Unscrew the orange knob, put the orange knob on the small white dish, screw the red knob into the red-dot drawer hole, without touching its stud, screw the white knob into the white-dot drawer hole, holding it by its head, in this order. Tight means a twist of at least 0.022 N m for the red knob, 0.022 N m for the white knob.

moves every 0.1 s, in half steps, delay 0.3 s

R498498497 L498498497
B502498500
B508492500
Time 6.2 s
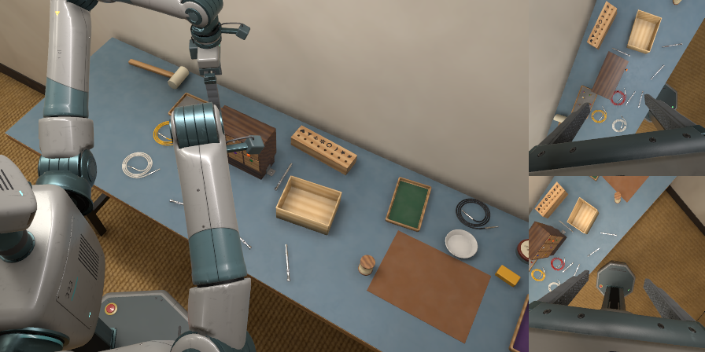C557 R469710365500600500504500400128e474682290 L461735468500600500504500400128e381673498

B516483500
B524474500
B531467500
B537461500
B541456500
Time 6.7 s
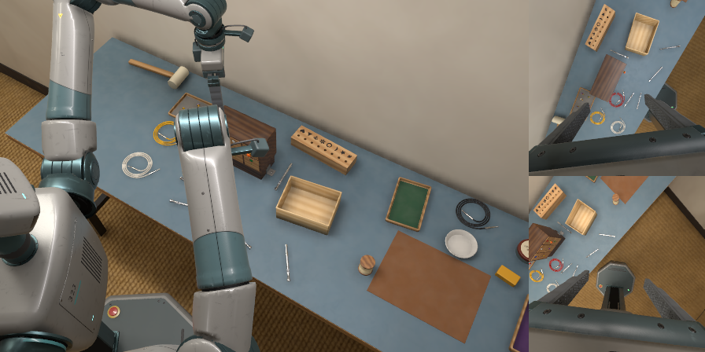C557 R473710362500600499504499400128e477682287 L465735464500600499504499400128e385673495

B545452500
B547450500
B548449500
B546450500
B544453500
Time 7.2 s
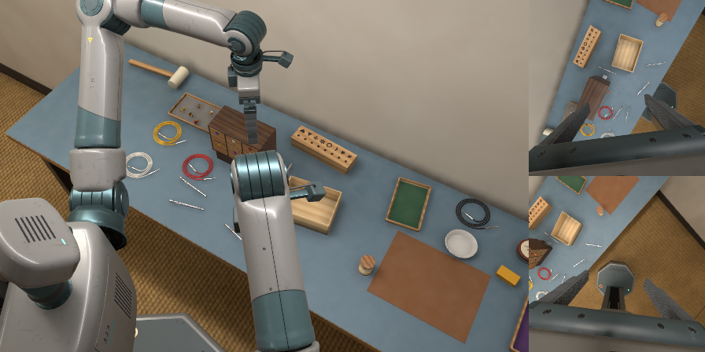C557 R493710342500600500504500400128e497682267 L484735445500600500504500400128e405673475

B541457500
B536462500
B530468500
B522476500
B515484500
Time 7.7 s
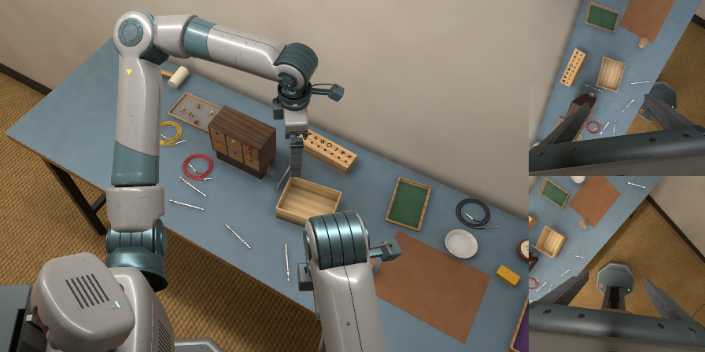C557 R519710316500600500504500400128e521682243 L510735419500600500504500400128e429674451

hold
hold
hold
hold
hold
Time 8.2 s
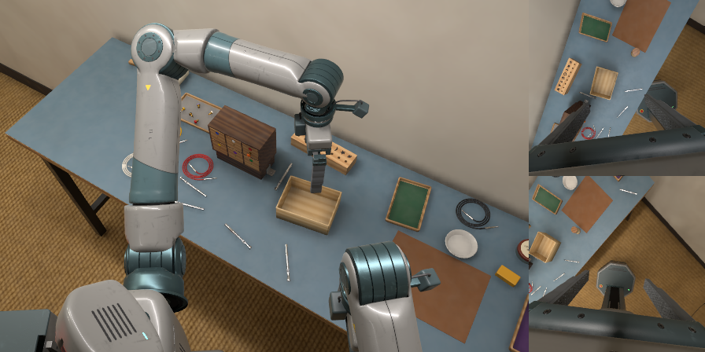C557 R528710307500600500504500400128e532682233 L519735410500600500504500400128e439674441

hold
hold
hold
hold
R496496498 L496496498
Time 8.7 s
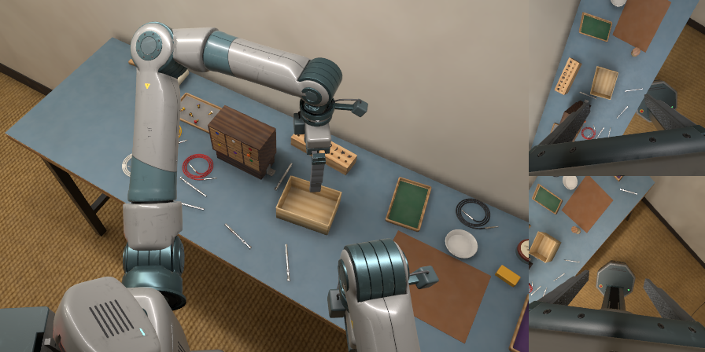C557 R528710308500600500504500400128e532682233 L519735410500600500504500400128e440673441

R499490496e501494502 L499490496e506490498
R499480496e501484502 L499480496e506480498
R499468496e501472502 L498466497e504468499
R498456497e501460502 L496454498e504458499
R496444498e500450503 L497442500e504448499
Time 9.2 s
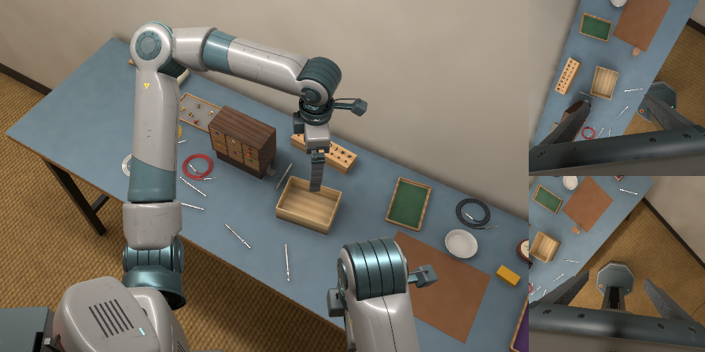C557 R528710308500600500504500400128e532682233 L519734411500600500504500400128e439673441

R496432498e499442506 L499432498e505440496
R498432497e499440506 L499430498e505438496
R498436497e501442504 L498436497e506440498
R498438497e500442503 L498438497e504440499
R496442498e501444502 L498442497e504442499
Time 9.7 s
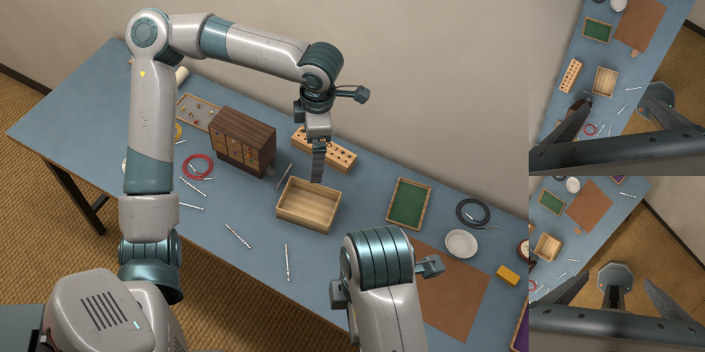C557 R527701308500600500504500400128e531673233 L519726411500600500504500400128e439665440

R497442500e500444503 L498440497e504442499
R498442497e500446503 L498440497e504444499
R498442497e500446503 L498442497e504446499
R498444497e502448503 L498444497e504446499
R498446497e502448503 L498446497e506446501
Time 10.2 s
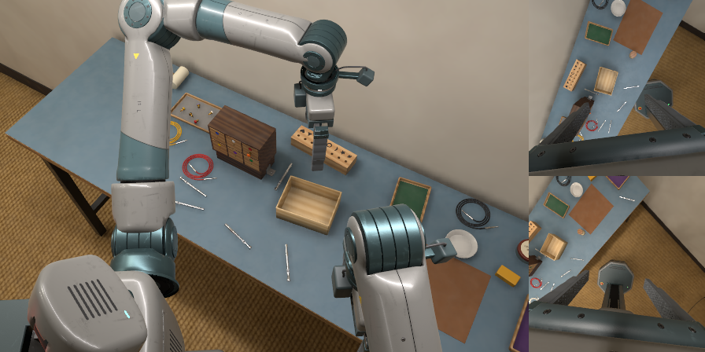C557 R528688308500600500504500400128e531661233 L519712411500600500504500400128e439653440

R498444497e502448503 L496444498e506444501
R498442497e502446503 L496442498e506444501
R498440497e501444502 L496438498e504442499
R496440498e500444503 L498438497e504442499
R496444498e501446502 L498442497e504444499
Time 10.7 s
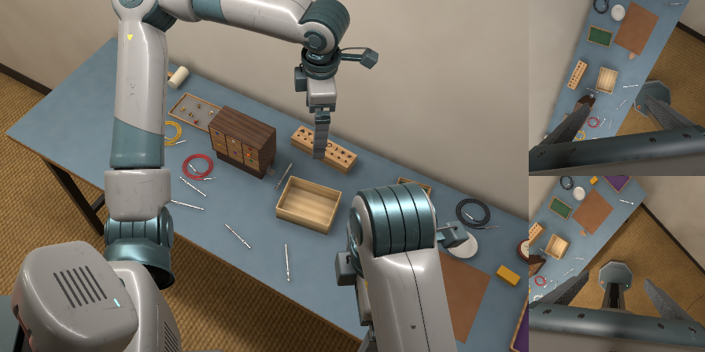C557 R528678308500600500504500400128e531650233 L519702410500600500504500400128e439642440

R498442497e501446504 L498442497e504444499
R498444497e502448503 L499444498e506444501
R498442497e502446503 L499442498e506442501
R498442497e502444503 L498442497e506442501
R498440497e501444502 L498440497e504442499
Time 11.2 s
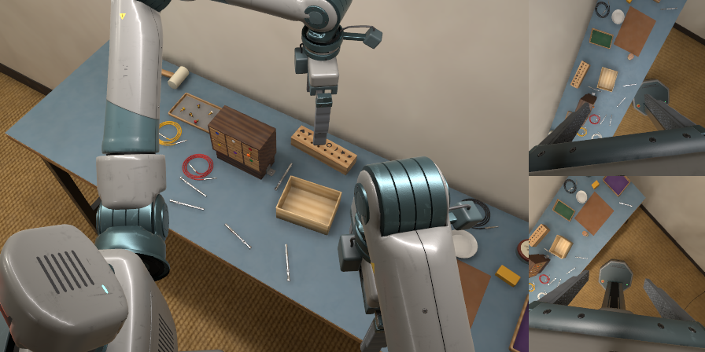C557 R528666308500600500504500400128e531639233 L519690411500600500504500400128e439631440

R498444497e501446502 L498442497e504444499
R496450498e503450500 L498448497e506448501
R496462498e506458501 L498460497e505456503
R498474497 L496474498e505470503
hold
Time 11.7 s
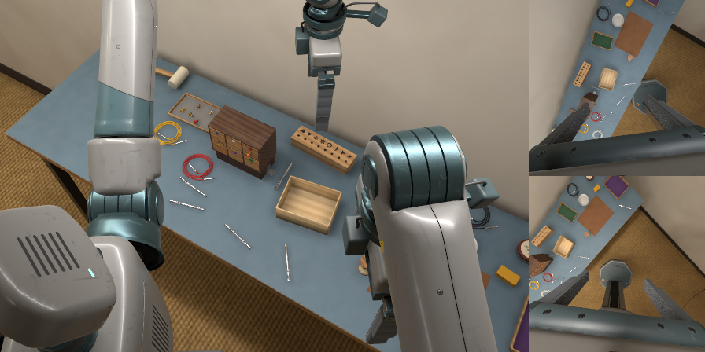C557 R528654308500600500504500400128e531628233 L519679411500600500504500400128e439619440

hold
hold
hold
hold
L502522503500500500460
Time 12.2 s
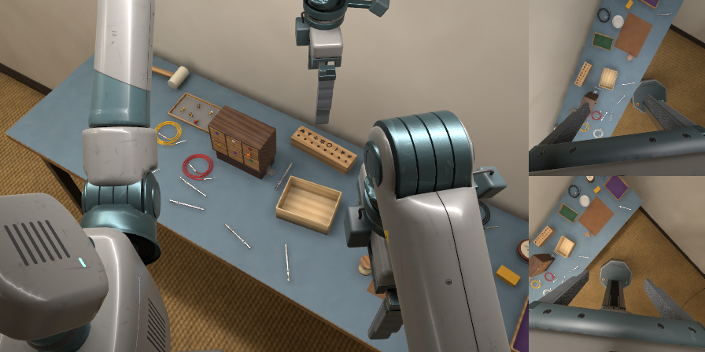C557 R528651308500600500504500400128e532622233 L519675411500600500504500400128e439614441

L510552510500504500460
L527590522500510500460
L545614531500520500460
L557632537500530500460
L564640539500542500472
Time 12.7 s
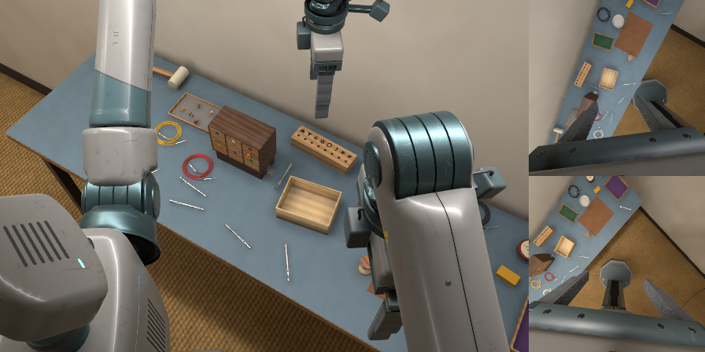C557 R528650308500600500504500400128e532622233 L520679412500600500503500400088e440615442

L564646539500552497500
L559648540503562495500
L555648541508570491500
R495498497 L548648541513578487500
L540646542516584482500
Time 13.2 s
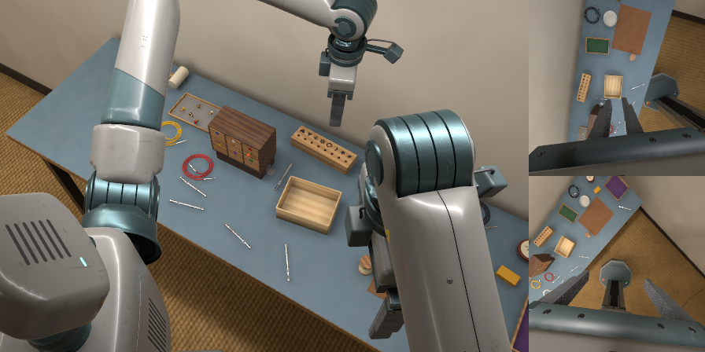C557 R528650308500600500504500400128e532622233 L532706420499600500478499402024e451625446

L532644541522586476500
L519642541525586470500
L508640539530580464500
L491632535535570460500
L479622529535560457500
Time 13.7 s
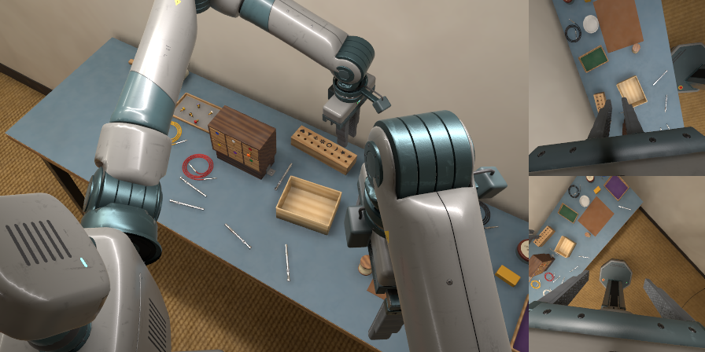C557 R528650308500600500504500400128e532622232 L541736428510599507432512428024e459639451

L472598519533542461500
L470572511528526468500
L471550508525514473500
L469540506522506476500e399666498
L465540510523502477500e399658488
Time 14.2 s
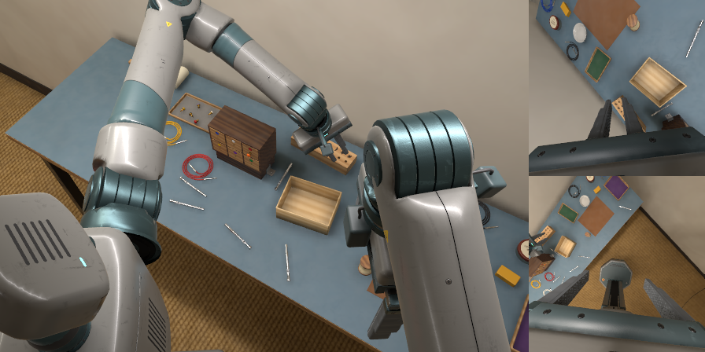C557 R527650308500600500504500400128e532622232 L539762436539590519416543468024e446662458

L448546518530498474500
L428552521539492469500
L408552521548484467500
L394546520555478467500
L382538518561474470500
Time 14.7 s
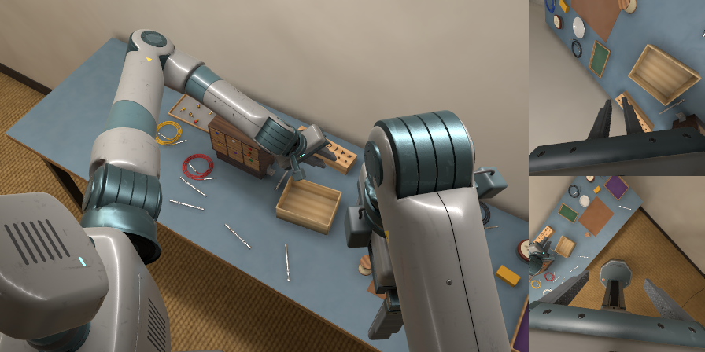C557 R528650308500600500504500400128e532622232 L532772438554578531423561480024e427693458

L374532514563472474500
L366526513565474480500e394618393
L359520511566476481500e402592397
L358512510567480485500e410562411
L359508508564484488500e417540423
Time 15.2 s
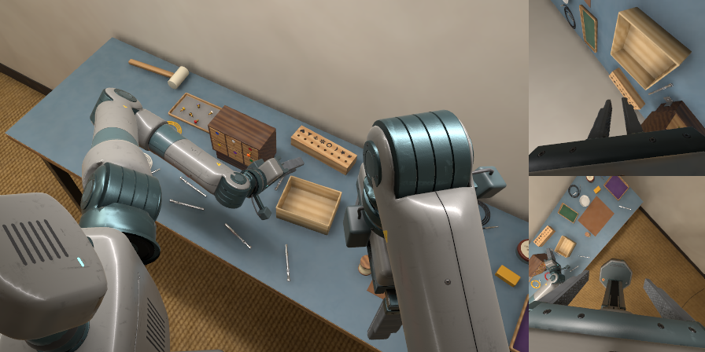C557 R527650308500600500504500400128e532622232 L513780442560552561438578495024e402723443

L371504510559490492500e430520440
L387502515551496493500
L424502526535498496500
L461502538
L490502533
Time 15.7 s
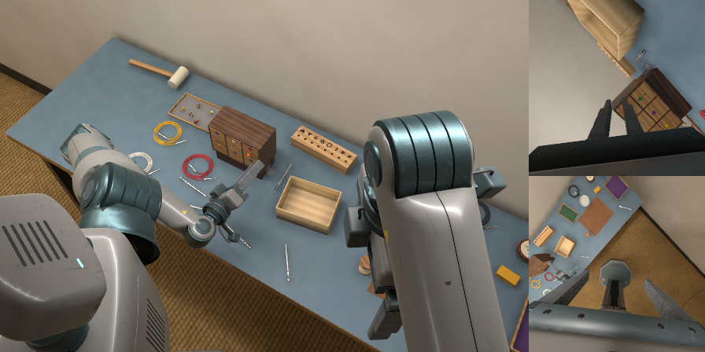C557 R528650308500600500504500400128e532622233 L483784445553511584445579525024e384735426

hold
hold
hold
hold
hold
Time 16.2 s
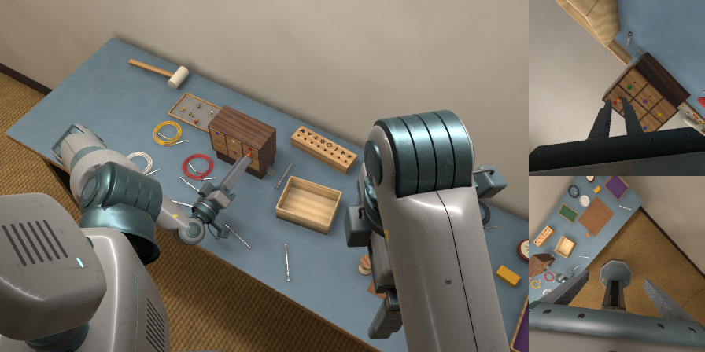C557 R528650308500600500504500400128e532622233 L476785451553500585446577534024e380734424

hold
hold
hold
hold
L498496497503500500500
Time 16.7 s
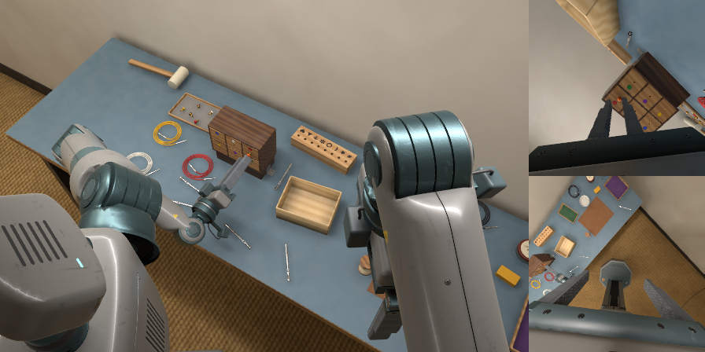C557 R528650308500600500504500400128e532622233 L476785451553501585445577533024e380734424

hold
hold
L498496497500500500500
hold
hold
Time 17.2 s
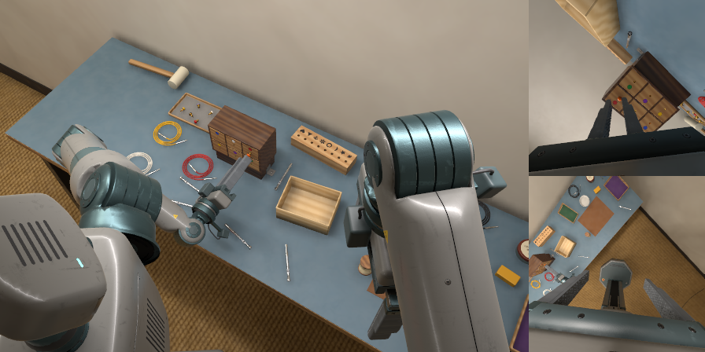C557 R528650308500600500504500400128e532622233 L476785451553500585445577534024e380734424

hold
L500500503500500500496
L501504507
L505508516
L509510521
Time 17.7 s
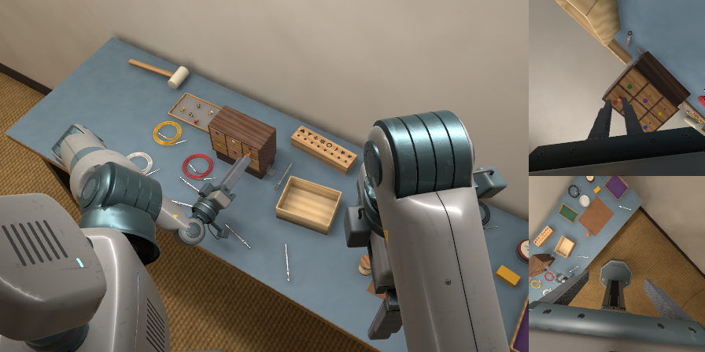C557 R528650308500600500504500400128e532622233 L476784451553500585445576534024e380734424

L511508524
L512504521
L508502517
L506500511
hold
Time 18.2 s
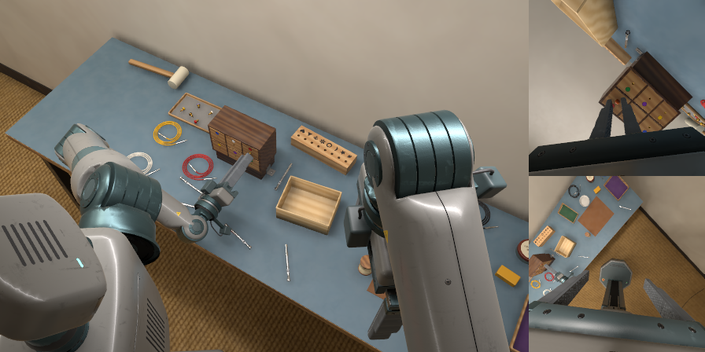C557 R528650308500600500504500400128e532622233 L478786454553500585445576534020e381734425

hold
hold
hold
L499498498500500500487
L499498498497500492500
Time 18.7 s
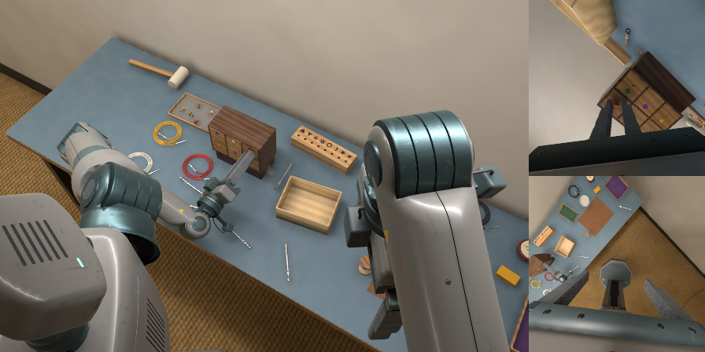C557 R528650308500600500504500400128e532622233 L479787456553500585445576534020e382734426

L499498498476500460500e495508491
L499498498451500421500
L499498498431500389500
L499498498423500375500e471522459
L497498500419498370500
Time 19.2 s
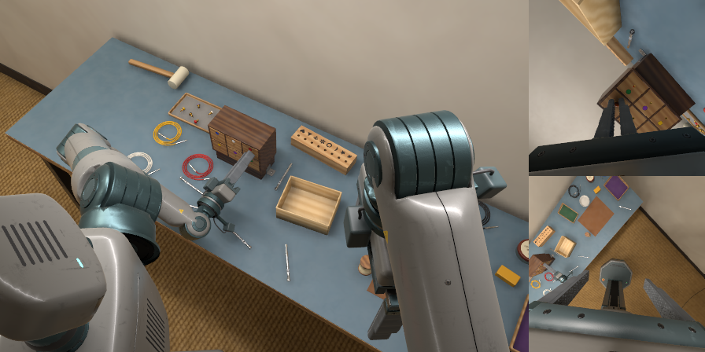C557 R528650308500600500504500400128e532622233 L479787456553500585449580532011e382734425

L497498500419498370500
L497498500419500370500e476522456
L499498498419500370500
L499498498419500370500e479518460
L498498497418500369500
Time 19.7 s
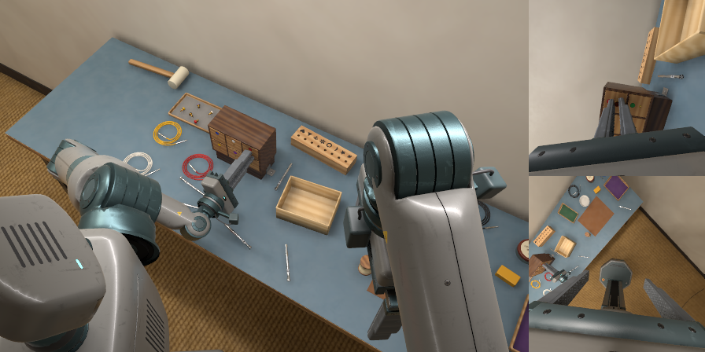C557 R528650308500600500504500400128e532622233 L479786456552500585535591479011e377738417

L496498495418500369500e480518458
L496500495418500369500
L496500495419500370500e482518458
L496500495422500378500
L496500495443500410500
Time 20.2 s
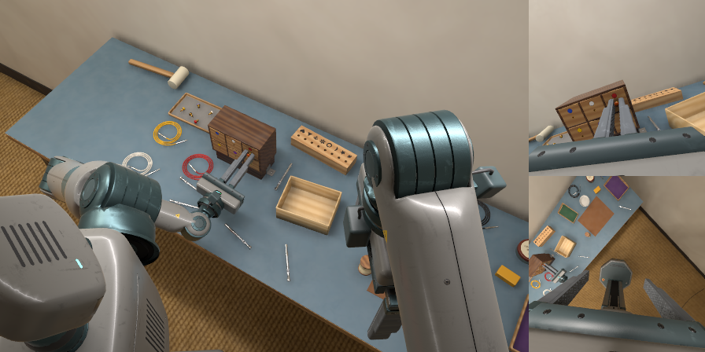C557 R528650308500600500504500400128e532622233 L479786456552500585584520449011e372742408

hold
L496498495487500480500
hold
hold
hold
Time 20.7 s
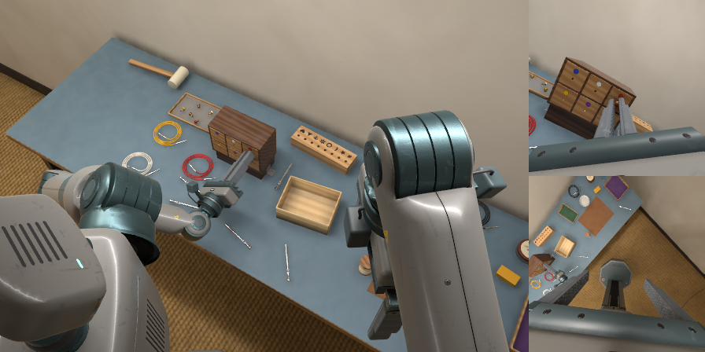C557 R528650308500600500504500400128e532622233 L479786457552500585567437460011e369746401

L499498498526500540510e508492519
L500498500552500583507
L500498500574500617500e519482546
L500498500582500631500
L500498500585500634500
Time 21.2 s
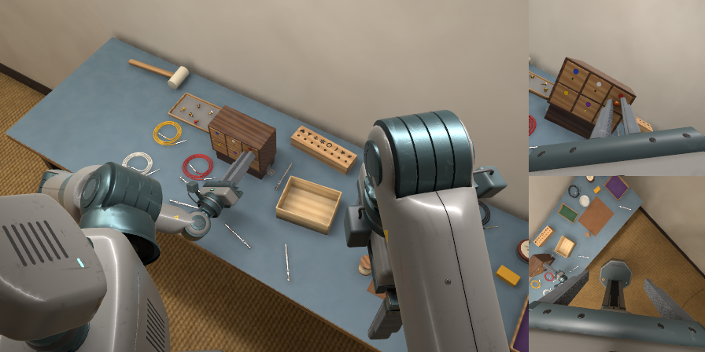C557 R528650308500600500504500400128e532622233 L479787456552500585571444457021e369745401

L499498498585500634500e523480548
L499498498585500634500
L499498498583500636500e528476552
L499498498583498636500
L499496498585500634500
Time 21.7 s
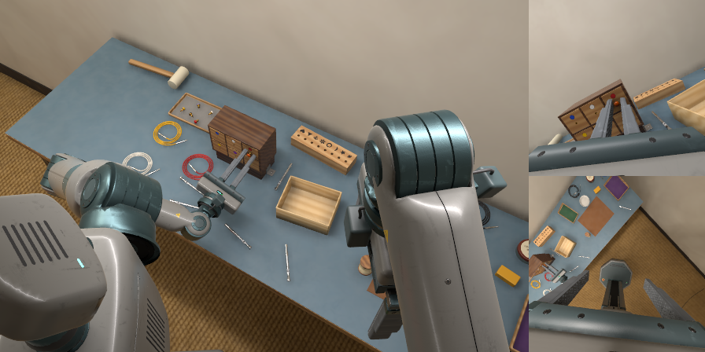C557 R528650308500600500504500400128e532622233 L479787457552500585576544453018e373742410

L499498498585500634500e531480547
L499496498586500636500
L499498498586500636500e538478549
L499498498585500634500
L499498498585500634500
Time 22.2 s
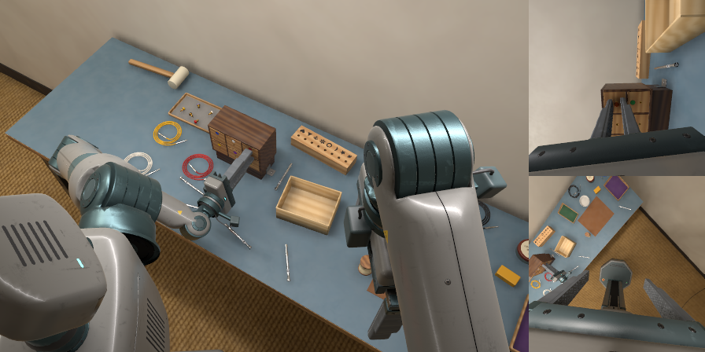C557 R528650308500600500504500400128e532622233 L479787457553500585501600499018e378737419

L499498498585500634500e540480542
L497498500585500634500
L499496498585500634500
L499496498585500634500e545480538
L499496498586500636500
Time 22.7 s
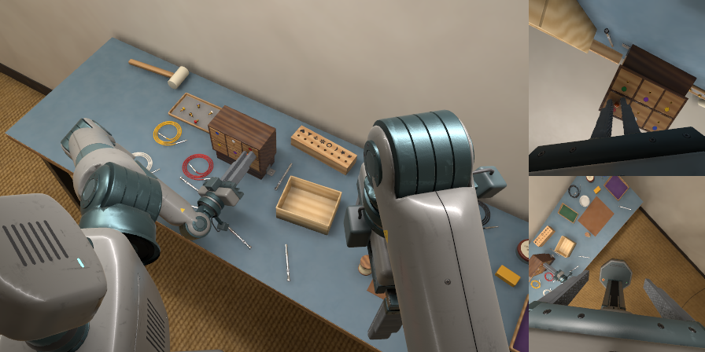C557 R528650308500600500504500400128e532622233 L479787457553500585425547547018e385733428

L497498500586500636500
L497498500585500634500
L499498498585500634500
L499496498585500634500
L498496497585500634500
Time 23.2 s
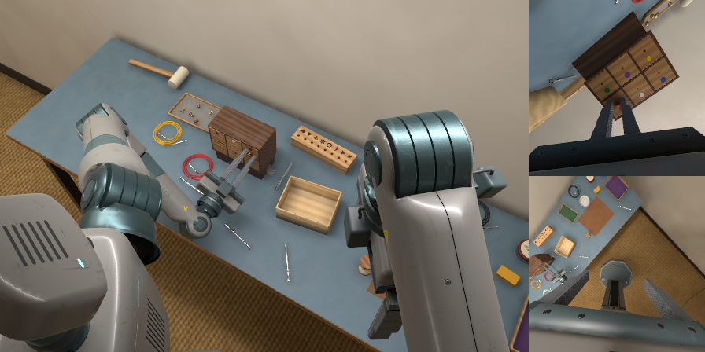C557 R528650308500600500504500400128e532622233 L479787457553500585431442543018e393729436

L499496498580500628500
L498498497558498594500
L497498500535498554500
hold
hold
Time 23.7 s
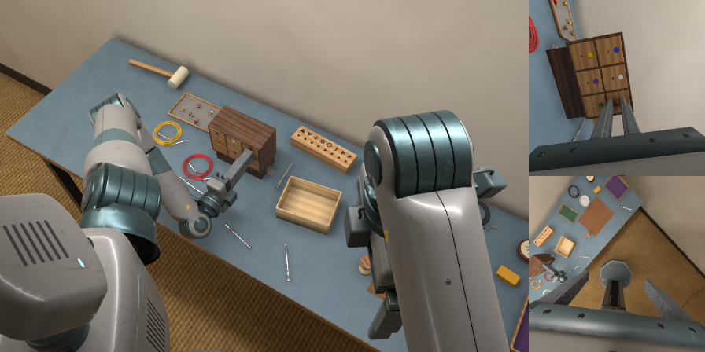C557 R528650308500600500504500400128e532622233 L479787457553500585510401494018e401726441

hold
hold
L500496497499500498490
L500496497494500492500
L499498498474500460500e496500498
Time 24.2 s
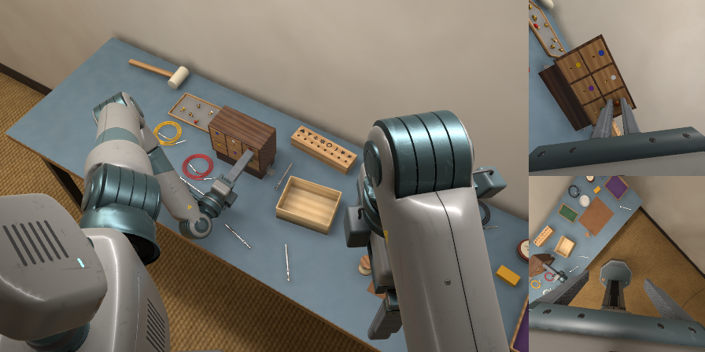C557 R528650308500600500504500400128e532622233 L479787457552500585526405484018e403726442

L499498498449502418500
L499498498430500385497
L499498498422500371497
L499498498418500366504
L499498498417500364500
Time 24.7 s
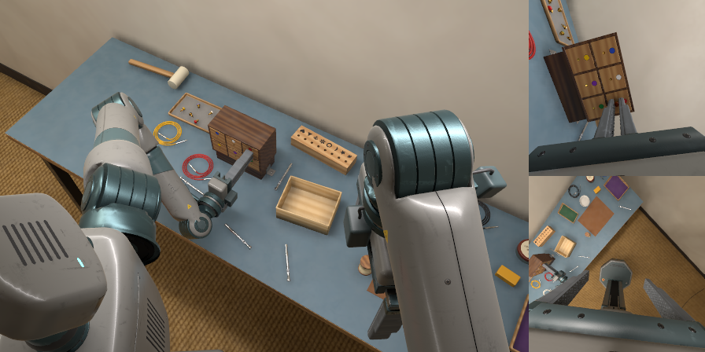C557 R528650308500600500504500400128e532622233 L479787457552501585509400495011e402726441

L499498498417500364500
L499498498415500366500
L499498498415500366500e460518468
L499498498415500366500
L499498498417500364500
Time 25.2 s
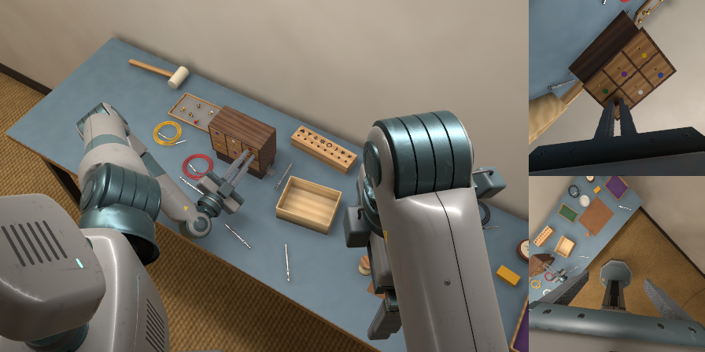C557 R528650308500600500504500400128e532622233 L479787457553500585425453546011e394729436

L499498498417500364500e462522461
L499498498417500364500
L499498498414500364500
L499498498414500364500e466522456
L499498498415500366500
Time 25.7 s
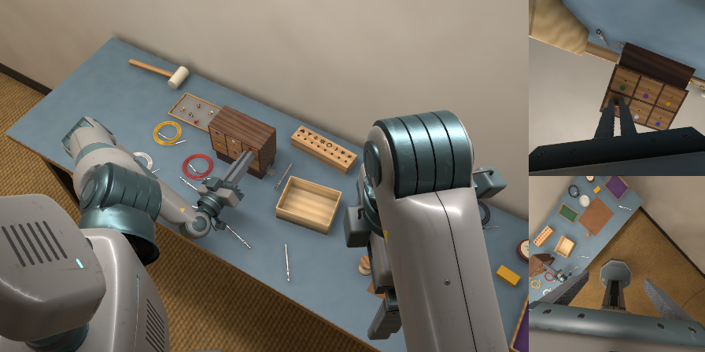C557 R528650308500600500504500400128e532622233 L479787457553500585425547547011e385733429

L499498498415500366500
L499498498415500366500e473522455
L499498498415500366500
L499498498415500366500e477522457
L498498497415500366500
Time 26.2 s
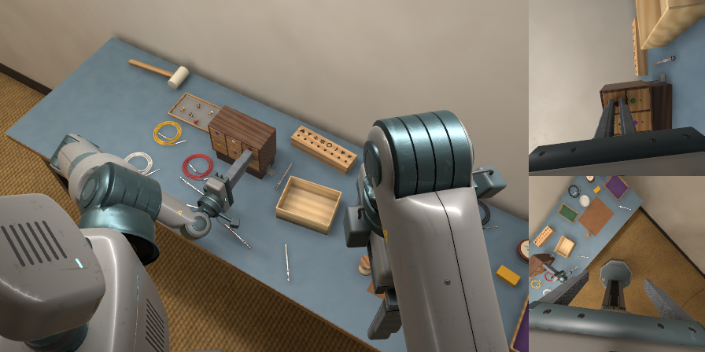C557 R528650308500600500504500400128e532622233 L479787457553500585511599494011e378737420

L498498497414500364500e478522456
L496498495414500364500
L496498495414500364500e480520455
L496498495415500366500
L496498495420500372500e485516458
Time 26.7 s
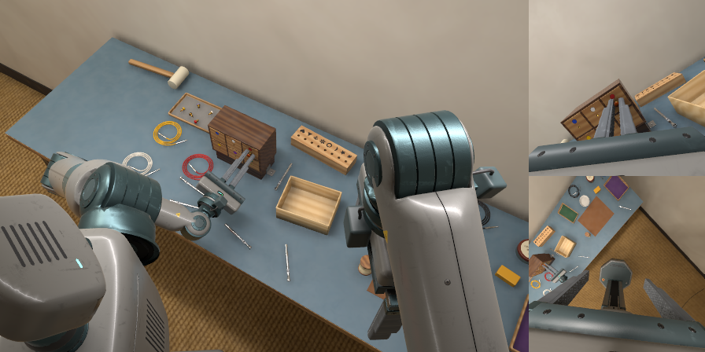C557 R528650308500600500504500400128e532622233 L479787457552500585580534451011e373741411

L496498495442500406500
hold
hold
hold
hold
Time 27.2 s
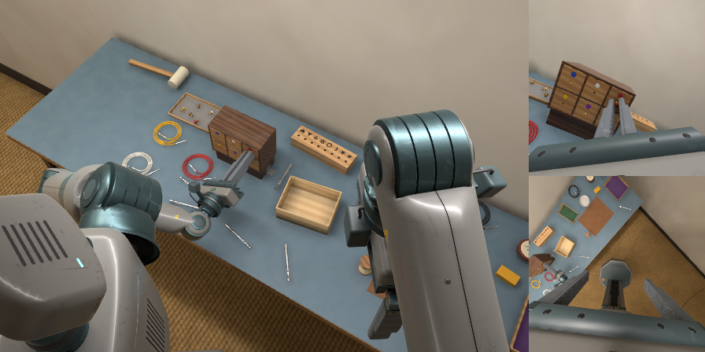C557 R528650308500600500504500400128e532622233 L479787457552500585571444457011e370745402

L498498494500500500500
L496498495514500522510
L498498497538500562507e508492524
L498498497563500600500
L500498500577500625500e519482546
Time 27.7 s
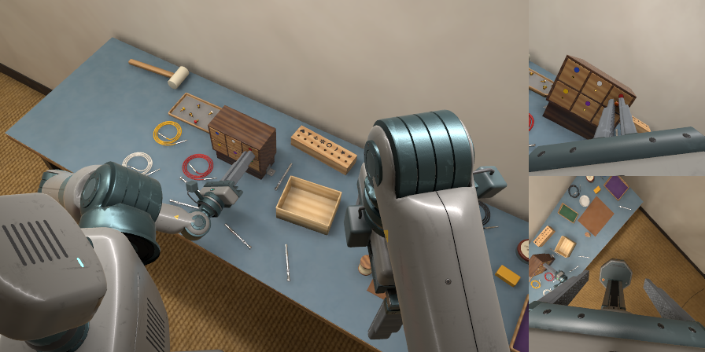C557 R528650308500600500504500400128e532622233 L479787457552500585565436460012e369745401

L499498498583500633500
L499498498585500634500e523480548
L499498498585500634500
L497496500585500634500e525480549
L497496500585498634500
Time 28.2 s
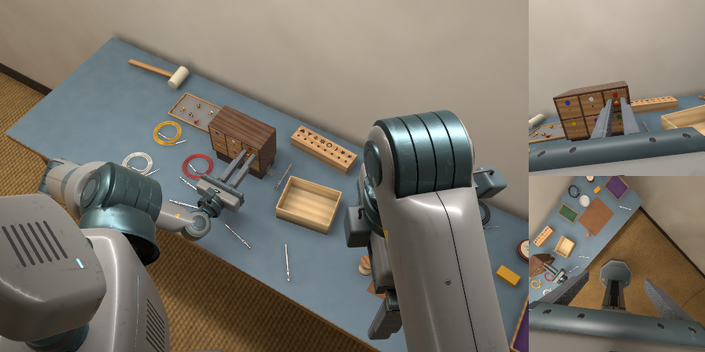C557 R528650308500600500504500400128e532622233 L479787456552500585585502448018e371743407

L499496498585500634500e530478548
L499498498585500634500
L499498498585500634500e535478549
L499498498585500634500
L499496498586500636500
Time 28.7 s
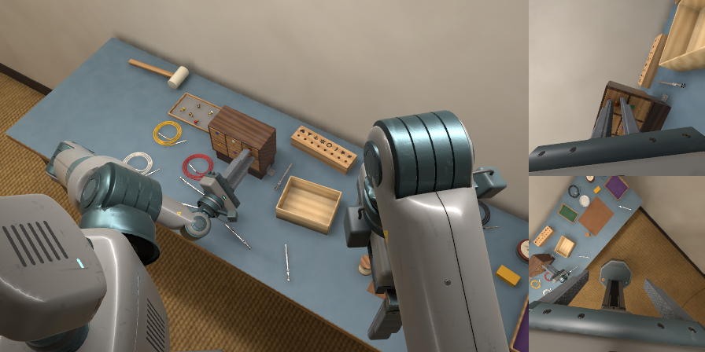C557 R528650308500600500504500400128e532622233 L479786456552500585537590477018e376739416

L499498498585498634500e539480543
L499498498585498634500
L499498498585500634500
L497498500586500636500
L499496498586500636500e545480541
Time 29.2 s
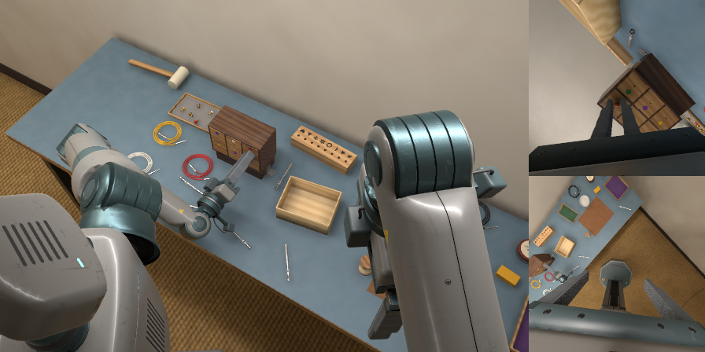C557 R528650308500600500504500400128e532622233 L479787456553500585442573536018e382734425

L498498497585500634500
L499496498585500634500
L499498498583500636500
L497496500583500636500
L499498498585500634500
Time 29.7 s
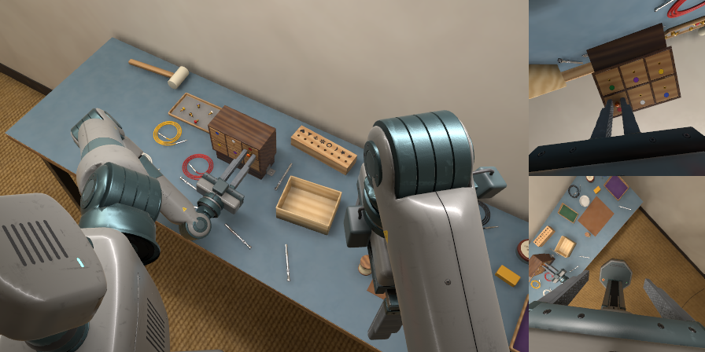C557 R528650308500600500504500400128e532622233 L479787456553500585418472551018e390730433

L499498498585500634500
L498498497585500634500
L497496500570500613500
L499496498545500574500
hold
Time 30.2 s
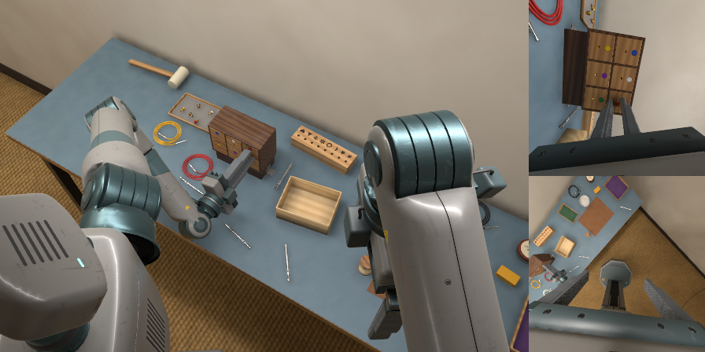C557 R528650308500600500504500400128e532622233 L479787456553500585475405516018e398727439

L498498497
hold
hold
L499498498502500499490
L499498498498500494500
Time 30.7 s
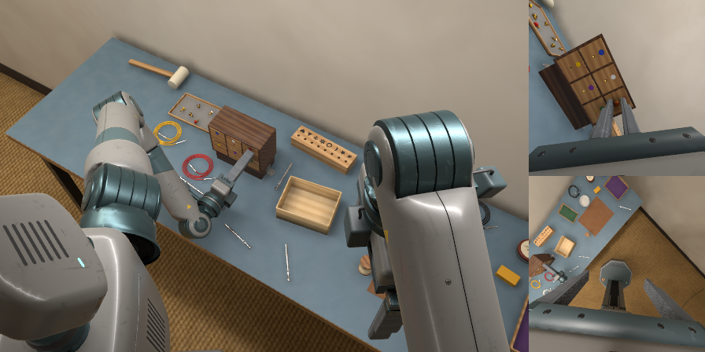C557 R528650308500600500504500400128e532622233 L479787456553501585525404485018e403725442

L499498498475498458500
L499498498449498418500e481508489
L499498498429500386497
L499498498422500371497
L499498498418500366497
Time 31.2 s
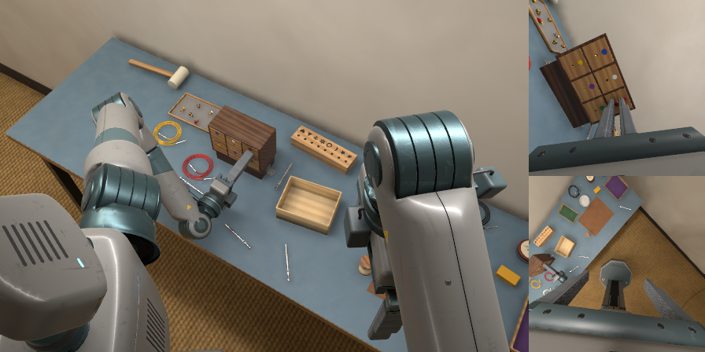C557 R528650308500600500504500400128e532622233 L479787456552500585521403487011e402726441

L499498498417500364504
L499498498415500366500
L499498498415500366500
L499498498415500366500e460518465
L499498498417500364500
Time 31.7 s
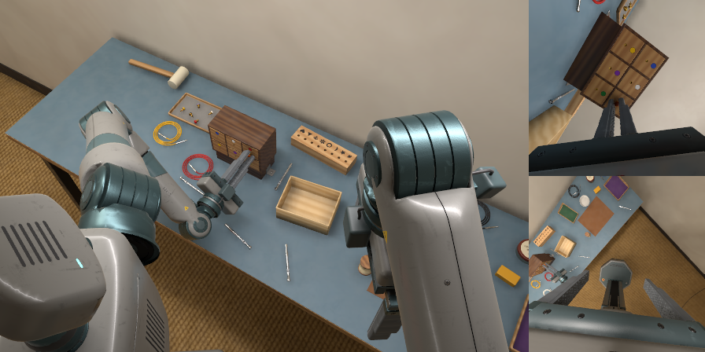C557 R527650308500600500504500400128e532622233 L479786456552500585442427536011e395728437

L499498498417498364500
L499498498415498366500e462522461
L499498498415500366500
L499498498415500366500
L499498498416500363500e467522457
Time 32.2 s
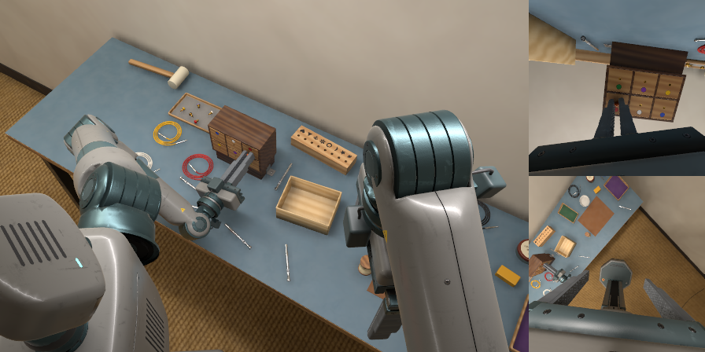C557 R528650308500600500504500400128e532622233 L479786456552500585421537549011e386732430

L499498498414500364500
L499498498417500364500
L500498497415500366500e473522455
L500498497415500366500
L500498497415500366500e477522457
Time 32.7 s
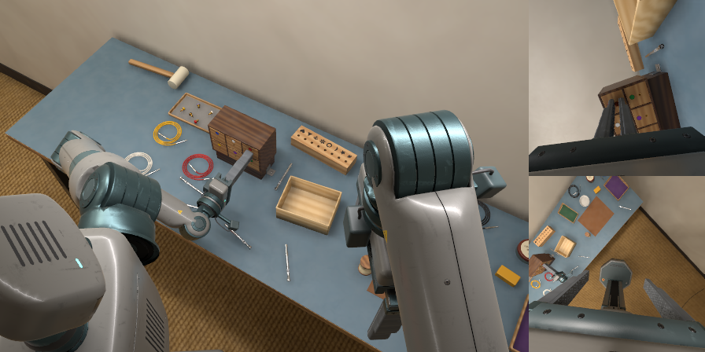C557 R528650308500600500504500400128e532622233 L479787456553500585492600505011e379736421

L500498497415500366500
L498498497417500364500e480522455
L498498497416500363500
L496498495416500363500e483520455
L496498495414500364500
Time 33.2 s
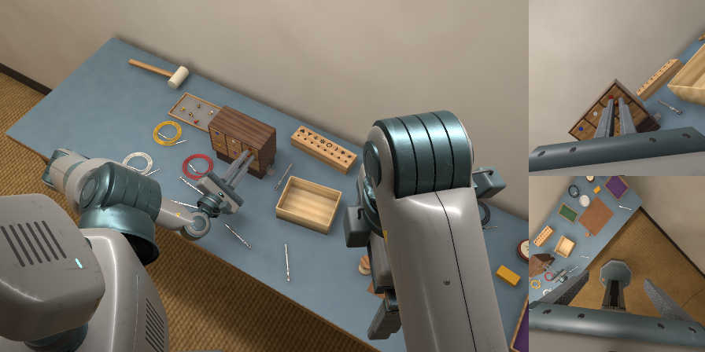C557 R528650308500600500504500400128e532622233 L479787456552500585572554456011e374741412

L496498495420500372500
L496498495442500406500e489514470
hold
hold
L496498495495500494500
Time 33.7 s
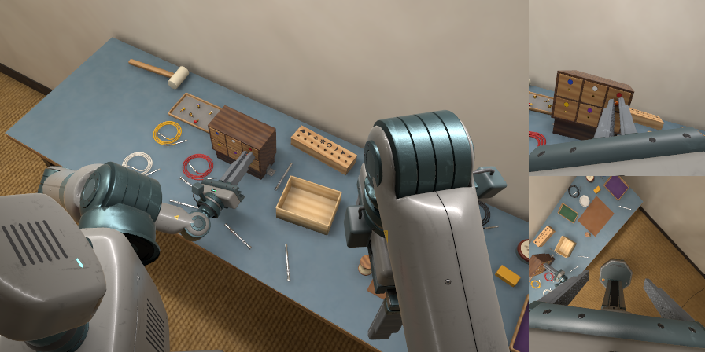C557 R528650308500600500504500400128e532622233 L479787456552500585578459452011e370745403

hold
hold
hold
L498498497528500542510
L499498498552500583507e511488530
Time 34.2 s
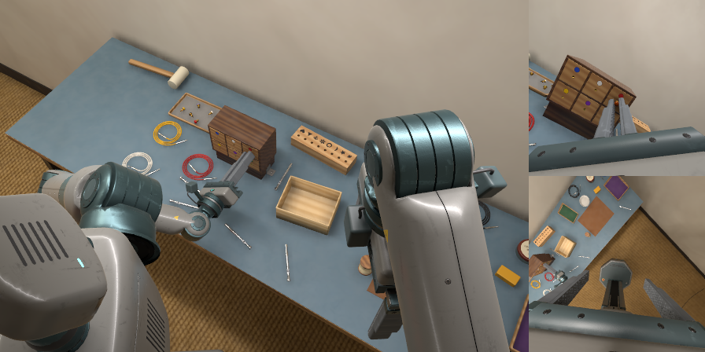C557 R528650308500600500504500400128e532622233 L479787456552500585565435460011e369746401

L499496498575500619500
L500498500582500631500e518478549
L499498498585500634500
L497498500585500634500e523478548
L497498500585500634500
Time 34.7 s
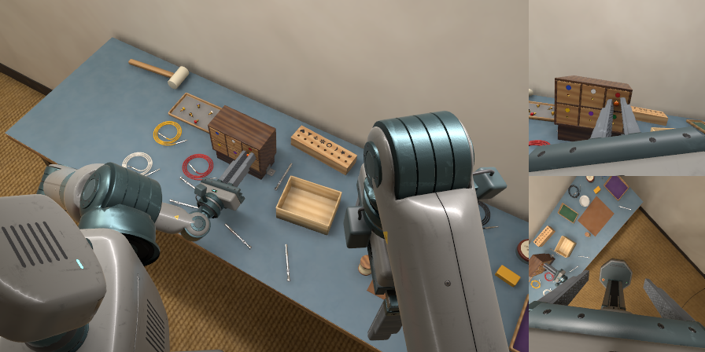C557 R528650308500600500504500400128e532622233 L479786456553500585583481448018e370744404

L499498498585500634500e525478549
L499498498585498634500
L499498498585498634500e530480548
L499496498585498634500
L499496498585500634500
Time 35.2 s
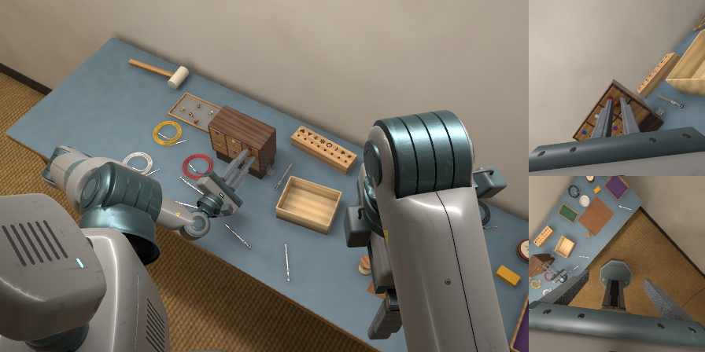C557 R528650308500600500504500400128e532622233 L479787456553500585560571463018e374740413

L499498498586500636500e536478546
L499498498586500636500
L499498498586500636500
L499498498585498634500e542480544
L496498498585498634500
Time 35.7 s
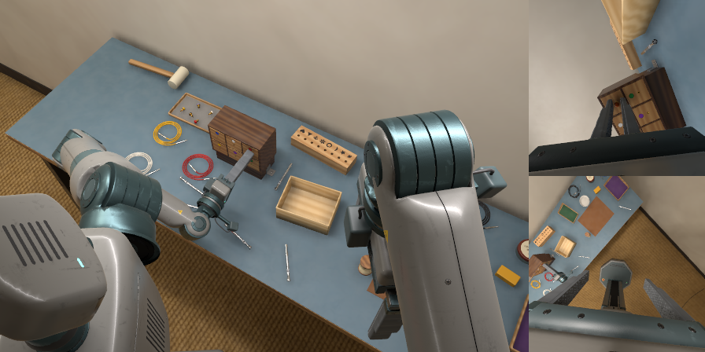C557 R528650308500600500504500400128e532622233 L479787456553500585474595516018e380736422

L497496500585500634500
L497496500585500634500
L499496498585500634500
L499496498585500634500e547484534
L499498498585500634500
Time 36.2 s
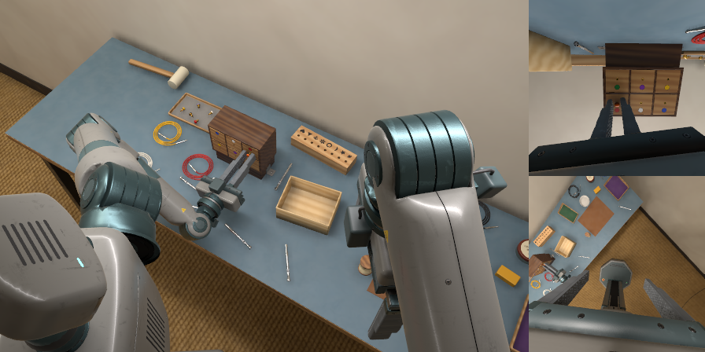C557 R528650308500600500504500400128e532622233 L479787456552500585416515552018e388732431

L499498498583500636500
L499498498583498636500
L499496498586500636500
L499496498581500630500
L499496498558500594500
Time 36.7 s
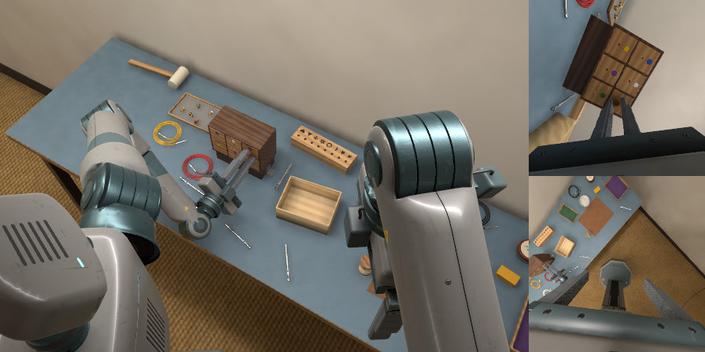C557 R528650308500600500504500400128e532622233 L479787456553500585458413526018e396728437

L497498500533500553500
hold
hold
hold
hold
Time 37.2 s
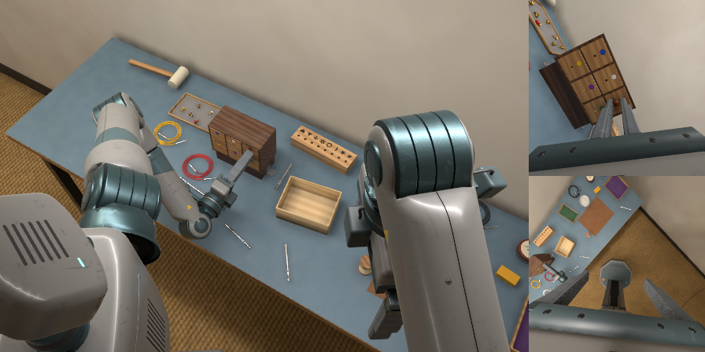C557 R528650308500600500504500400128e532622233 L479787456552500585524404485018e403726441

L498496497500500500490
L498496497495498494500
L499498498474500460500
L499498498449500418500
L499498498430500385497
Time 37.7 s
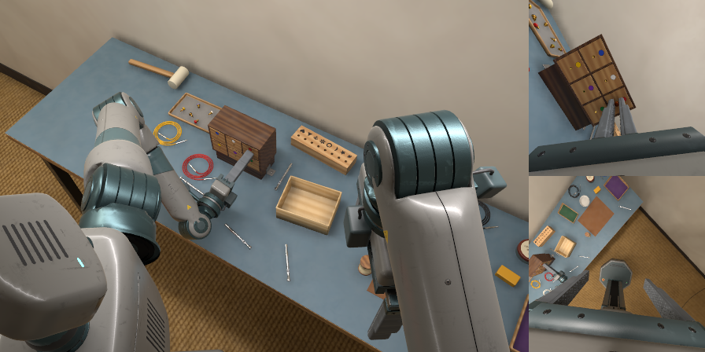C557 R528650308500600500504500400128e532622233 L479787456553500585525405484011e403726442

L499498498420500372497
L498498497417500367497e463516476
L498498497415500366504
L498498497415498366500
L499498498417498364500
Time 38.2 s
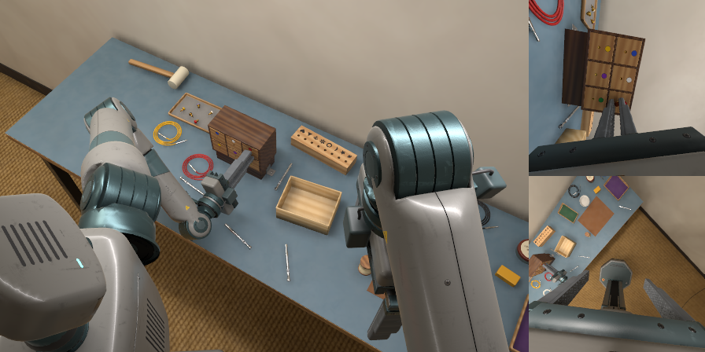C557 R527650308500600500504500400128e532622233 L479787456552500585466409521011e398727439

L499498498417498364500
L499498498417500364500e460520462
L499498498417500364500
L499498498417500364500
L499498498415500366500e464522460
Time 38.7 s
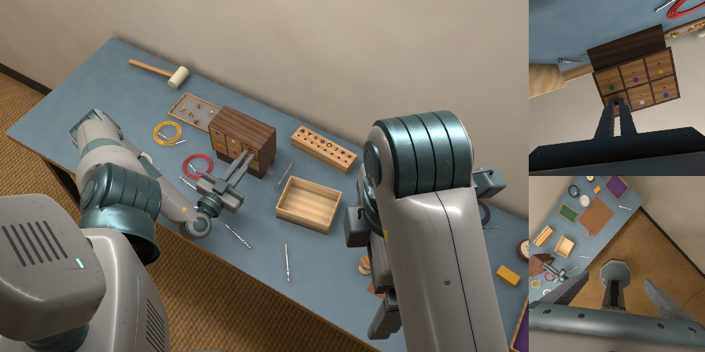C557 R528650308500600500504500400128e532622233 L479787456552500585416483551011e390731433

L499498498415500366500
L499498498414500364500e466520460
L499498498414500364500
L500498497414500364500e471522457
L500498497415500366500
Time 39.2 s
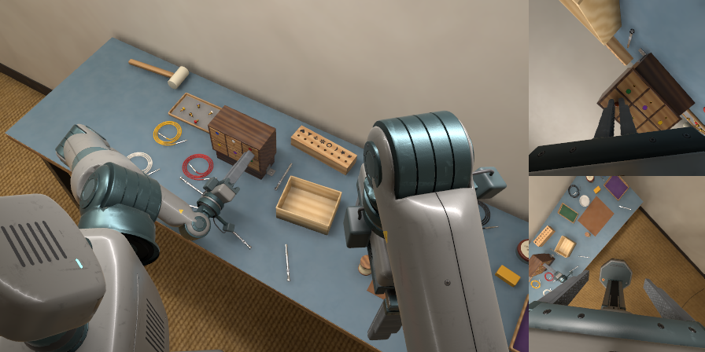C557 R528650308500600500504500400128e532622233 L479787456553500585449580532011e382734425

L499498498415500366500e476522456
L499498498417500364500
L498498497415500366500e478522456
L498498497415500366500
L496498495415500366500e481520456
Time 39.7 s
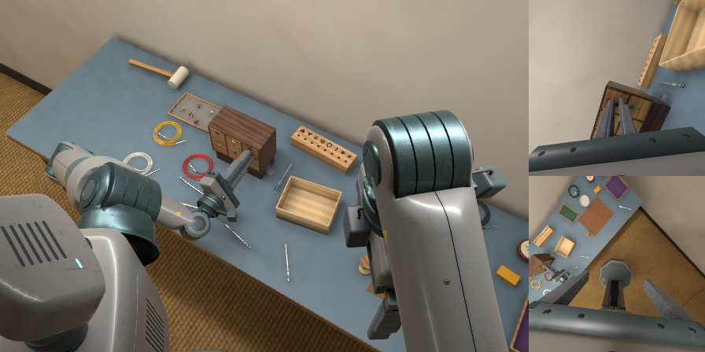C557 R527650308500600500504500400128e532622233 L479787456553500585546584472011e375739416

L497498492415500366500
L497498492415500366500e486520455
L497498492419500370500e487518457
L497498492441500404500
hold
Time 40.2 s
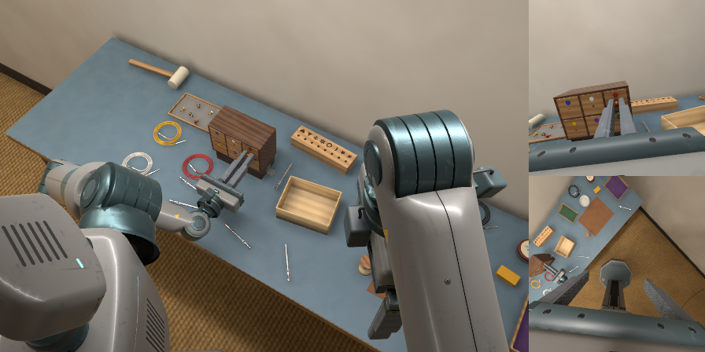C557 R528650308500600500504500400128e532622233 L479787456552500585585491448011e371743406

hold
hold
hold
L498498494500500500500
L498498494514500522510
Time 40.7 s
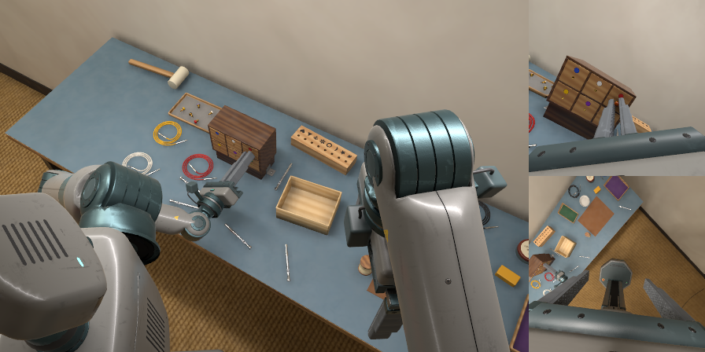C557 R528650308500600500504500400128e532622233 L479787456552500585566436460011e369746401

L498498497538500562507
L499496498563500600500e511484537
L498498501577500625500
L500498500583500633500e519478551
L497498500585500634500
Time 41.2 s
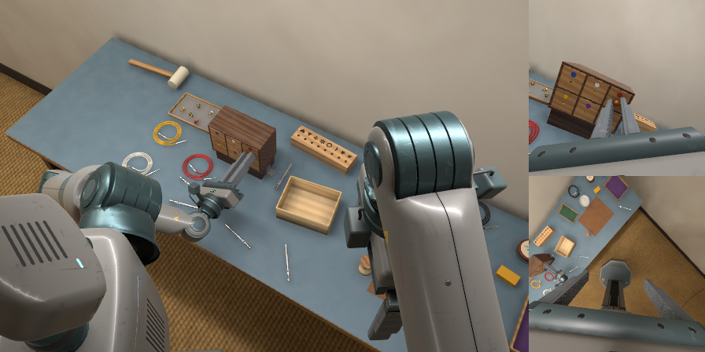C557 R528650307500600500504500400128e532622233 L479786456552500585575452454018e369745401

L499498498585500634500e523480548
L496498498585500634500
L498498497585500634500e527480547
L499498498585498634500
L499496498585498634500e533480548
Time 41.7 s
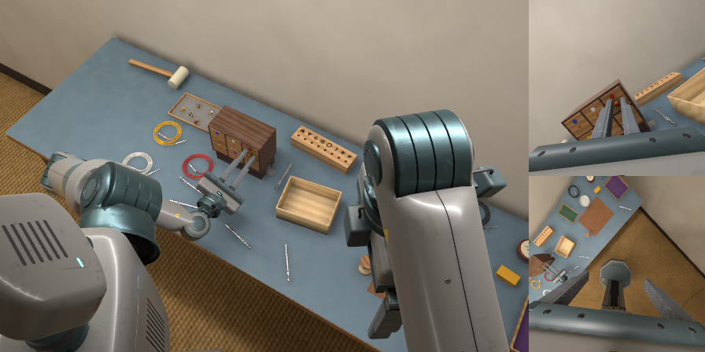C557 R528650308500600500504500400128e532622233 L479787456553500585571554456018e372741410

L499498498585498634500
L499496498585500634500
L499498498586500636500e536478546
L499496498586500636500
L499498498585500634500
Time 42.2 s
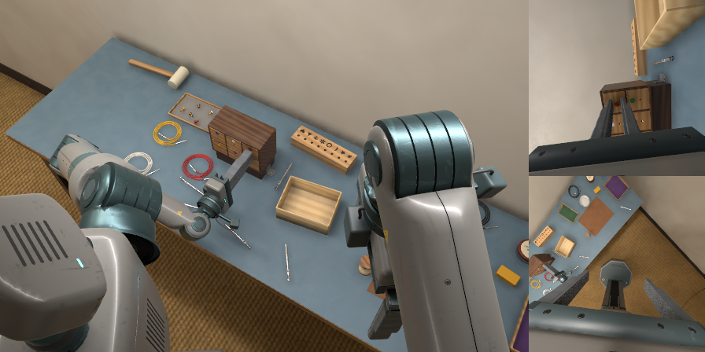C557 R528650308500600500504500400128e532622233 L479787456552500585501600499018e378737419

L499498498585500634500e542480544
L497498500583500636500
L499496498585500634500
L499496498585498634500
L499498498585500634500
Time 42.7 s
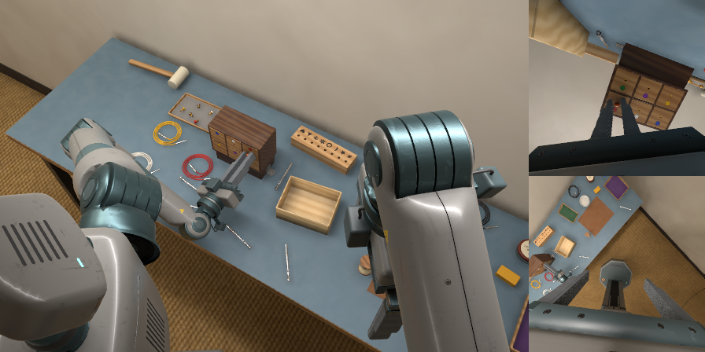C557 R528650308500600500504500400128e532622233 L479787456553500585421537549018e385733428

L497498500586500636500e547482534
L497498500586500636500
L499496498585500634500
L499498498585500634500
L499496498583500636500
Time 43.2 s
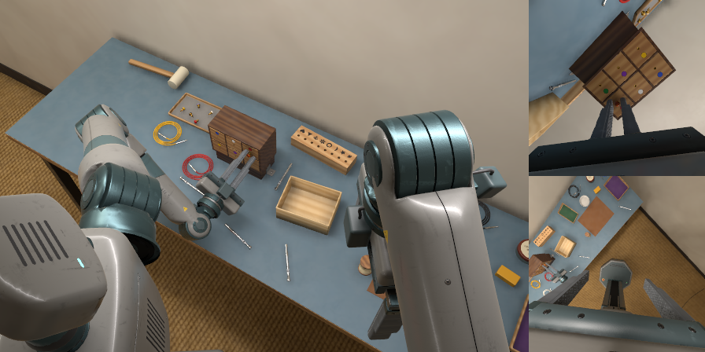C557 R528650308500600500504500400128e532622233 L479787456553500585436434539018e393729435

L497498500570498613500
L499496498545498574500
hold
L498496497507500512500
hold
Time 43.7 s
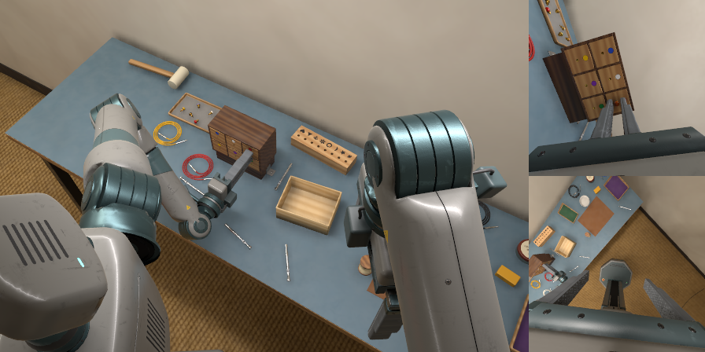C557 R528650308500600500504500400128e532622233 L479787456552500585516402490018e401726441

hold
L499498498502500499490
L499498498497500492500
L499498498475500458500
L499498498449500418500
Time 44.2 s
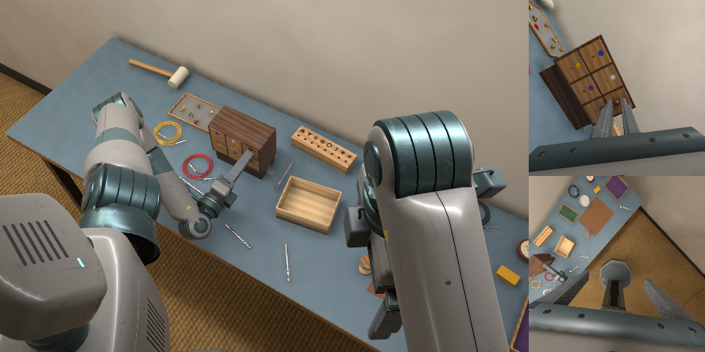C557 R528650308500600500504500400128e532622233 L479786456552500585526405485018e403726441

L499498498429500386500
L499498498419500370497
L499498498418500366497e463514476
L499498498417500364497
L499498498417500364497
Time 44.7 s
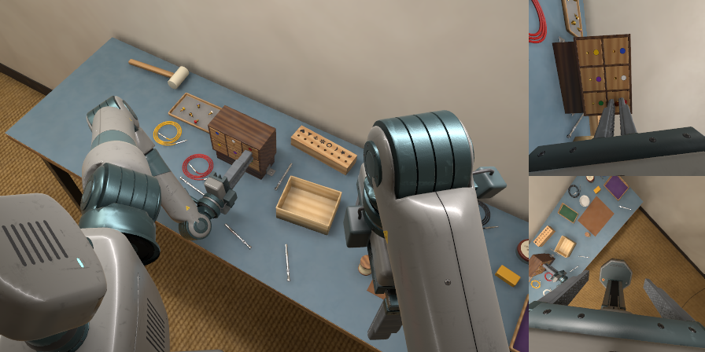C557 R528650308500600500504500400128e532622233 L479787456552500585483402510011e399727440

L499498498417500364504
L499498498415500366500
L499498498415500366500
L499498498415500366500e462520464
L499498498415498366500
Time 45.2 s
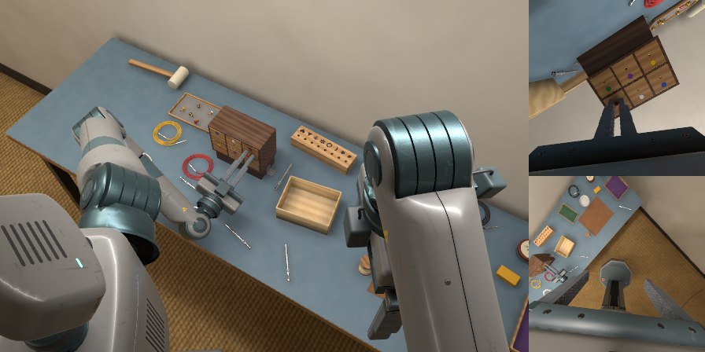C557 R528650308500600500504500400128e532622233 L479786456552500585421462548011e391730434

L499498498414498364500
L499498498414500364500e465522459
L499498498417500364500
L499498498417500364500e470522458
L499498498417498364500
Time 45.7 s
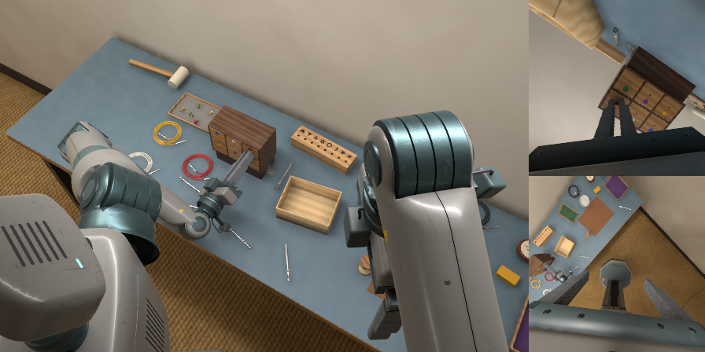C557 R528650308500600500504500400128e532622233 L479787456552501585435565539011e383734426

L499498498415500366500e473522455
L499498498415500366500
L499498498415500366500e477518457
L499498498414500364500
L499498496417500364500e481520456
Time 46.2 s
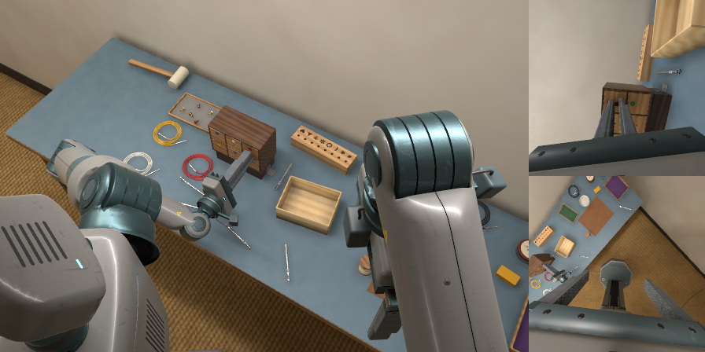C557 R528650308500600500504500400128e532622233 L479787456552500585520597488011e376738417

L498498494417500364500
L498498494417500364500
L496498495414500364500e483520455
L496498495419500370500
L496498495442500406500
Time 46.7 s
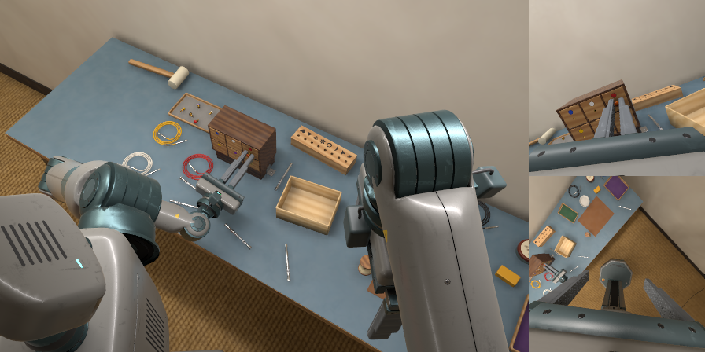C557 R528650308500600500504500400128e532622233 L479787456552500585584513448011e372742408

L496498495467500447500
hold
hold
hold
hold
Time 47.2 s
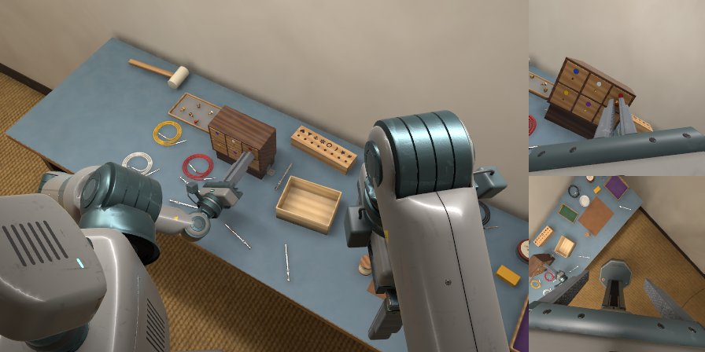C557 R528650308500600500504500400128e532622233 L479787456552500585566437459011e369746400

L498498497526500540510e508492519
L499498498551500582507
L499498498574500617500e517482545
L500498500582500631500
L500498500585500634500e520480548
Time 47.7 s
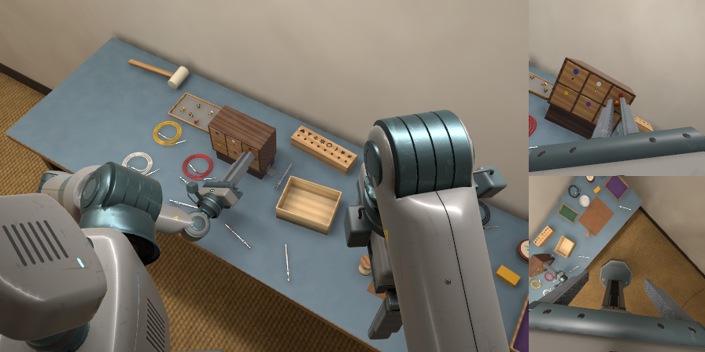C557 R528650308500600500504500400128e532622233 L479787456552500585571444456021e369746400

L499498498585500634500
L499498498585500634500e523478548
L498498497585500634500
L497496500585498634500e527478550
L497496500585498634500
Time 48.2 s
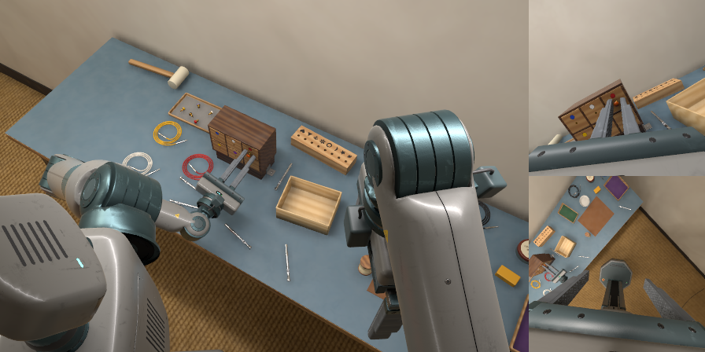C557 R528650308500600500504500400128e532622233 L479787456553500585576545453018e372742409

L499496498585500634500
L499498498585500634500e533480545
L499498498585500634500
L499498498586500636500
L499498498586498636500e540480545
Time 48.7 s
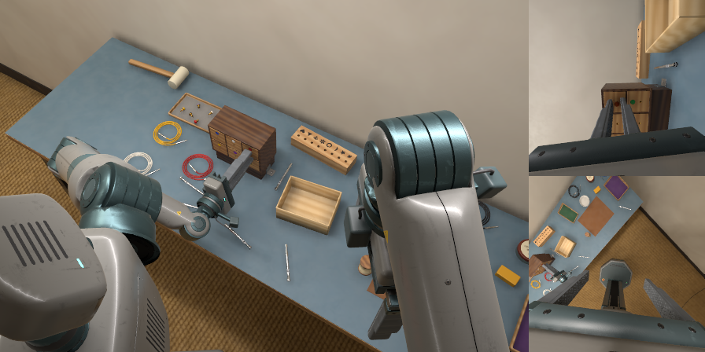C557 R528650308500600500504500400128e532622233 L479787456553500585501600499018e377737418

L499496498586498636500
L499496498585500634500
L497496500585500634500
L499498498585500634500e544480540
L497498500585500634500
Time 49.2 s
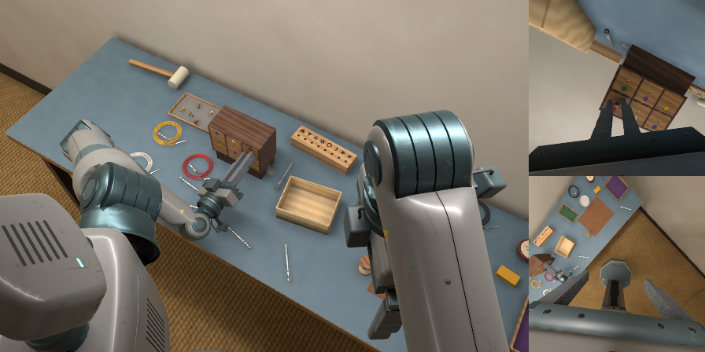C557 R528650308500600500504500400128e532622233 L479787456552500585424546546018e384733427

L499498498585500634500
L499496498585500634500
L499498498585498634500
L499496498585498634500
L499498498583498636500
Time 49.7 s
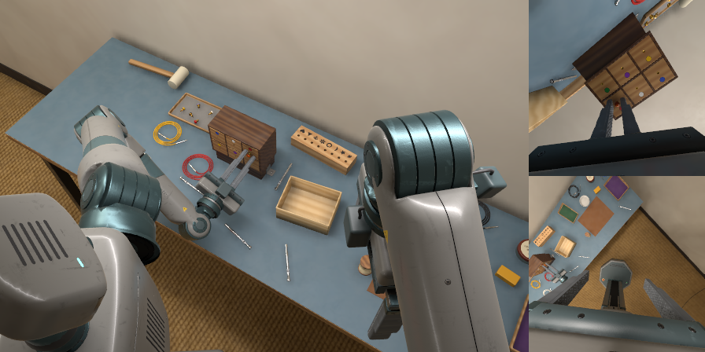C557 R528650308500600500504500400128e532622233 L479787456553500585430442543018e392730435

L499496498581500630500
L499498498558500594500
L497496500535500554500
hold
hold
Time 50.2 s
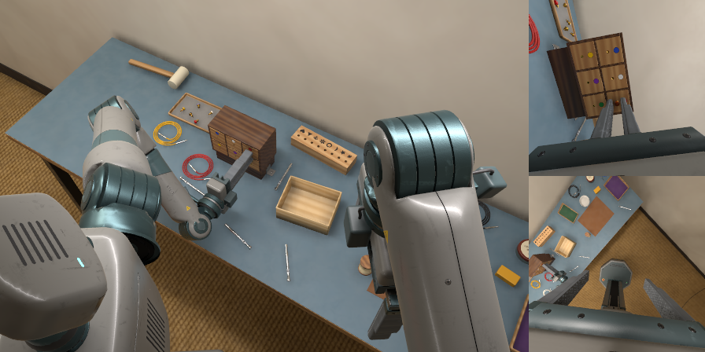C557 R528650308500600500504500400128e532622232 L479787456552500585510401493018e400727440

L498498497
hold
L498498497499500498490
L499498498
L499498498486500478500
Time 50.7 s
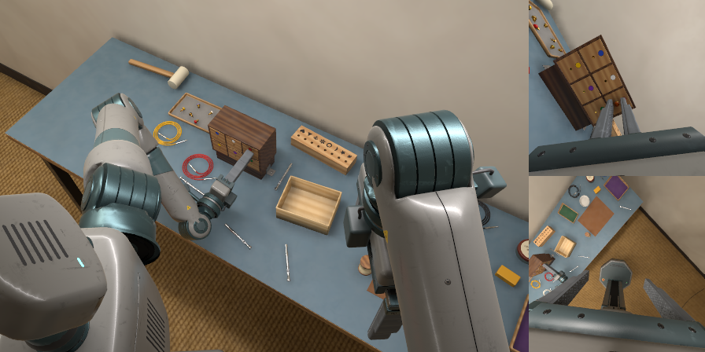C557 R528650308500600500504500400128e532622232 L479786456552500585526405484018e402726441

L499498498462500438500
L499498498437500400500e476510486
L499498498424500377497
L499498498418500369497
L499498498415500366497
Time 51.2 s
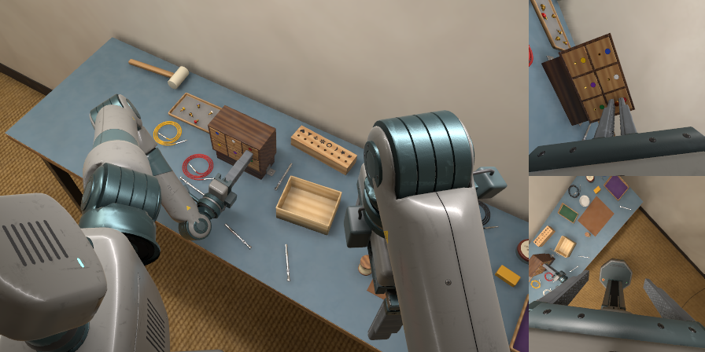C557 R528650308500600500504500400128e532622232 L479787456552500585508401495011e401726441

L499498498415500366504
L499498498417500364500
L499498498417500364500e460520465
L499498498417500364500
L499498498415500366500
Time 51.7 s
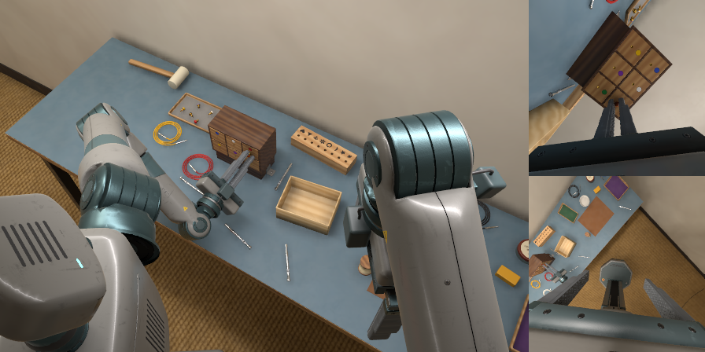C557 R527650308500600500504500400128e532622233 L479786456552500585430443543011e394729436

L499498498415500366500
L499498498415500366500e464522460
L499498498414498364500
L499498498414498364500e470524458
L499498498414500364500
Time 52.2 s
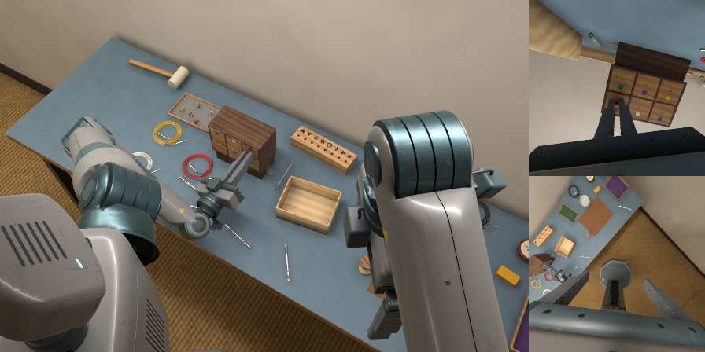C557 R528650308500600500504500400128e532622233 L479786456553500585425547546011e385732429

L500498497417500364500e471522457
L500498497417500364500
L500498497415500366500
L499498498415500366500e476522456
L499498498415500366500
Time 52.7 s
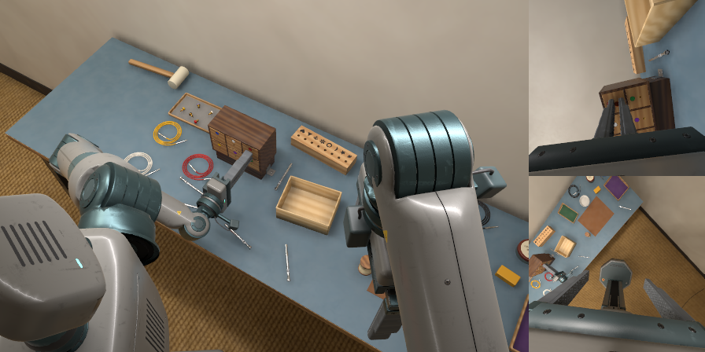C557 R528650308500600500504500400128e532622233 L479787456553500585502600499011e378737420

L498498497415500366500e480520458
L499498496415500366500
L498498494417500364500e481520456
L498498494417500364500
L498498494416500363500e485518458
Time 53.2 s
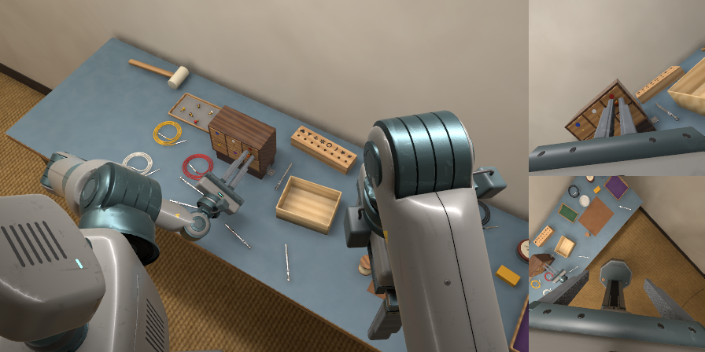C557 R528650308500600500504500400128e532622233 L479787456552500585576544453011e373741410

L498498494429500386500
L496498495453500427500
L496498495477500464500
hold
hold
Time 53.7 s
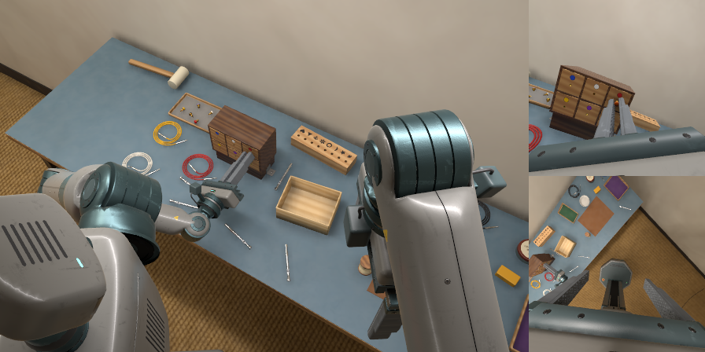C557 R528650308500600500504500400128e532622233 L479787456552500585571445457011e370745402

hold
L498498497528500542510
L498498497552500583507e511488530
L499498498575500619500
L500498500582500631500e518480549
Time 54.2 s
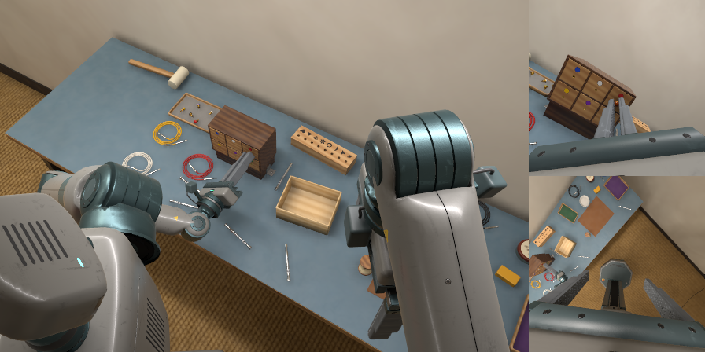C557 R528650308500600500504500400128e532622233 L479787456552500585565436460011e369746400

L499498498583500636500
L497498500583500636500e520478548
L499498498585500634500
L499498498585500634500e525480549
L499498498585500634500
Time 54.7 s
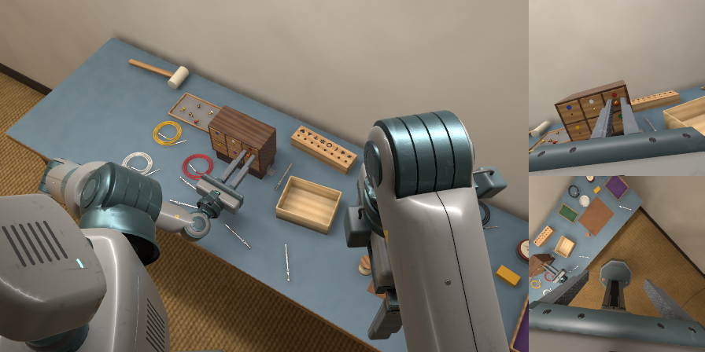C557 R528650308500600500504500400128e532622233 L479787456552500585584513448018e371743407

L499496498585500634500
L499496498585500634500e531480547
L497498500586500636500
L499498498586500636500
L499498498586500636500e537480544
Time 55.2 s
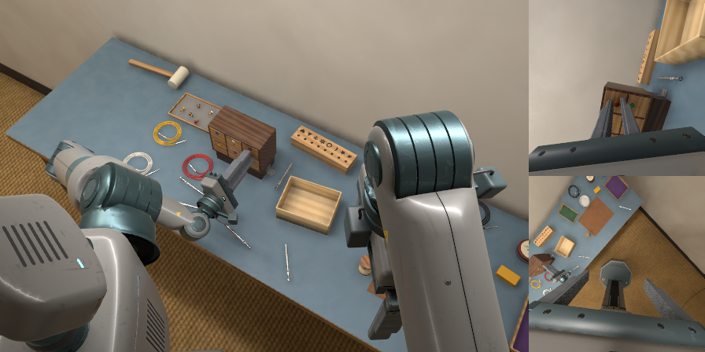C557 R528650308500600500504500400128e532622233 L479787456553500585520597488018e376739416

L499496498585500634500
L499496498585500634500
L497496500585500634500e543480542
L496498498585500634500
L498498497585500634500
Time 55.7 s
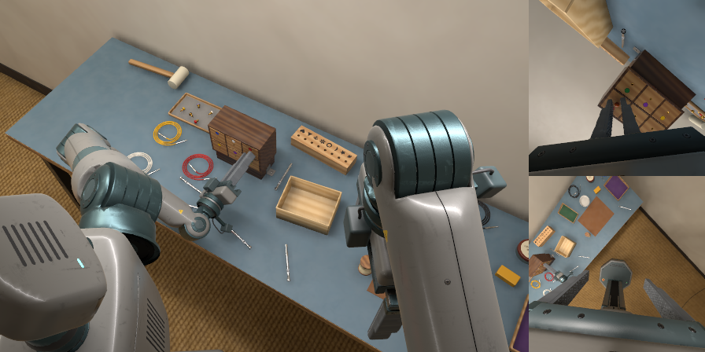C557 R528650308500600500504500400128e532622233 L479787456553500585435565540018e382734425

L499498498585500634500
L499498498585500634500e547484534
L499498498585500634500
L499498498585500634500
L499496498586500636500
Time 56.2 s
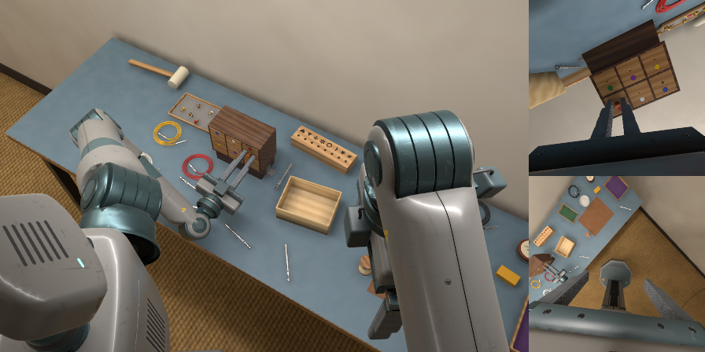C557 R528650308500600500504500400128e532622233 L479787456553500585421462549018e390730433

L497496500586500636500
L499496498580500628500
L497498500558498594500
hold
hold
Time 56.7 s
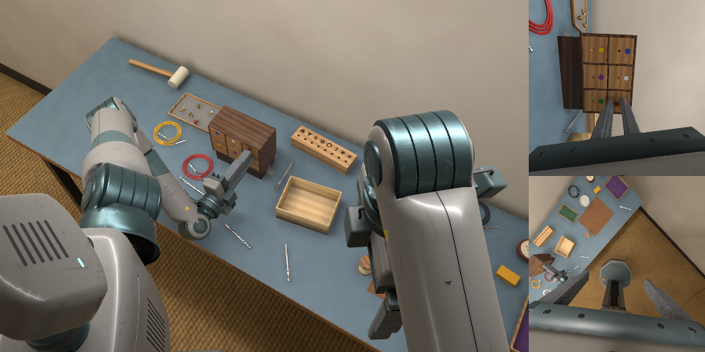C557 R528650308500600500504500400128e532622233 L479787456553500585493400504018e399727439

hold
L498496497501500502500
hold
hold
L499498498
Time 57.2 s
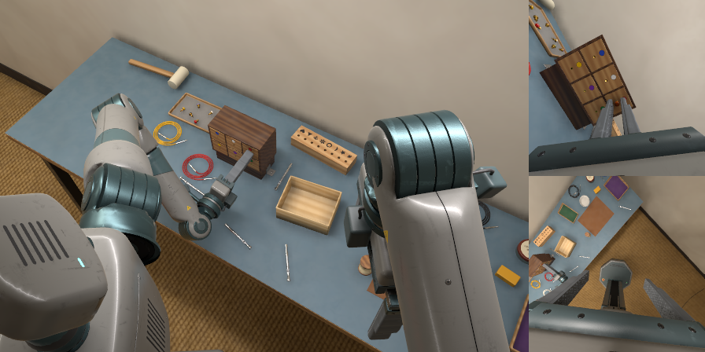C557 R528650308500600500504500400128e532622233 L479787456552500585525404485018e402726441

L499498498500500500490
hold
L499498498487500477500
L499498498462500438500
L499498498438500398497
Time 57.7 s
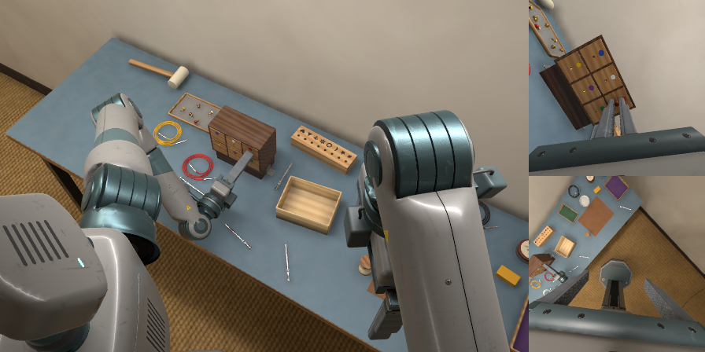C557 R528650308500600500504500400128e532622233 L479787456552500585526405484011e402726441

L499498498424502377497
L499498498419500368497
L499498498417500364504e463514476
L499498498415500366500
L499498498415500366500
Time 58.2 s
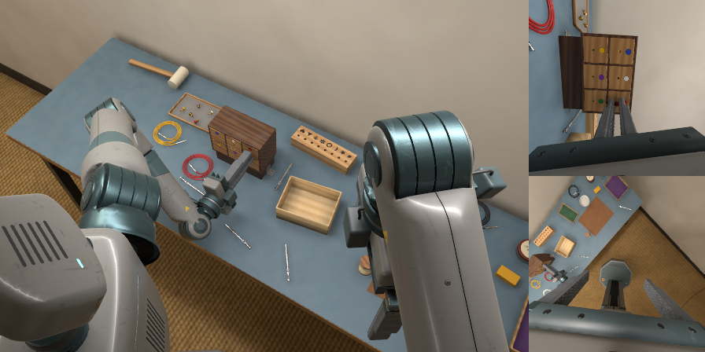C557 R528650308500600500504500400128e532622233 L479787456552500585474405516011e398728439

L499498498415500366500
L499498498417500364500
L499498498416500363500
L499498498417500364500e462522461
L499498498415500366500
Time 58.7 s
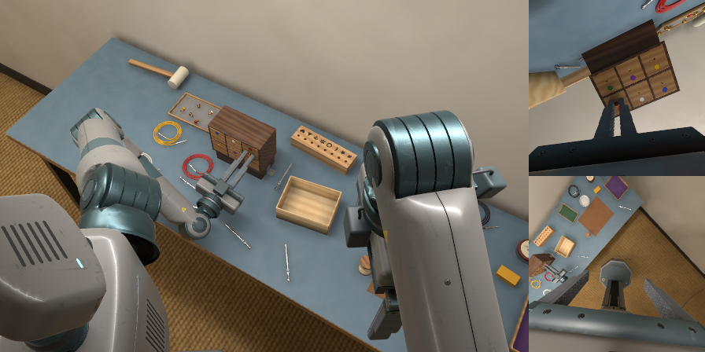C557 R528650308500600500504500400128e532622233 L479786456552500585416483552011e390730433

L499498498415500366500
L499498498414500364500e467522457
L499498498414500364500
L500498497415498366500e471522457
L500498497415498366500
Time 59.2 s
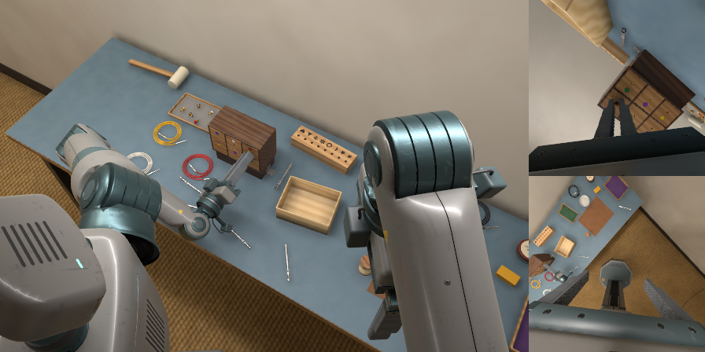C557 R528650308500600500504500400128e532622233 L479786456553500585449580531011e382734425

L500498497415500366500e476522456
L500498497417500364500
L499498498417500364500e477518457
L498498497417500364500
L498498497417500364500e480518458
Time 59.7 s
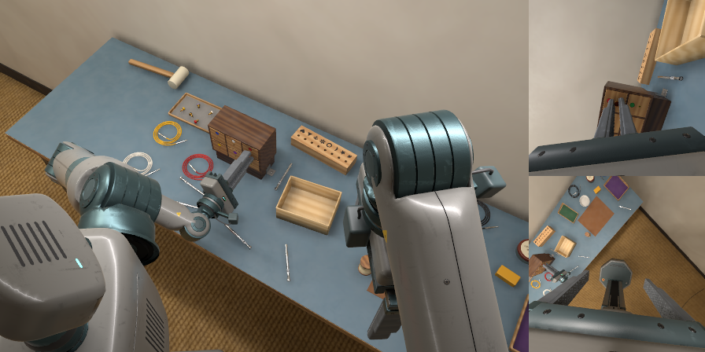C557 R527650308500600500504500400128e532622233 L479787456552500585538590477011e375739416

L498498494417500364500
L498498494415500366500
L498498494414500364500e484518457
L498498494429500386500
L498498494455500426500
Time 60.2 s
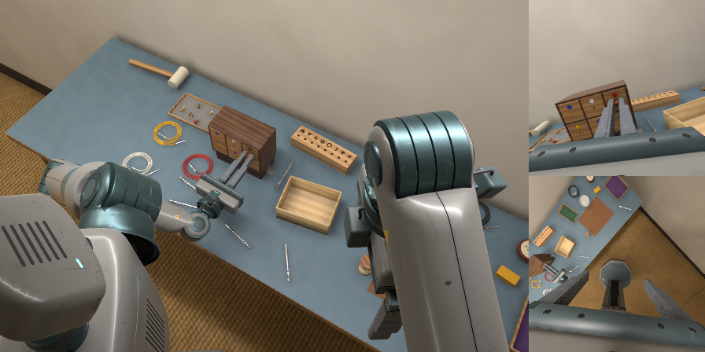C557 R528650308500600500504500400128e532622233 L479787456552500585585502448011e371743407

hold
L498498494493502488500
hold
hold
hold
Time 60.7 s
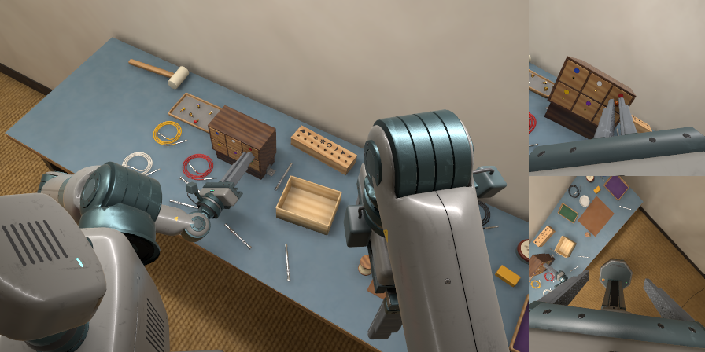C557 R528650308500600500504500400128e532622233 L479787456552500585566437460011e369746400

L498498497526500543510
L499498498552500583507e512488531
L500498500575500619500
L500498503582500631500e519480551
L498498501585500634500
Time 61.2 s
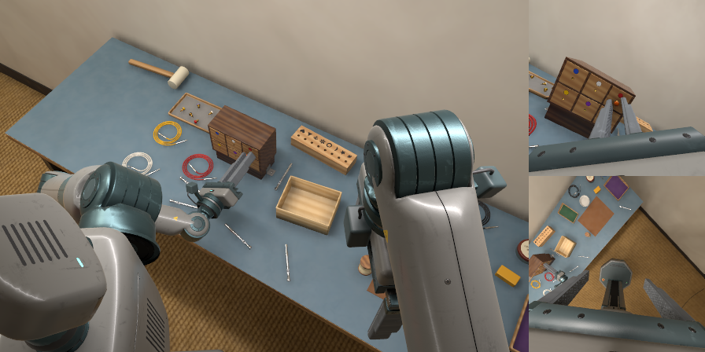C557 R528650308500600500504500400128e532622233 L479787456553500585567439459021e369746400

L497498500585500634500e521480550
L498498497585500634500
L498496497585500634500e527480547
L499496498585498634500
L499496498585498634500e531480547
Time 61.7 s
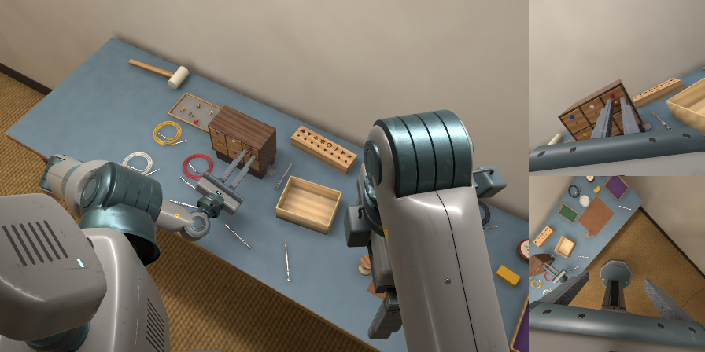C557 R528650308500600500504500400128e532622233 L479787456553500585576545453018e372742409

L499498498585498634500
L499498498585500634500
L499498498583500636500e534478547
L499498498583500636500
L499496498585500634500
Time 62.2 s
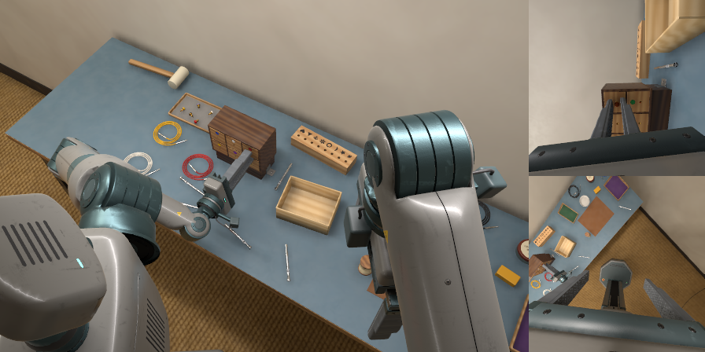C557 R528650308500600500504500400128e532622233 L479787456552500585501600499018e377738418

L497496500586500636500e542480544
L497498500586500636500
L497498500586500636500
L499498498585500634500
L499498498585500634500e545482538
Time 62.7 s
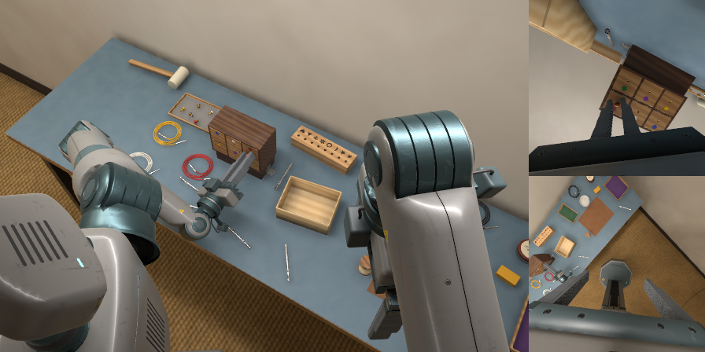C557 R528650308500600500504500400128e532622233 L479787456552500585430556543018e383734427

L499496498585500634500
L499496498585500634500
L499496498585500634500
L499498498585500634500
L499498498585500634500
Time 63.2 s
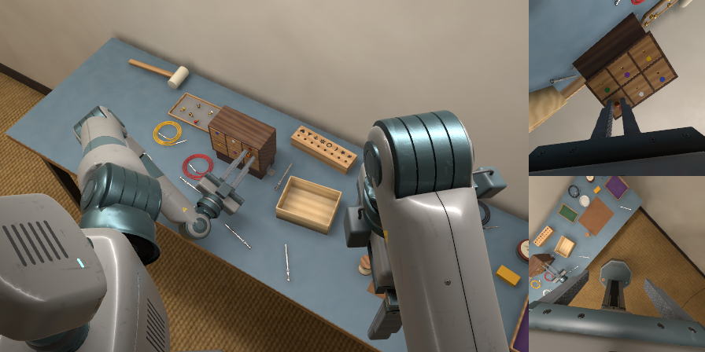C557 R528650308500600500504500400128e532622233 L479787456553500585426452546018e392730434

L499498498580498628500
L497498500558498594500
hold
L498498497513500523500
hold
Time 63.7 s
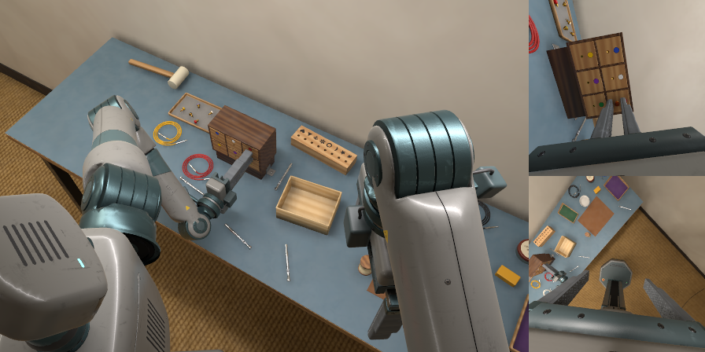C557 R528650308500600500504500400128e532622233 L479787456553500585510401494018e400727440

L498496497501500502500
hold
L499496498500500500490
L499498498
L499498498487500477500
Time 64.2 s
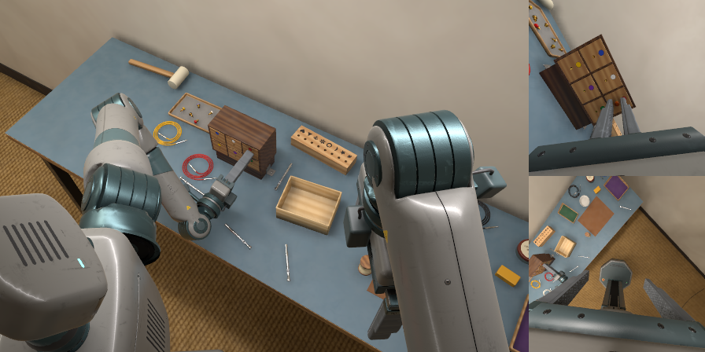C557 R528650308500600500504500400128e532622233 L479787456552500585526405484018e402726441

L499498498461500437500
L499498498438500398500
L499498498424500377497
L499498498419500368497e463514476
L499498498415500366504
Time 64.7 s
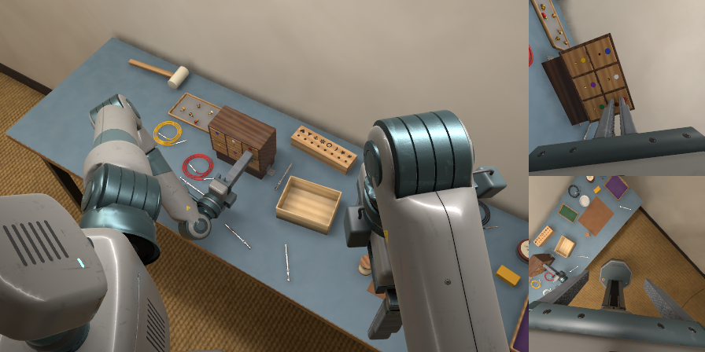C557 R528650308500600500504500400128e532622233 L479787456552500585508400495011e401726441

L499498498415500366500
L499498498415500366500
L499498498417500364500
L499498498417500364500
L499498498414500364500e460520462
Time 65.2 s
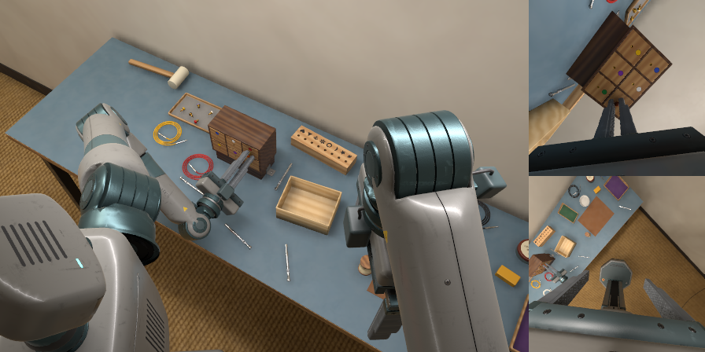C557 R528650308500600500504500400128e532622233 L479786456552500585430443543011e393729436

L499498498414500364500
L499498498415500366500e466520463
L499498498415498366500
L499498498415498366500
L500498497415500366500e468522456
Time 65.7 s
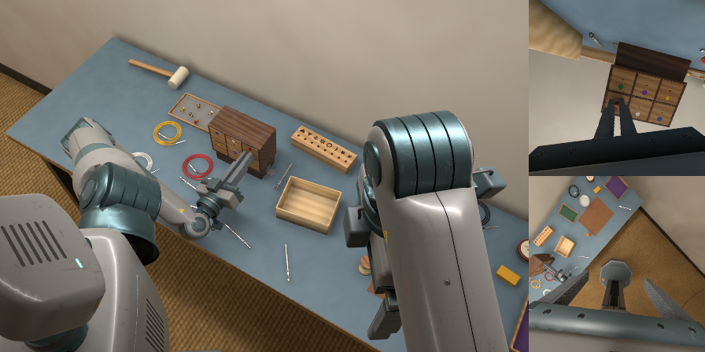C557 R528650308500600500504500400128e532622233 L479786456553500585425548546011e385733428

L500498497417500364500
L500498497417500364500e474520457
L500498497416500363500
L500498497414500364500
L500498497415500366500e477520457
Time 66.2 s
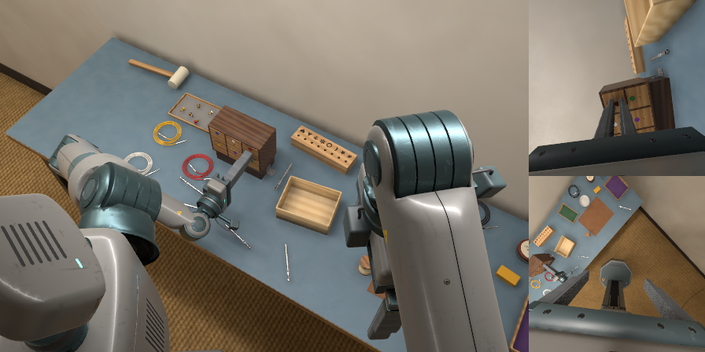C557 R528650308500600500504500400128e532622233 L479787456552500585492600505011e378737419

L499498496415500366500
L499498496417500364500e481518459
L498496494417500364500
L498496494417500364500e482518458
L498496494417500364500
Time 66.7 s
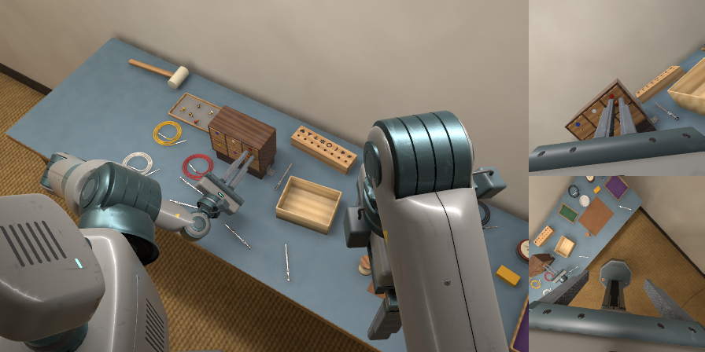C557 R528650308500600500504500400128e532622233 L479787456552500585577544453011e373741410

L498496494429500386500
L496496495455502426500
L496498495479502463500
hold
hold
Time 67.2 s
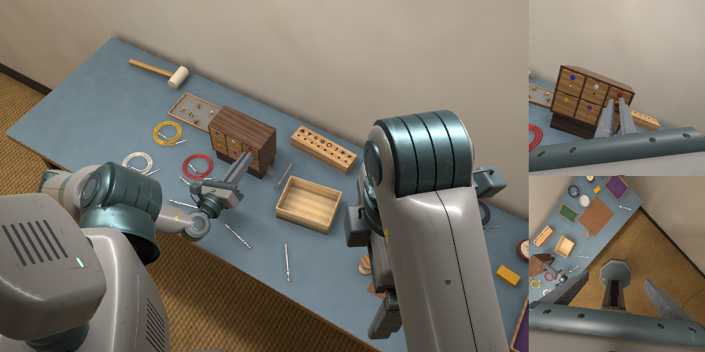C557 R528650308500600500504500400128e532622233 L479787456552500585575451455011e369745401

hold
hold
L498498497526500543510e508492519
L499498498552500583507
L499498498575500619500e516482546
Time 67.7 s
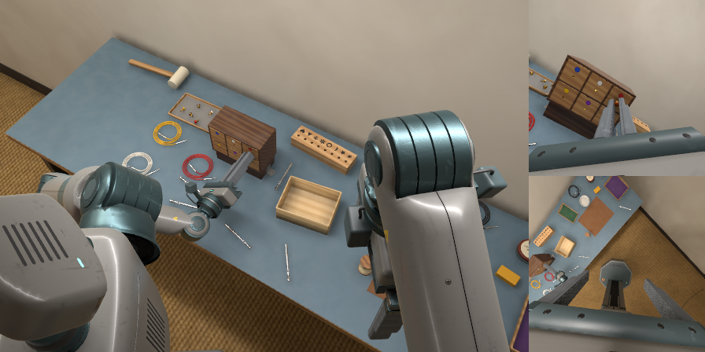C557 R528650308500600500504500400128e532622233 L479787456553500585565435460011e369746399

L499498498582500631500
L499498498585500634500e521480550
L499498498585500634500
L499498498585500634500e524478550
L499496498585500634500
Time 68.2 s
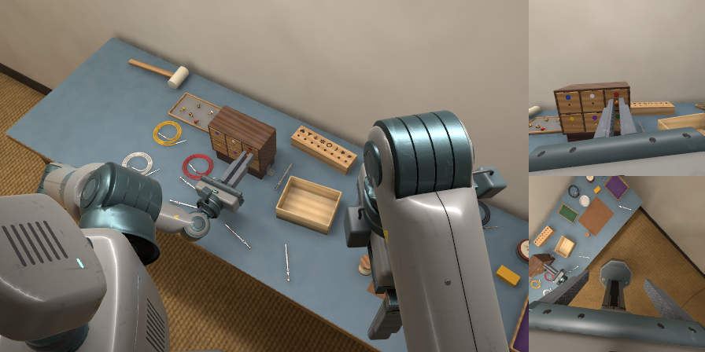C557 R528650308500600500504500400128e532622233 L479787456552500585585502448011e370744405

L499496498585500634500e528478549
L499498498583500636500
L499498498586498636500e533480548
L498498497586498636500
L498496497586500636500
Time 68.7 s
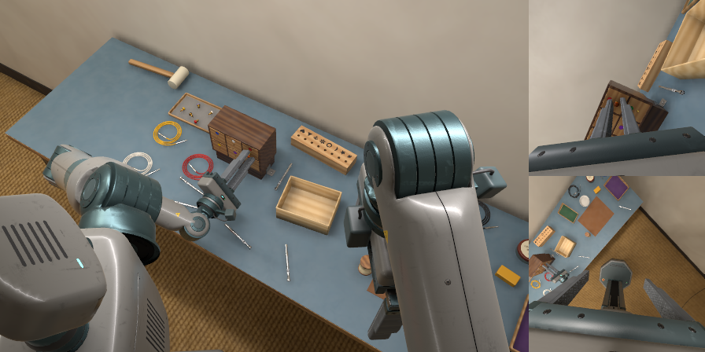C557 R528650308500600500504500400128e532622233 L479787456553500585545584472018e374739414

L499496498585500634500e536480546
L499496498585500634500
L497496500585500634500
L497498500585500634500e542480541
L497498500585500634500
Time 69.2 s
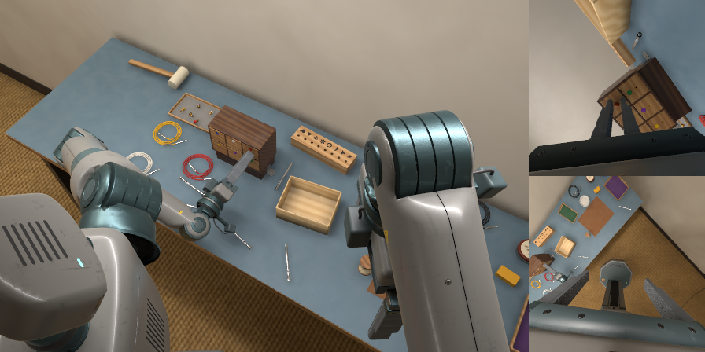C557 R528650308500600500504500400128e532622233 L479787456552500585449580531018e380735423

L499498498585500634500
L499498498585500634500
L499498498585500634500e547484537
L499498498585500634500
L499496498586500636500
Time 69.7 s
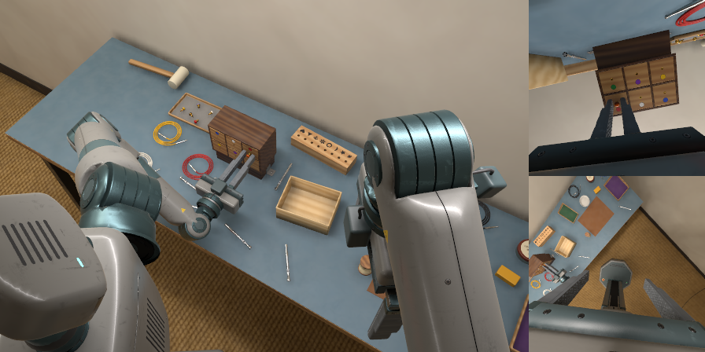C557 R528650308500600500504500400128e532622233 L479787456553500585416483552018e388731431

L499496498586498636500
L499496498585498634500
L499498498580498628500
L499498498558500594500
hold
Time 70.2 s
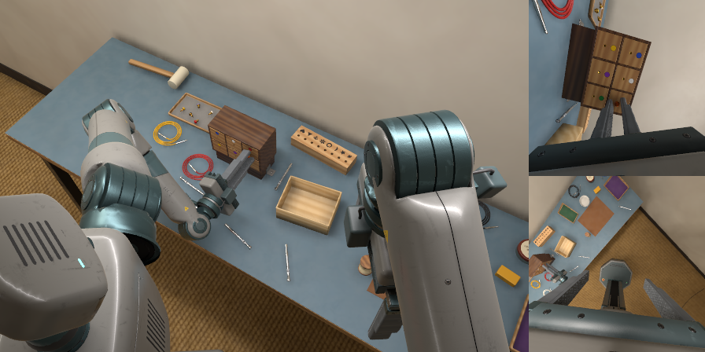C557 R528650308500600500504500400128e532622233 L479787456553500585466408521018e397728438

hold
hold
L496496498501500502500
hold
hold
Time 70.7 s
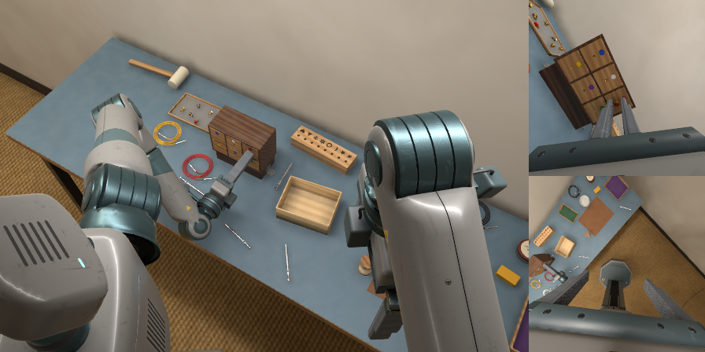C557 R528650308500600500504500400128e532622233 L479787456553500585525404484018e402726441

L499498498
L499498498500500500490
hold
L499498498486498478500
L499498498460498440500
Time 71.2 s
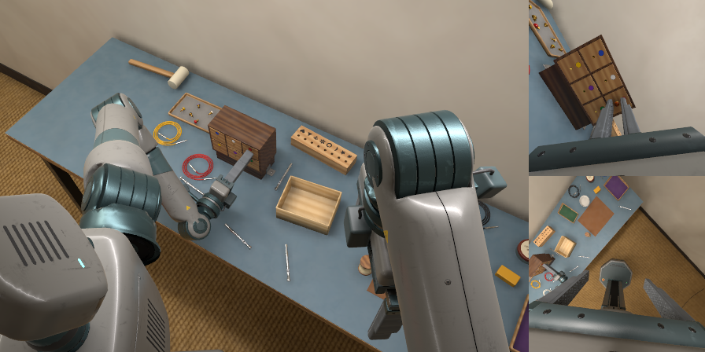C557 R528650308500600500504500400128e532622233 L479786456553500585525405484017e402726441

L499498498437500400497
L499498498424500377504
L499498498419500368500
L499498498417500364500e461516472
L499498498417500364500
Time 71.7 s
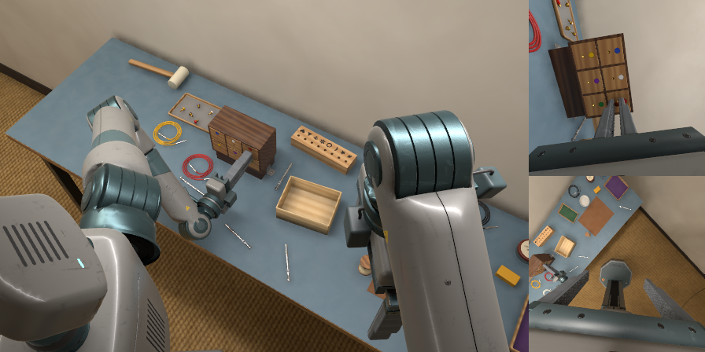C557 R528650308500600500504500400128e532622233 L479787456552500585492400505011e400727440

L499498498415500366500
L499498498415500366500
L499498498415500366500
L499498498417500364500e462522461
L499498498417498364500
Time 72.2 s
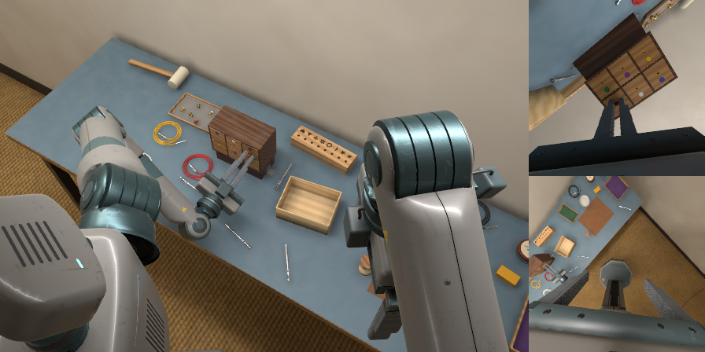C557 R528650308500600500504500400128e532622233 L479786456553500585421462549011e391730434

L499498498415498366500
L499498498414500364500e465522459
L500498497414500364500
L500498497417500364500
L500498497415500366500e471522457
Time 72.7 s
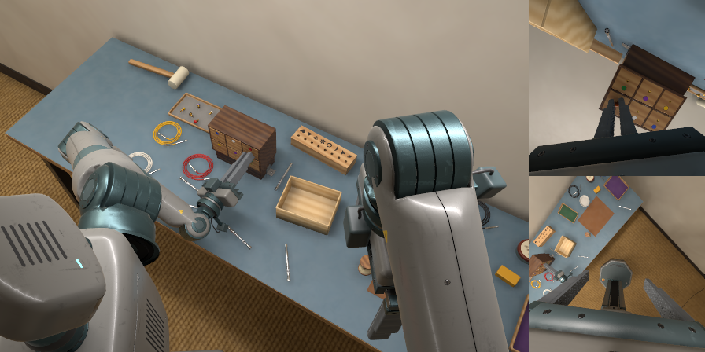C557 R528650308500600500504500400128e532622233 L479786456552500585435565540011e383734426

L500498497417500364500
L499498498415500366500e475518458
L499498498417500364500
L499498498415500366500e478518459
L499498496417500364500
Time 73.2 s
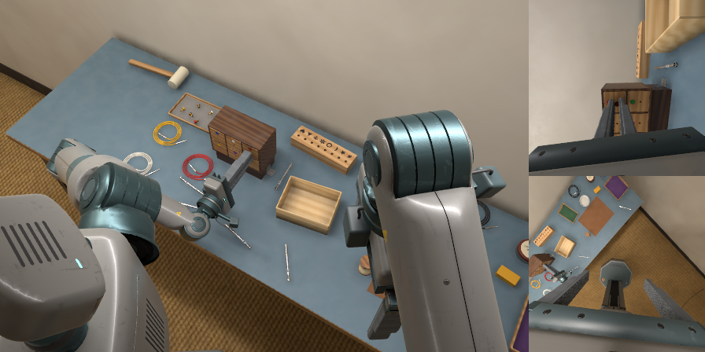C557 R527650308500600500504500400128e532622233 L479787456552500585520597488011e376738417

L498498494414500364500e481518456
L498498494416500363500
L498498494417500364500e482516458
L498498494417500364500
L498498494430500387500
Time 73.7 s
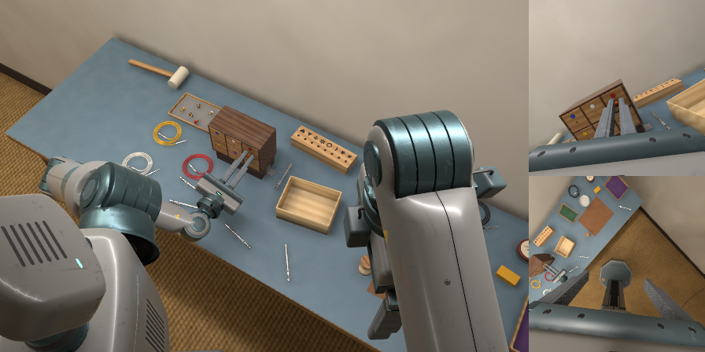C557 R528650308500600500504500400128e532622233 L479787456552500585583523449011e372743408

L498498494455502426500
L498498494477502464500
hold
L498498494498500497500
hold
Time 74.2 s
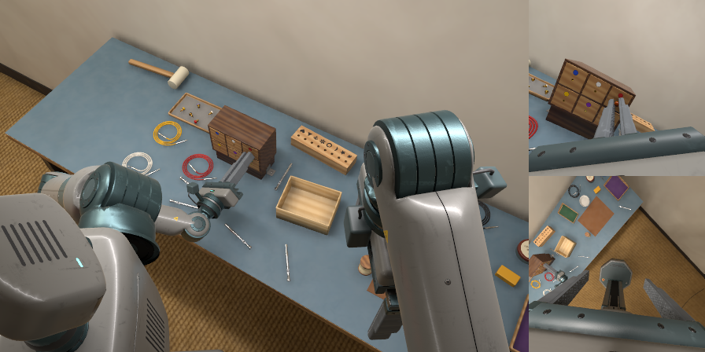C557 R528650308500600500504500400128e532622233 L479787456552500585569441458011e369746400

L498498494505500506510
L498498497528500542507e506492521
L498498497551500582500
L498498501571500614500e514482545
L498498501581500630500
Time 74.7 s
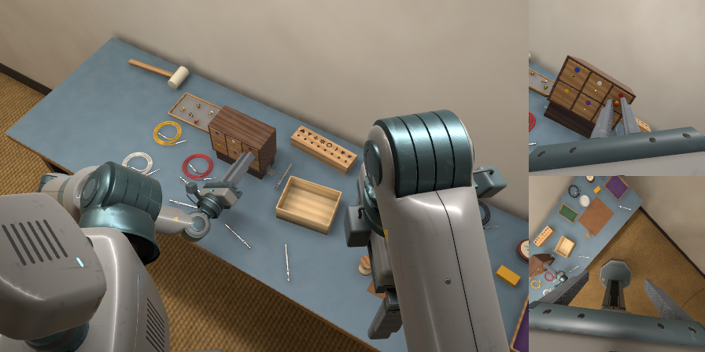C557 R528650308500600500504500400128e532622233 L479787456552500585566437459021e369746399

L497498500585500634500e518480549
L499498498585500634500
L498498497585500634500e523480548
L499496498585498634500
L499496498585498634500e527478547
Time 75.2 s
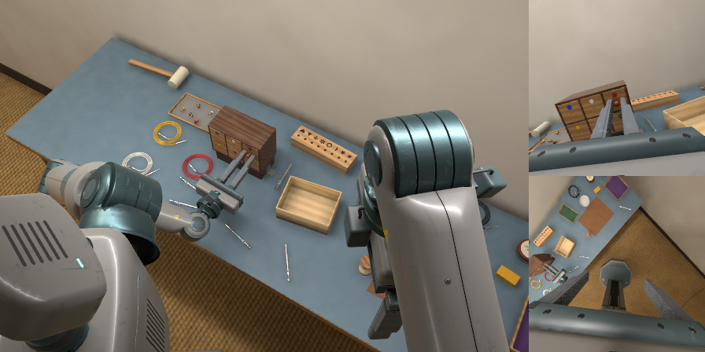C557 R528650308500600500504500400128e532622233 L479787456553500585583524449018e371743406

L499498498585498634500
L499498498583500636500
L499498498584500637500e531480547
L499498498583500636500
L499496498585500634500
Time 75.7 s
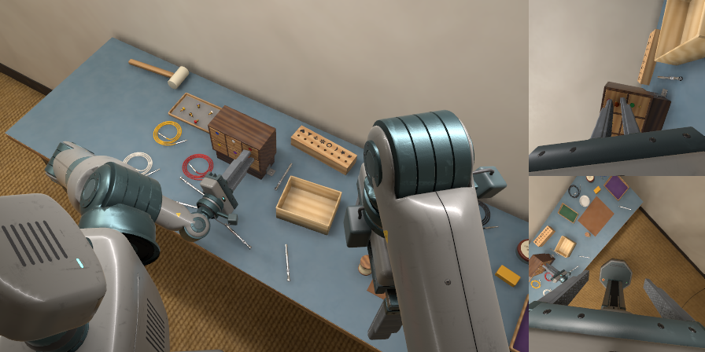C557 R528650308500600500504500400128e532622233 L479787456553500585520597488018e375739416

L497496500585500634500e540480545
L499496498586500636500
L499498498586500636500
L499498498585500634500
L499498498585500634500e544480540
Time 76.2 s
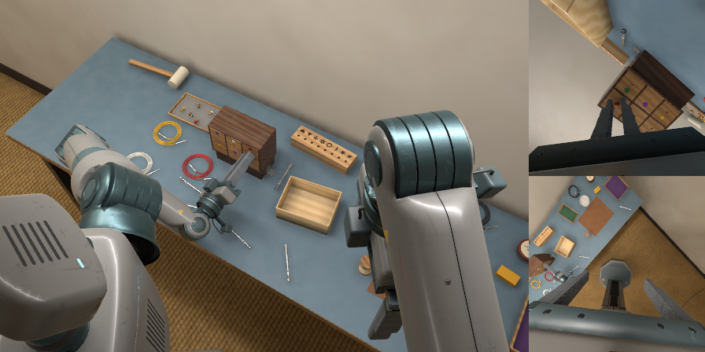C557 R528650308500600500504500400128e532622233 L479787456553500585435565540018e381735424

L499498498585500634500
L497498500585500634500
L497498500585500634500
L497496500583500636500
L499496498583500636500
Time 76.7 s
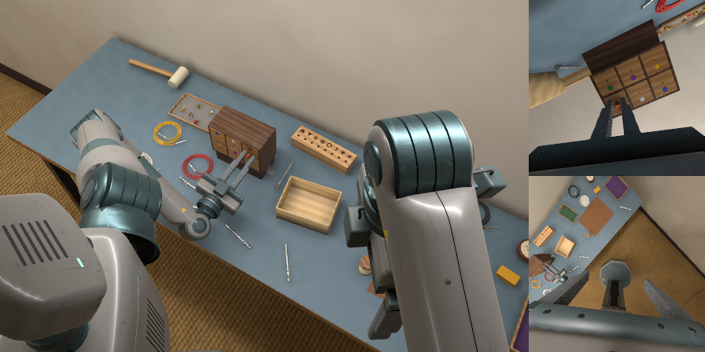C557 R528650308500600500504500400128e532622233 L479787456552500585421462548018e390731433

L498498497583500636500
L498498497581500630500
L499498498560500593500
L499496498535500554500
hold
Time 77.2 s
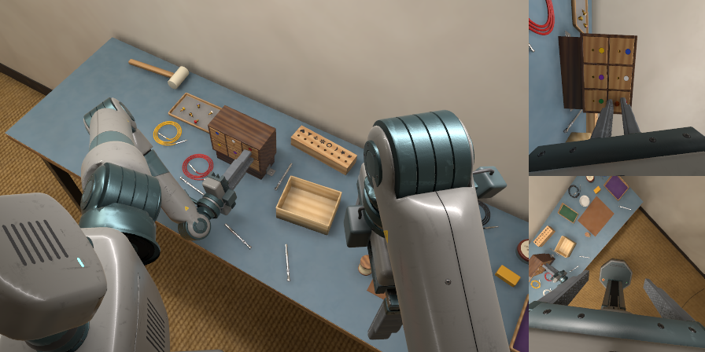C557 R528650308500600500504500400128e532622233 L479787456552500585493400505018e398727439

hold
hold
hold
L499498498499500498490
hold
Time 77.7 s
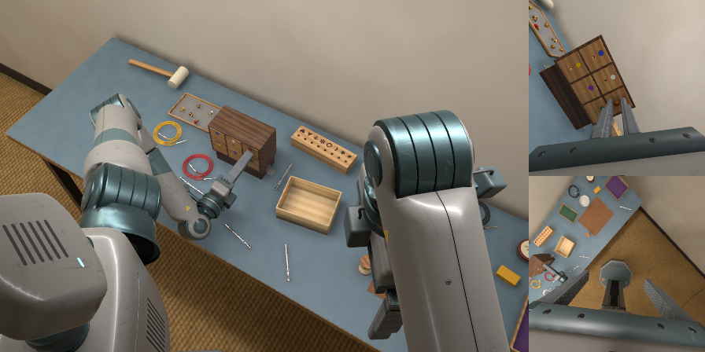C557 R528650308500600500504500400128e532622232 L479786456552500585526405484018e401726441

hold
L499498498
L499498498487500477500
L499498498462500438497
L499498498438500401497e476510486
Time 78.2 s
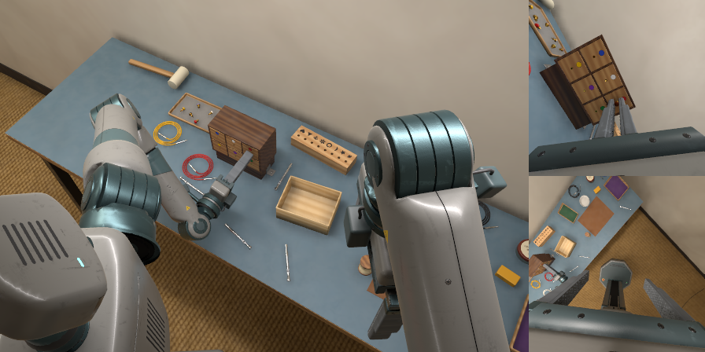C557 R528650308500600500504500400128e532622232 L479787456552500585525404485011e401726441

L499498498422500378504
L499498498418500369500
L499498498417500364500
L499498498417498364500
L499498498415498366500
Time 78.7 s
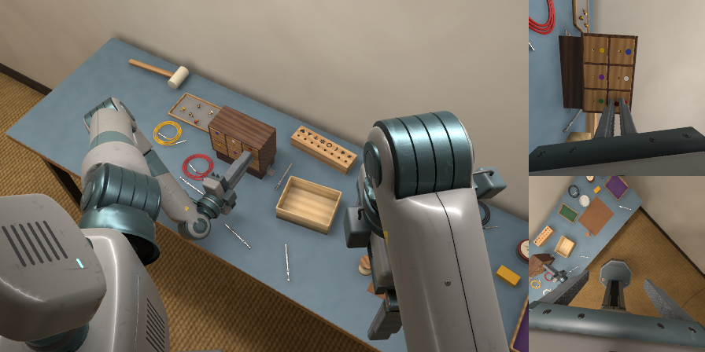C557 R528650308500600500504500400128e532622233 L479787456552500585474405516011e398727439

L499498498415500366500e460518465
L499498498417500364500
L499500498417500364500
L499500498417500364500e462522461
L499500498415500366500
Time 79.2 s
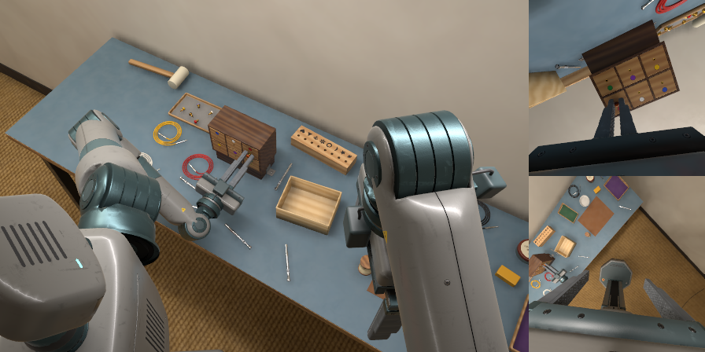C557 R528650308500600500504500400128e532622233 L479786456552500585416483552011e389731432

L499498498415500366500
L499498498414500364500e467520457
L500498497414500364500
L500498497414500364500
L500498497415500366500e473522455
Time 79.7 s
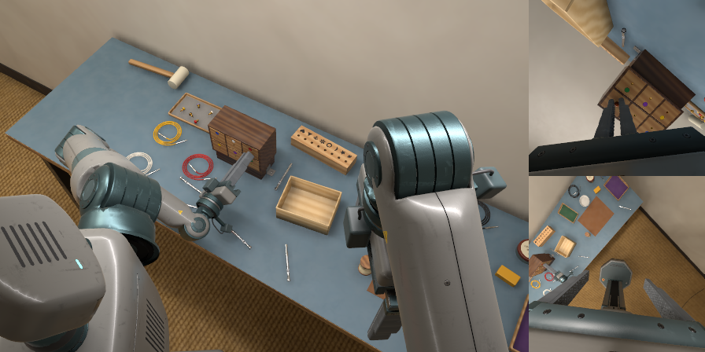C557 R528650308500600500504500400128e532622233 L479786456553500585442573536011e381735424

L500498497415500366500
L499498498415500366500e478520459
L499498498415500366500
L498498497417500364500e480520458
L499498496417500364500
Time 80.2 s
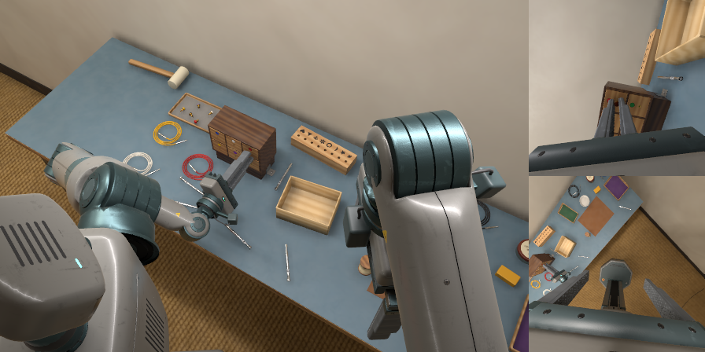C557 R527650308500600500504500400128e532622233 L479787456552500585538590477011e375739415

L498498494417500364500
L498498494415500366500e483518455
L498498494414500364500
L496498495429500386500e490512467
L496498495455500426500
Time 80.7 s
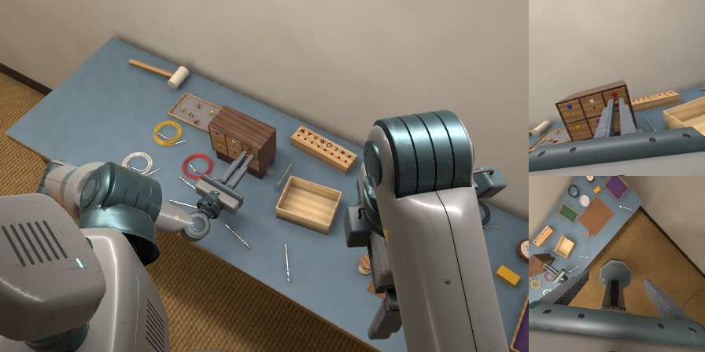C557 R528650308500600500504500400128e532622233 L479787456552500585585502448011e371743406

hold
L496498495493500488500
hold
hold
hold
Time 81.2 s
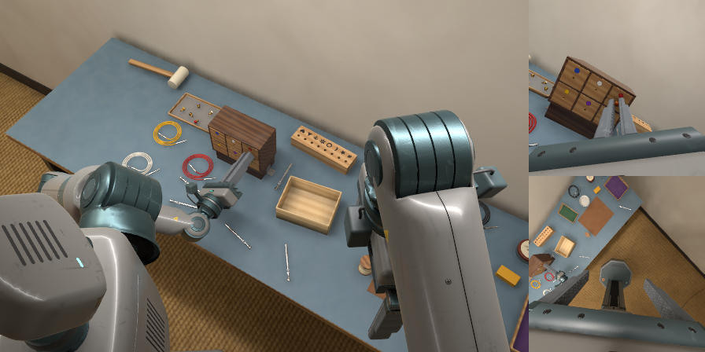C557 R528650308500600500504500400128e532622233 L479787456552500585566437460011e369746400

L498498497526500543510
L498498497552500583507e509490528
L499498498575500619500
L500498500582500631500e517482548
L500498500585500634500
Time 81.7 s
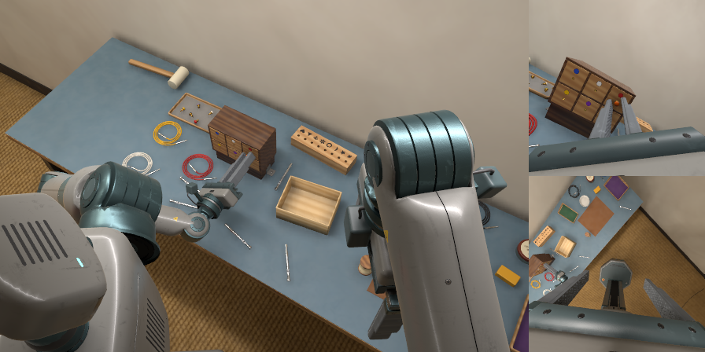C557 R528650308500600500504500400128e532622233 L479787455552500585571444457021e369746400

L499498498585500634500e520480548
L498498497585500634500
L496498498585500634500e524480547
L499496498585500634500
L499498498585498634500e530480548
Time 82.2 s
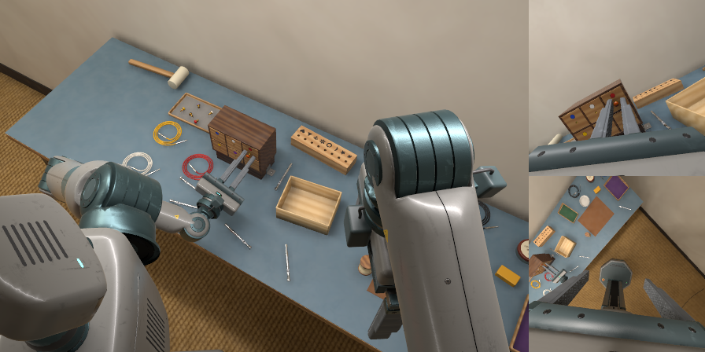C557 R528650308500600500504500400128e532622233 L479787456553500585576545453018e372742408

L499498498585498634500
L499498498585498634500
L499498498583500636500e533478545
L499496498585500634500
L499496498585500634500
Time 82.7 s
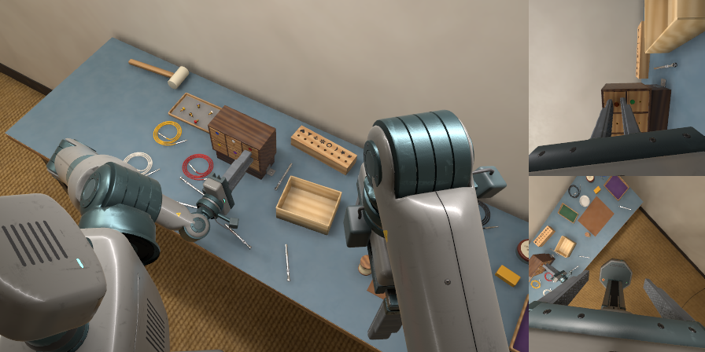C557 R528650308500600500504500400128e532622233 L479787456553500585511599494018e376738417

L497498500586500636500e540480545
L499498498586500636500
L499498498586500636500
L499496498585500634500
L499496498585500634500e545480538
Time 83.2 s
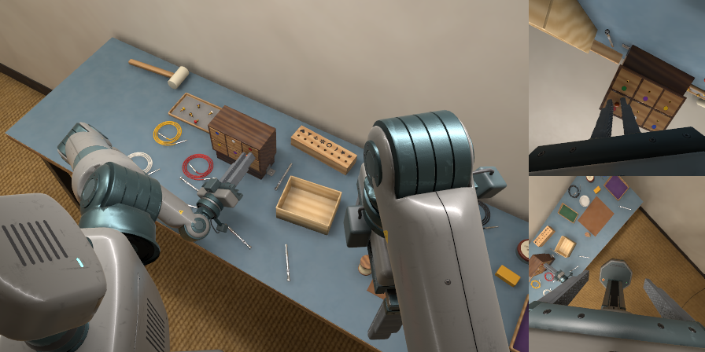C557 R528650308500600500504500400128e532622233 L479787456553500585430556543018e383734426

L497496500585500634500
L499498498585500634500
L497498500585498634500
L499498498585498634500
L499498498583498636500
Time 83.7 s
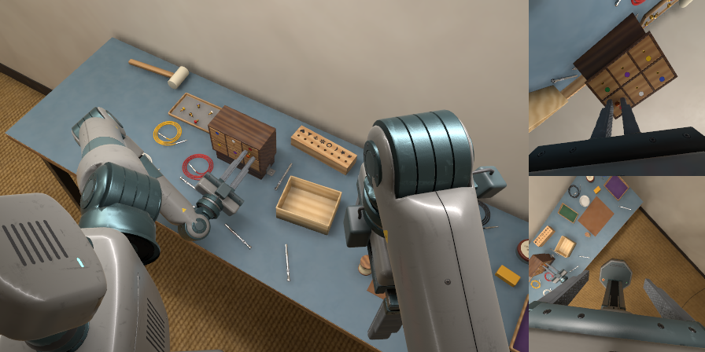C557 R528650308500600500504500400128e532622233 L479787456553500585431442543018e391730434

L499496498580500628500
L498496497558500594500
L499496498533500555500
hold
hold
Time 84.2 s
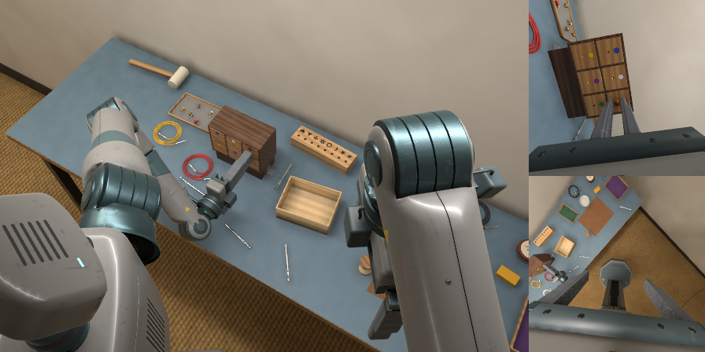C557 R528650308500600500504500400128e532622233 L479787456552500585510401494018e399727439

hold
hold
L496498498500500497490
L496498498497500492500
L496498498475500458500
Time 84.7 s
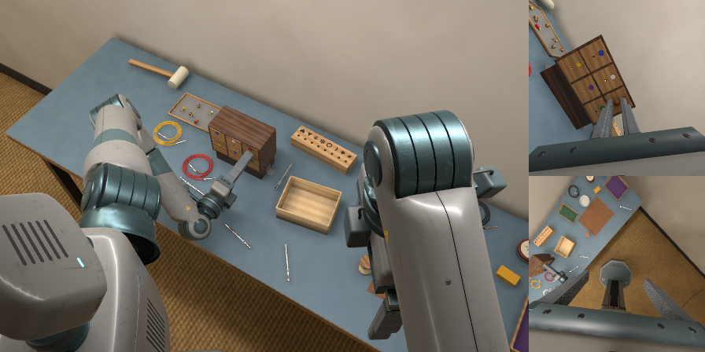C557 R528650308500600500504500400128e532622232 L479787456552500585526405485018e401726441

L496498498449500418500
L498498497429500386497e471512482
L496498498419500370497
L496498498418500366497
L496498498417500364497
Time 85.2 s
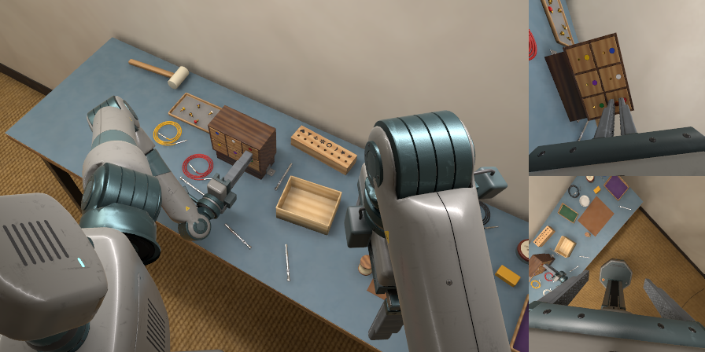C557 R528650308500600500504500400128e532622232 L479787456552500585509401495011e400727440

L496500498417498364497
L498500497414498364504
L499500498414500364500e459520464
L499500498414500364500
L499500498415500366500
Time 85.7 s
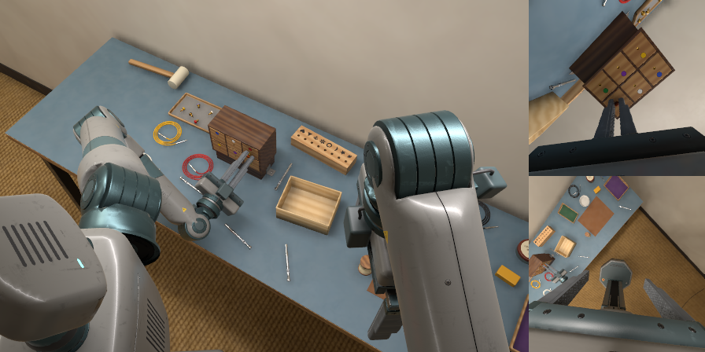C557 R528650308500600500504500400128e532622233 L479786456552500585425452546011e392730434

L499500498415500366500e464520460
L499500498415500366500
L499500498415500366500
L499500498415500366500e467522457
L500500497415500366500
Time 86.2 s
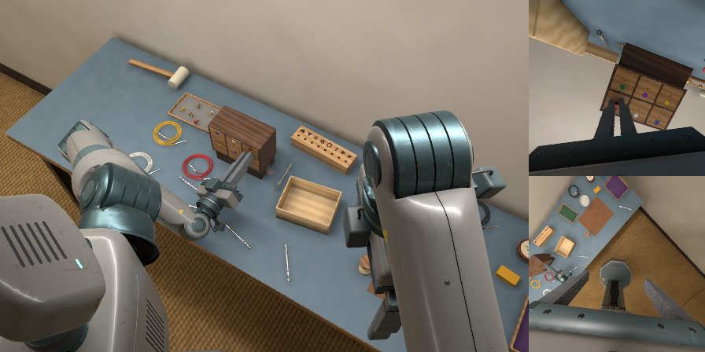C557 R527650308500600500504500400128e532622233 L479786456552500585430557543011e383734427

L500500497414500364500e471522457
L500498497414500364500
L500498497414500364500e476520456
L500498497415500366500
L499498496415500366500e478520456
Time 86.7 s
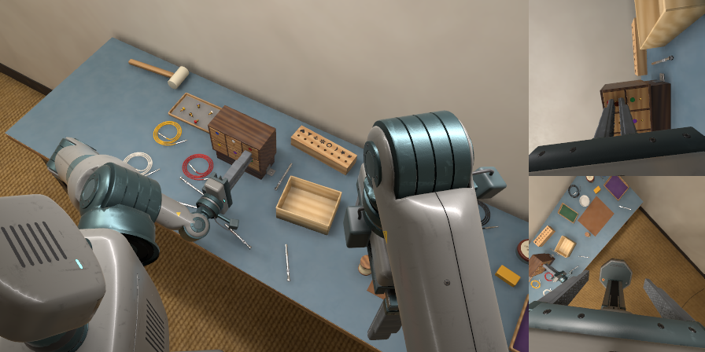C557 R528650308500600500504500400128e532622233 L478787456552500585501600499011e377738418

L499498496417500364500
L498498494417500364500e481520456
L498496494417500364500
L495496494415500366500e485516458
L495496494419500370500e486516460
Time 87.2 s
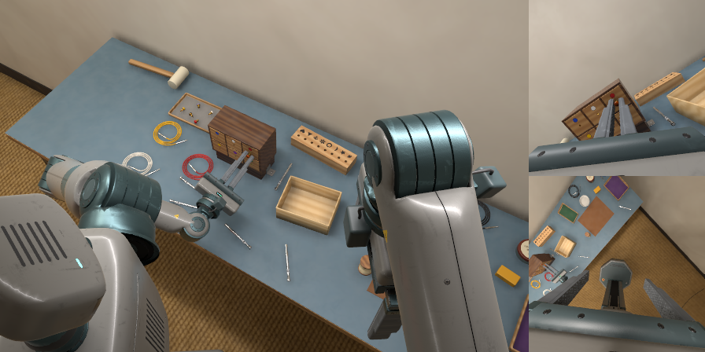C557 R528650308500600500504500400128e532622233 L479787456552500585580534451011e372742409

L496496495442500406500
L496498495467500445500
hold
hold
hold
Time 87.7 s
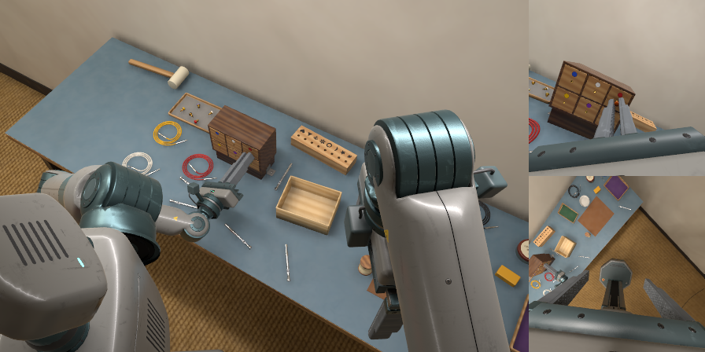C557 R528650308500600500504500400128e532622233 L479787456552500585571445457011e369745401

hold
L496498495528500542510
L498498497552500583507e509488528
L498498497575500619500
L498496501582500631500e517480548
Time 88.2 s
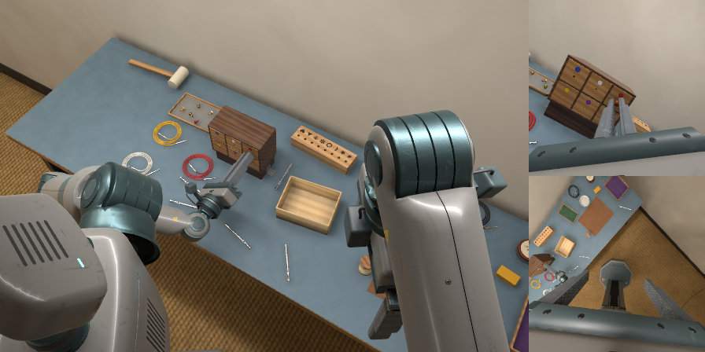C557 R528650308500600500504500400128e532622233 L479787456552500585565436460011e369746400

L498498501585500634500
L500496500585500634500e520480548
L498498497585500634500
L498498497585498634500e524480547
L498498497585498634500
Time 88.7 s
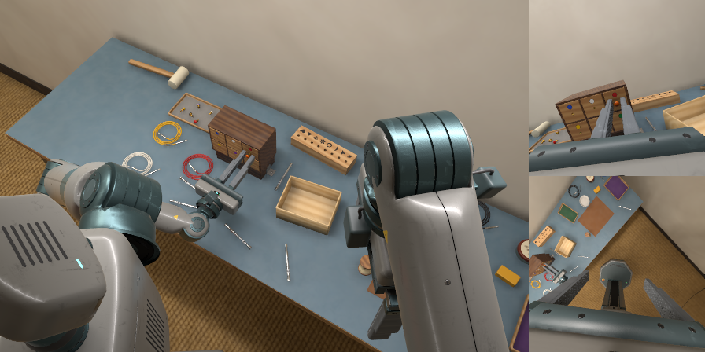C557 R528650308500600500504500400128e532622233 L479787456553500585584513448018e371743406

L499498498585500634500
L499498498583500636500e529480546
L499496498586500636500
L499498498586500636500
L497498500585500634500e537480544
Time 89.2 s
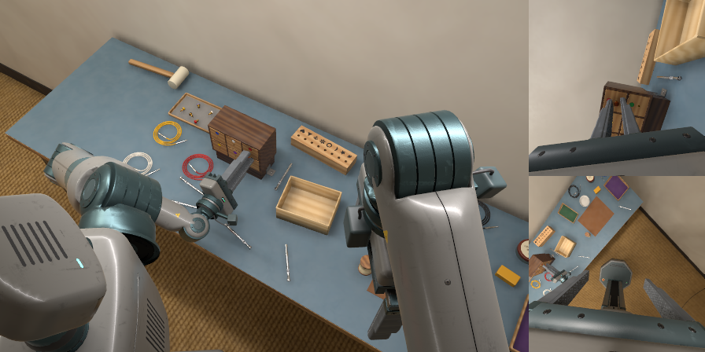C557 R528650308500600500504500400128e532622233 L478787455552500585529594482018e375739415

L497498500585500634500
L499496498585500634500
L499496498585500634500e542482541
L499498498585500634500
L499498498585500634500
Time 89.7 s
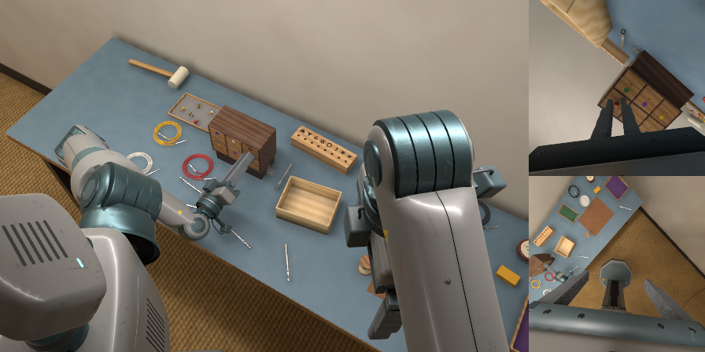C557 R528650308500600500504500400128e532622233 L478787455553500585435565540018e381735424

L499498498586500636500
L499496498586500636500e547484537
L499496498585500634500
L499496498585500634500
L497498500585500634500
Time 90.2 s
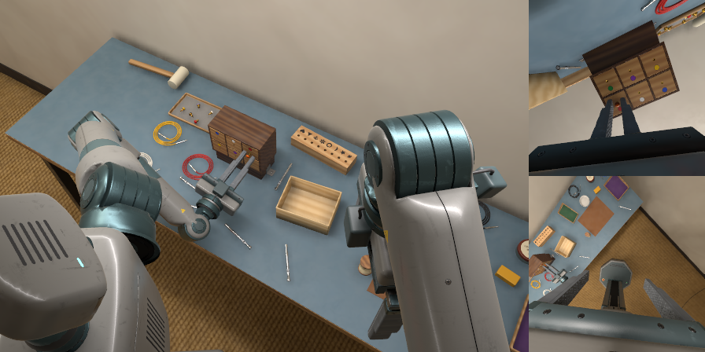C557 R528650308500600500504500400128e532622233 L479787455552500585421462548018e389731432

L499498498585500634500
L497498500580500628500
L499496498558498594500
hold
L499496498514500522500
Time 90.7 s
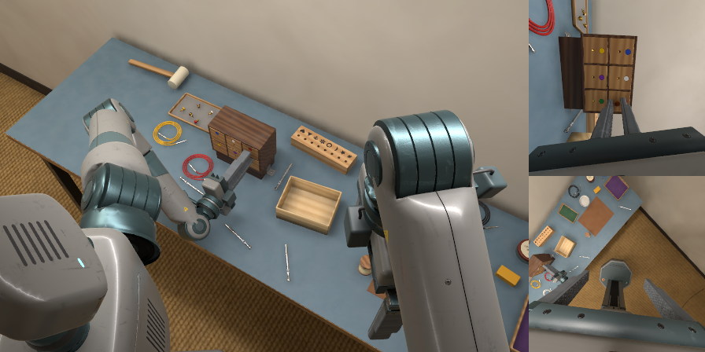C557 R528650308500600500504500400128e532622233 L479787455553500585493400504018e397728438

L498498497505500506500
hold
hold
hold
L499496498500500500490
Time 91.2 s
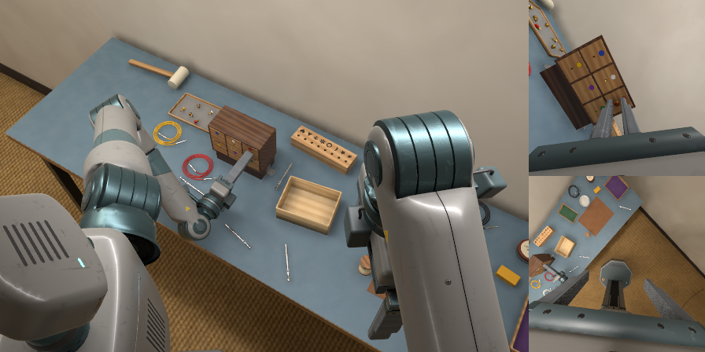C557 R528650308500600500504500400128e532622233 L479787456552500585525405484018e401727440

L499496498495500494500
L499498498472500458500
L499498498449500418500
L499498498429500386497
L499498498422500371497e464514477
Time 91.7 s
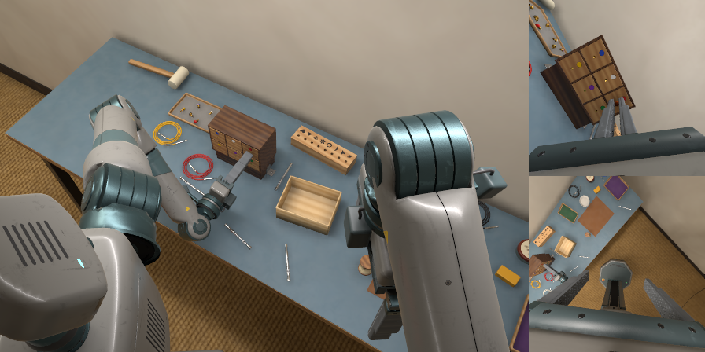C557 R528650308500600500504500400128e532622233 L479787455552500585524404485011e401727440

L499498498418500366497
L499498498417500364497
L499498498415500366500
L499498498415500366500
L499498498415500366500
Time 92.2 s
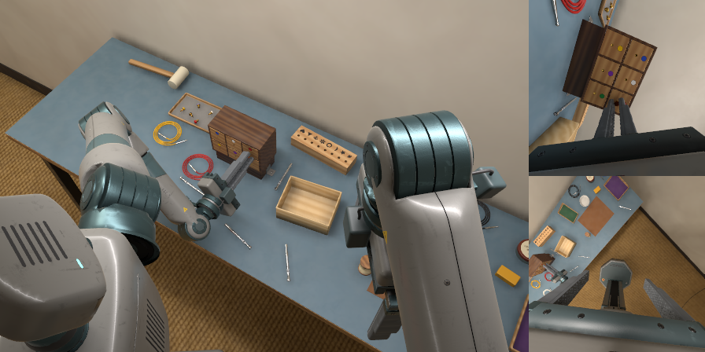C557 R527650308500600500504500400128e532622233 L479786455552500585457413526011e395729437

L499498498416500363500e460520462
L499500498416500363500
L499500498414498364500
L499498498415500366500
L499498498415500366500e468520459
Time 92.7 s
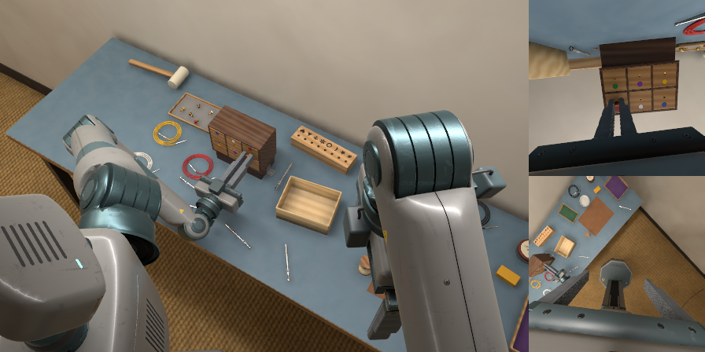C557 R527650308500600500504500400128e532622233 L478786455553500585415505553011e386732430

L499498498415500366500
L499498498415500366500
L499498498415500366500e471522457
L499498498415500366500
L499498498415500366500e477522457
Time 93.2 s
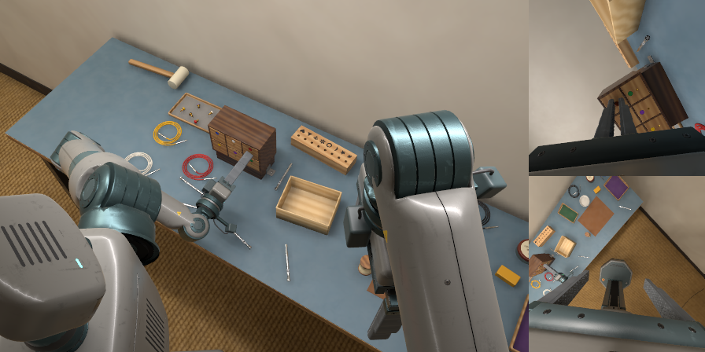C557 R528650308500600500504500400128e532622233 L478787455552500585474595516011e379736421

L499498498414500364500
L498498497416500363500e481520456
L496498495417500364500
L495498494417500364500
L494498492415500366500e483518455
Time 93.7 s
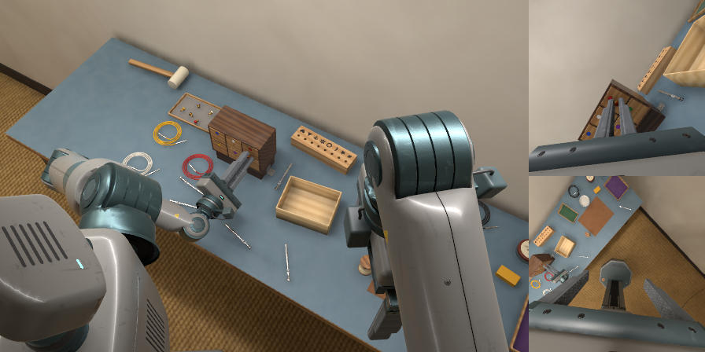C557 R528650308500600500504500400128e532622233 L478787455553500585560570463011e373740412

L495496494415500366500e484516457
L496496495420500372500e487514464
L498498497442500406500
L498500497467500445500
L499498498
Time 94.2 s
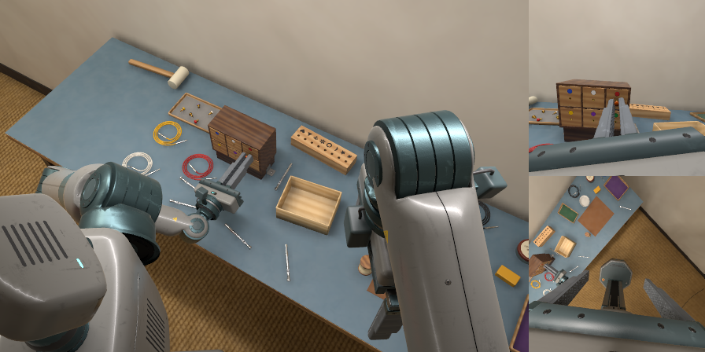C557 R528650308500600500504500400128e532622233 L478786455552500585581469450011e369744403

hold
hold
hold
L495496474
L496494450502500506500
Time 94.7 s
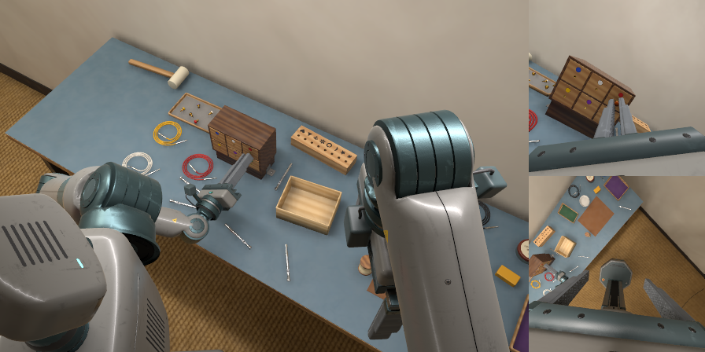C557 R528650308500600500504500400128e532622233 L478787455552500585565436460011e368746399

L524486433517500528500
L558476432535500554500e539540488
L592472439549502576500e568552503
L609472445556502588500e585556512
L617474452559502596500e595556517
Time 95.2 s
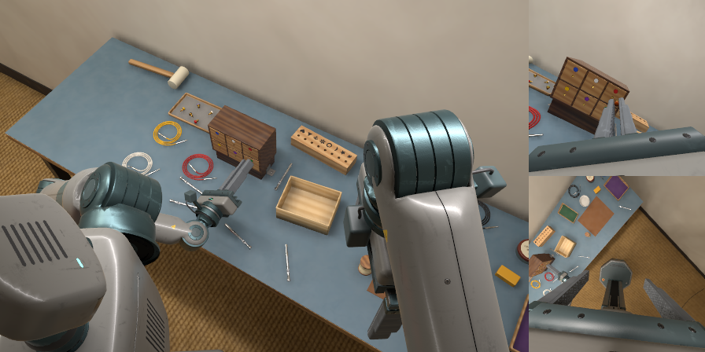C557 R527650308500600500504500400128e532622233 L479786448552500585570442458011e368747396

L617476455559504598500e602552520
L618478456558506600500e605546524
L619482458553510601500e609538529
L620486459550512603500e614530535
L620490459547516603500e618522540
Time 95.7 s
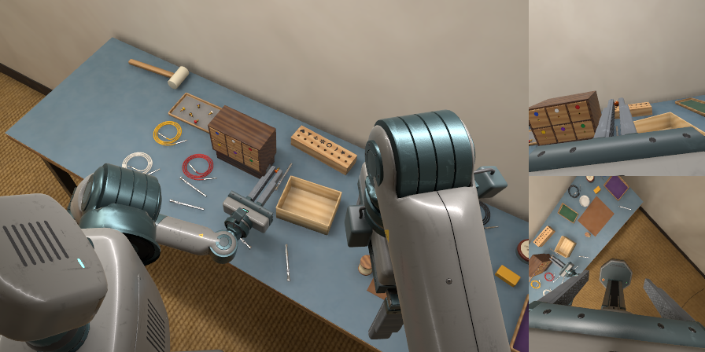C557 R528651308500600500504500400128e532622233 L501781438553501585584511447011e383758397

L622492461546520604500e624514545
L622494461544524602500e628506547
L622496461543530601500e632498549
L620500459540534600500e636488551
L620504459540538600500e638480550
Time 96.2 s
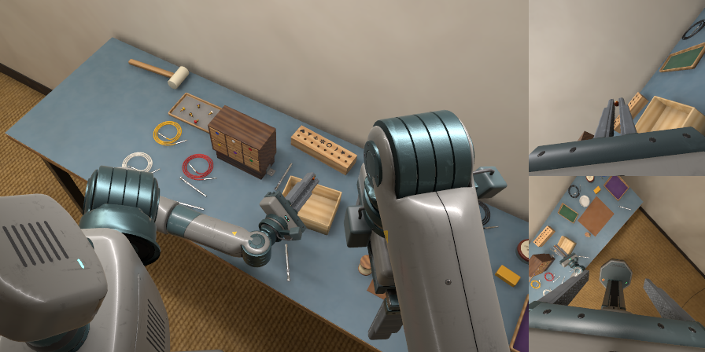C557 R528650308500600500504500400128e532622233 L526779430557511582547577457011e406764404

L620506459539542599500e642472549
L620510459539546596500e641464544
L620510459537550593500
L619512460536556589500
L619514460533560588500
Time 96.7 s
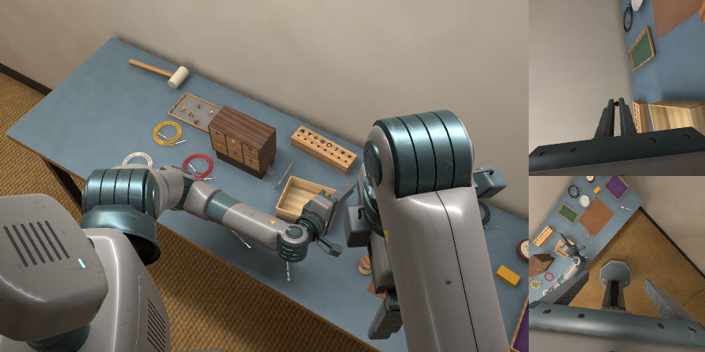C557 R528650308500600500504500400128e532622233 L550780423561530573477595480011e432762413

L616518460532564584500
L616520460530568581500
L615524459529572576500
L615526459525576572500
L615528459523580568500
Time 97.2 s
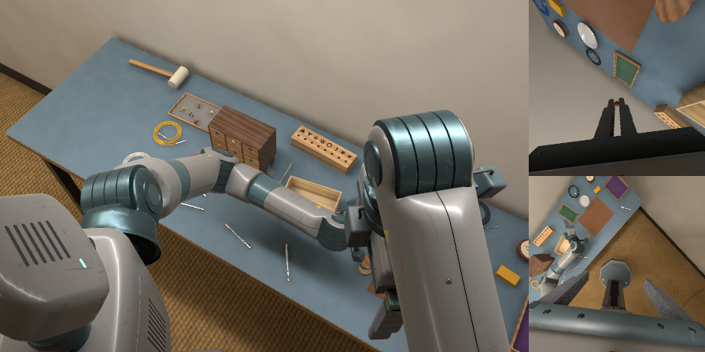C557 R528650308500600500504500400128e532622233 L572783416561550562429568516011e460753420

L615530459519582564500
L615534456517586558500
L614538454513588553500
L614542454509586547500
L611546457505578539500
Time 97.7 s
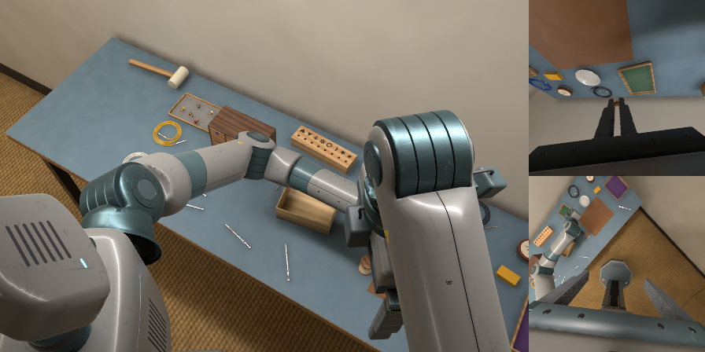C557 R528650308500600500504500400128e531622233 L598790408556573540429518568011e483740422

L600550460498560527500
L587552465494540518500
L562554475495522509500
L538552483
L515538490
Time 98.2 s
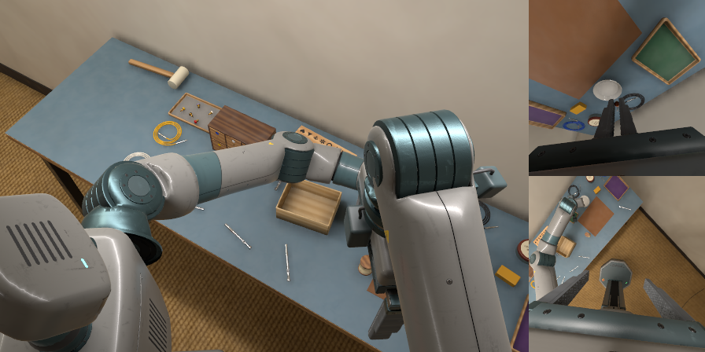C557 R528650308500600500504500400128e531622233 L618799401548586517468499595011e505728412

hold
L498508497
hold
hold
hold
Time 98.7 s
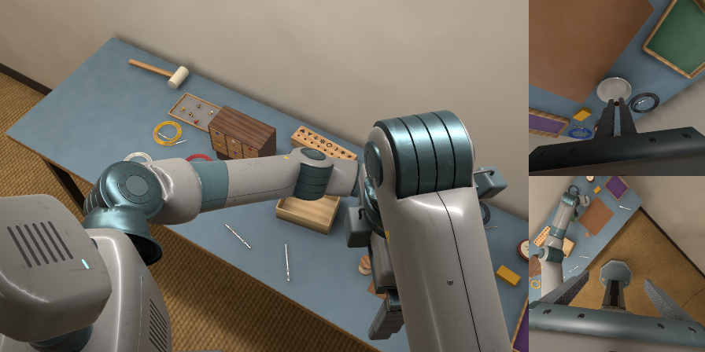C557 R528650308500600500504500400128e531622233 L627808398545589511477500597011e514727399

hold
hold
hold
L495496497
hold
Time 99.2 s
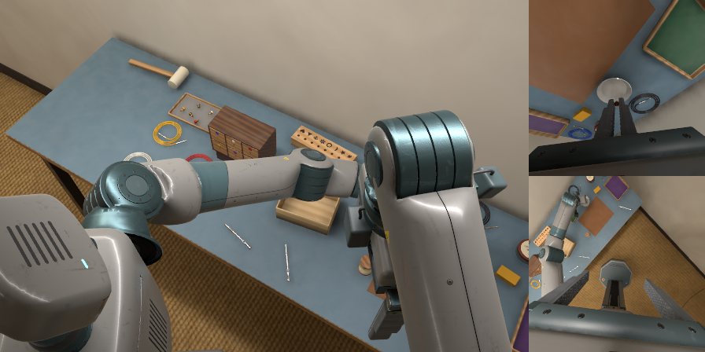C557 R528650308500600500504500400128e531622233 L627809398545588511477500597011e514727399

hold
L496496498
hold
hold
L498502497
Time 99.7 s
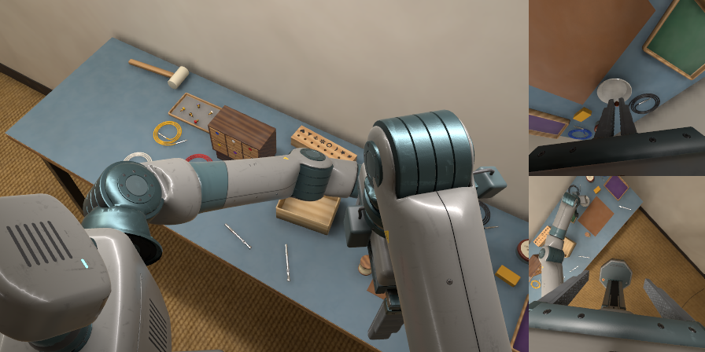C557 R528650308500600500504500400128e531622233 L627809398545588511477500597011e514728399

L499508496
L501520494
L501528494499502498500
L501532494
L499528496
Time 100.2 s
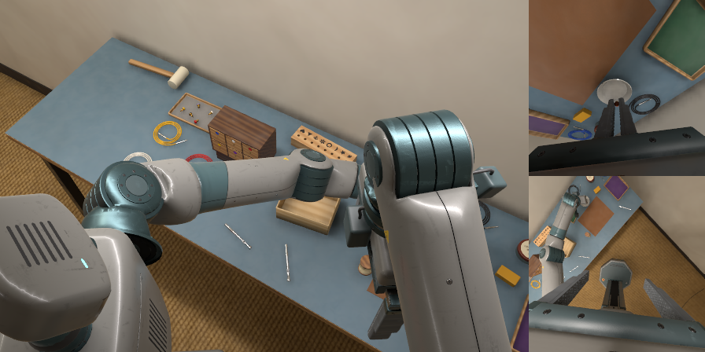C557 R528650308500600500504500400128e531622233 L627809398545588511477500597011e514728399

L498520497502500499500
L498512497
hold
hold
hold
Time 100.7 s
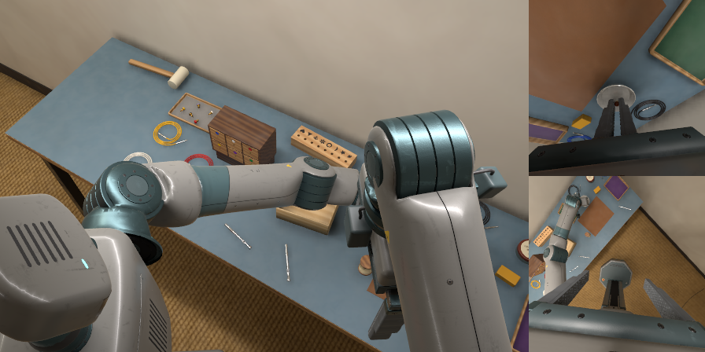C557 R528650308500600500504500400128e531622233 L628816397546588510478501598011e515729394

L496496498
hold
L496496498
L496496498500500500515
hold
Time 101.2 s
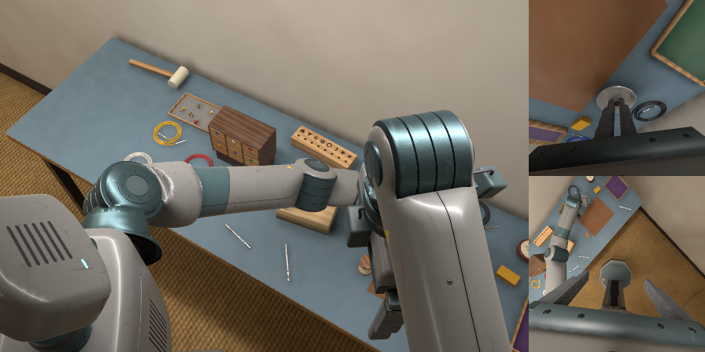C557 R528650308500600500504500400128e531622233 L628817397546588510478500598011e515730393

hold
hold
L492478503
L486444511
L472412529490480497500
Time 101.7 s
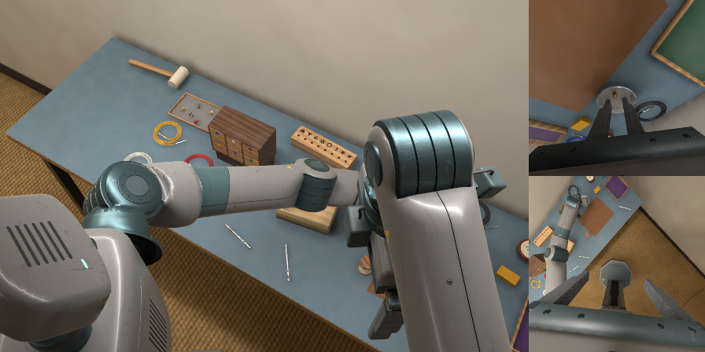C557 R528650308500600500504500400128e531622233 L628817397546588510478500598026e515730394

L457394552472448494500
L443392570454412490500
L438398579440388488500
L439406581433376486500
L440414580432374485500
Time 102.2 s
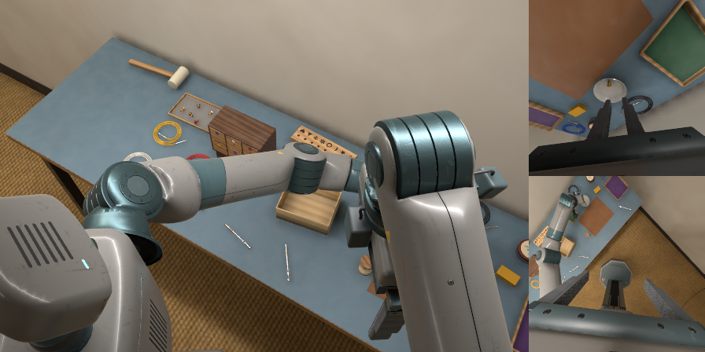C557 R528650308500600500504500400128e531622233 L624804402546588511464508593026e510728404

L439418578432374485500
L436422578432374487500
L435424579433376489500e447514533
L432428581433378489500
L429430581434380490500
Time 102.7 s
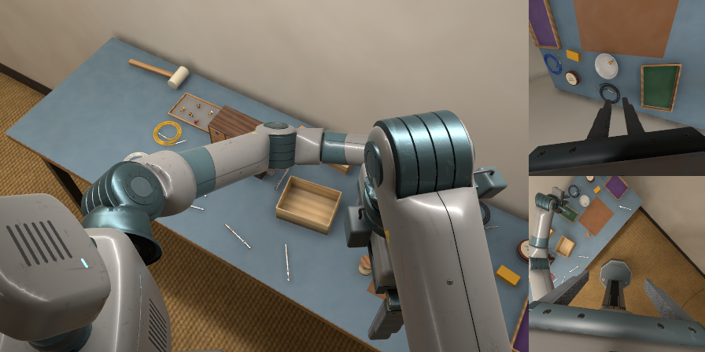C557 R528650308500600500504500400128e531622233 L612787418547588510413543525026e497729420

L424432582434384490500
L422434582434386490500
L417436585435388492500
L412438586437390494500
L405438589438394495500
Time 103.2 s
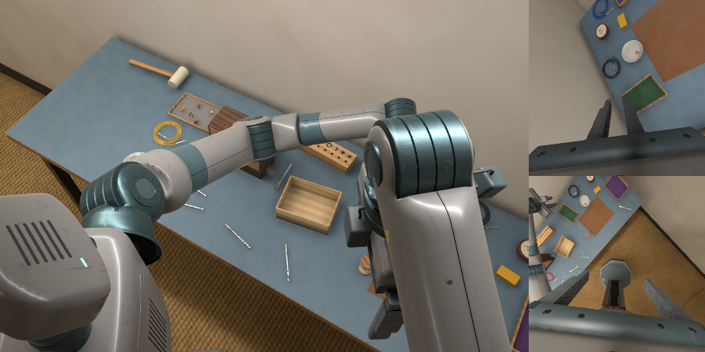C557 R528650308500600500504500400128e532622233 L598773435547588507435540436026e485731427

L397440593439398497500
L387444596442402497500
L375448600443406499500e436504525
L363454604447414501500e430504524
L348462608457428503500
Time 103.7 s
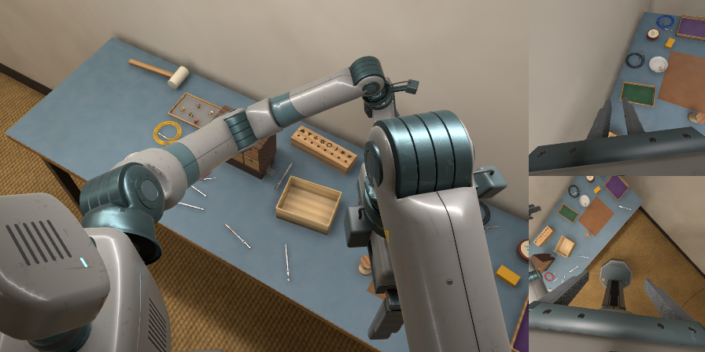C557 R528650308500600500504500400128e532622232 L580761453547588503501503400026e472733434

L337472610468446507500
L326484608480462510500
L319496606490478513500
L314510600497486515500
L309524593499490518500
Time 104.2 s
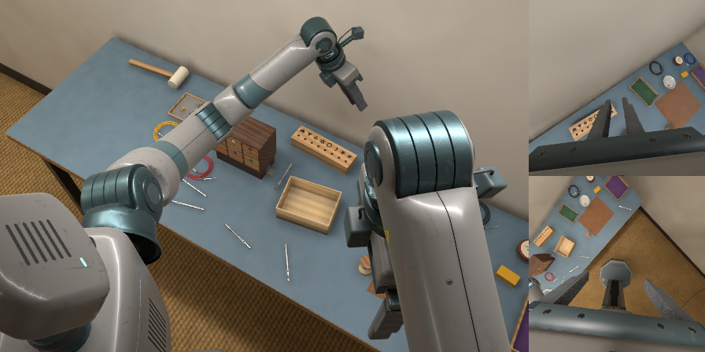C557 R528650308500600500504500400128e532622232 L555754472546589500548475416026e456733439

L307538585500488520500
L307550577499486521500
L306562570500484523500
L306574563498482524500
L305584556500482526500
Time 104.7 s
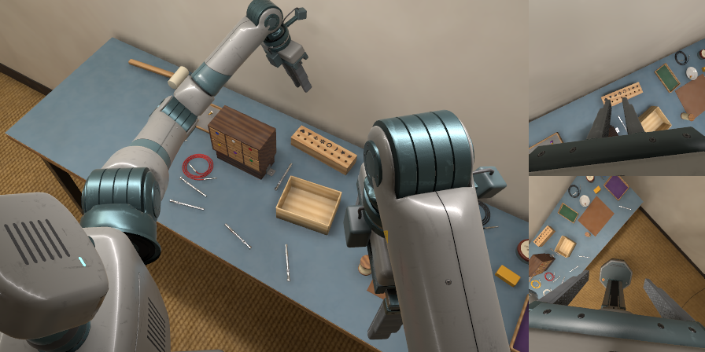C557 R528650308500600500504500400128e532622232 L515757493537593501562476425026e434732443

L306594547498484527500
L310602539498484527500
L313610534497486528500
L318616528497490528500
L322622522495492526500
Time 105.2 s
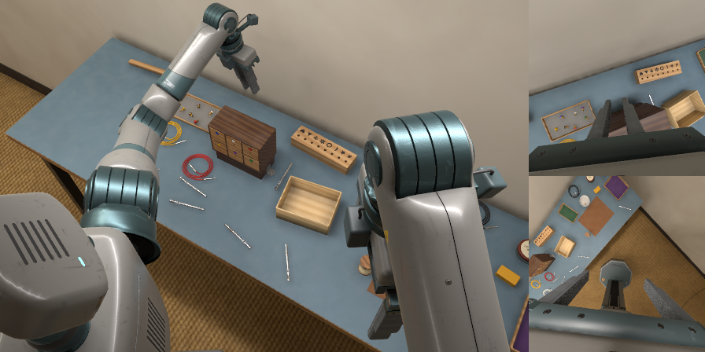C557 R528650308500600500504500400128e532622232 L477772505522597503573485433026e416735439

L334620515497496525500
L352614512499498521500
L382602508500500516500
L415590505
L448566505
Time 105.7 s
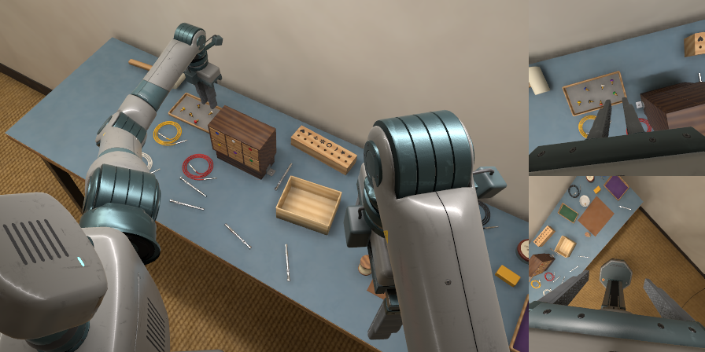C557 R528650308500600500504500400128e532622232 L446793510507600501579495439026e403736435

L473540501
L489518499
L495506497501500502500
L498500497
hold
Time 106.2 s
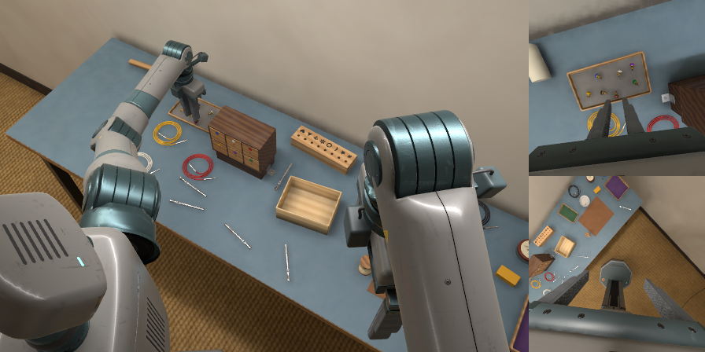C557 R528650308500600500504500400128e532622232 L430810512500600500579500439026e399738432

hold
hold
hold
hold
L500498500
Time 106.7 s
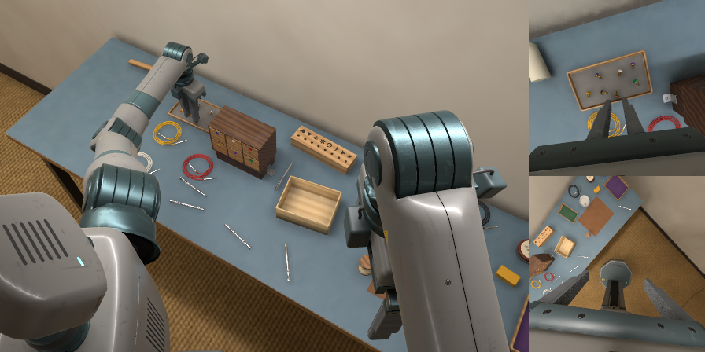C557 R528650308500600500504500400128e532622232 L429810512500600500579500439026e399738432

hold
hold
hold
hold
L500498497500500500491
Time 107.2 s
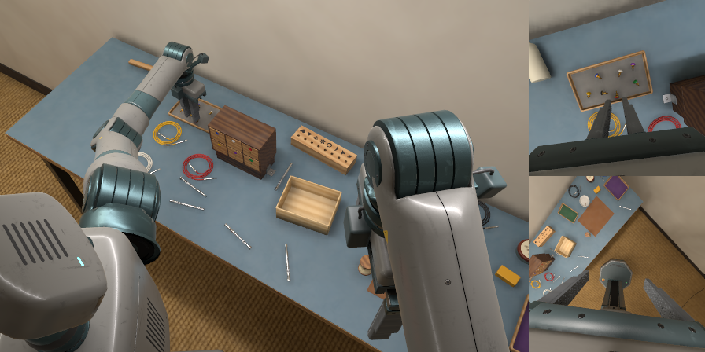C557 R528650308500600500504500400128e532622232 L430810512500600500579500439026e400738432

L502502499500502500500
L504506502
L504508505500504500500
L504510505
L504510505500504500500
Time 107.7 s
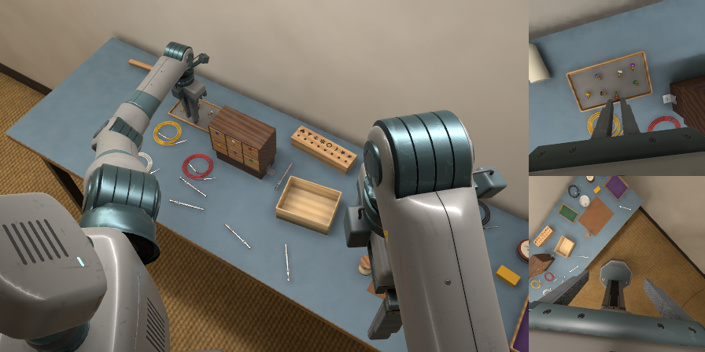C557 R528650308500600500504500400128e532622232 L430811512499600500579500439017e400738432

L505508503500504500500
L504508505500504500500
L504508505500504500500
L504510505502504499500
L502510503
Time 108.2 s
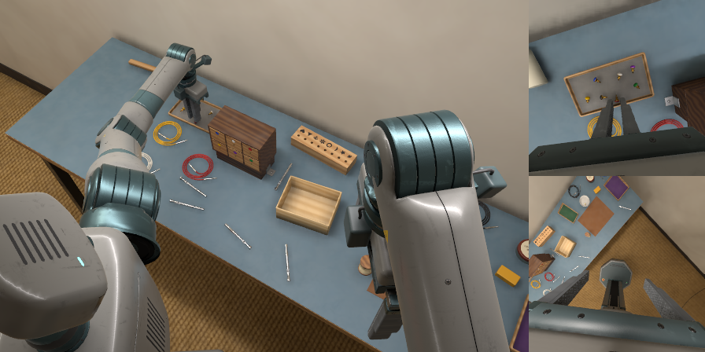C557 R528650308500600500504500400128e532622232 L431813513499600500577500437017e402737434

L503512500
L502512499
L499512498
L499512498
L499510498
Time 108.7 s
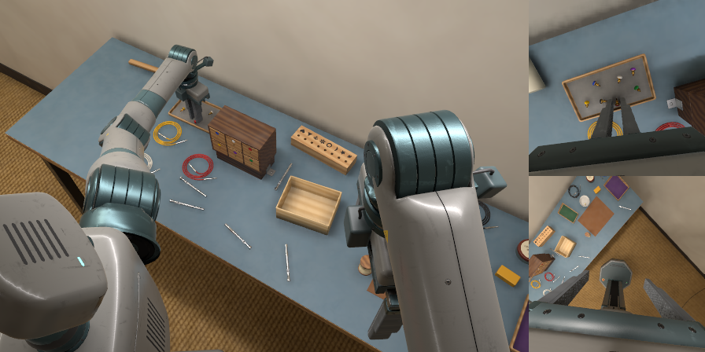C557 R528650308500600500504500400128e532622232 L432816515500600500576500435017e404737434

L499508498
L498506497
L498504497
L498502497
L498502497
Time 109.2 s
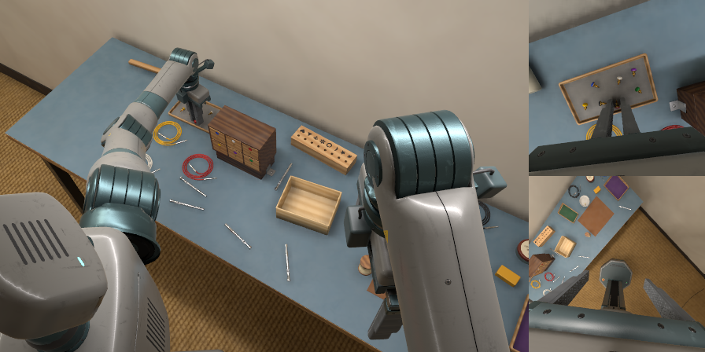C557 R528650308500600500504500400128e532622232 L432818515500600500576500435017e406738434

hold
L499504498
L499498498
hold
hold
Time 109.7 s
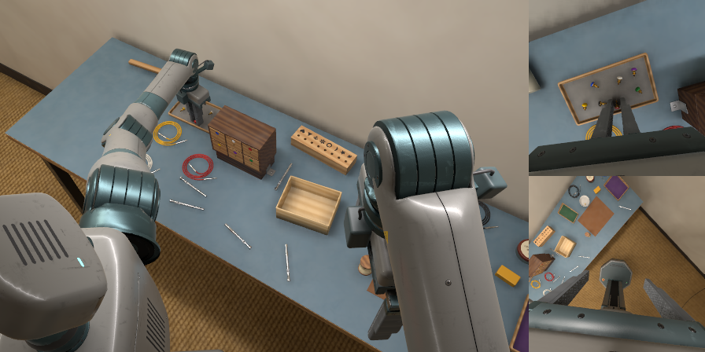C557 R528650308500600500504500400128e532622232 L432819515500600500576500435017e406738434

hold
hold
hold
L499496498500500500500
hold
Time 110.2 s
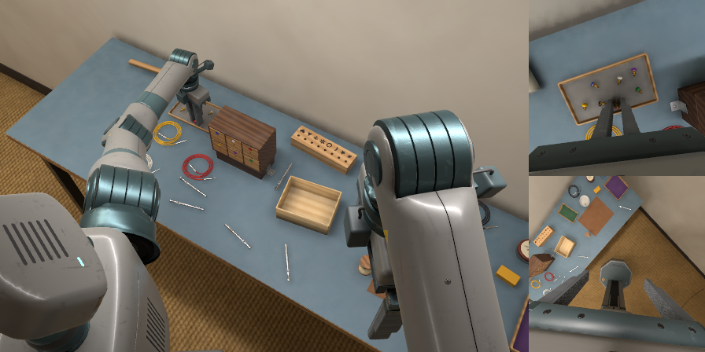C557 R528650308500600500504500400128e532622232 L432819515500600500576500435017e406738434

hold
hold
hold
L498496497500500500490
hold
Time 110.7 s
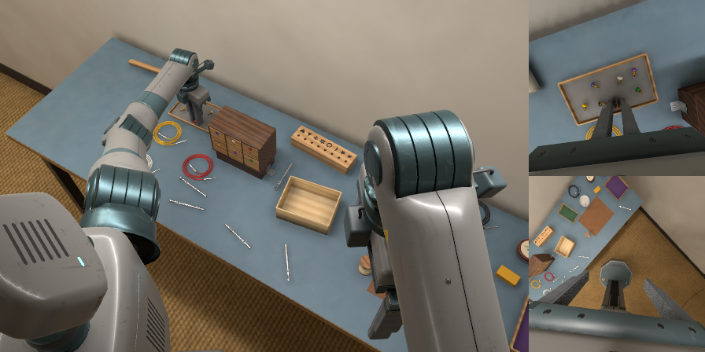C557 R528650308500600500504500400128e532622232 L432819515500600500576500435017e406738434

hold
hold
hold
hold
hold
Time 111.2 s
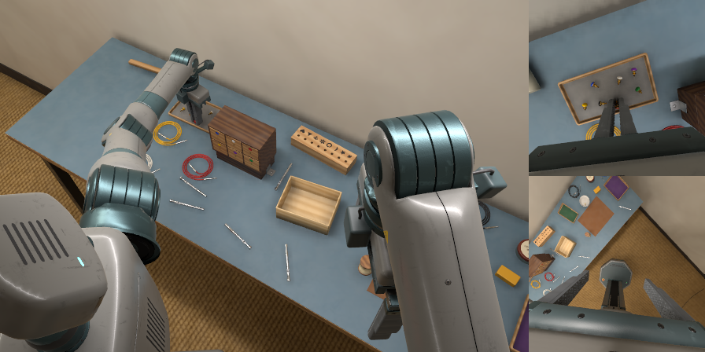C557 R528650308500600500504500400128e532622232 L432819515500600500576500435011e406738434

hold
L502494499
L504492502
L509492505
L513494510
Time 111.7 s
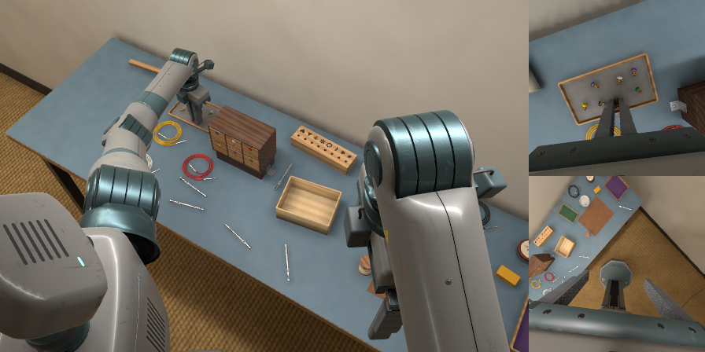C557 R528650308500600500504500400128e532622232 L432819515500600500576500435011e406738434

L512498509
L508500507
L502500503
hold
hold
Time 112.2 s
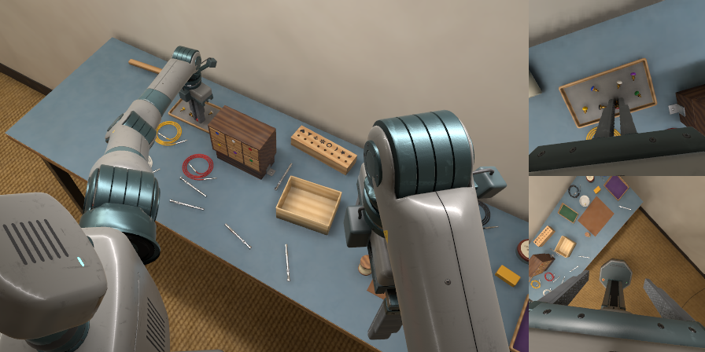C557 R528650308500600500504500400128e532622232 L434818516500600500576500435011e408737436

hold
L499498498500500500510
L499498498500500500506
hold
L496496495
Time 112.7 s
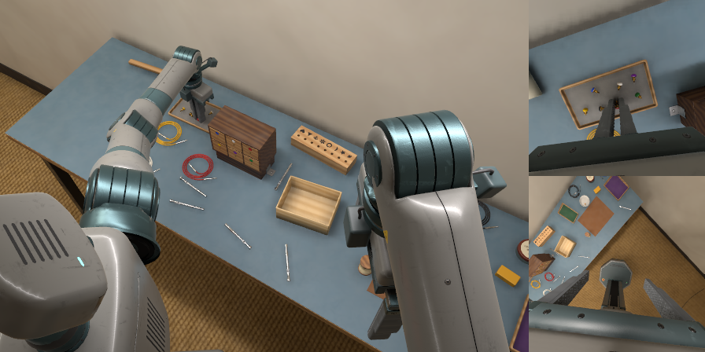C557 R528650308500600500504500400128e532622232 L434818517500600500576500435011e409736437

L494496492
L491496489
L489498486
L489498486
L490498487
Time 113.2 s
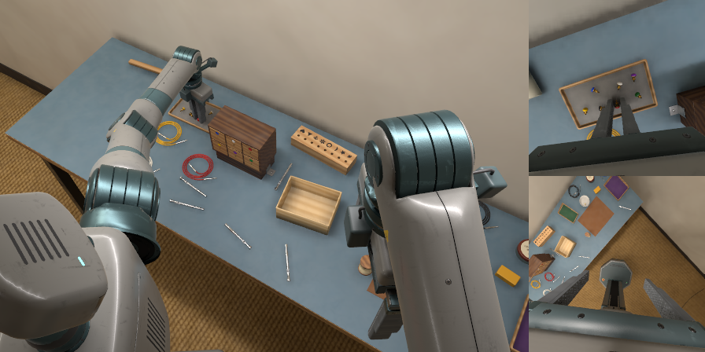C557 R528650308500600500504500400128e532622232 L434818516499600500576500435017e409737436

hold
hold
hold
hold
hold
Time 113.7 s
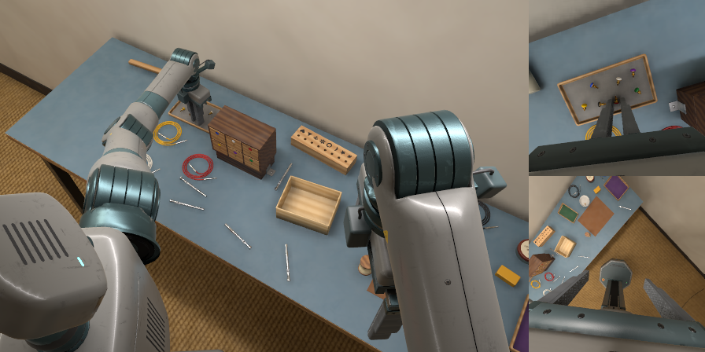C557 R528650308500600500504500400128e532622232 L433819515499600500576500435017e406738435

hold
L498496497
hold
hold
hold
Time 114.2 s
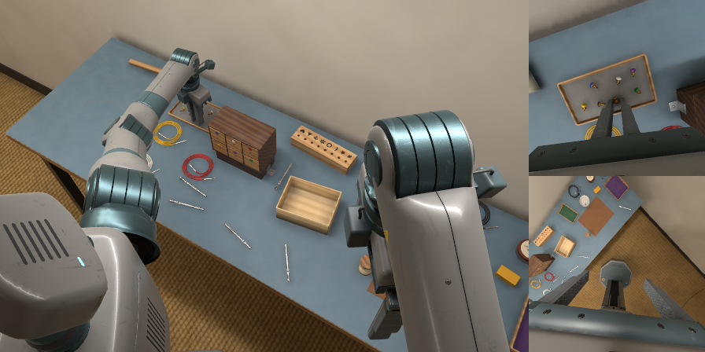C557 R528650308500600500504500400128e532622232 L433819514499600500576500435017e406738435

L498498497500500500490
hold
hold
hold
hold
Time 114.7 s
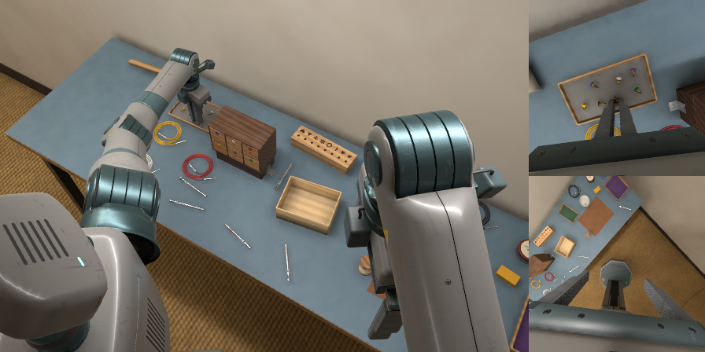C557 R528650308500600500504500400128e532622232 L432818514499600500576500435011e406738434

hold
hold
hold
L499470498
L498442494
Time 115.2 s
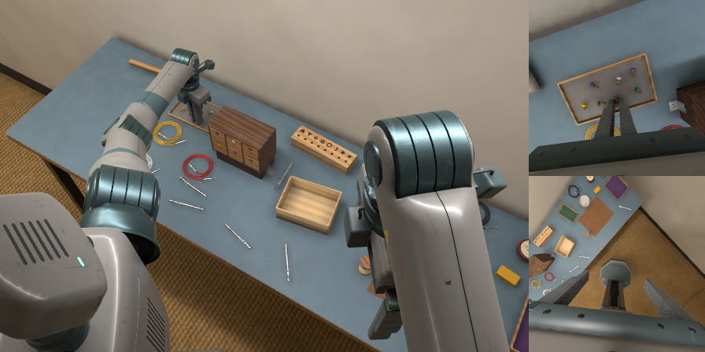C557 R528650308500600500504500400128e532622232 L432818514499600500576500435011e406738434

L498412468
L495400432499498498500
L496404391499492498500
L497414366499482498500e413530428
L501428349499468498500e403512431
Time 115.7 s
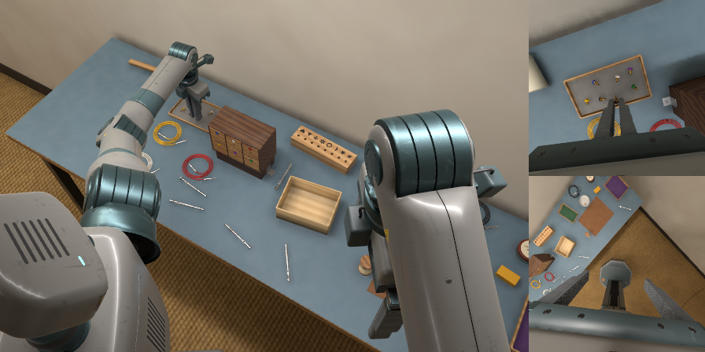C557 R528650308500600500504500400128e532622232 L433810512499600500576501435011e403737434

L508438341497454500500e393482444
L518446341497444500500e400468456
L528452338496442498500e415464465
L545458340498452494500e442484464
L565464346499470488500e455484472
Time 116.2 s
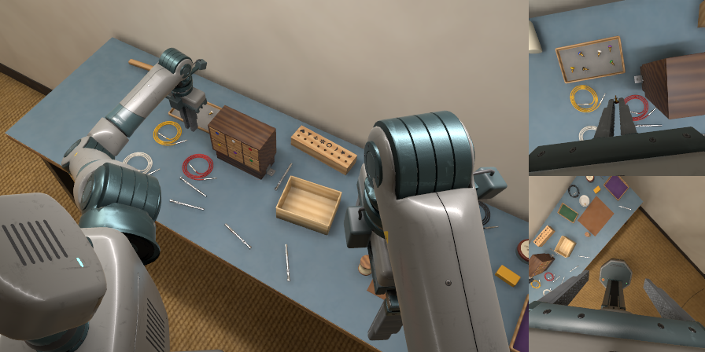C557 R528650308500600500504500400128e532622232 L433794486499600502587501450011e384741420

L588470360502500480500e472496477
L609476379506528472500
L627484409510544464500
L636490437511546459500
L633498469509536460500
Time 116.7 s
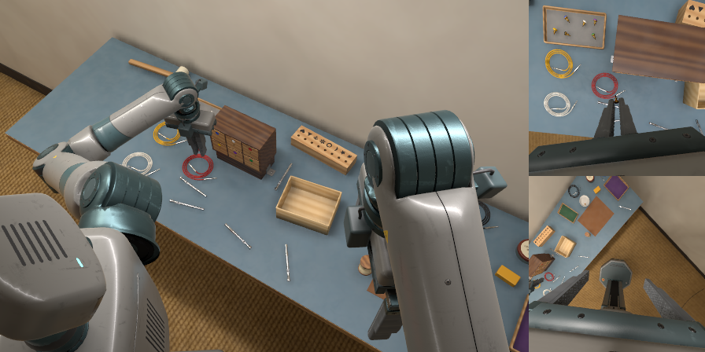C557 R528650308500600500504500400128e532622232 L443787460503600503596498472011e370736413

L620504495507522464500
L594508516
L568512528502504486500
L538508526
hold
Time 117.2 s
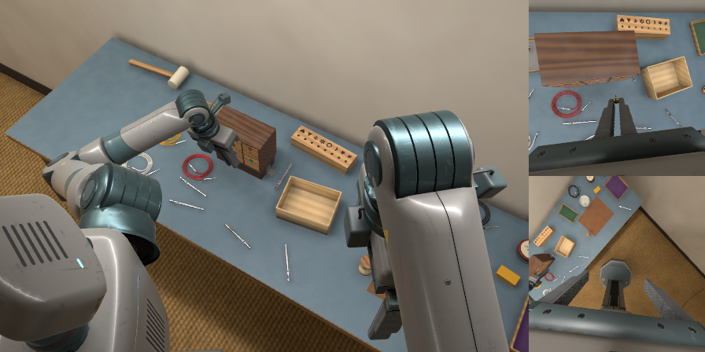C557 R528650308500600500504500400128e532622233 L468786448528596506583479448011e374742411

hold
L500498500502500499500
hold
hold
hold
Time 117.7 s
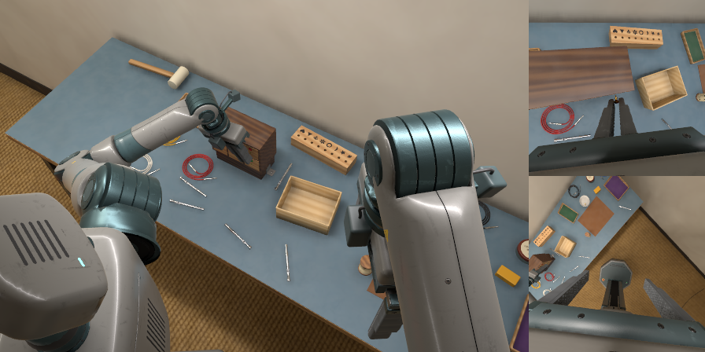C557 R528650308500600500504500400128e532622233 L477788452533594506581475446011e379745413

hold
hold
hold
L498498501
L500498503
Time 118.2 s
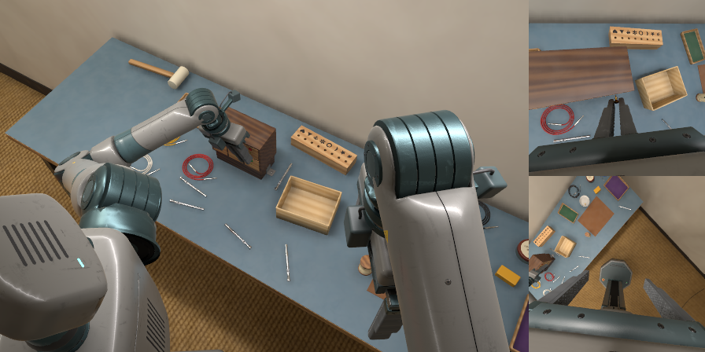C557 R528650308500600500504500400128e532622233 L477788452534594506581475446011e379745413

L502498503
L502496503
L502498503
hold
L501498502501502502500
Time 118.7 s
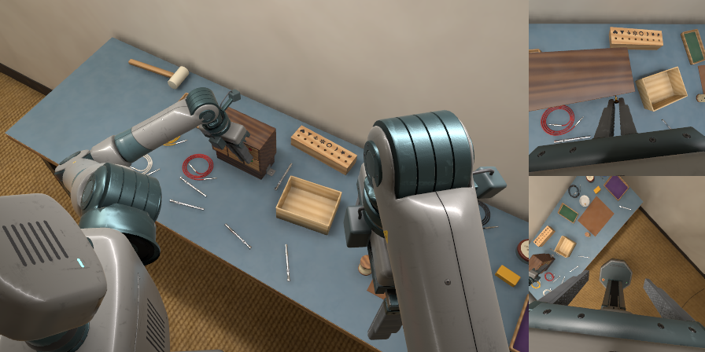C557 R528650308500600500504500400128e532622233 L477788453534594506580475446011e380745413

L500498503505502506500
L500498503508500514500
L500498503514500522500
L500498503522500531500
L500498503526500536500
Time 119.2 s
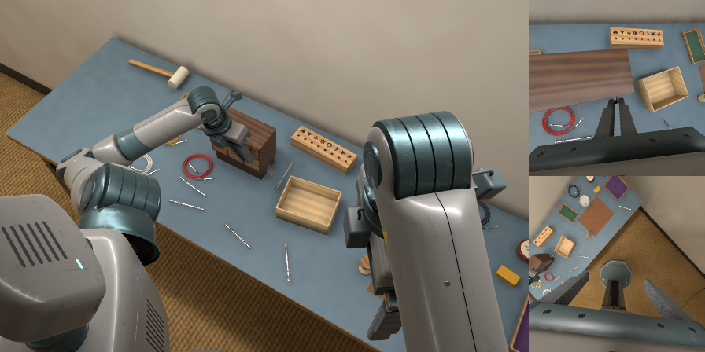C557 R527650308500600500504500400128e532622233 L477788453532595507581477446011e380744415

L500498503526500540500
L500498503525500539500e562454576
L500498503524502537500e561438582
L500498503521502530500e556436575
L500498503516502523500e548444561
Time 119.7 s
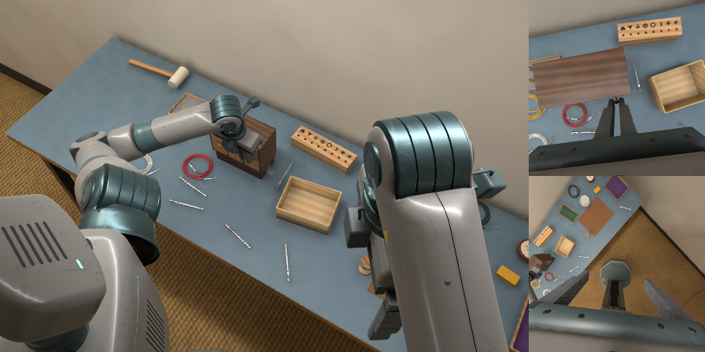C557 R528650308500600500504500400128e532622233 L477788454509597521583504445011e388740424

L500498503511500514500
hold
hold
hold
hold
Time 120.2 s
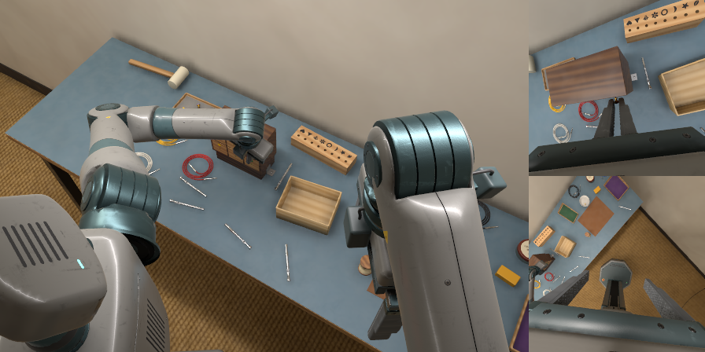C557 R528650308500600500504500400128e532622233 L477788454491595531580525446011e398729438

L498498497e499490506
L495498494e497482510
hold
hold
hold
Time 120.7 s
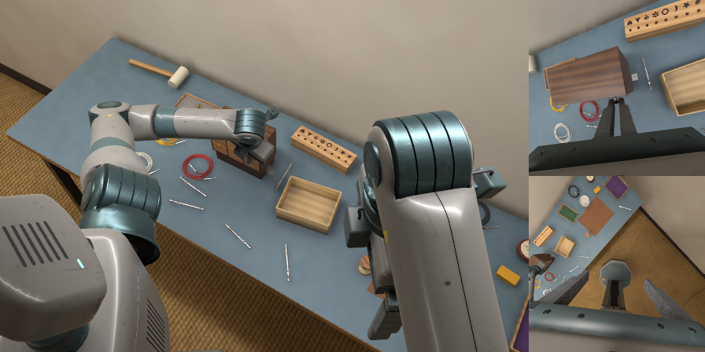C557 R528650308500600500504500400128e532622233 L477788454490594532580527446011e399728439

hold
hold
L496498495500500500511e503490508
L498498497502500499500e501482512
L497498500512504493500
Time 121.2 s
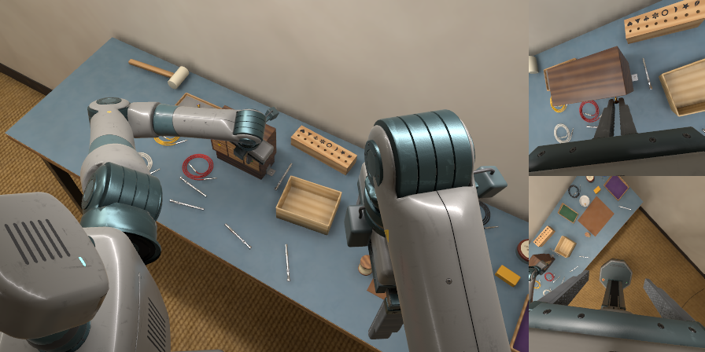C557 R528650308500600500504500400128e532622232 L477788454491594533580527446011e398726440

L500498503525508486500
L500500503538512478500
L502498503549516469500
L502496503557518463500
L502494503562520459500
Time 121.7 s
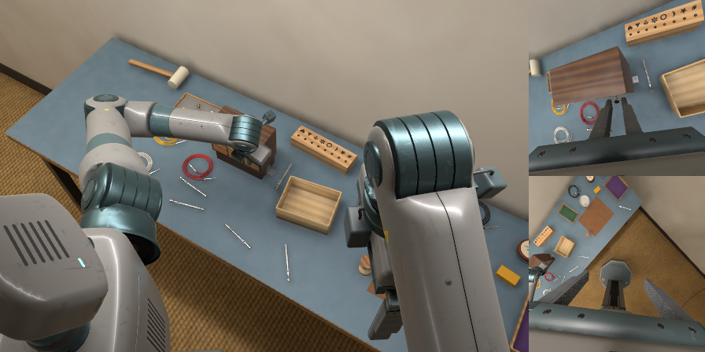C557 R528650308500600500504500400128e532622232 L477788454494592538580527447022e397724440

L504492502565522457500e421530432
L503492500566522458500e424536422
L503492500568524457500e429540416
L502492499568524457500e438546411
L500492497565522460500e451548414
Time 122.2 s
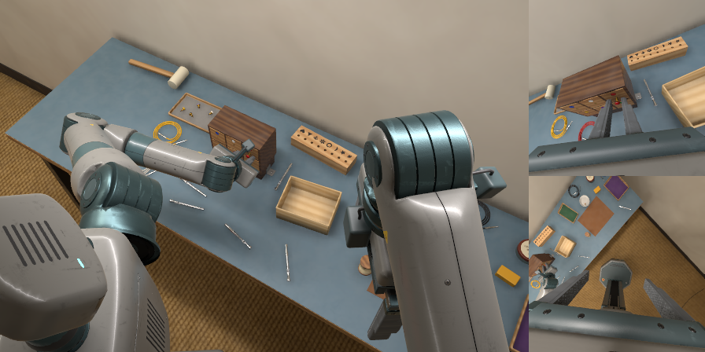C557 R528650308500600500504500400128e532622233 L477788455522566571581529448022e383729430

L501492494562522462500e468548423
L502494493555520467500e485544438
L502496493547518473500
L502496493532512480500
hold
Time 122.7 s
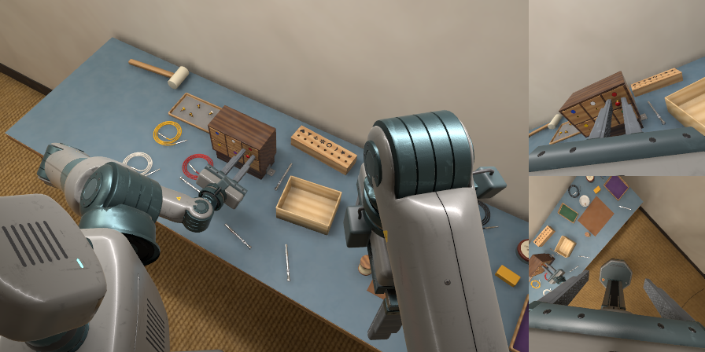C557 R528650308500600500504500400128e532622233 L478787456544526586581529450022e371737414

hold
hold
hold
hold
L497496500501500502486
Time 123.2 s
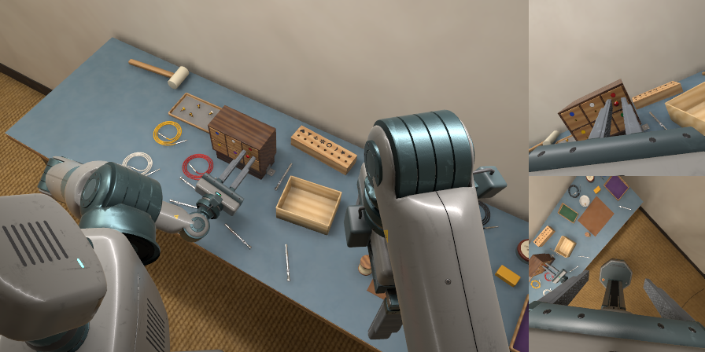C557 R528650308500600500504500400128e532622233 L479787455552500585581529450022e371742408

L497496500505500506500
L497496500526500540500
L497496500552500579500e514488527
L497496500571500610500
L497496500580500625497e524478547
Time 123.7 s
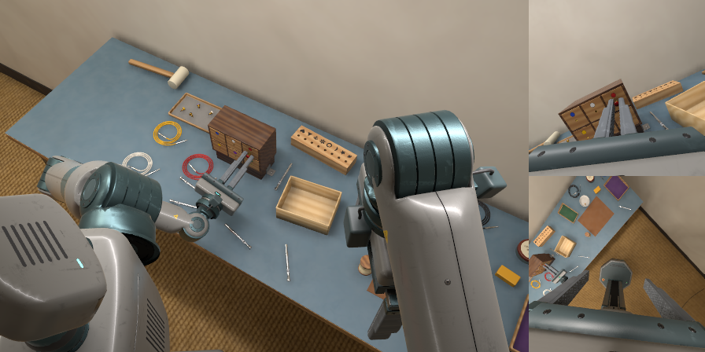C557 R528650308500600500504500400128e532622233 L478787455553500585581531450011e371742408

L499496498581500630497
L499496498582500631504
L499496498582500631500e531480547
L499496498584500630500
L497496500584502630500
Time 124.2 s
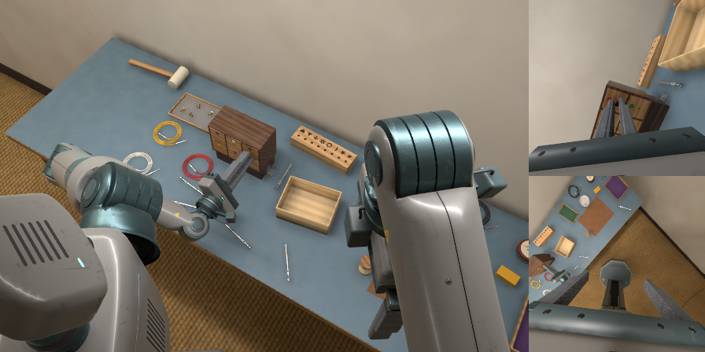C557 R528650308500600500504500400128e532622233 L478787455553500585529594481011e374739415

L497496500584502630500e537480544
L497496500583500633500
L497496500583500633500
L499496498583500633500e542482541
L499496498582500631500
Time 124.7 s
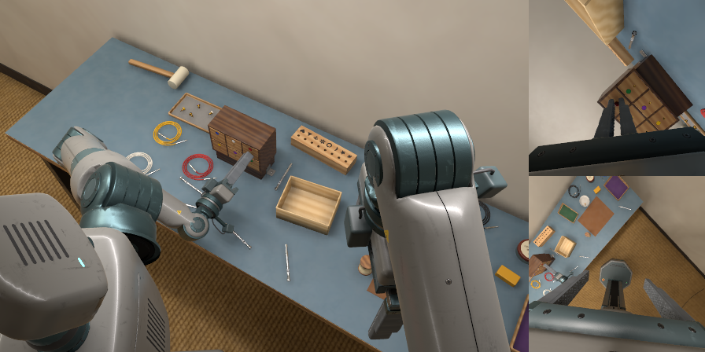C557 R528650308500600500504500400128e532622233 L478787455553500585444576534011e380735423

L497496500584502630500
L497496500584502630500
L496496498582502631500e547482537
L496496498582500631500
L496496498582500631500
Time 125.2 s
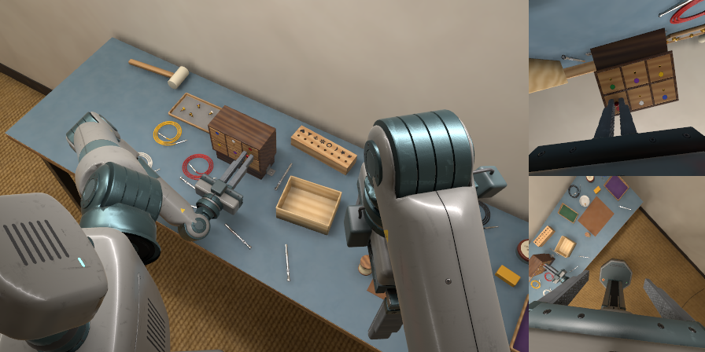C557 R528650308500600500504500400128e532622233 L478786455552501585415489552011e387731431

L496496498583500633500
L496496498585500632500
L496496498580500625500
L496496498559500591500
hold
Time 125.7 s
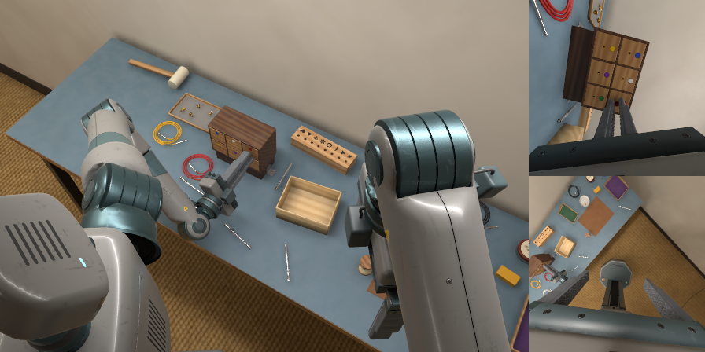C557 R528650308500600500504500400128e532622233 L478786455553501585468407520011e396728438

hold
hold
hold
hold
L498498497500500500500
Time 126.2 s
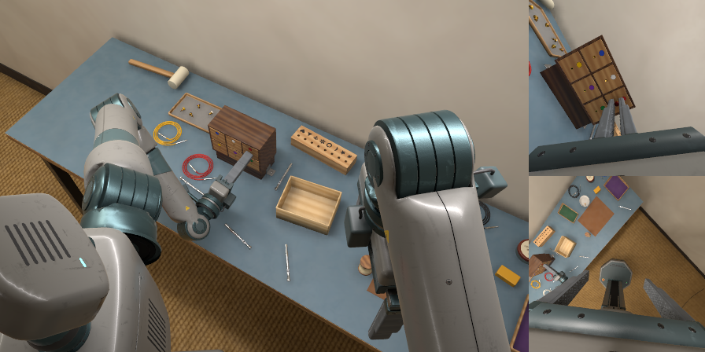C557 R528650308500600500504500400128e532622232 L478787455553500585525405484011e401726441

hold
hold
hold
L499498498500500500500
hold
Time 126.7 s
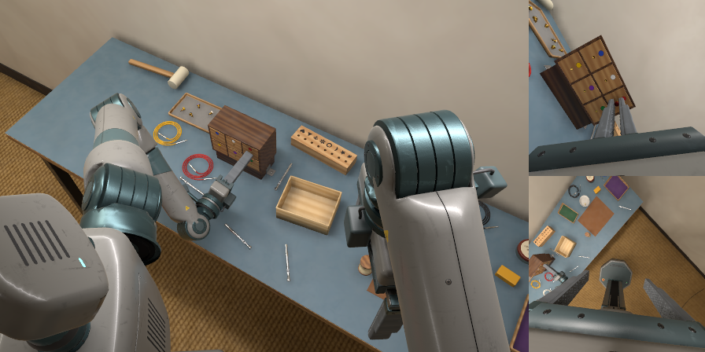C557 R528650308500600500504500400128e532622232 L478787455553500585526405484011e401726441

hold
hold
L496496498475500458510
L496496498450498420507
L496496498430498387500
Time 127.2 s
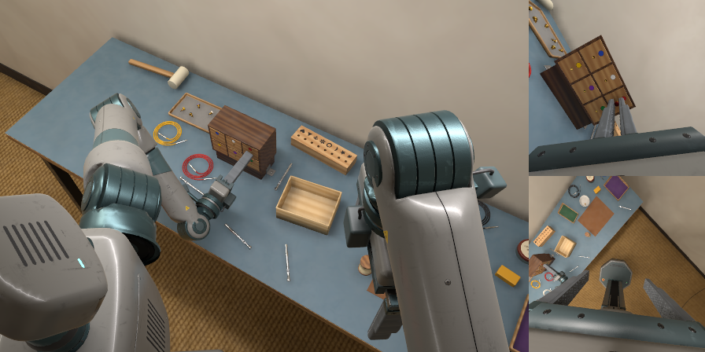C557 R528650308500600500504500400128e532622233 L478787455553500585526405484011e401726441

L498496497423500375500
L498498497422500373500
L499498498422500371500
L499498498420500372500
L499498498420500372500e461516470
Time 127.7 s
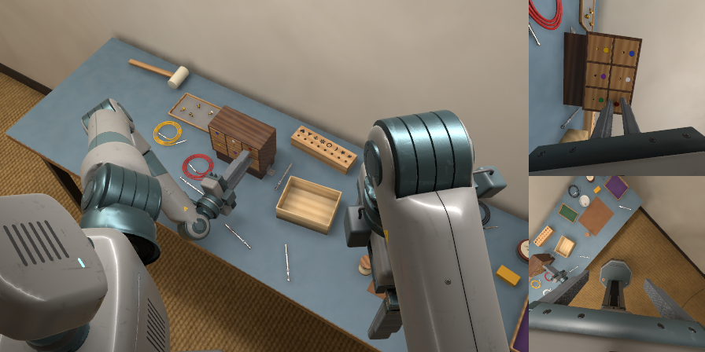C557 R528650308500600500504500400128e532622233 L478786455552501585469407520018e397728438

L496496498420500372500
L498496497420500372500
L496496498420500372500e465518464
L499498498420500372500
L499498498419500370500
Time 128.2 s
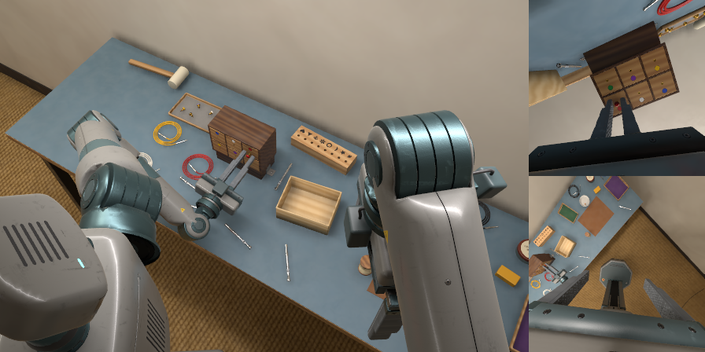C557 R528650308500600500504500400128e532622233 L478787455553501585418475551018e388731432

L499498498419500370500e466520460
L498498497420500372500
L498498497420500372500e472520461
L496498498420500372500
L497496500420500372500
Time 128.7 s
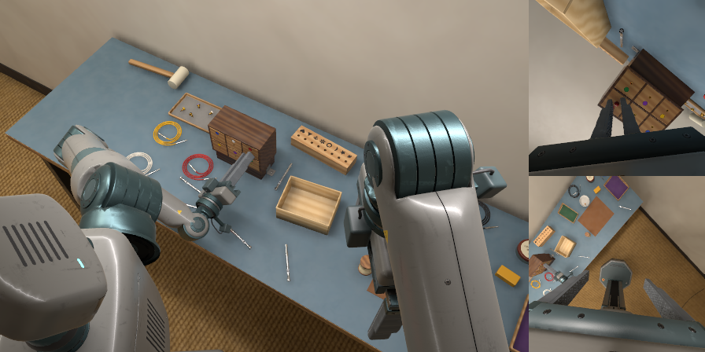C557 R528650308500600500504500400128e532622233 L478786456553501585447578533018e381734424

L499498498420500372500e475520458
L498498497420500372500
L498498497419500370500e482518461
L498496497419500370500
L499496498419500370500
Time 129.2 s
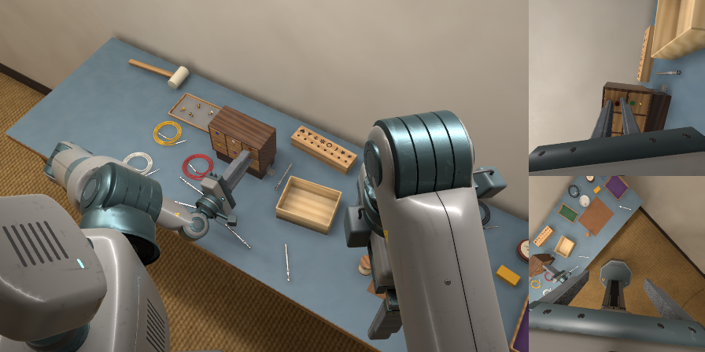C557 R528650308500600500504500400128e532622233 L478786456553500585522597486018e375739416

L499498498420500372500e484520460
L499498498420500372500
L496498498424500379500
L498498497444502412500
L498496497468502449500
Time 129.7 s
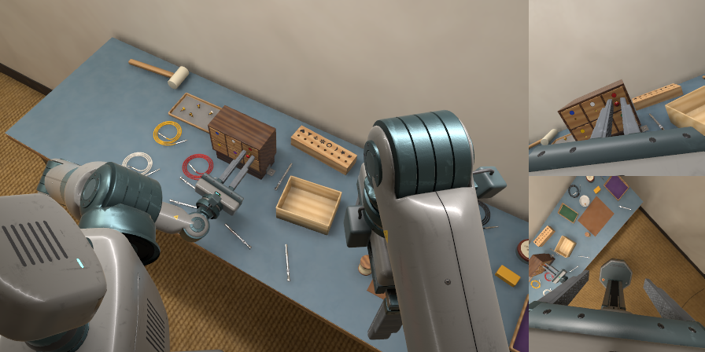C557 R528650308500600500504500400128e532622233 L478786456552500585584516448018e371743407

hold
hold
hold
hold
L499498498500500500490
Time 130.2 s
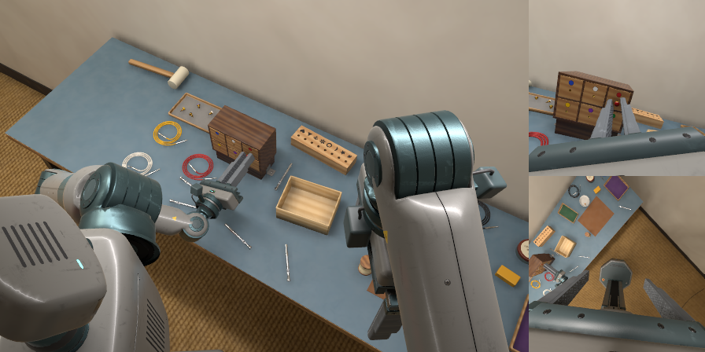C557 R528650308500600500504500400128e532622233 L478786455553500585578460452018e368745401

L500498500505498506500e506500508
L500498500525498539500e510496520
L500498500550500577500
L500498500569500608497
L500498500578500622497e516482543
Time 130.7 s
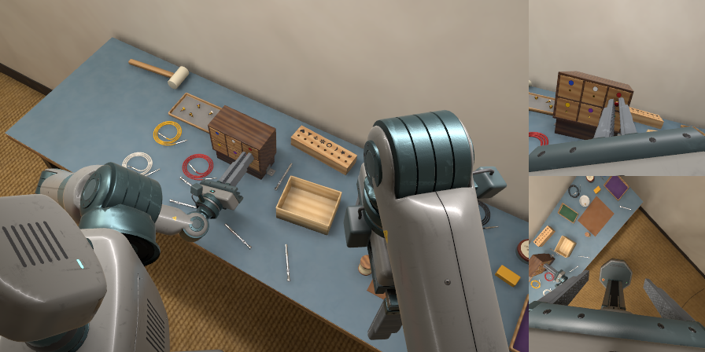C557 R528650308500600500504500400128e532622233 L478786455553500585579462452011e369745401

L498498501580500628497
L498498501581500630497
L498498501581500630497e521478547
L498498501581500630504
L498498501581500630500e528478549
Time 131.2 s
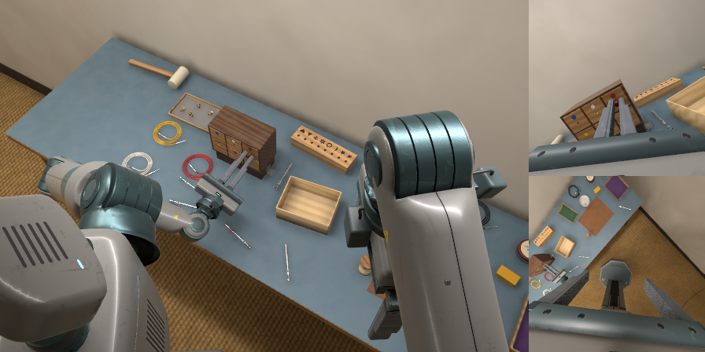C557 R528650308500600500504500400128e532622233 L478786455553500585576546453011e371742408

L498498501583500628500
L498498501583500628500
L498498501583500628500e533480545
L498496501581500630500
L498496501581500630500
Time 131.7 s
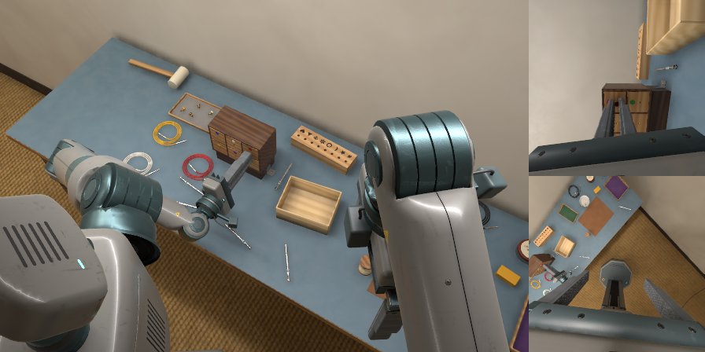C557 R528650308500600500504500400128e532622233 L479787455553500585504600497011e375738417

L498496501583500628500e537480544
L497496500583500628500
L497496500583500628500
L497496500583500628500
L497496500581502630500e545478541
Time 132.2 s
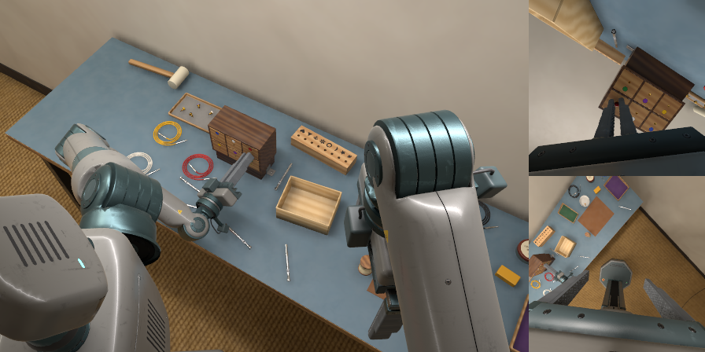C557 R528650308500600500504500400128e532622233 L479787455553501585434563540011e381734425

L497496500581500630500
L499496498581500630500
L499496498581500627500
L499496498581502627500
L499496498580502628500
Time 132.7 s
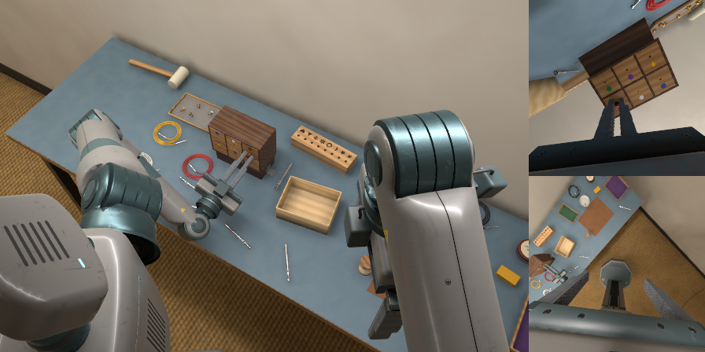C557 R528650308500600500504500400128e532622233 L478787455552501585424455547011e389731433

L499496498580500628500
L499496498576500623500
L499496498556500588500
L499498498532500551500
hold
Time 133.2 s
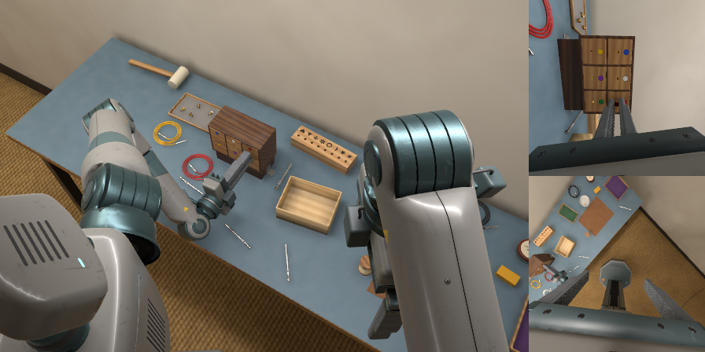C557 R528650308500600500504500400128e532622233 L478787456552500585495400503011e397728438

hold
hold
hold
L499498498475500461510
L499498498451500421507
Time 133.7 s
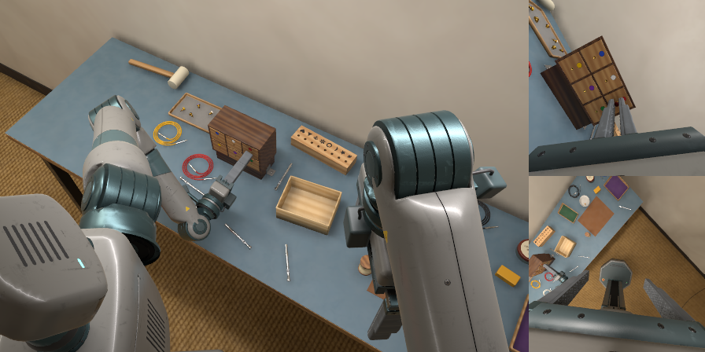C557 R528650308500600500504500400128e532622233 L478786456552500585525405484011e400727440

L499498498431502389500e471506485
L497496500423500375500
L496496498420500372500
L498496497420500372500
L498498497420500372500
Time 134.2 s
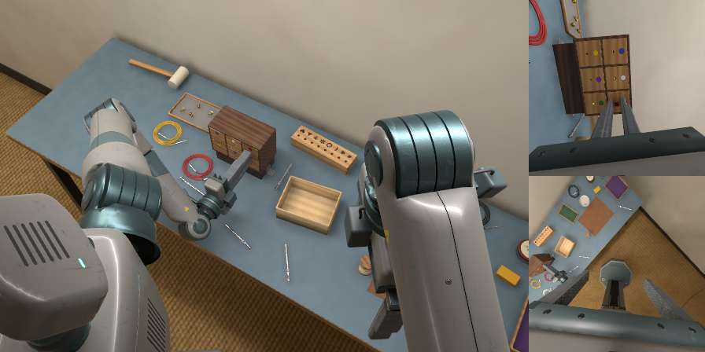C557 R528650308500600500504500400128e532622233 L479787456552500585485401509018e398728439

L499498498420500372500
L499498498420500372500e463516468
L499498498420500372500
L498498497420500372500
L498496497422500371500e463518463
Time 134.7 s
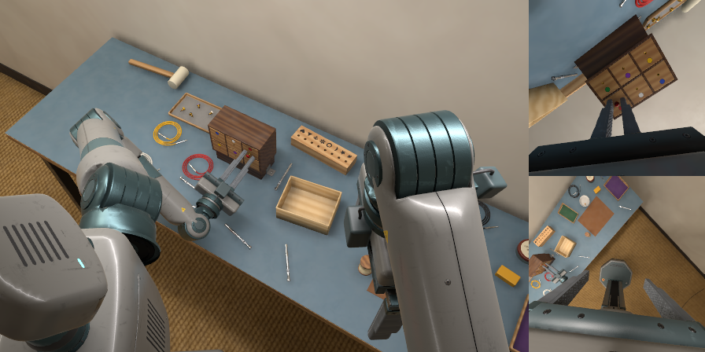C557 R528650308500600500504500400128e532622233 L479787456552501585420465549018e390730433

L496498498420500372500
L497496500420500372500
L497498500420500372500e469520461
L499496498419500370500
L498498497419500370500
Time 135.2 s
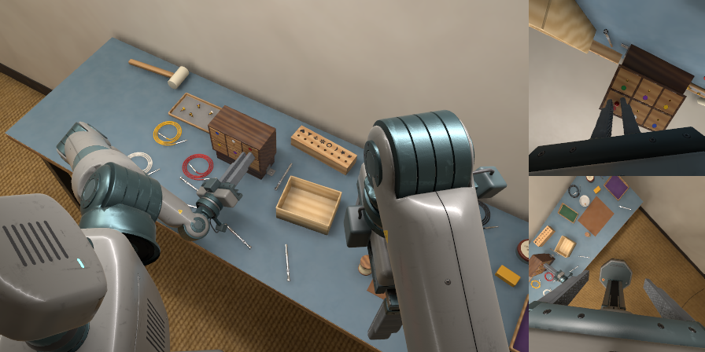C557 R528650308500600500504500400128e532622233 L478787456553500585434563541018e382734426

L498498497420500372500e474522457
L498498497420500372500
L498498497420500372500e479520460
L499496498420500372500
L499496498420500372500
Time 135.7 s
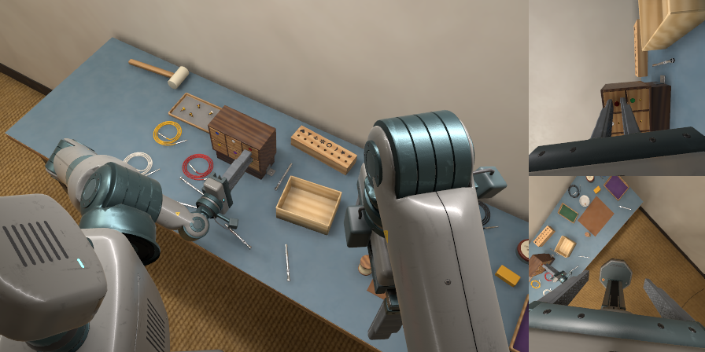C557 R528650308500600500504500400128e532622233 L479786456553500585505600497018e376738417

L497498500420500372500e482518458
L498498497419500370500
L498498497419500370500e486516463
L498498497422500378500
L499496498445500411500
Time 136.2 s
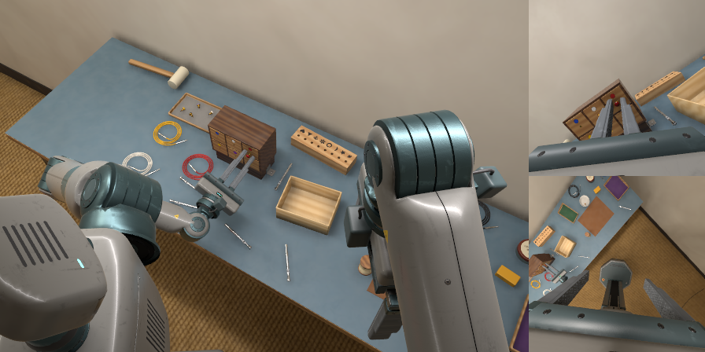C557 R528650308500600500504500400128e532622233 L479786456552500585576546454018e371742408

L499496498
L499498498488500479500
hold
L497498500499502498500
hold
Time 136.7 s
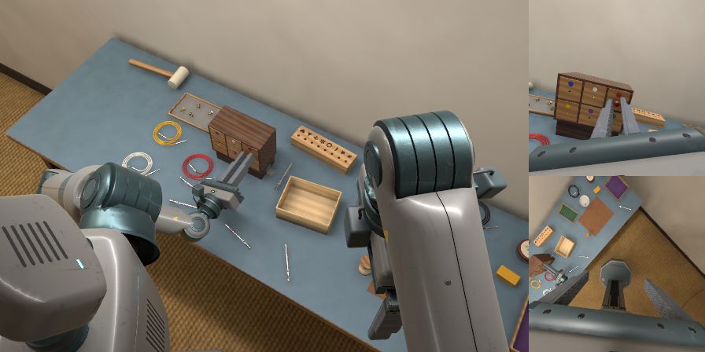C557 R528650308500600500504500400128e532622233 L478786456552500585579462452018e369745401

hold
hold
L498498497500500500490
L499498496505500506500
L498498497525498539500e507496515
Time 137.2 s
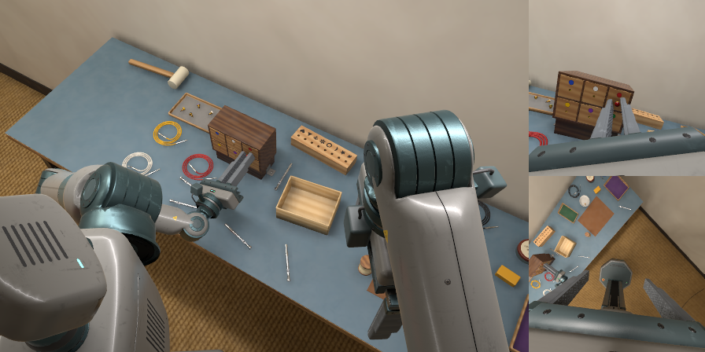C557 R528650308500600500504500400128e532622233 L478786456553500585578460452018e369745401

L498498497548500577500
L498498497567500608497
L498498497576500623497e515482542
L498498497581500627504
L498498497581500627500e521480547
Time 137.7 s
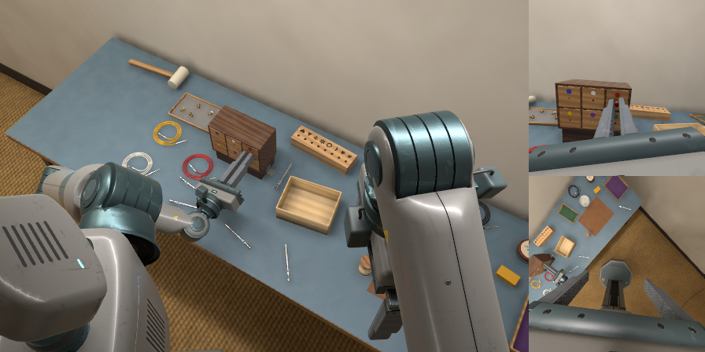C557 R528650308500600500504500400128e532622233 L479786456552500585583478449011e369744403

L498498497581500627500
L498498497580500628500
L496498498580500628500e524480544
L496498498580500628500
L496498498581500630500
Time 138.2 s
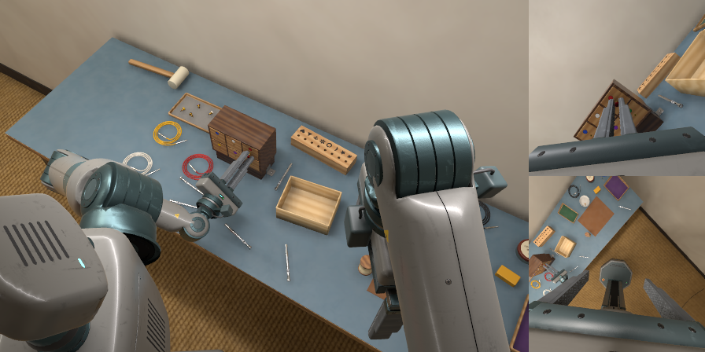C557 R528650308500600500504500400128e532622233 L479786456553500585553578467011e373741411

L496498498583500628500e532480544
L496496498581500627500
L496496498581500627500
L496496498580500628500e536480543
L496496498581500627500
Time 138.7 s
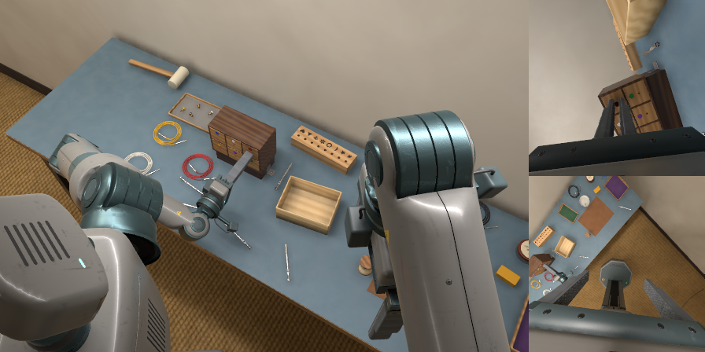C557 R528650308500600500504500400128e532622233 L479787456553500585469593519011e377737420

L498496497581500627500
L498496497581500627500e541482539
L498496497583500628500
L498496497581500630500
L498496497581500630500
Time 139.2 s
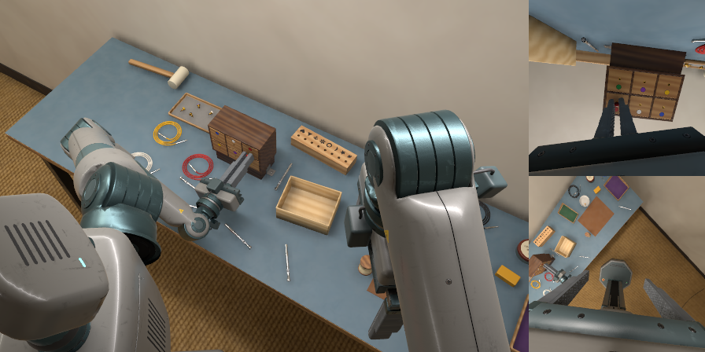C557 R528650308500600500504500400128e532622233 L479787456553500585416516552011e384733428

L498496497580500628500
L498496497580502628500
L498496497580502628500
L498496497580502628500
L498496497576500621500
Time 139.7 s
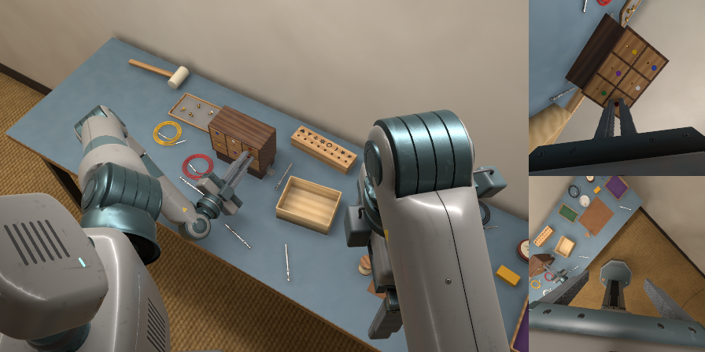C557 R528650308500600500504500400128e532622233 L478787456552500585446422533011e392730435

L498496497556500588500
L498496497532500551500
hold
hold
hold
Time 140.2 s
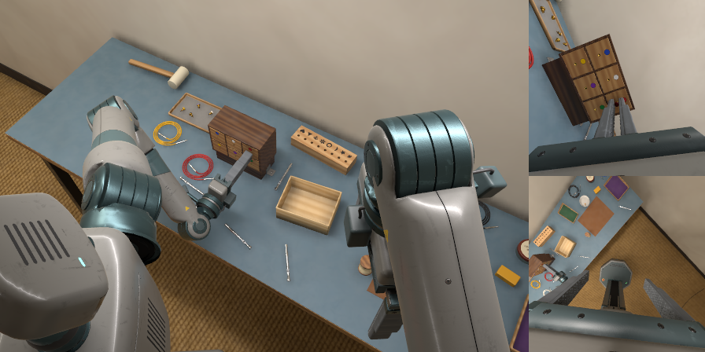C557 R528650308500600500504500400128e532622232 L478786456552500585520403487011e399727440

hold
L498498497475500458510e495504497
L498498497450500420507
L498498497430500387500
L498496497423500375500
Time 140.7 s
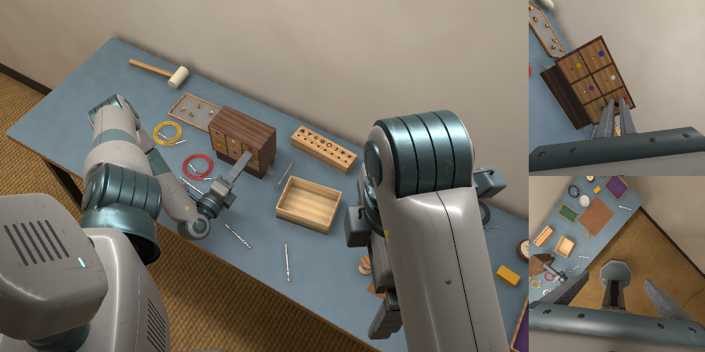C557 R528650308500600500504500400128e532622232 L478786456552500585526405484011e400726440

L498498497422500373500
L499496498420500372500
L499498498420500372500
L499498498420500372500
L498498497420500372500e461516467
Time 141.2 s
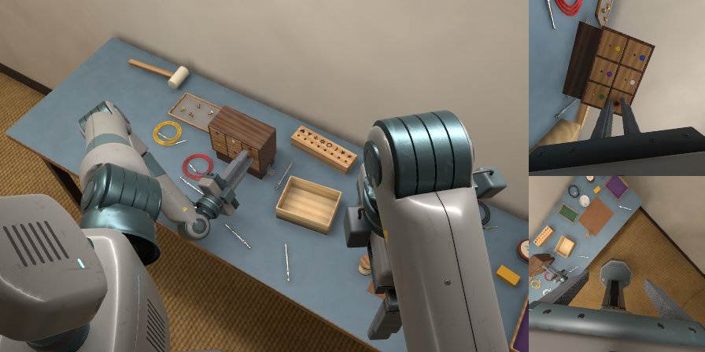C557 R528650308500600500504500400128e532622233 L478787455552500585453417529018e395728437

L496498498420500372500
L496496498420500372500
L497496500420500372500
L499496498420500372500e466518463
L498498497420500372500
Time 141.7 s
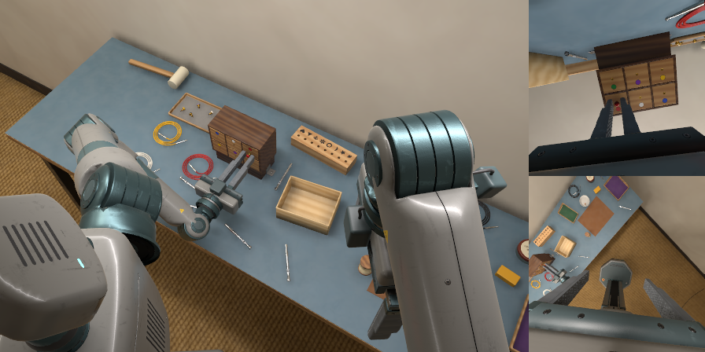C557 R528650308500600500504500400128e532622233 L478787455553501585415506553018e386732430

L499498498419500370500
L498498497419500370500e471522459
L499498498419500370500
L498496497420500372500
L499496498420500372500e478520459
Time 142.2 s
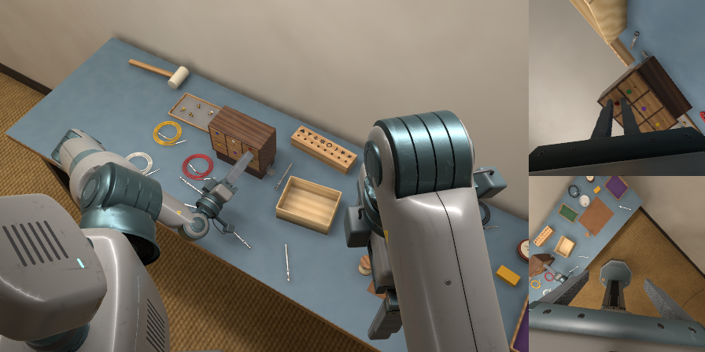C557 R528650308500600500504500400128e532622233 L478786456553500585462589524018e379735422

L496498498420500372500
L498498497420500372500e482518461
L498498497420500372500
L499498498420500372500
L499498498420500372500e484518460
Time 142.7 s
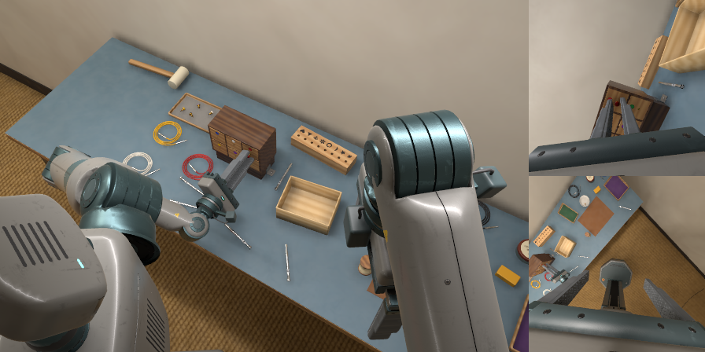C557 R528650308500600500504500400128e532622233 L478786456553500585547584471018e374740414

L499498498420500372500
L496498498422500378500
L496498498443500410500
Le494504489
hold
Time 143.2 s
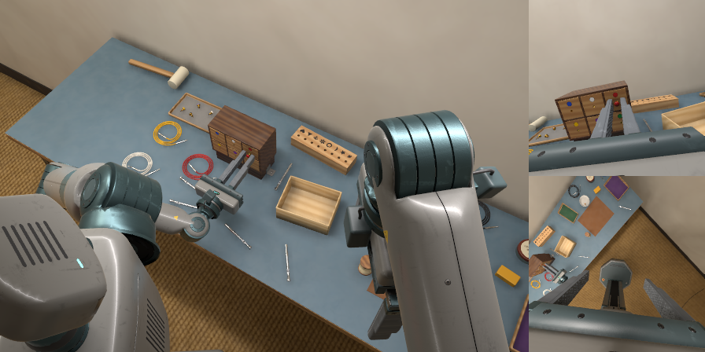C557 R528650308500600500504500400128e532622233 L479787456552500585585495448018e370744405

L499496498498500494500
hold
hold
hold
L499498498500502500490
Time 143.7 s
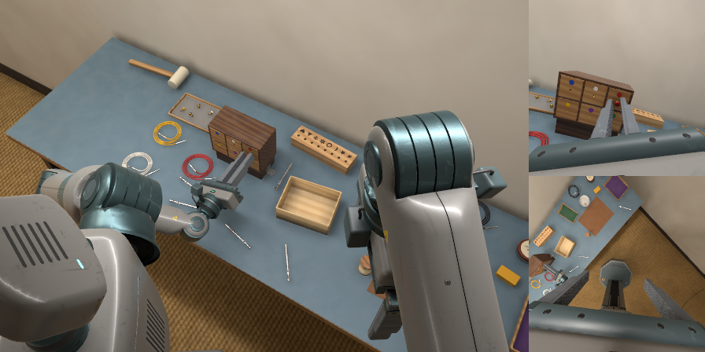C557 R528650308500600500504500400128e532622233 L478786456552500585578460452018e369745401

L500498500505502506500
L500498500525502539500
L500498500549500576500e511490527
L500498500568500607500
L500498500578500622497e519482544
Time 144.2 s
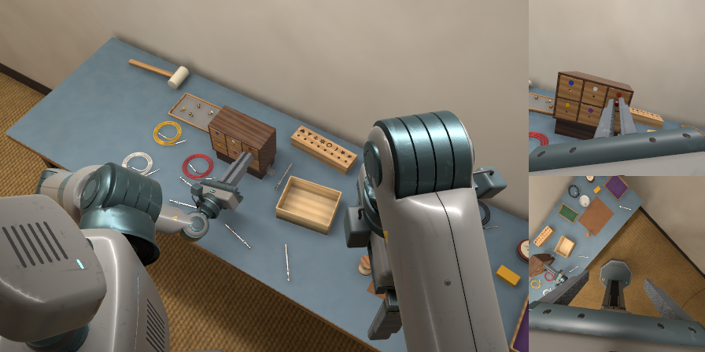C557 R528650308500600500504500400128e532622233 L478786456553500585578461452011e369745402

L500498500580500628497
L498498501581500630504e521480547
L498498501581500630500
L498498501583500628500e527480547
L498498501583500628500
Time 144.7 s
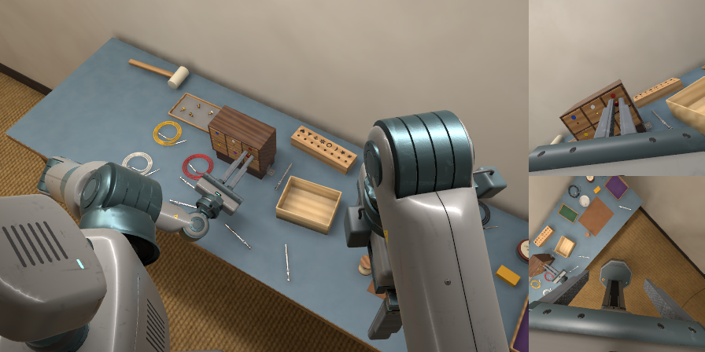C557 R528650308500600500504500400128e532622233 L479786455553500585579536451011e371742408

L497498500583500628500e531480547
L497498500581500630500
L497498500581500630500
L497498500583500628500e534482544
L497496500583500628500
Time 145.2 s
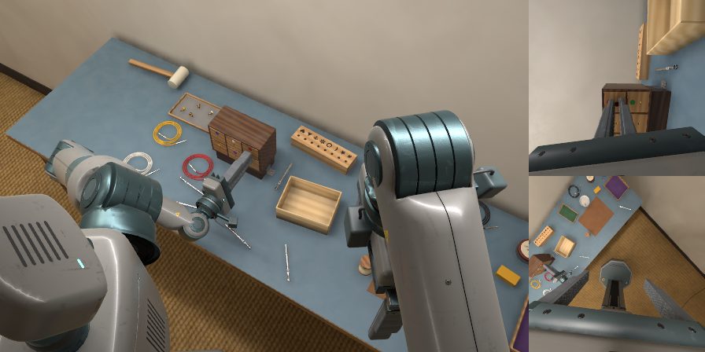C557 R528650308500600500504500400128e532622233 L479787455553500585513599491011e375738416

L497496500583500628500
L497496500583500628500e540482542
L497496500583500628500
L497496500581500627500
L497496500581500627500
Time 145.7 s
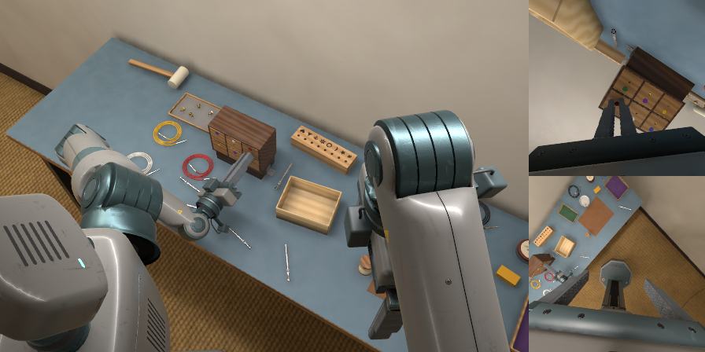C557 R528650308500600500504500400128e532622233 L479787455553501585429555544011e381734425

L497496500580500628500e545480538
L497496500580500628500
L499496498580500628500
L499496498581502627500
L499496498581502630500
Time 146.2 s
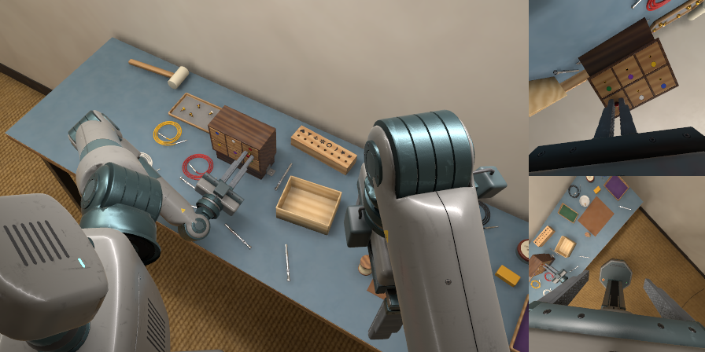C557 R528650308500600500504500400128e532622233 L478787456552500585424455547011e389731432

L499496498581502630500
L499496498578500622500
L499496498556500588500
L499498498532500551500
hold
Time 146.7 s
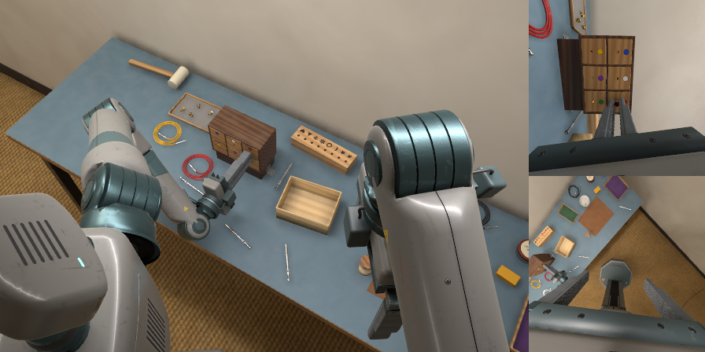C557 R528650308500600500504500400128e532622233 L478787456553500585495400503011e397727438

hold
hold
hold
L499498498476500460510
L499498498450500420507
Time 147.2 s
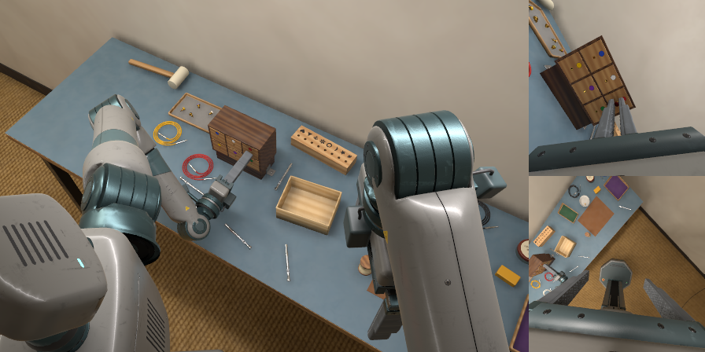C557 R528650308500600500504500400128e532622233 L478786456552500585526405484011e401726440

L499498498430500387500
L497496500421500376500
L496496498422500373500
L498496497420500372500e463514476
L498498497420500372500
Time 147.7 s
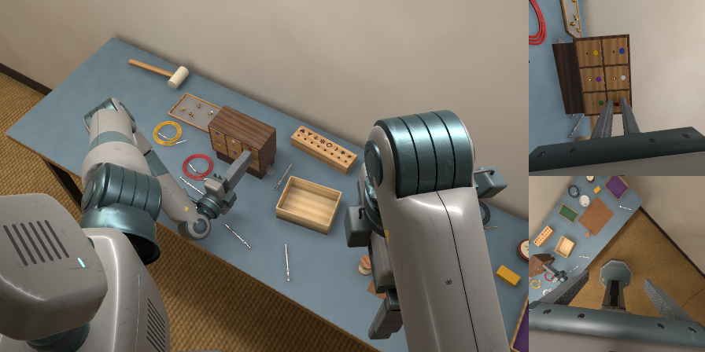C557 R528650308500600500504500400128e532622233 L479787456552500585493400504018e398728439

L499498498420500372500
L499498498420500372500
L499498498420500372500e462518464
L496496498420500372500
L499496498422500371500
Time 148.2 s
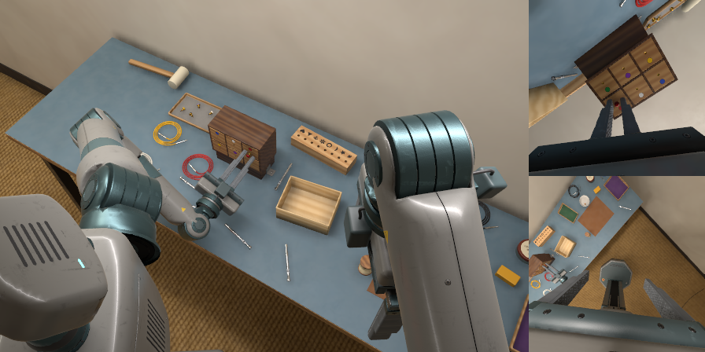C557 R528650308500600500504500400128e532622233 L479787456552501585420465549018e390730433

L496498498419500370500e466520460
L498498497419500370500
L498498497420500372500
L499496498420500372500e472520461
L499498498420500372500
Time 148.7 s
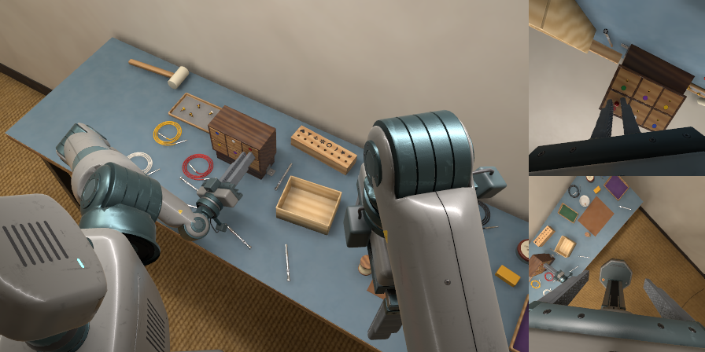C557 R528650308500600500504500400128e532622233 L479787456553500585434564541018e382734425

L497496500420500372500
L498498497420500372500e475518458
L498498497420500372500
L498498497420500372500
L499498498419500370500e481520459
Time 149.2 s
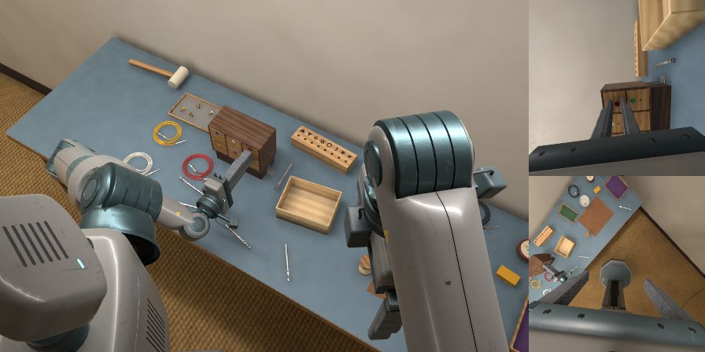C557 R528650308500600500504500400128e532622233 L479787456553500585514599492018e376738417

L496498498419500370500
L499496498419500370500
L498496497420502372500e485516461
L499496498425502378500
L496498498445502411500
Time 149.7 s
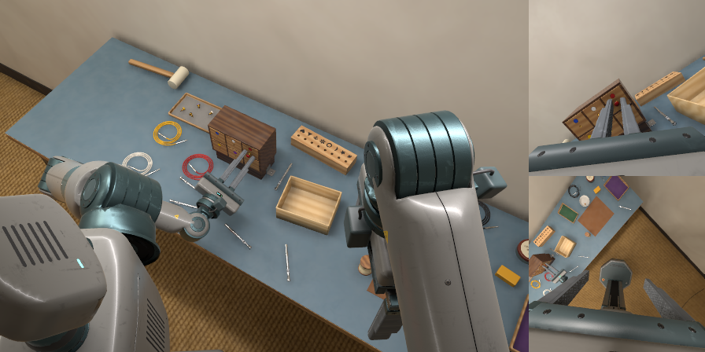C557 R528650308500600500504500400128e532622233 L479787456552500585576545453018e371742408

L499498498468500449500
hold
L499498498
hold
hold
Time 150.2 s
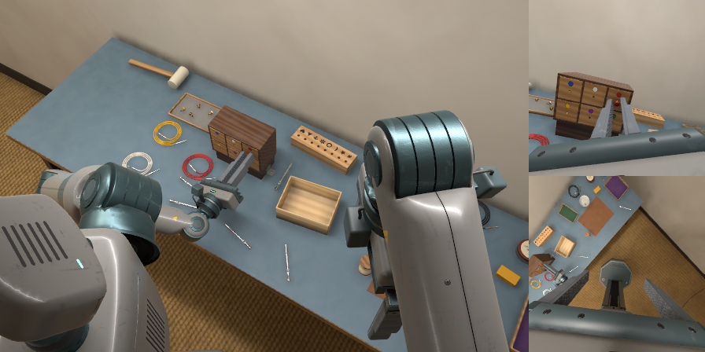C557 R528650308500600500504500400128e532622233 L478786456553500585578461451018e369745401

L498498497500500500490
L498496497505500506500
L499496498525500539500e505492519
L497498500550500577500
L497498500569500608500e513482543
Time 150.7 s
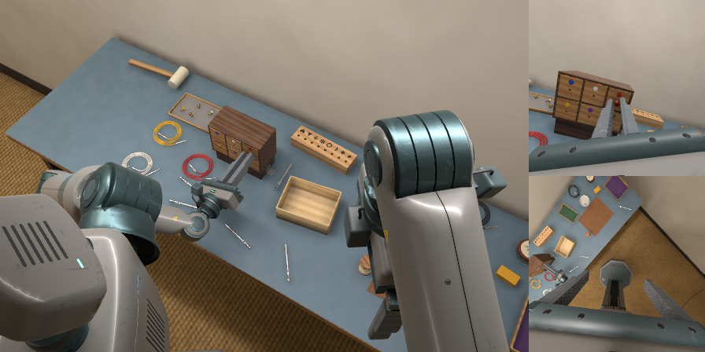C557 R528650308500600500504500400128e532622233 L479787456553500585578460452011e369745401

L497498500578500622497
L497498500578500627497
L497498500580500628504e520478545
L497498500580500628500
L497498500580500628500e525478549
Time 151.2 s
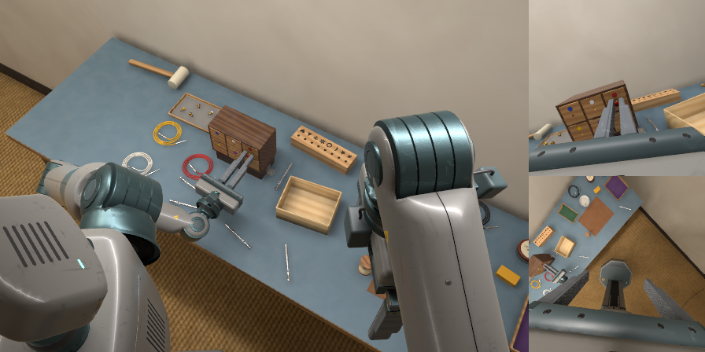C557 R528650308500600500504500400128e532622233 L479787456553500585582527449011e370743406

L497498500580500628500
L497498500581500627500
L497498500581500627500e530480545
L497498500583500628500
L497498500581500630500
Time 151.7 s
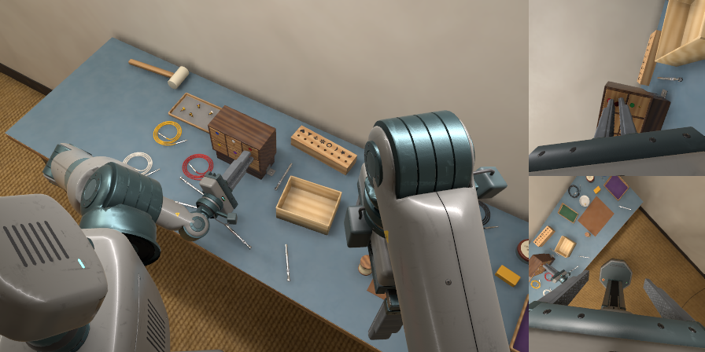C557 R528651308500600500504500400128e532622233 L479787456553501585522597486011e374739415

L497498500581500630500e534480544
L497498500580500628500
L496498498581500627500
L496498498581500627500e540482542
L496498498581500627500
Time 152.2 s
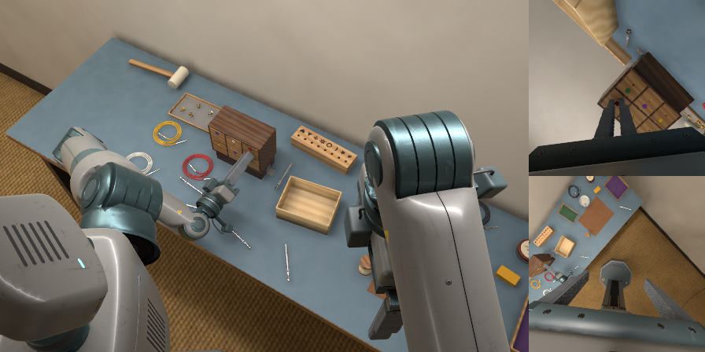C557 R528650308500600500504500400128e532622233 L479787456553501585440571537011e380735423

L496498498580500628500
L497498500580500628500
L496498498580500628500
L496498498581500630500
L496498498581500630500
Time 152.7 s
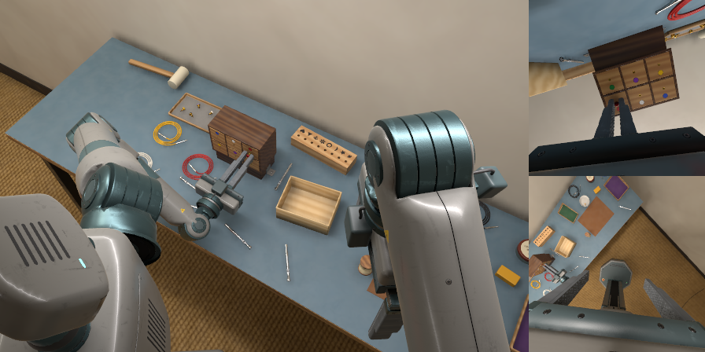C557 R528650308500600500504500400128e532622233 L479787456552500585418475551011e387732431

L496498498581500630500
L496498498580500628500e548484529
L496498498576500621500
L496498498556500588500
L496498498532500551500
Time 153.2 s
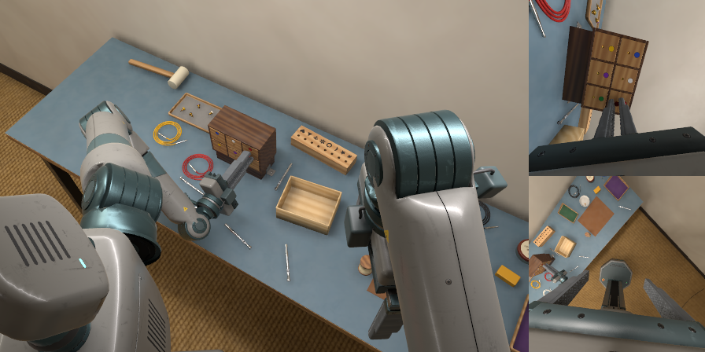C557 R528650308500600500504500400128e532622233 L479787456553500585469407519011e395728437

hold
hold
hold
hold
L499498498500500500500
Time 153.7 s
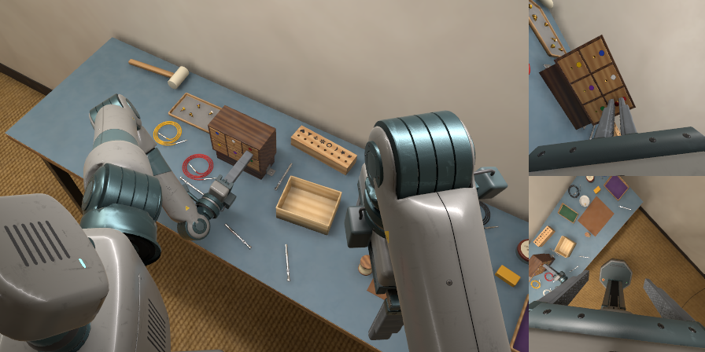C557 R528650308500600500504500400128e532622233 L479787456553500585525405484011e401726441

hold
hold
hold
L499498498500500500500
hold
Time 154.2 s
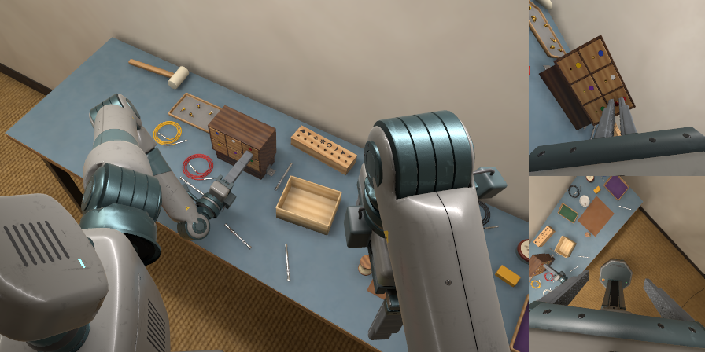C557 R528650308500600500504500400128e532622233 L479787456553500585526405483011e401726441

hold
hold
L497498500474498460510
L496498498451498421507
L496496498431498389500
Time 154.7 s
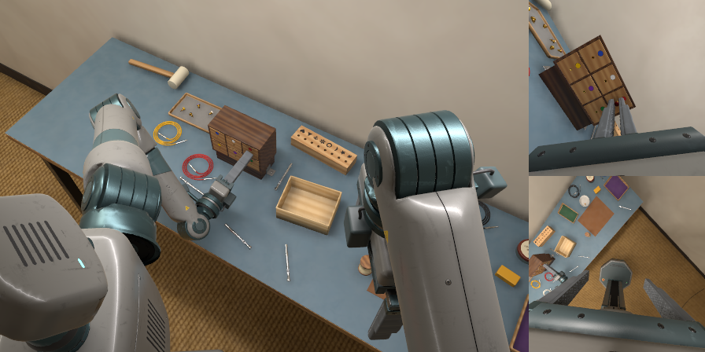C557 R528650308500600500504500400128e532622233 L479787456553500585527405483011e401726441

L498496497424500377500
L498496497422500373500
L499498498420500372500
L499498498420500372500
L499498498420500372500e461516470
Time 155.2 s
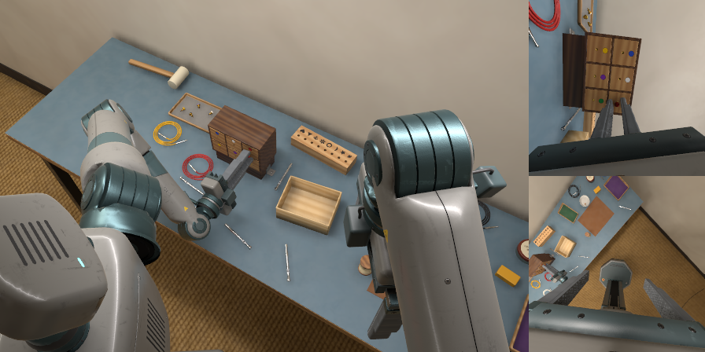C557 R528650308500600500504500400128e532622233 L478787456552500585478403513018e396728438

L498496497420500372500
L498496497420500372500
L498498497420500372500e465518464
L499498498422500371500
L497498500422500371500
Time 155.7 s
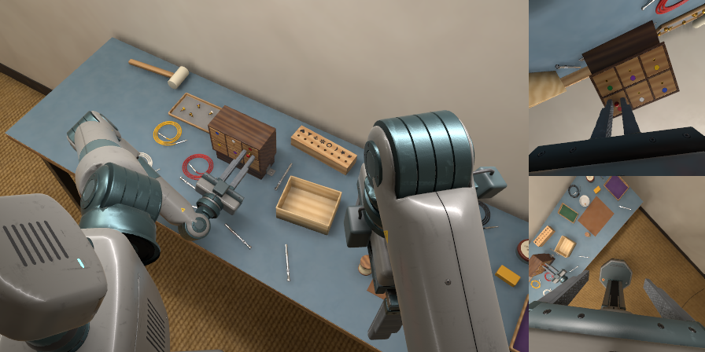C557 R528650308500600500504500400128e532622233 L479787456552501585418473550018e388731432

L497498500419500370500e466520460
L498498497419500370500
L498496497419500370500e472518461
L498498497420500372500
L499496498420500372500
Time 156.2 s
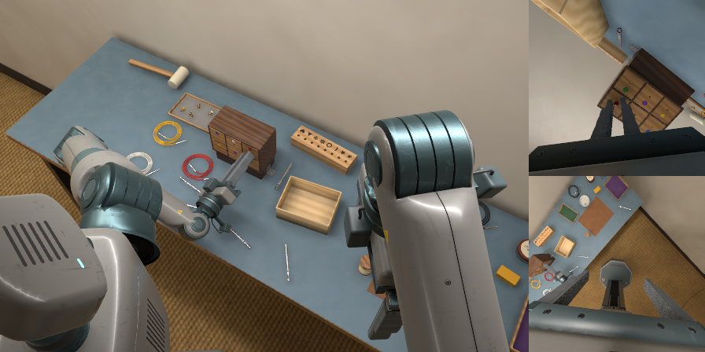C557 R528650308500600500504500400128e532622233 L478787456552500585439570537018e380735424

L499498498420500372500e475520458
L498498497420500372500
L498498497420500372500e480518462
L498496497420500372500
L499498498420500372500
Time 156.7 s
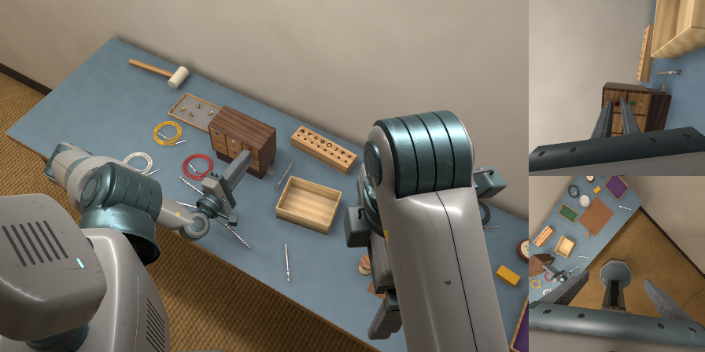C557 R528650308500600500504500400128e532622233 L479787456553500585529594482018e375739415

L497498500420500372500e484518460
L499498498420500372500
L498498497423502375500e487514464
L498498497442500406500
L498496497467500445500
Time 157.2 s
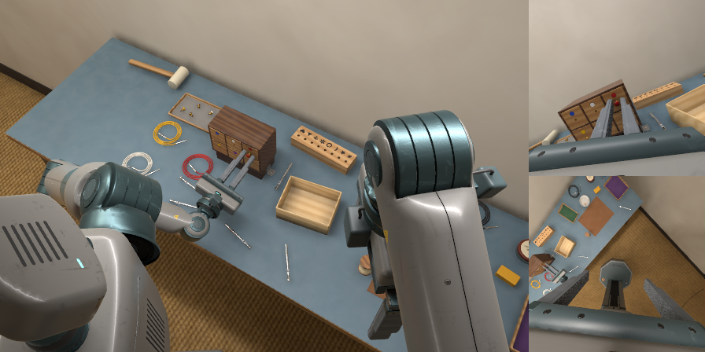C557 R528650308500600500504500400128e532622233 L479787456552500585584518449018e371743406

hold
hold
hold
hold
L497498500500502500490
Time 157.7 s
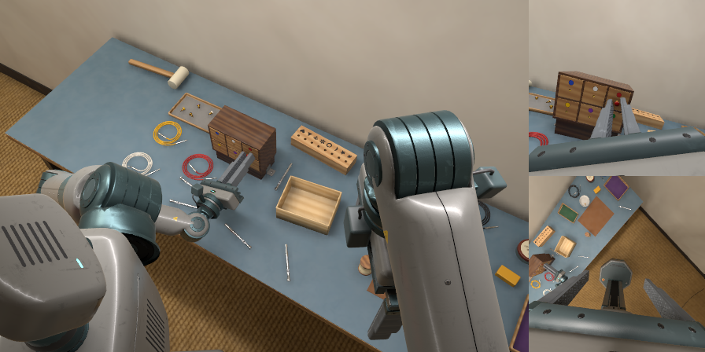C557 R528650308500600500504500400128e532622233 L478786456552500585578461452018e369745401

L498498501503502508500
L498498501524500540500
L498498501548500577500e511490530
L498498501568500607497
L498498501578500622497e519482546
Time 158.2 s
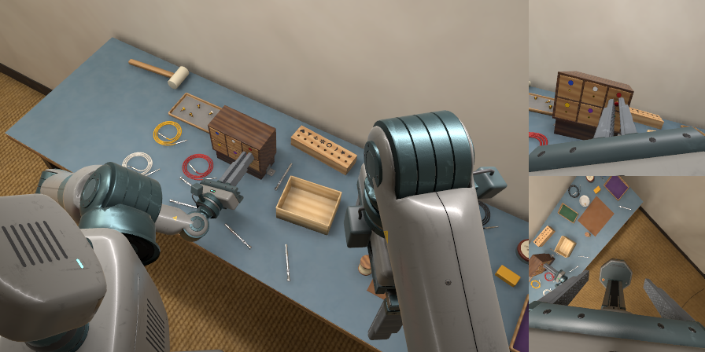C557 R528650308500600500504500400128e532622233 L479786456553500585578462451011e369745401

L498498501581500627497
L498498501581500630504
L498498501581500630500e523480546
L498498501581500630500
L498498501583500628500e530480548
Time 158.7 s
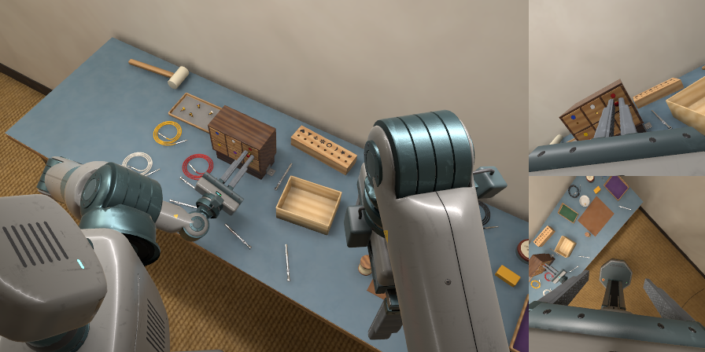C557 R528650308500600500504500400128e532622233 L479786456553500585579536450011e371742408

L498498501583500628500
L498498501583500628500
L498498501583500628500e533480545
L497498502584500630500
L497498502582500631500
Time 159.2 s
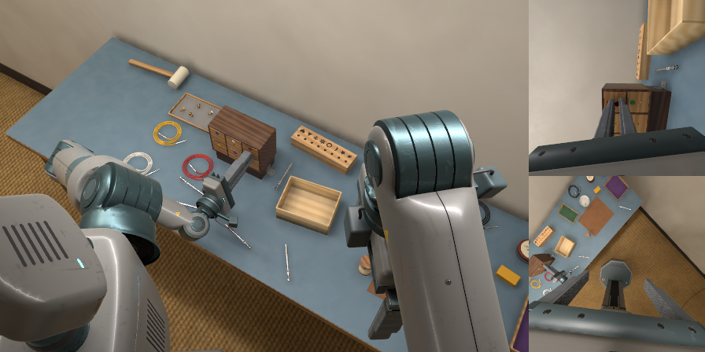C557 R528650308500600500504500400128e532622233 L479787456553501585505600496011e375738416

L498496501581500630500e539480546
L498496501581500630500
L498496501583500628500
L498496501583500628500
L498496501583500628500e545482538
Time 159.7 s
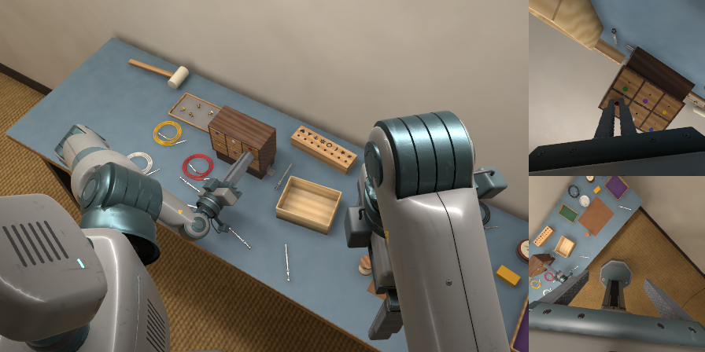C557 R528650308500600500504500400128e532622233 L479787456553501585429555543011e381734424

L498496501583500628500
L498496501581500630500
L498496501581500630500
L498496501581500630500
L498496501582502631500
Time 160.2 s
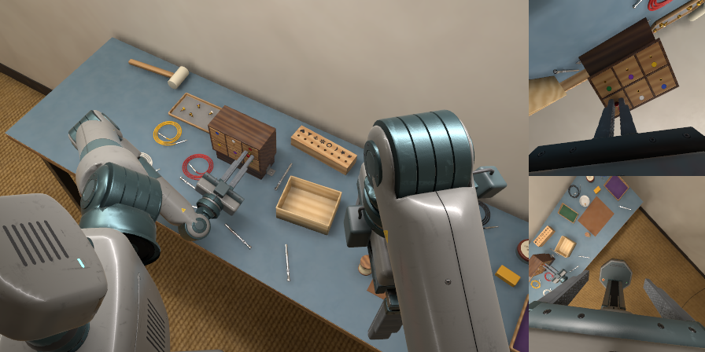C557 R528650308500600500504500400128e532622233 L479787456552500585423456547011e389731432

L498496501582502631500
L498496501579500624500
L498498501557500590500
hold
L497498500513500520500
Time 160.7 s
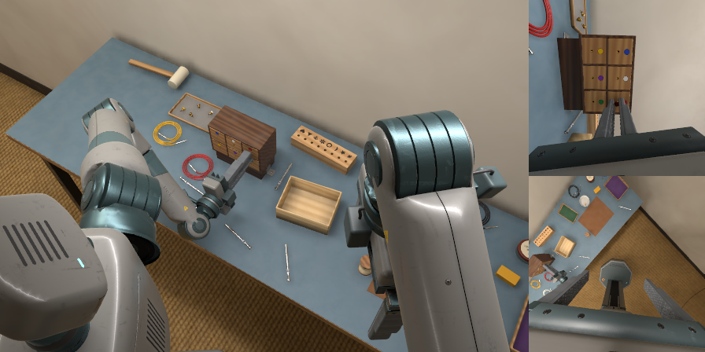C557 R528650308500600500504500400128e532622233 L479787456553500585494400504011e397727438

hold
hold
hold
L497498500476500463510
L497498500452500423507
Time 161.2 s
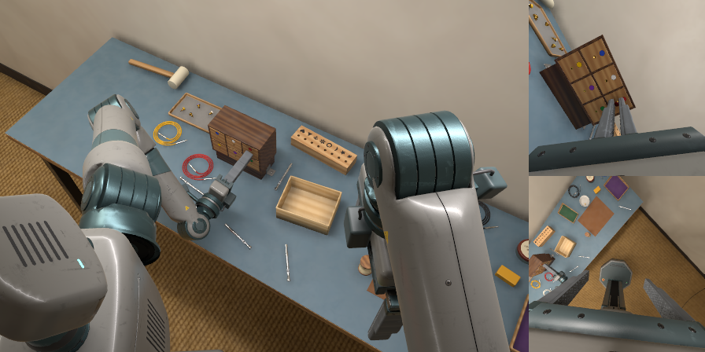C557 R528650308500600500504500400128e532622233 L479787456553500585524404485011e400726440

L499498498431500389500
L499496498424498377500
L499496498420500372500e466514476
L499496498420500372500
L499498498420500372500
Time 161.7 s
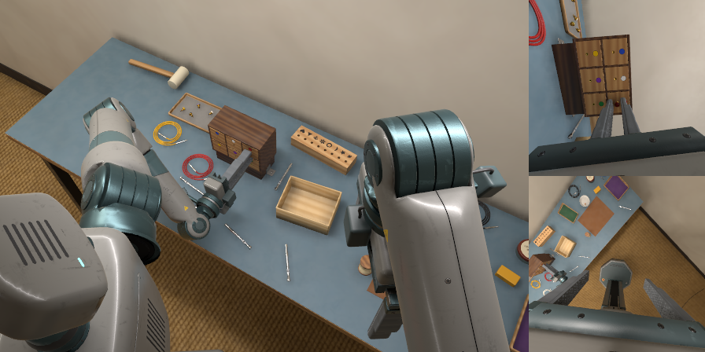C557 R528650308500600500504500400128e532622233 L478787456553500585485402509018e397727439

L498498497420500372500
L498498497420500372500
L498498497419500370500
L496496498420500372500e463518466
L497496500420500372500
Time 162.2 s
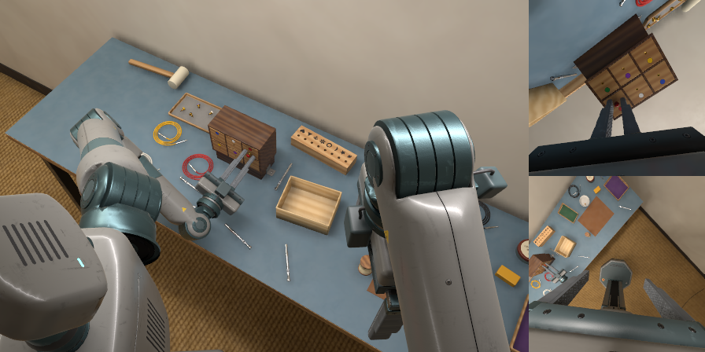C557 R528650308500600500504500400128e532622233 L479787456552500585420465549018e390730433

L499496498420500372500
L499498498420500372500e468518462
L498498497419500370500
L498498497420500372500
L498498497420500372500e472520458
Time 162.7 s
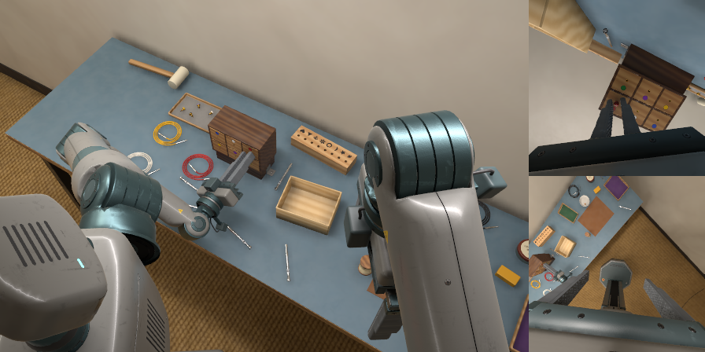C557 R528650308500600500504500400128e532622233 L479786456553501585434564540018e382734426

L499498498420500372500
L499496498420500372500e478520462
L496498498419500370500
L496498498419500370500e478520459
L498498497420500372500
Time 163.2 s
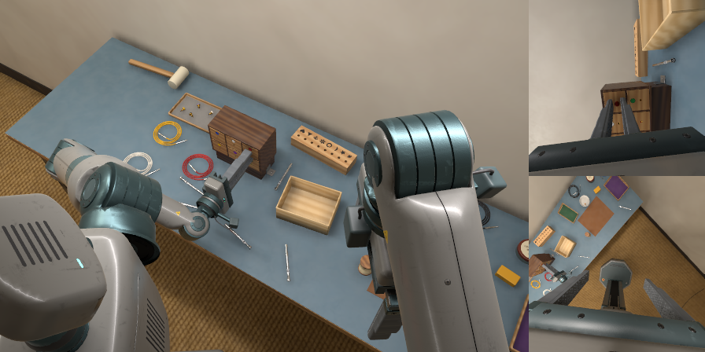C557 R528650308500600500504500400128e532622233 L479787456553500585513599491018e376738417

L499498498420500372500e484518460
L499496498420500372500
L499496498420500372500e486516460
L498498497422500378500
L498498497444500412500
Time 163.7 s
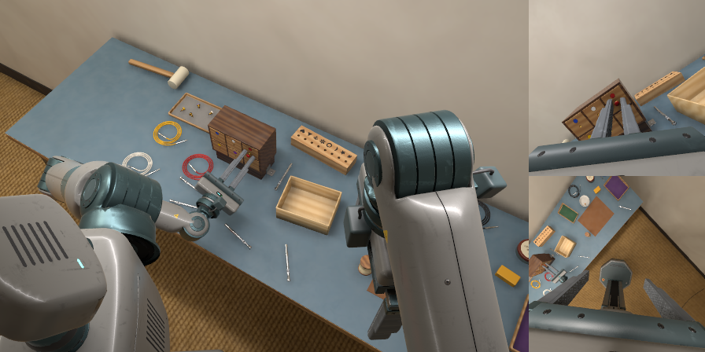C557 R528650308500600500504500400128e532622233 L479787456553500585579536451018e371742408

L498498497468500449500
hold
hold
hold
hold
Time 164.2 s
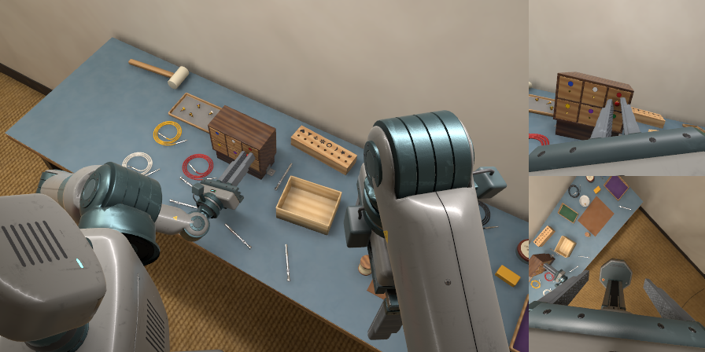C557 R528650308500600500504500400128e532622233 L479787456552500585579461452018e369745401

L499498498502500499490
L499496498505500506500
L497498500525500539500e505494519
L497498500548500577500
L497498500568500607497e513482543
L497498500578500622497
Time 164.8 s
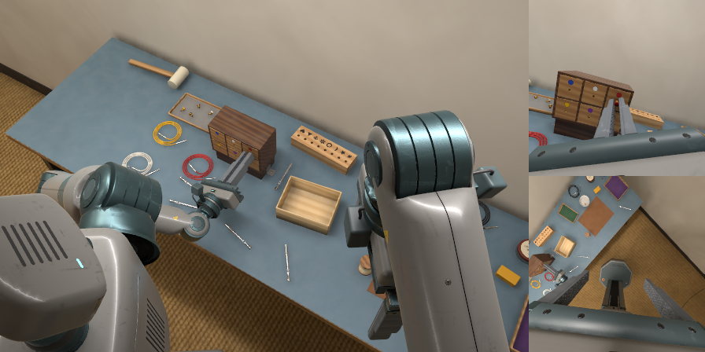C557 R528650308500600500504500400128e532622233 L479786456552500585578460452011e369745400

L497498500580500628497
L497498500580500628504e520480545
L497498500580500628500
L497498500580500628500
L497498500580500628500e526480546
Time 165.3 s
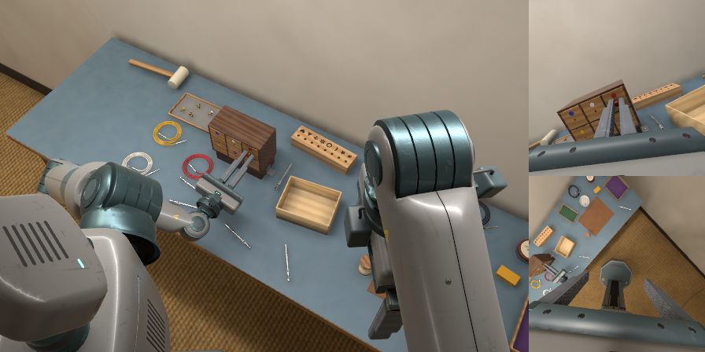C557 R528650308500600500504500400128e532622233 L479786456553500585582526449011e371742407

L497498500580500628500
L497498500583500628500
L497498500583500628500e533480545
L497498500583500628500
L497498500580500628500
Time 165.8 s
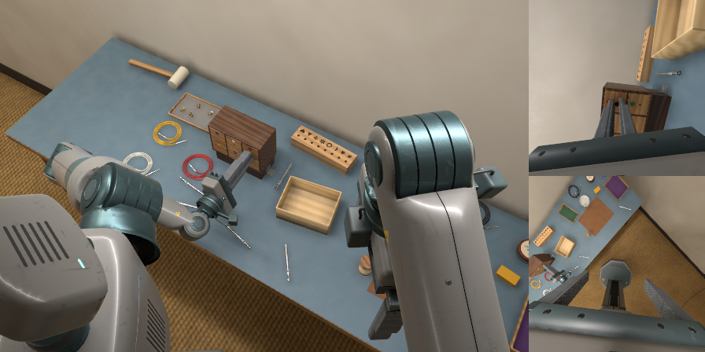C557 R528650308500600500504500400128e532622233 L479787456553501585513599491011e375738416

L497498500580500628500e537480544
L497498500580500628500
L497498500580500628500
L497498500580500628500
L497498500580500628500
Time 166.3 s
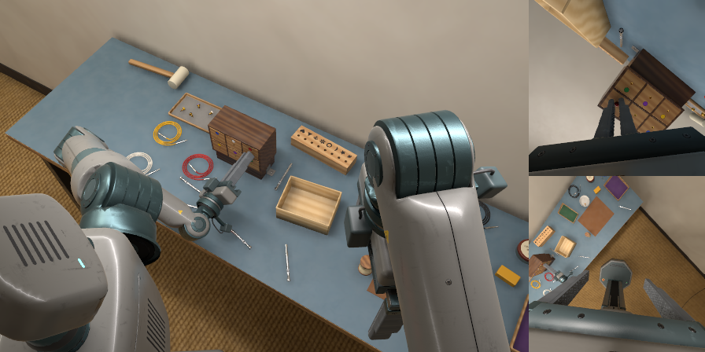C557 R528650308500600500504500400128e532622233 L479787456552500585434563541011e381734424

L497498500580500628500e545480538
L497498500580500628500
L497498500581500630500
L497498500581500630500
L497498500581500630500
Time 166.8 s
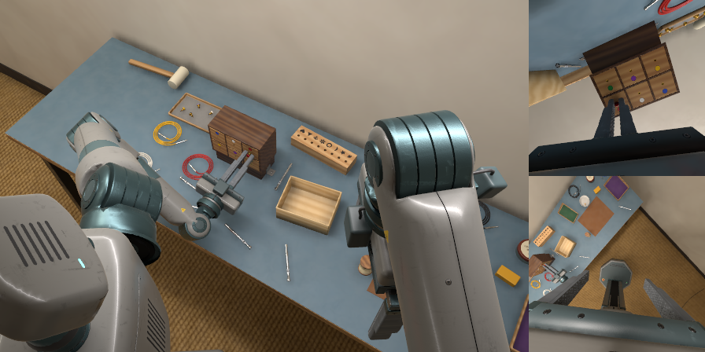C557 R528650308500600500504500400128e532622233 L479787456552500585420465549011e389731432

L497498500580500628500
L497498500575500622500
L497498500555500589500
hold
hold
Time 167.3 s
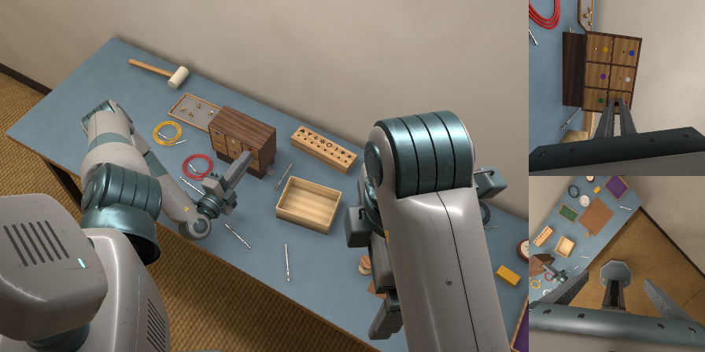C557 R528650308500600500504500400128e532622233 L479787456552499585486401508011e397728438

hold
L497498500501500502500
hold
hold
hold
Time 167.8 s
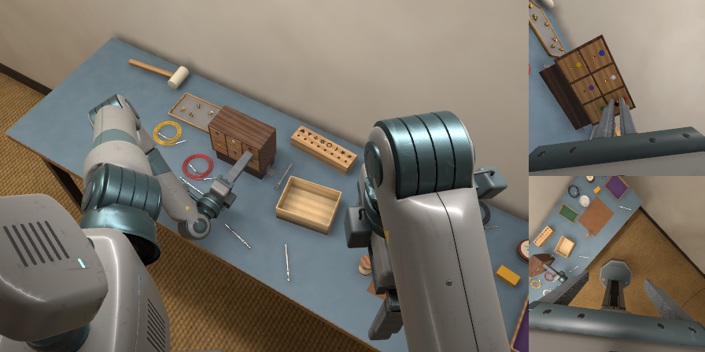C557 R528650308500600500504500400128e532622233 L479787456553500585525404484011e400726440

L499498498500500500500
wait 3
L497498500472498458510
L497498500449498418507
L496498498429500386500
L498496497423500375500
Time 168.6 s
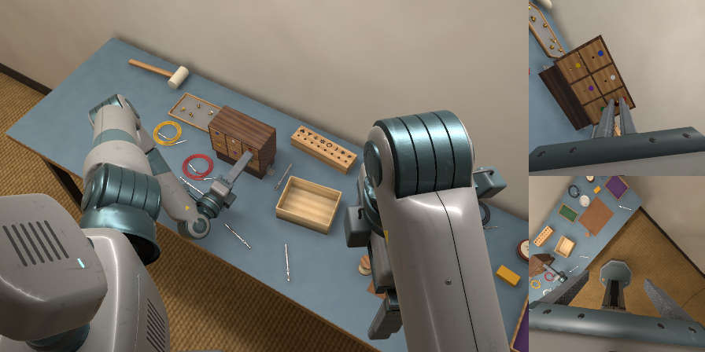C557 R528650308500600500504500400128e532622233 L479787456553500585526405483011e401726440

L498496497420500372500
L500496497420500372500
L499498498420500372500
L499498498420500372500e463516468
L498498497420500372500
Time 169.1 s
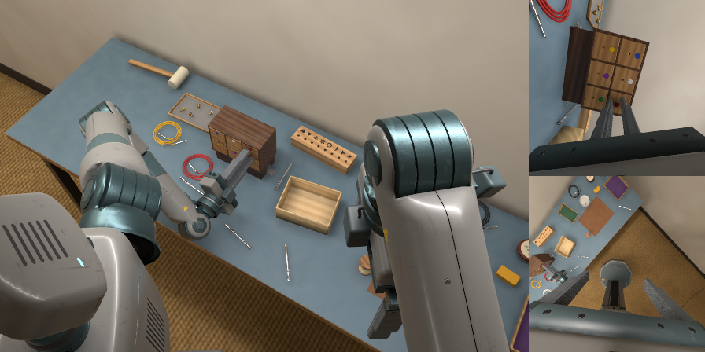C557 R528650308500600500504500400128e532622233 L478787456552500585460412525018e394728436

L498498497419500370500
L498498497419500370500
L499496498420500372500e466520463
L499496498420500372500
L498498497420500372500e470520462
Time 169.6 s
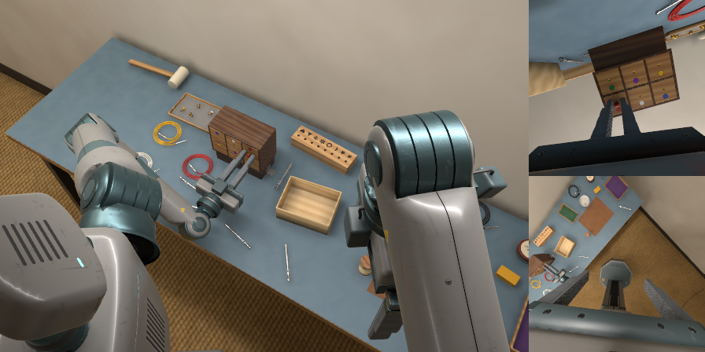C557 R528650308500600500504500400128e532622233 L479787456552501585415496552018e386732430

L496498498420500372500
L497498500420500372500
L497498500420500372500e472520458
L498498497420500372500
L498496497419500370500e478520459
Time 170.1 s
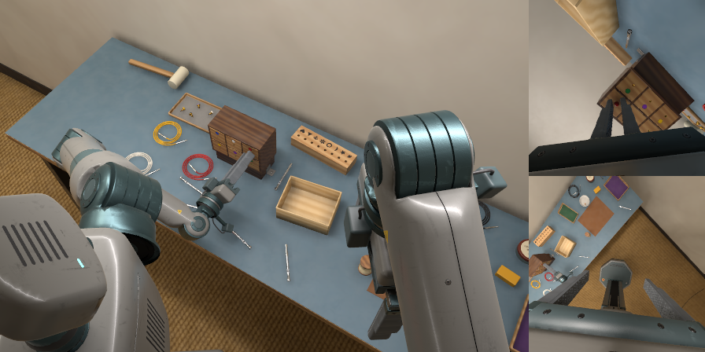C557 R528650308500600500504500400128e532622233 L479787456553501585447578532018e379736422

L498498497419500370500
L498496497419500370500e481518459
L499498498420500372500
L499496498420500372500
L499498498420500372500e485520461
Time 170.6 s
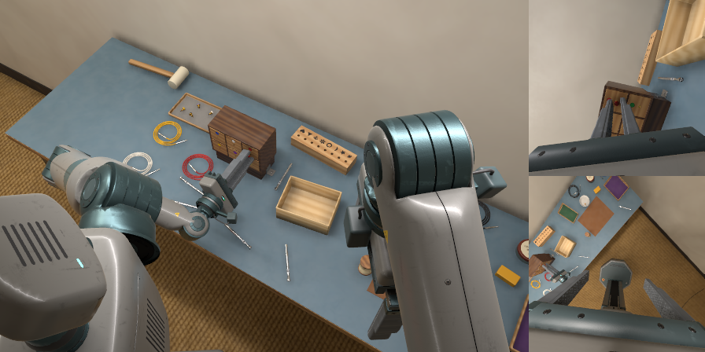C557 R528650308500600500504500400128e532622233 L479787456553500585539589476018e373740413

L498498497420500372500
L498498497424500379500
L498498497444500412500
L499496498468502449500
hold
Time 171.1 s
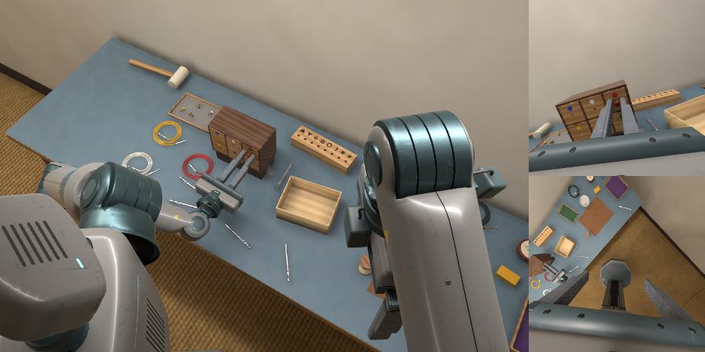C557 R528650308500600500504500400128e532622233 L479787456553500585584515448018e370744404

hold
hold
hold
L496498498500498500490
L498498497505498506500e505500506
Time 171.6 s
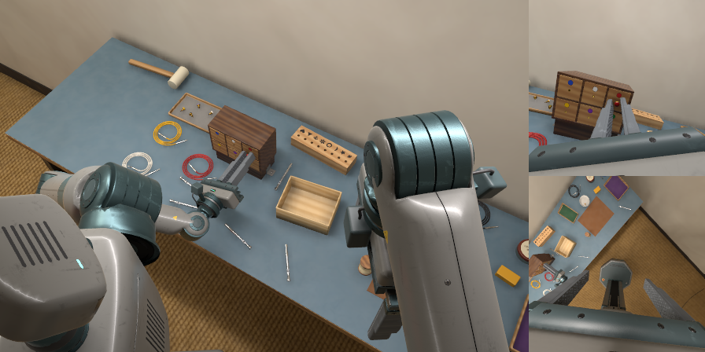C557 R528650308500600500504500400128e532622233 L479786456553500585578460452018e369745400

L498498497525500539500e508494517
L496498498550500577500
L496498498568500607500e512484539
L496498498578500622497
L496500498578500627497
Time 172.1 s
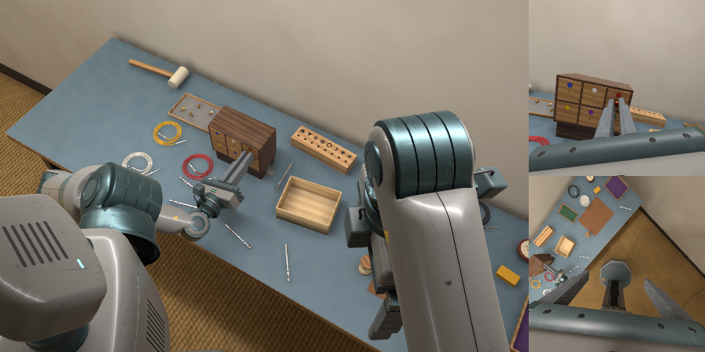C557 R528650308500600500504500400128e532622233 L479786456552500585580465451011e369745401

L496500498580500628504e519480544
L496500498580500628500
L496498498580500628500e524478547
L496498498580500628500
L496498498580500628500
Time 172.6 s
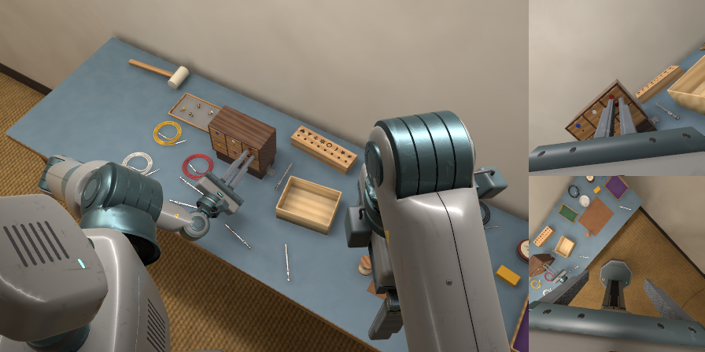C557 R528650308500600500504500400128e532622233 L479786456553500585571555456011e371742408

L496498498583500628500e529482543
L496498498583500628500
L496498498583500628500
L496498498581500627500e536482543
L496498498581500627500
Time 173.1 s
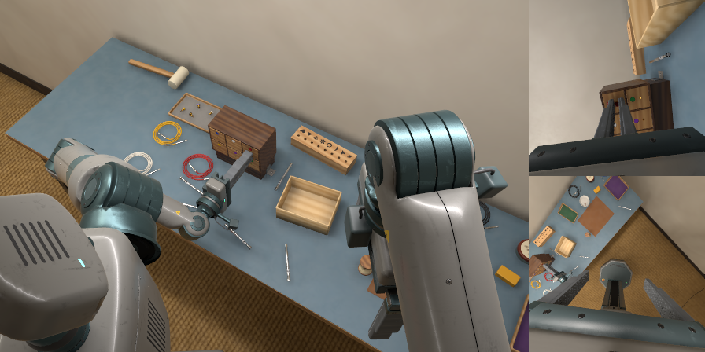C557 R528650308500600500504500400128e532622233 L479787456553501585486599508011e376737417

L496498498581500627500
L496498498581500627500
L496498498580500628500e541482539
L496498498580500628500
L496498498581500630500
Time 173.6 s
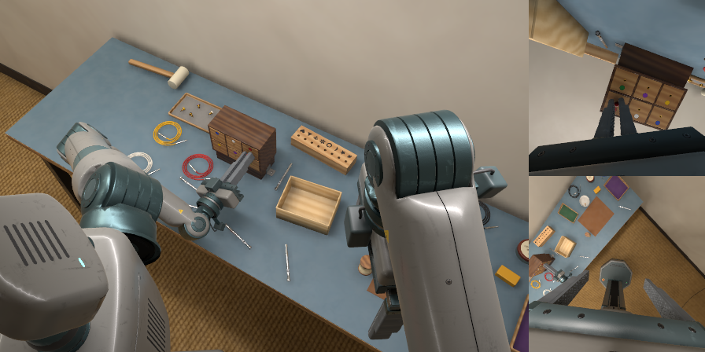C557 R528650308500600500504500400128e532622233 L479787456553500585421536549011e382734426

L496498498580500628500
L496498498580500628500
L496498498580500628500
L496498498580500628500e547484531
L496498498581500630500
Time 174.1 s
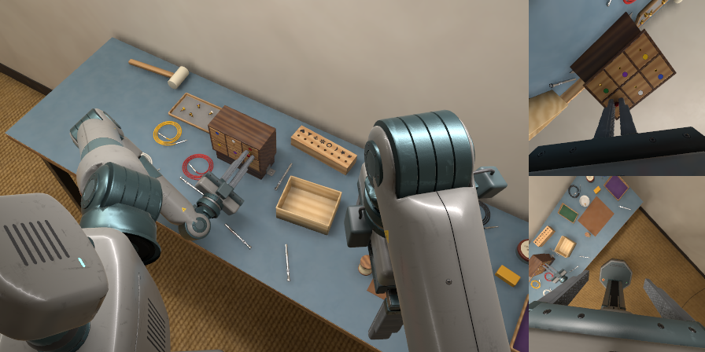C557 R528650308500600500504500400128e532622233 L479787456552500585434438541011e390730433

L496498498578500622500
L498498497555500589500
L496498498532500551500
hold
hold
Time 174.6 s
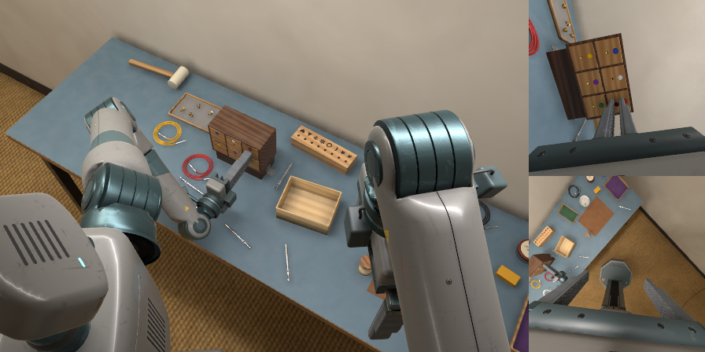C557 R528650308500600500504500400128e532622233 L479787456553499585511401493011e398727439

hold
hold
L499498498
hold
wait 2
L499498498500500500500
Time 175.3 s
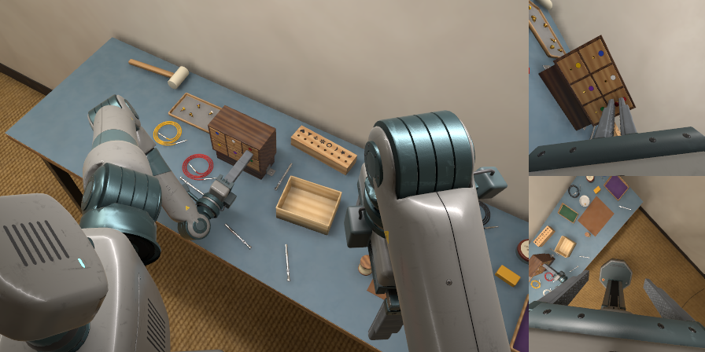C557 R528650308500600500504500400128e532622233 L479786456553499585526405483011e400726440

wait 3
L496498498472500458510
L496498498447500419507
L496498498427500387500
L498498497421500376500
L499496498422498373500
L499498498420498372500
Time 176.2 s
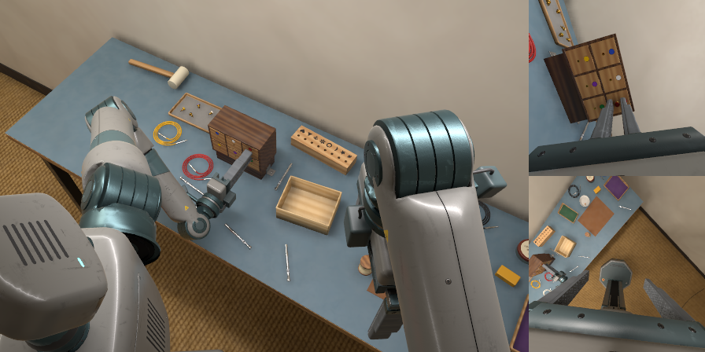C557 R528650308500600500504500400128e532622233 L478787456553500585502400499018e399727439

L499498498420500372500
L498498497420500372500e463516468
L498496497422500371500
L499496498420500372500
L498498497420500372500
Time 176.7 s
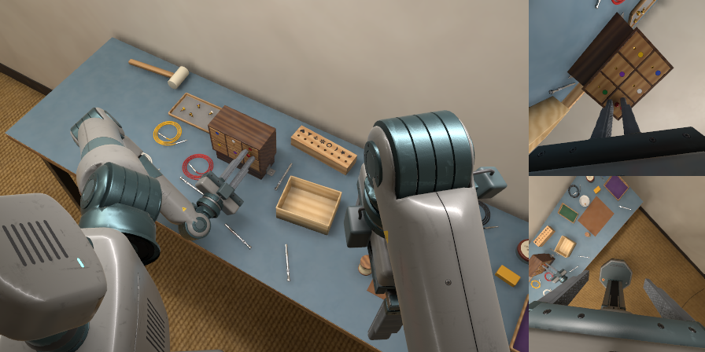C557 R528650308500600500504500400128e532622232 L479787456552501585433438541018e390730433

L499498498420500372500e466518463
L498498497420500372500
L499498498420500372500
L498498497419500370500e469520461
L499496498419500370500
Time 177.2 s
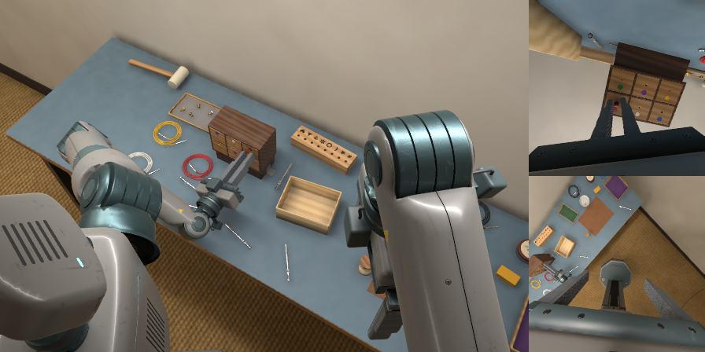C557 R528650308500600500504500400128e532622233 L479787456553501585424546546018e382733426

L498496497420500372500
L498498497420500372500e474520457
L496498498420500372500
L497498500420500372500
L499498498420500372500e481520459
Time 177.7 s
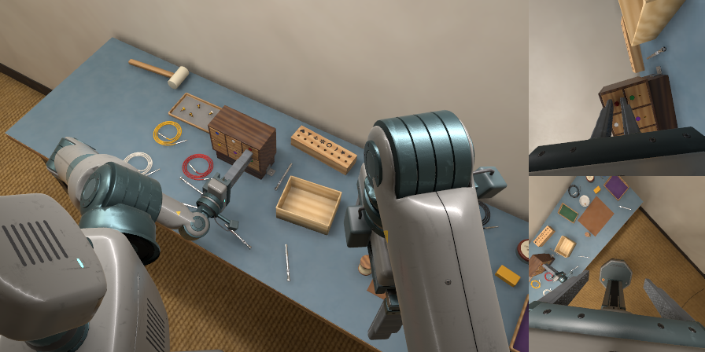C557 R528650308500600500504500400128e532622233 L479787456553500585496600502018e376737418

L499498498420500372500
L498496497419500370500e486518463
L498498497419500370500
L496496498419500370500
L499498498424500379500e489516463
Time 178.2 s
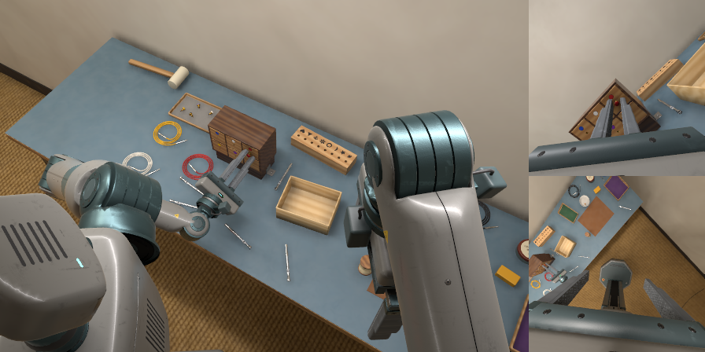C557 R528650308500600500504500400128e532622233 L479787456553500585571554456018e372742409

L499496498445500411500
hold
L499498498488500479500
hold
hold
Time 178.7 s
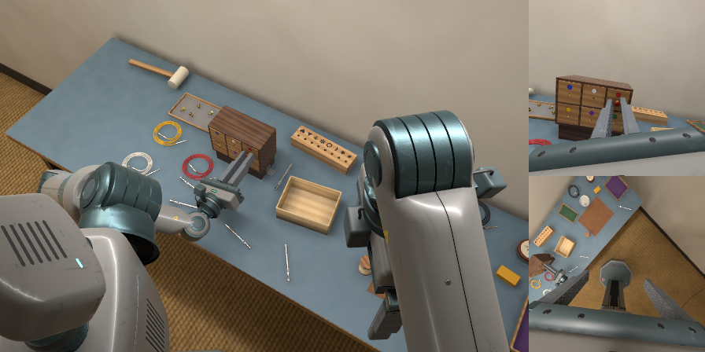C557 R528650308500600500504500400128e532622233 L479786456552500585580465451018e369745401

hold
hold
L498498497500502500490
L496498498503502508500
L497498500525500542500
L497498500549500579500e508488529
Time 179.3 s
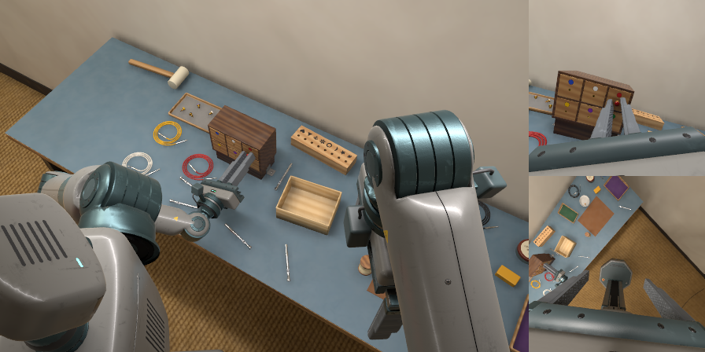C557 R528650308500600500504500400128e532622233 L479787456552499585578459452016e369746400

L497498500569500608497
L497498500576500621497e514482545
L497498500578500627497
L497498500580500628504e520480545
L497498500580500628500
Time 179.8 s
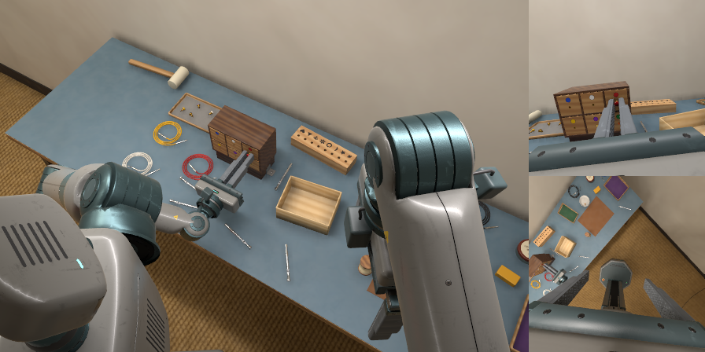C557 R528650308500600500504500400128e532622233 L479787456553500585585507447011e370744403

L497498500581500627500e523480546
L497498500581500627500
L497498500583500628500e529482546
L497498500581500630500
L496498498581500630500
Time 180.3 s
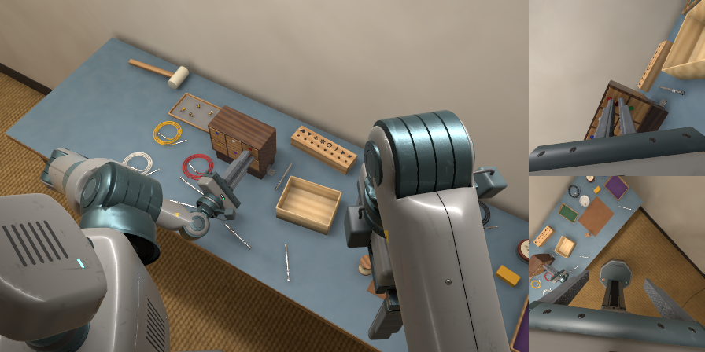C557 R528650308500600500504500400128e532622233 L479787456553500585538589476011e373740412

L496498498580500628500e532480544
L496498498581500627500
L496498498581500627500
L496498498581500627500e540482542
L496498498580500628500
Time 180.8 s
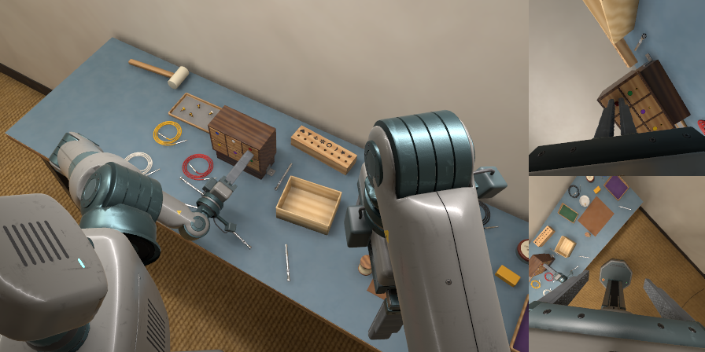C557 R528650308500600500504500400128e532622233 L479787456553501585453584528011e378736420

L496498498580500628500
L496498498581500630500
L496498498581500630500
L496498498581500630500
L496498498580500628500e545482536
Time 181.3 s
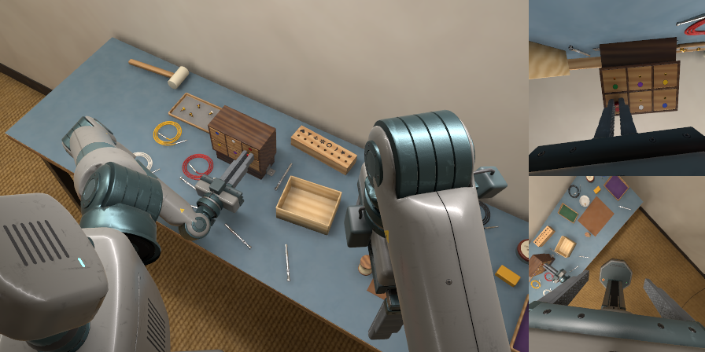C557 R528650308500600500504500400128e532622233 L479786456553500585415495553011e385732429

L496498498580500628500
L496498498580500628500
L496498498580500628500
L496498498576500621500
L496498498556500588500
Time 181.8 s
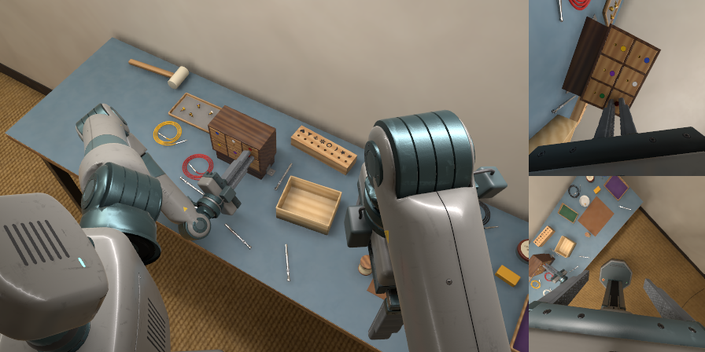C557 R528650308500600500504500400128e532622233 L479787456553500585461411524011e393729436

L496498498532500551500
hold
hold
hold
hold
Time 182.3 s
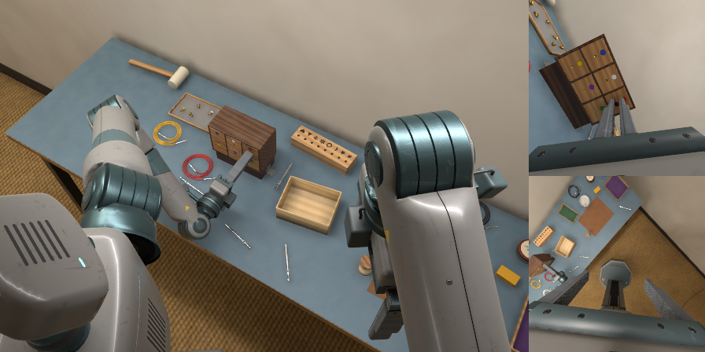C557 R528650308500600500504500400128e532622232 L479787456553500585524404485011e400726440

L499498498500500500500
hold
hold
hold
L499498498500500500500
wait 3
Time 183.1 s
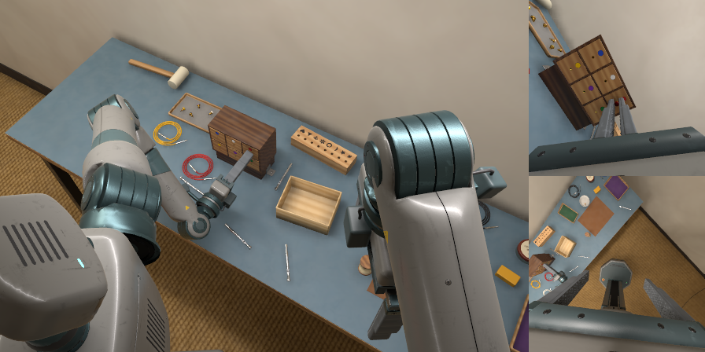C557 R528650308500600500504500400128e532622233 L479787456553500585526405483011e400726440

L496498498474498457510e464516477
L496498498448498417507
L496496498427498384500
L498494497423500375500
L499496498422500373500
L499498498420500372500
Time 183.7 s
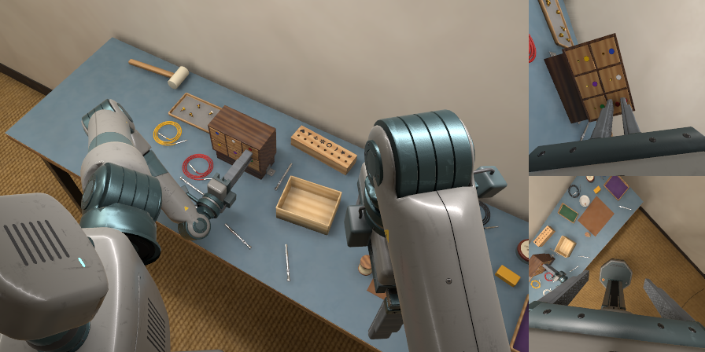C557 R528651308500600500504500400128e532622233 L478787456552500585502400499018e396728438

L499498498420500372500
L499498498420500372500
L498498497422500371500
L498498497422500371500e465520461
L498498497420500372500
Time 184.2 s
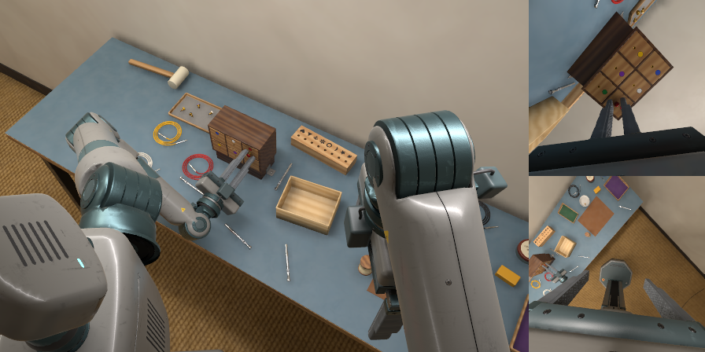C557 R528650308500600500504500400128e532622233 L479787456552501585428446544018e387731431

L499498498420500372500
L499498498419500370500
L499496498419500370500e472520458
L496496498420500372500
L498496497420500372500
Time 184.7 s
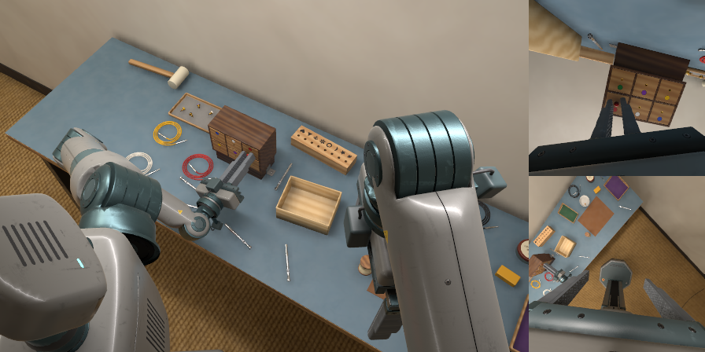C557 R528650308500600500504500400128e532622233 L479787456552501585424546546018e380735423

L498498497420500372500e478520459
L499498498420500372500
L499498498420500372500
L496498498420500372500e482518458
L496498498419500370500
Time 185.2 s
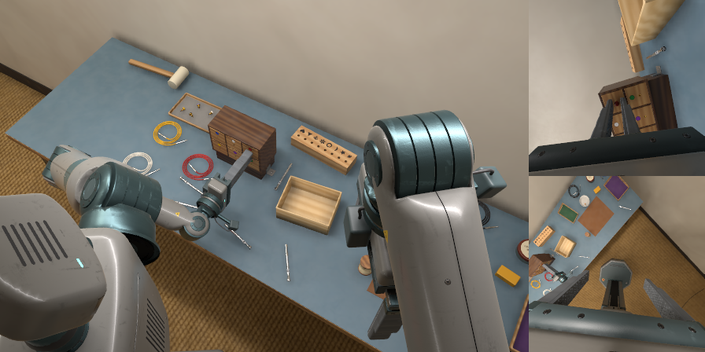C557 R528650308500600500504500400128e532622233 L479787456553501585496600502018e374739414

L498496497419500370500e486518463
L499498498419500370500
L499496498420500372500e489518463
L499498498420500372500
L498498497425500378500
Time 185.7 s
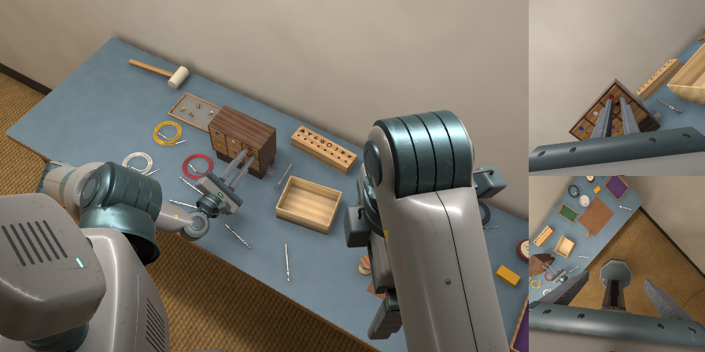C557 R528650308500600500504500400128e532622233 L479787456553500585566563459018e370743405

L498498497445500411500
L498498497468500449500e497504490
hold
L499498498
hold
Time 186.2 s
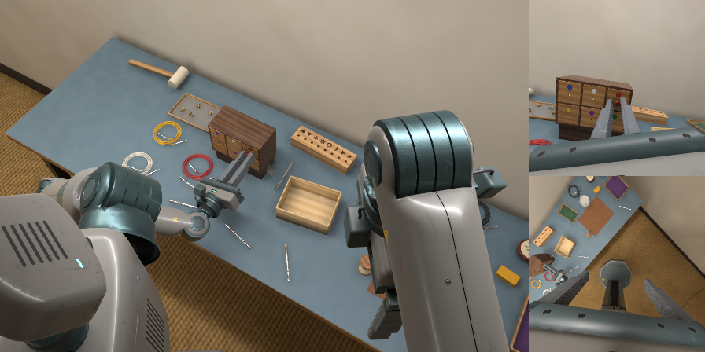C557 R528650308500600500504500400128e532622233 L479787456552500585580465451018e368747397

hold
L499496498500500500490
L499496498505500506500
L499496498525500539500
L497498500550500577500
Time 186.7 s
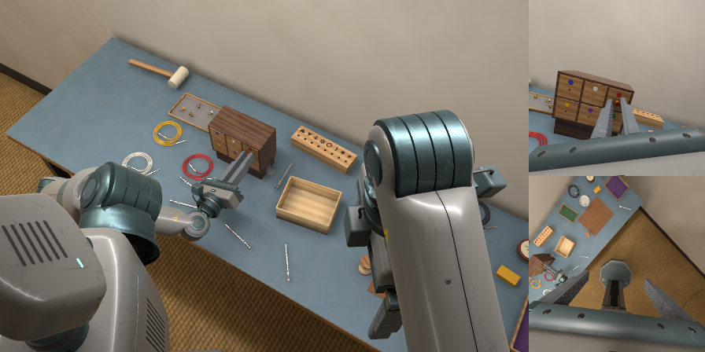C557 R528650308500600500504500400128e532622233 L479787456553500585578460452018e368747397

L497498500568500607500e510484535
L497498500578500622497
L497498500578500627497
L497498500580500628497e516480546
L497498500580500628504
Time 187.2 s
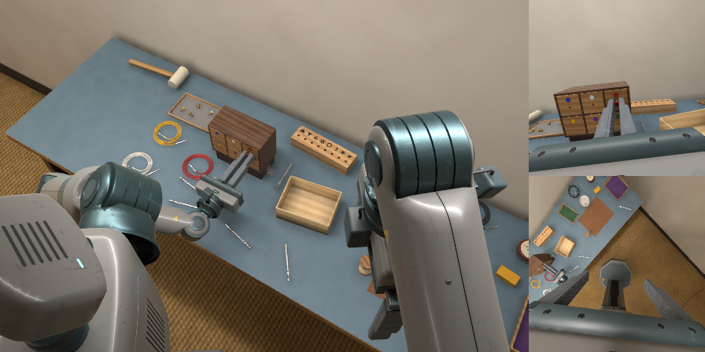C557 R528650308500600500504500400128e532622233 L479787456553500585585497447011e369746399

L497498500580500628500
L497498500580500628500e521480547
L497498500580500628500
L497498500581500630500
L497498500581500630500e526480546
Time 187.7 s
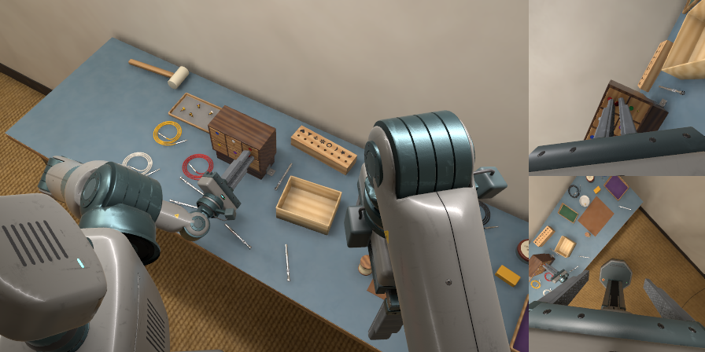C557 R528650308500600500504500400128e532622233 L479787456553500585538589476011e371742408

L497498500581500630500
L497498500580500628500
L497498500580502628500e533480545
L497498500580502628500
L497498500580500628500
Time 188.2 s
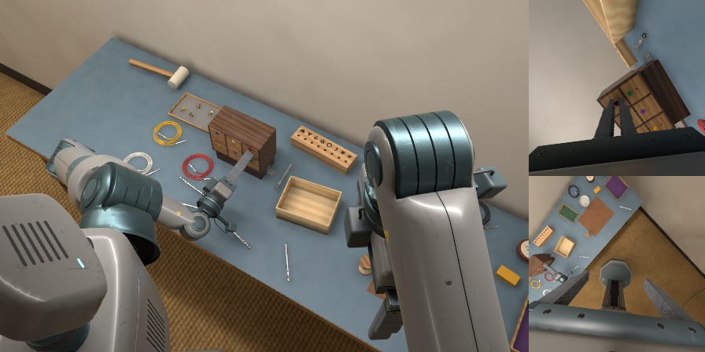C557 R528650308500600500504500400128e532622233 L479787456552501585453584528011e376738417

L497498500581500627500
L497498500581500627500e540482542
L497498500580500628500
L497498500581500630500
L497498500581500630500
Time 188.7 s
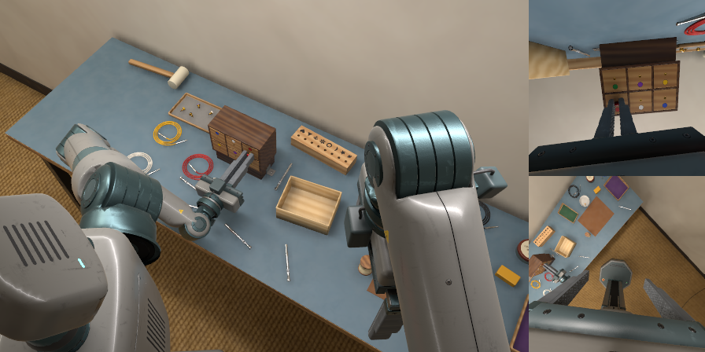C557 R528650308500600500504500400128e532622233 L479786456552500585415506552011e382734425

L497498500580500628500
L497498500580500628500
L497498500580500628500
L497498500578500622500
L497498500556500588500
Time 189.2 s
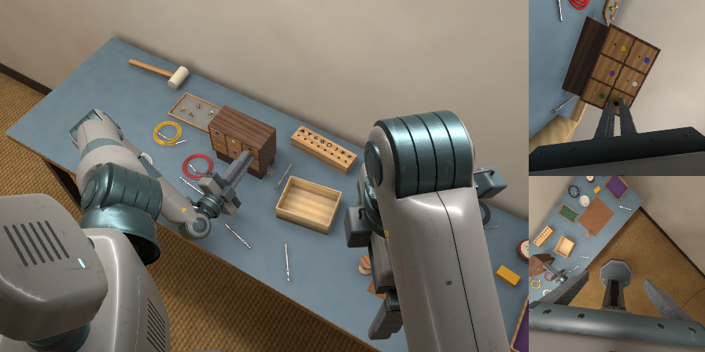C557 R528650308500600500504500400128e532622233 L479786456552500585461411524011e389731433

L497498500532500551500
hold
hold
hold
hold
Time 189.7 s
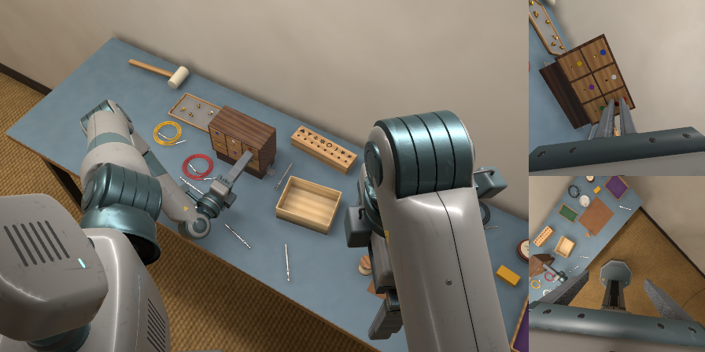C557 R528650308500600500504500400128e532622233 L479787456553500585524404485011e396728437

L499498498500500500500
hold
hold
hold
L499498498500500500500
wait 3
L497498500475498458510
L497498500451498421507
L497498500431498389500
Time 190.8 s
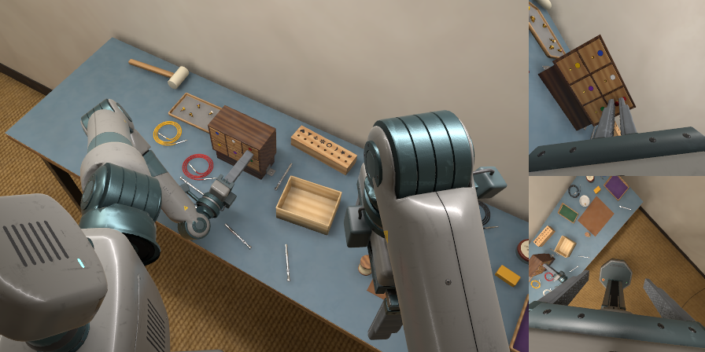C557 R528650308500600500504500400128e532622233 L479787456553500585527405483011e396728438

L498496497422500378500
L498496497422500373500
L498496497420500372500
L499498498420500372500
L499498498420500372500e466516466
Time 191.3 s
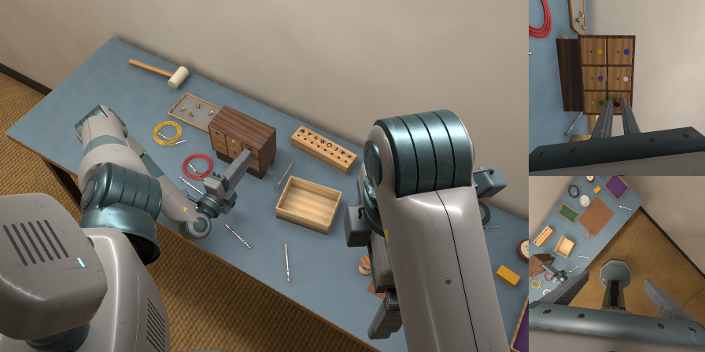C557 R528650308500600500504500400128e532622233 L479787456552500585478403513018e391730434

L499496498422500371500
L497496500422500371500
L496498498420500372500
L498498497420500372500e468518462
L498498497420500372500
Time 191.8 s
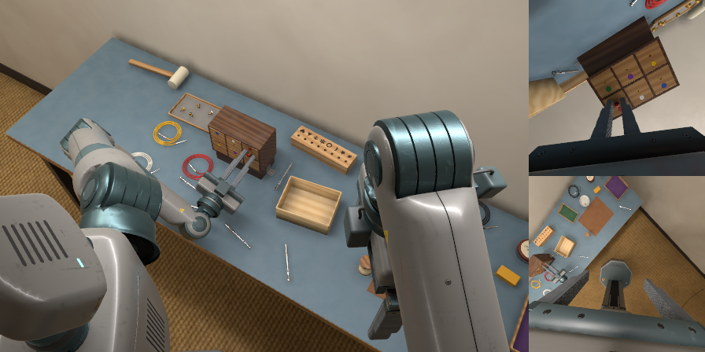C557 R528650308500600500504500400128e532622233 L479787456552501585421463549018e384733427

L499498498420500372500
L499498498420500372500e472520458
L499496498420500372500
L498498497419500370500e478520459
L498498497419500370500
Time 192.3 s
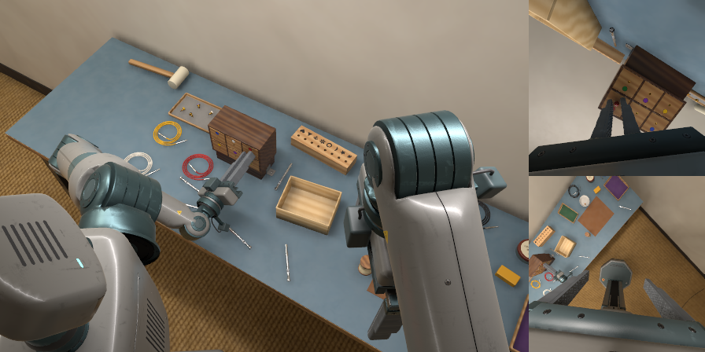C557 R528650308500600500504500400128e532622233 L479787456552500585433562541018e377737419

L498496497419500370500
L498498497420500372500e482520458
L498498497420500372500
L497498500420500372500e486518463
L497498500420500372500
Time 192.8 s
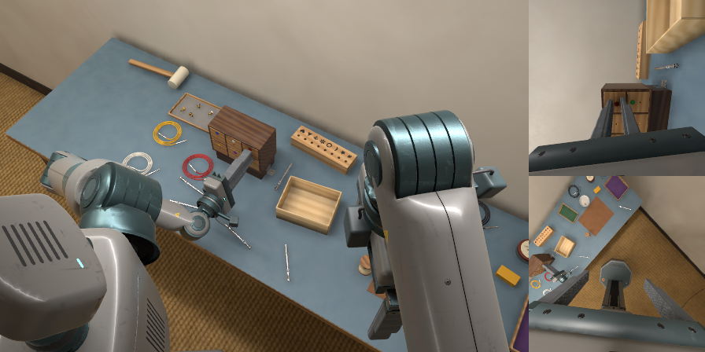C557 R528650308500600500504500400128e532622233 L479787456553500585521597487018e372741410

L499496498420500372500e489516463
L498496497420500372500
L498496497423500375500
L498498497442500406500
L499498498
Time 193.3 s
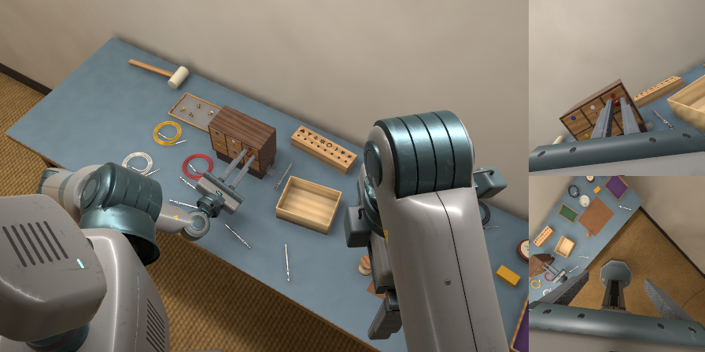C557 R528650308500600500504500400128e532622233 L479787456553500585582528449018e369745401

Le501500502
hold
L499498498499502498500
hold
hold
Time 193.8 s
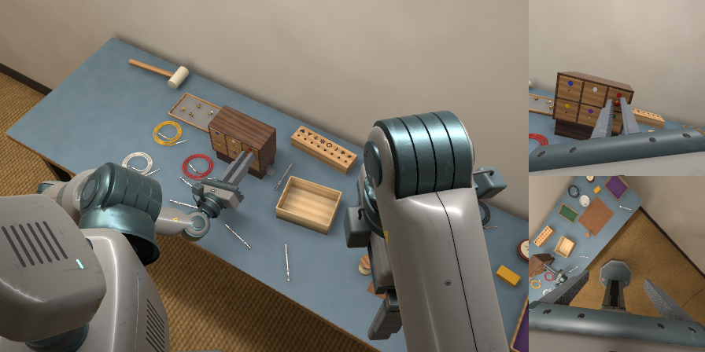C557 R528650308500600500504500400128e532622233 L479786456552500585578461452018e368748395

hold
L499496498500498500490
L499498498505498506500
L499498498525498539500
L499498498549500576500
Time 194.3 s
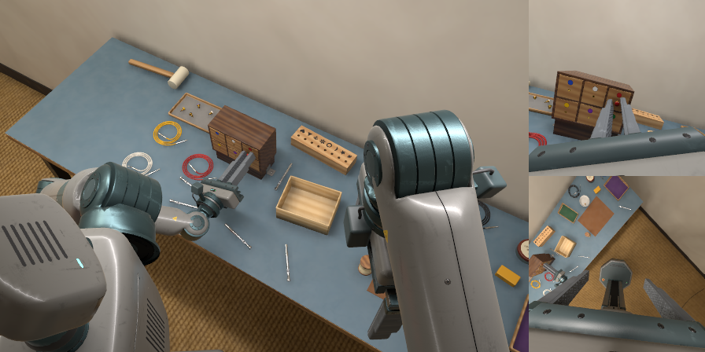C557 R528650308500600500504500400128e532622233 L479787456553500585578460451018e368747397

L499498498568500607497e508484537
L499498498576500621497
L499498498578500627497
L499498498580500628497e513480546
L497498500581500630497
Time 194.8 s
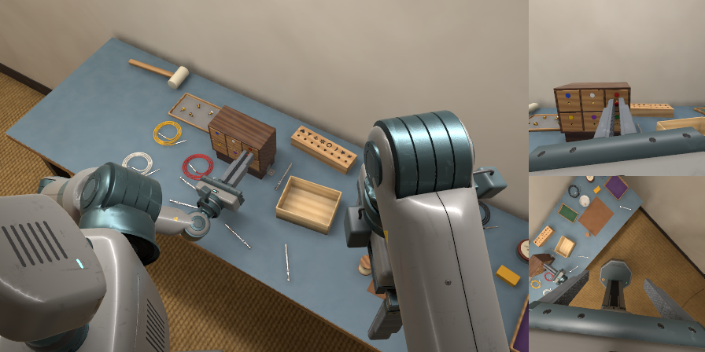C557 R528650308500600500504500400128e532622233 L479786456552500585585496448011e369747398

L497498500581500630497
L497498500580500628497e519478546
L497498500580500628497
L497498500580500628500
L499498498580500628500e526480546
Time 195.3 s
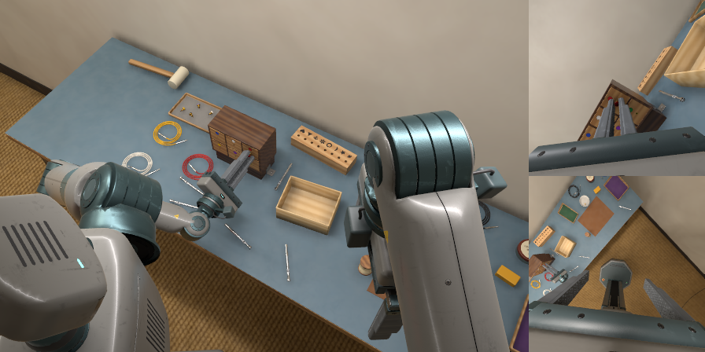C557 R528650308500600500504500400128e532622233 L479787456553500585546584472011e371743407

L499498498580500628500
L499498498583500628500
L497498500583502628500e531478547
L497498500581502630500
L497498500580500628500
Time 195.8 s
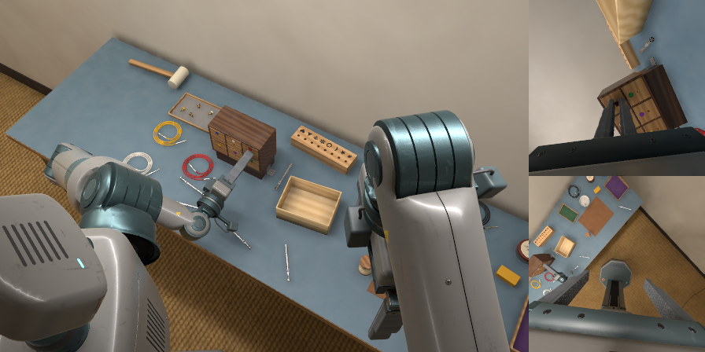C557 R528650308500600500504500400128e532622233 L479787456552501585461589523011e375739416

L497498500580500628500e536480543
L499498498580500628500
L499498498580500628500
L499498498580500628500
L499498498580502628500e542480541
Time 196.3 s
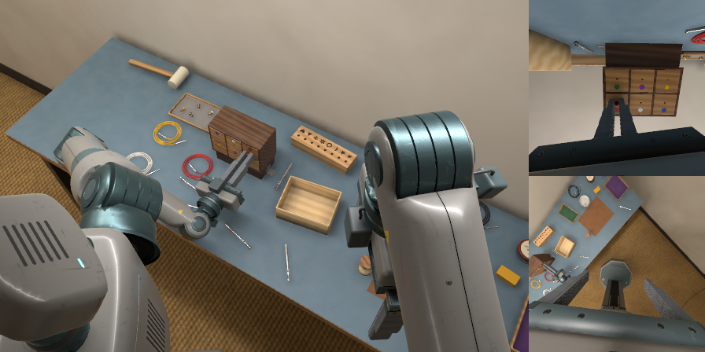C557 R528650308500600500504500400128e532622233 L479787456552500585415506552011e381735424

L499498498580500628500
L497498500580500628500
L499498498580500628500
L499498498576500623500
L499498498556500591500
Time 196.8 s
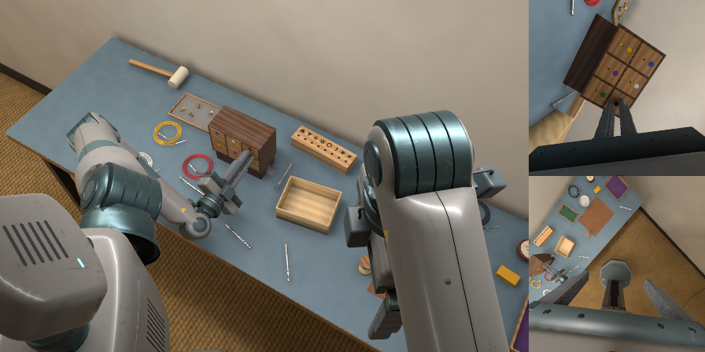C557 R528650308500600500504500400128e532622233 L479787456552500585446423533011e389731432

hold
hold
hold
hold
hold
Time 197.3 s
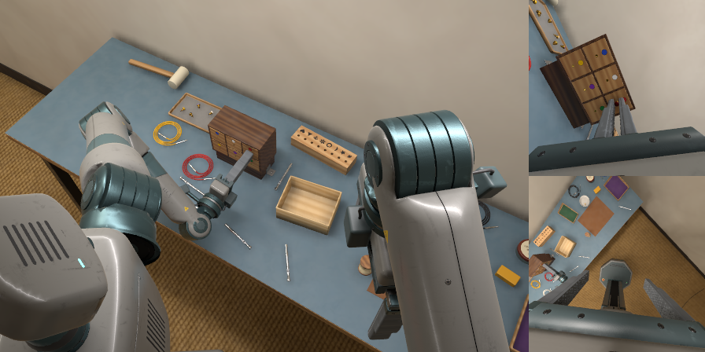C557 R528650308500600500504500400128e532622233 L479787456552500585523404486011e395729437

L499498498475500461510
L499498498451500421507
L499496498431500389500
L498496497424500377500e465512474
L496496498422500373500
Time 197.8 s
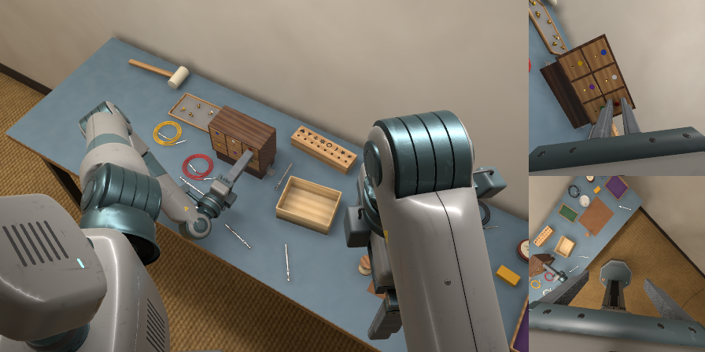C557 R528650308500600500504500400128e532622233 L479787456552500585522403487019e395729437

L496498498420500372500
L499498498419500370500
L498498497419500370500
L498496497422500371500e465520461
L498498497422500371500
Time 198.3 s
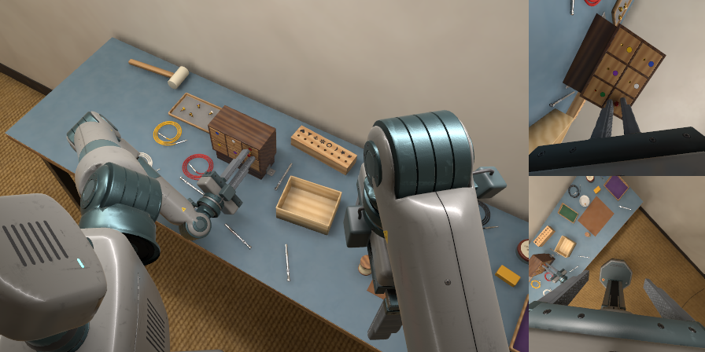C557 R528650308500600500504500400128e532622233 L479786456552501585446423534018e388731431

L499498498422500371500
L499498498420500372500
L499498498420500372500e471518459
L498498497420500372500
L498498497420500372500
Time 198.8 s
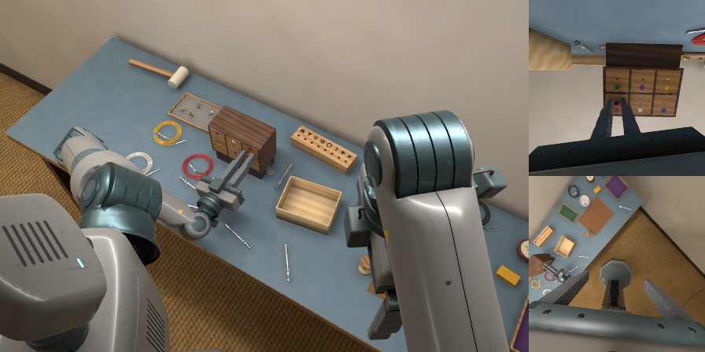C557 R528650308500600500504500400128e532622233 L479787456552500585416517552018e380735423

L498496497420500372500e475520458
L497496500420500372500
L499496498419500370500e480518462
L497498500419500370500
L498498497419500370500e484520460
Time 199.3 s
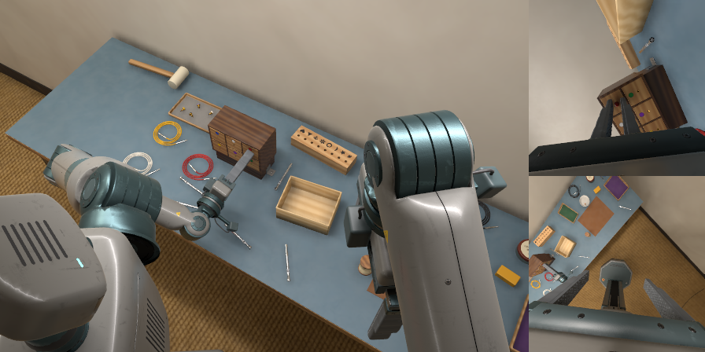C557 R528650308500600500504500400128e532622233 L479787456553500585478597513018e374739414

L498498497420500372500
L498496497420500372500e486520460
L499498498420500372500
L498498497420500372500e490518462
L499498498420500372500
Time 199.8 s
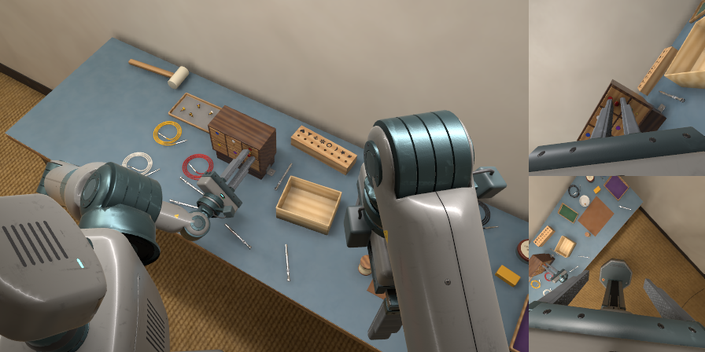C557 R528650308500600500504500400128e532622233 L479786456553500585560570463018e371743406

L496498498425500378500
L497498500445500411500
L498498497468500449500
hold
hold
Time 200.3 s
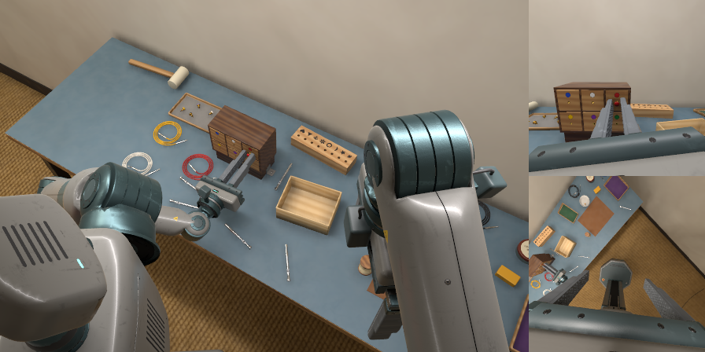C557 R528650308500600500504500400128e532622233 L479786456552500585584485448018e368747397

hold
hold
L500498500502500499489
L498498501505502506500e504496512
L498498501526502540500e506490523
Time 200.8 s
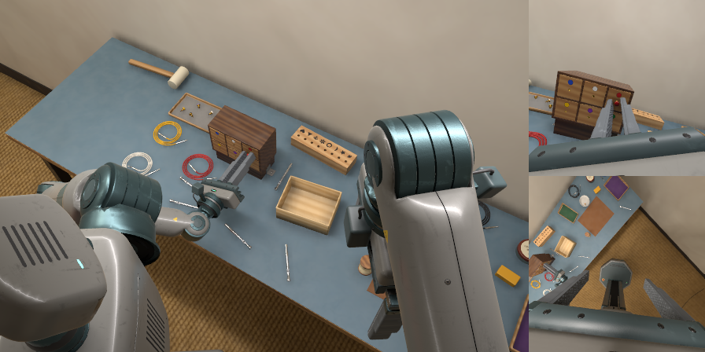C557 R528650308500600500504500400128e532622233 L479787456552500585578460452018e368748395

L498498501551500582500
L498498501571500614496e512482541
L500498500581500630500
L500498500585500634500
L500498500586500636500e517480548
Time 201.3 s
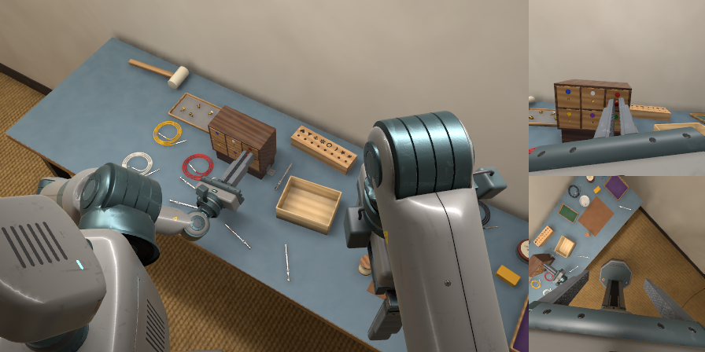C557 R528650308500600500504500400128e532622233 L479787456553500585584488448011e368747397

L498498501586500636500
L498498501587500638500e522476554
L498498501586500636500
L498498501587500638500
L498498501586500636500e527478550
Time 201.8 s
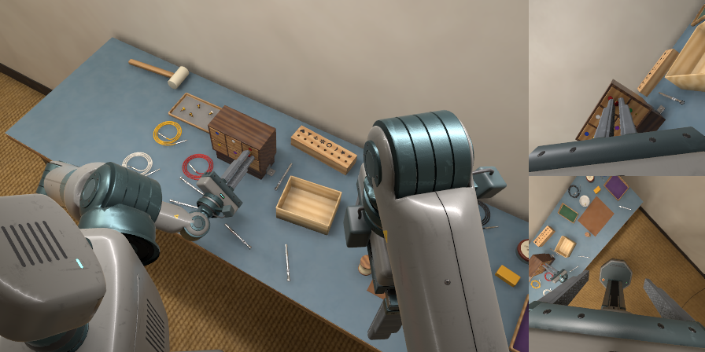C557 R528650308500600500504500400128e532622233 L479787456553500585549582470011e371743406

L498498501584500637500
L498498501584500637500
L498498501587500638500e534478550
L498498501587500638500
L498498501587500638500
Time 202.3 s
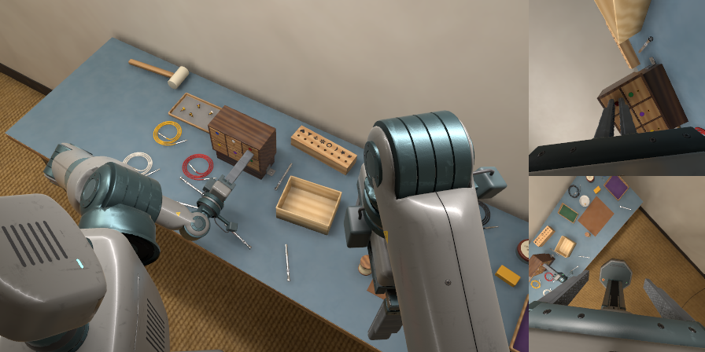C557 R528650308500600500504500400128e532622233 L479787456553500585468593519011e375739415

L498498501586500636500e541478549
L498498501586500636500
L498498501584500637500
L498498501584500637500
L498496501586500639500
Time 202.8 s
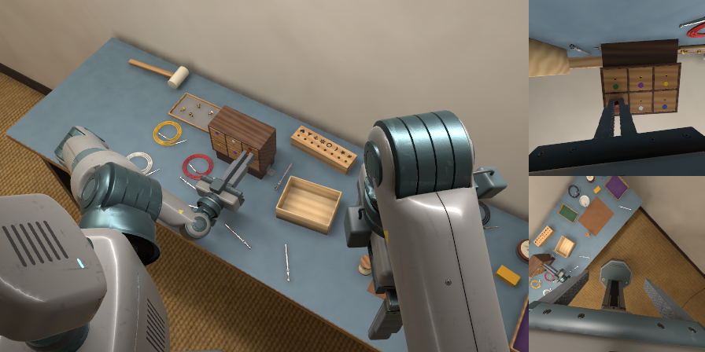C557 R528650308500600500504500400128e532622233 L479787456552500585415498552011e381735424

L500496500583500633500
L500496500570500613500
L499498498554500585500
L497498500536500556500
L497498500523500536500e518492514
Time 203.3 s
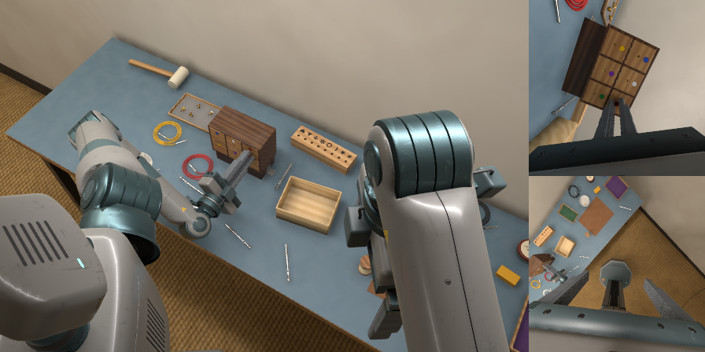C557 R528650308500600500504500400128e532622233 L479787456552500585462410523011e389731432

hold
hold
hold
hold
hold
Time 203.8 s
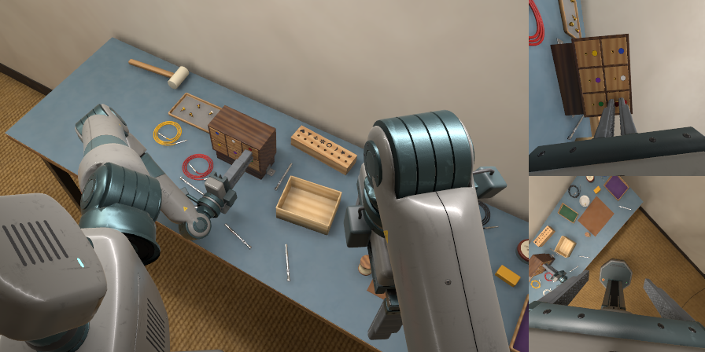C557 R528650308500600500504500400128e532622233 L479787456552500585495400503011e393729435

hold
L500498500
hold
hold
L500498500500500500515
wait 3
L490490490498500494500
L474478477490500485500
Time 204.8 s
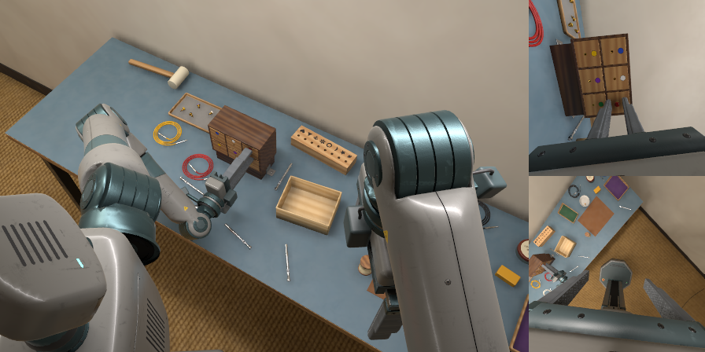C557 R528650308500600500504500400128e532622233 L479787457552500585495400503026e393729436

L467462477475500458500
L472446494454498424500
L482436516439496396500
L490434533429492380500
L494438541427490374500
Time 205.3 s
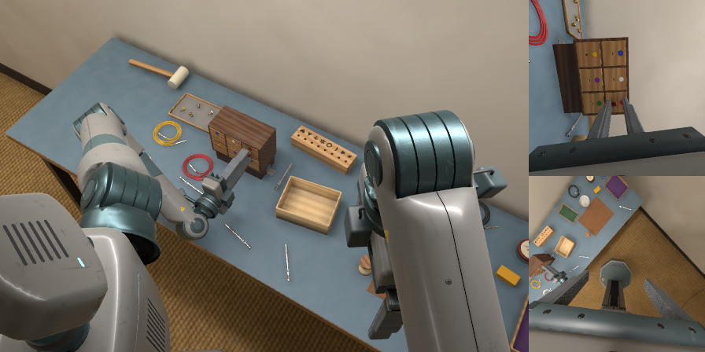C557 R528650308500600500504500400128e532622233 L477785455552500585491401506026e391728435

L493442543429488373500
L492446545433486372500e456496476
L490450546436484372500
L494454551440482372500
L490462549442482370500e455532449
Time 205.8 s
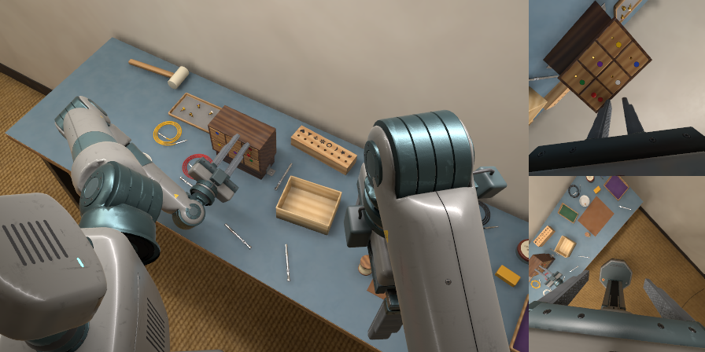C557 R528650308500600500504500400128e532622233 L475774459549501587430441540026e383721435

L487466548442482370500e458538444
L485470549442482370500e462540441
L484476548440480372500e465546436
L484482551440480372500e471550431
L484488551437478371500e477554429
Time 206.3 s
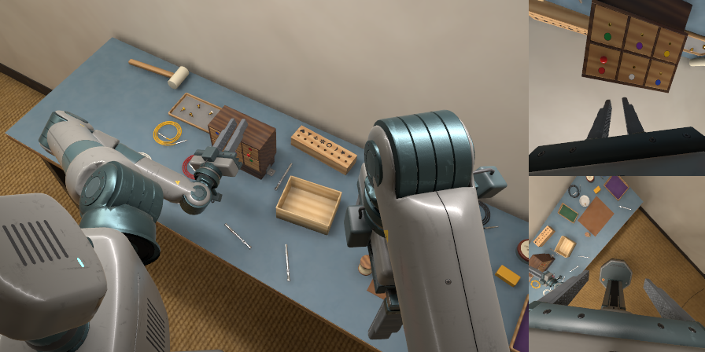C557 R528650308500600500504500400128e532622233 L473764470538501592417544534026e374725426

L482492552436476370500e483556427
L482496552433472369500e492560428
L482502552432470370500e501562430
L482508552430466372500e512564435
L483512549429462373500e523562444
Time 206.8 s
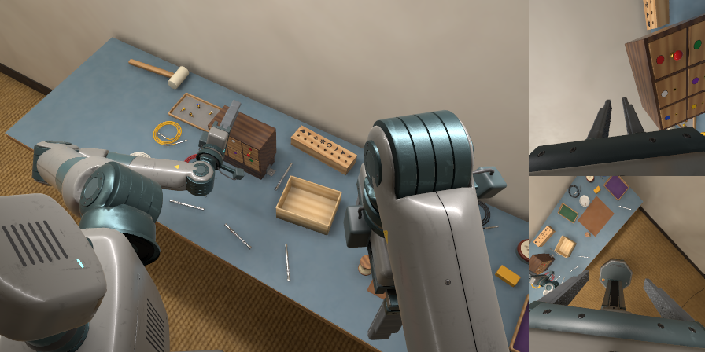C557 R528650308500600500504500400128e532622233 L470761481529511595484598493026e368735413

L481518548428458379500e531558455
L481522548427456384500e538554468
L480526546427452390500e548552480
L480528546426448395500
L479532544425444404500
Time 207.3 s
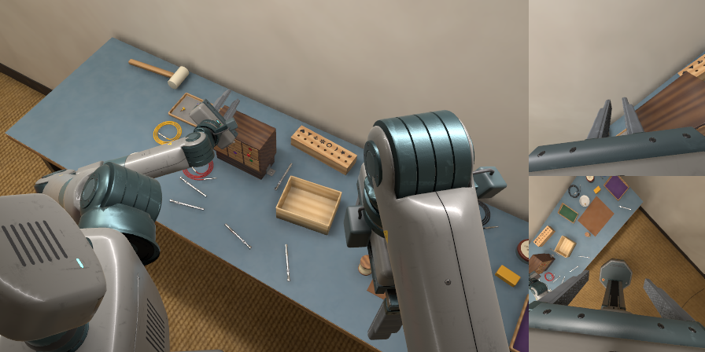C557 R528650308500600500504500400128e532622233 L467763492526533591568560459026e370747400

L479536542424440412500
L478540540424436419500e590538524
L477542538424430425500e600532534
L477546538424426432500
L476548537423420441500
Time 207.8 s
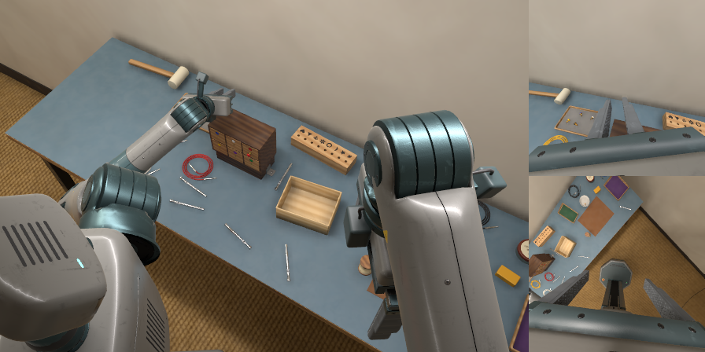C557 R528650308500600500504500400128e532622233 L463770502528558577596479481026e382757398

L473552537425414449500
L470554536426408457500
L469558535427402465500
L466560534429396474500e611464583
L463564534432392485500e602450588
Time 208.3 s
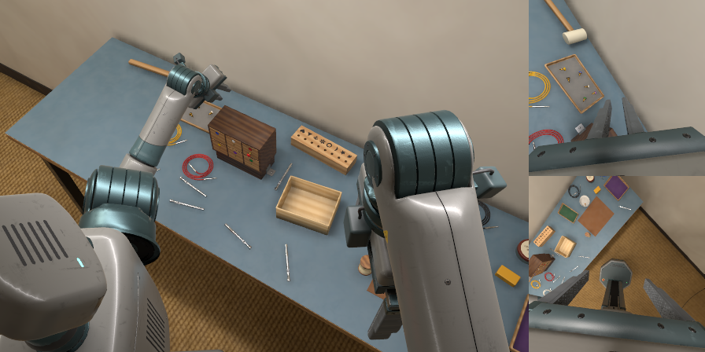C557 R528650308500600500504500400128e532622233 L458780510526580554569445548026e403762406

L461566535435386495500e595434593
L462566532441390503500
L463564531452398510500
L465560527460410514500
L470562523473432514500
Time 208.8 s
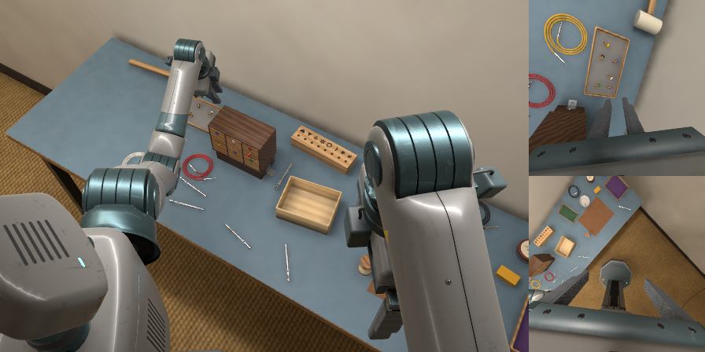C557 R528650308500600500504500400128e532622232 L452793518515596524504475597026e425755422

L475564520484456512500
L481552512493478508500
L486532508
hold
hold
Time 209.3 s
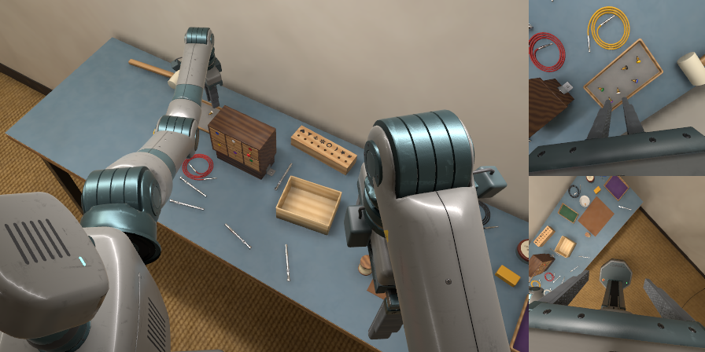C557 R528650308500600500504500400128e532622232 L447806523502600500450501586026e436739438

hold
hold
L498498497501500502493
L498502497
L496506495
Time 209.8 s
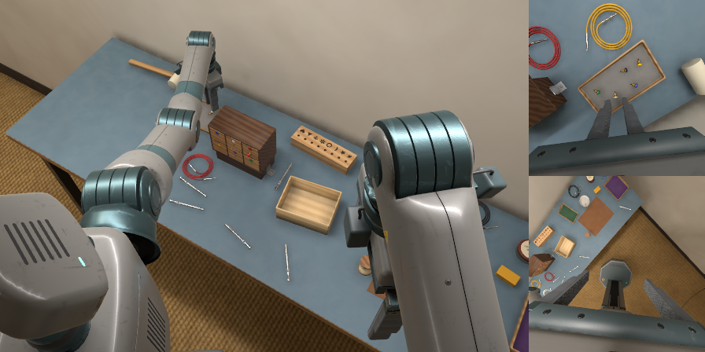C557 R528650308500600500504500400128e532622232 L445811524500600500446500584026e437736440

L496510498
L495512497
L495512497
L496512495
L496512495
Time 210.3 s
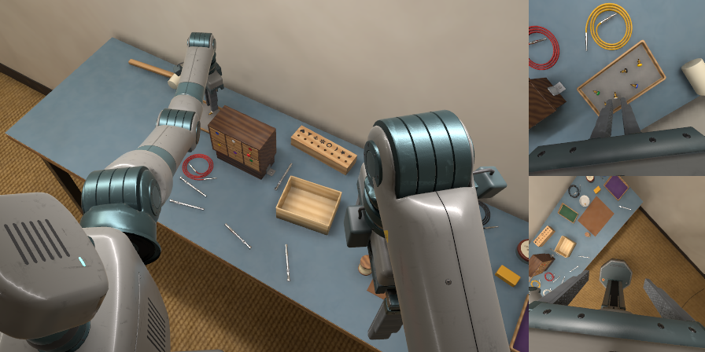C557 R528650308500600500504500400128e532622232 L445812524499600500446499584019e437737440

L496512495
L496510495
L498510497
L499510498
L499512498
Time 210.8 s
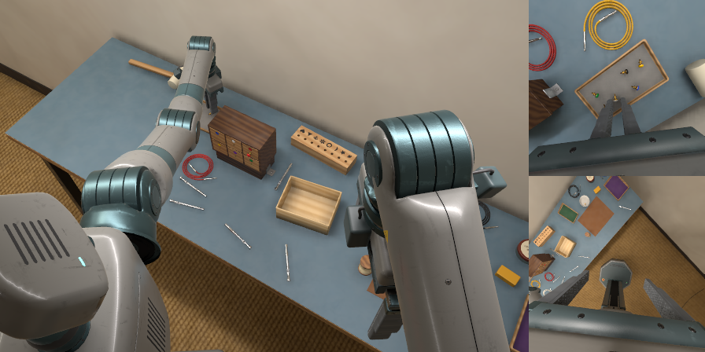C557 R528650308500600500504500400128e532622232 L445815524499600500446500584019e437737440

L498510497
L498508497
L498506497
L499504496
L499502496
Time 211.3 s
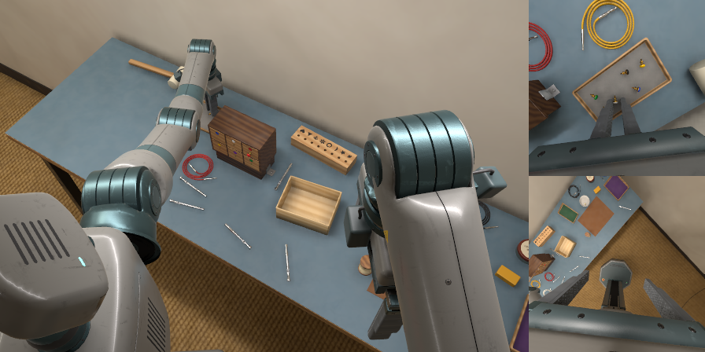C557 R528650308500600500504500400128e532622232 L444818524499600500446500584019e437736440

L500502497
L500504497
L498498497
hold
hold
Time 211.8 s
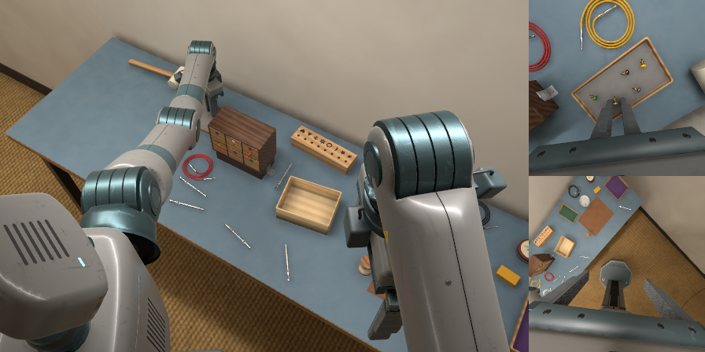C557 R528650308500600500504500400128e532622232 L444819524499600500446499584019e437736440

hold
hold
hold
L500496497
hold
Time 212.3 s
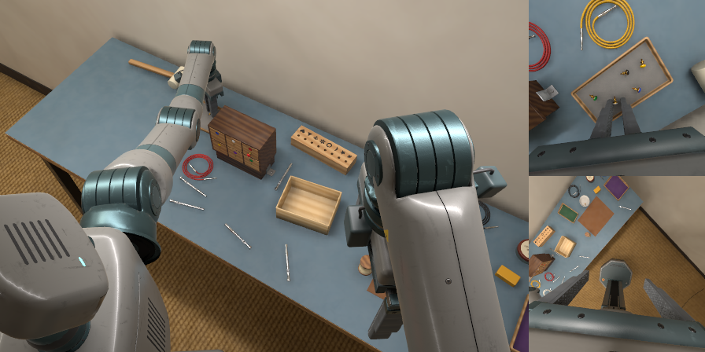C557 R528650308500600500504500400128e532622232 L444819524499600500446500584019e437736440

L500494497
hold
hold
L498496497
hold
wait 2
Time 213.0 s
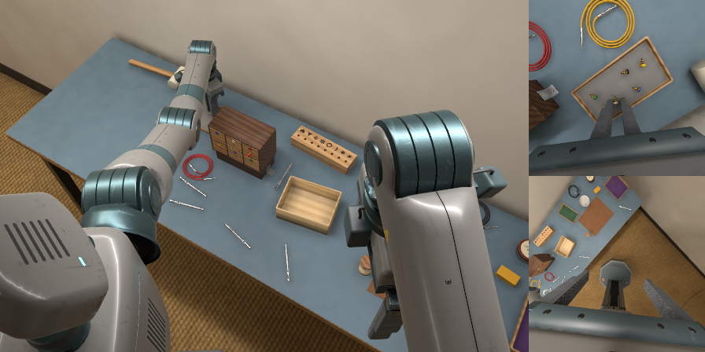C557 R528650308500600500504500400128e532622232 L445819524499600500446499584019e437736440

hold
L498496494
hold
L498496494
L498496497
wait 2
L499496498500498500488
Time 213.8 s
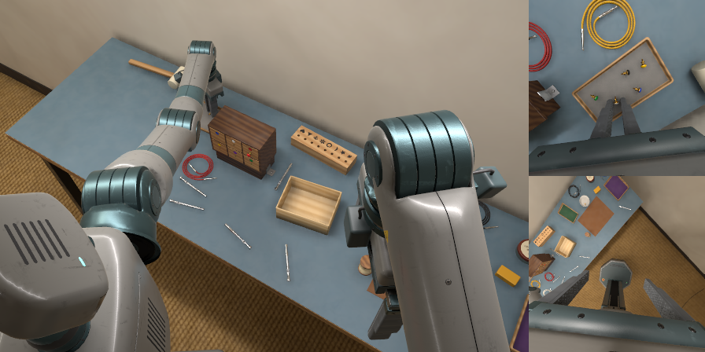C557 R528650308500600500504500400128e532622232 L444819524499600500446499584019e437737440

hold
hold
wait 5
L499468496
L495438491
L485418474502502496500
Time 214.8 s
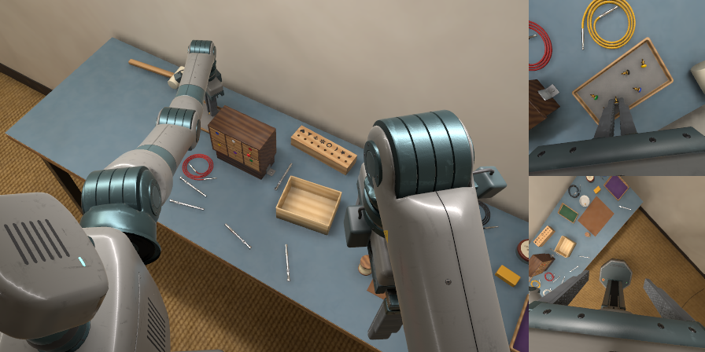C557 R528650308500600500504500400128e532622232 L444818524499600500446499584011e437736440

L471414449501502494500
L455422423499502493500
L441426399500502490500
L435436388500502490500
L442450396498502491500
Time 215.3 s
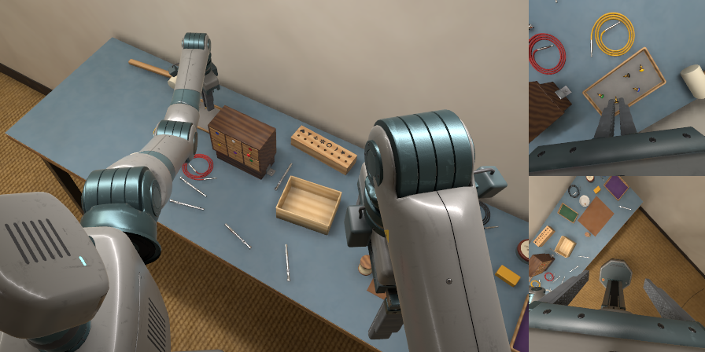C557 R528650308500600500504500400128e532622232 L442807520501600501446499584011e435743435

L455464416498504494500e448542447
L467474432498504494500e405520460
L470478439499504496500e378508464
L471480437498504494500e369500463
L467472412500506490500e357498447
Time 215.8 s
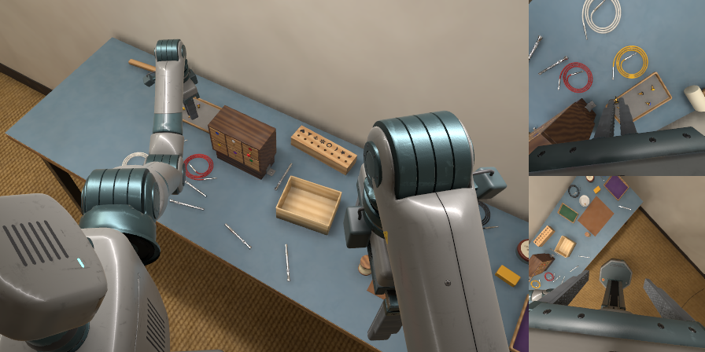C557 R528650308500600500504500400128e532622232 L432796501507600503448501585011e426757420

L465464380499510486500e343496422
L473458358502528483500e331488406
L486458351506550482500e327468405
L503466371510578484500e324434427
L516476396516600488500e326398456
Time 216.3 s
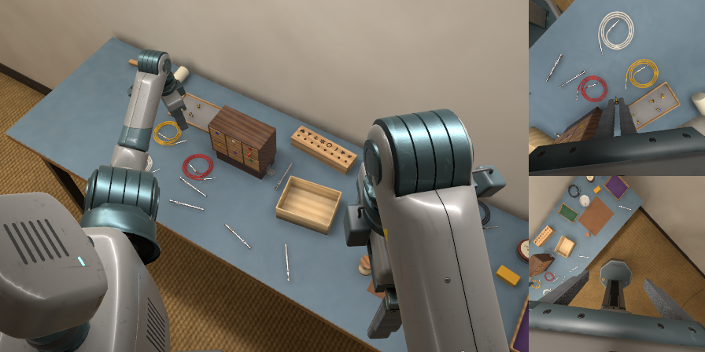C557 R528650308500600500504500400128e532622232 L426791485511599503452503587011e400759410

L527484423520614490500e358394481
L532490440524620492500
L534492453525620493500e448454492
L538492460529620495500e469470496
L538492468530618497500
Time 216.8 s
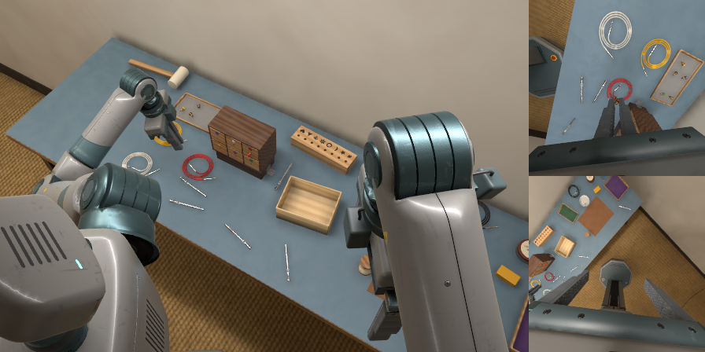C557 R528650307500600500504500400128e532622233 L428786465520598504500496600011e367746397

L539494472533618497500
L541496478534618499500e497490510
L544498481534620499500e504496512
L549498485536620500500e517510512
L553498487538618500500e519508518
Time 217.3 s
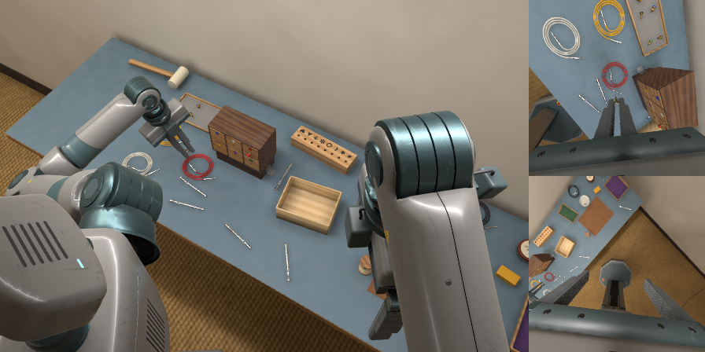C557 R528650308500600500504500400128e532622233 L435785457526597504572478566011e358738396

L562500492538618500500e518498529
L569502494538614500500
L582504502532592498500
L591508510523562497500
L584510520513532495500
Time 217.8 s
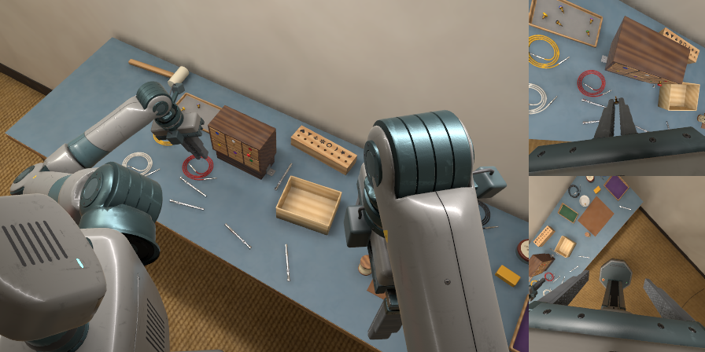C557 R528650308500600500504500400128e532622233 L447785454530595506593472477011e360738399

L567512531
L541510526
hold
L506500505
L500498500
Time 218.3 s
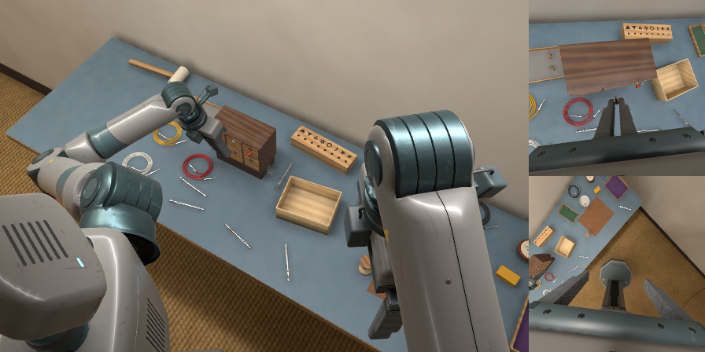C557 R528650308500600500504500400128e532622233 L463787458533594506579476443011e367737410

hold
hold
hold
hold
hold
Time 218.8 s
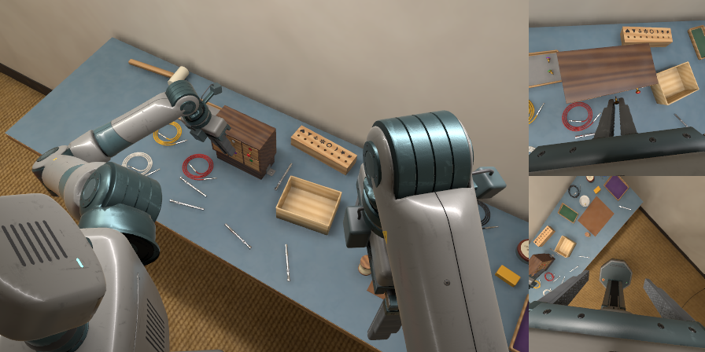C557 R528650308500600500504500400128e532622232 L465788460534594507578476443011e370738411

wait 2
L500498503497494500500
L502500506497490500500
L503498508497490500500
L502498506
L501498504
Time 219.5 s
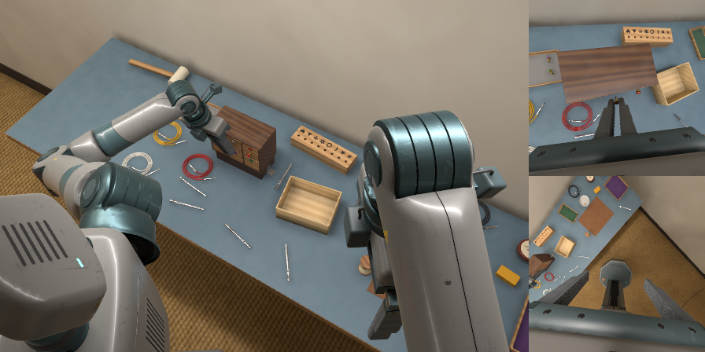C557 R528650308500600500504500400128e532622233 L465788460534594507579475444011e370738412

L501498504
hold
L500498503
L500498503505500506500
L500498503508500514500
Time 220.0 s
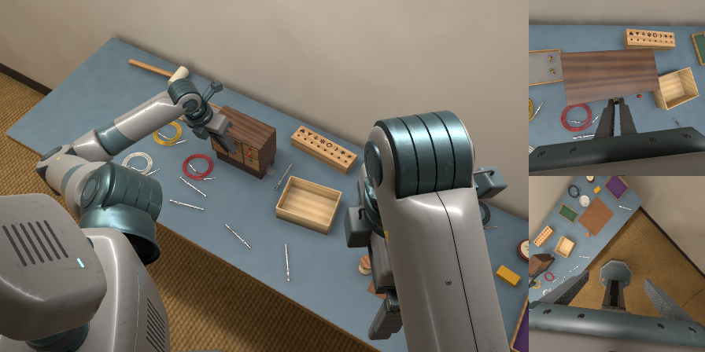C557 R528650308500600500504500400128e532622233 L466788461534594507581475447011e371738412

L500500503516500523500
L498498504520500532500
L498498504526500536500
L498498504526500540500
L498498504525500539500
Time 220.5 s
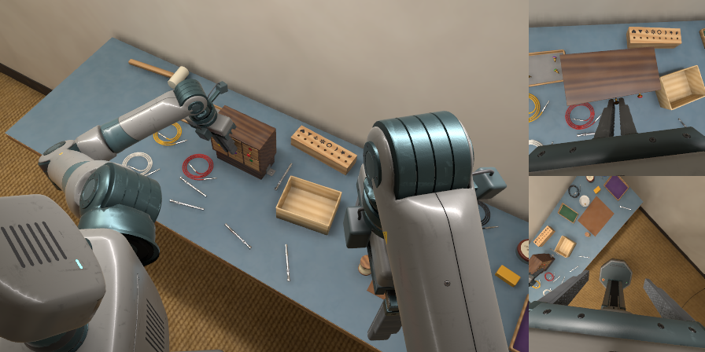C557 R528650308500600500504500400128e532622233 L465788461526596511583484446011e373737415

L498498504524500537500
L500498503521500530500
L500498503518500524500
hold
L500498503
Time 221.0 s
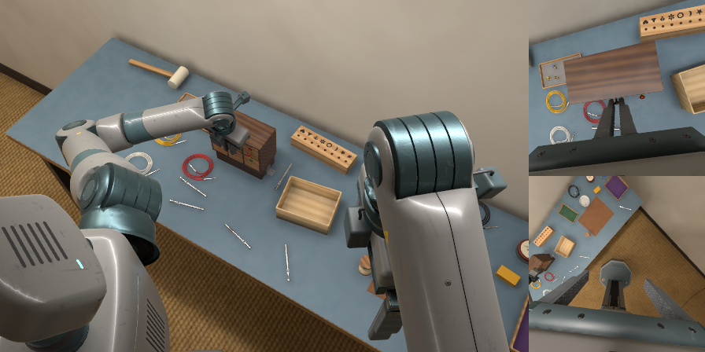C557 R528650308500600500504500400128e532622233 L465788462501597526583513446011e382732427

hold
hold
L496498498
L495498497
L495498494
hold
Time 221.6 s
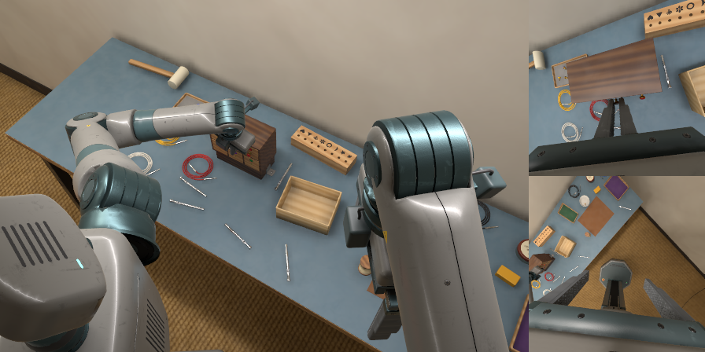C557 R528650308500600500504500400128e532622233 L465788462491594533581526448011e387730432

hold
hold
hold
L498498497498500501511
L497498500500502500500
L498498501512504493500
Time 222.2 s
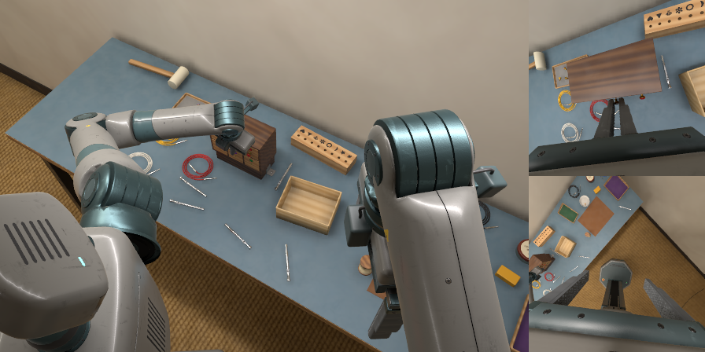C557 R528650308500600500504500400128e532622232 L465788462491594534581526448011e386730431

L500498503526508485500
L501500502539512475500
L500498500548516470500
L501496502556518464500
L501494502563520461500
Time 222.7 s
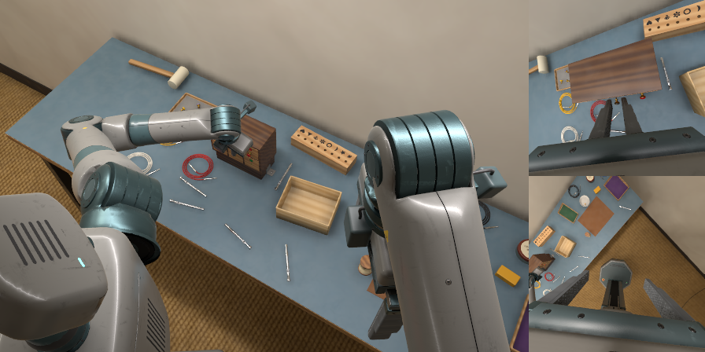C557 R528650308500600500504500400128e532622232 L465788462496591541581527448022e384730429

L501492502568522457500e407538365
L503490500570522456500e415546343
L502490499568522457500e432552332
L502492496565522460500e455564322
L501494494560520463500e480568325
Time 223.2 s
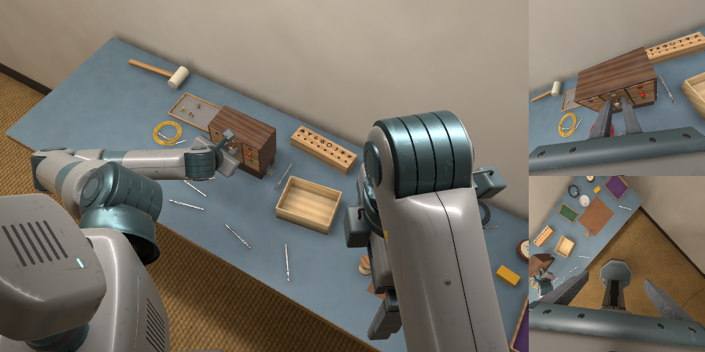C557 R528650308500600500504500400128e532622233 L465788463520570568582527449022e368736411

L501496492554518468500e508578321
L499496493546516471500
L499502493540514476500e539568365
L498504494535512480500e533546419
L499506493526510485500
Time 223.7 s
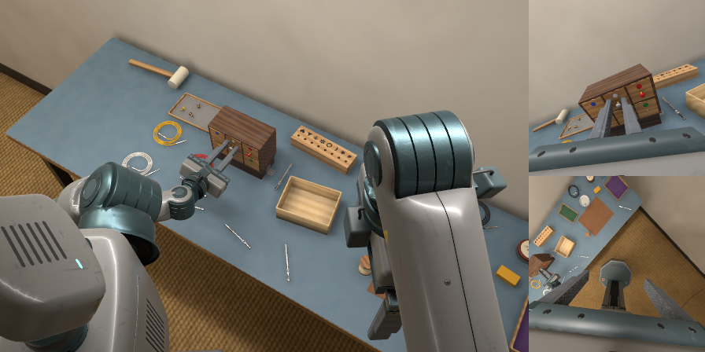C557 R528650308500600500504500400128e532622233 L466786464543527586582527450022e359747378

hold
hold
hold
hold
hold
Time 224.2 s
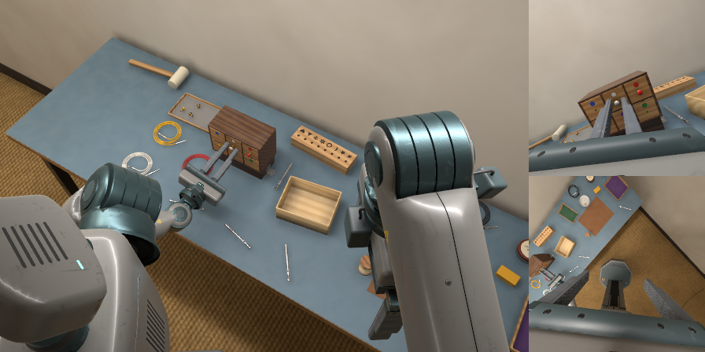C557 R528650308500600500504500400128e532622233 L466787463552501585582528450022e364756362

L499494498502500499486
L499492498505502506500
L500492500525502539500
L500492500550502577500
L499492498570500605497e510510484
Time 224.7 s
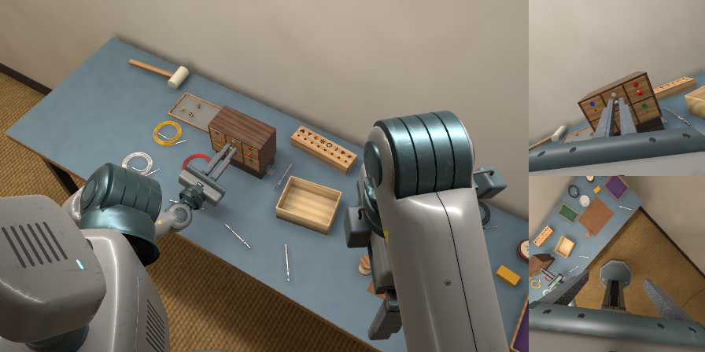C557 R528650308500600500504500400128e532622233 L466787463552500585582527450011e364756362

L499494498579500621497
L500494497582500624504
L500494497581500627500
L500494497581500627500
L500494497581500627500
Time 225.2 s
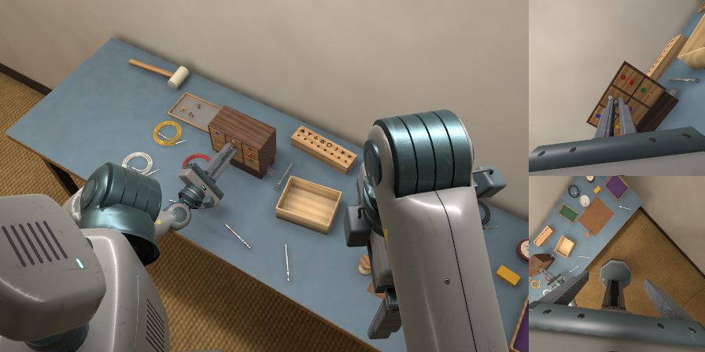C557 R528650308500600500504500400128e532622233 L466787463553501585555576465011e365757360

L500494497583502628500
L500496497584502630500
L500496497585502632500e524518466
L500496497585500632500
L499496498586500633500
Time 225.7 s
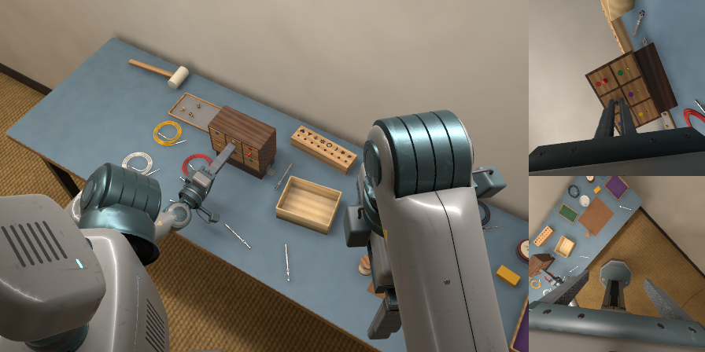C557 R528650308500600500504500400128e532622233 L466786463553501585464591521011e368759355

L499496498586500633500
L499496498585500634500
L499496498583500633500
L499496498568500607500
L499496498545500567500
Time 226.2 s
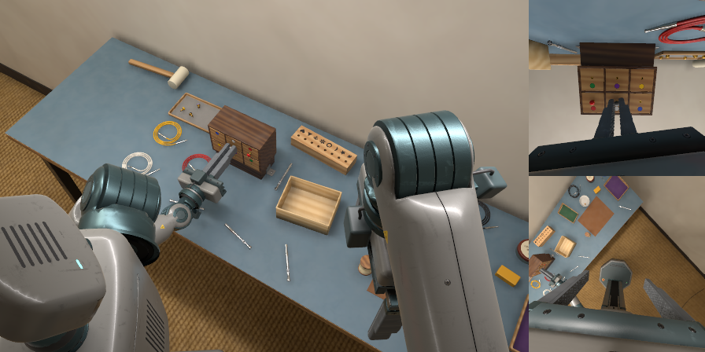C557 R528650308500600500504500400128e532622233 L466786463553500585415505553011e373763347

hold
L497496500507500509500
hold
hold
L499496498475500458510
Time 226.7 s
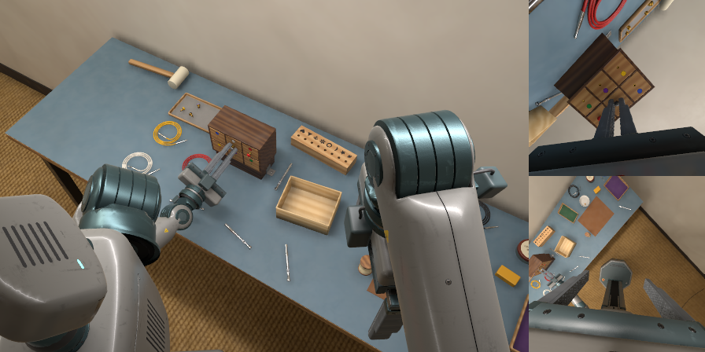C557 R528650308500600500504500400128e532622233 L466786463553500585431442543011e380767340

L499496498449500418507e477488526
L499498498427500384500
L499500498419500370500
L497500500417500367500
L497500500417500367500e463476550
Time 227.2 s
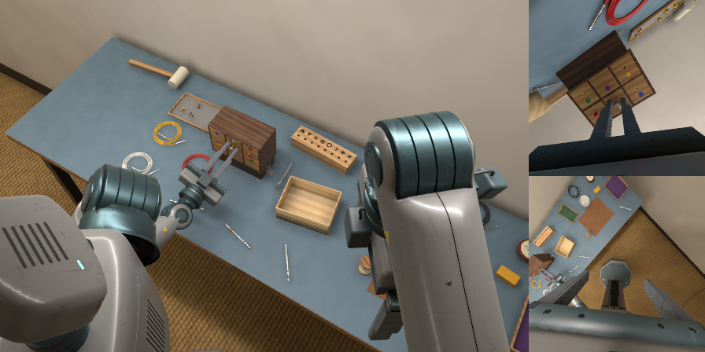C557 R528650308500600500504500400128e532622233 L466786463553500585420467550018e378766342

L498500497415500368500
L498498497415500368500
L498498497418500369500
L499498498419500370500
L497498500420500372500
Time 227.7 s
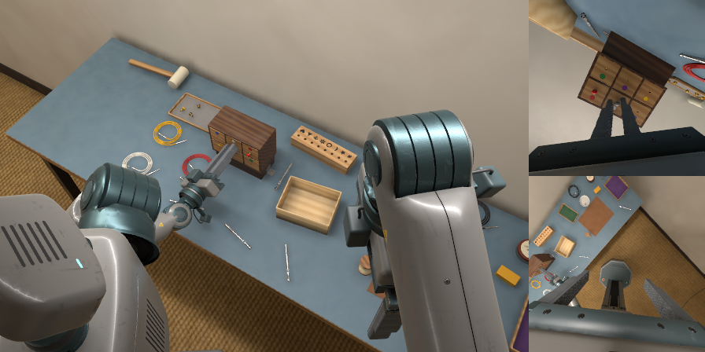C557 R528650308500600500504500400128e532622233 L466786463553500585437567539018e370761352

L499498498419500373500
L499496498419500373500
L498498497419500373500
L498496497420500372500
L499498498420500372500
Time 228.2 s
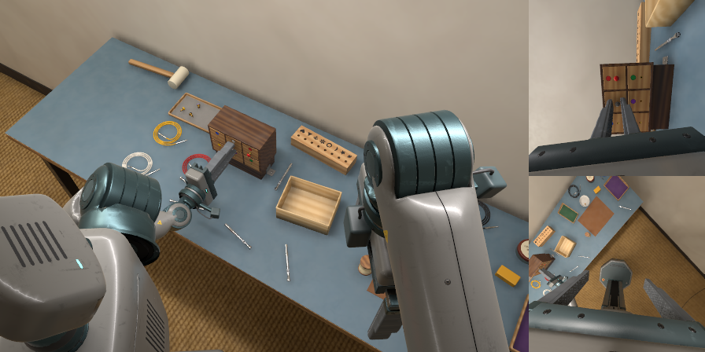C557 R528650308500600500504500400128e532622233 L466786463553500585518598489018e366757359

L499498498420500372500
L499498498419500373500
L497498500419500373500
L499496498420500372500
L498498497432500390500
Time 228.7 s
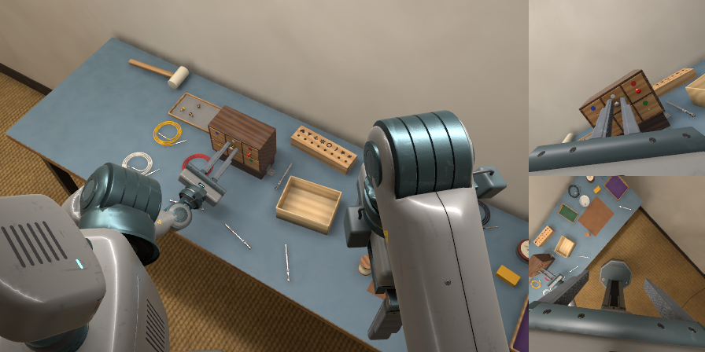C557 R528650308500600500504500400128e532622233 L466786463553500585581531450018e364756362

L498498497455500426500
hold
hold
hold
hold
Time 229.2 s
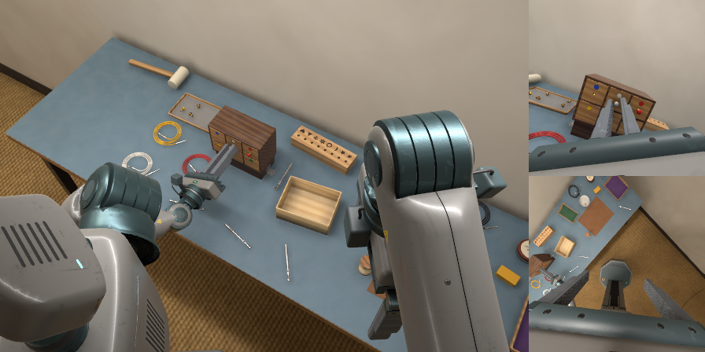C557 R528650308500600500504500400128e532622233 L466786463553500585573448455018e364755364

L499498498500500500490
L499498498503500508500
L499498498524500540500
L500498497548500577500
L500498497568500607500
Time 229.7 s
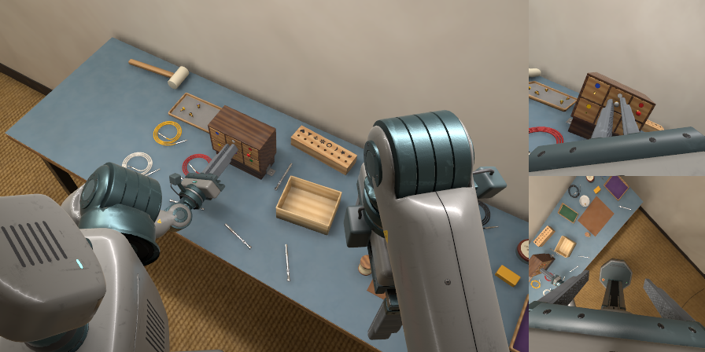C557 R528650308500600500504500400128e532622233 L466786463553500585571445456011e364755364

L499498498576500621497
L499498498580500625497
L499498498580500628504
L499498498580500628500
L499498498581500627500
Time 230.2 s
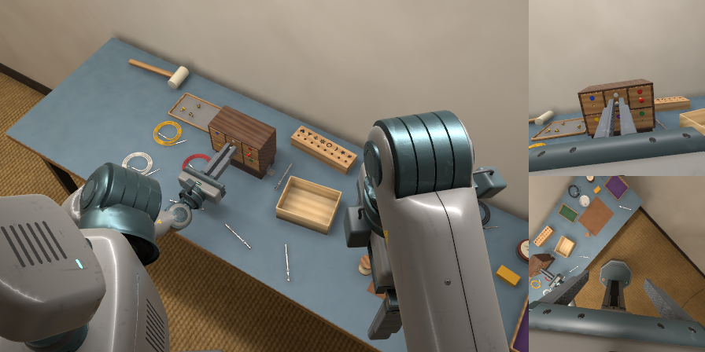C557 R528650308500600500504500400128e532622233 L466786463553500585585499447011e364755363

L499496498581500627500
L497496500581500627500
L497496500581500627500
L497496500581500627500
L497496500581500627500
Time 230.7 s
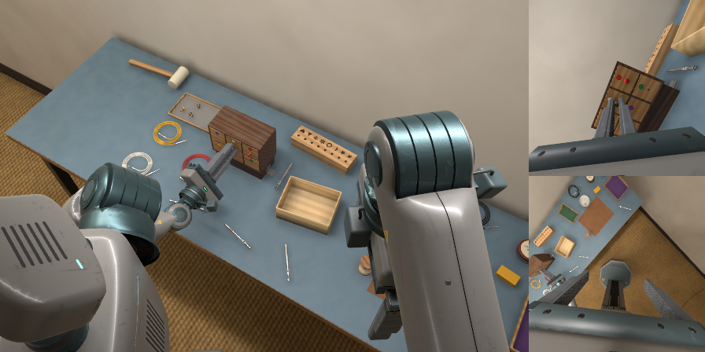C557 R528650308500600500504500400128e532622233 L467786463553500585543586473011e365757361

L497494500583500628500
L497494500584500630500
L497494500585500632500
L497494500588500632500e529524459
L499494498588500632500
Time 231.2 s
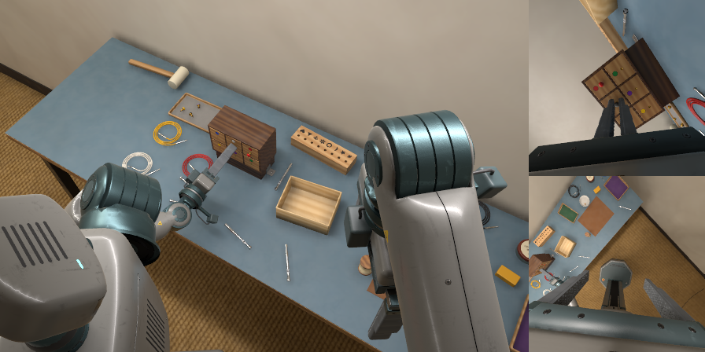C557 R528650308500600500504500400128e532622233 L467787463553501585459588525011e367759356

L499492498588500632500
L499492498586500633500
L499492498574500615500
L499494498549500576500
hold
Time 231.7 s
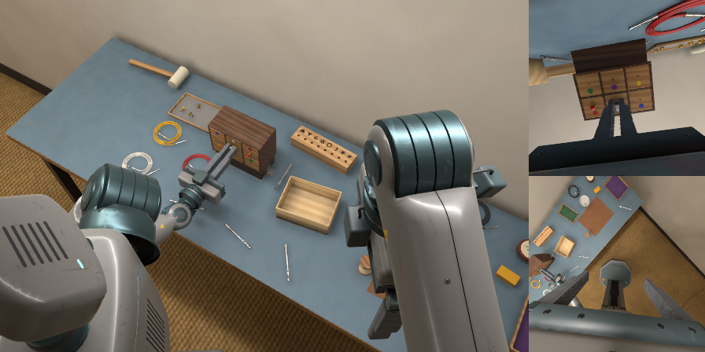C557 R528650308500600500504500400128e532622233 L466787463553501585416488553011e373763348

hold
L499494498504500502500
hold
hold
L499494498477500457510
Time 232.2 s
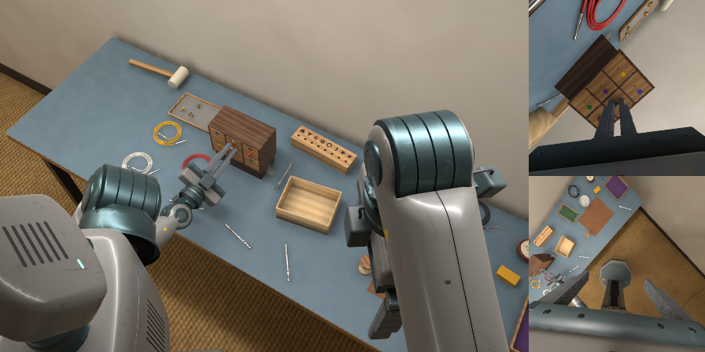C557 R528650308500600500504500400128e532622233 L466787463553501585432441543011e379766341

L499494498450500417507
L499494498429500383500
L498502497417500372500
L498502497417500367500
L499500498417500367500
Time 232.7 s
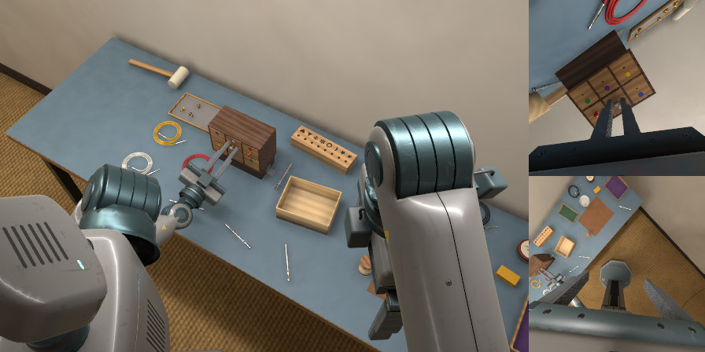C557 R528650308500600500504500400128e532622233 L467786463553500585420467550018e376765344

L499500498417500367500
L499498498417500367500
L496498498417500367500
L498498497419500370500
L498498497417500372500
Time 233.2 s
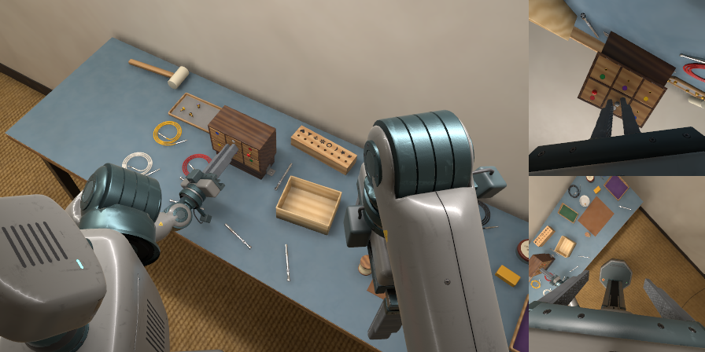C557 R528650308500600500504500400128e532622233 L467786463553500585431558543018e368760355

L499498498419500373500
L499496498419500373500
L499498498420500372500
L498498497420500372500
L498498497420500372500
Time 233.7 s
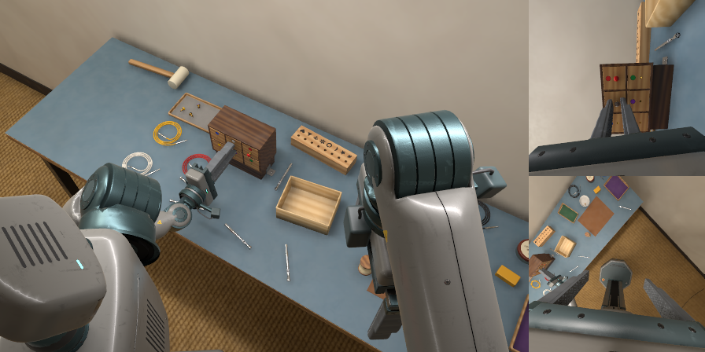C557 R528650308500600500504500400128e532622233 L466786463553500585518598488018e365757360

L499498498420500372500
L497496500420500372500
L497498500422500373500
L499498498422500373500
L499498498431500392500
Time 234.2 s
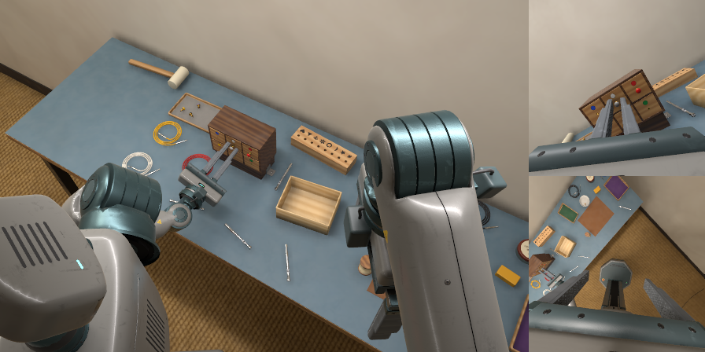C557 R528650308500600500504500400128e532622233 L466786463553500585581531450018e364756362

L499498498453500427500
hold
L498498497
hold
hold
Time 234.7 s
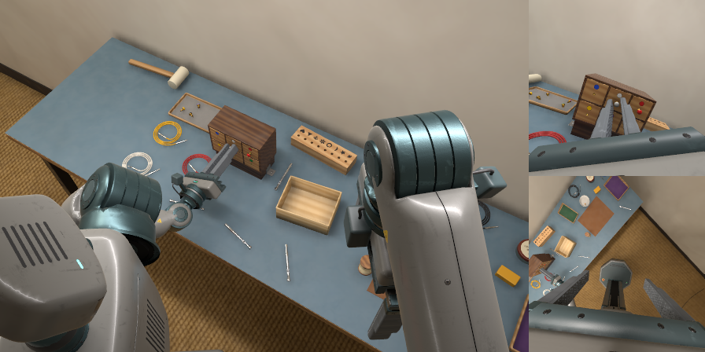C557 R528650308500600500504500400128e532622233 L466786463552500585573448455018e364755364

L498498497500500500490
L498498497504500505500
L499498498524502537500
L499498498549502576500
L499498498568500607500
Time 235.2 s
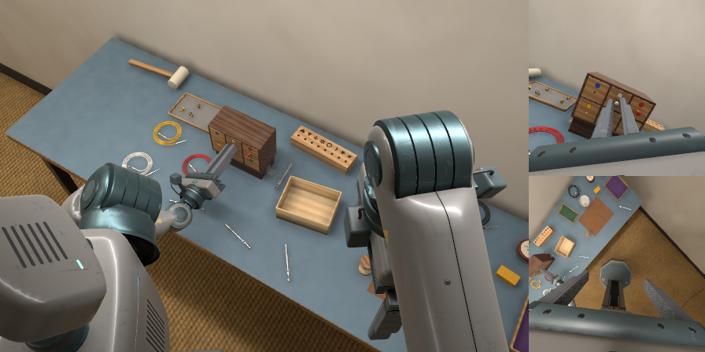C557 R528650308500600500504500400128e532622233 L466786463552500585571445456016e364755364

L499498498576500621497
L499498498580500625497
L499498498580500628497
L499498498580500628504
L499498498580500628500
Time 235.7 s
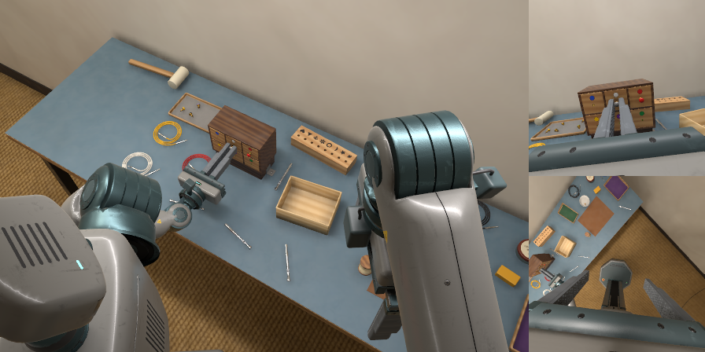C557 R528650308500600500504500400128e532622233 L466786463553500585585509447011e364756363

L497498500581500627500
L497498500581500627500
L497498500581500627500
L497496500580500625500
L497496500581500627500
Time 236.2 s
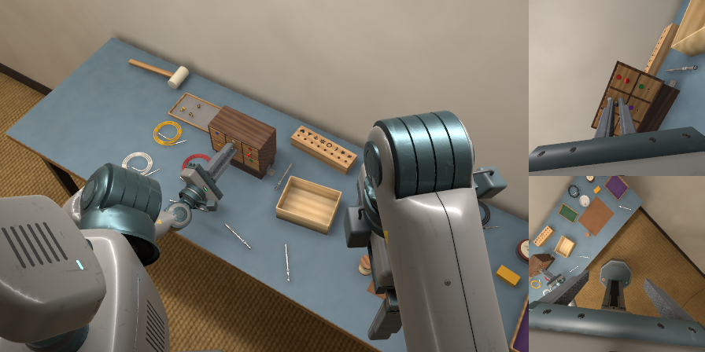C557 R528650308500600500504500400128e532622233 L466786463553500585536591477011e365757361

L497496500583500628500
L497496500585500632500
L497496500585500632500e524518463
L497496500586500633500
L496496498586500633500
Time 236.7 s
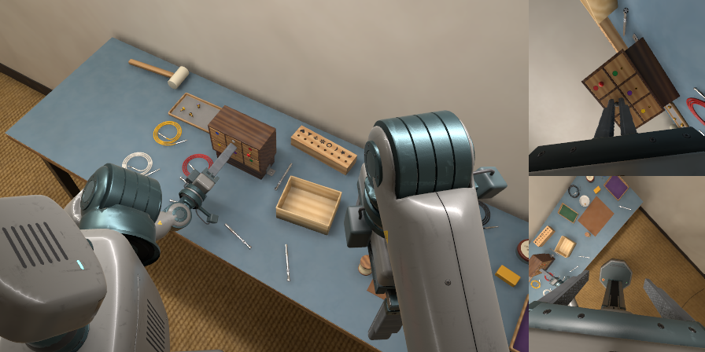C557 R528650308500600500504500400128e532622233 L466787463553501585452582530011e367758357

L498496497586498633500
L498496497585498632500
L498496497573498613500
L498496497549500576500
hold
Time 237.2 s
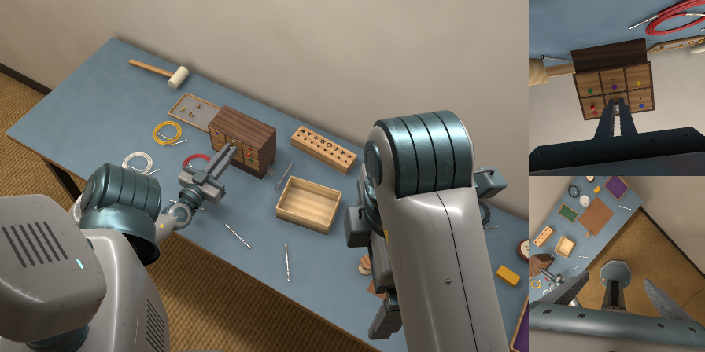C557 R528650308500600500504500400128e532622233 L466787463553501585415499553011e372762349

hold
L498496497502500503500
hold
hold
L498496497475500458510
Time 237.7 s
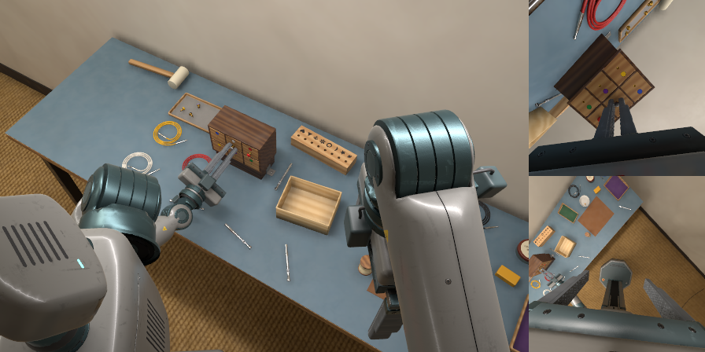C557 R528650308500600500504500400128e532622233 L466787463553500585431442543011e377765344

L498496497449500418507
L498496497427500384500
L497498500420500372500
L497500500417500367500
L499500498417500367500
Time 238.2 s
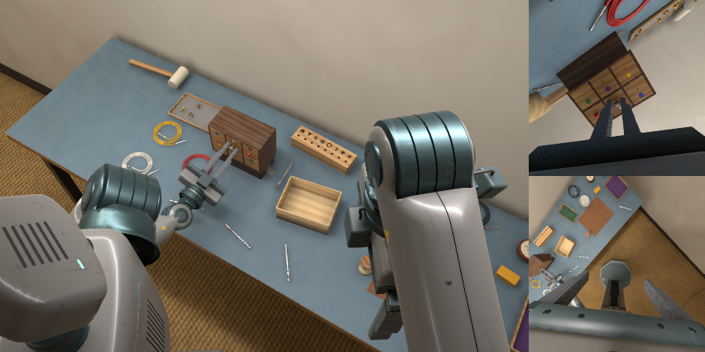C557 R528650308500600500504500400128e532622233 L466786463553500585423458548018e375764346

L499500498415500366500e482486532
L499498498417500367500
L498498497417500367500
L499496498419500370500
L499498498420500372500
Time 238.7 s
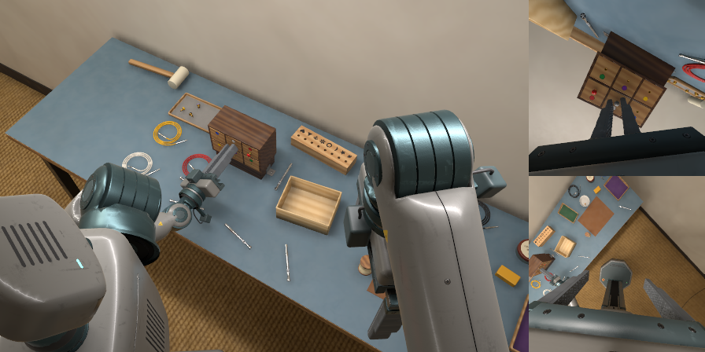C557 R528650308500600500504500400128e532622233 L466786463553500585431559543018e368759355

L499498498419500373500
L497498500419500373500
L499496498419500373500
L498498497420500372500
L498498497420500372500
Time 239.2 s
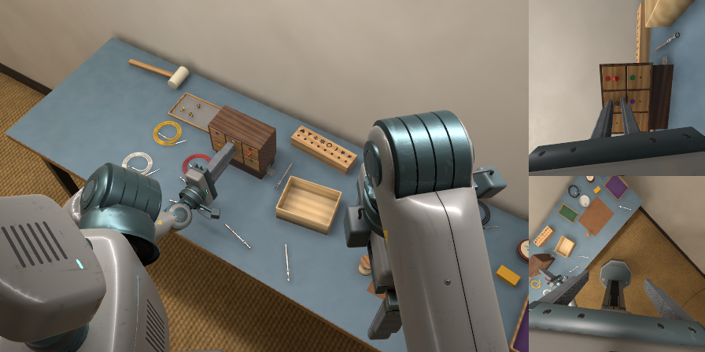C557 R528650308500600500504500400128e532622233 L466787463553500585510599494018e365757360

L498498497420500372500
L497498500420500372500
L499498498420500372500
L499498498420500375500
L499498498431500392500
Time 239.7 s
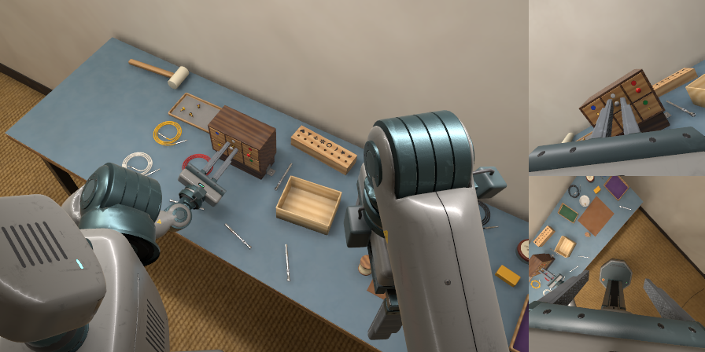C557 R528650308500600500504500400128e532622233 L466786463553500585578541452018e364756363

L498496497453500427500
hold
hold
hold
hold
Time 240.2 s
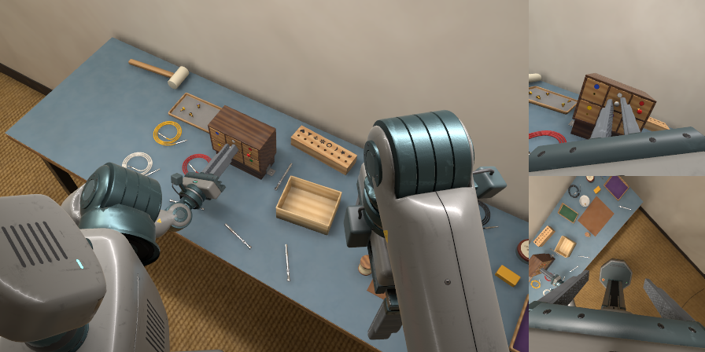C557 R528650308500600500504500400128e532622233 L466786463553500585573448455018e363755364

L498498501502500499490
L498500501505500506500
L500500500525500539500
L500498500549500576500
L500498500568500607500
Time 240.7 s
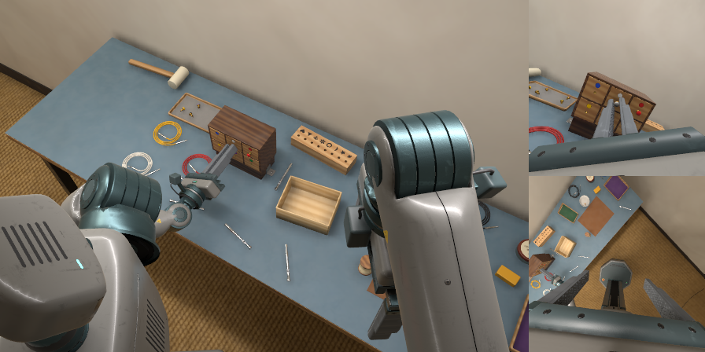C557 R528650308500600500504500400128e532622233 L466786463553500585571445456011e363755364

L500500500576500621497
L500500500578500627497
L498500501580500628504
L498500501580500628500
L498500501580500628500
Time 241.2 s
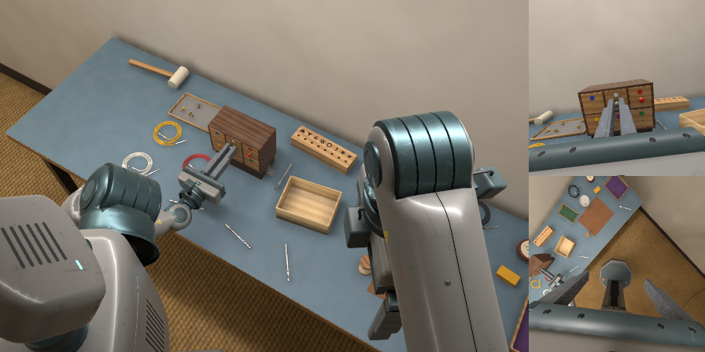C557 R528650308500600500504500400128e532622233 L466786463553499585584509447011e364755364

L498500501581500627500
L498498501581498627500
L498498501581498627500
L498498501581498627500
L498498501580500628500
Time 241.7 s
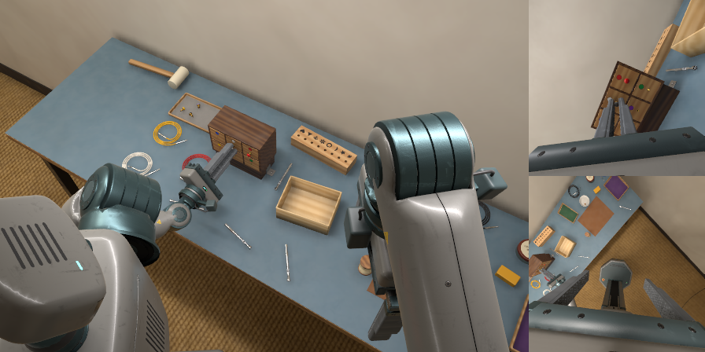C557 R528650307500600500504500400128e532622233 L466786463553500584544586472011e365756361

L498498501581500627500
L498498501581500627500e514512479
L498496501583500628500
L498496501582500631500
L498496501583500633500
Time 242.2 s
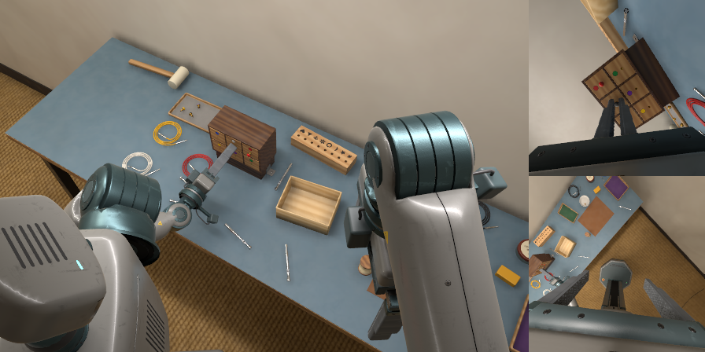C557 R528650308500600500504500400128e532622233 L466787463553501585452583529011e367759356

L498496501586500633500
L498496501586500633500
L498496501577500618500
L498496501552500579500
L498496501528500542500
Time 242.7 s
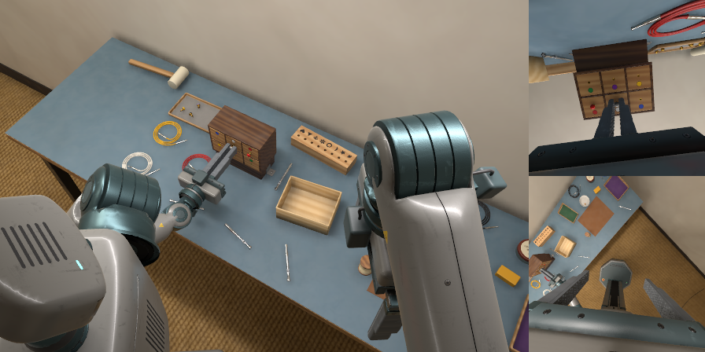C557 R528650308500600500504500400128e532622233 L466787463553501585416490553011e371762350

hold
hold
hold
L500496500474498457510
L500496500448498417507
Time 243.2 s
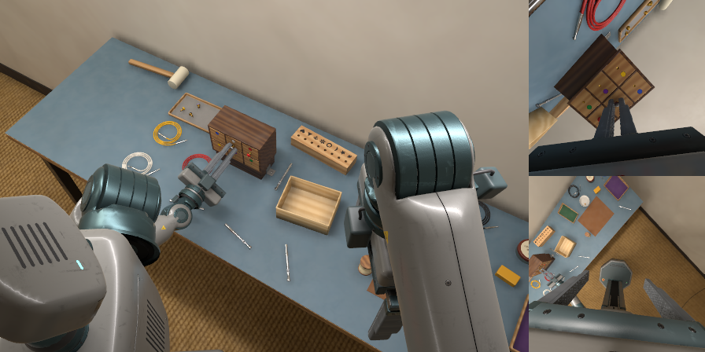C557 R528650308500600500504500400128e532622233 L466787463553501585432441543011e375764345

L500496500426500383500
L499500498419500370500
L496500498417500367500
L498500497417500367500
L498498497418500369500
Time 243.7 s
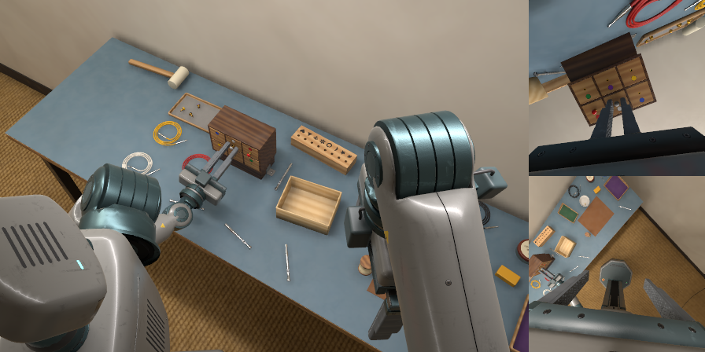C557 R528650308500600500504500400128e532622233 L467786463553500585416487552018e373763349

L499498498419500370500
L499498498419500370500
L497498500420500372500
L499498498419500373500
L499498498419500373500
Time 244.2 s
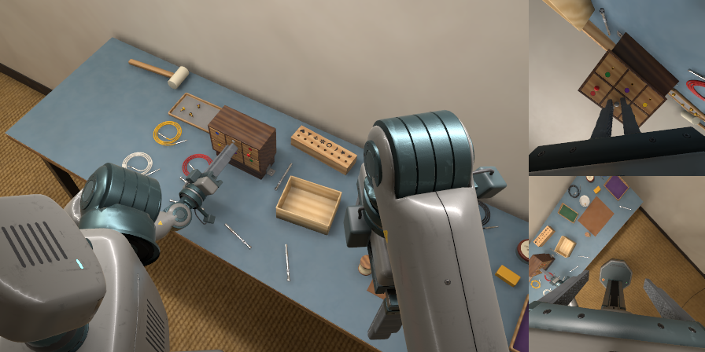C557 R528650308500600500504500400128e532622233 L466787463553500585450580531018e367759357

L499496498419500373500
L498498497420500372500
L498498497420500372500
L499498498420500372500
L497496500419500373500
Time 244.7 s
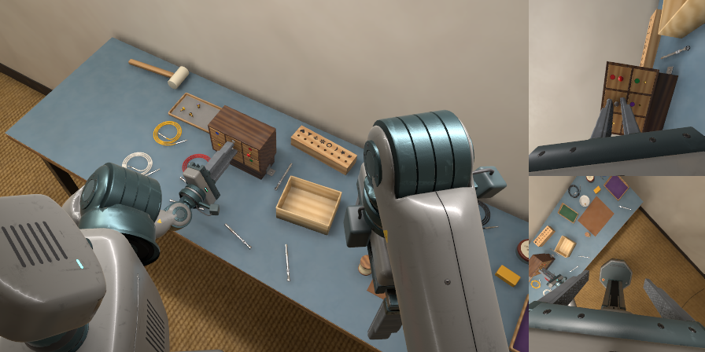C557 R528650308500600500504500400128e532622233 L466787464553500585533592479018e365756362

L499498498419500373500
L498498497419500373500
L498498497422500373500
L498498497430500387500
L499498498452500423500
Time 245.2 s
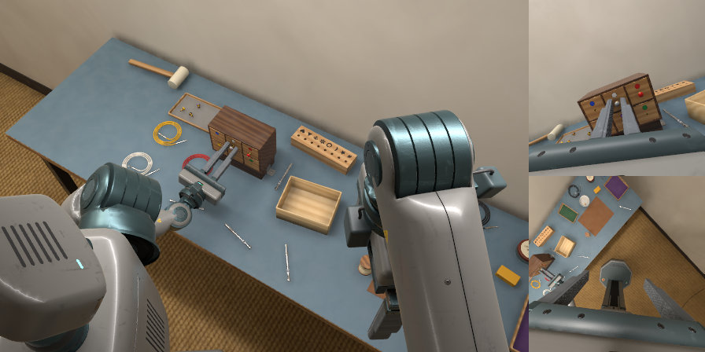C557 R528650308500600500504500400128e532622233 L466787464553500585584513447018e364755364

hold
hold
hold
hold
L496496498500500500490
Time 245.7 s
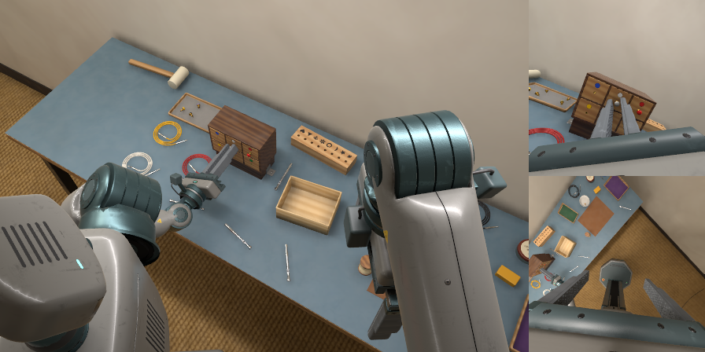C557 R528650308500600500504500400128e532622233 L466787463553500585572447455018e363755365

L496496498505500506500
L496496498525500539500
L497496500549500576500
L497496500568500607500
L497496500576500621497
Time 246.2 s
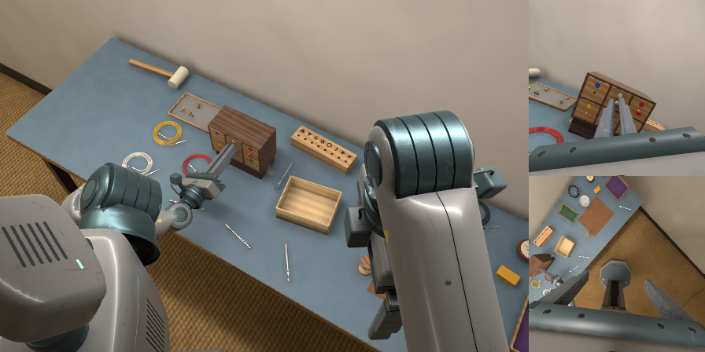C557 R528650308500600500504500400128e532622233 L467787463553500585571446456011e363755365

L497496500580500625497
L499496498580500625504
L498496497581498627500
L498498497581498627500
L498498497581500627500
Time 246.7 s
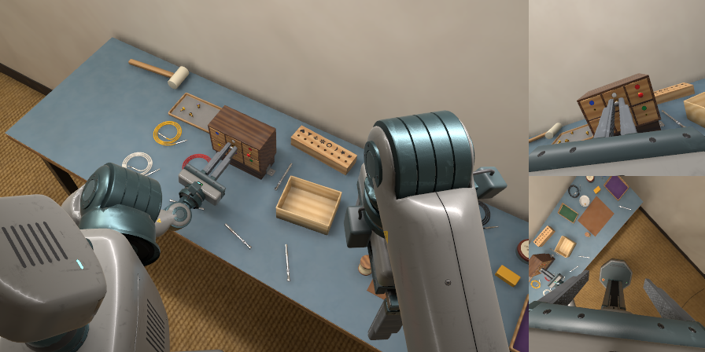C557 R528650308500600500504500400128e532622233 L466787463553500585583520448011e364755364

L498498497581500627500
L498498497580500625500
L498498497580500625500
L498498497580500628500e508508484
L498498497580500628500
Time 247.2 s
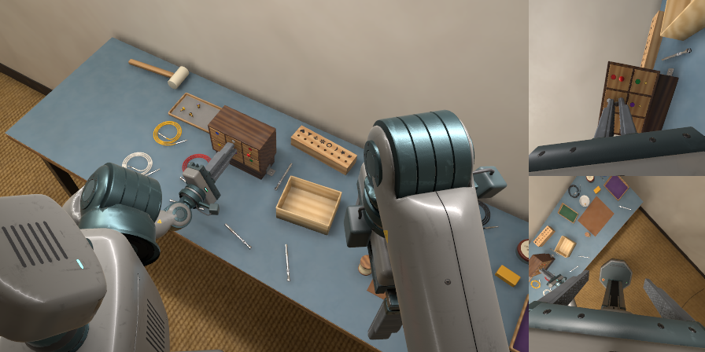C557 R528650308500600500504500400128e532622233 L466787463553500585528595482011e365757361

L498498497581500627500
L498498497583500628500
L498498497583500633500
L496498498583500633500e523520462
L496498498585500634500
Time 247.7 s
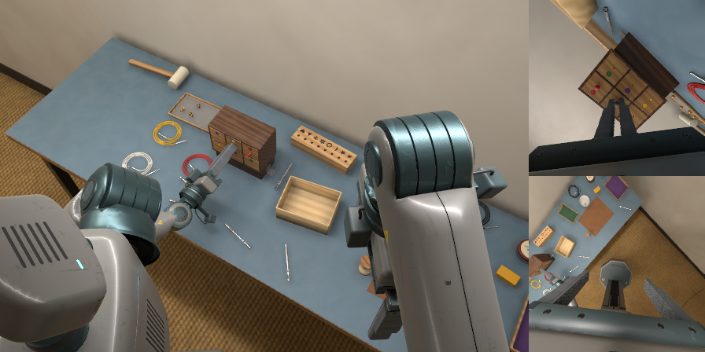C557 R528650308500600500504500400128e532622233 L466786463553500585439569538011e367758358

L496498498583500633500
L496498498575500619500
L496498498550500580500
L496498498528500542500
hold
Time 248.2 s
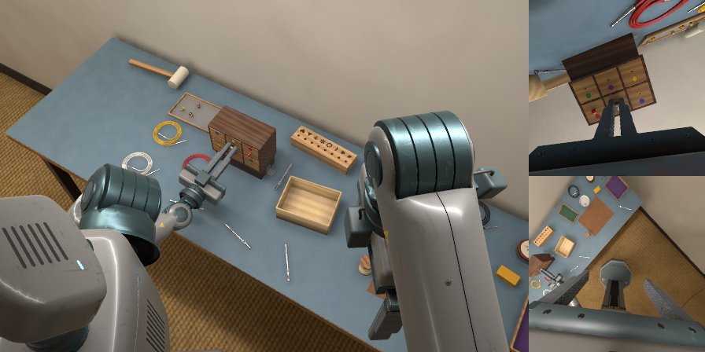C557 R528650308500600500504500400128e532622233 L467786463553500585419469550011e371762351

hold
hold
L496498498474498460510
L496498498448498417507
L498498497426500383500
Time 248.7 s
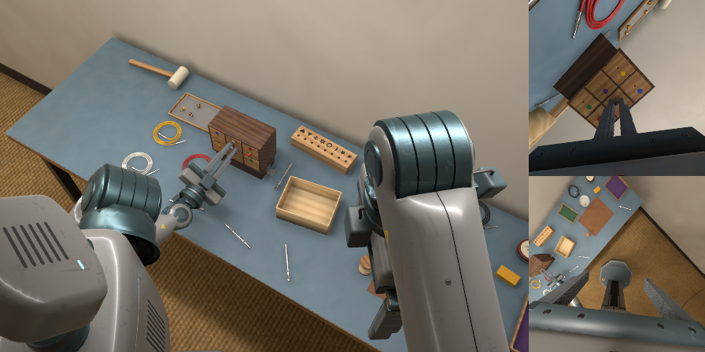C557 R528650308500600500504500400128e532622233 L467786463553500585432441543011e373763348

L499498498419500370500
L499498498417500367500
L499498498417500367500
L499496498418500369500
L499498498419500370500
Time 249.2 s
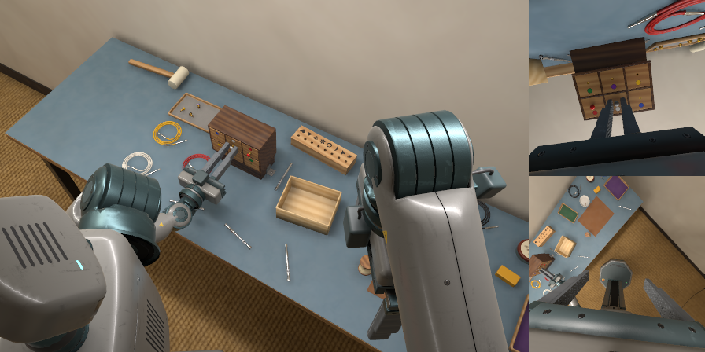C557 R528650308500600500504500400128e532622233 L466786463553500585415508552018e369761353

L497498500420500372500
L499498498420500372500
L498498497420500372500
L499498498419500373500
L499498498419500373500
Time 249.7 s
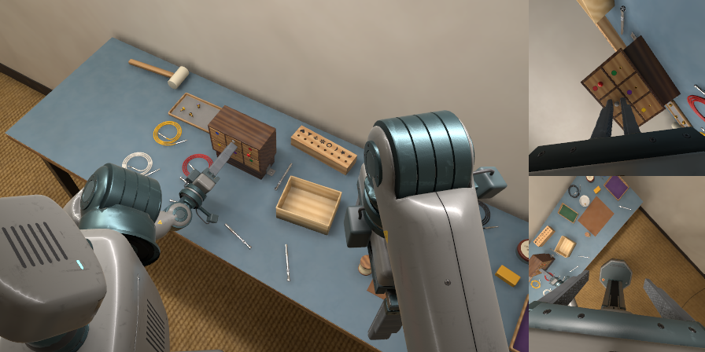C557 R528650308500600500504500400128e532622233 L466786463553500585465591522018e366758359

L499498498419500373500
L498498497420500372500
L498496497420500372500
L499498498420500372500
L499496498420500372500
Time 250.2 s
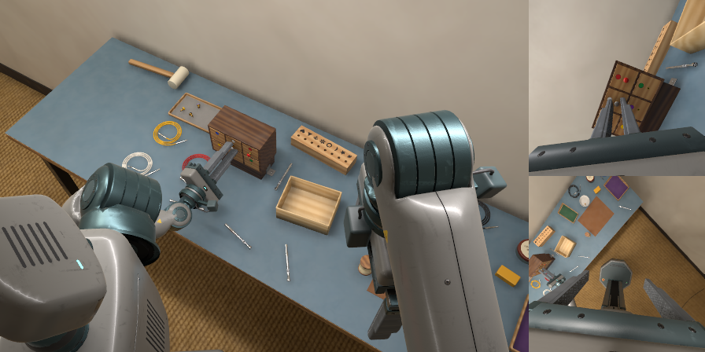C557 R528650308500600500504500400128e532622233 L466787463553500585549582469018e364756362

L499498498420500372500
L498498497420500372500
L498498497430500387500
L497498500451500424500
hold
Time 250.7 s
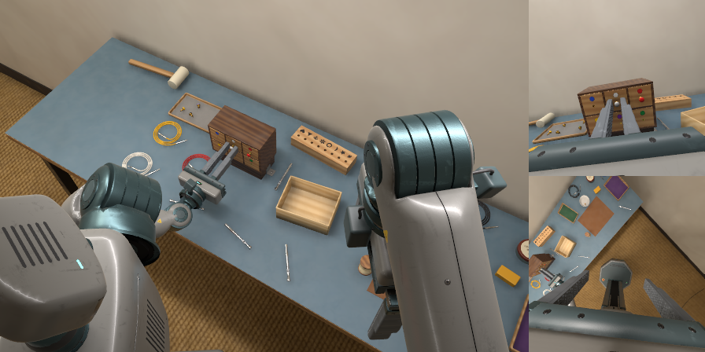C557 R528650308500600500504500400128e532622233 L466786463553500585585492447018e364756364

hold
hold
L498498497
L498498497502500499490
hold
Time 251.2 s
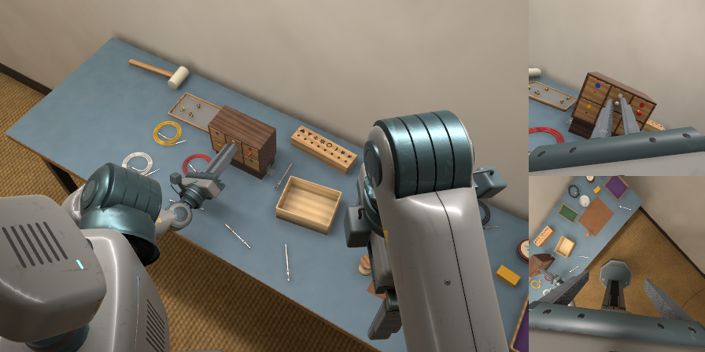C557 R528650308500600500504500400128e532622233 L466787464553500585571445456018e363755365

L498498497501500502500
L498498497520500532500
L498498497544500570497
L498498497564500602497
L498498497575500619504
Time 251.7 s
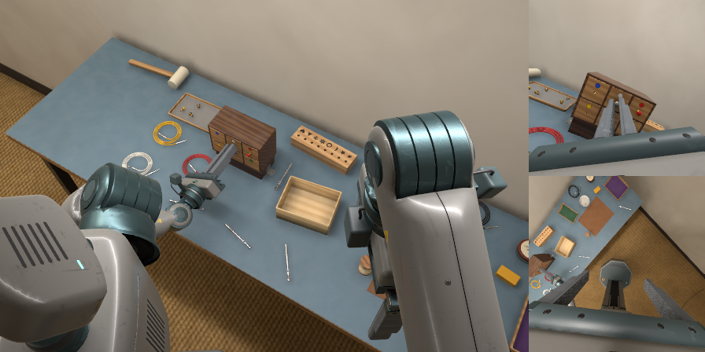C557 R528650308500600500504500400128e532622233 L466786463553500585571446456011e363755365

L498498497577500625500
L498498497578500627500
L498498497580500628500
L498498497581500627500
L496498498581500627500
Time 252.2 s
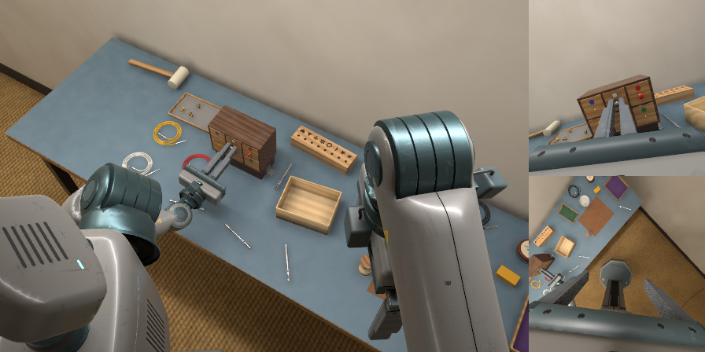C557 R528650308500600500504500400128e532622233 L467786463553500585582526449011e364756364

L496498498581500627500
L496498498580500628500
L496498498581500627500
L496498498580500625500
L496498498581500627500
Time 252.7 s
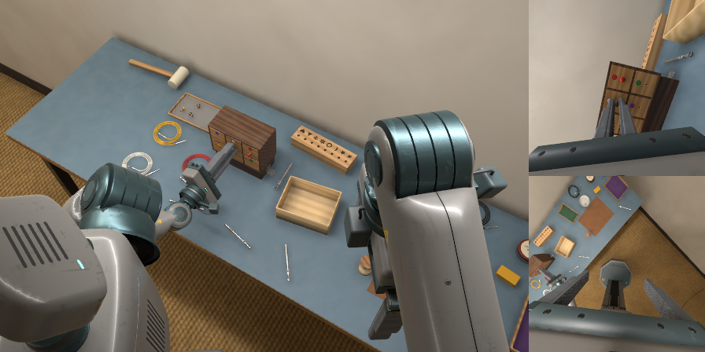C557 R528650308500600500504500400128e532622233 L467787463553500585523596486011e365757362

L496498498581500627500
L496498498583498628500
L496496498584498630500
L496496498583498633500
L496496498585500634500
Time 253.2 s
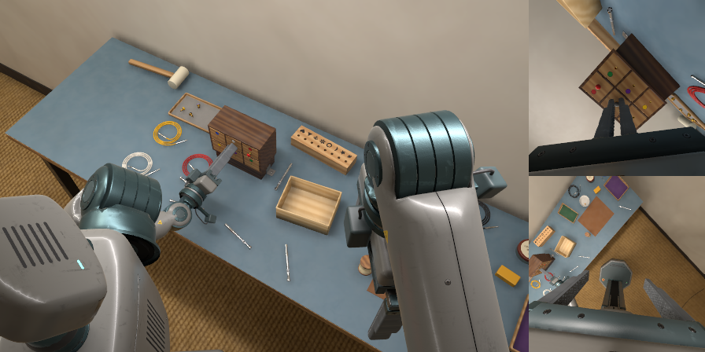C557 R528650308500600500504500400128e532622233 L467787463553501585441572537011e366758358

L496496498583500633500
L496496498579500624500
L498496497556500588500
hold
L498496497512500519500
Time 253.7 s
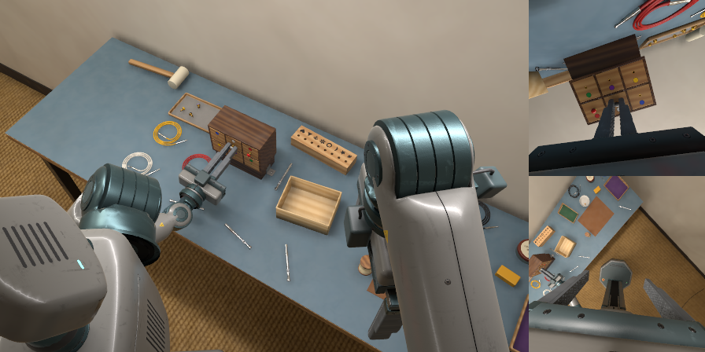C557 R528650308500600500504500400128e532622233 L466787463553501585418473551011e371762351

hold
hold
hold
L498496497497500492510
L498496497475500458507
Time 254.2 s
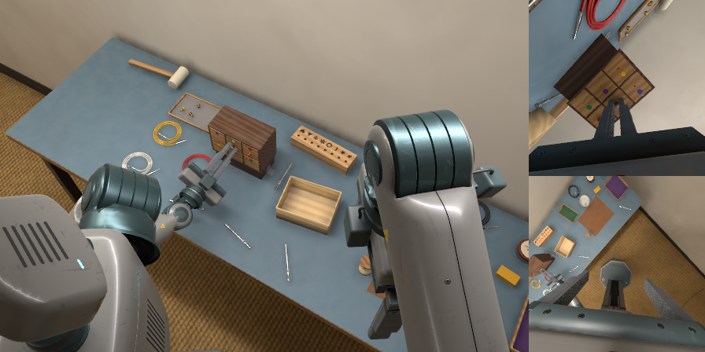C557 R528650308500600500504500400128e532622233 L466787464553501585431441543011e373764348

L498496497450500420500
L499498498430500387500
L497500500420500372500
L497500500417498367500
L499500498417500367500
L499498498418500369500
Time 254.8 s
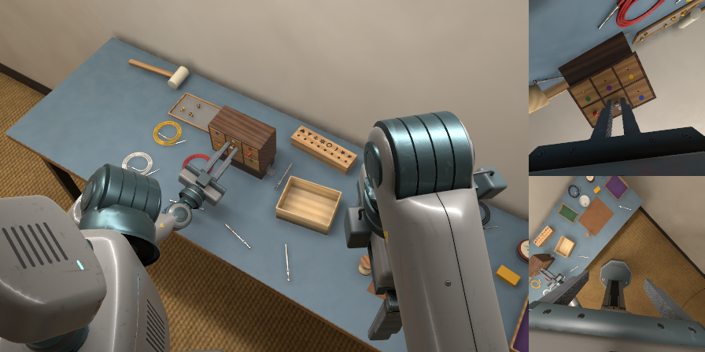C557 R528650308500600500504500400128e532622233 L466786463553500585417477551018e370762351

L498498497419500370500
L499496498419500370500
L499498498419500373500
L499498498419500373500
L499498498419500373500
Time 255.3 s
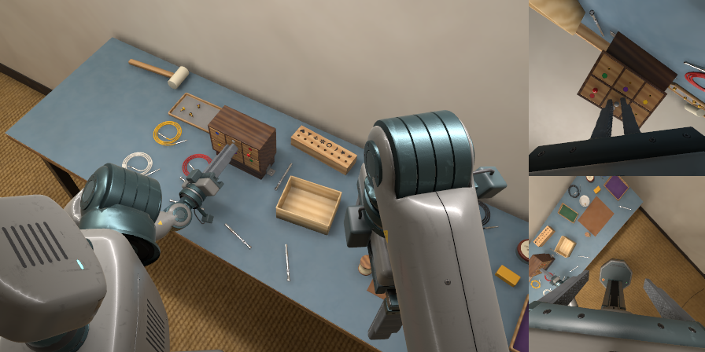C557 R528650308500600500504500400128e532622233 L466787463553500585437566539018e366758358

L498498497420500372500
L498498497420500372500
L498498497420500372500
L499496498420500372500
L497496500419500373500
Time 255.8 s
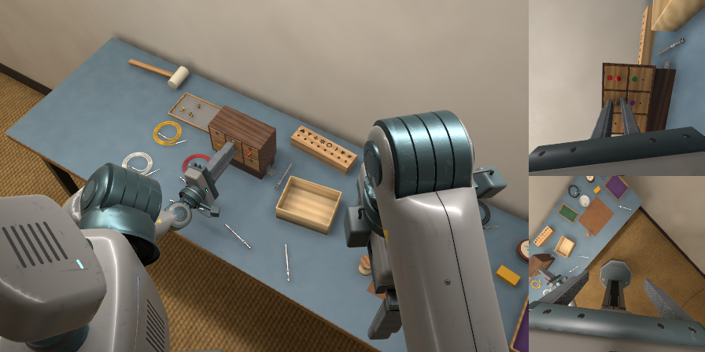C557 R528650308500600500504500400128e532622233 L466787463553500585525595484018e365757362

L499498498420500375500
L499498498420500375500
L498498497420500372500
L498498497430500387500
L496498498452500423500
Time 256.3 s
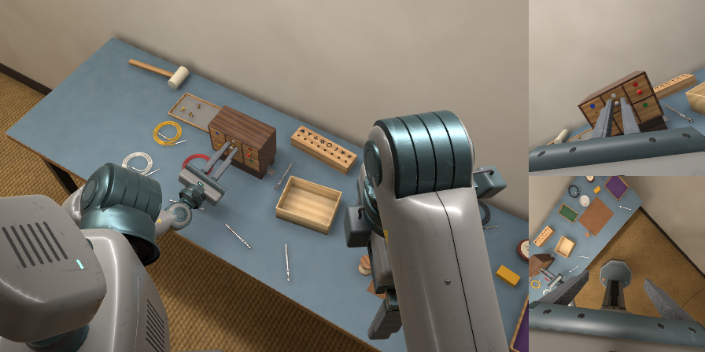C557 R528650308500600500504500400128e532622233 L466786463553500585583523448018e364755364

hold
L497498500490500485500
hold
hold
L499496498
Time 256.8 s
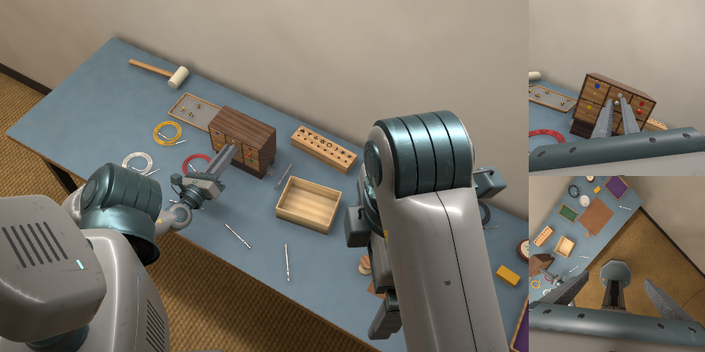C557 R528650308500600500504500400128e532622233 L466787463553500585572447455018e363755365

L499496498500500500490
hold
L500498500502500503500
L500498500520500532500
L500498500544500570497
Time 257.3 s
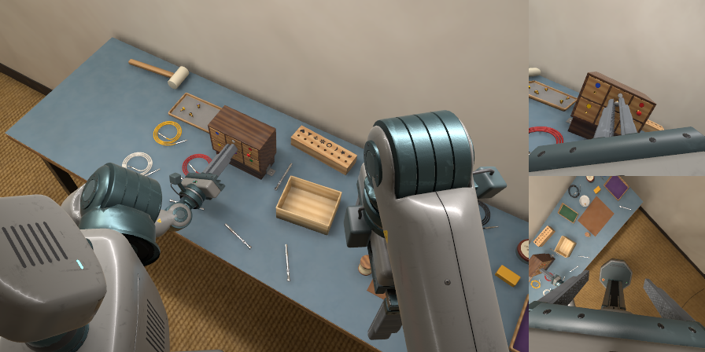C557 R528650308500600500504500400128e532622233 L466786463553500585571445456011e363755365

L500498500566500604497
L500498500575500619497
L500498500580500625504
L500498500581500627500
L499498498581500627500
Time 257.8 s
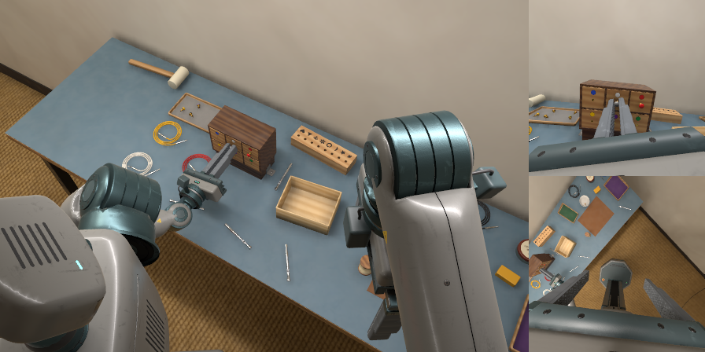C557 R528650308500600500504500400128e532622233 L466786463553500585584485448011e364755365

L499498498580500628500
L499498498580500628500
L497498500580500628500
L497498500581500627500
L497498500581500627500
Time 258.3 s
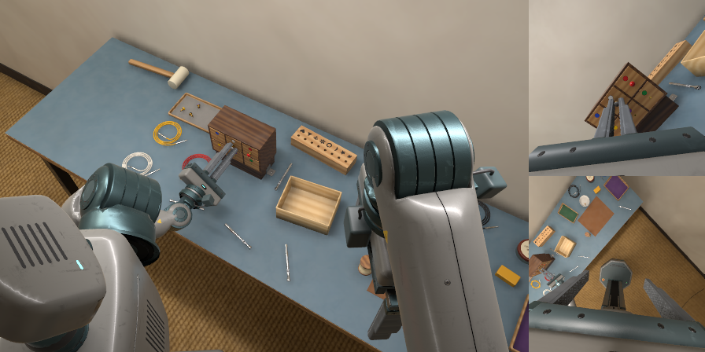C557 R528650308500600500504500400128e532622233 L467786463553500585554577466011e364756363

L497498500581500627500
L497498500581500627500
L497498500581500627500e510508487
L497498500581500627500
L497496500581500627500
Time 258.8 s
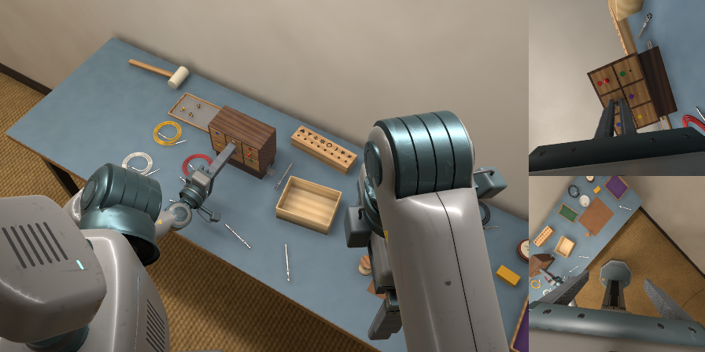C557 R528650308500600500504500400128e532622233 L467787463553501585471594518011e365757360

L499496498583500628500
L499496498582500631500
L499496498583500633500
L499496498580500625500
L499496498559500591500
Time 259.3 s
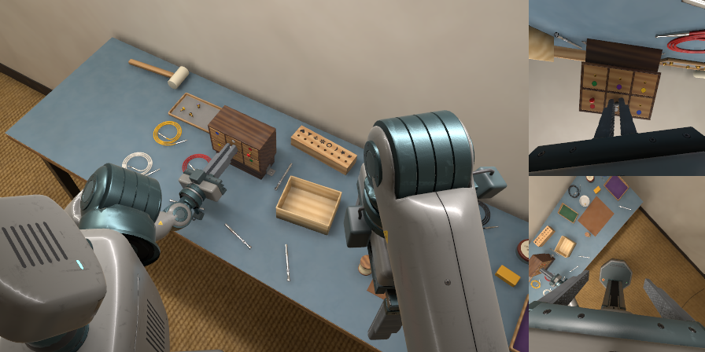C557 R528650308500600500504500400128e532622233 L467787463553500585416518552011e368759356

L499496498535500551500
hold
hold
hold
hold
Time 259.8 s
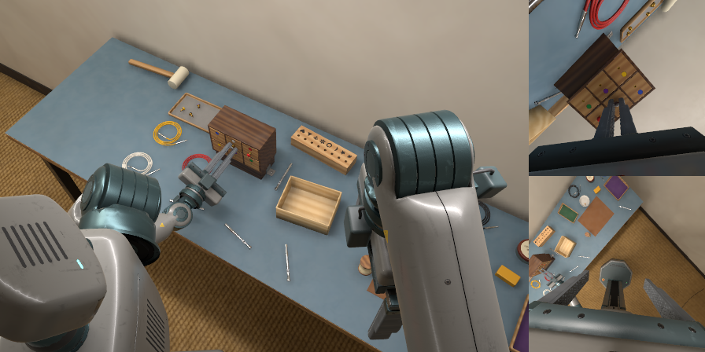C557 R528650308500600500504500400128e532622233 L466787463553501585430444544011e371762350

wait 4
L500496500475500458510
L500496500449500418507
L499498498427500384500
L498500497419500373500
L498498497418500369500
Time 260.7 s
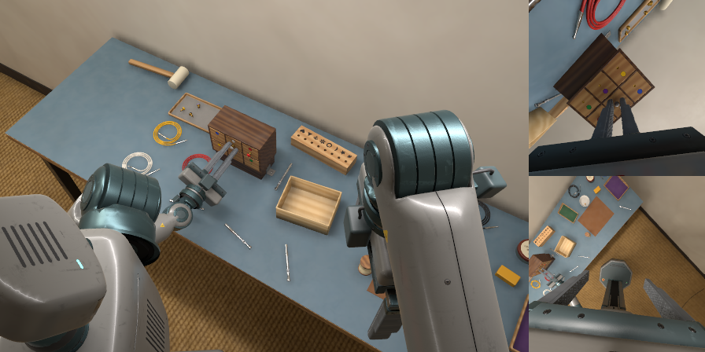C557 R528650308500600500504500400128e532622233 L467786464553500585429445544021e371762351

L499498498419500370500
L499498498420500372500
L497498500420500372500
L498498497419500373500
L498498497419500373500
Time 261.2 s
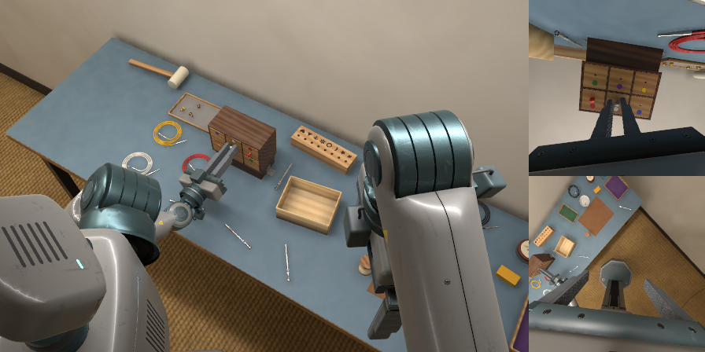C557 R528650308500600500504500400128e532622233 L467786463553500585422539549018e367759357

L499496498419500373500
L499498498420500372500
L499498498420500372500
L498498497420500372500
L498498497419500373500
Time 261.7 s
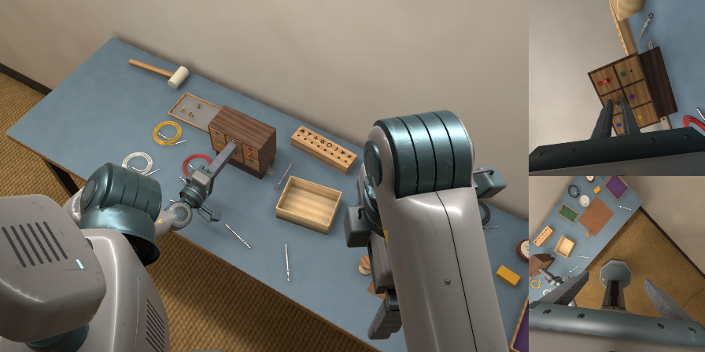C557 R528650308500600500504500400128e532622233 L467786464553501585488599507018e365757361

L497498500419500373500
L497496500419500373500
L499496498420500372500
L498498497420500372500
L498498497422500373500
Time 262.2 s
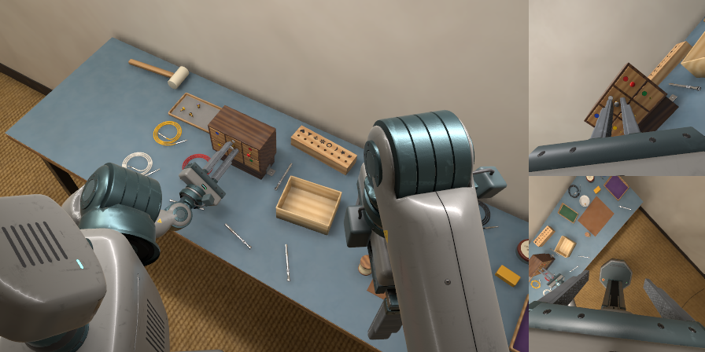C557 R528650308500600500504500400128e532622233 L467786463553500585561570462018e364756363

L499498498427500384500
L499498498450500420500
hold
L499498498490500485500
hold
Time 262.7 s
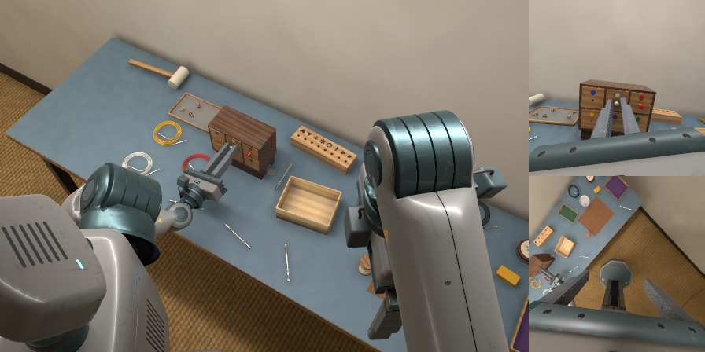C557 R528650308500600500504500400128e532622233 L467786464553500585580465450018e364755365

hold
L496496498500500500490
L496498498502500506500
L498496497524500537500
L498496497549500576500
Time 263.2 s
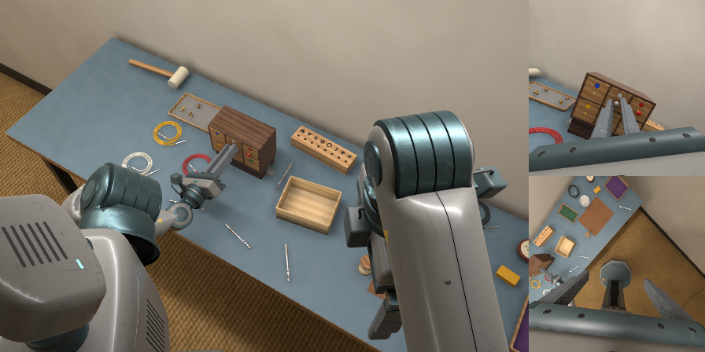C557 R528650308500600500504500400128e532622233 L467786464553500585571445456018e364755365

L498496497568500607497
L498496497576500621497
L498496497580500625497
L498496497581500627504
L498496497581500627500
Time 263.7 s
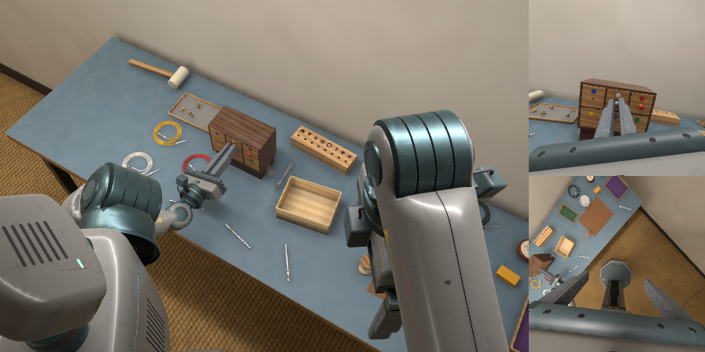C557 R528650308500600500504500400128e532622233 L467786464553500585581470450011e364755365

L498496497581500627500e504504492
L498496497581500627500
L498496497581500627500
L498496497581500627500
L498496497581500627500
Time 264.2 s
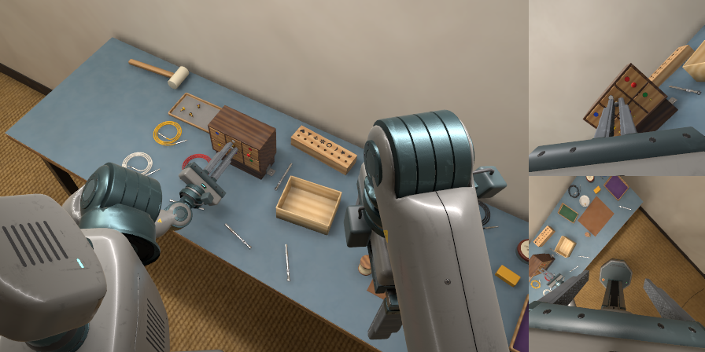C557 R528650308500600500504500400128e532622233 L467787464553500585558573464011e364756363

L498496497581500627500
L498496497581500627500e507508487
L498496497581500627500
L498496497581500627500
L498496497581500627500
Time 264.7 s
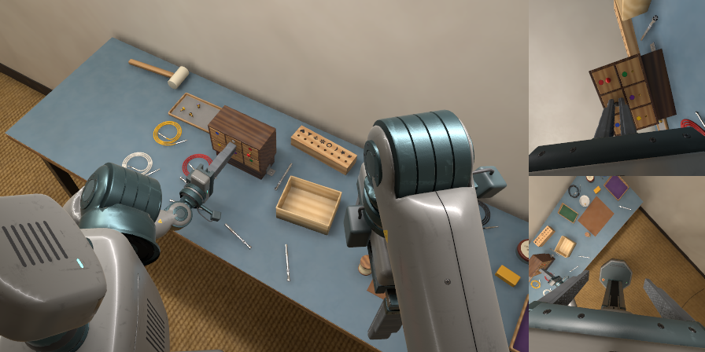C557 R528650308500600500504500400128e532622233 L467787464553501585476596515011e366757360

L498496497583500628500
L498496497584500630500
L498496497583500633500
L498496497576500621500
L498496497554500585500
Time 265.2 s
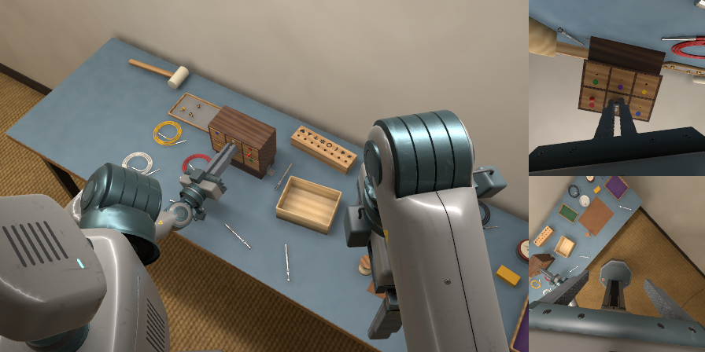C557 R528650308500600500504500400128e532622233 L467787464553500585417524551011e367759357

hold
hold
hold
hold
L498496497475500458510
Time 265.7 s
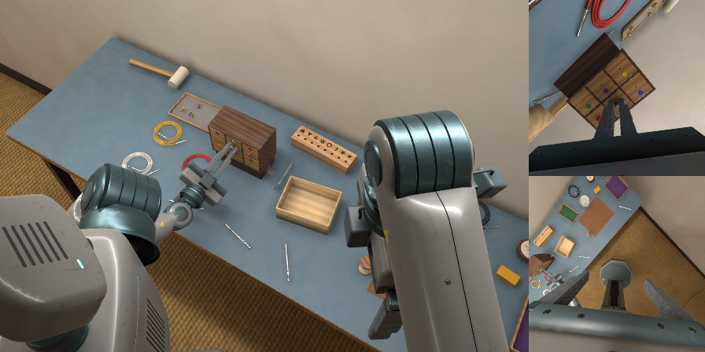C557 R528650308500600500504500400128e532622233 L467787464553501585429445544011e371762352

L498496497450500417507
L498496497429500383500
L498496497420500372500
L498496497419500370500
L498498497419500370500
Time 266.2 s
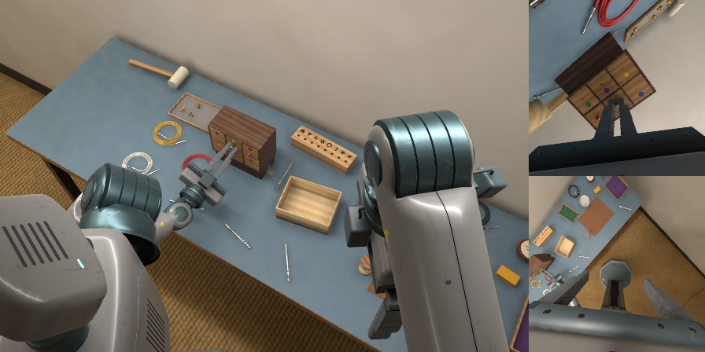C557 R528650308500600500504500400128e532622233 L467787464553500585423458548011e370761353

L499498498419500370500
L499500498420500372500
L499498498420500372500
L499498498419500373500
L499496498419500373500
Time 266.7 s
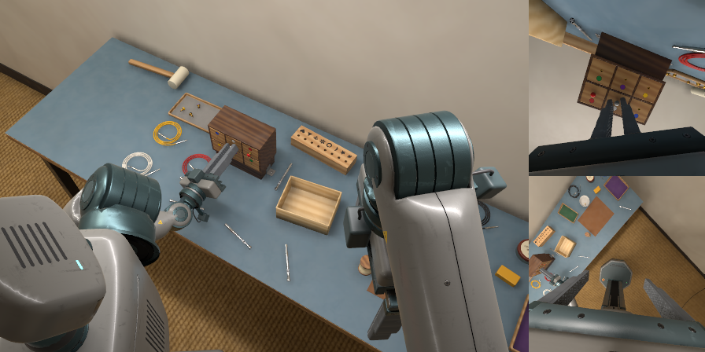C557 R528650308500600500504500400128e532622233 L467786463553500585430557543018e366758359

L498498497419500373500
L498498497420500372500
L499498498420500372500
L499498498420500372500
L497498500422500373500
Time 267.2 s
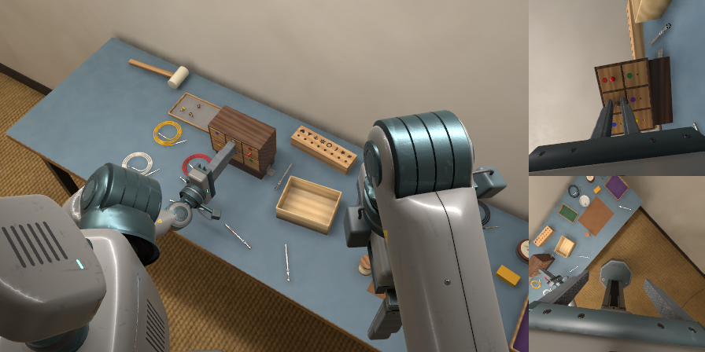C557 R528650308500600500504500400128e532622233 L467786464553500585506600496018e365757362

L497498500422500373500
L499498498420500372500
L499498498419500373500
L498498497419500373500
L498496497427500384500
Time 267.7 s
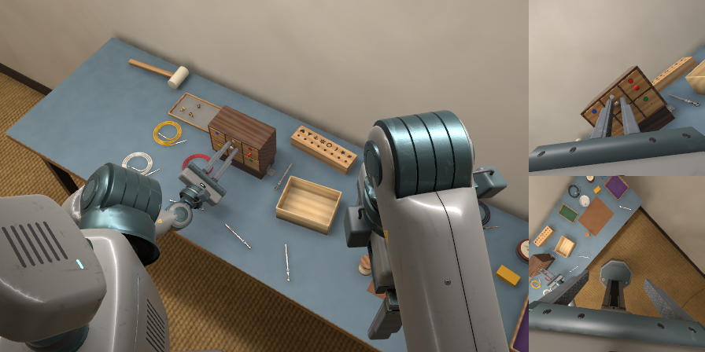C557 R528650308500600500504500400128e532622233 L467786464553500585576545453018e364756364

L498498497449500418500
hold
hold
hold
hold
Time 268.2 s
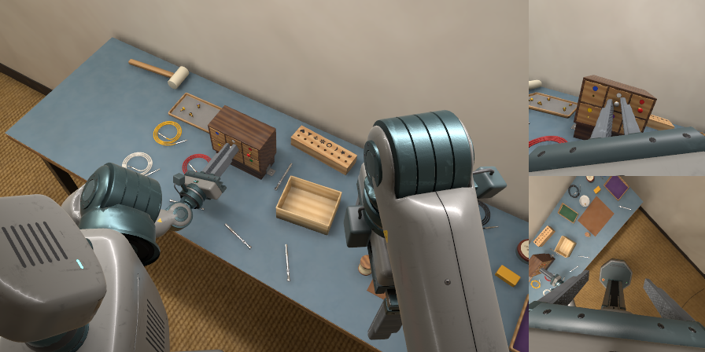C557 R528650308500600500504500400128e532622233 L467786463553500585575452454018e364755365

L499496498500500500490
hold
hold
L500496500
L500496500503500500500
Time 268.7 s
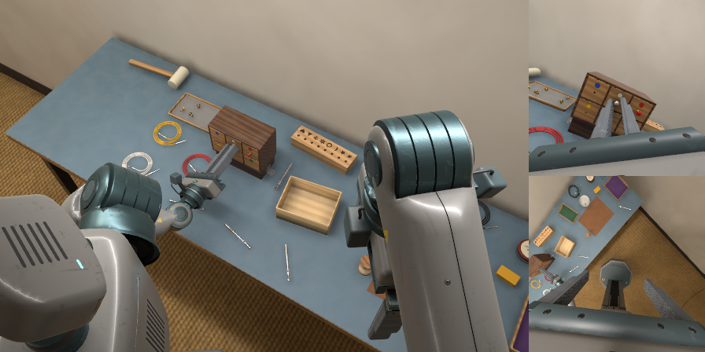C557 R528650308500600500504500400128e532622233 L467787464553500585571445456011e364755365

L500496500519500528497
L500496500543500565497
L500496500563500600497
L499496498575500619497
L499496498580500625497
L499496498581500627500e502502499
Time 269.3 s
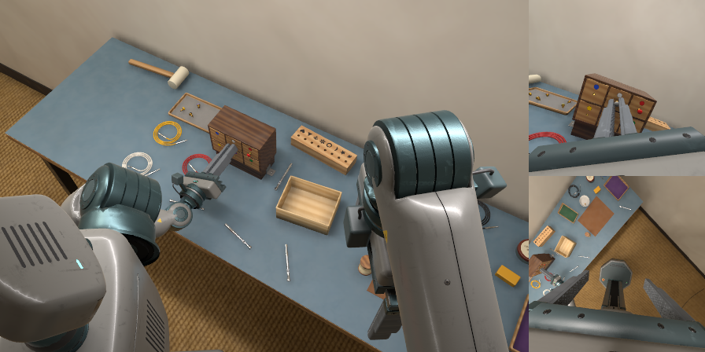C557 R528650308500600500504500400128e532622233 L467787464553500585577458452011e364755365

L499496498580500625500
L499496498580500625500
L499496498581500627500
L499496498581500627500
L499496498581500627500
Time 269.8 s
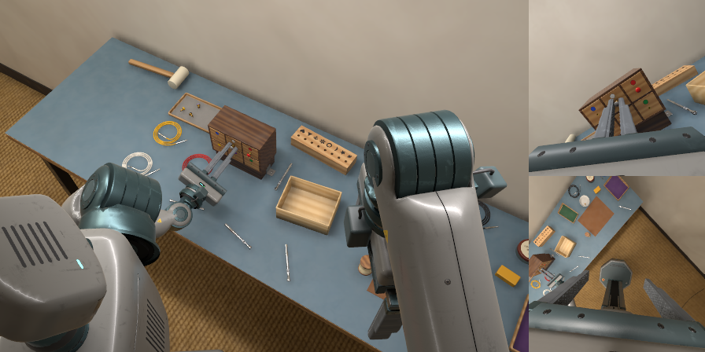C557 R528650308500600500504500400128e532622233 L467787464553500585576544452011e364756364

L499496498581500627500
L499496498581500627500
L499496498581500627500
L497496500581500627500
L497496500581500627500e507506489
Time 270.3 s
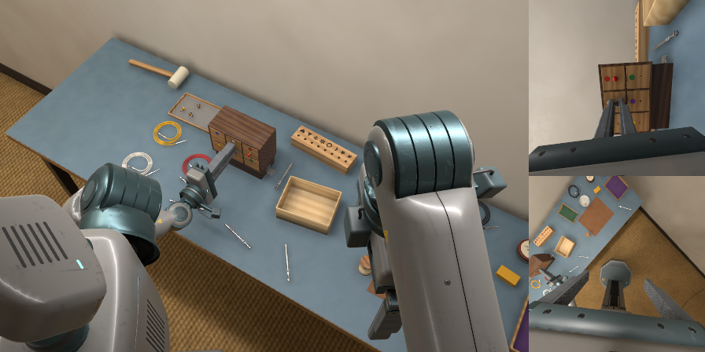C557 R528650308500600500504500400128e532622233 L467787464553500585498600501011e365757361

L497496500581500627500
L497496500583500628500
L499496498584500630500
L499496498583500633500
L499496498581500627500
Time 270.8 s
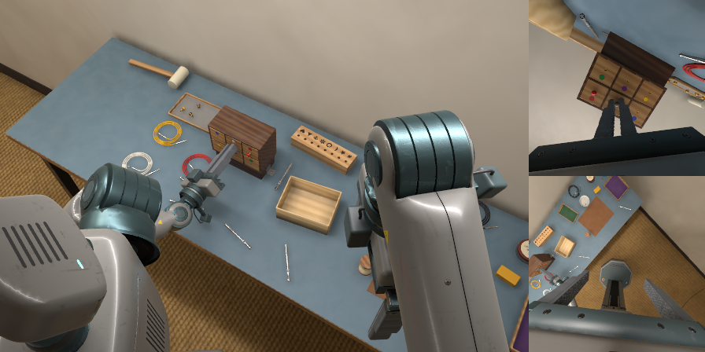C557 R528650308500600500504500400128e532622233 L467787464553500585426549546011e366758359

L499496498562500596500e515512481
hold
L499496498516498523500
hold
hold
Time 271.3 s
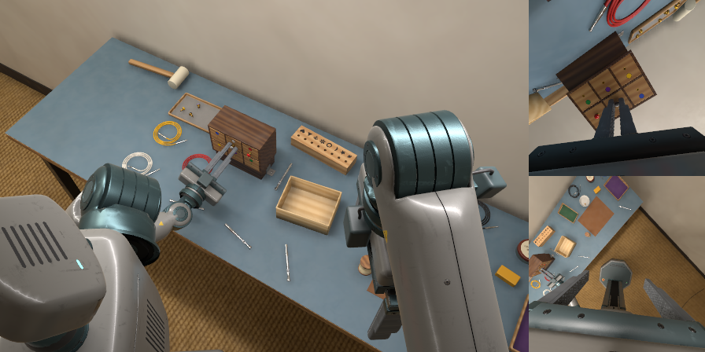C557 R528650308500600500504500400128e532622233 L467787464553500585426451547011e369761354

hold
hold
L499496498475500458510
L499496498450500417507
L497498500427500384500
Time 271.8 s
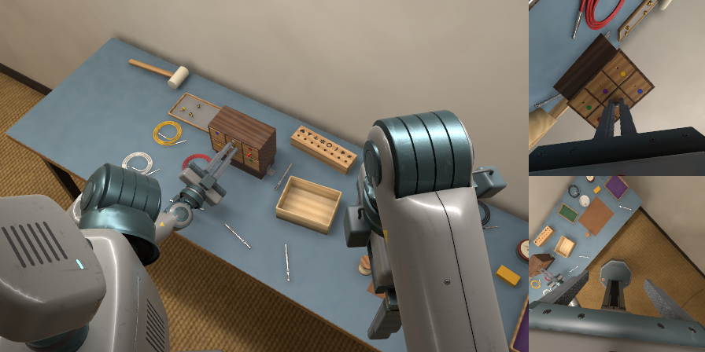C557 R528650308500600500504500400128e532622233 L467787464552500585431441542011e370761352

L499500498419500370500
L497498500418500369500
L498500497419500370500
L498498497420500372500
L498498497420500372500
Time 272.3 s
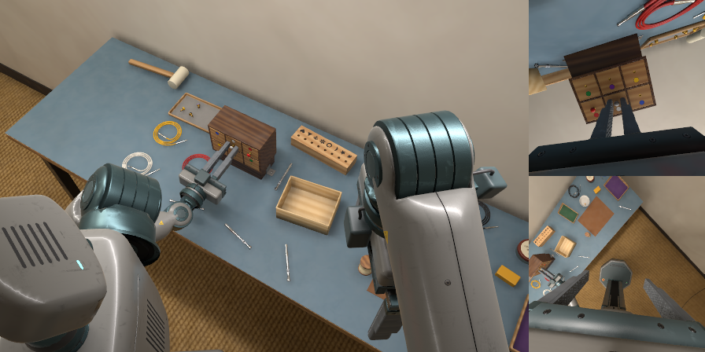C557 R528650308500600500504500400128e532622233 L467786464552500585416486552018e368760356

L499498498420500372500
L499498498420500372500
L499498498420500372500
L499498498420500372500
L499498498419500373500
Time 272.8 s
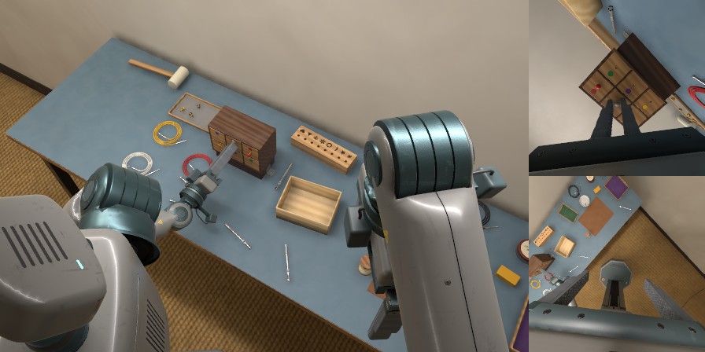C557 R528650308500600500504500400128e532622233 L467786464553500585456585527018e366758360

L499498498419500373500
L499496498420500372500
L498496497420500372500
L496496498420500372500
L496498498420500372500
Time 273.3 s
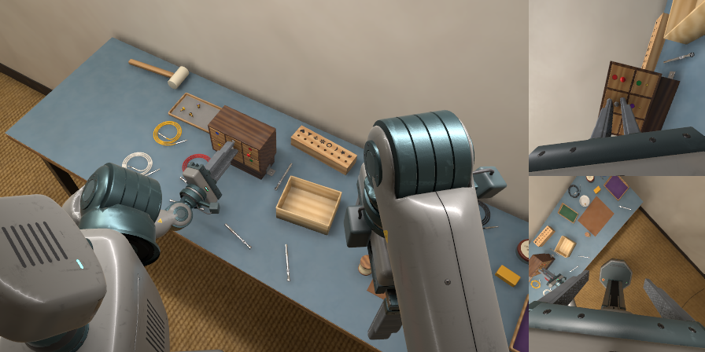C557 R528650308500600500504500400128e532622233 L467787464553500585532593480018e365756363

L499498498420500372500
L499498498420500372500
L499498498427500384500
L499498498450500420500
hold
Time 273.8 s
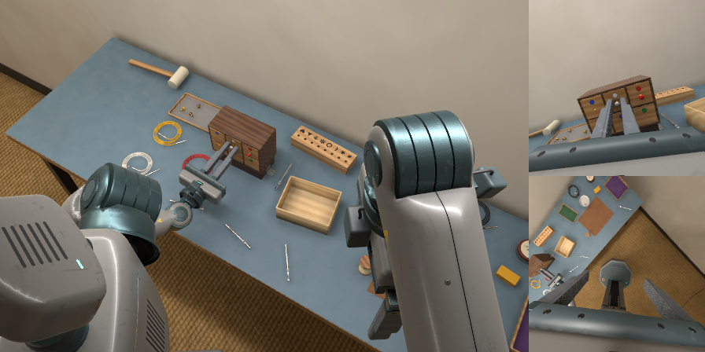C557 R528650308500600500504500400128e532622233 L467786464553500585585504447018e364756364

L498498497490500485500
hold
hold
L499498498500502500490
L499498498505502506500
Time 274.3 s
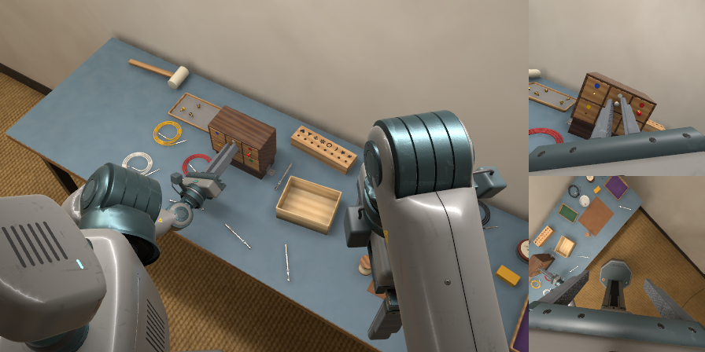C557 R528650308500600500504500400128e532622233 L467786464552500585572446456018e364756365

L499498498525500539500
L499498498548500577500
L499498498568500607497e502500499
L499498498576500621497
L499498498580500625497
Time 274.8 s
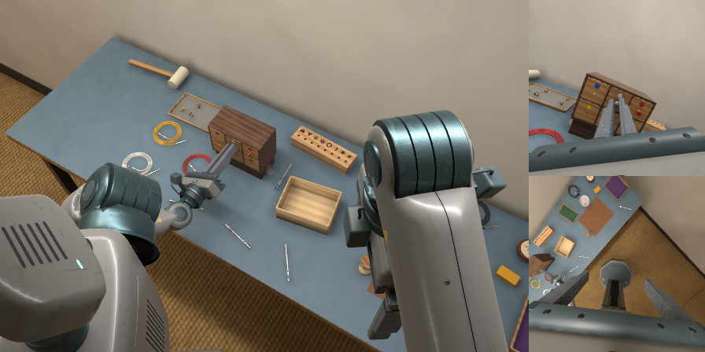C557 R528650308500600500504500400128e532622233 L467786464553500585573450454011e364755365

L499498498578500627497
L497498500580500628497
L497498500580500628504e502504496
L497498500581500627500
L497498500581500627500
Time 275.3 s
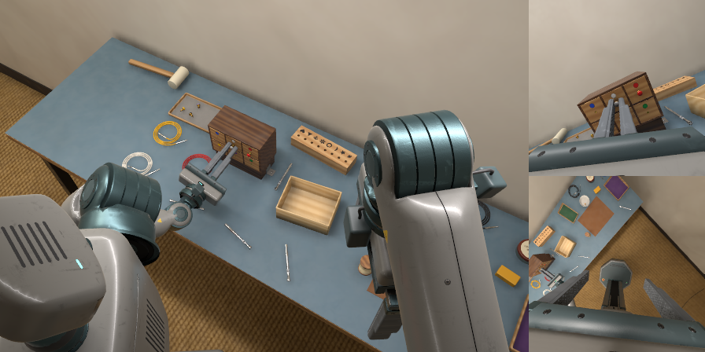C557 R528650308500600500504500400128e532622233 L467786464553500585581530449011e364756364

L497498500581500627500
L497496500581500627500
L497496500581500627500
L497496500581500627500
L497496500580500625500
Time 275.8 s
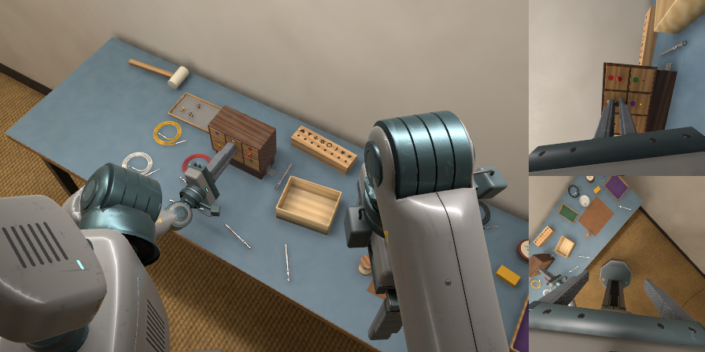C557 R528650308500600500504500400128e532622233 L467787464553500585519597488011e364756363

L497496500580500625500
L497496500581500627500
L497496500583500628500
L497496500585500632500
L497496500585500632500
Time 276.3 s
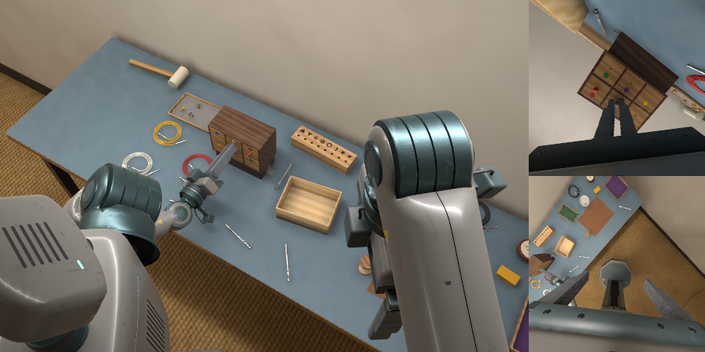C557 R528650308500600500504500400128e532622233 L467787464553501585433562541011e366758360

L499496498579500621500
L499496498555498584500
hold
hold
L499496498504500505500
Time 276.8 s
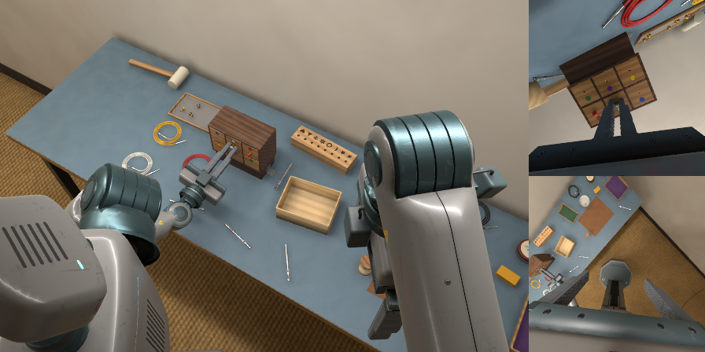C557 R528650308500600500504500400128e532622233 L467787464553500585422462549011e368760356

hold
hold
L499496498475500458510
L499496498449500418507
L498498497426500383500
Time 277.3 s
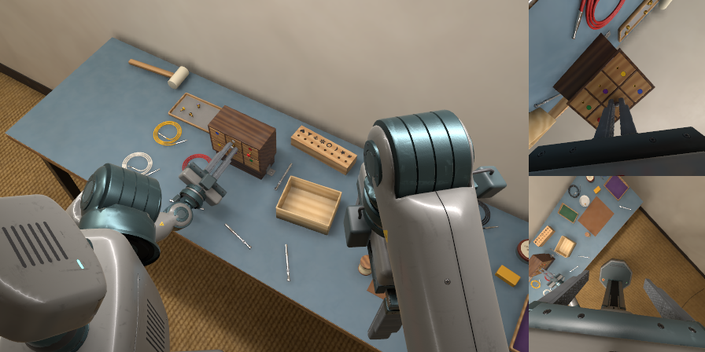C557 R528650308500600500504500400128e532622233 L467787464553500585431441543011e369761354

L496500498419500370500
L496500498418500369500
L497498500419500370500
L499498498420500372500
L499498498420500372500
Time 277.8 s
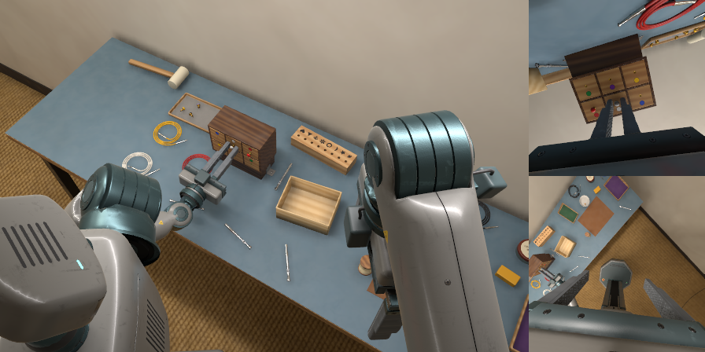C557 R528650308500600500504500400128e532622233 L467786464553500585415498553018e367759357

L499498498419500373500
L498498497419500373500
L498498497419500373500
L498498497420500372500
L499498498420500372500
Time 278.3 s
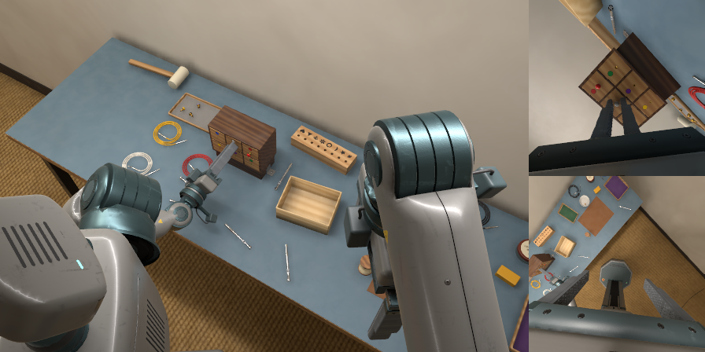C557 R528650308500600500504500400128e532622233 L467786464553500585449580532018e365757361

L499498498422500373500
L499496498422500373500
L499496498419500373500
L499498498419500373500
L499498498419500373500
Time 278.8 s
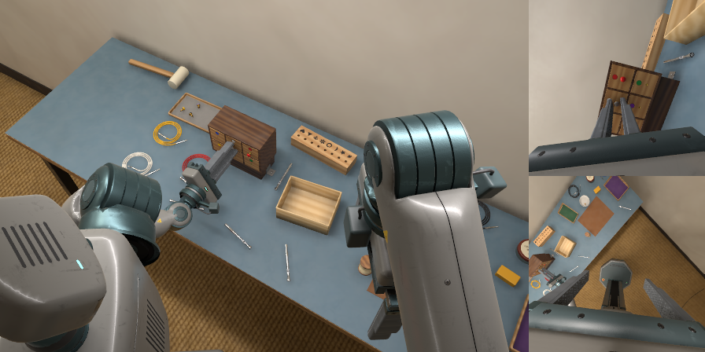C557 R528650308500600500504500400128e532622233 L467787464553500585532593480018e364756363

L498498497420500372500
L498498497420500372500
L498498497427500384500
L499498498450500420500
hold
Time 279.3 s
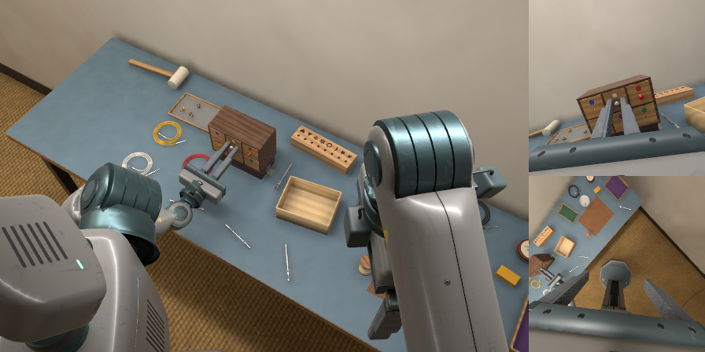C557 R528650308500600500504500400128e532622233 L467786464553500585584515448018e364755365

L499498498490500485500
hold
L497498500499500498500
hold
hold
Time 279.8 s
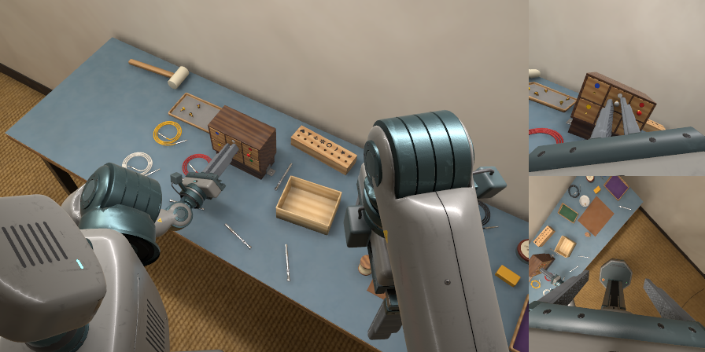C557 R528650308500600500504500400128e532622233 L467786464553500585571446456018e364755365

L498496497
hold
L498496497500500500490
hold
L499498498509500511500
L499498498530500545500
L499498498552500583500
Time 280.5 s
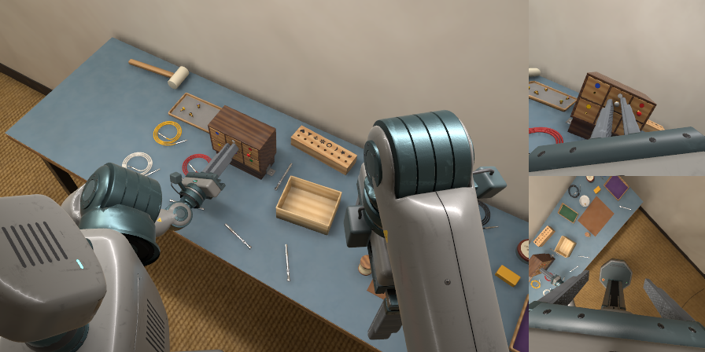C557 R528650308500600500504500400128e532622233 L467786464553500585571445456018e363755365

L499498498569500611497
L499498498578500622497
L499498498580500625497e502502499
L499498498581500627497
L499498498581500627497
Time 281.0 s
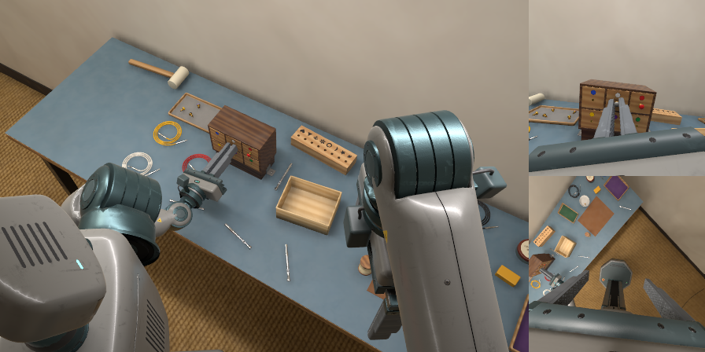C557 R528650308500600500504500400128e532622233 L467786464553500585584483448011e364755364

L497498500580500628497
L497498500581500627497
L497498500581500627497
L497498500581500627497
L497498500581498627497
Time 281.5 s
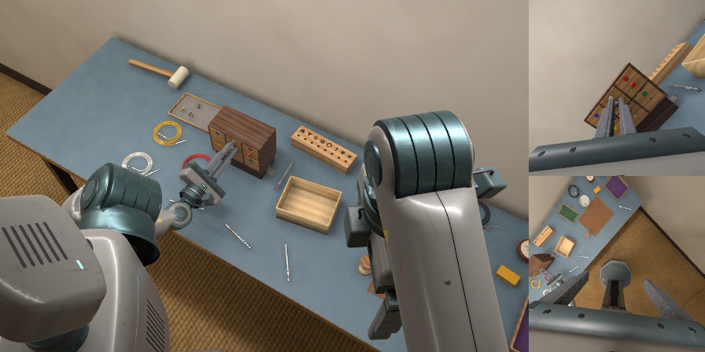C557 R528650308500600500504500400128e532622233 L467786464553500585555576465011e364756364

L497498500581498627497
L497496500581500627497
L497496500581500627497e507504489
L497496500581500627500
L497496500581500627500
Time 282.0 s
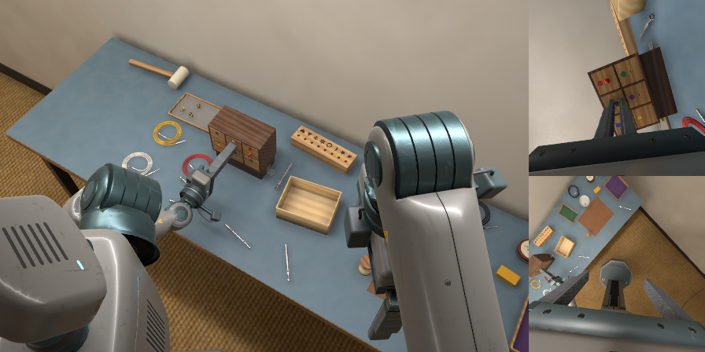C557 R528650308500600500504500400128e532622233 L467787464553500585472595517011e365757361

L497496500583500628500
L497496500584500630500
L499496498585500632500e514514476
L499496498574500615500
L499496498549500576500
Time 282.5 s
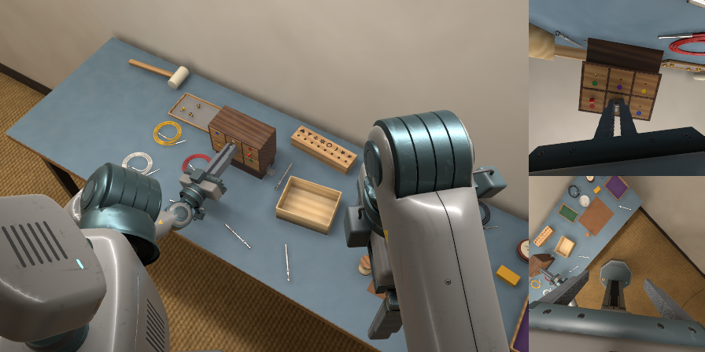C557 R528650308500600500504500400128e532622233 L467787464553501585417520552011e367758358

L499496498525500539500
hold
hold
hold
hold
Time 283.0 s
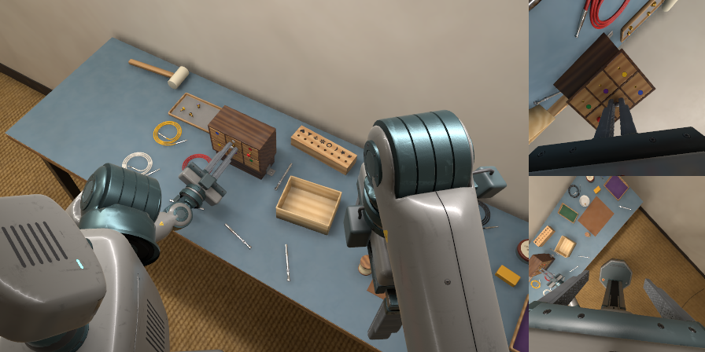C557 R528650308500600500504500400128e532622233 L467787464553500585430444544011e369760354

L499496498475500458510
L499496498448500417507
L498498497426500383500
L496498498419500370500
L498498497419500370500
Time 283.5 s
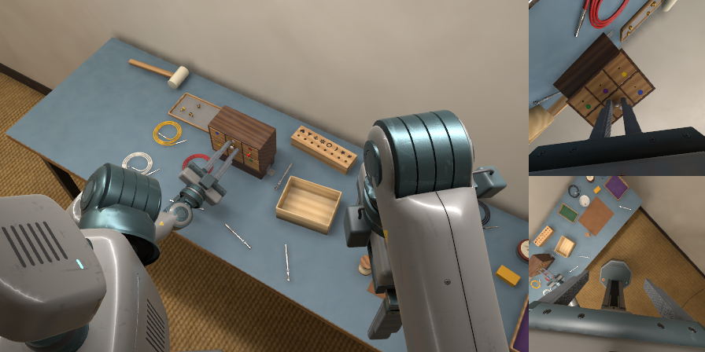C557 R528650308500600500504500400128e532622233 L467786464553500585427450546019e369760354

L497498500419498370500
L499498498419500373500
L499498498420500372500
L499498498420500372500
L498498497420500372500
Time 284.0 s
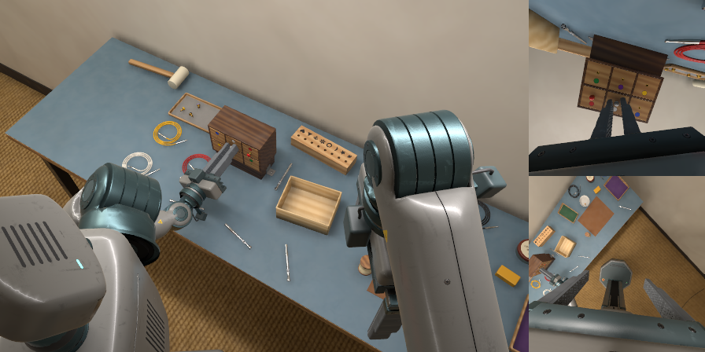C557 R528650308500600500504500400128e532622233 L467786464553500585422539549018e366758359

L498498497419500373500
L498498497419500373500
L499498498419500373500
L499498498420500372500
L499498498420500372500
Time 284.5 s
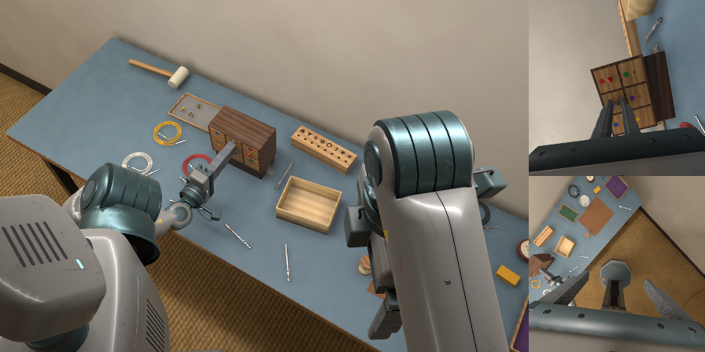C557 R528650308500600500504500400128e532622233 L467787464553500585497600501018e365756362

L499498498420500372500
L499498498420500375500
L498498497420500375500
L498498497419500373500
L498496497420500372500
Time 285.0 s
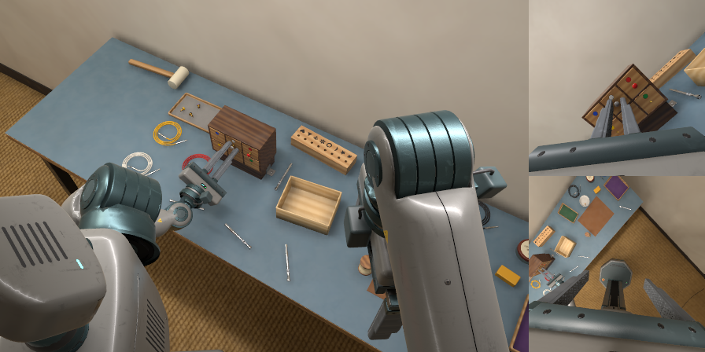C557 R528650308500600500504500400128e532622233 L467786464553500585572553455018e364756364

L497496500427500384500
L497496500450500420500
L497498500473500455500
hold
hold
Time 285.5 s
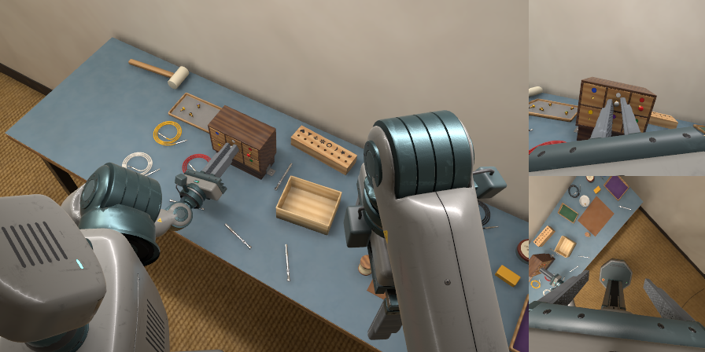C557 R528650308500600500504500400128e532622233 L467786464553500585577458452018e364755365

L499498498500500500500
hold
hold
L499498498500500500490
L499498498505500506500
L499498498525500539500
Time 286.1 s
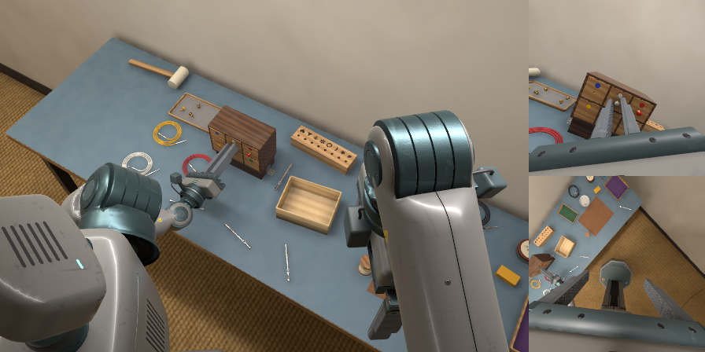C557 R528650308500600500504500400128e532622233 L467787464553500585571445456018e363755366

L499498498549500576500
L499498498568500607497
L499498498576500621497e500502497
L499498498578500627497
L499498498580500628497
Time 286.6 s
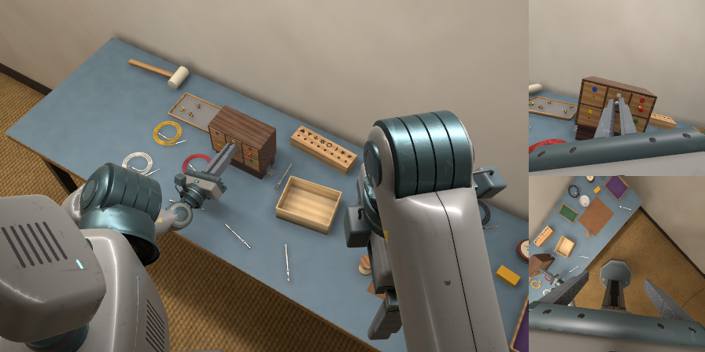C557 R528650308500600500504500400128e532622233 L467787464553500585581470450011e364755365

L499498498580500628497
L499498498581500627497
L499498498580500625497
L499498498580500625500
L499498498581500627500
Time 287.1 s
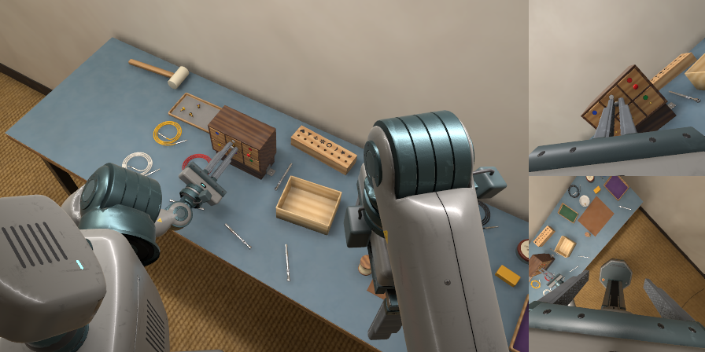C557 R528650308500600500504500400128e532622233 L467787464553500585564566460011e364756364

L497498500580500628500
L497498500580500628500
L497498500580500628500
L497498500581500627500
L499498498581500627500
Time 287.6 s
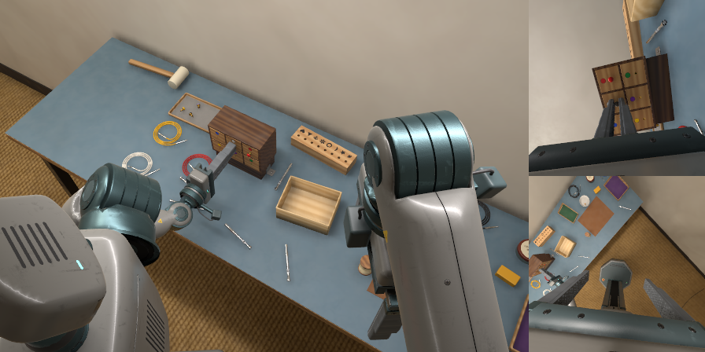C557 R528650308500600500504500400128e532622233 L467787464553500585493600504011e365757362

L499498498581500627500
L499498498581500627500e509508485
L499498498581500627500
L499496498581500630500
L499496498576500621500
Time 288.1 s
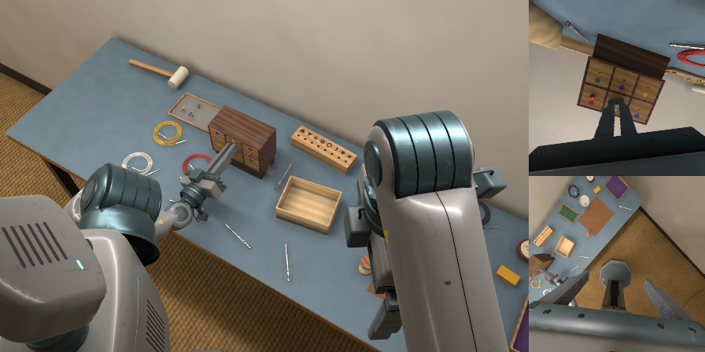C557 R528650308500600500504500400128e532622233 L467787464553500585420534549011e366758359

L499498498555500587500
L499498498531500549500e503502495
hold
hold
hold
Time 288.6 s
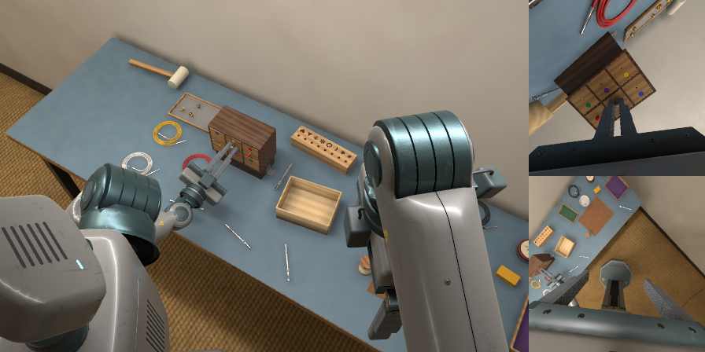C557 R528650308500600500504500400128e532622233 L467787464553500585427449546011e369760355

hold
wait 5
L497498500475500458510
L499498498449500418507
L499498498427500384500
L498500497420500372500
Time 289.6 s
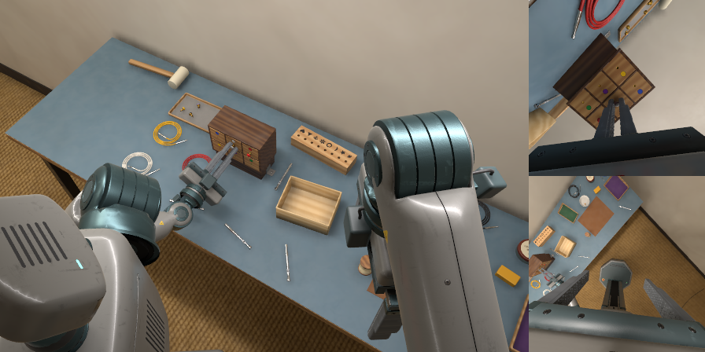C557 R528650308500600500504500400128e532622233 L467787464553500585431441543011e369760355

L496498498418500369500
L496498498419500370500
L499498498419500370500
L499498498420500372500
L499498498420500372500
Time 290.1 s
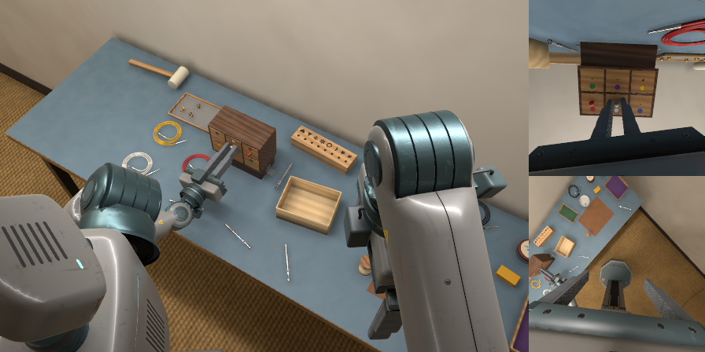C557 R528650308500600500504500400128e532622233 L467787464553500585416518552018e366758359

L498498497419500373500
L499498498419500373500
L499498498419500373500
L499496498420500372500
L499498498420500372500
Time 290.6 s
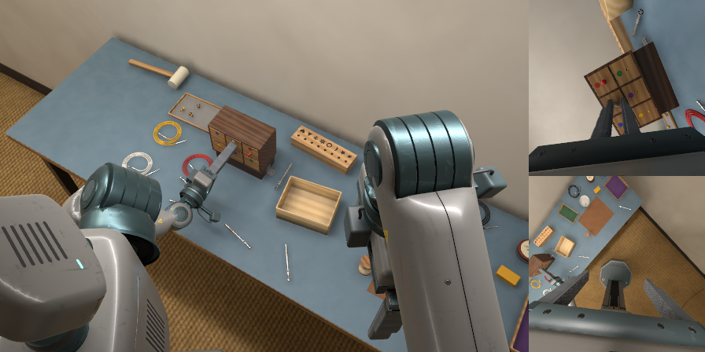C557 R528650308500600500504500400128e532622233 L467787464553500585472594518018e365756363

L498498497420500372500
L498498497419500373500
L496498498420500375500
L497496500420500375500
L497498500420500372500
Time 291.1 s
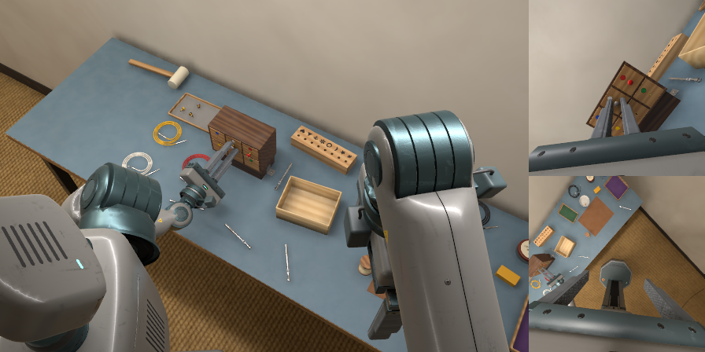C557 R528650308500600500504500400128e532622233 L467787464553500585561570462018e364755365

L499498498420500372500
L499498498427500384500
L499498498450500420500
hold
L498498497489500483500
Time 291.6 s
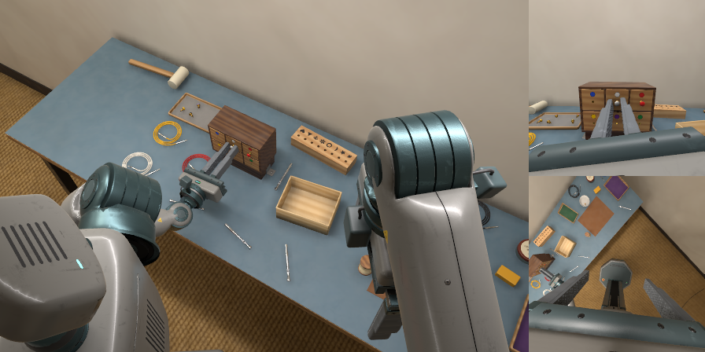C557 R528650308500600500504500400128e532622233 L467787464553500585584484448018e364755366

hold
hold
hold
L499496498501500502490
L500496500505500506500
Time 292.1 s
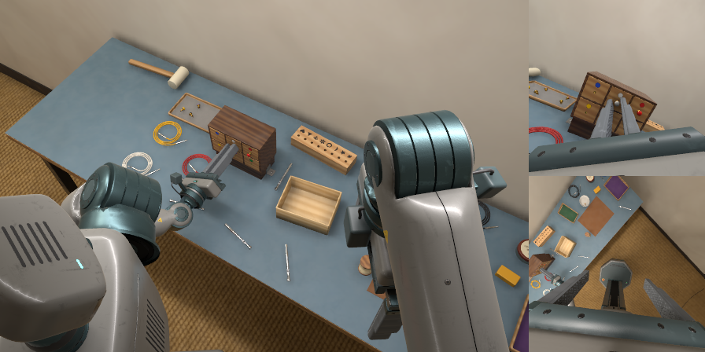C557 R528650308500600500504500400128e532622233 L467787464553500585571445456018e363755366

L500496500525500539500
L498498501549500576500
L498498501568500607500
L498498501578500622497
L498498501578500627497
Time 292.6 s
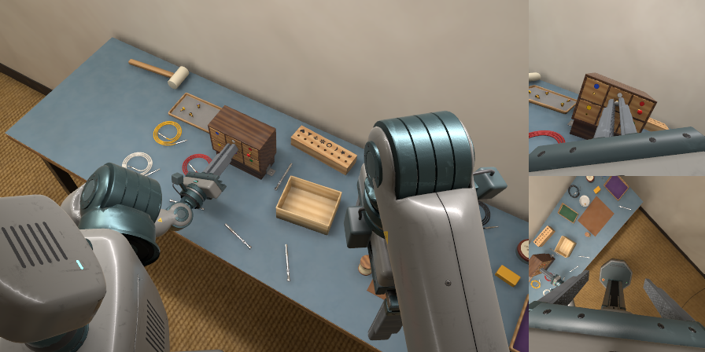C557 R528650308500600500504500400128e532622233 L467787464553500585576455453011e364755366

L500498500580500628504
L500498500580500628500
L500498500581500627500
L500498500581500627500e503504498
L500498500581500627500
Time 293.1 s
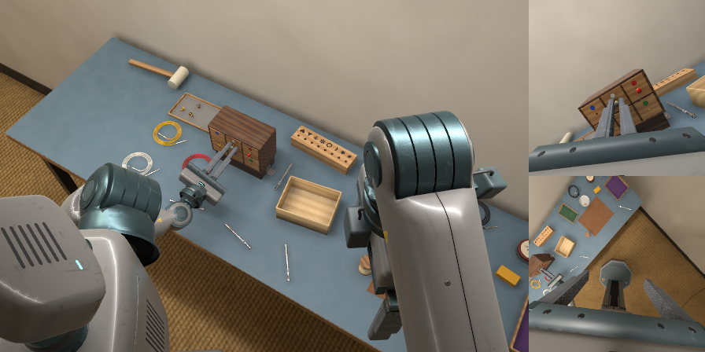C557 R528650308500600500504500400128e532622233 L467787464553500585574549454011e364755365

L500498500580500628500
L500498500580500628500
L500498500580500628500
L500498500581500627500
L500498500581500627500
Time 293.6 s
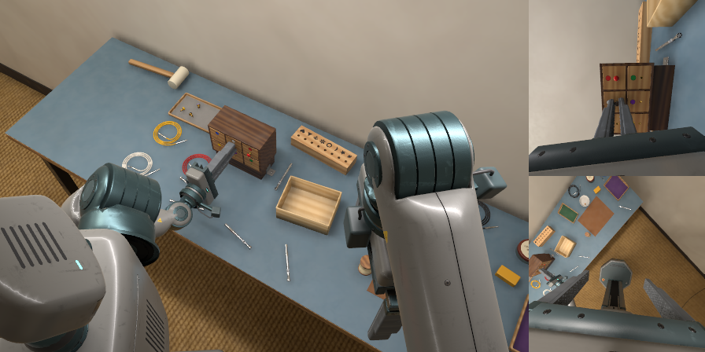C557 R528650308500600500504500400128e532622233 L467787464553500585502600498011e364756364

L500500500581500627500
L500500500580500628500
L500500500580500628500
L500500500580500628500
L499500498581500630500
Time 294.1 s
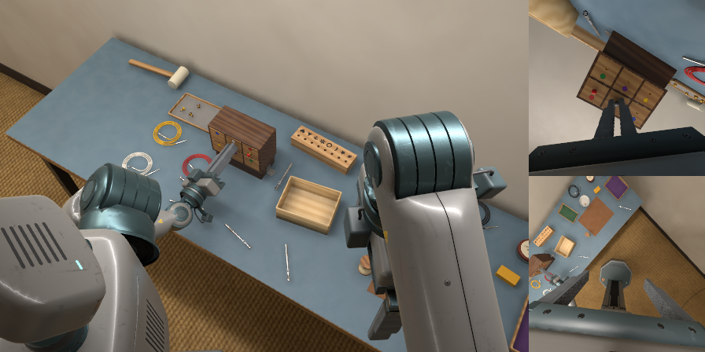C557 R528650308500600500504500400128e532622233 L467786464552500585433561541011e365757362

L497500500576500623500e506506488
L497500500555500589500
hold
hold
hold
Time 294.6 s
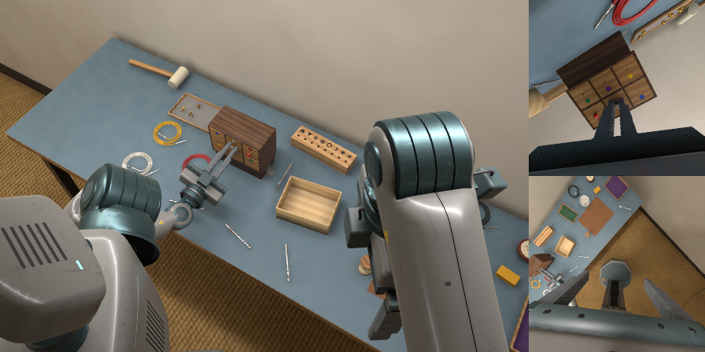C557 R528650308500600500504500400128e532622233 L467786464552500585424455547011e367759358

hold
L497500500495500494510
L497500500474500460507
L500498500450500420500
L499496498431500389500
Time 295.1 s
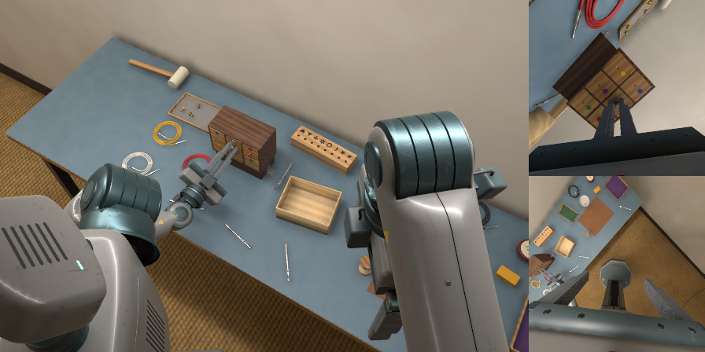C557 R528650308500600500504500400128e532622233 L467786464553500585431441543011e367759358

L500496497423500375500
L499498498420500372500
L499498498420500372500
L497498500419500373500
L498498497419500373500
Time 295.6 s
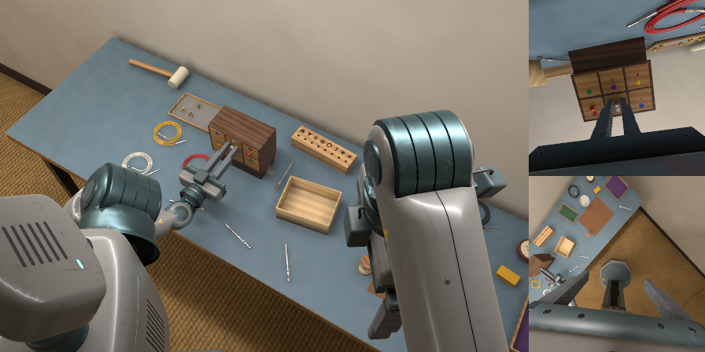C557 R528650308500600500504500400128e532622233 L467787464553500585415496553018e366758360

L498498497419500373500
L499498498422500373500
L499496498422498373500
L499496498420498372500
L499498498419500373500
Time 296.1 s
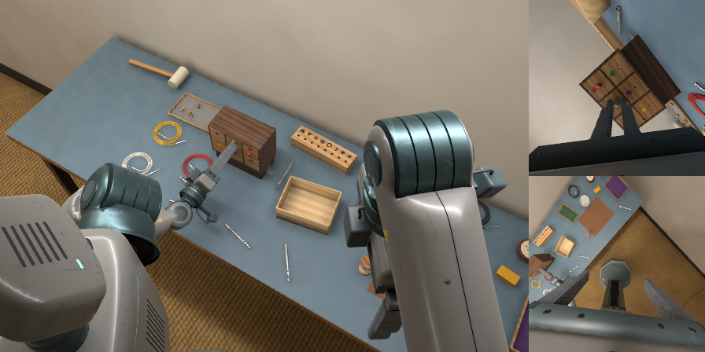C557 R528650308500600500504500400128e532622233 L467787464553501585454584528018e365756363

L499498498420500372500
L498498497420500372500
L498498497420500372500
L498498497420500372500
L499498498420500372500
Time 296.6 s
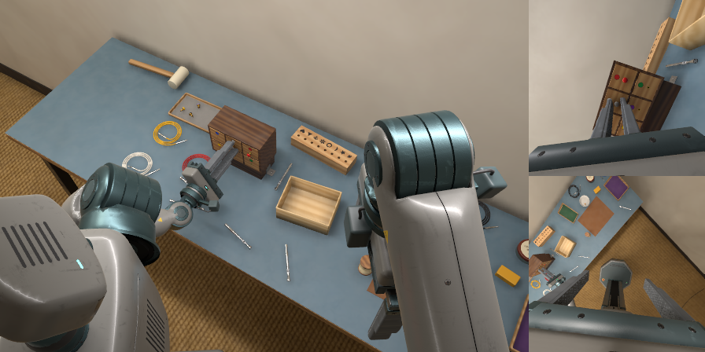C557 R528650308500600500504500400128e532622233 L467787464553500585546584472018e364756364

L499498498419500373500
L499498498419500373500
L497498500426500383500
L497496500449500415500
L497496500471500454500
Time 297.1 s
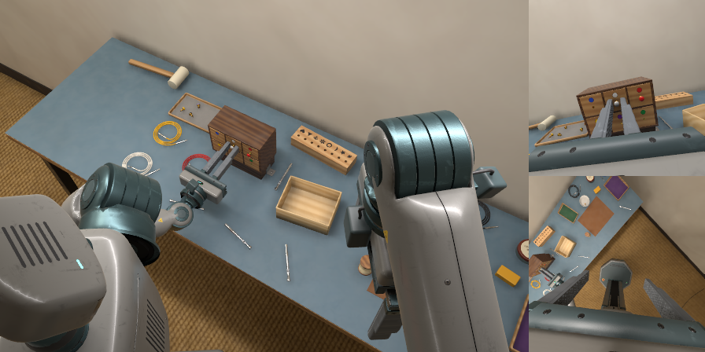C557 R528650308500600500504500400128e532622233 L467787464553500585585507448018e364756365

hold
L498498497
hold
L498498497502500499490
hold
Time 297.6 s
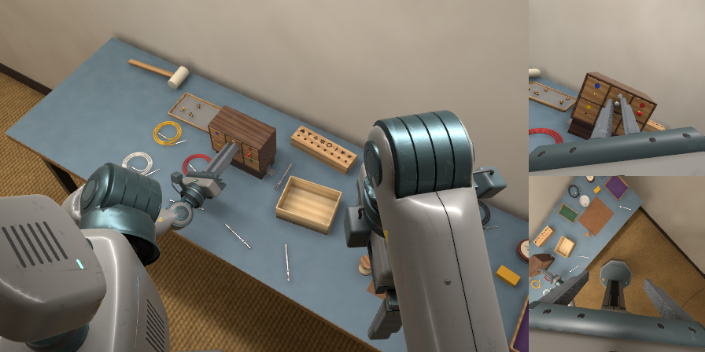C557 R528650308500600500504500400128e532622233 L467787464553500585571445456018e364755365

hold
L498498497516500523500e498496507
L498498497538500562497
L498498497561500597497
L498498497574500617497
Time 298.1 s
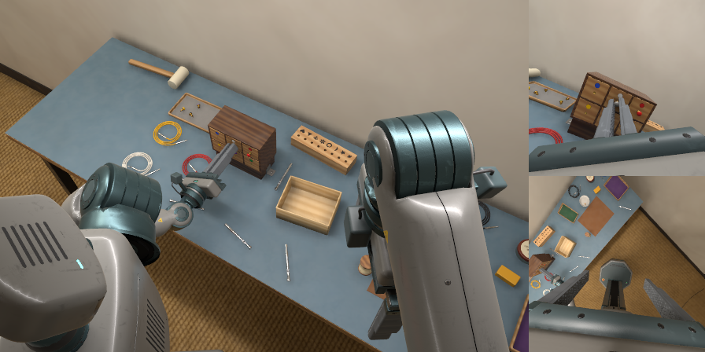C557 R528650308500600500504500400128e532622233 L467787464553500585571445456011e364755365

L498498497577500625504
L498498497578500627500
L498498497578500627500
L498498497581500627500
L498498497581500627500
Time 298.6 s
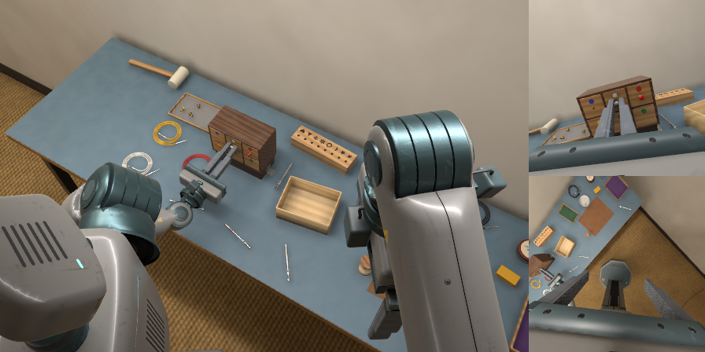C557 R528650308500600500504500400128e532622233 L467787464553500585583522448011e364755366

L498498497581500627500
L498498497580500628500
L498498497580500628500
L498498497580500628500
L498498497580500625500
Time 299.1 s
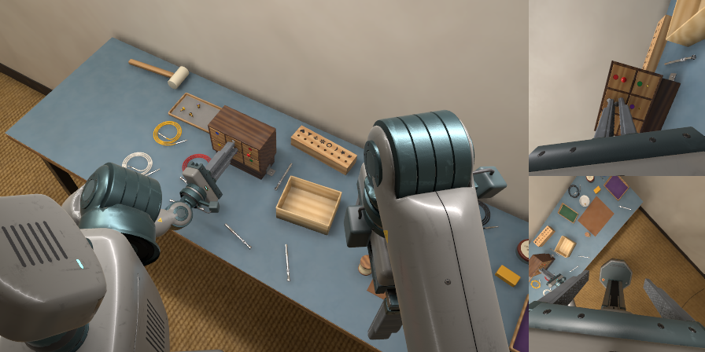C557 R528650308500600500504500400128e532622233 L467787464553500585534591478011e364756364

L498498497580500625500
L498498497581500627500
L498498497580500628500e505506491
L498498497580500628500
L498498497580500628500
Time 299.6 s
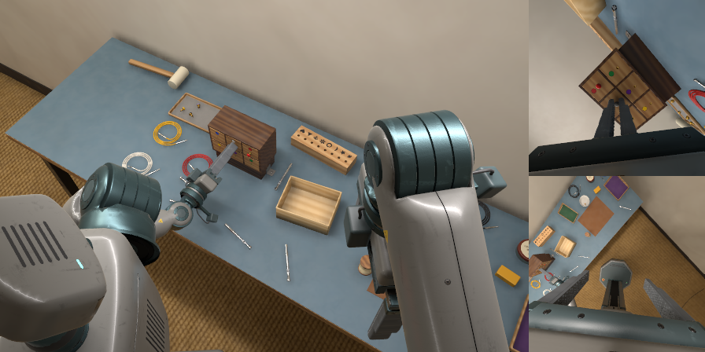C557 R528650308500600500504500400128e532622233 L467787464553500585444575534011e366757361

L498498497581500630500
L498498497581500630500
L498498497564500602500
L498498497539500563500
hold
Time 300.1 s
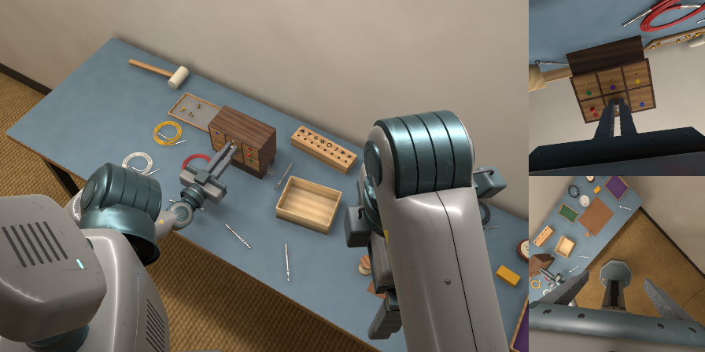C557 R528650308500600500504500400128e532622233 L467787464552500585416481551011e367758359

hold
hold
hold
L498498497475500458510
L498498497450500420507
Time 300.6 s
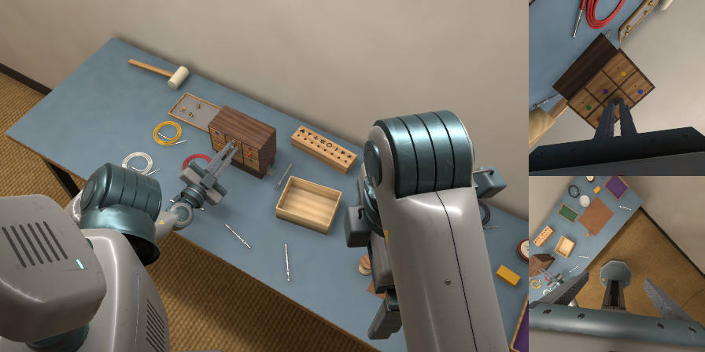C557 R528650308500600500504500400128e532622233 L467787464552500585431442542011e368759357

L498498497429500386500
L499498498423500375500
L499498498420500372500
L499498498420500372500
L499498498420500372500
L499496498420500372500
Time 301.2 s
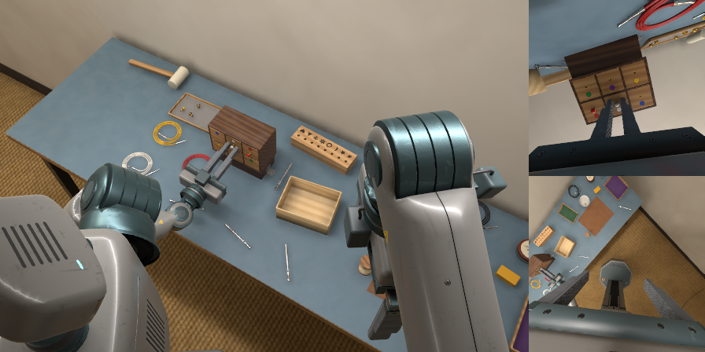C557 R528650308500600500504500400128e532622233 L467787464552500585415497552018e366758359

L497498500420500372500
L496498498420500372500
L498498497422500373500
L499498498420500375500
L499496498420500375500
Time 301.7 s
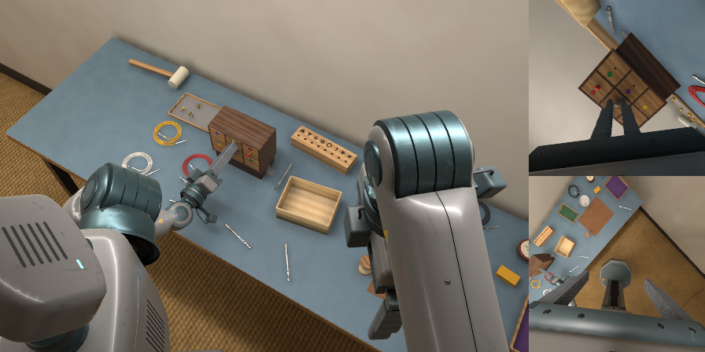C557 R528650308500600500504500400128e532622233 L467787464553500585454584528018e365757362

L499496498420500372500
L499498498420500372500
L499498498420500372500
L499498498420500372500
L498498497419500373500
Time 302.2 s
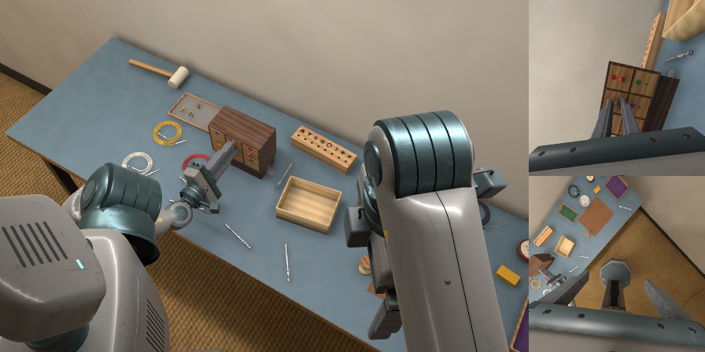C557 R528650308500600500504500400128e532622233 L467787464553500585538589476018e364756364

L498498497419500373500
L498498497420500372500
L497498500425500381500
L497498500448500414500
hold
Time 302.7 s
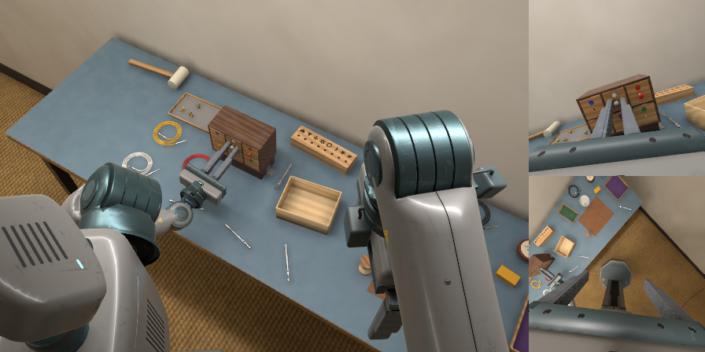C557 R528650308500600500504500400128e532622233 L467787464553500585584517448018e364755365

hold
hold
hold
L499496498500500500489
hold
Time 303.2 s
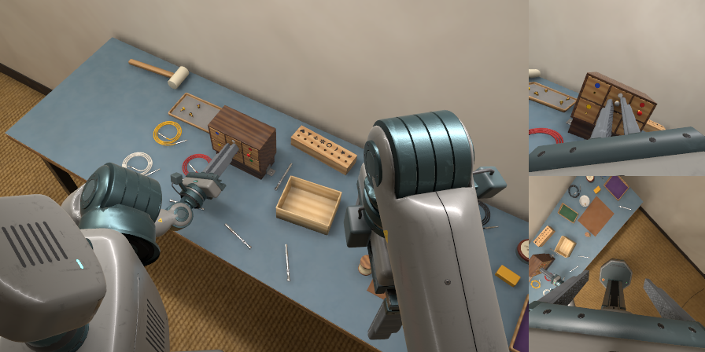C557 R528650308500600500504500400128e532622233 L467787464553500585571445456018e364755366

L499496498503500508500
L499496498524500540500
L499496498548500577496
L499496498569500608500
L499496498578500622500e501500504
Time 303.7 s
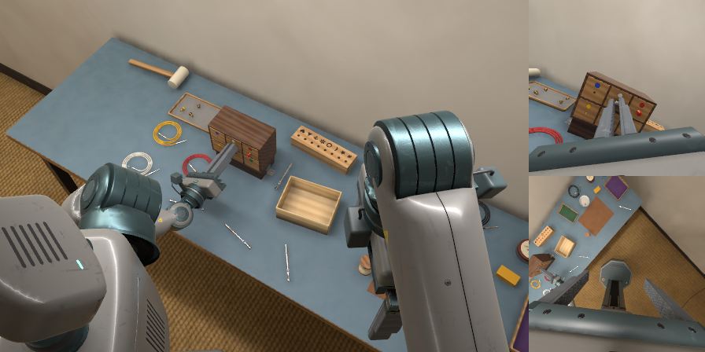C557 R528650308500600500504500400128e532622233 L467787464553500585571446456011e364755366

L499496498581500627500
L499496498581500627500
L499496498583502628500
L499496498581500630500
L499498498581500630500
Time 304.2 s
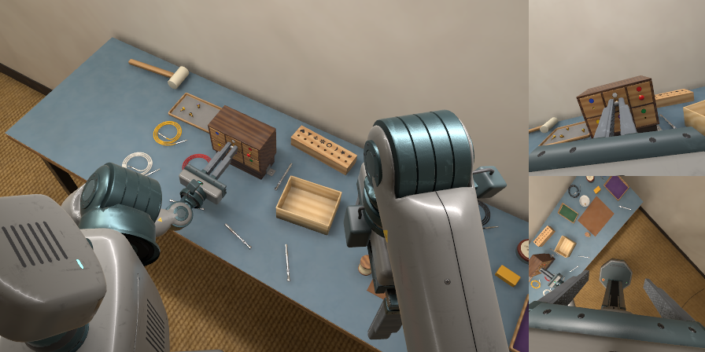C557 R528650308500600500504500400128e532622233 L467787464553500585583521449011e364755365

L499498498581500627500
L499498498581500627500
L499498498583500628500
L499498498581500630500
L499498498581500630500
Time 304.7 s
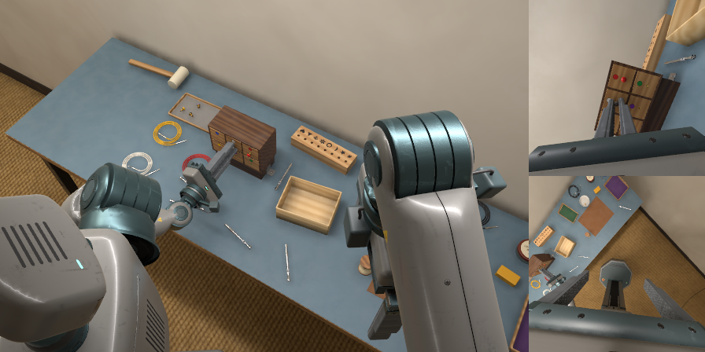C557 R528650308500600500504500400128e532622233 L467787464553501585526595483011e364755365

L499498498580500628500
L499498498580500628500
L499498498581500630500
L499498498580502625500
L499498498568502607500e500500500
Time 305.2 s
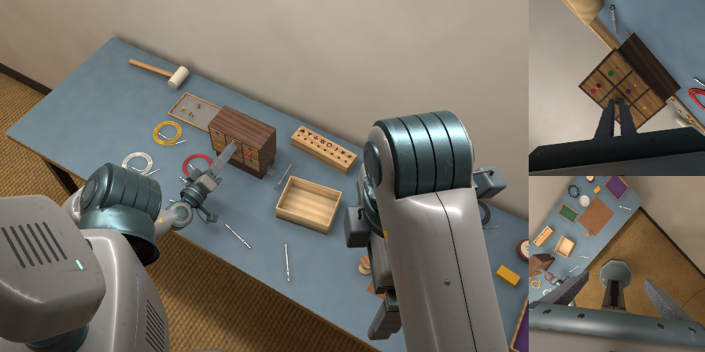C557 R528650308500600500504500400128e532622233 L467786464552500585443574535011e365757363

L499498498551500582500
L499498498535500554500
L499498498521500534500
hold
hold
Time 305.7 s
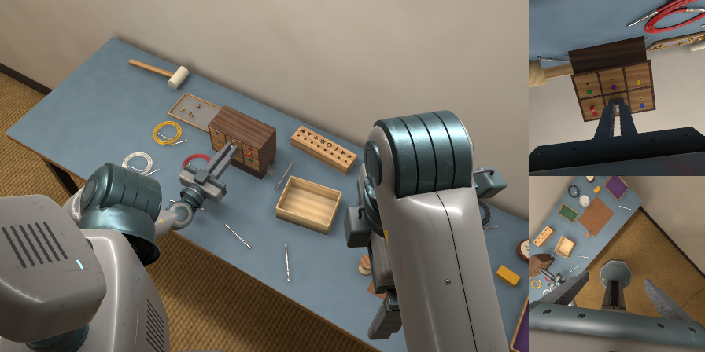C557 R528650308500600500504500400128e532622233 L467787464553500585415490552011e365757362

hold
hold
L499496498500500500529
hold
hold
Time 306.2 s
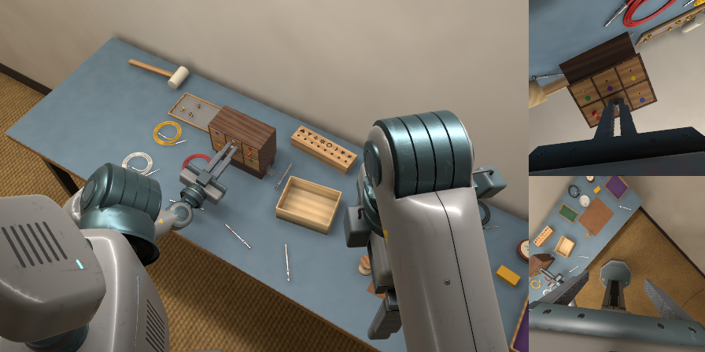C557 R528650308500600500504500400128e532622233 L467787464553500585418473551011e366757361

hold
L498498497
L495498494
L490498487
L484494477
L477490464
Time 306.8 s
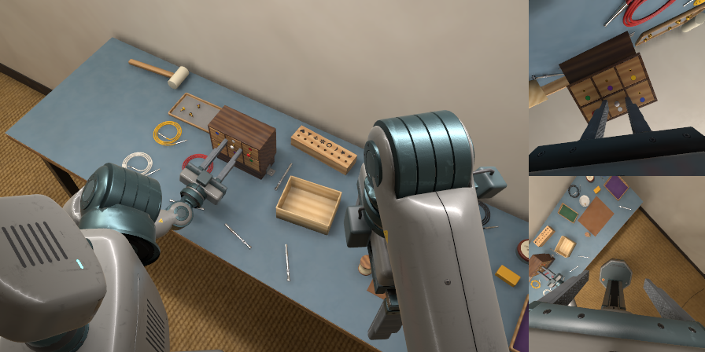C557 R528650308500600500504500400128e532622233 L467786464553500585418473551040e366757361

L470484452
L463478443
L460472440
L463470443
L470474452
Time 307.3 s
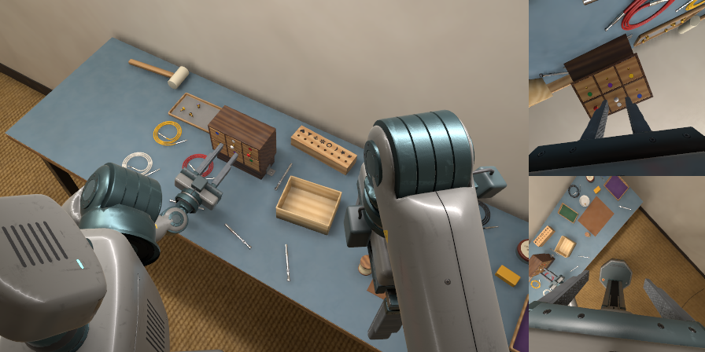C557 R528650308500600500504500400128e532622233 L464786460553500585418473551040e363755358

L479480466
L487486480
L493492491
hold
hold
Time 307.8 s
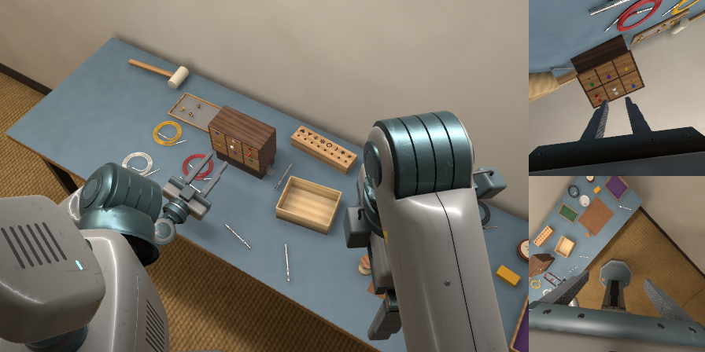C557 R528650308500600500504500400128e532622233 L458781449553501585418473551040e356749349

hold
hold
hold
hold
hold
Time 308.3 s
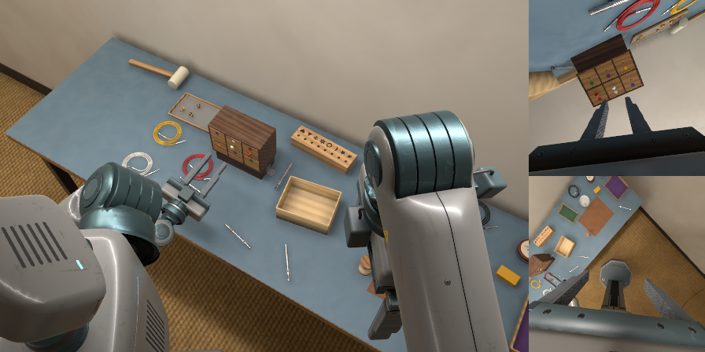C557 R528650308500600500504500400128e532622233 L457780448553500585418473551040e355748348

hold
hold
hold
hold
hold
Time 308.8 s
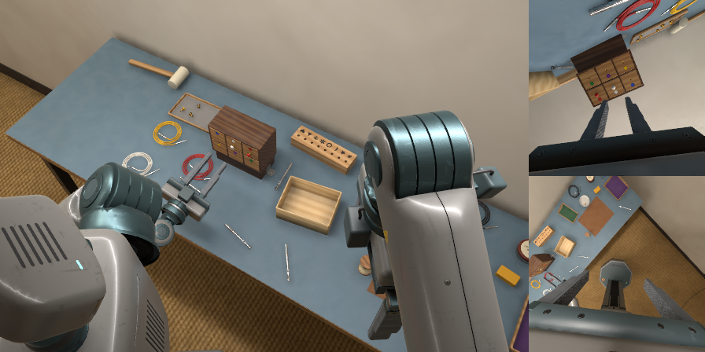C557 R528650308500600500504500400128e532622233 L457780448553500585418473551040e355748348

done
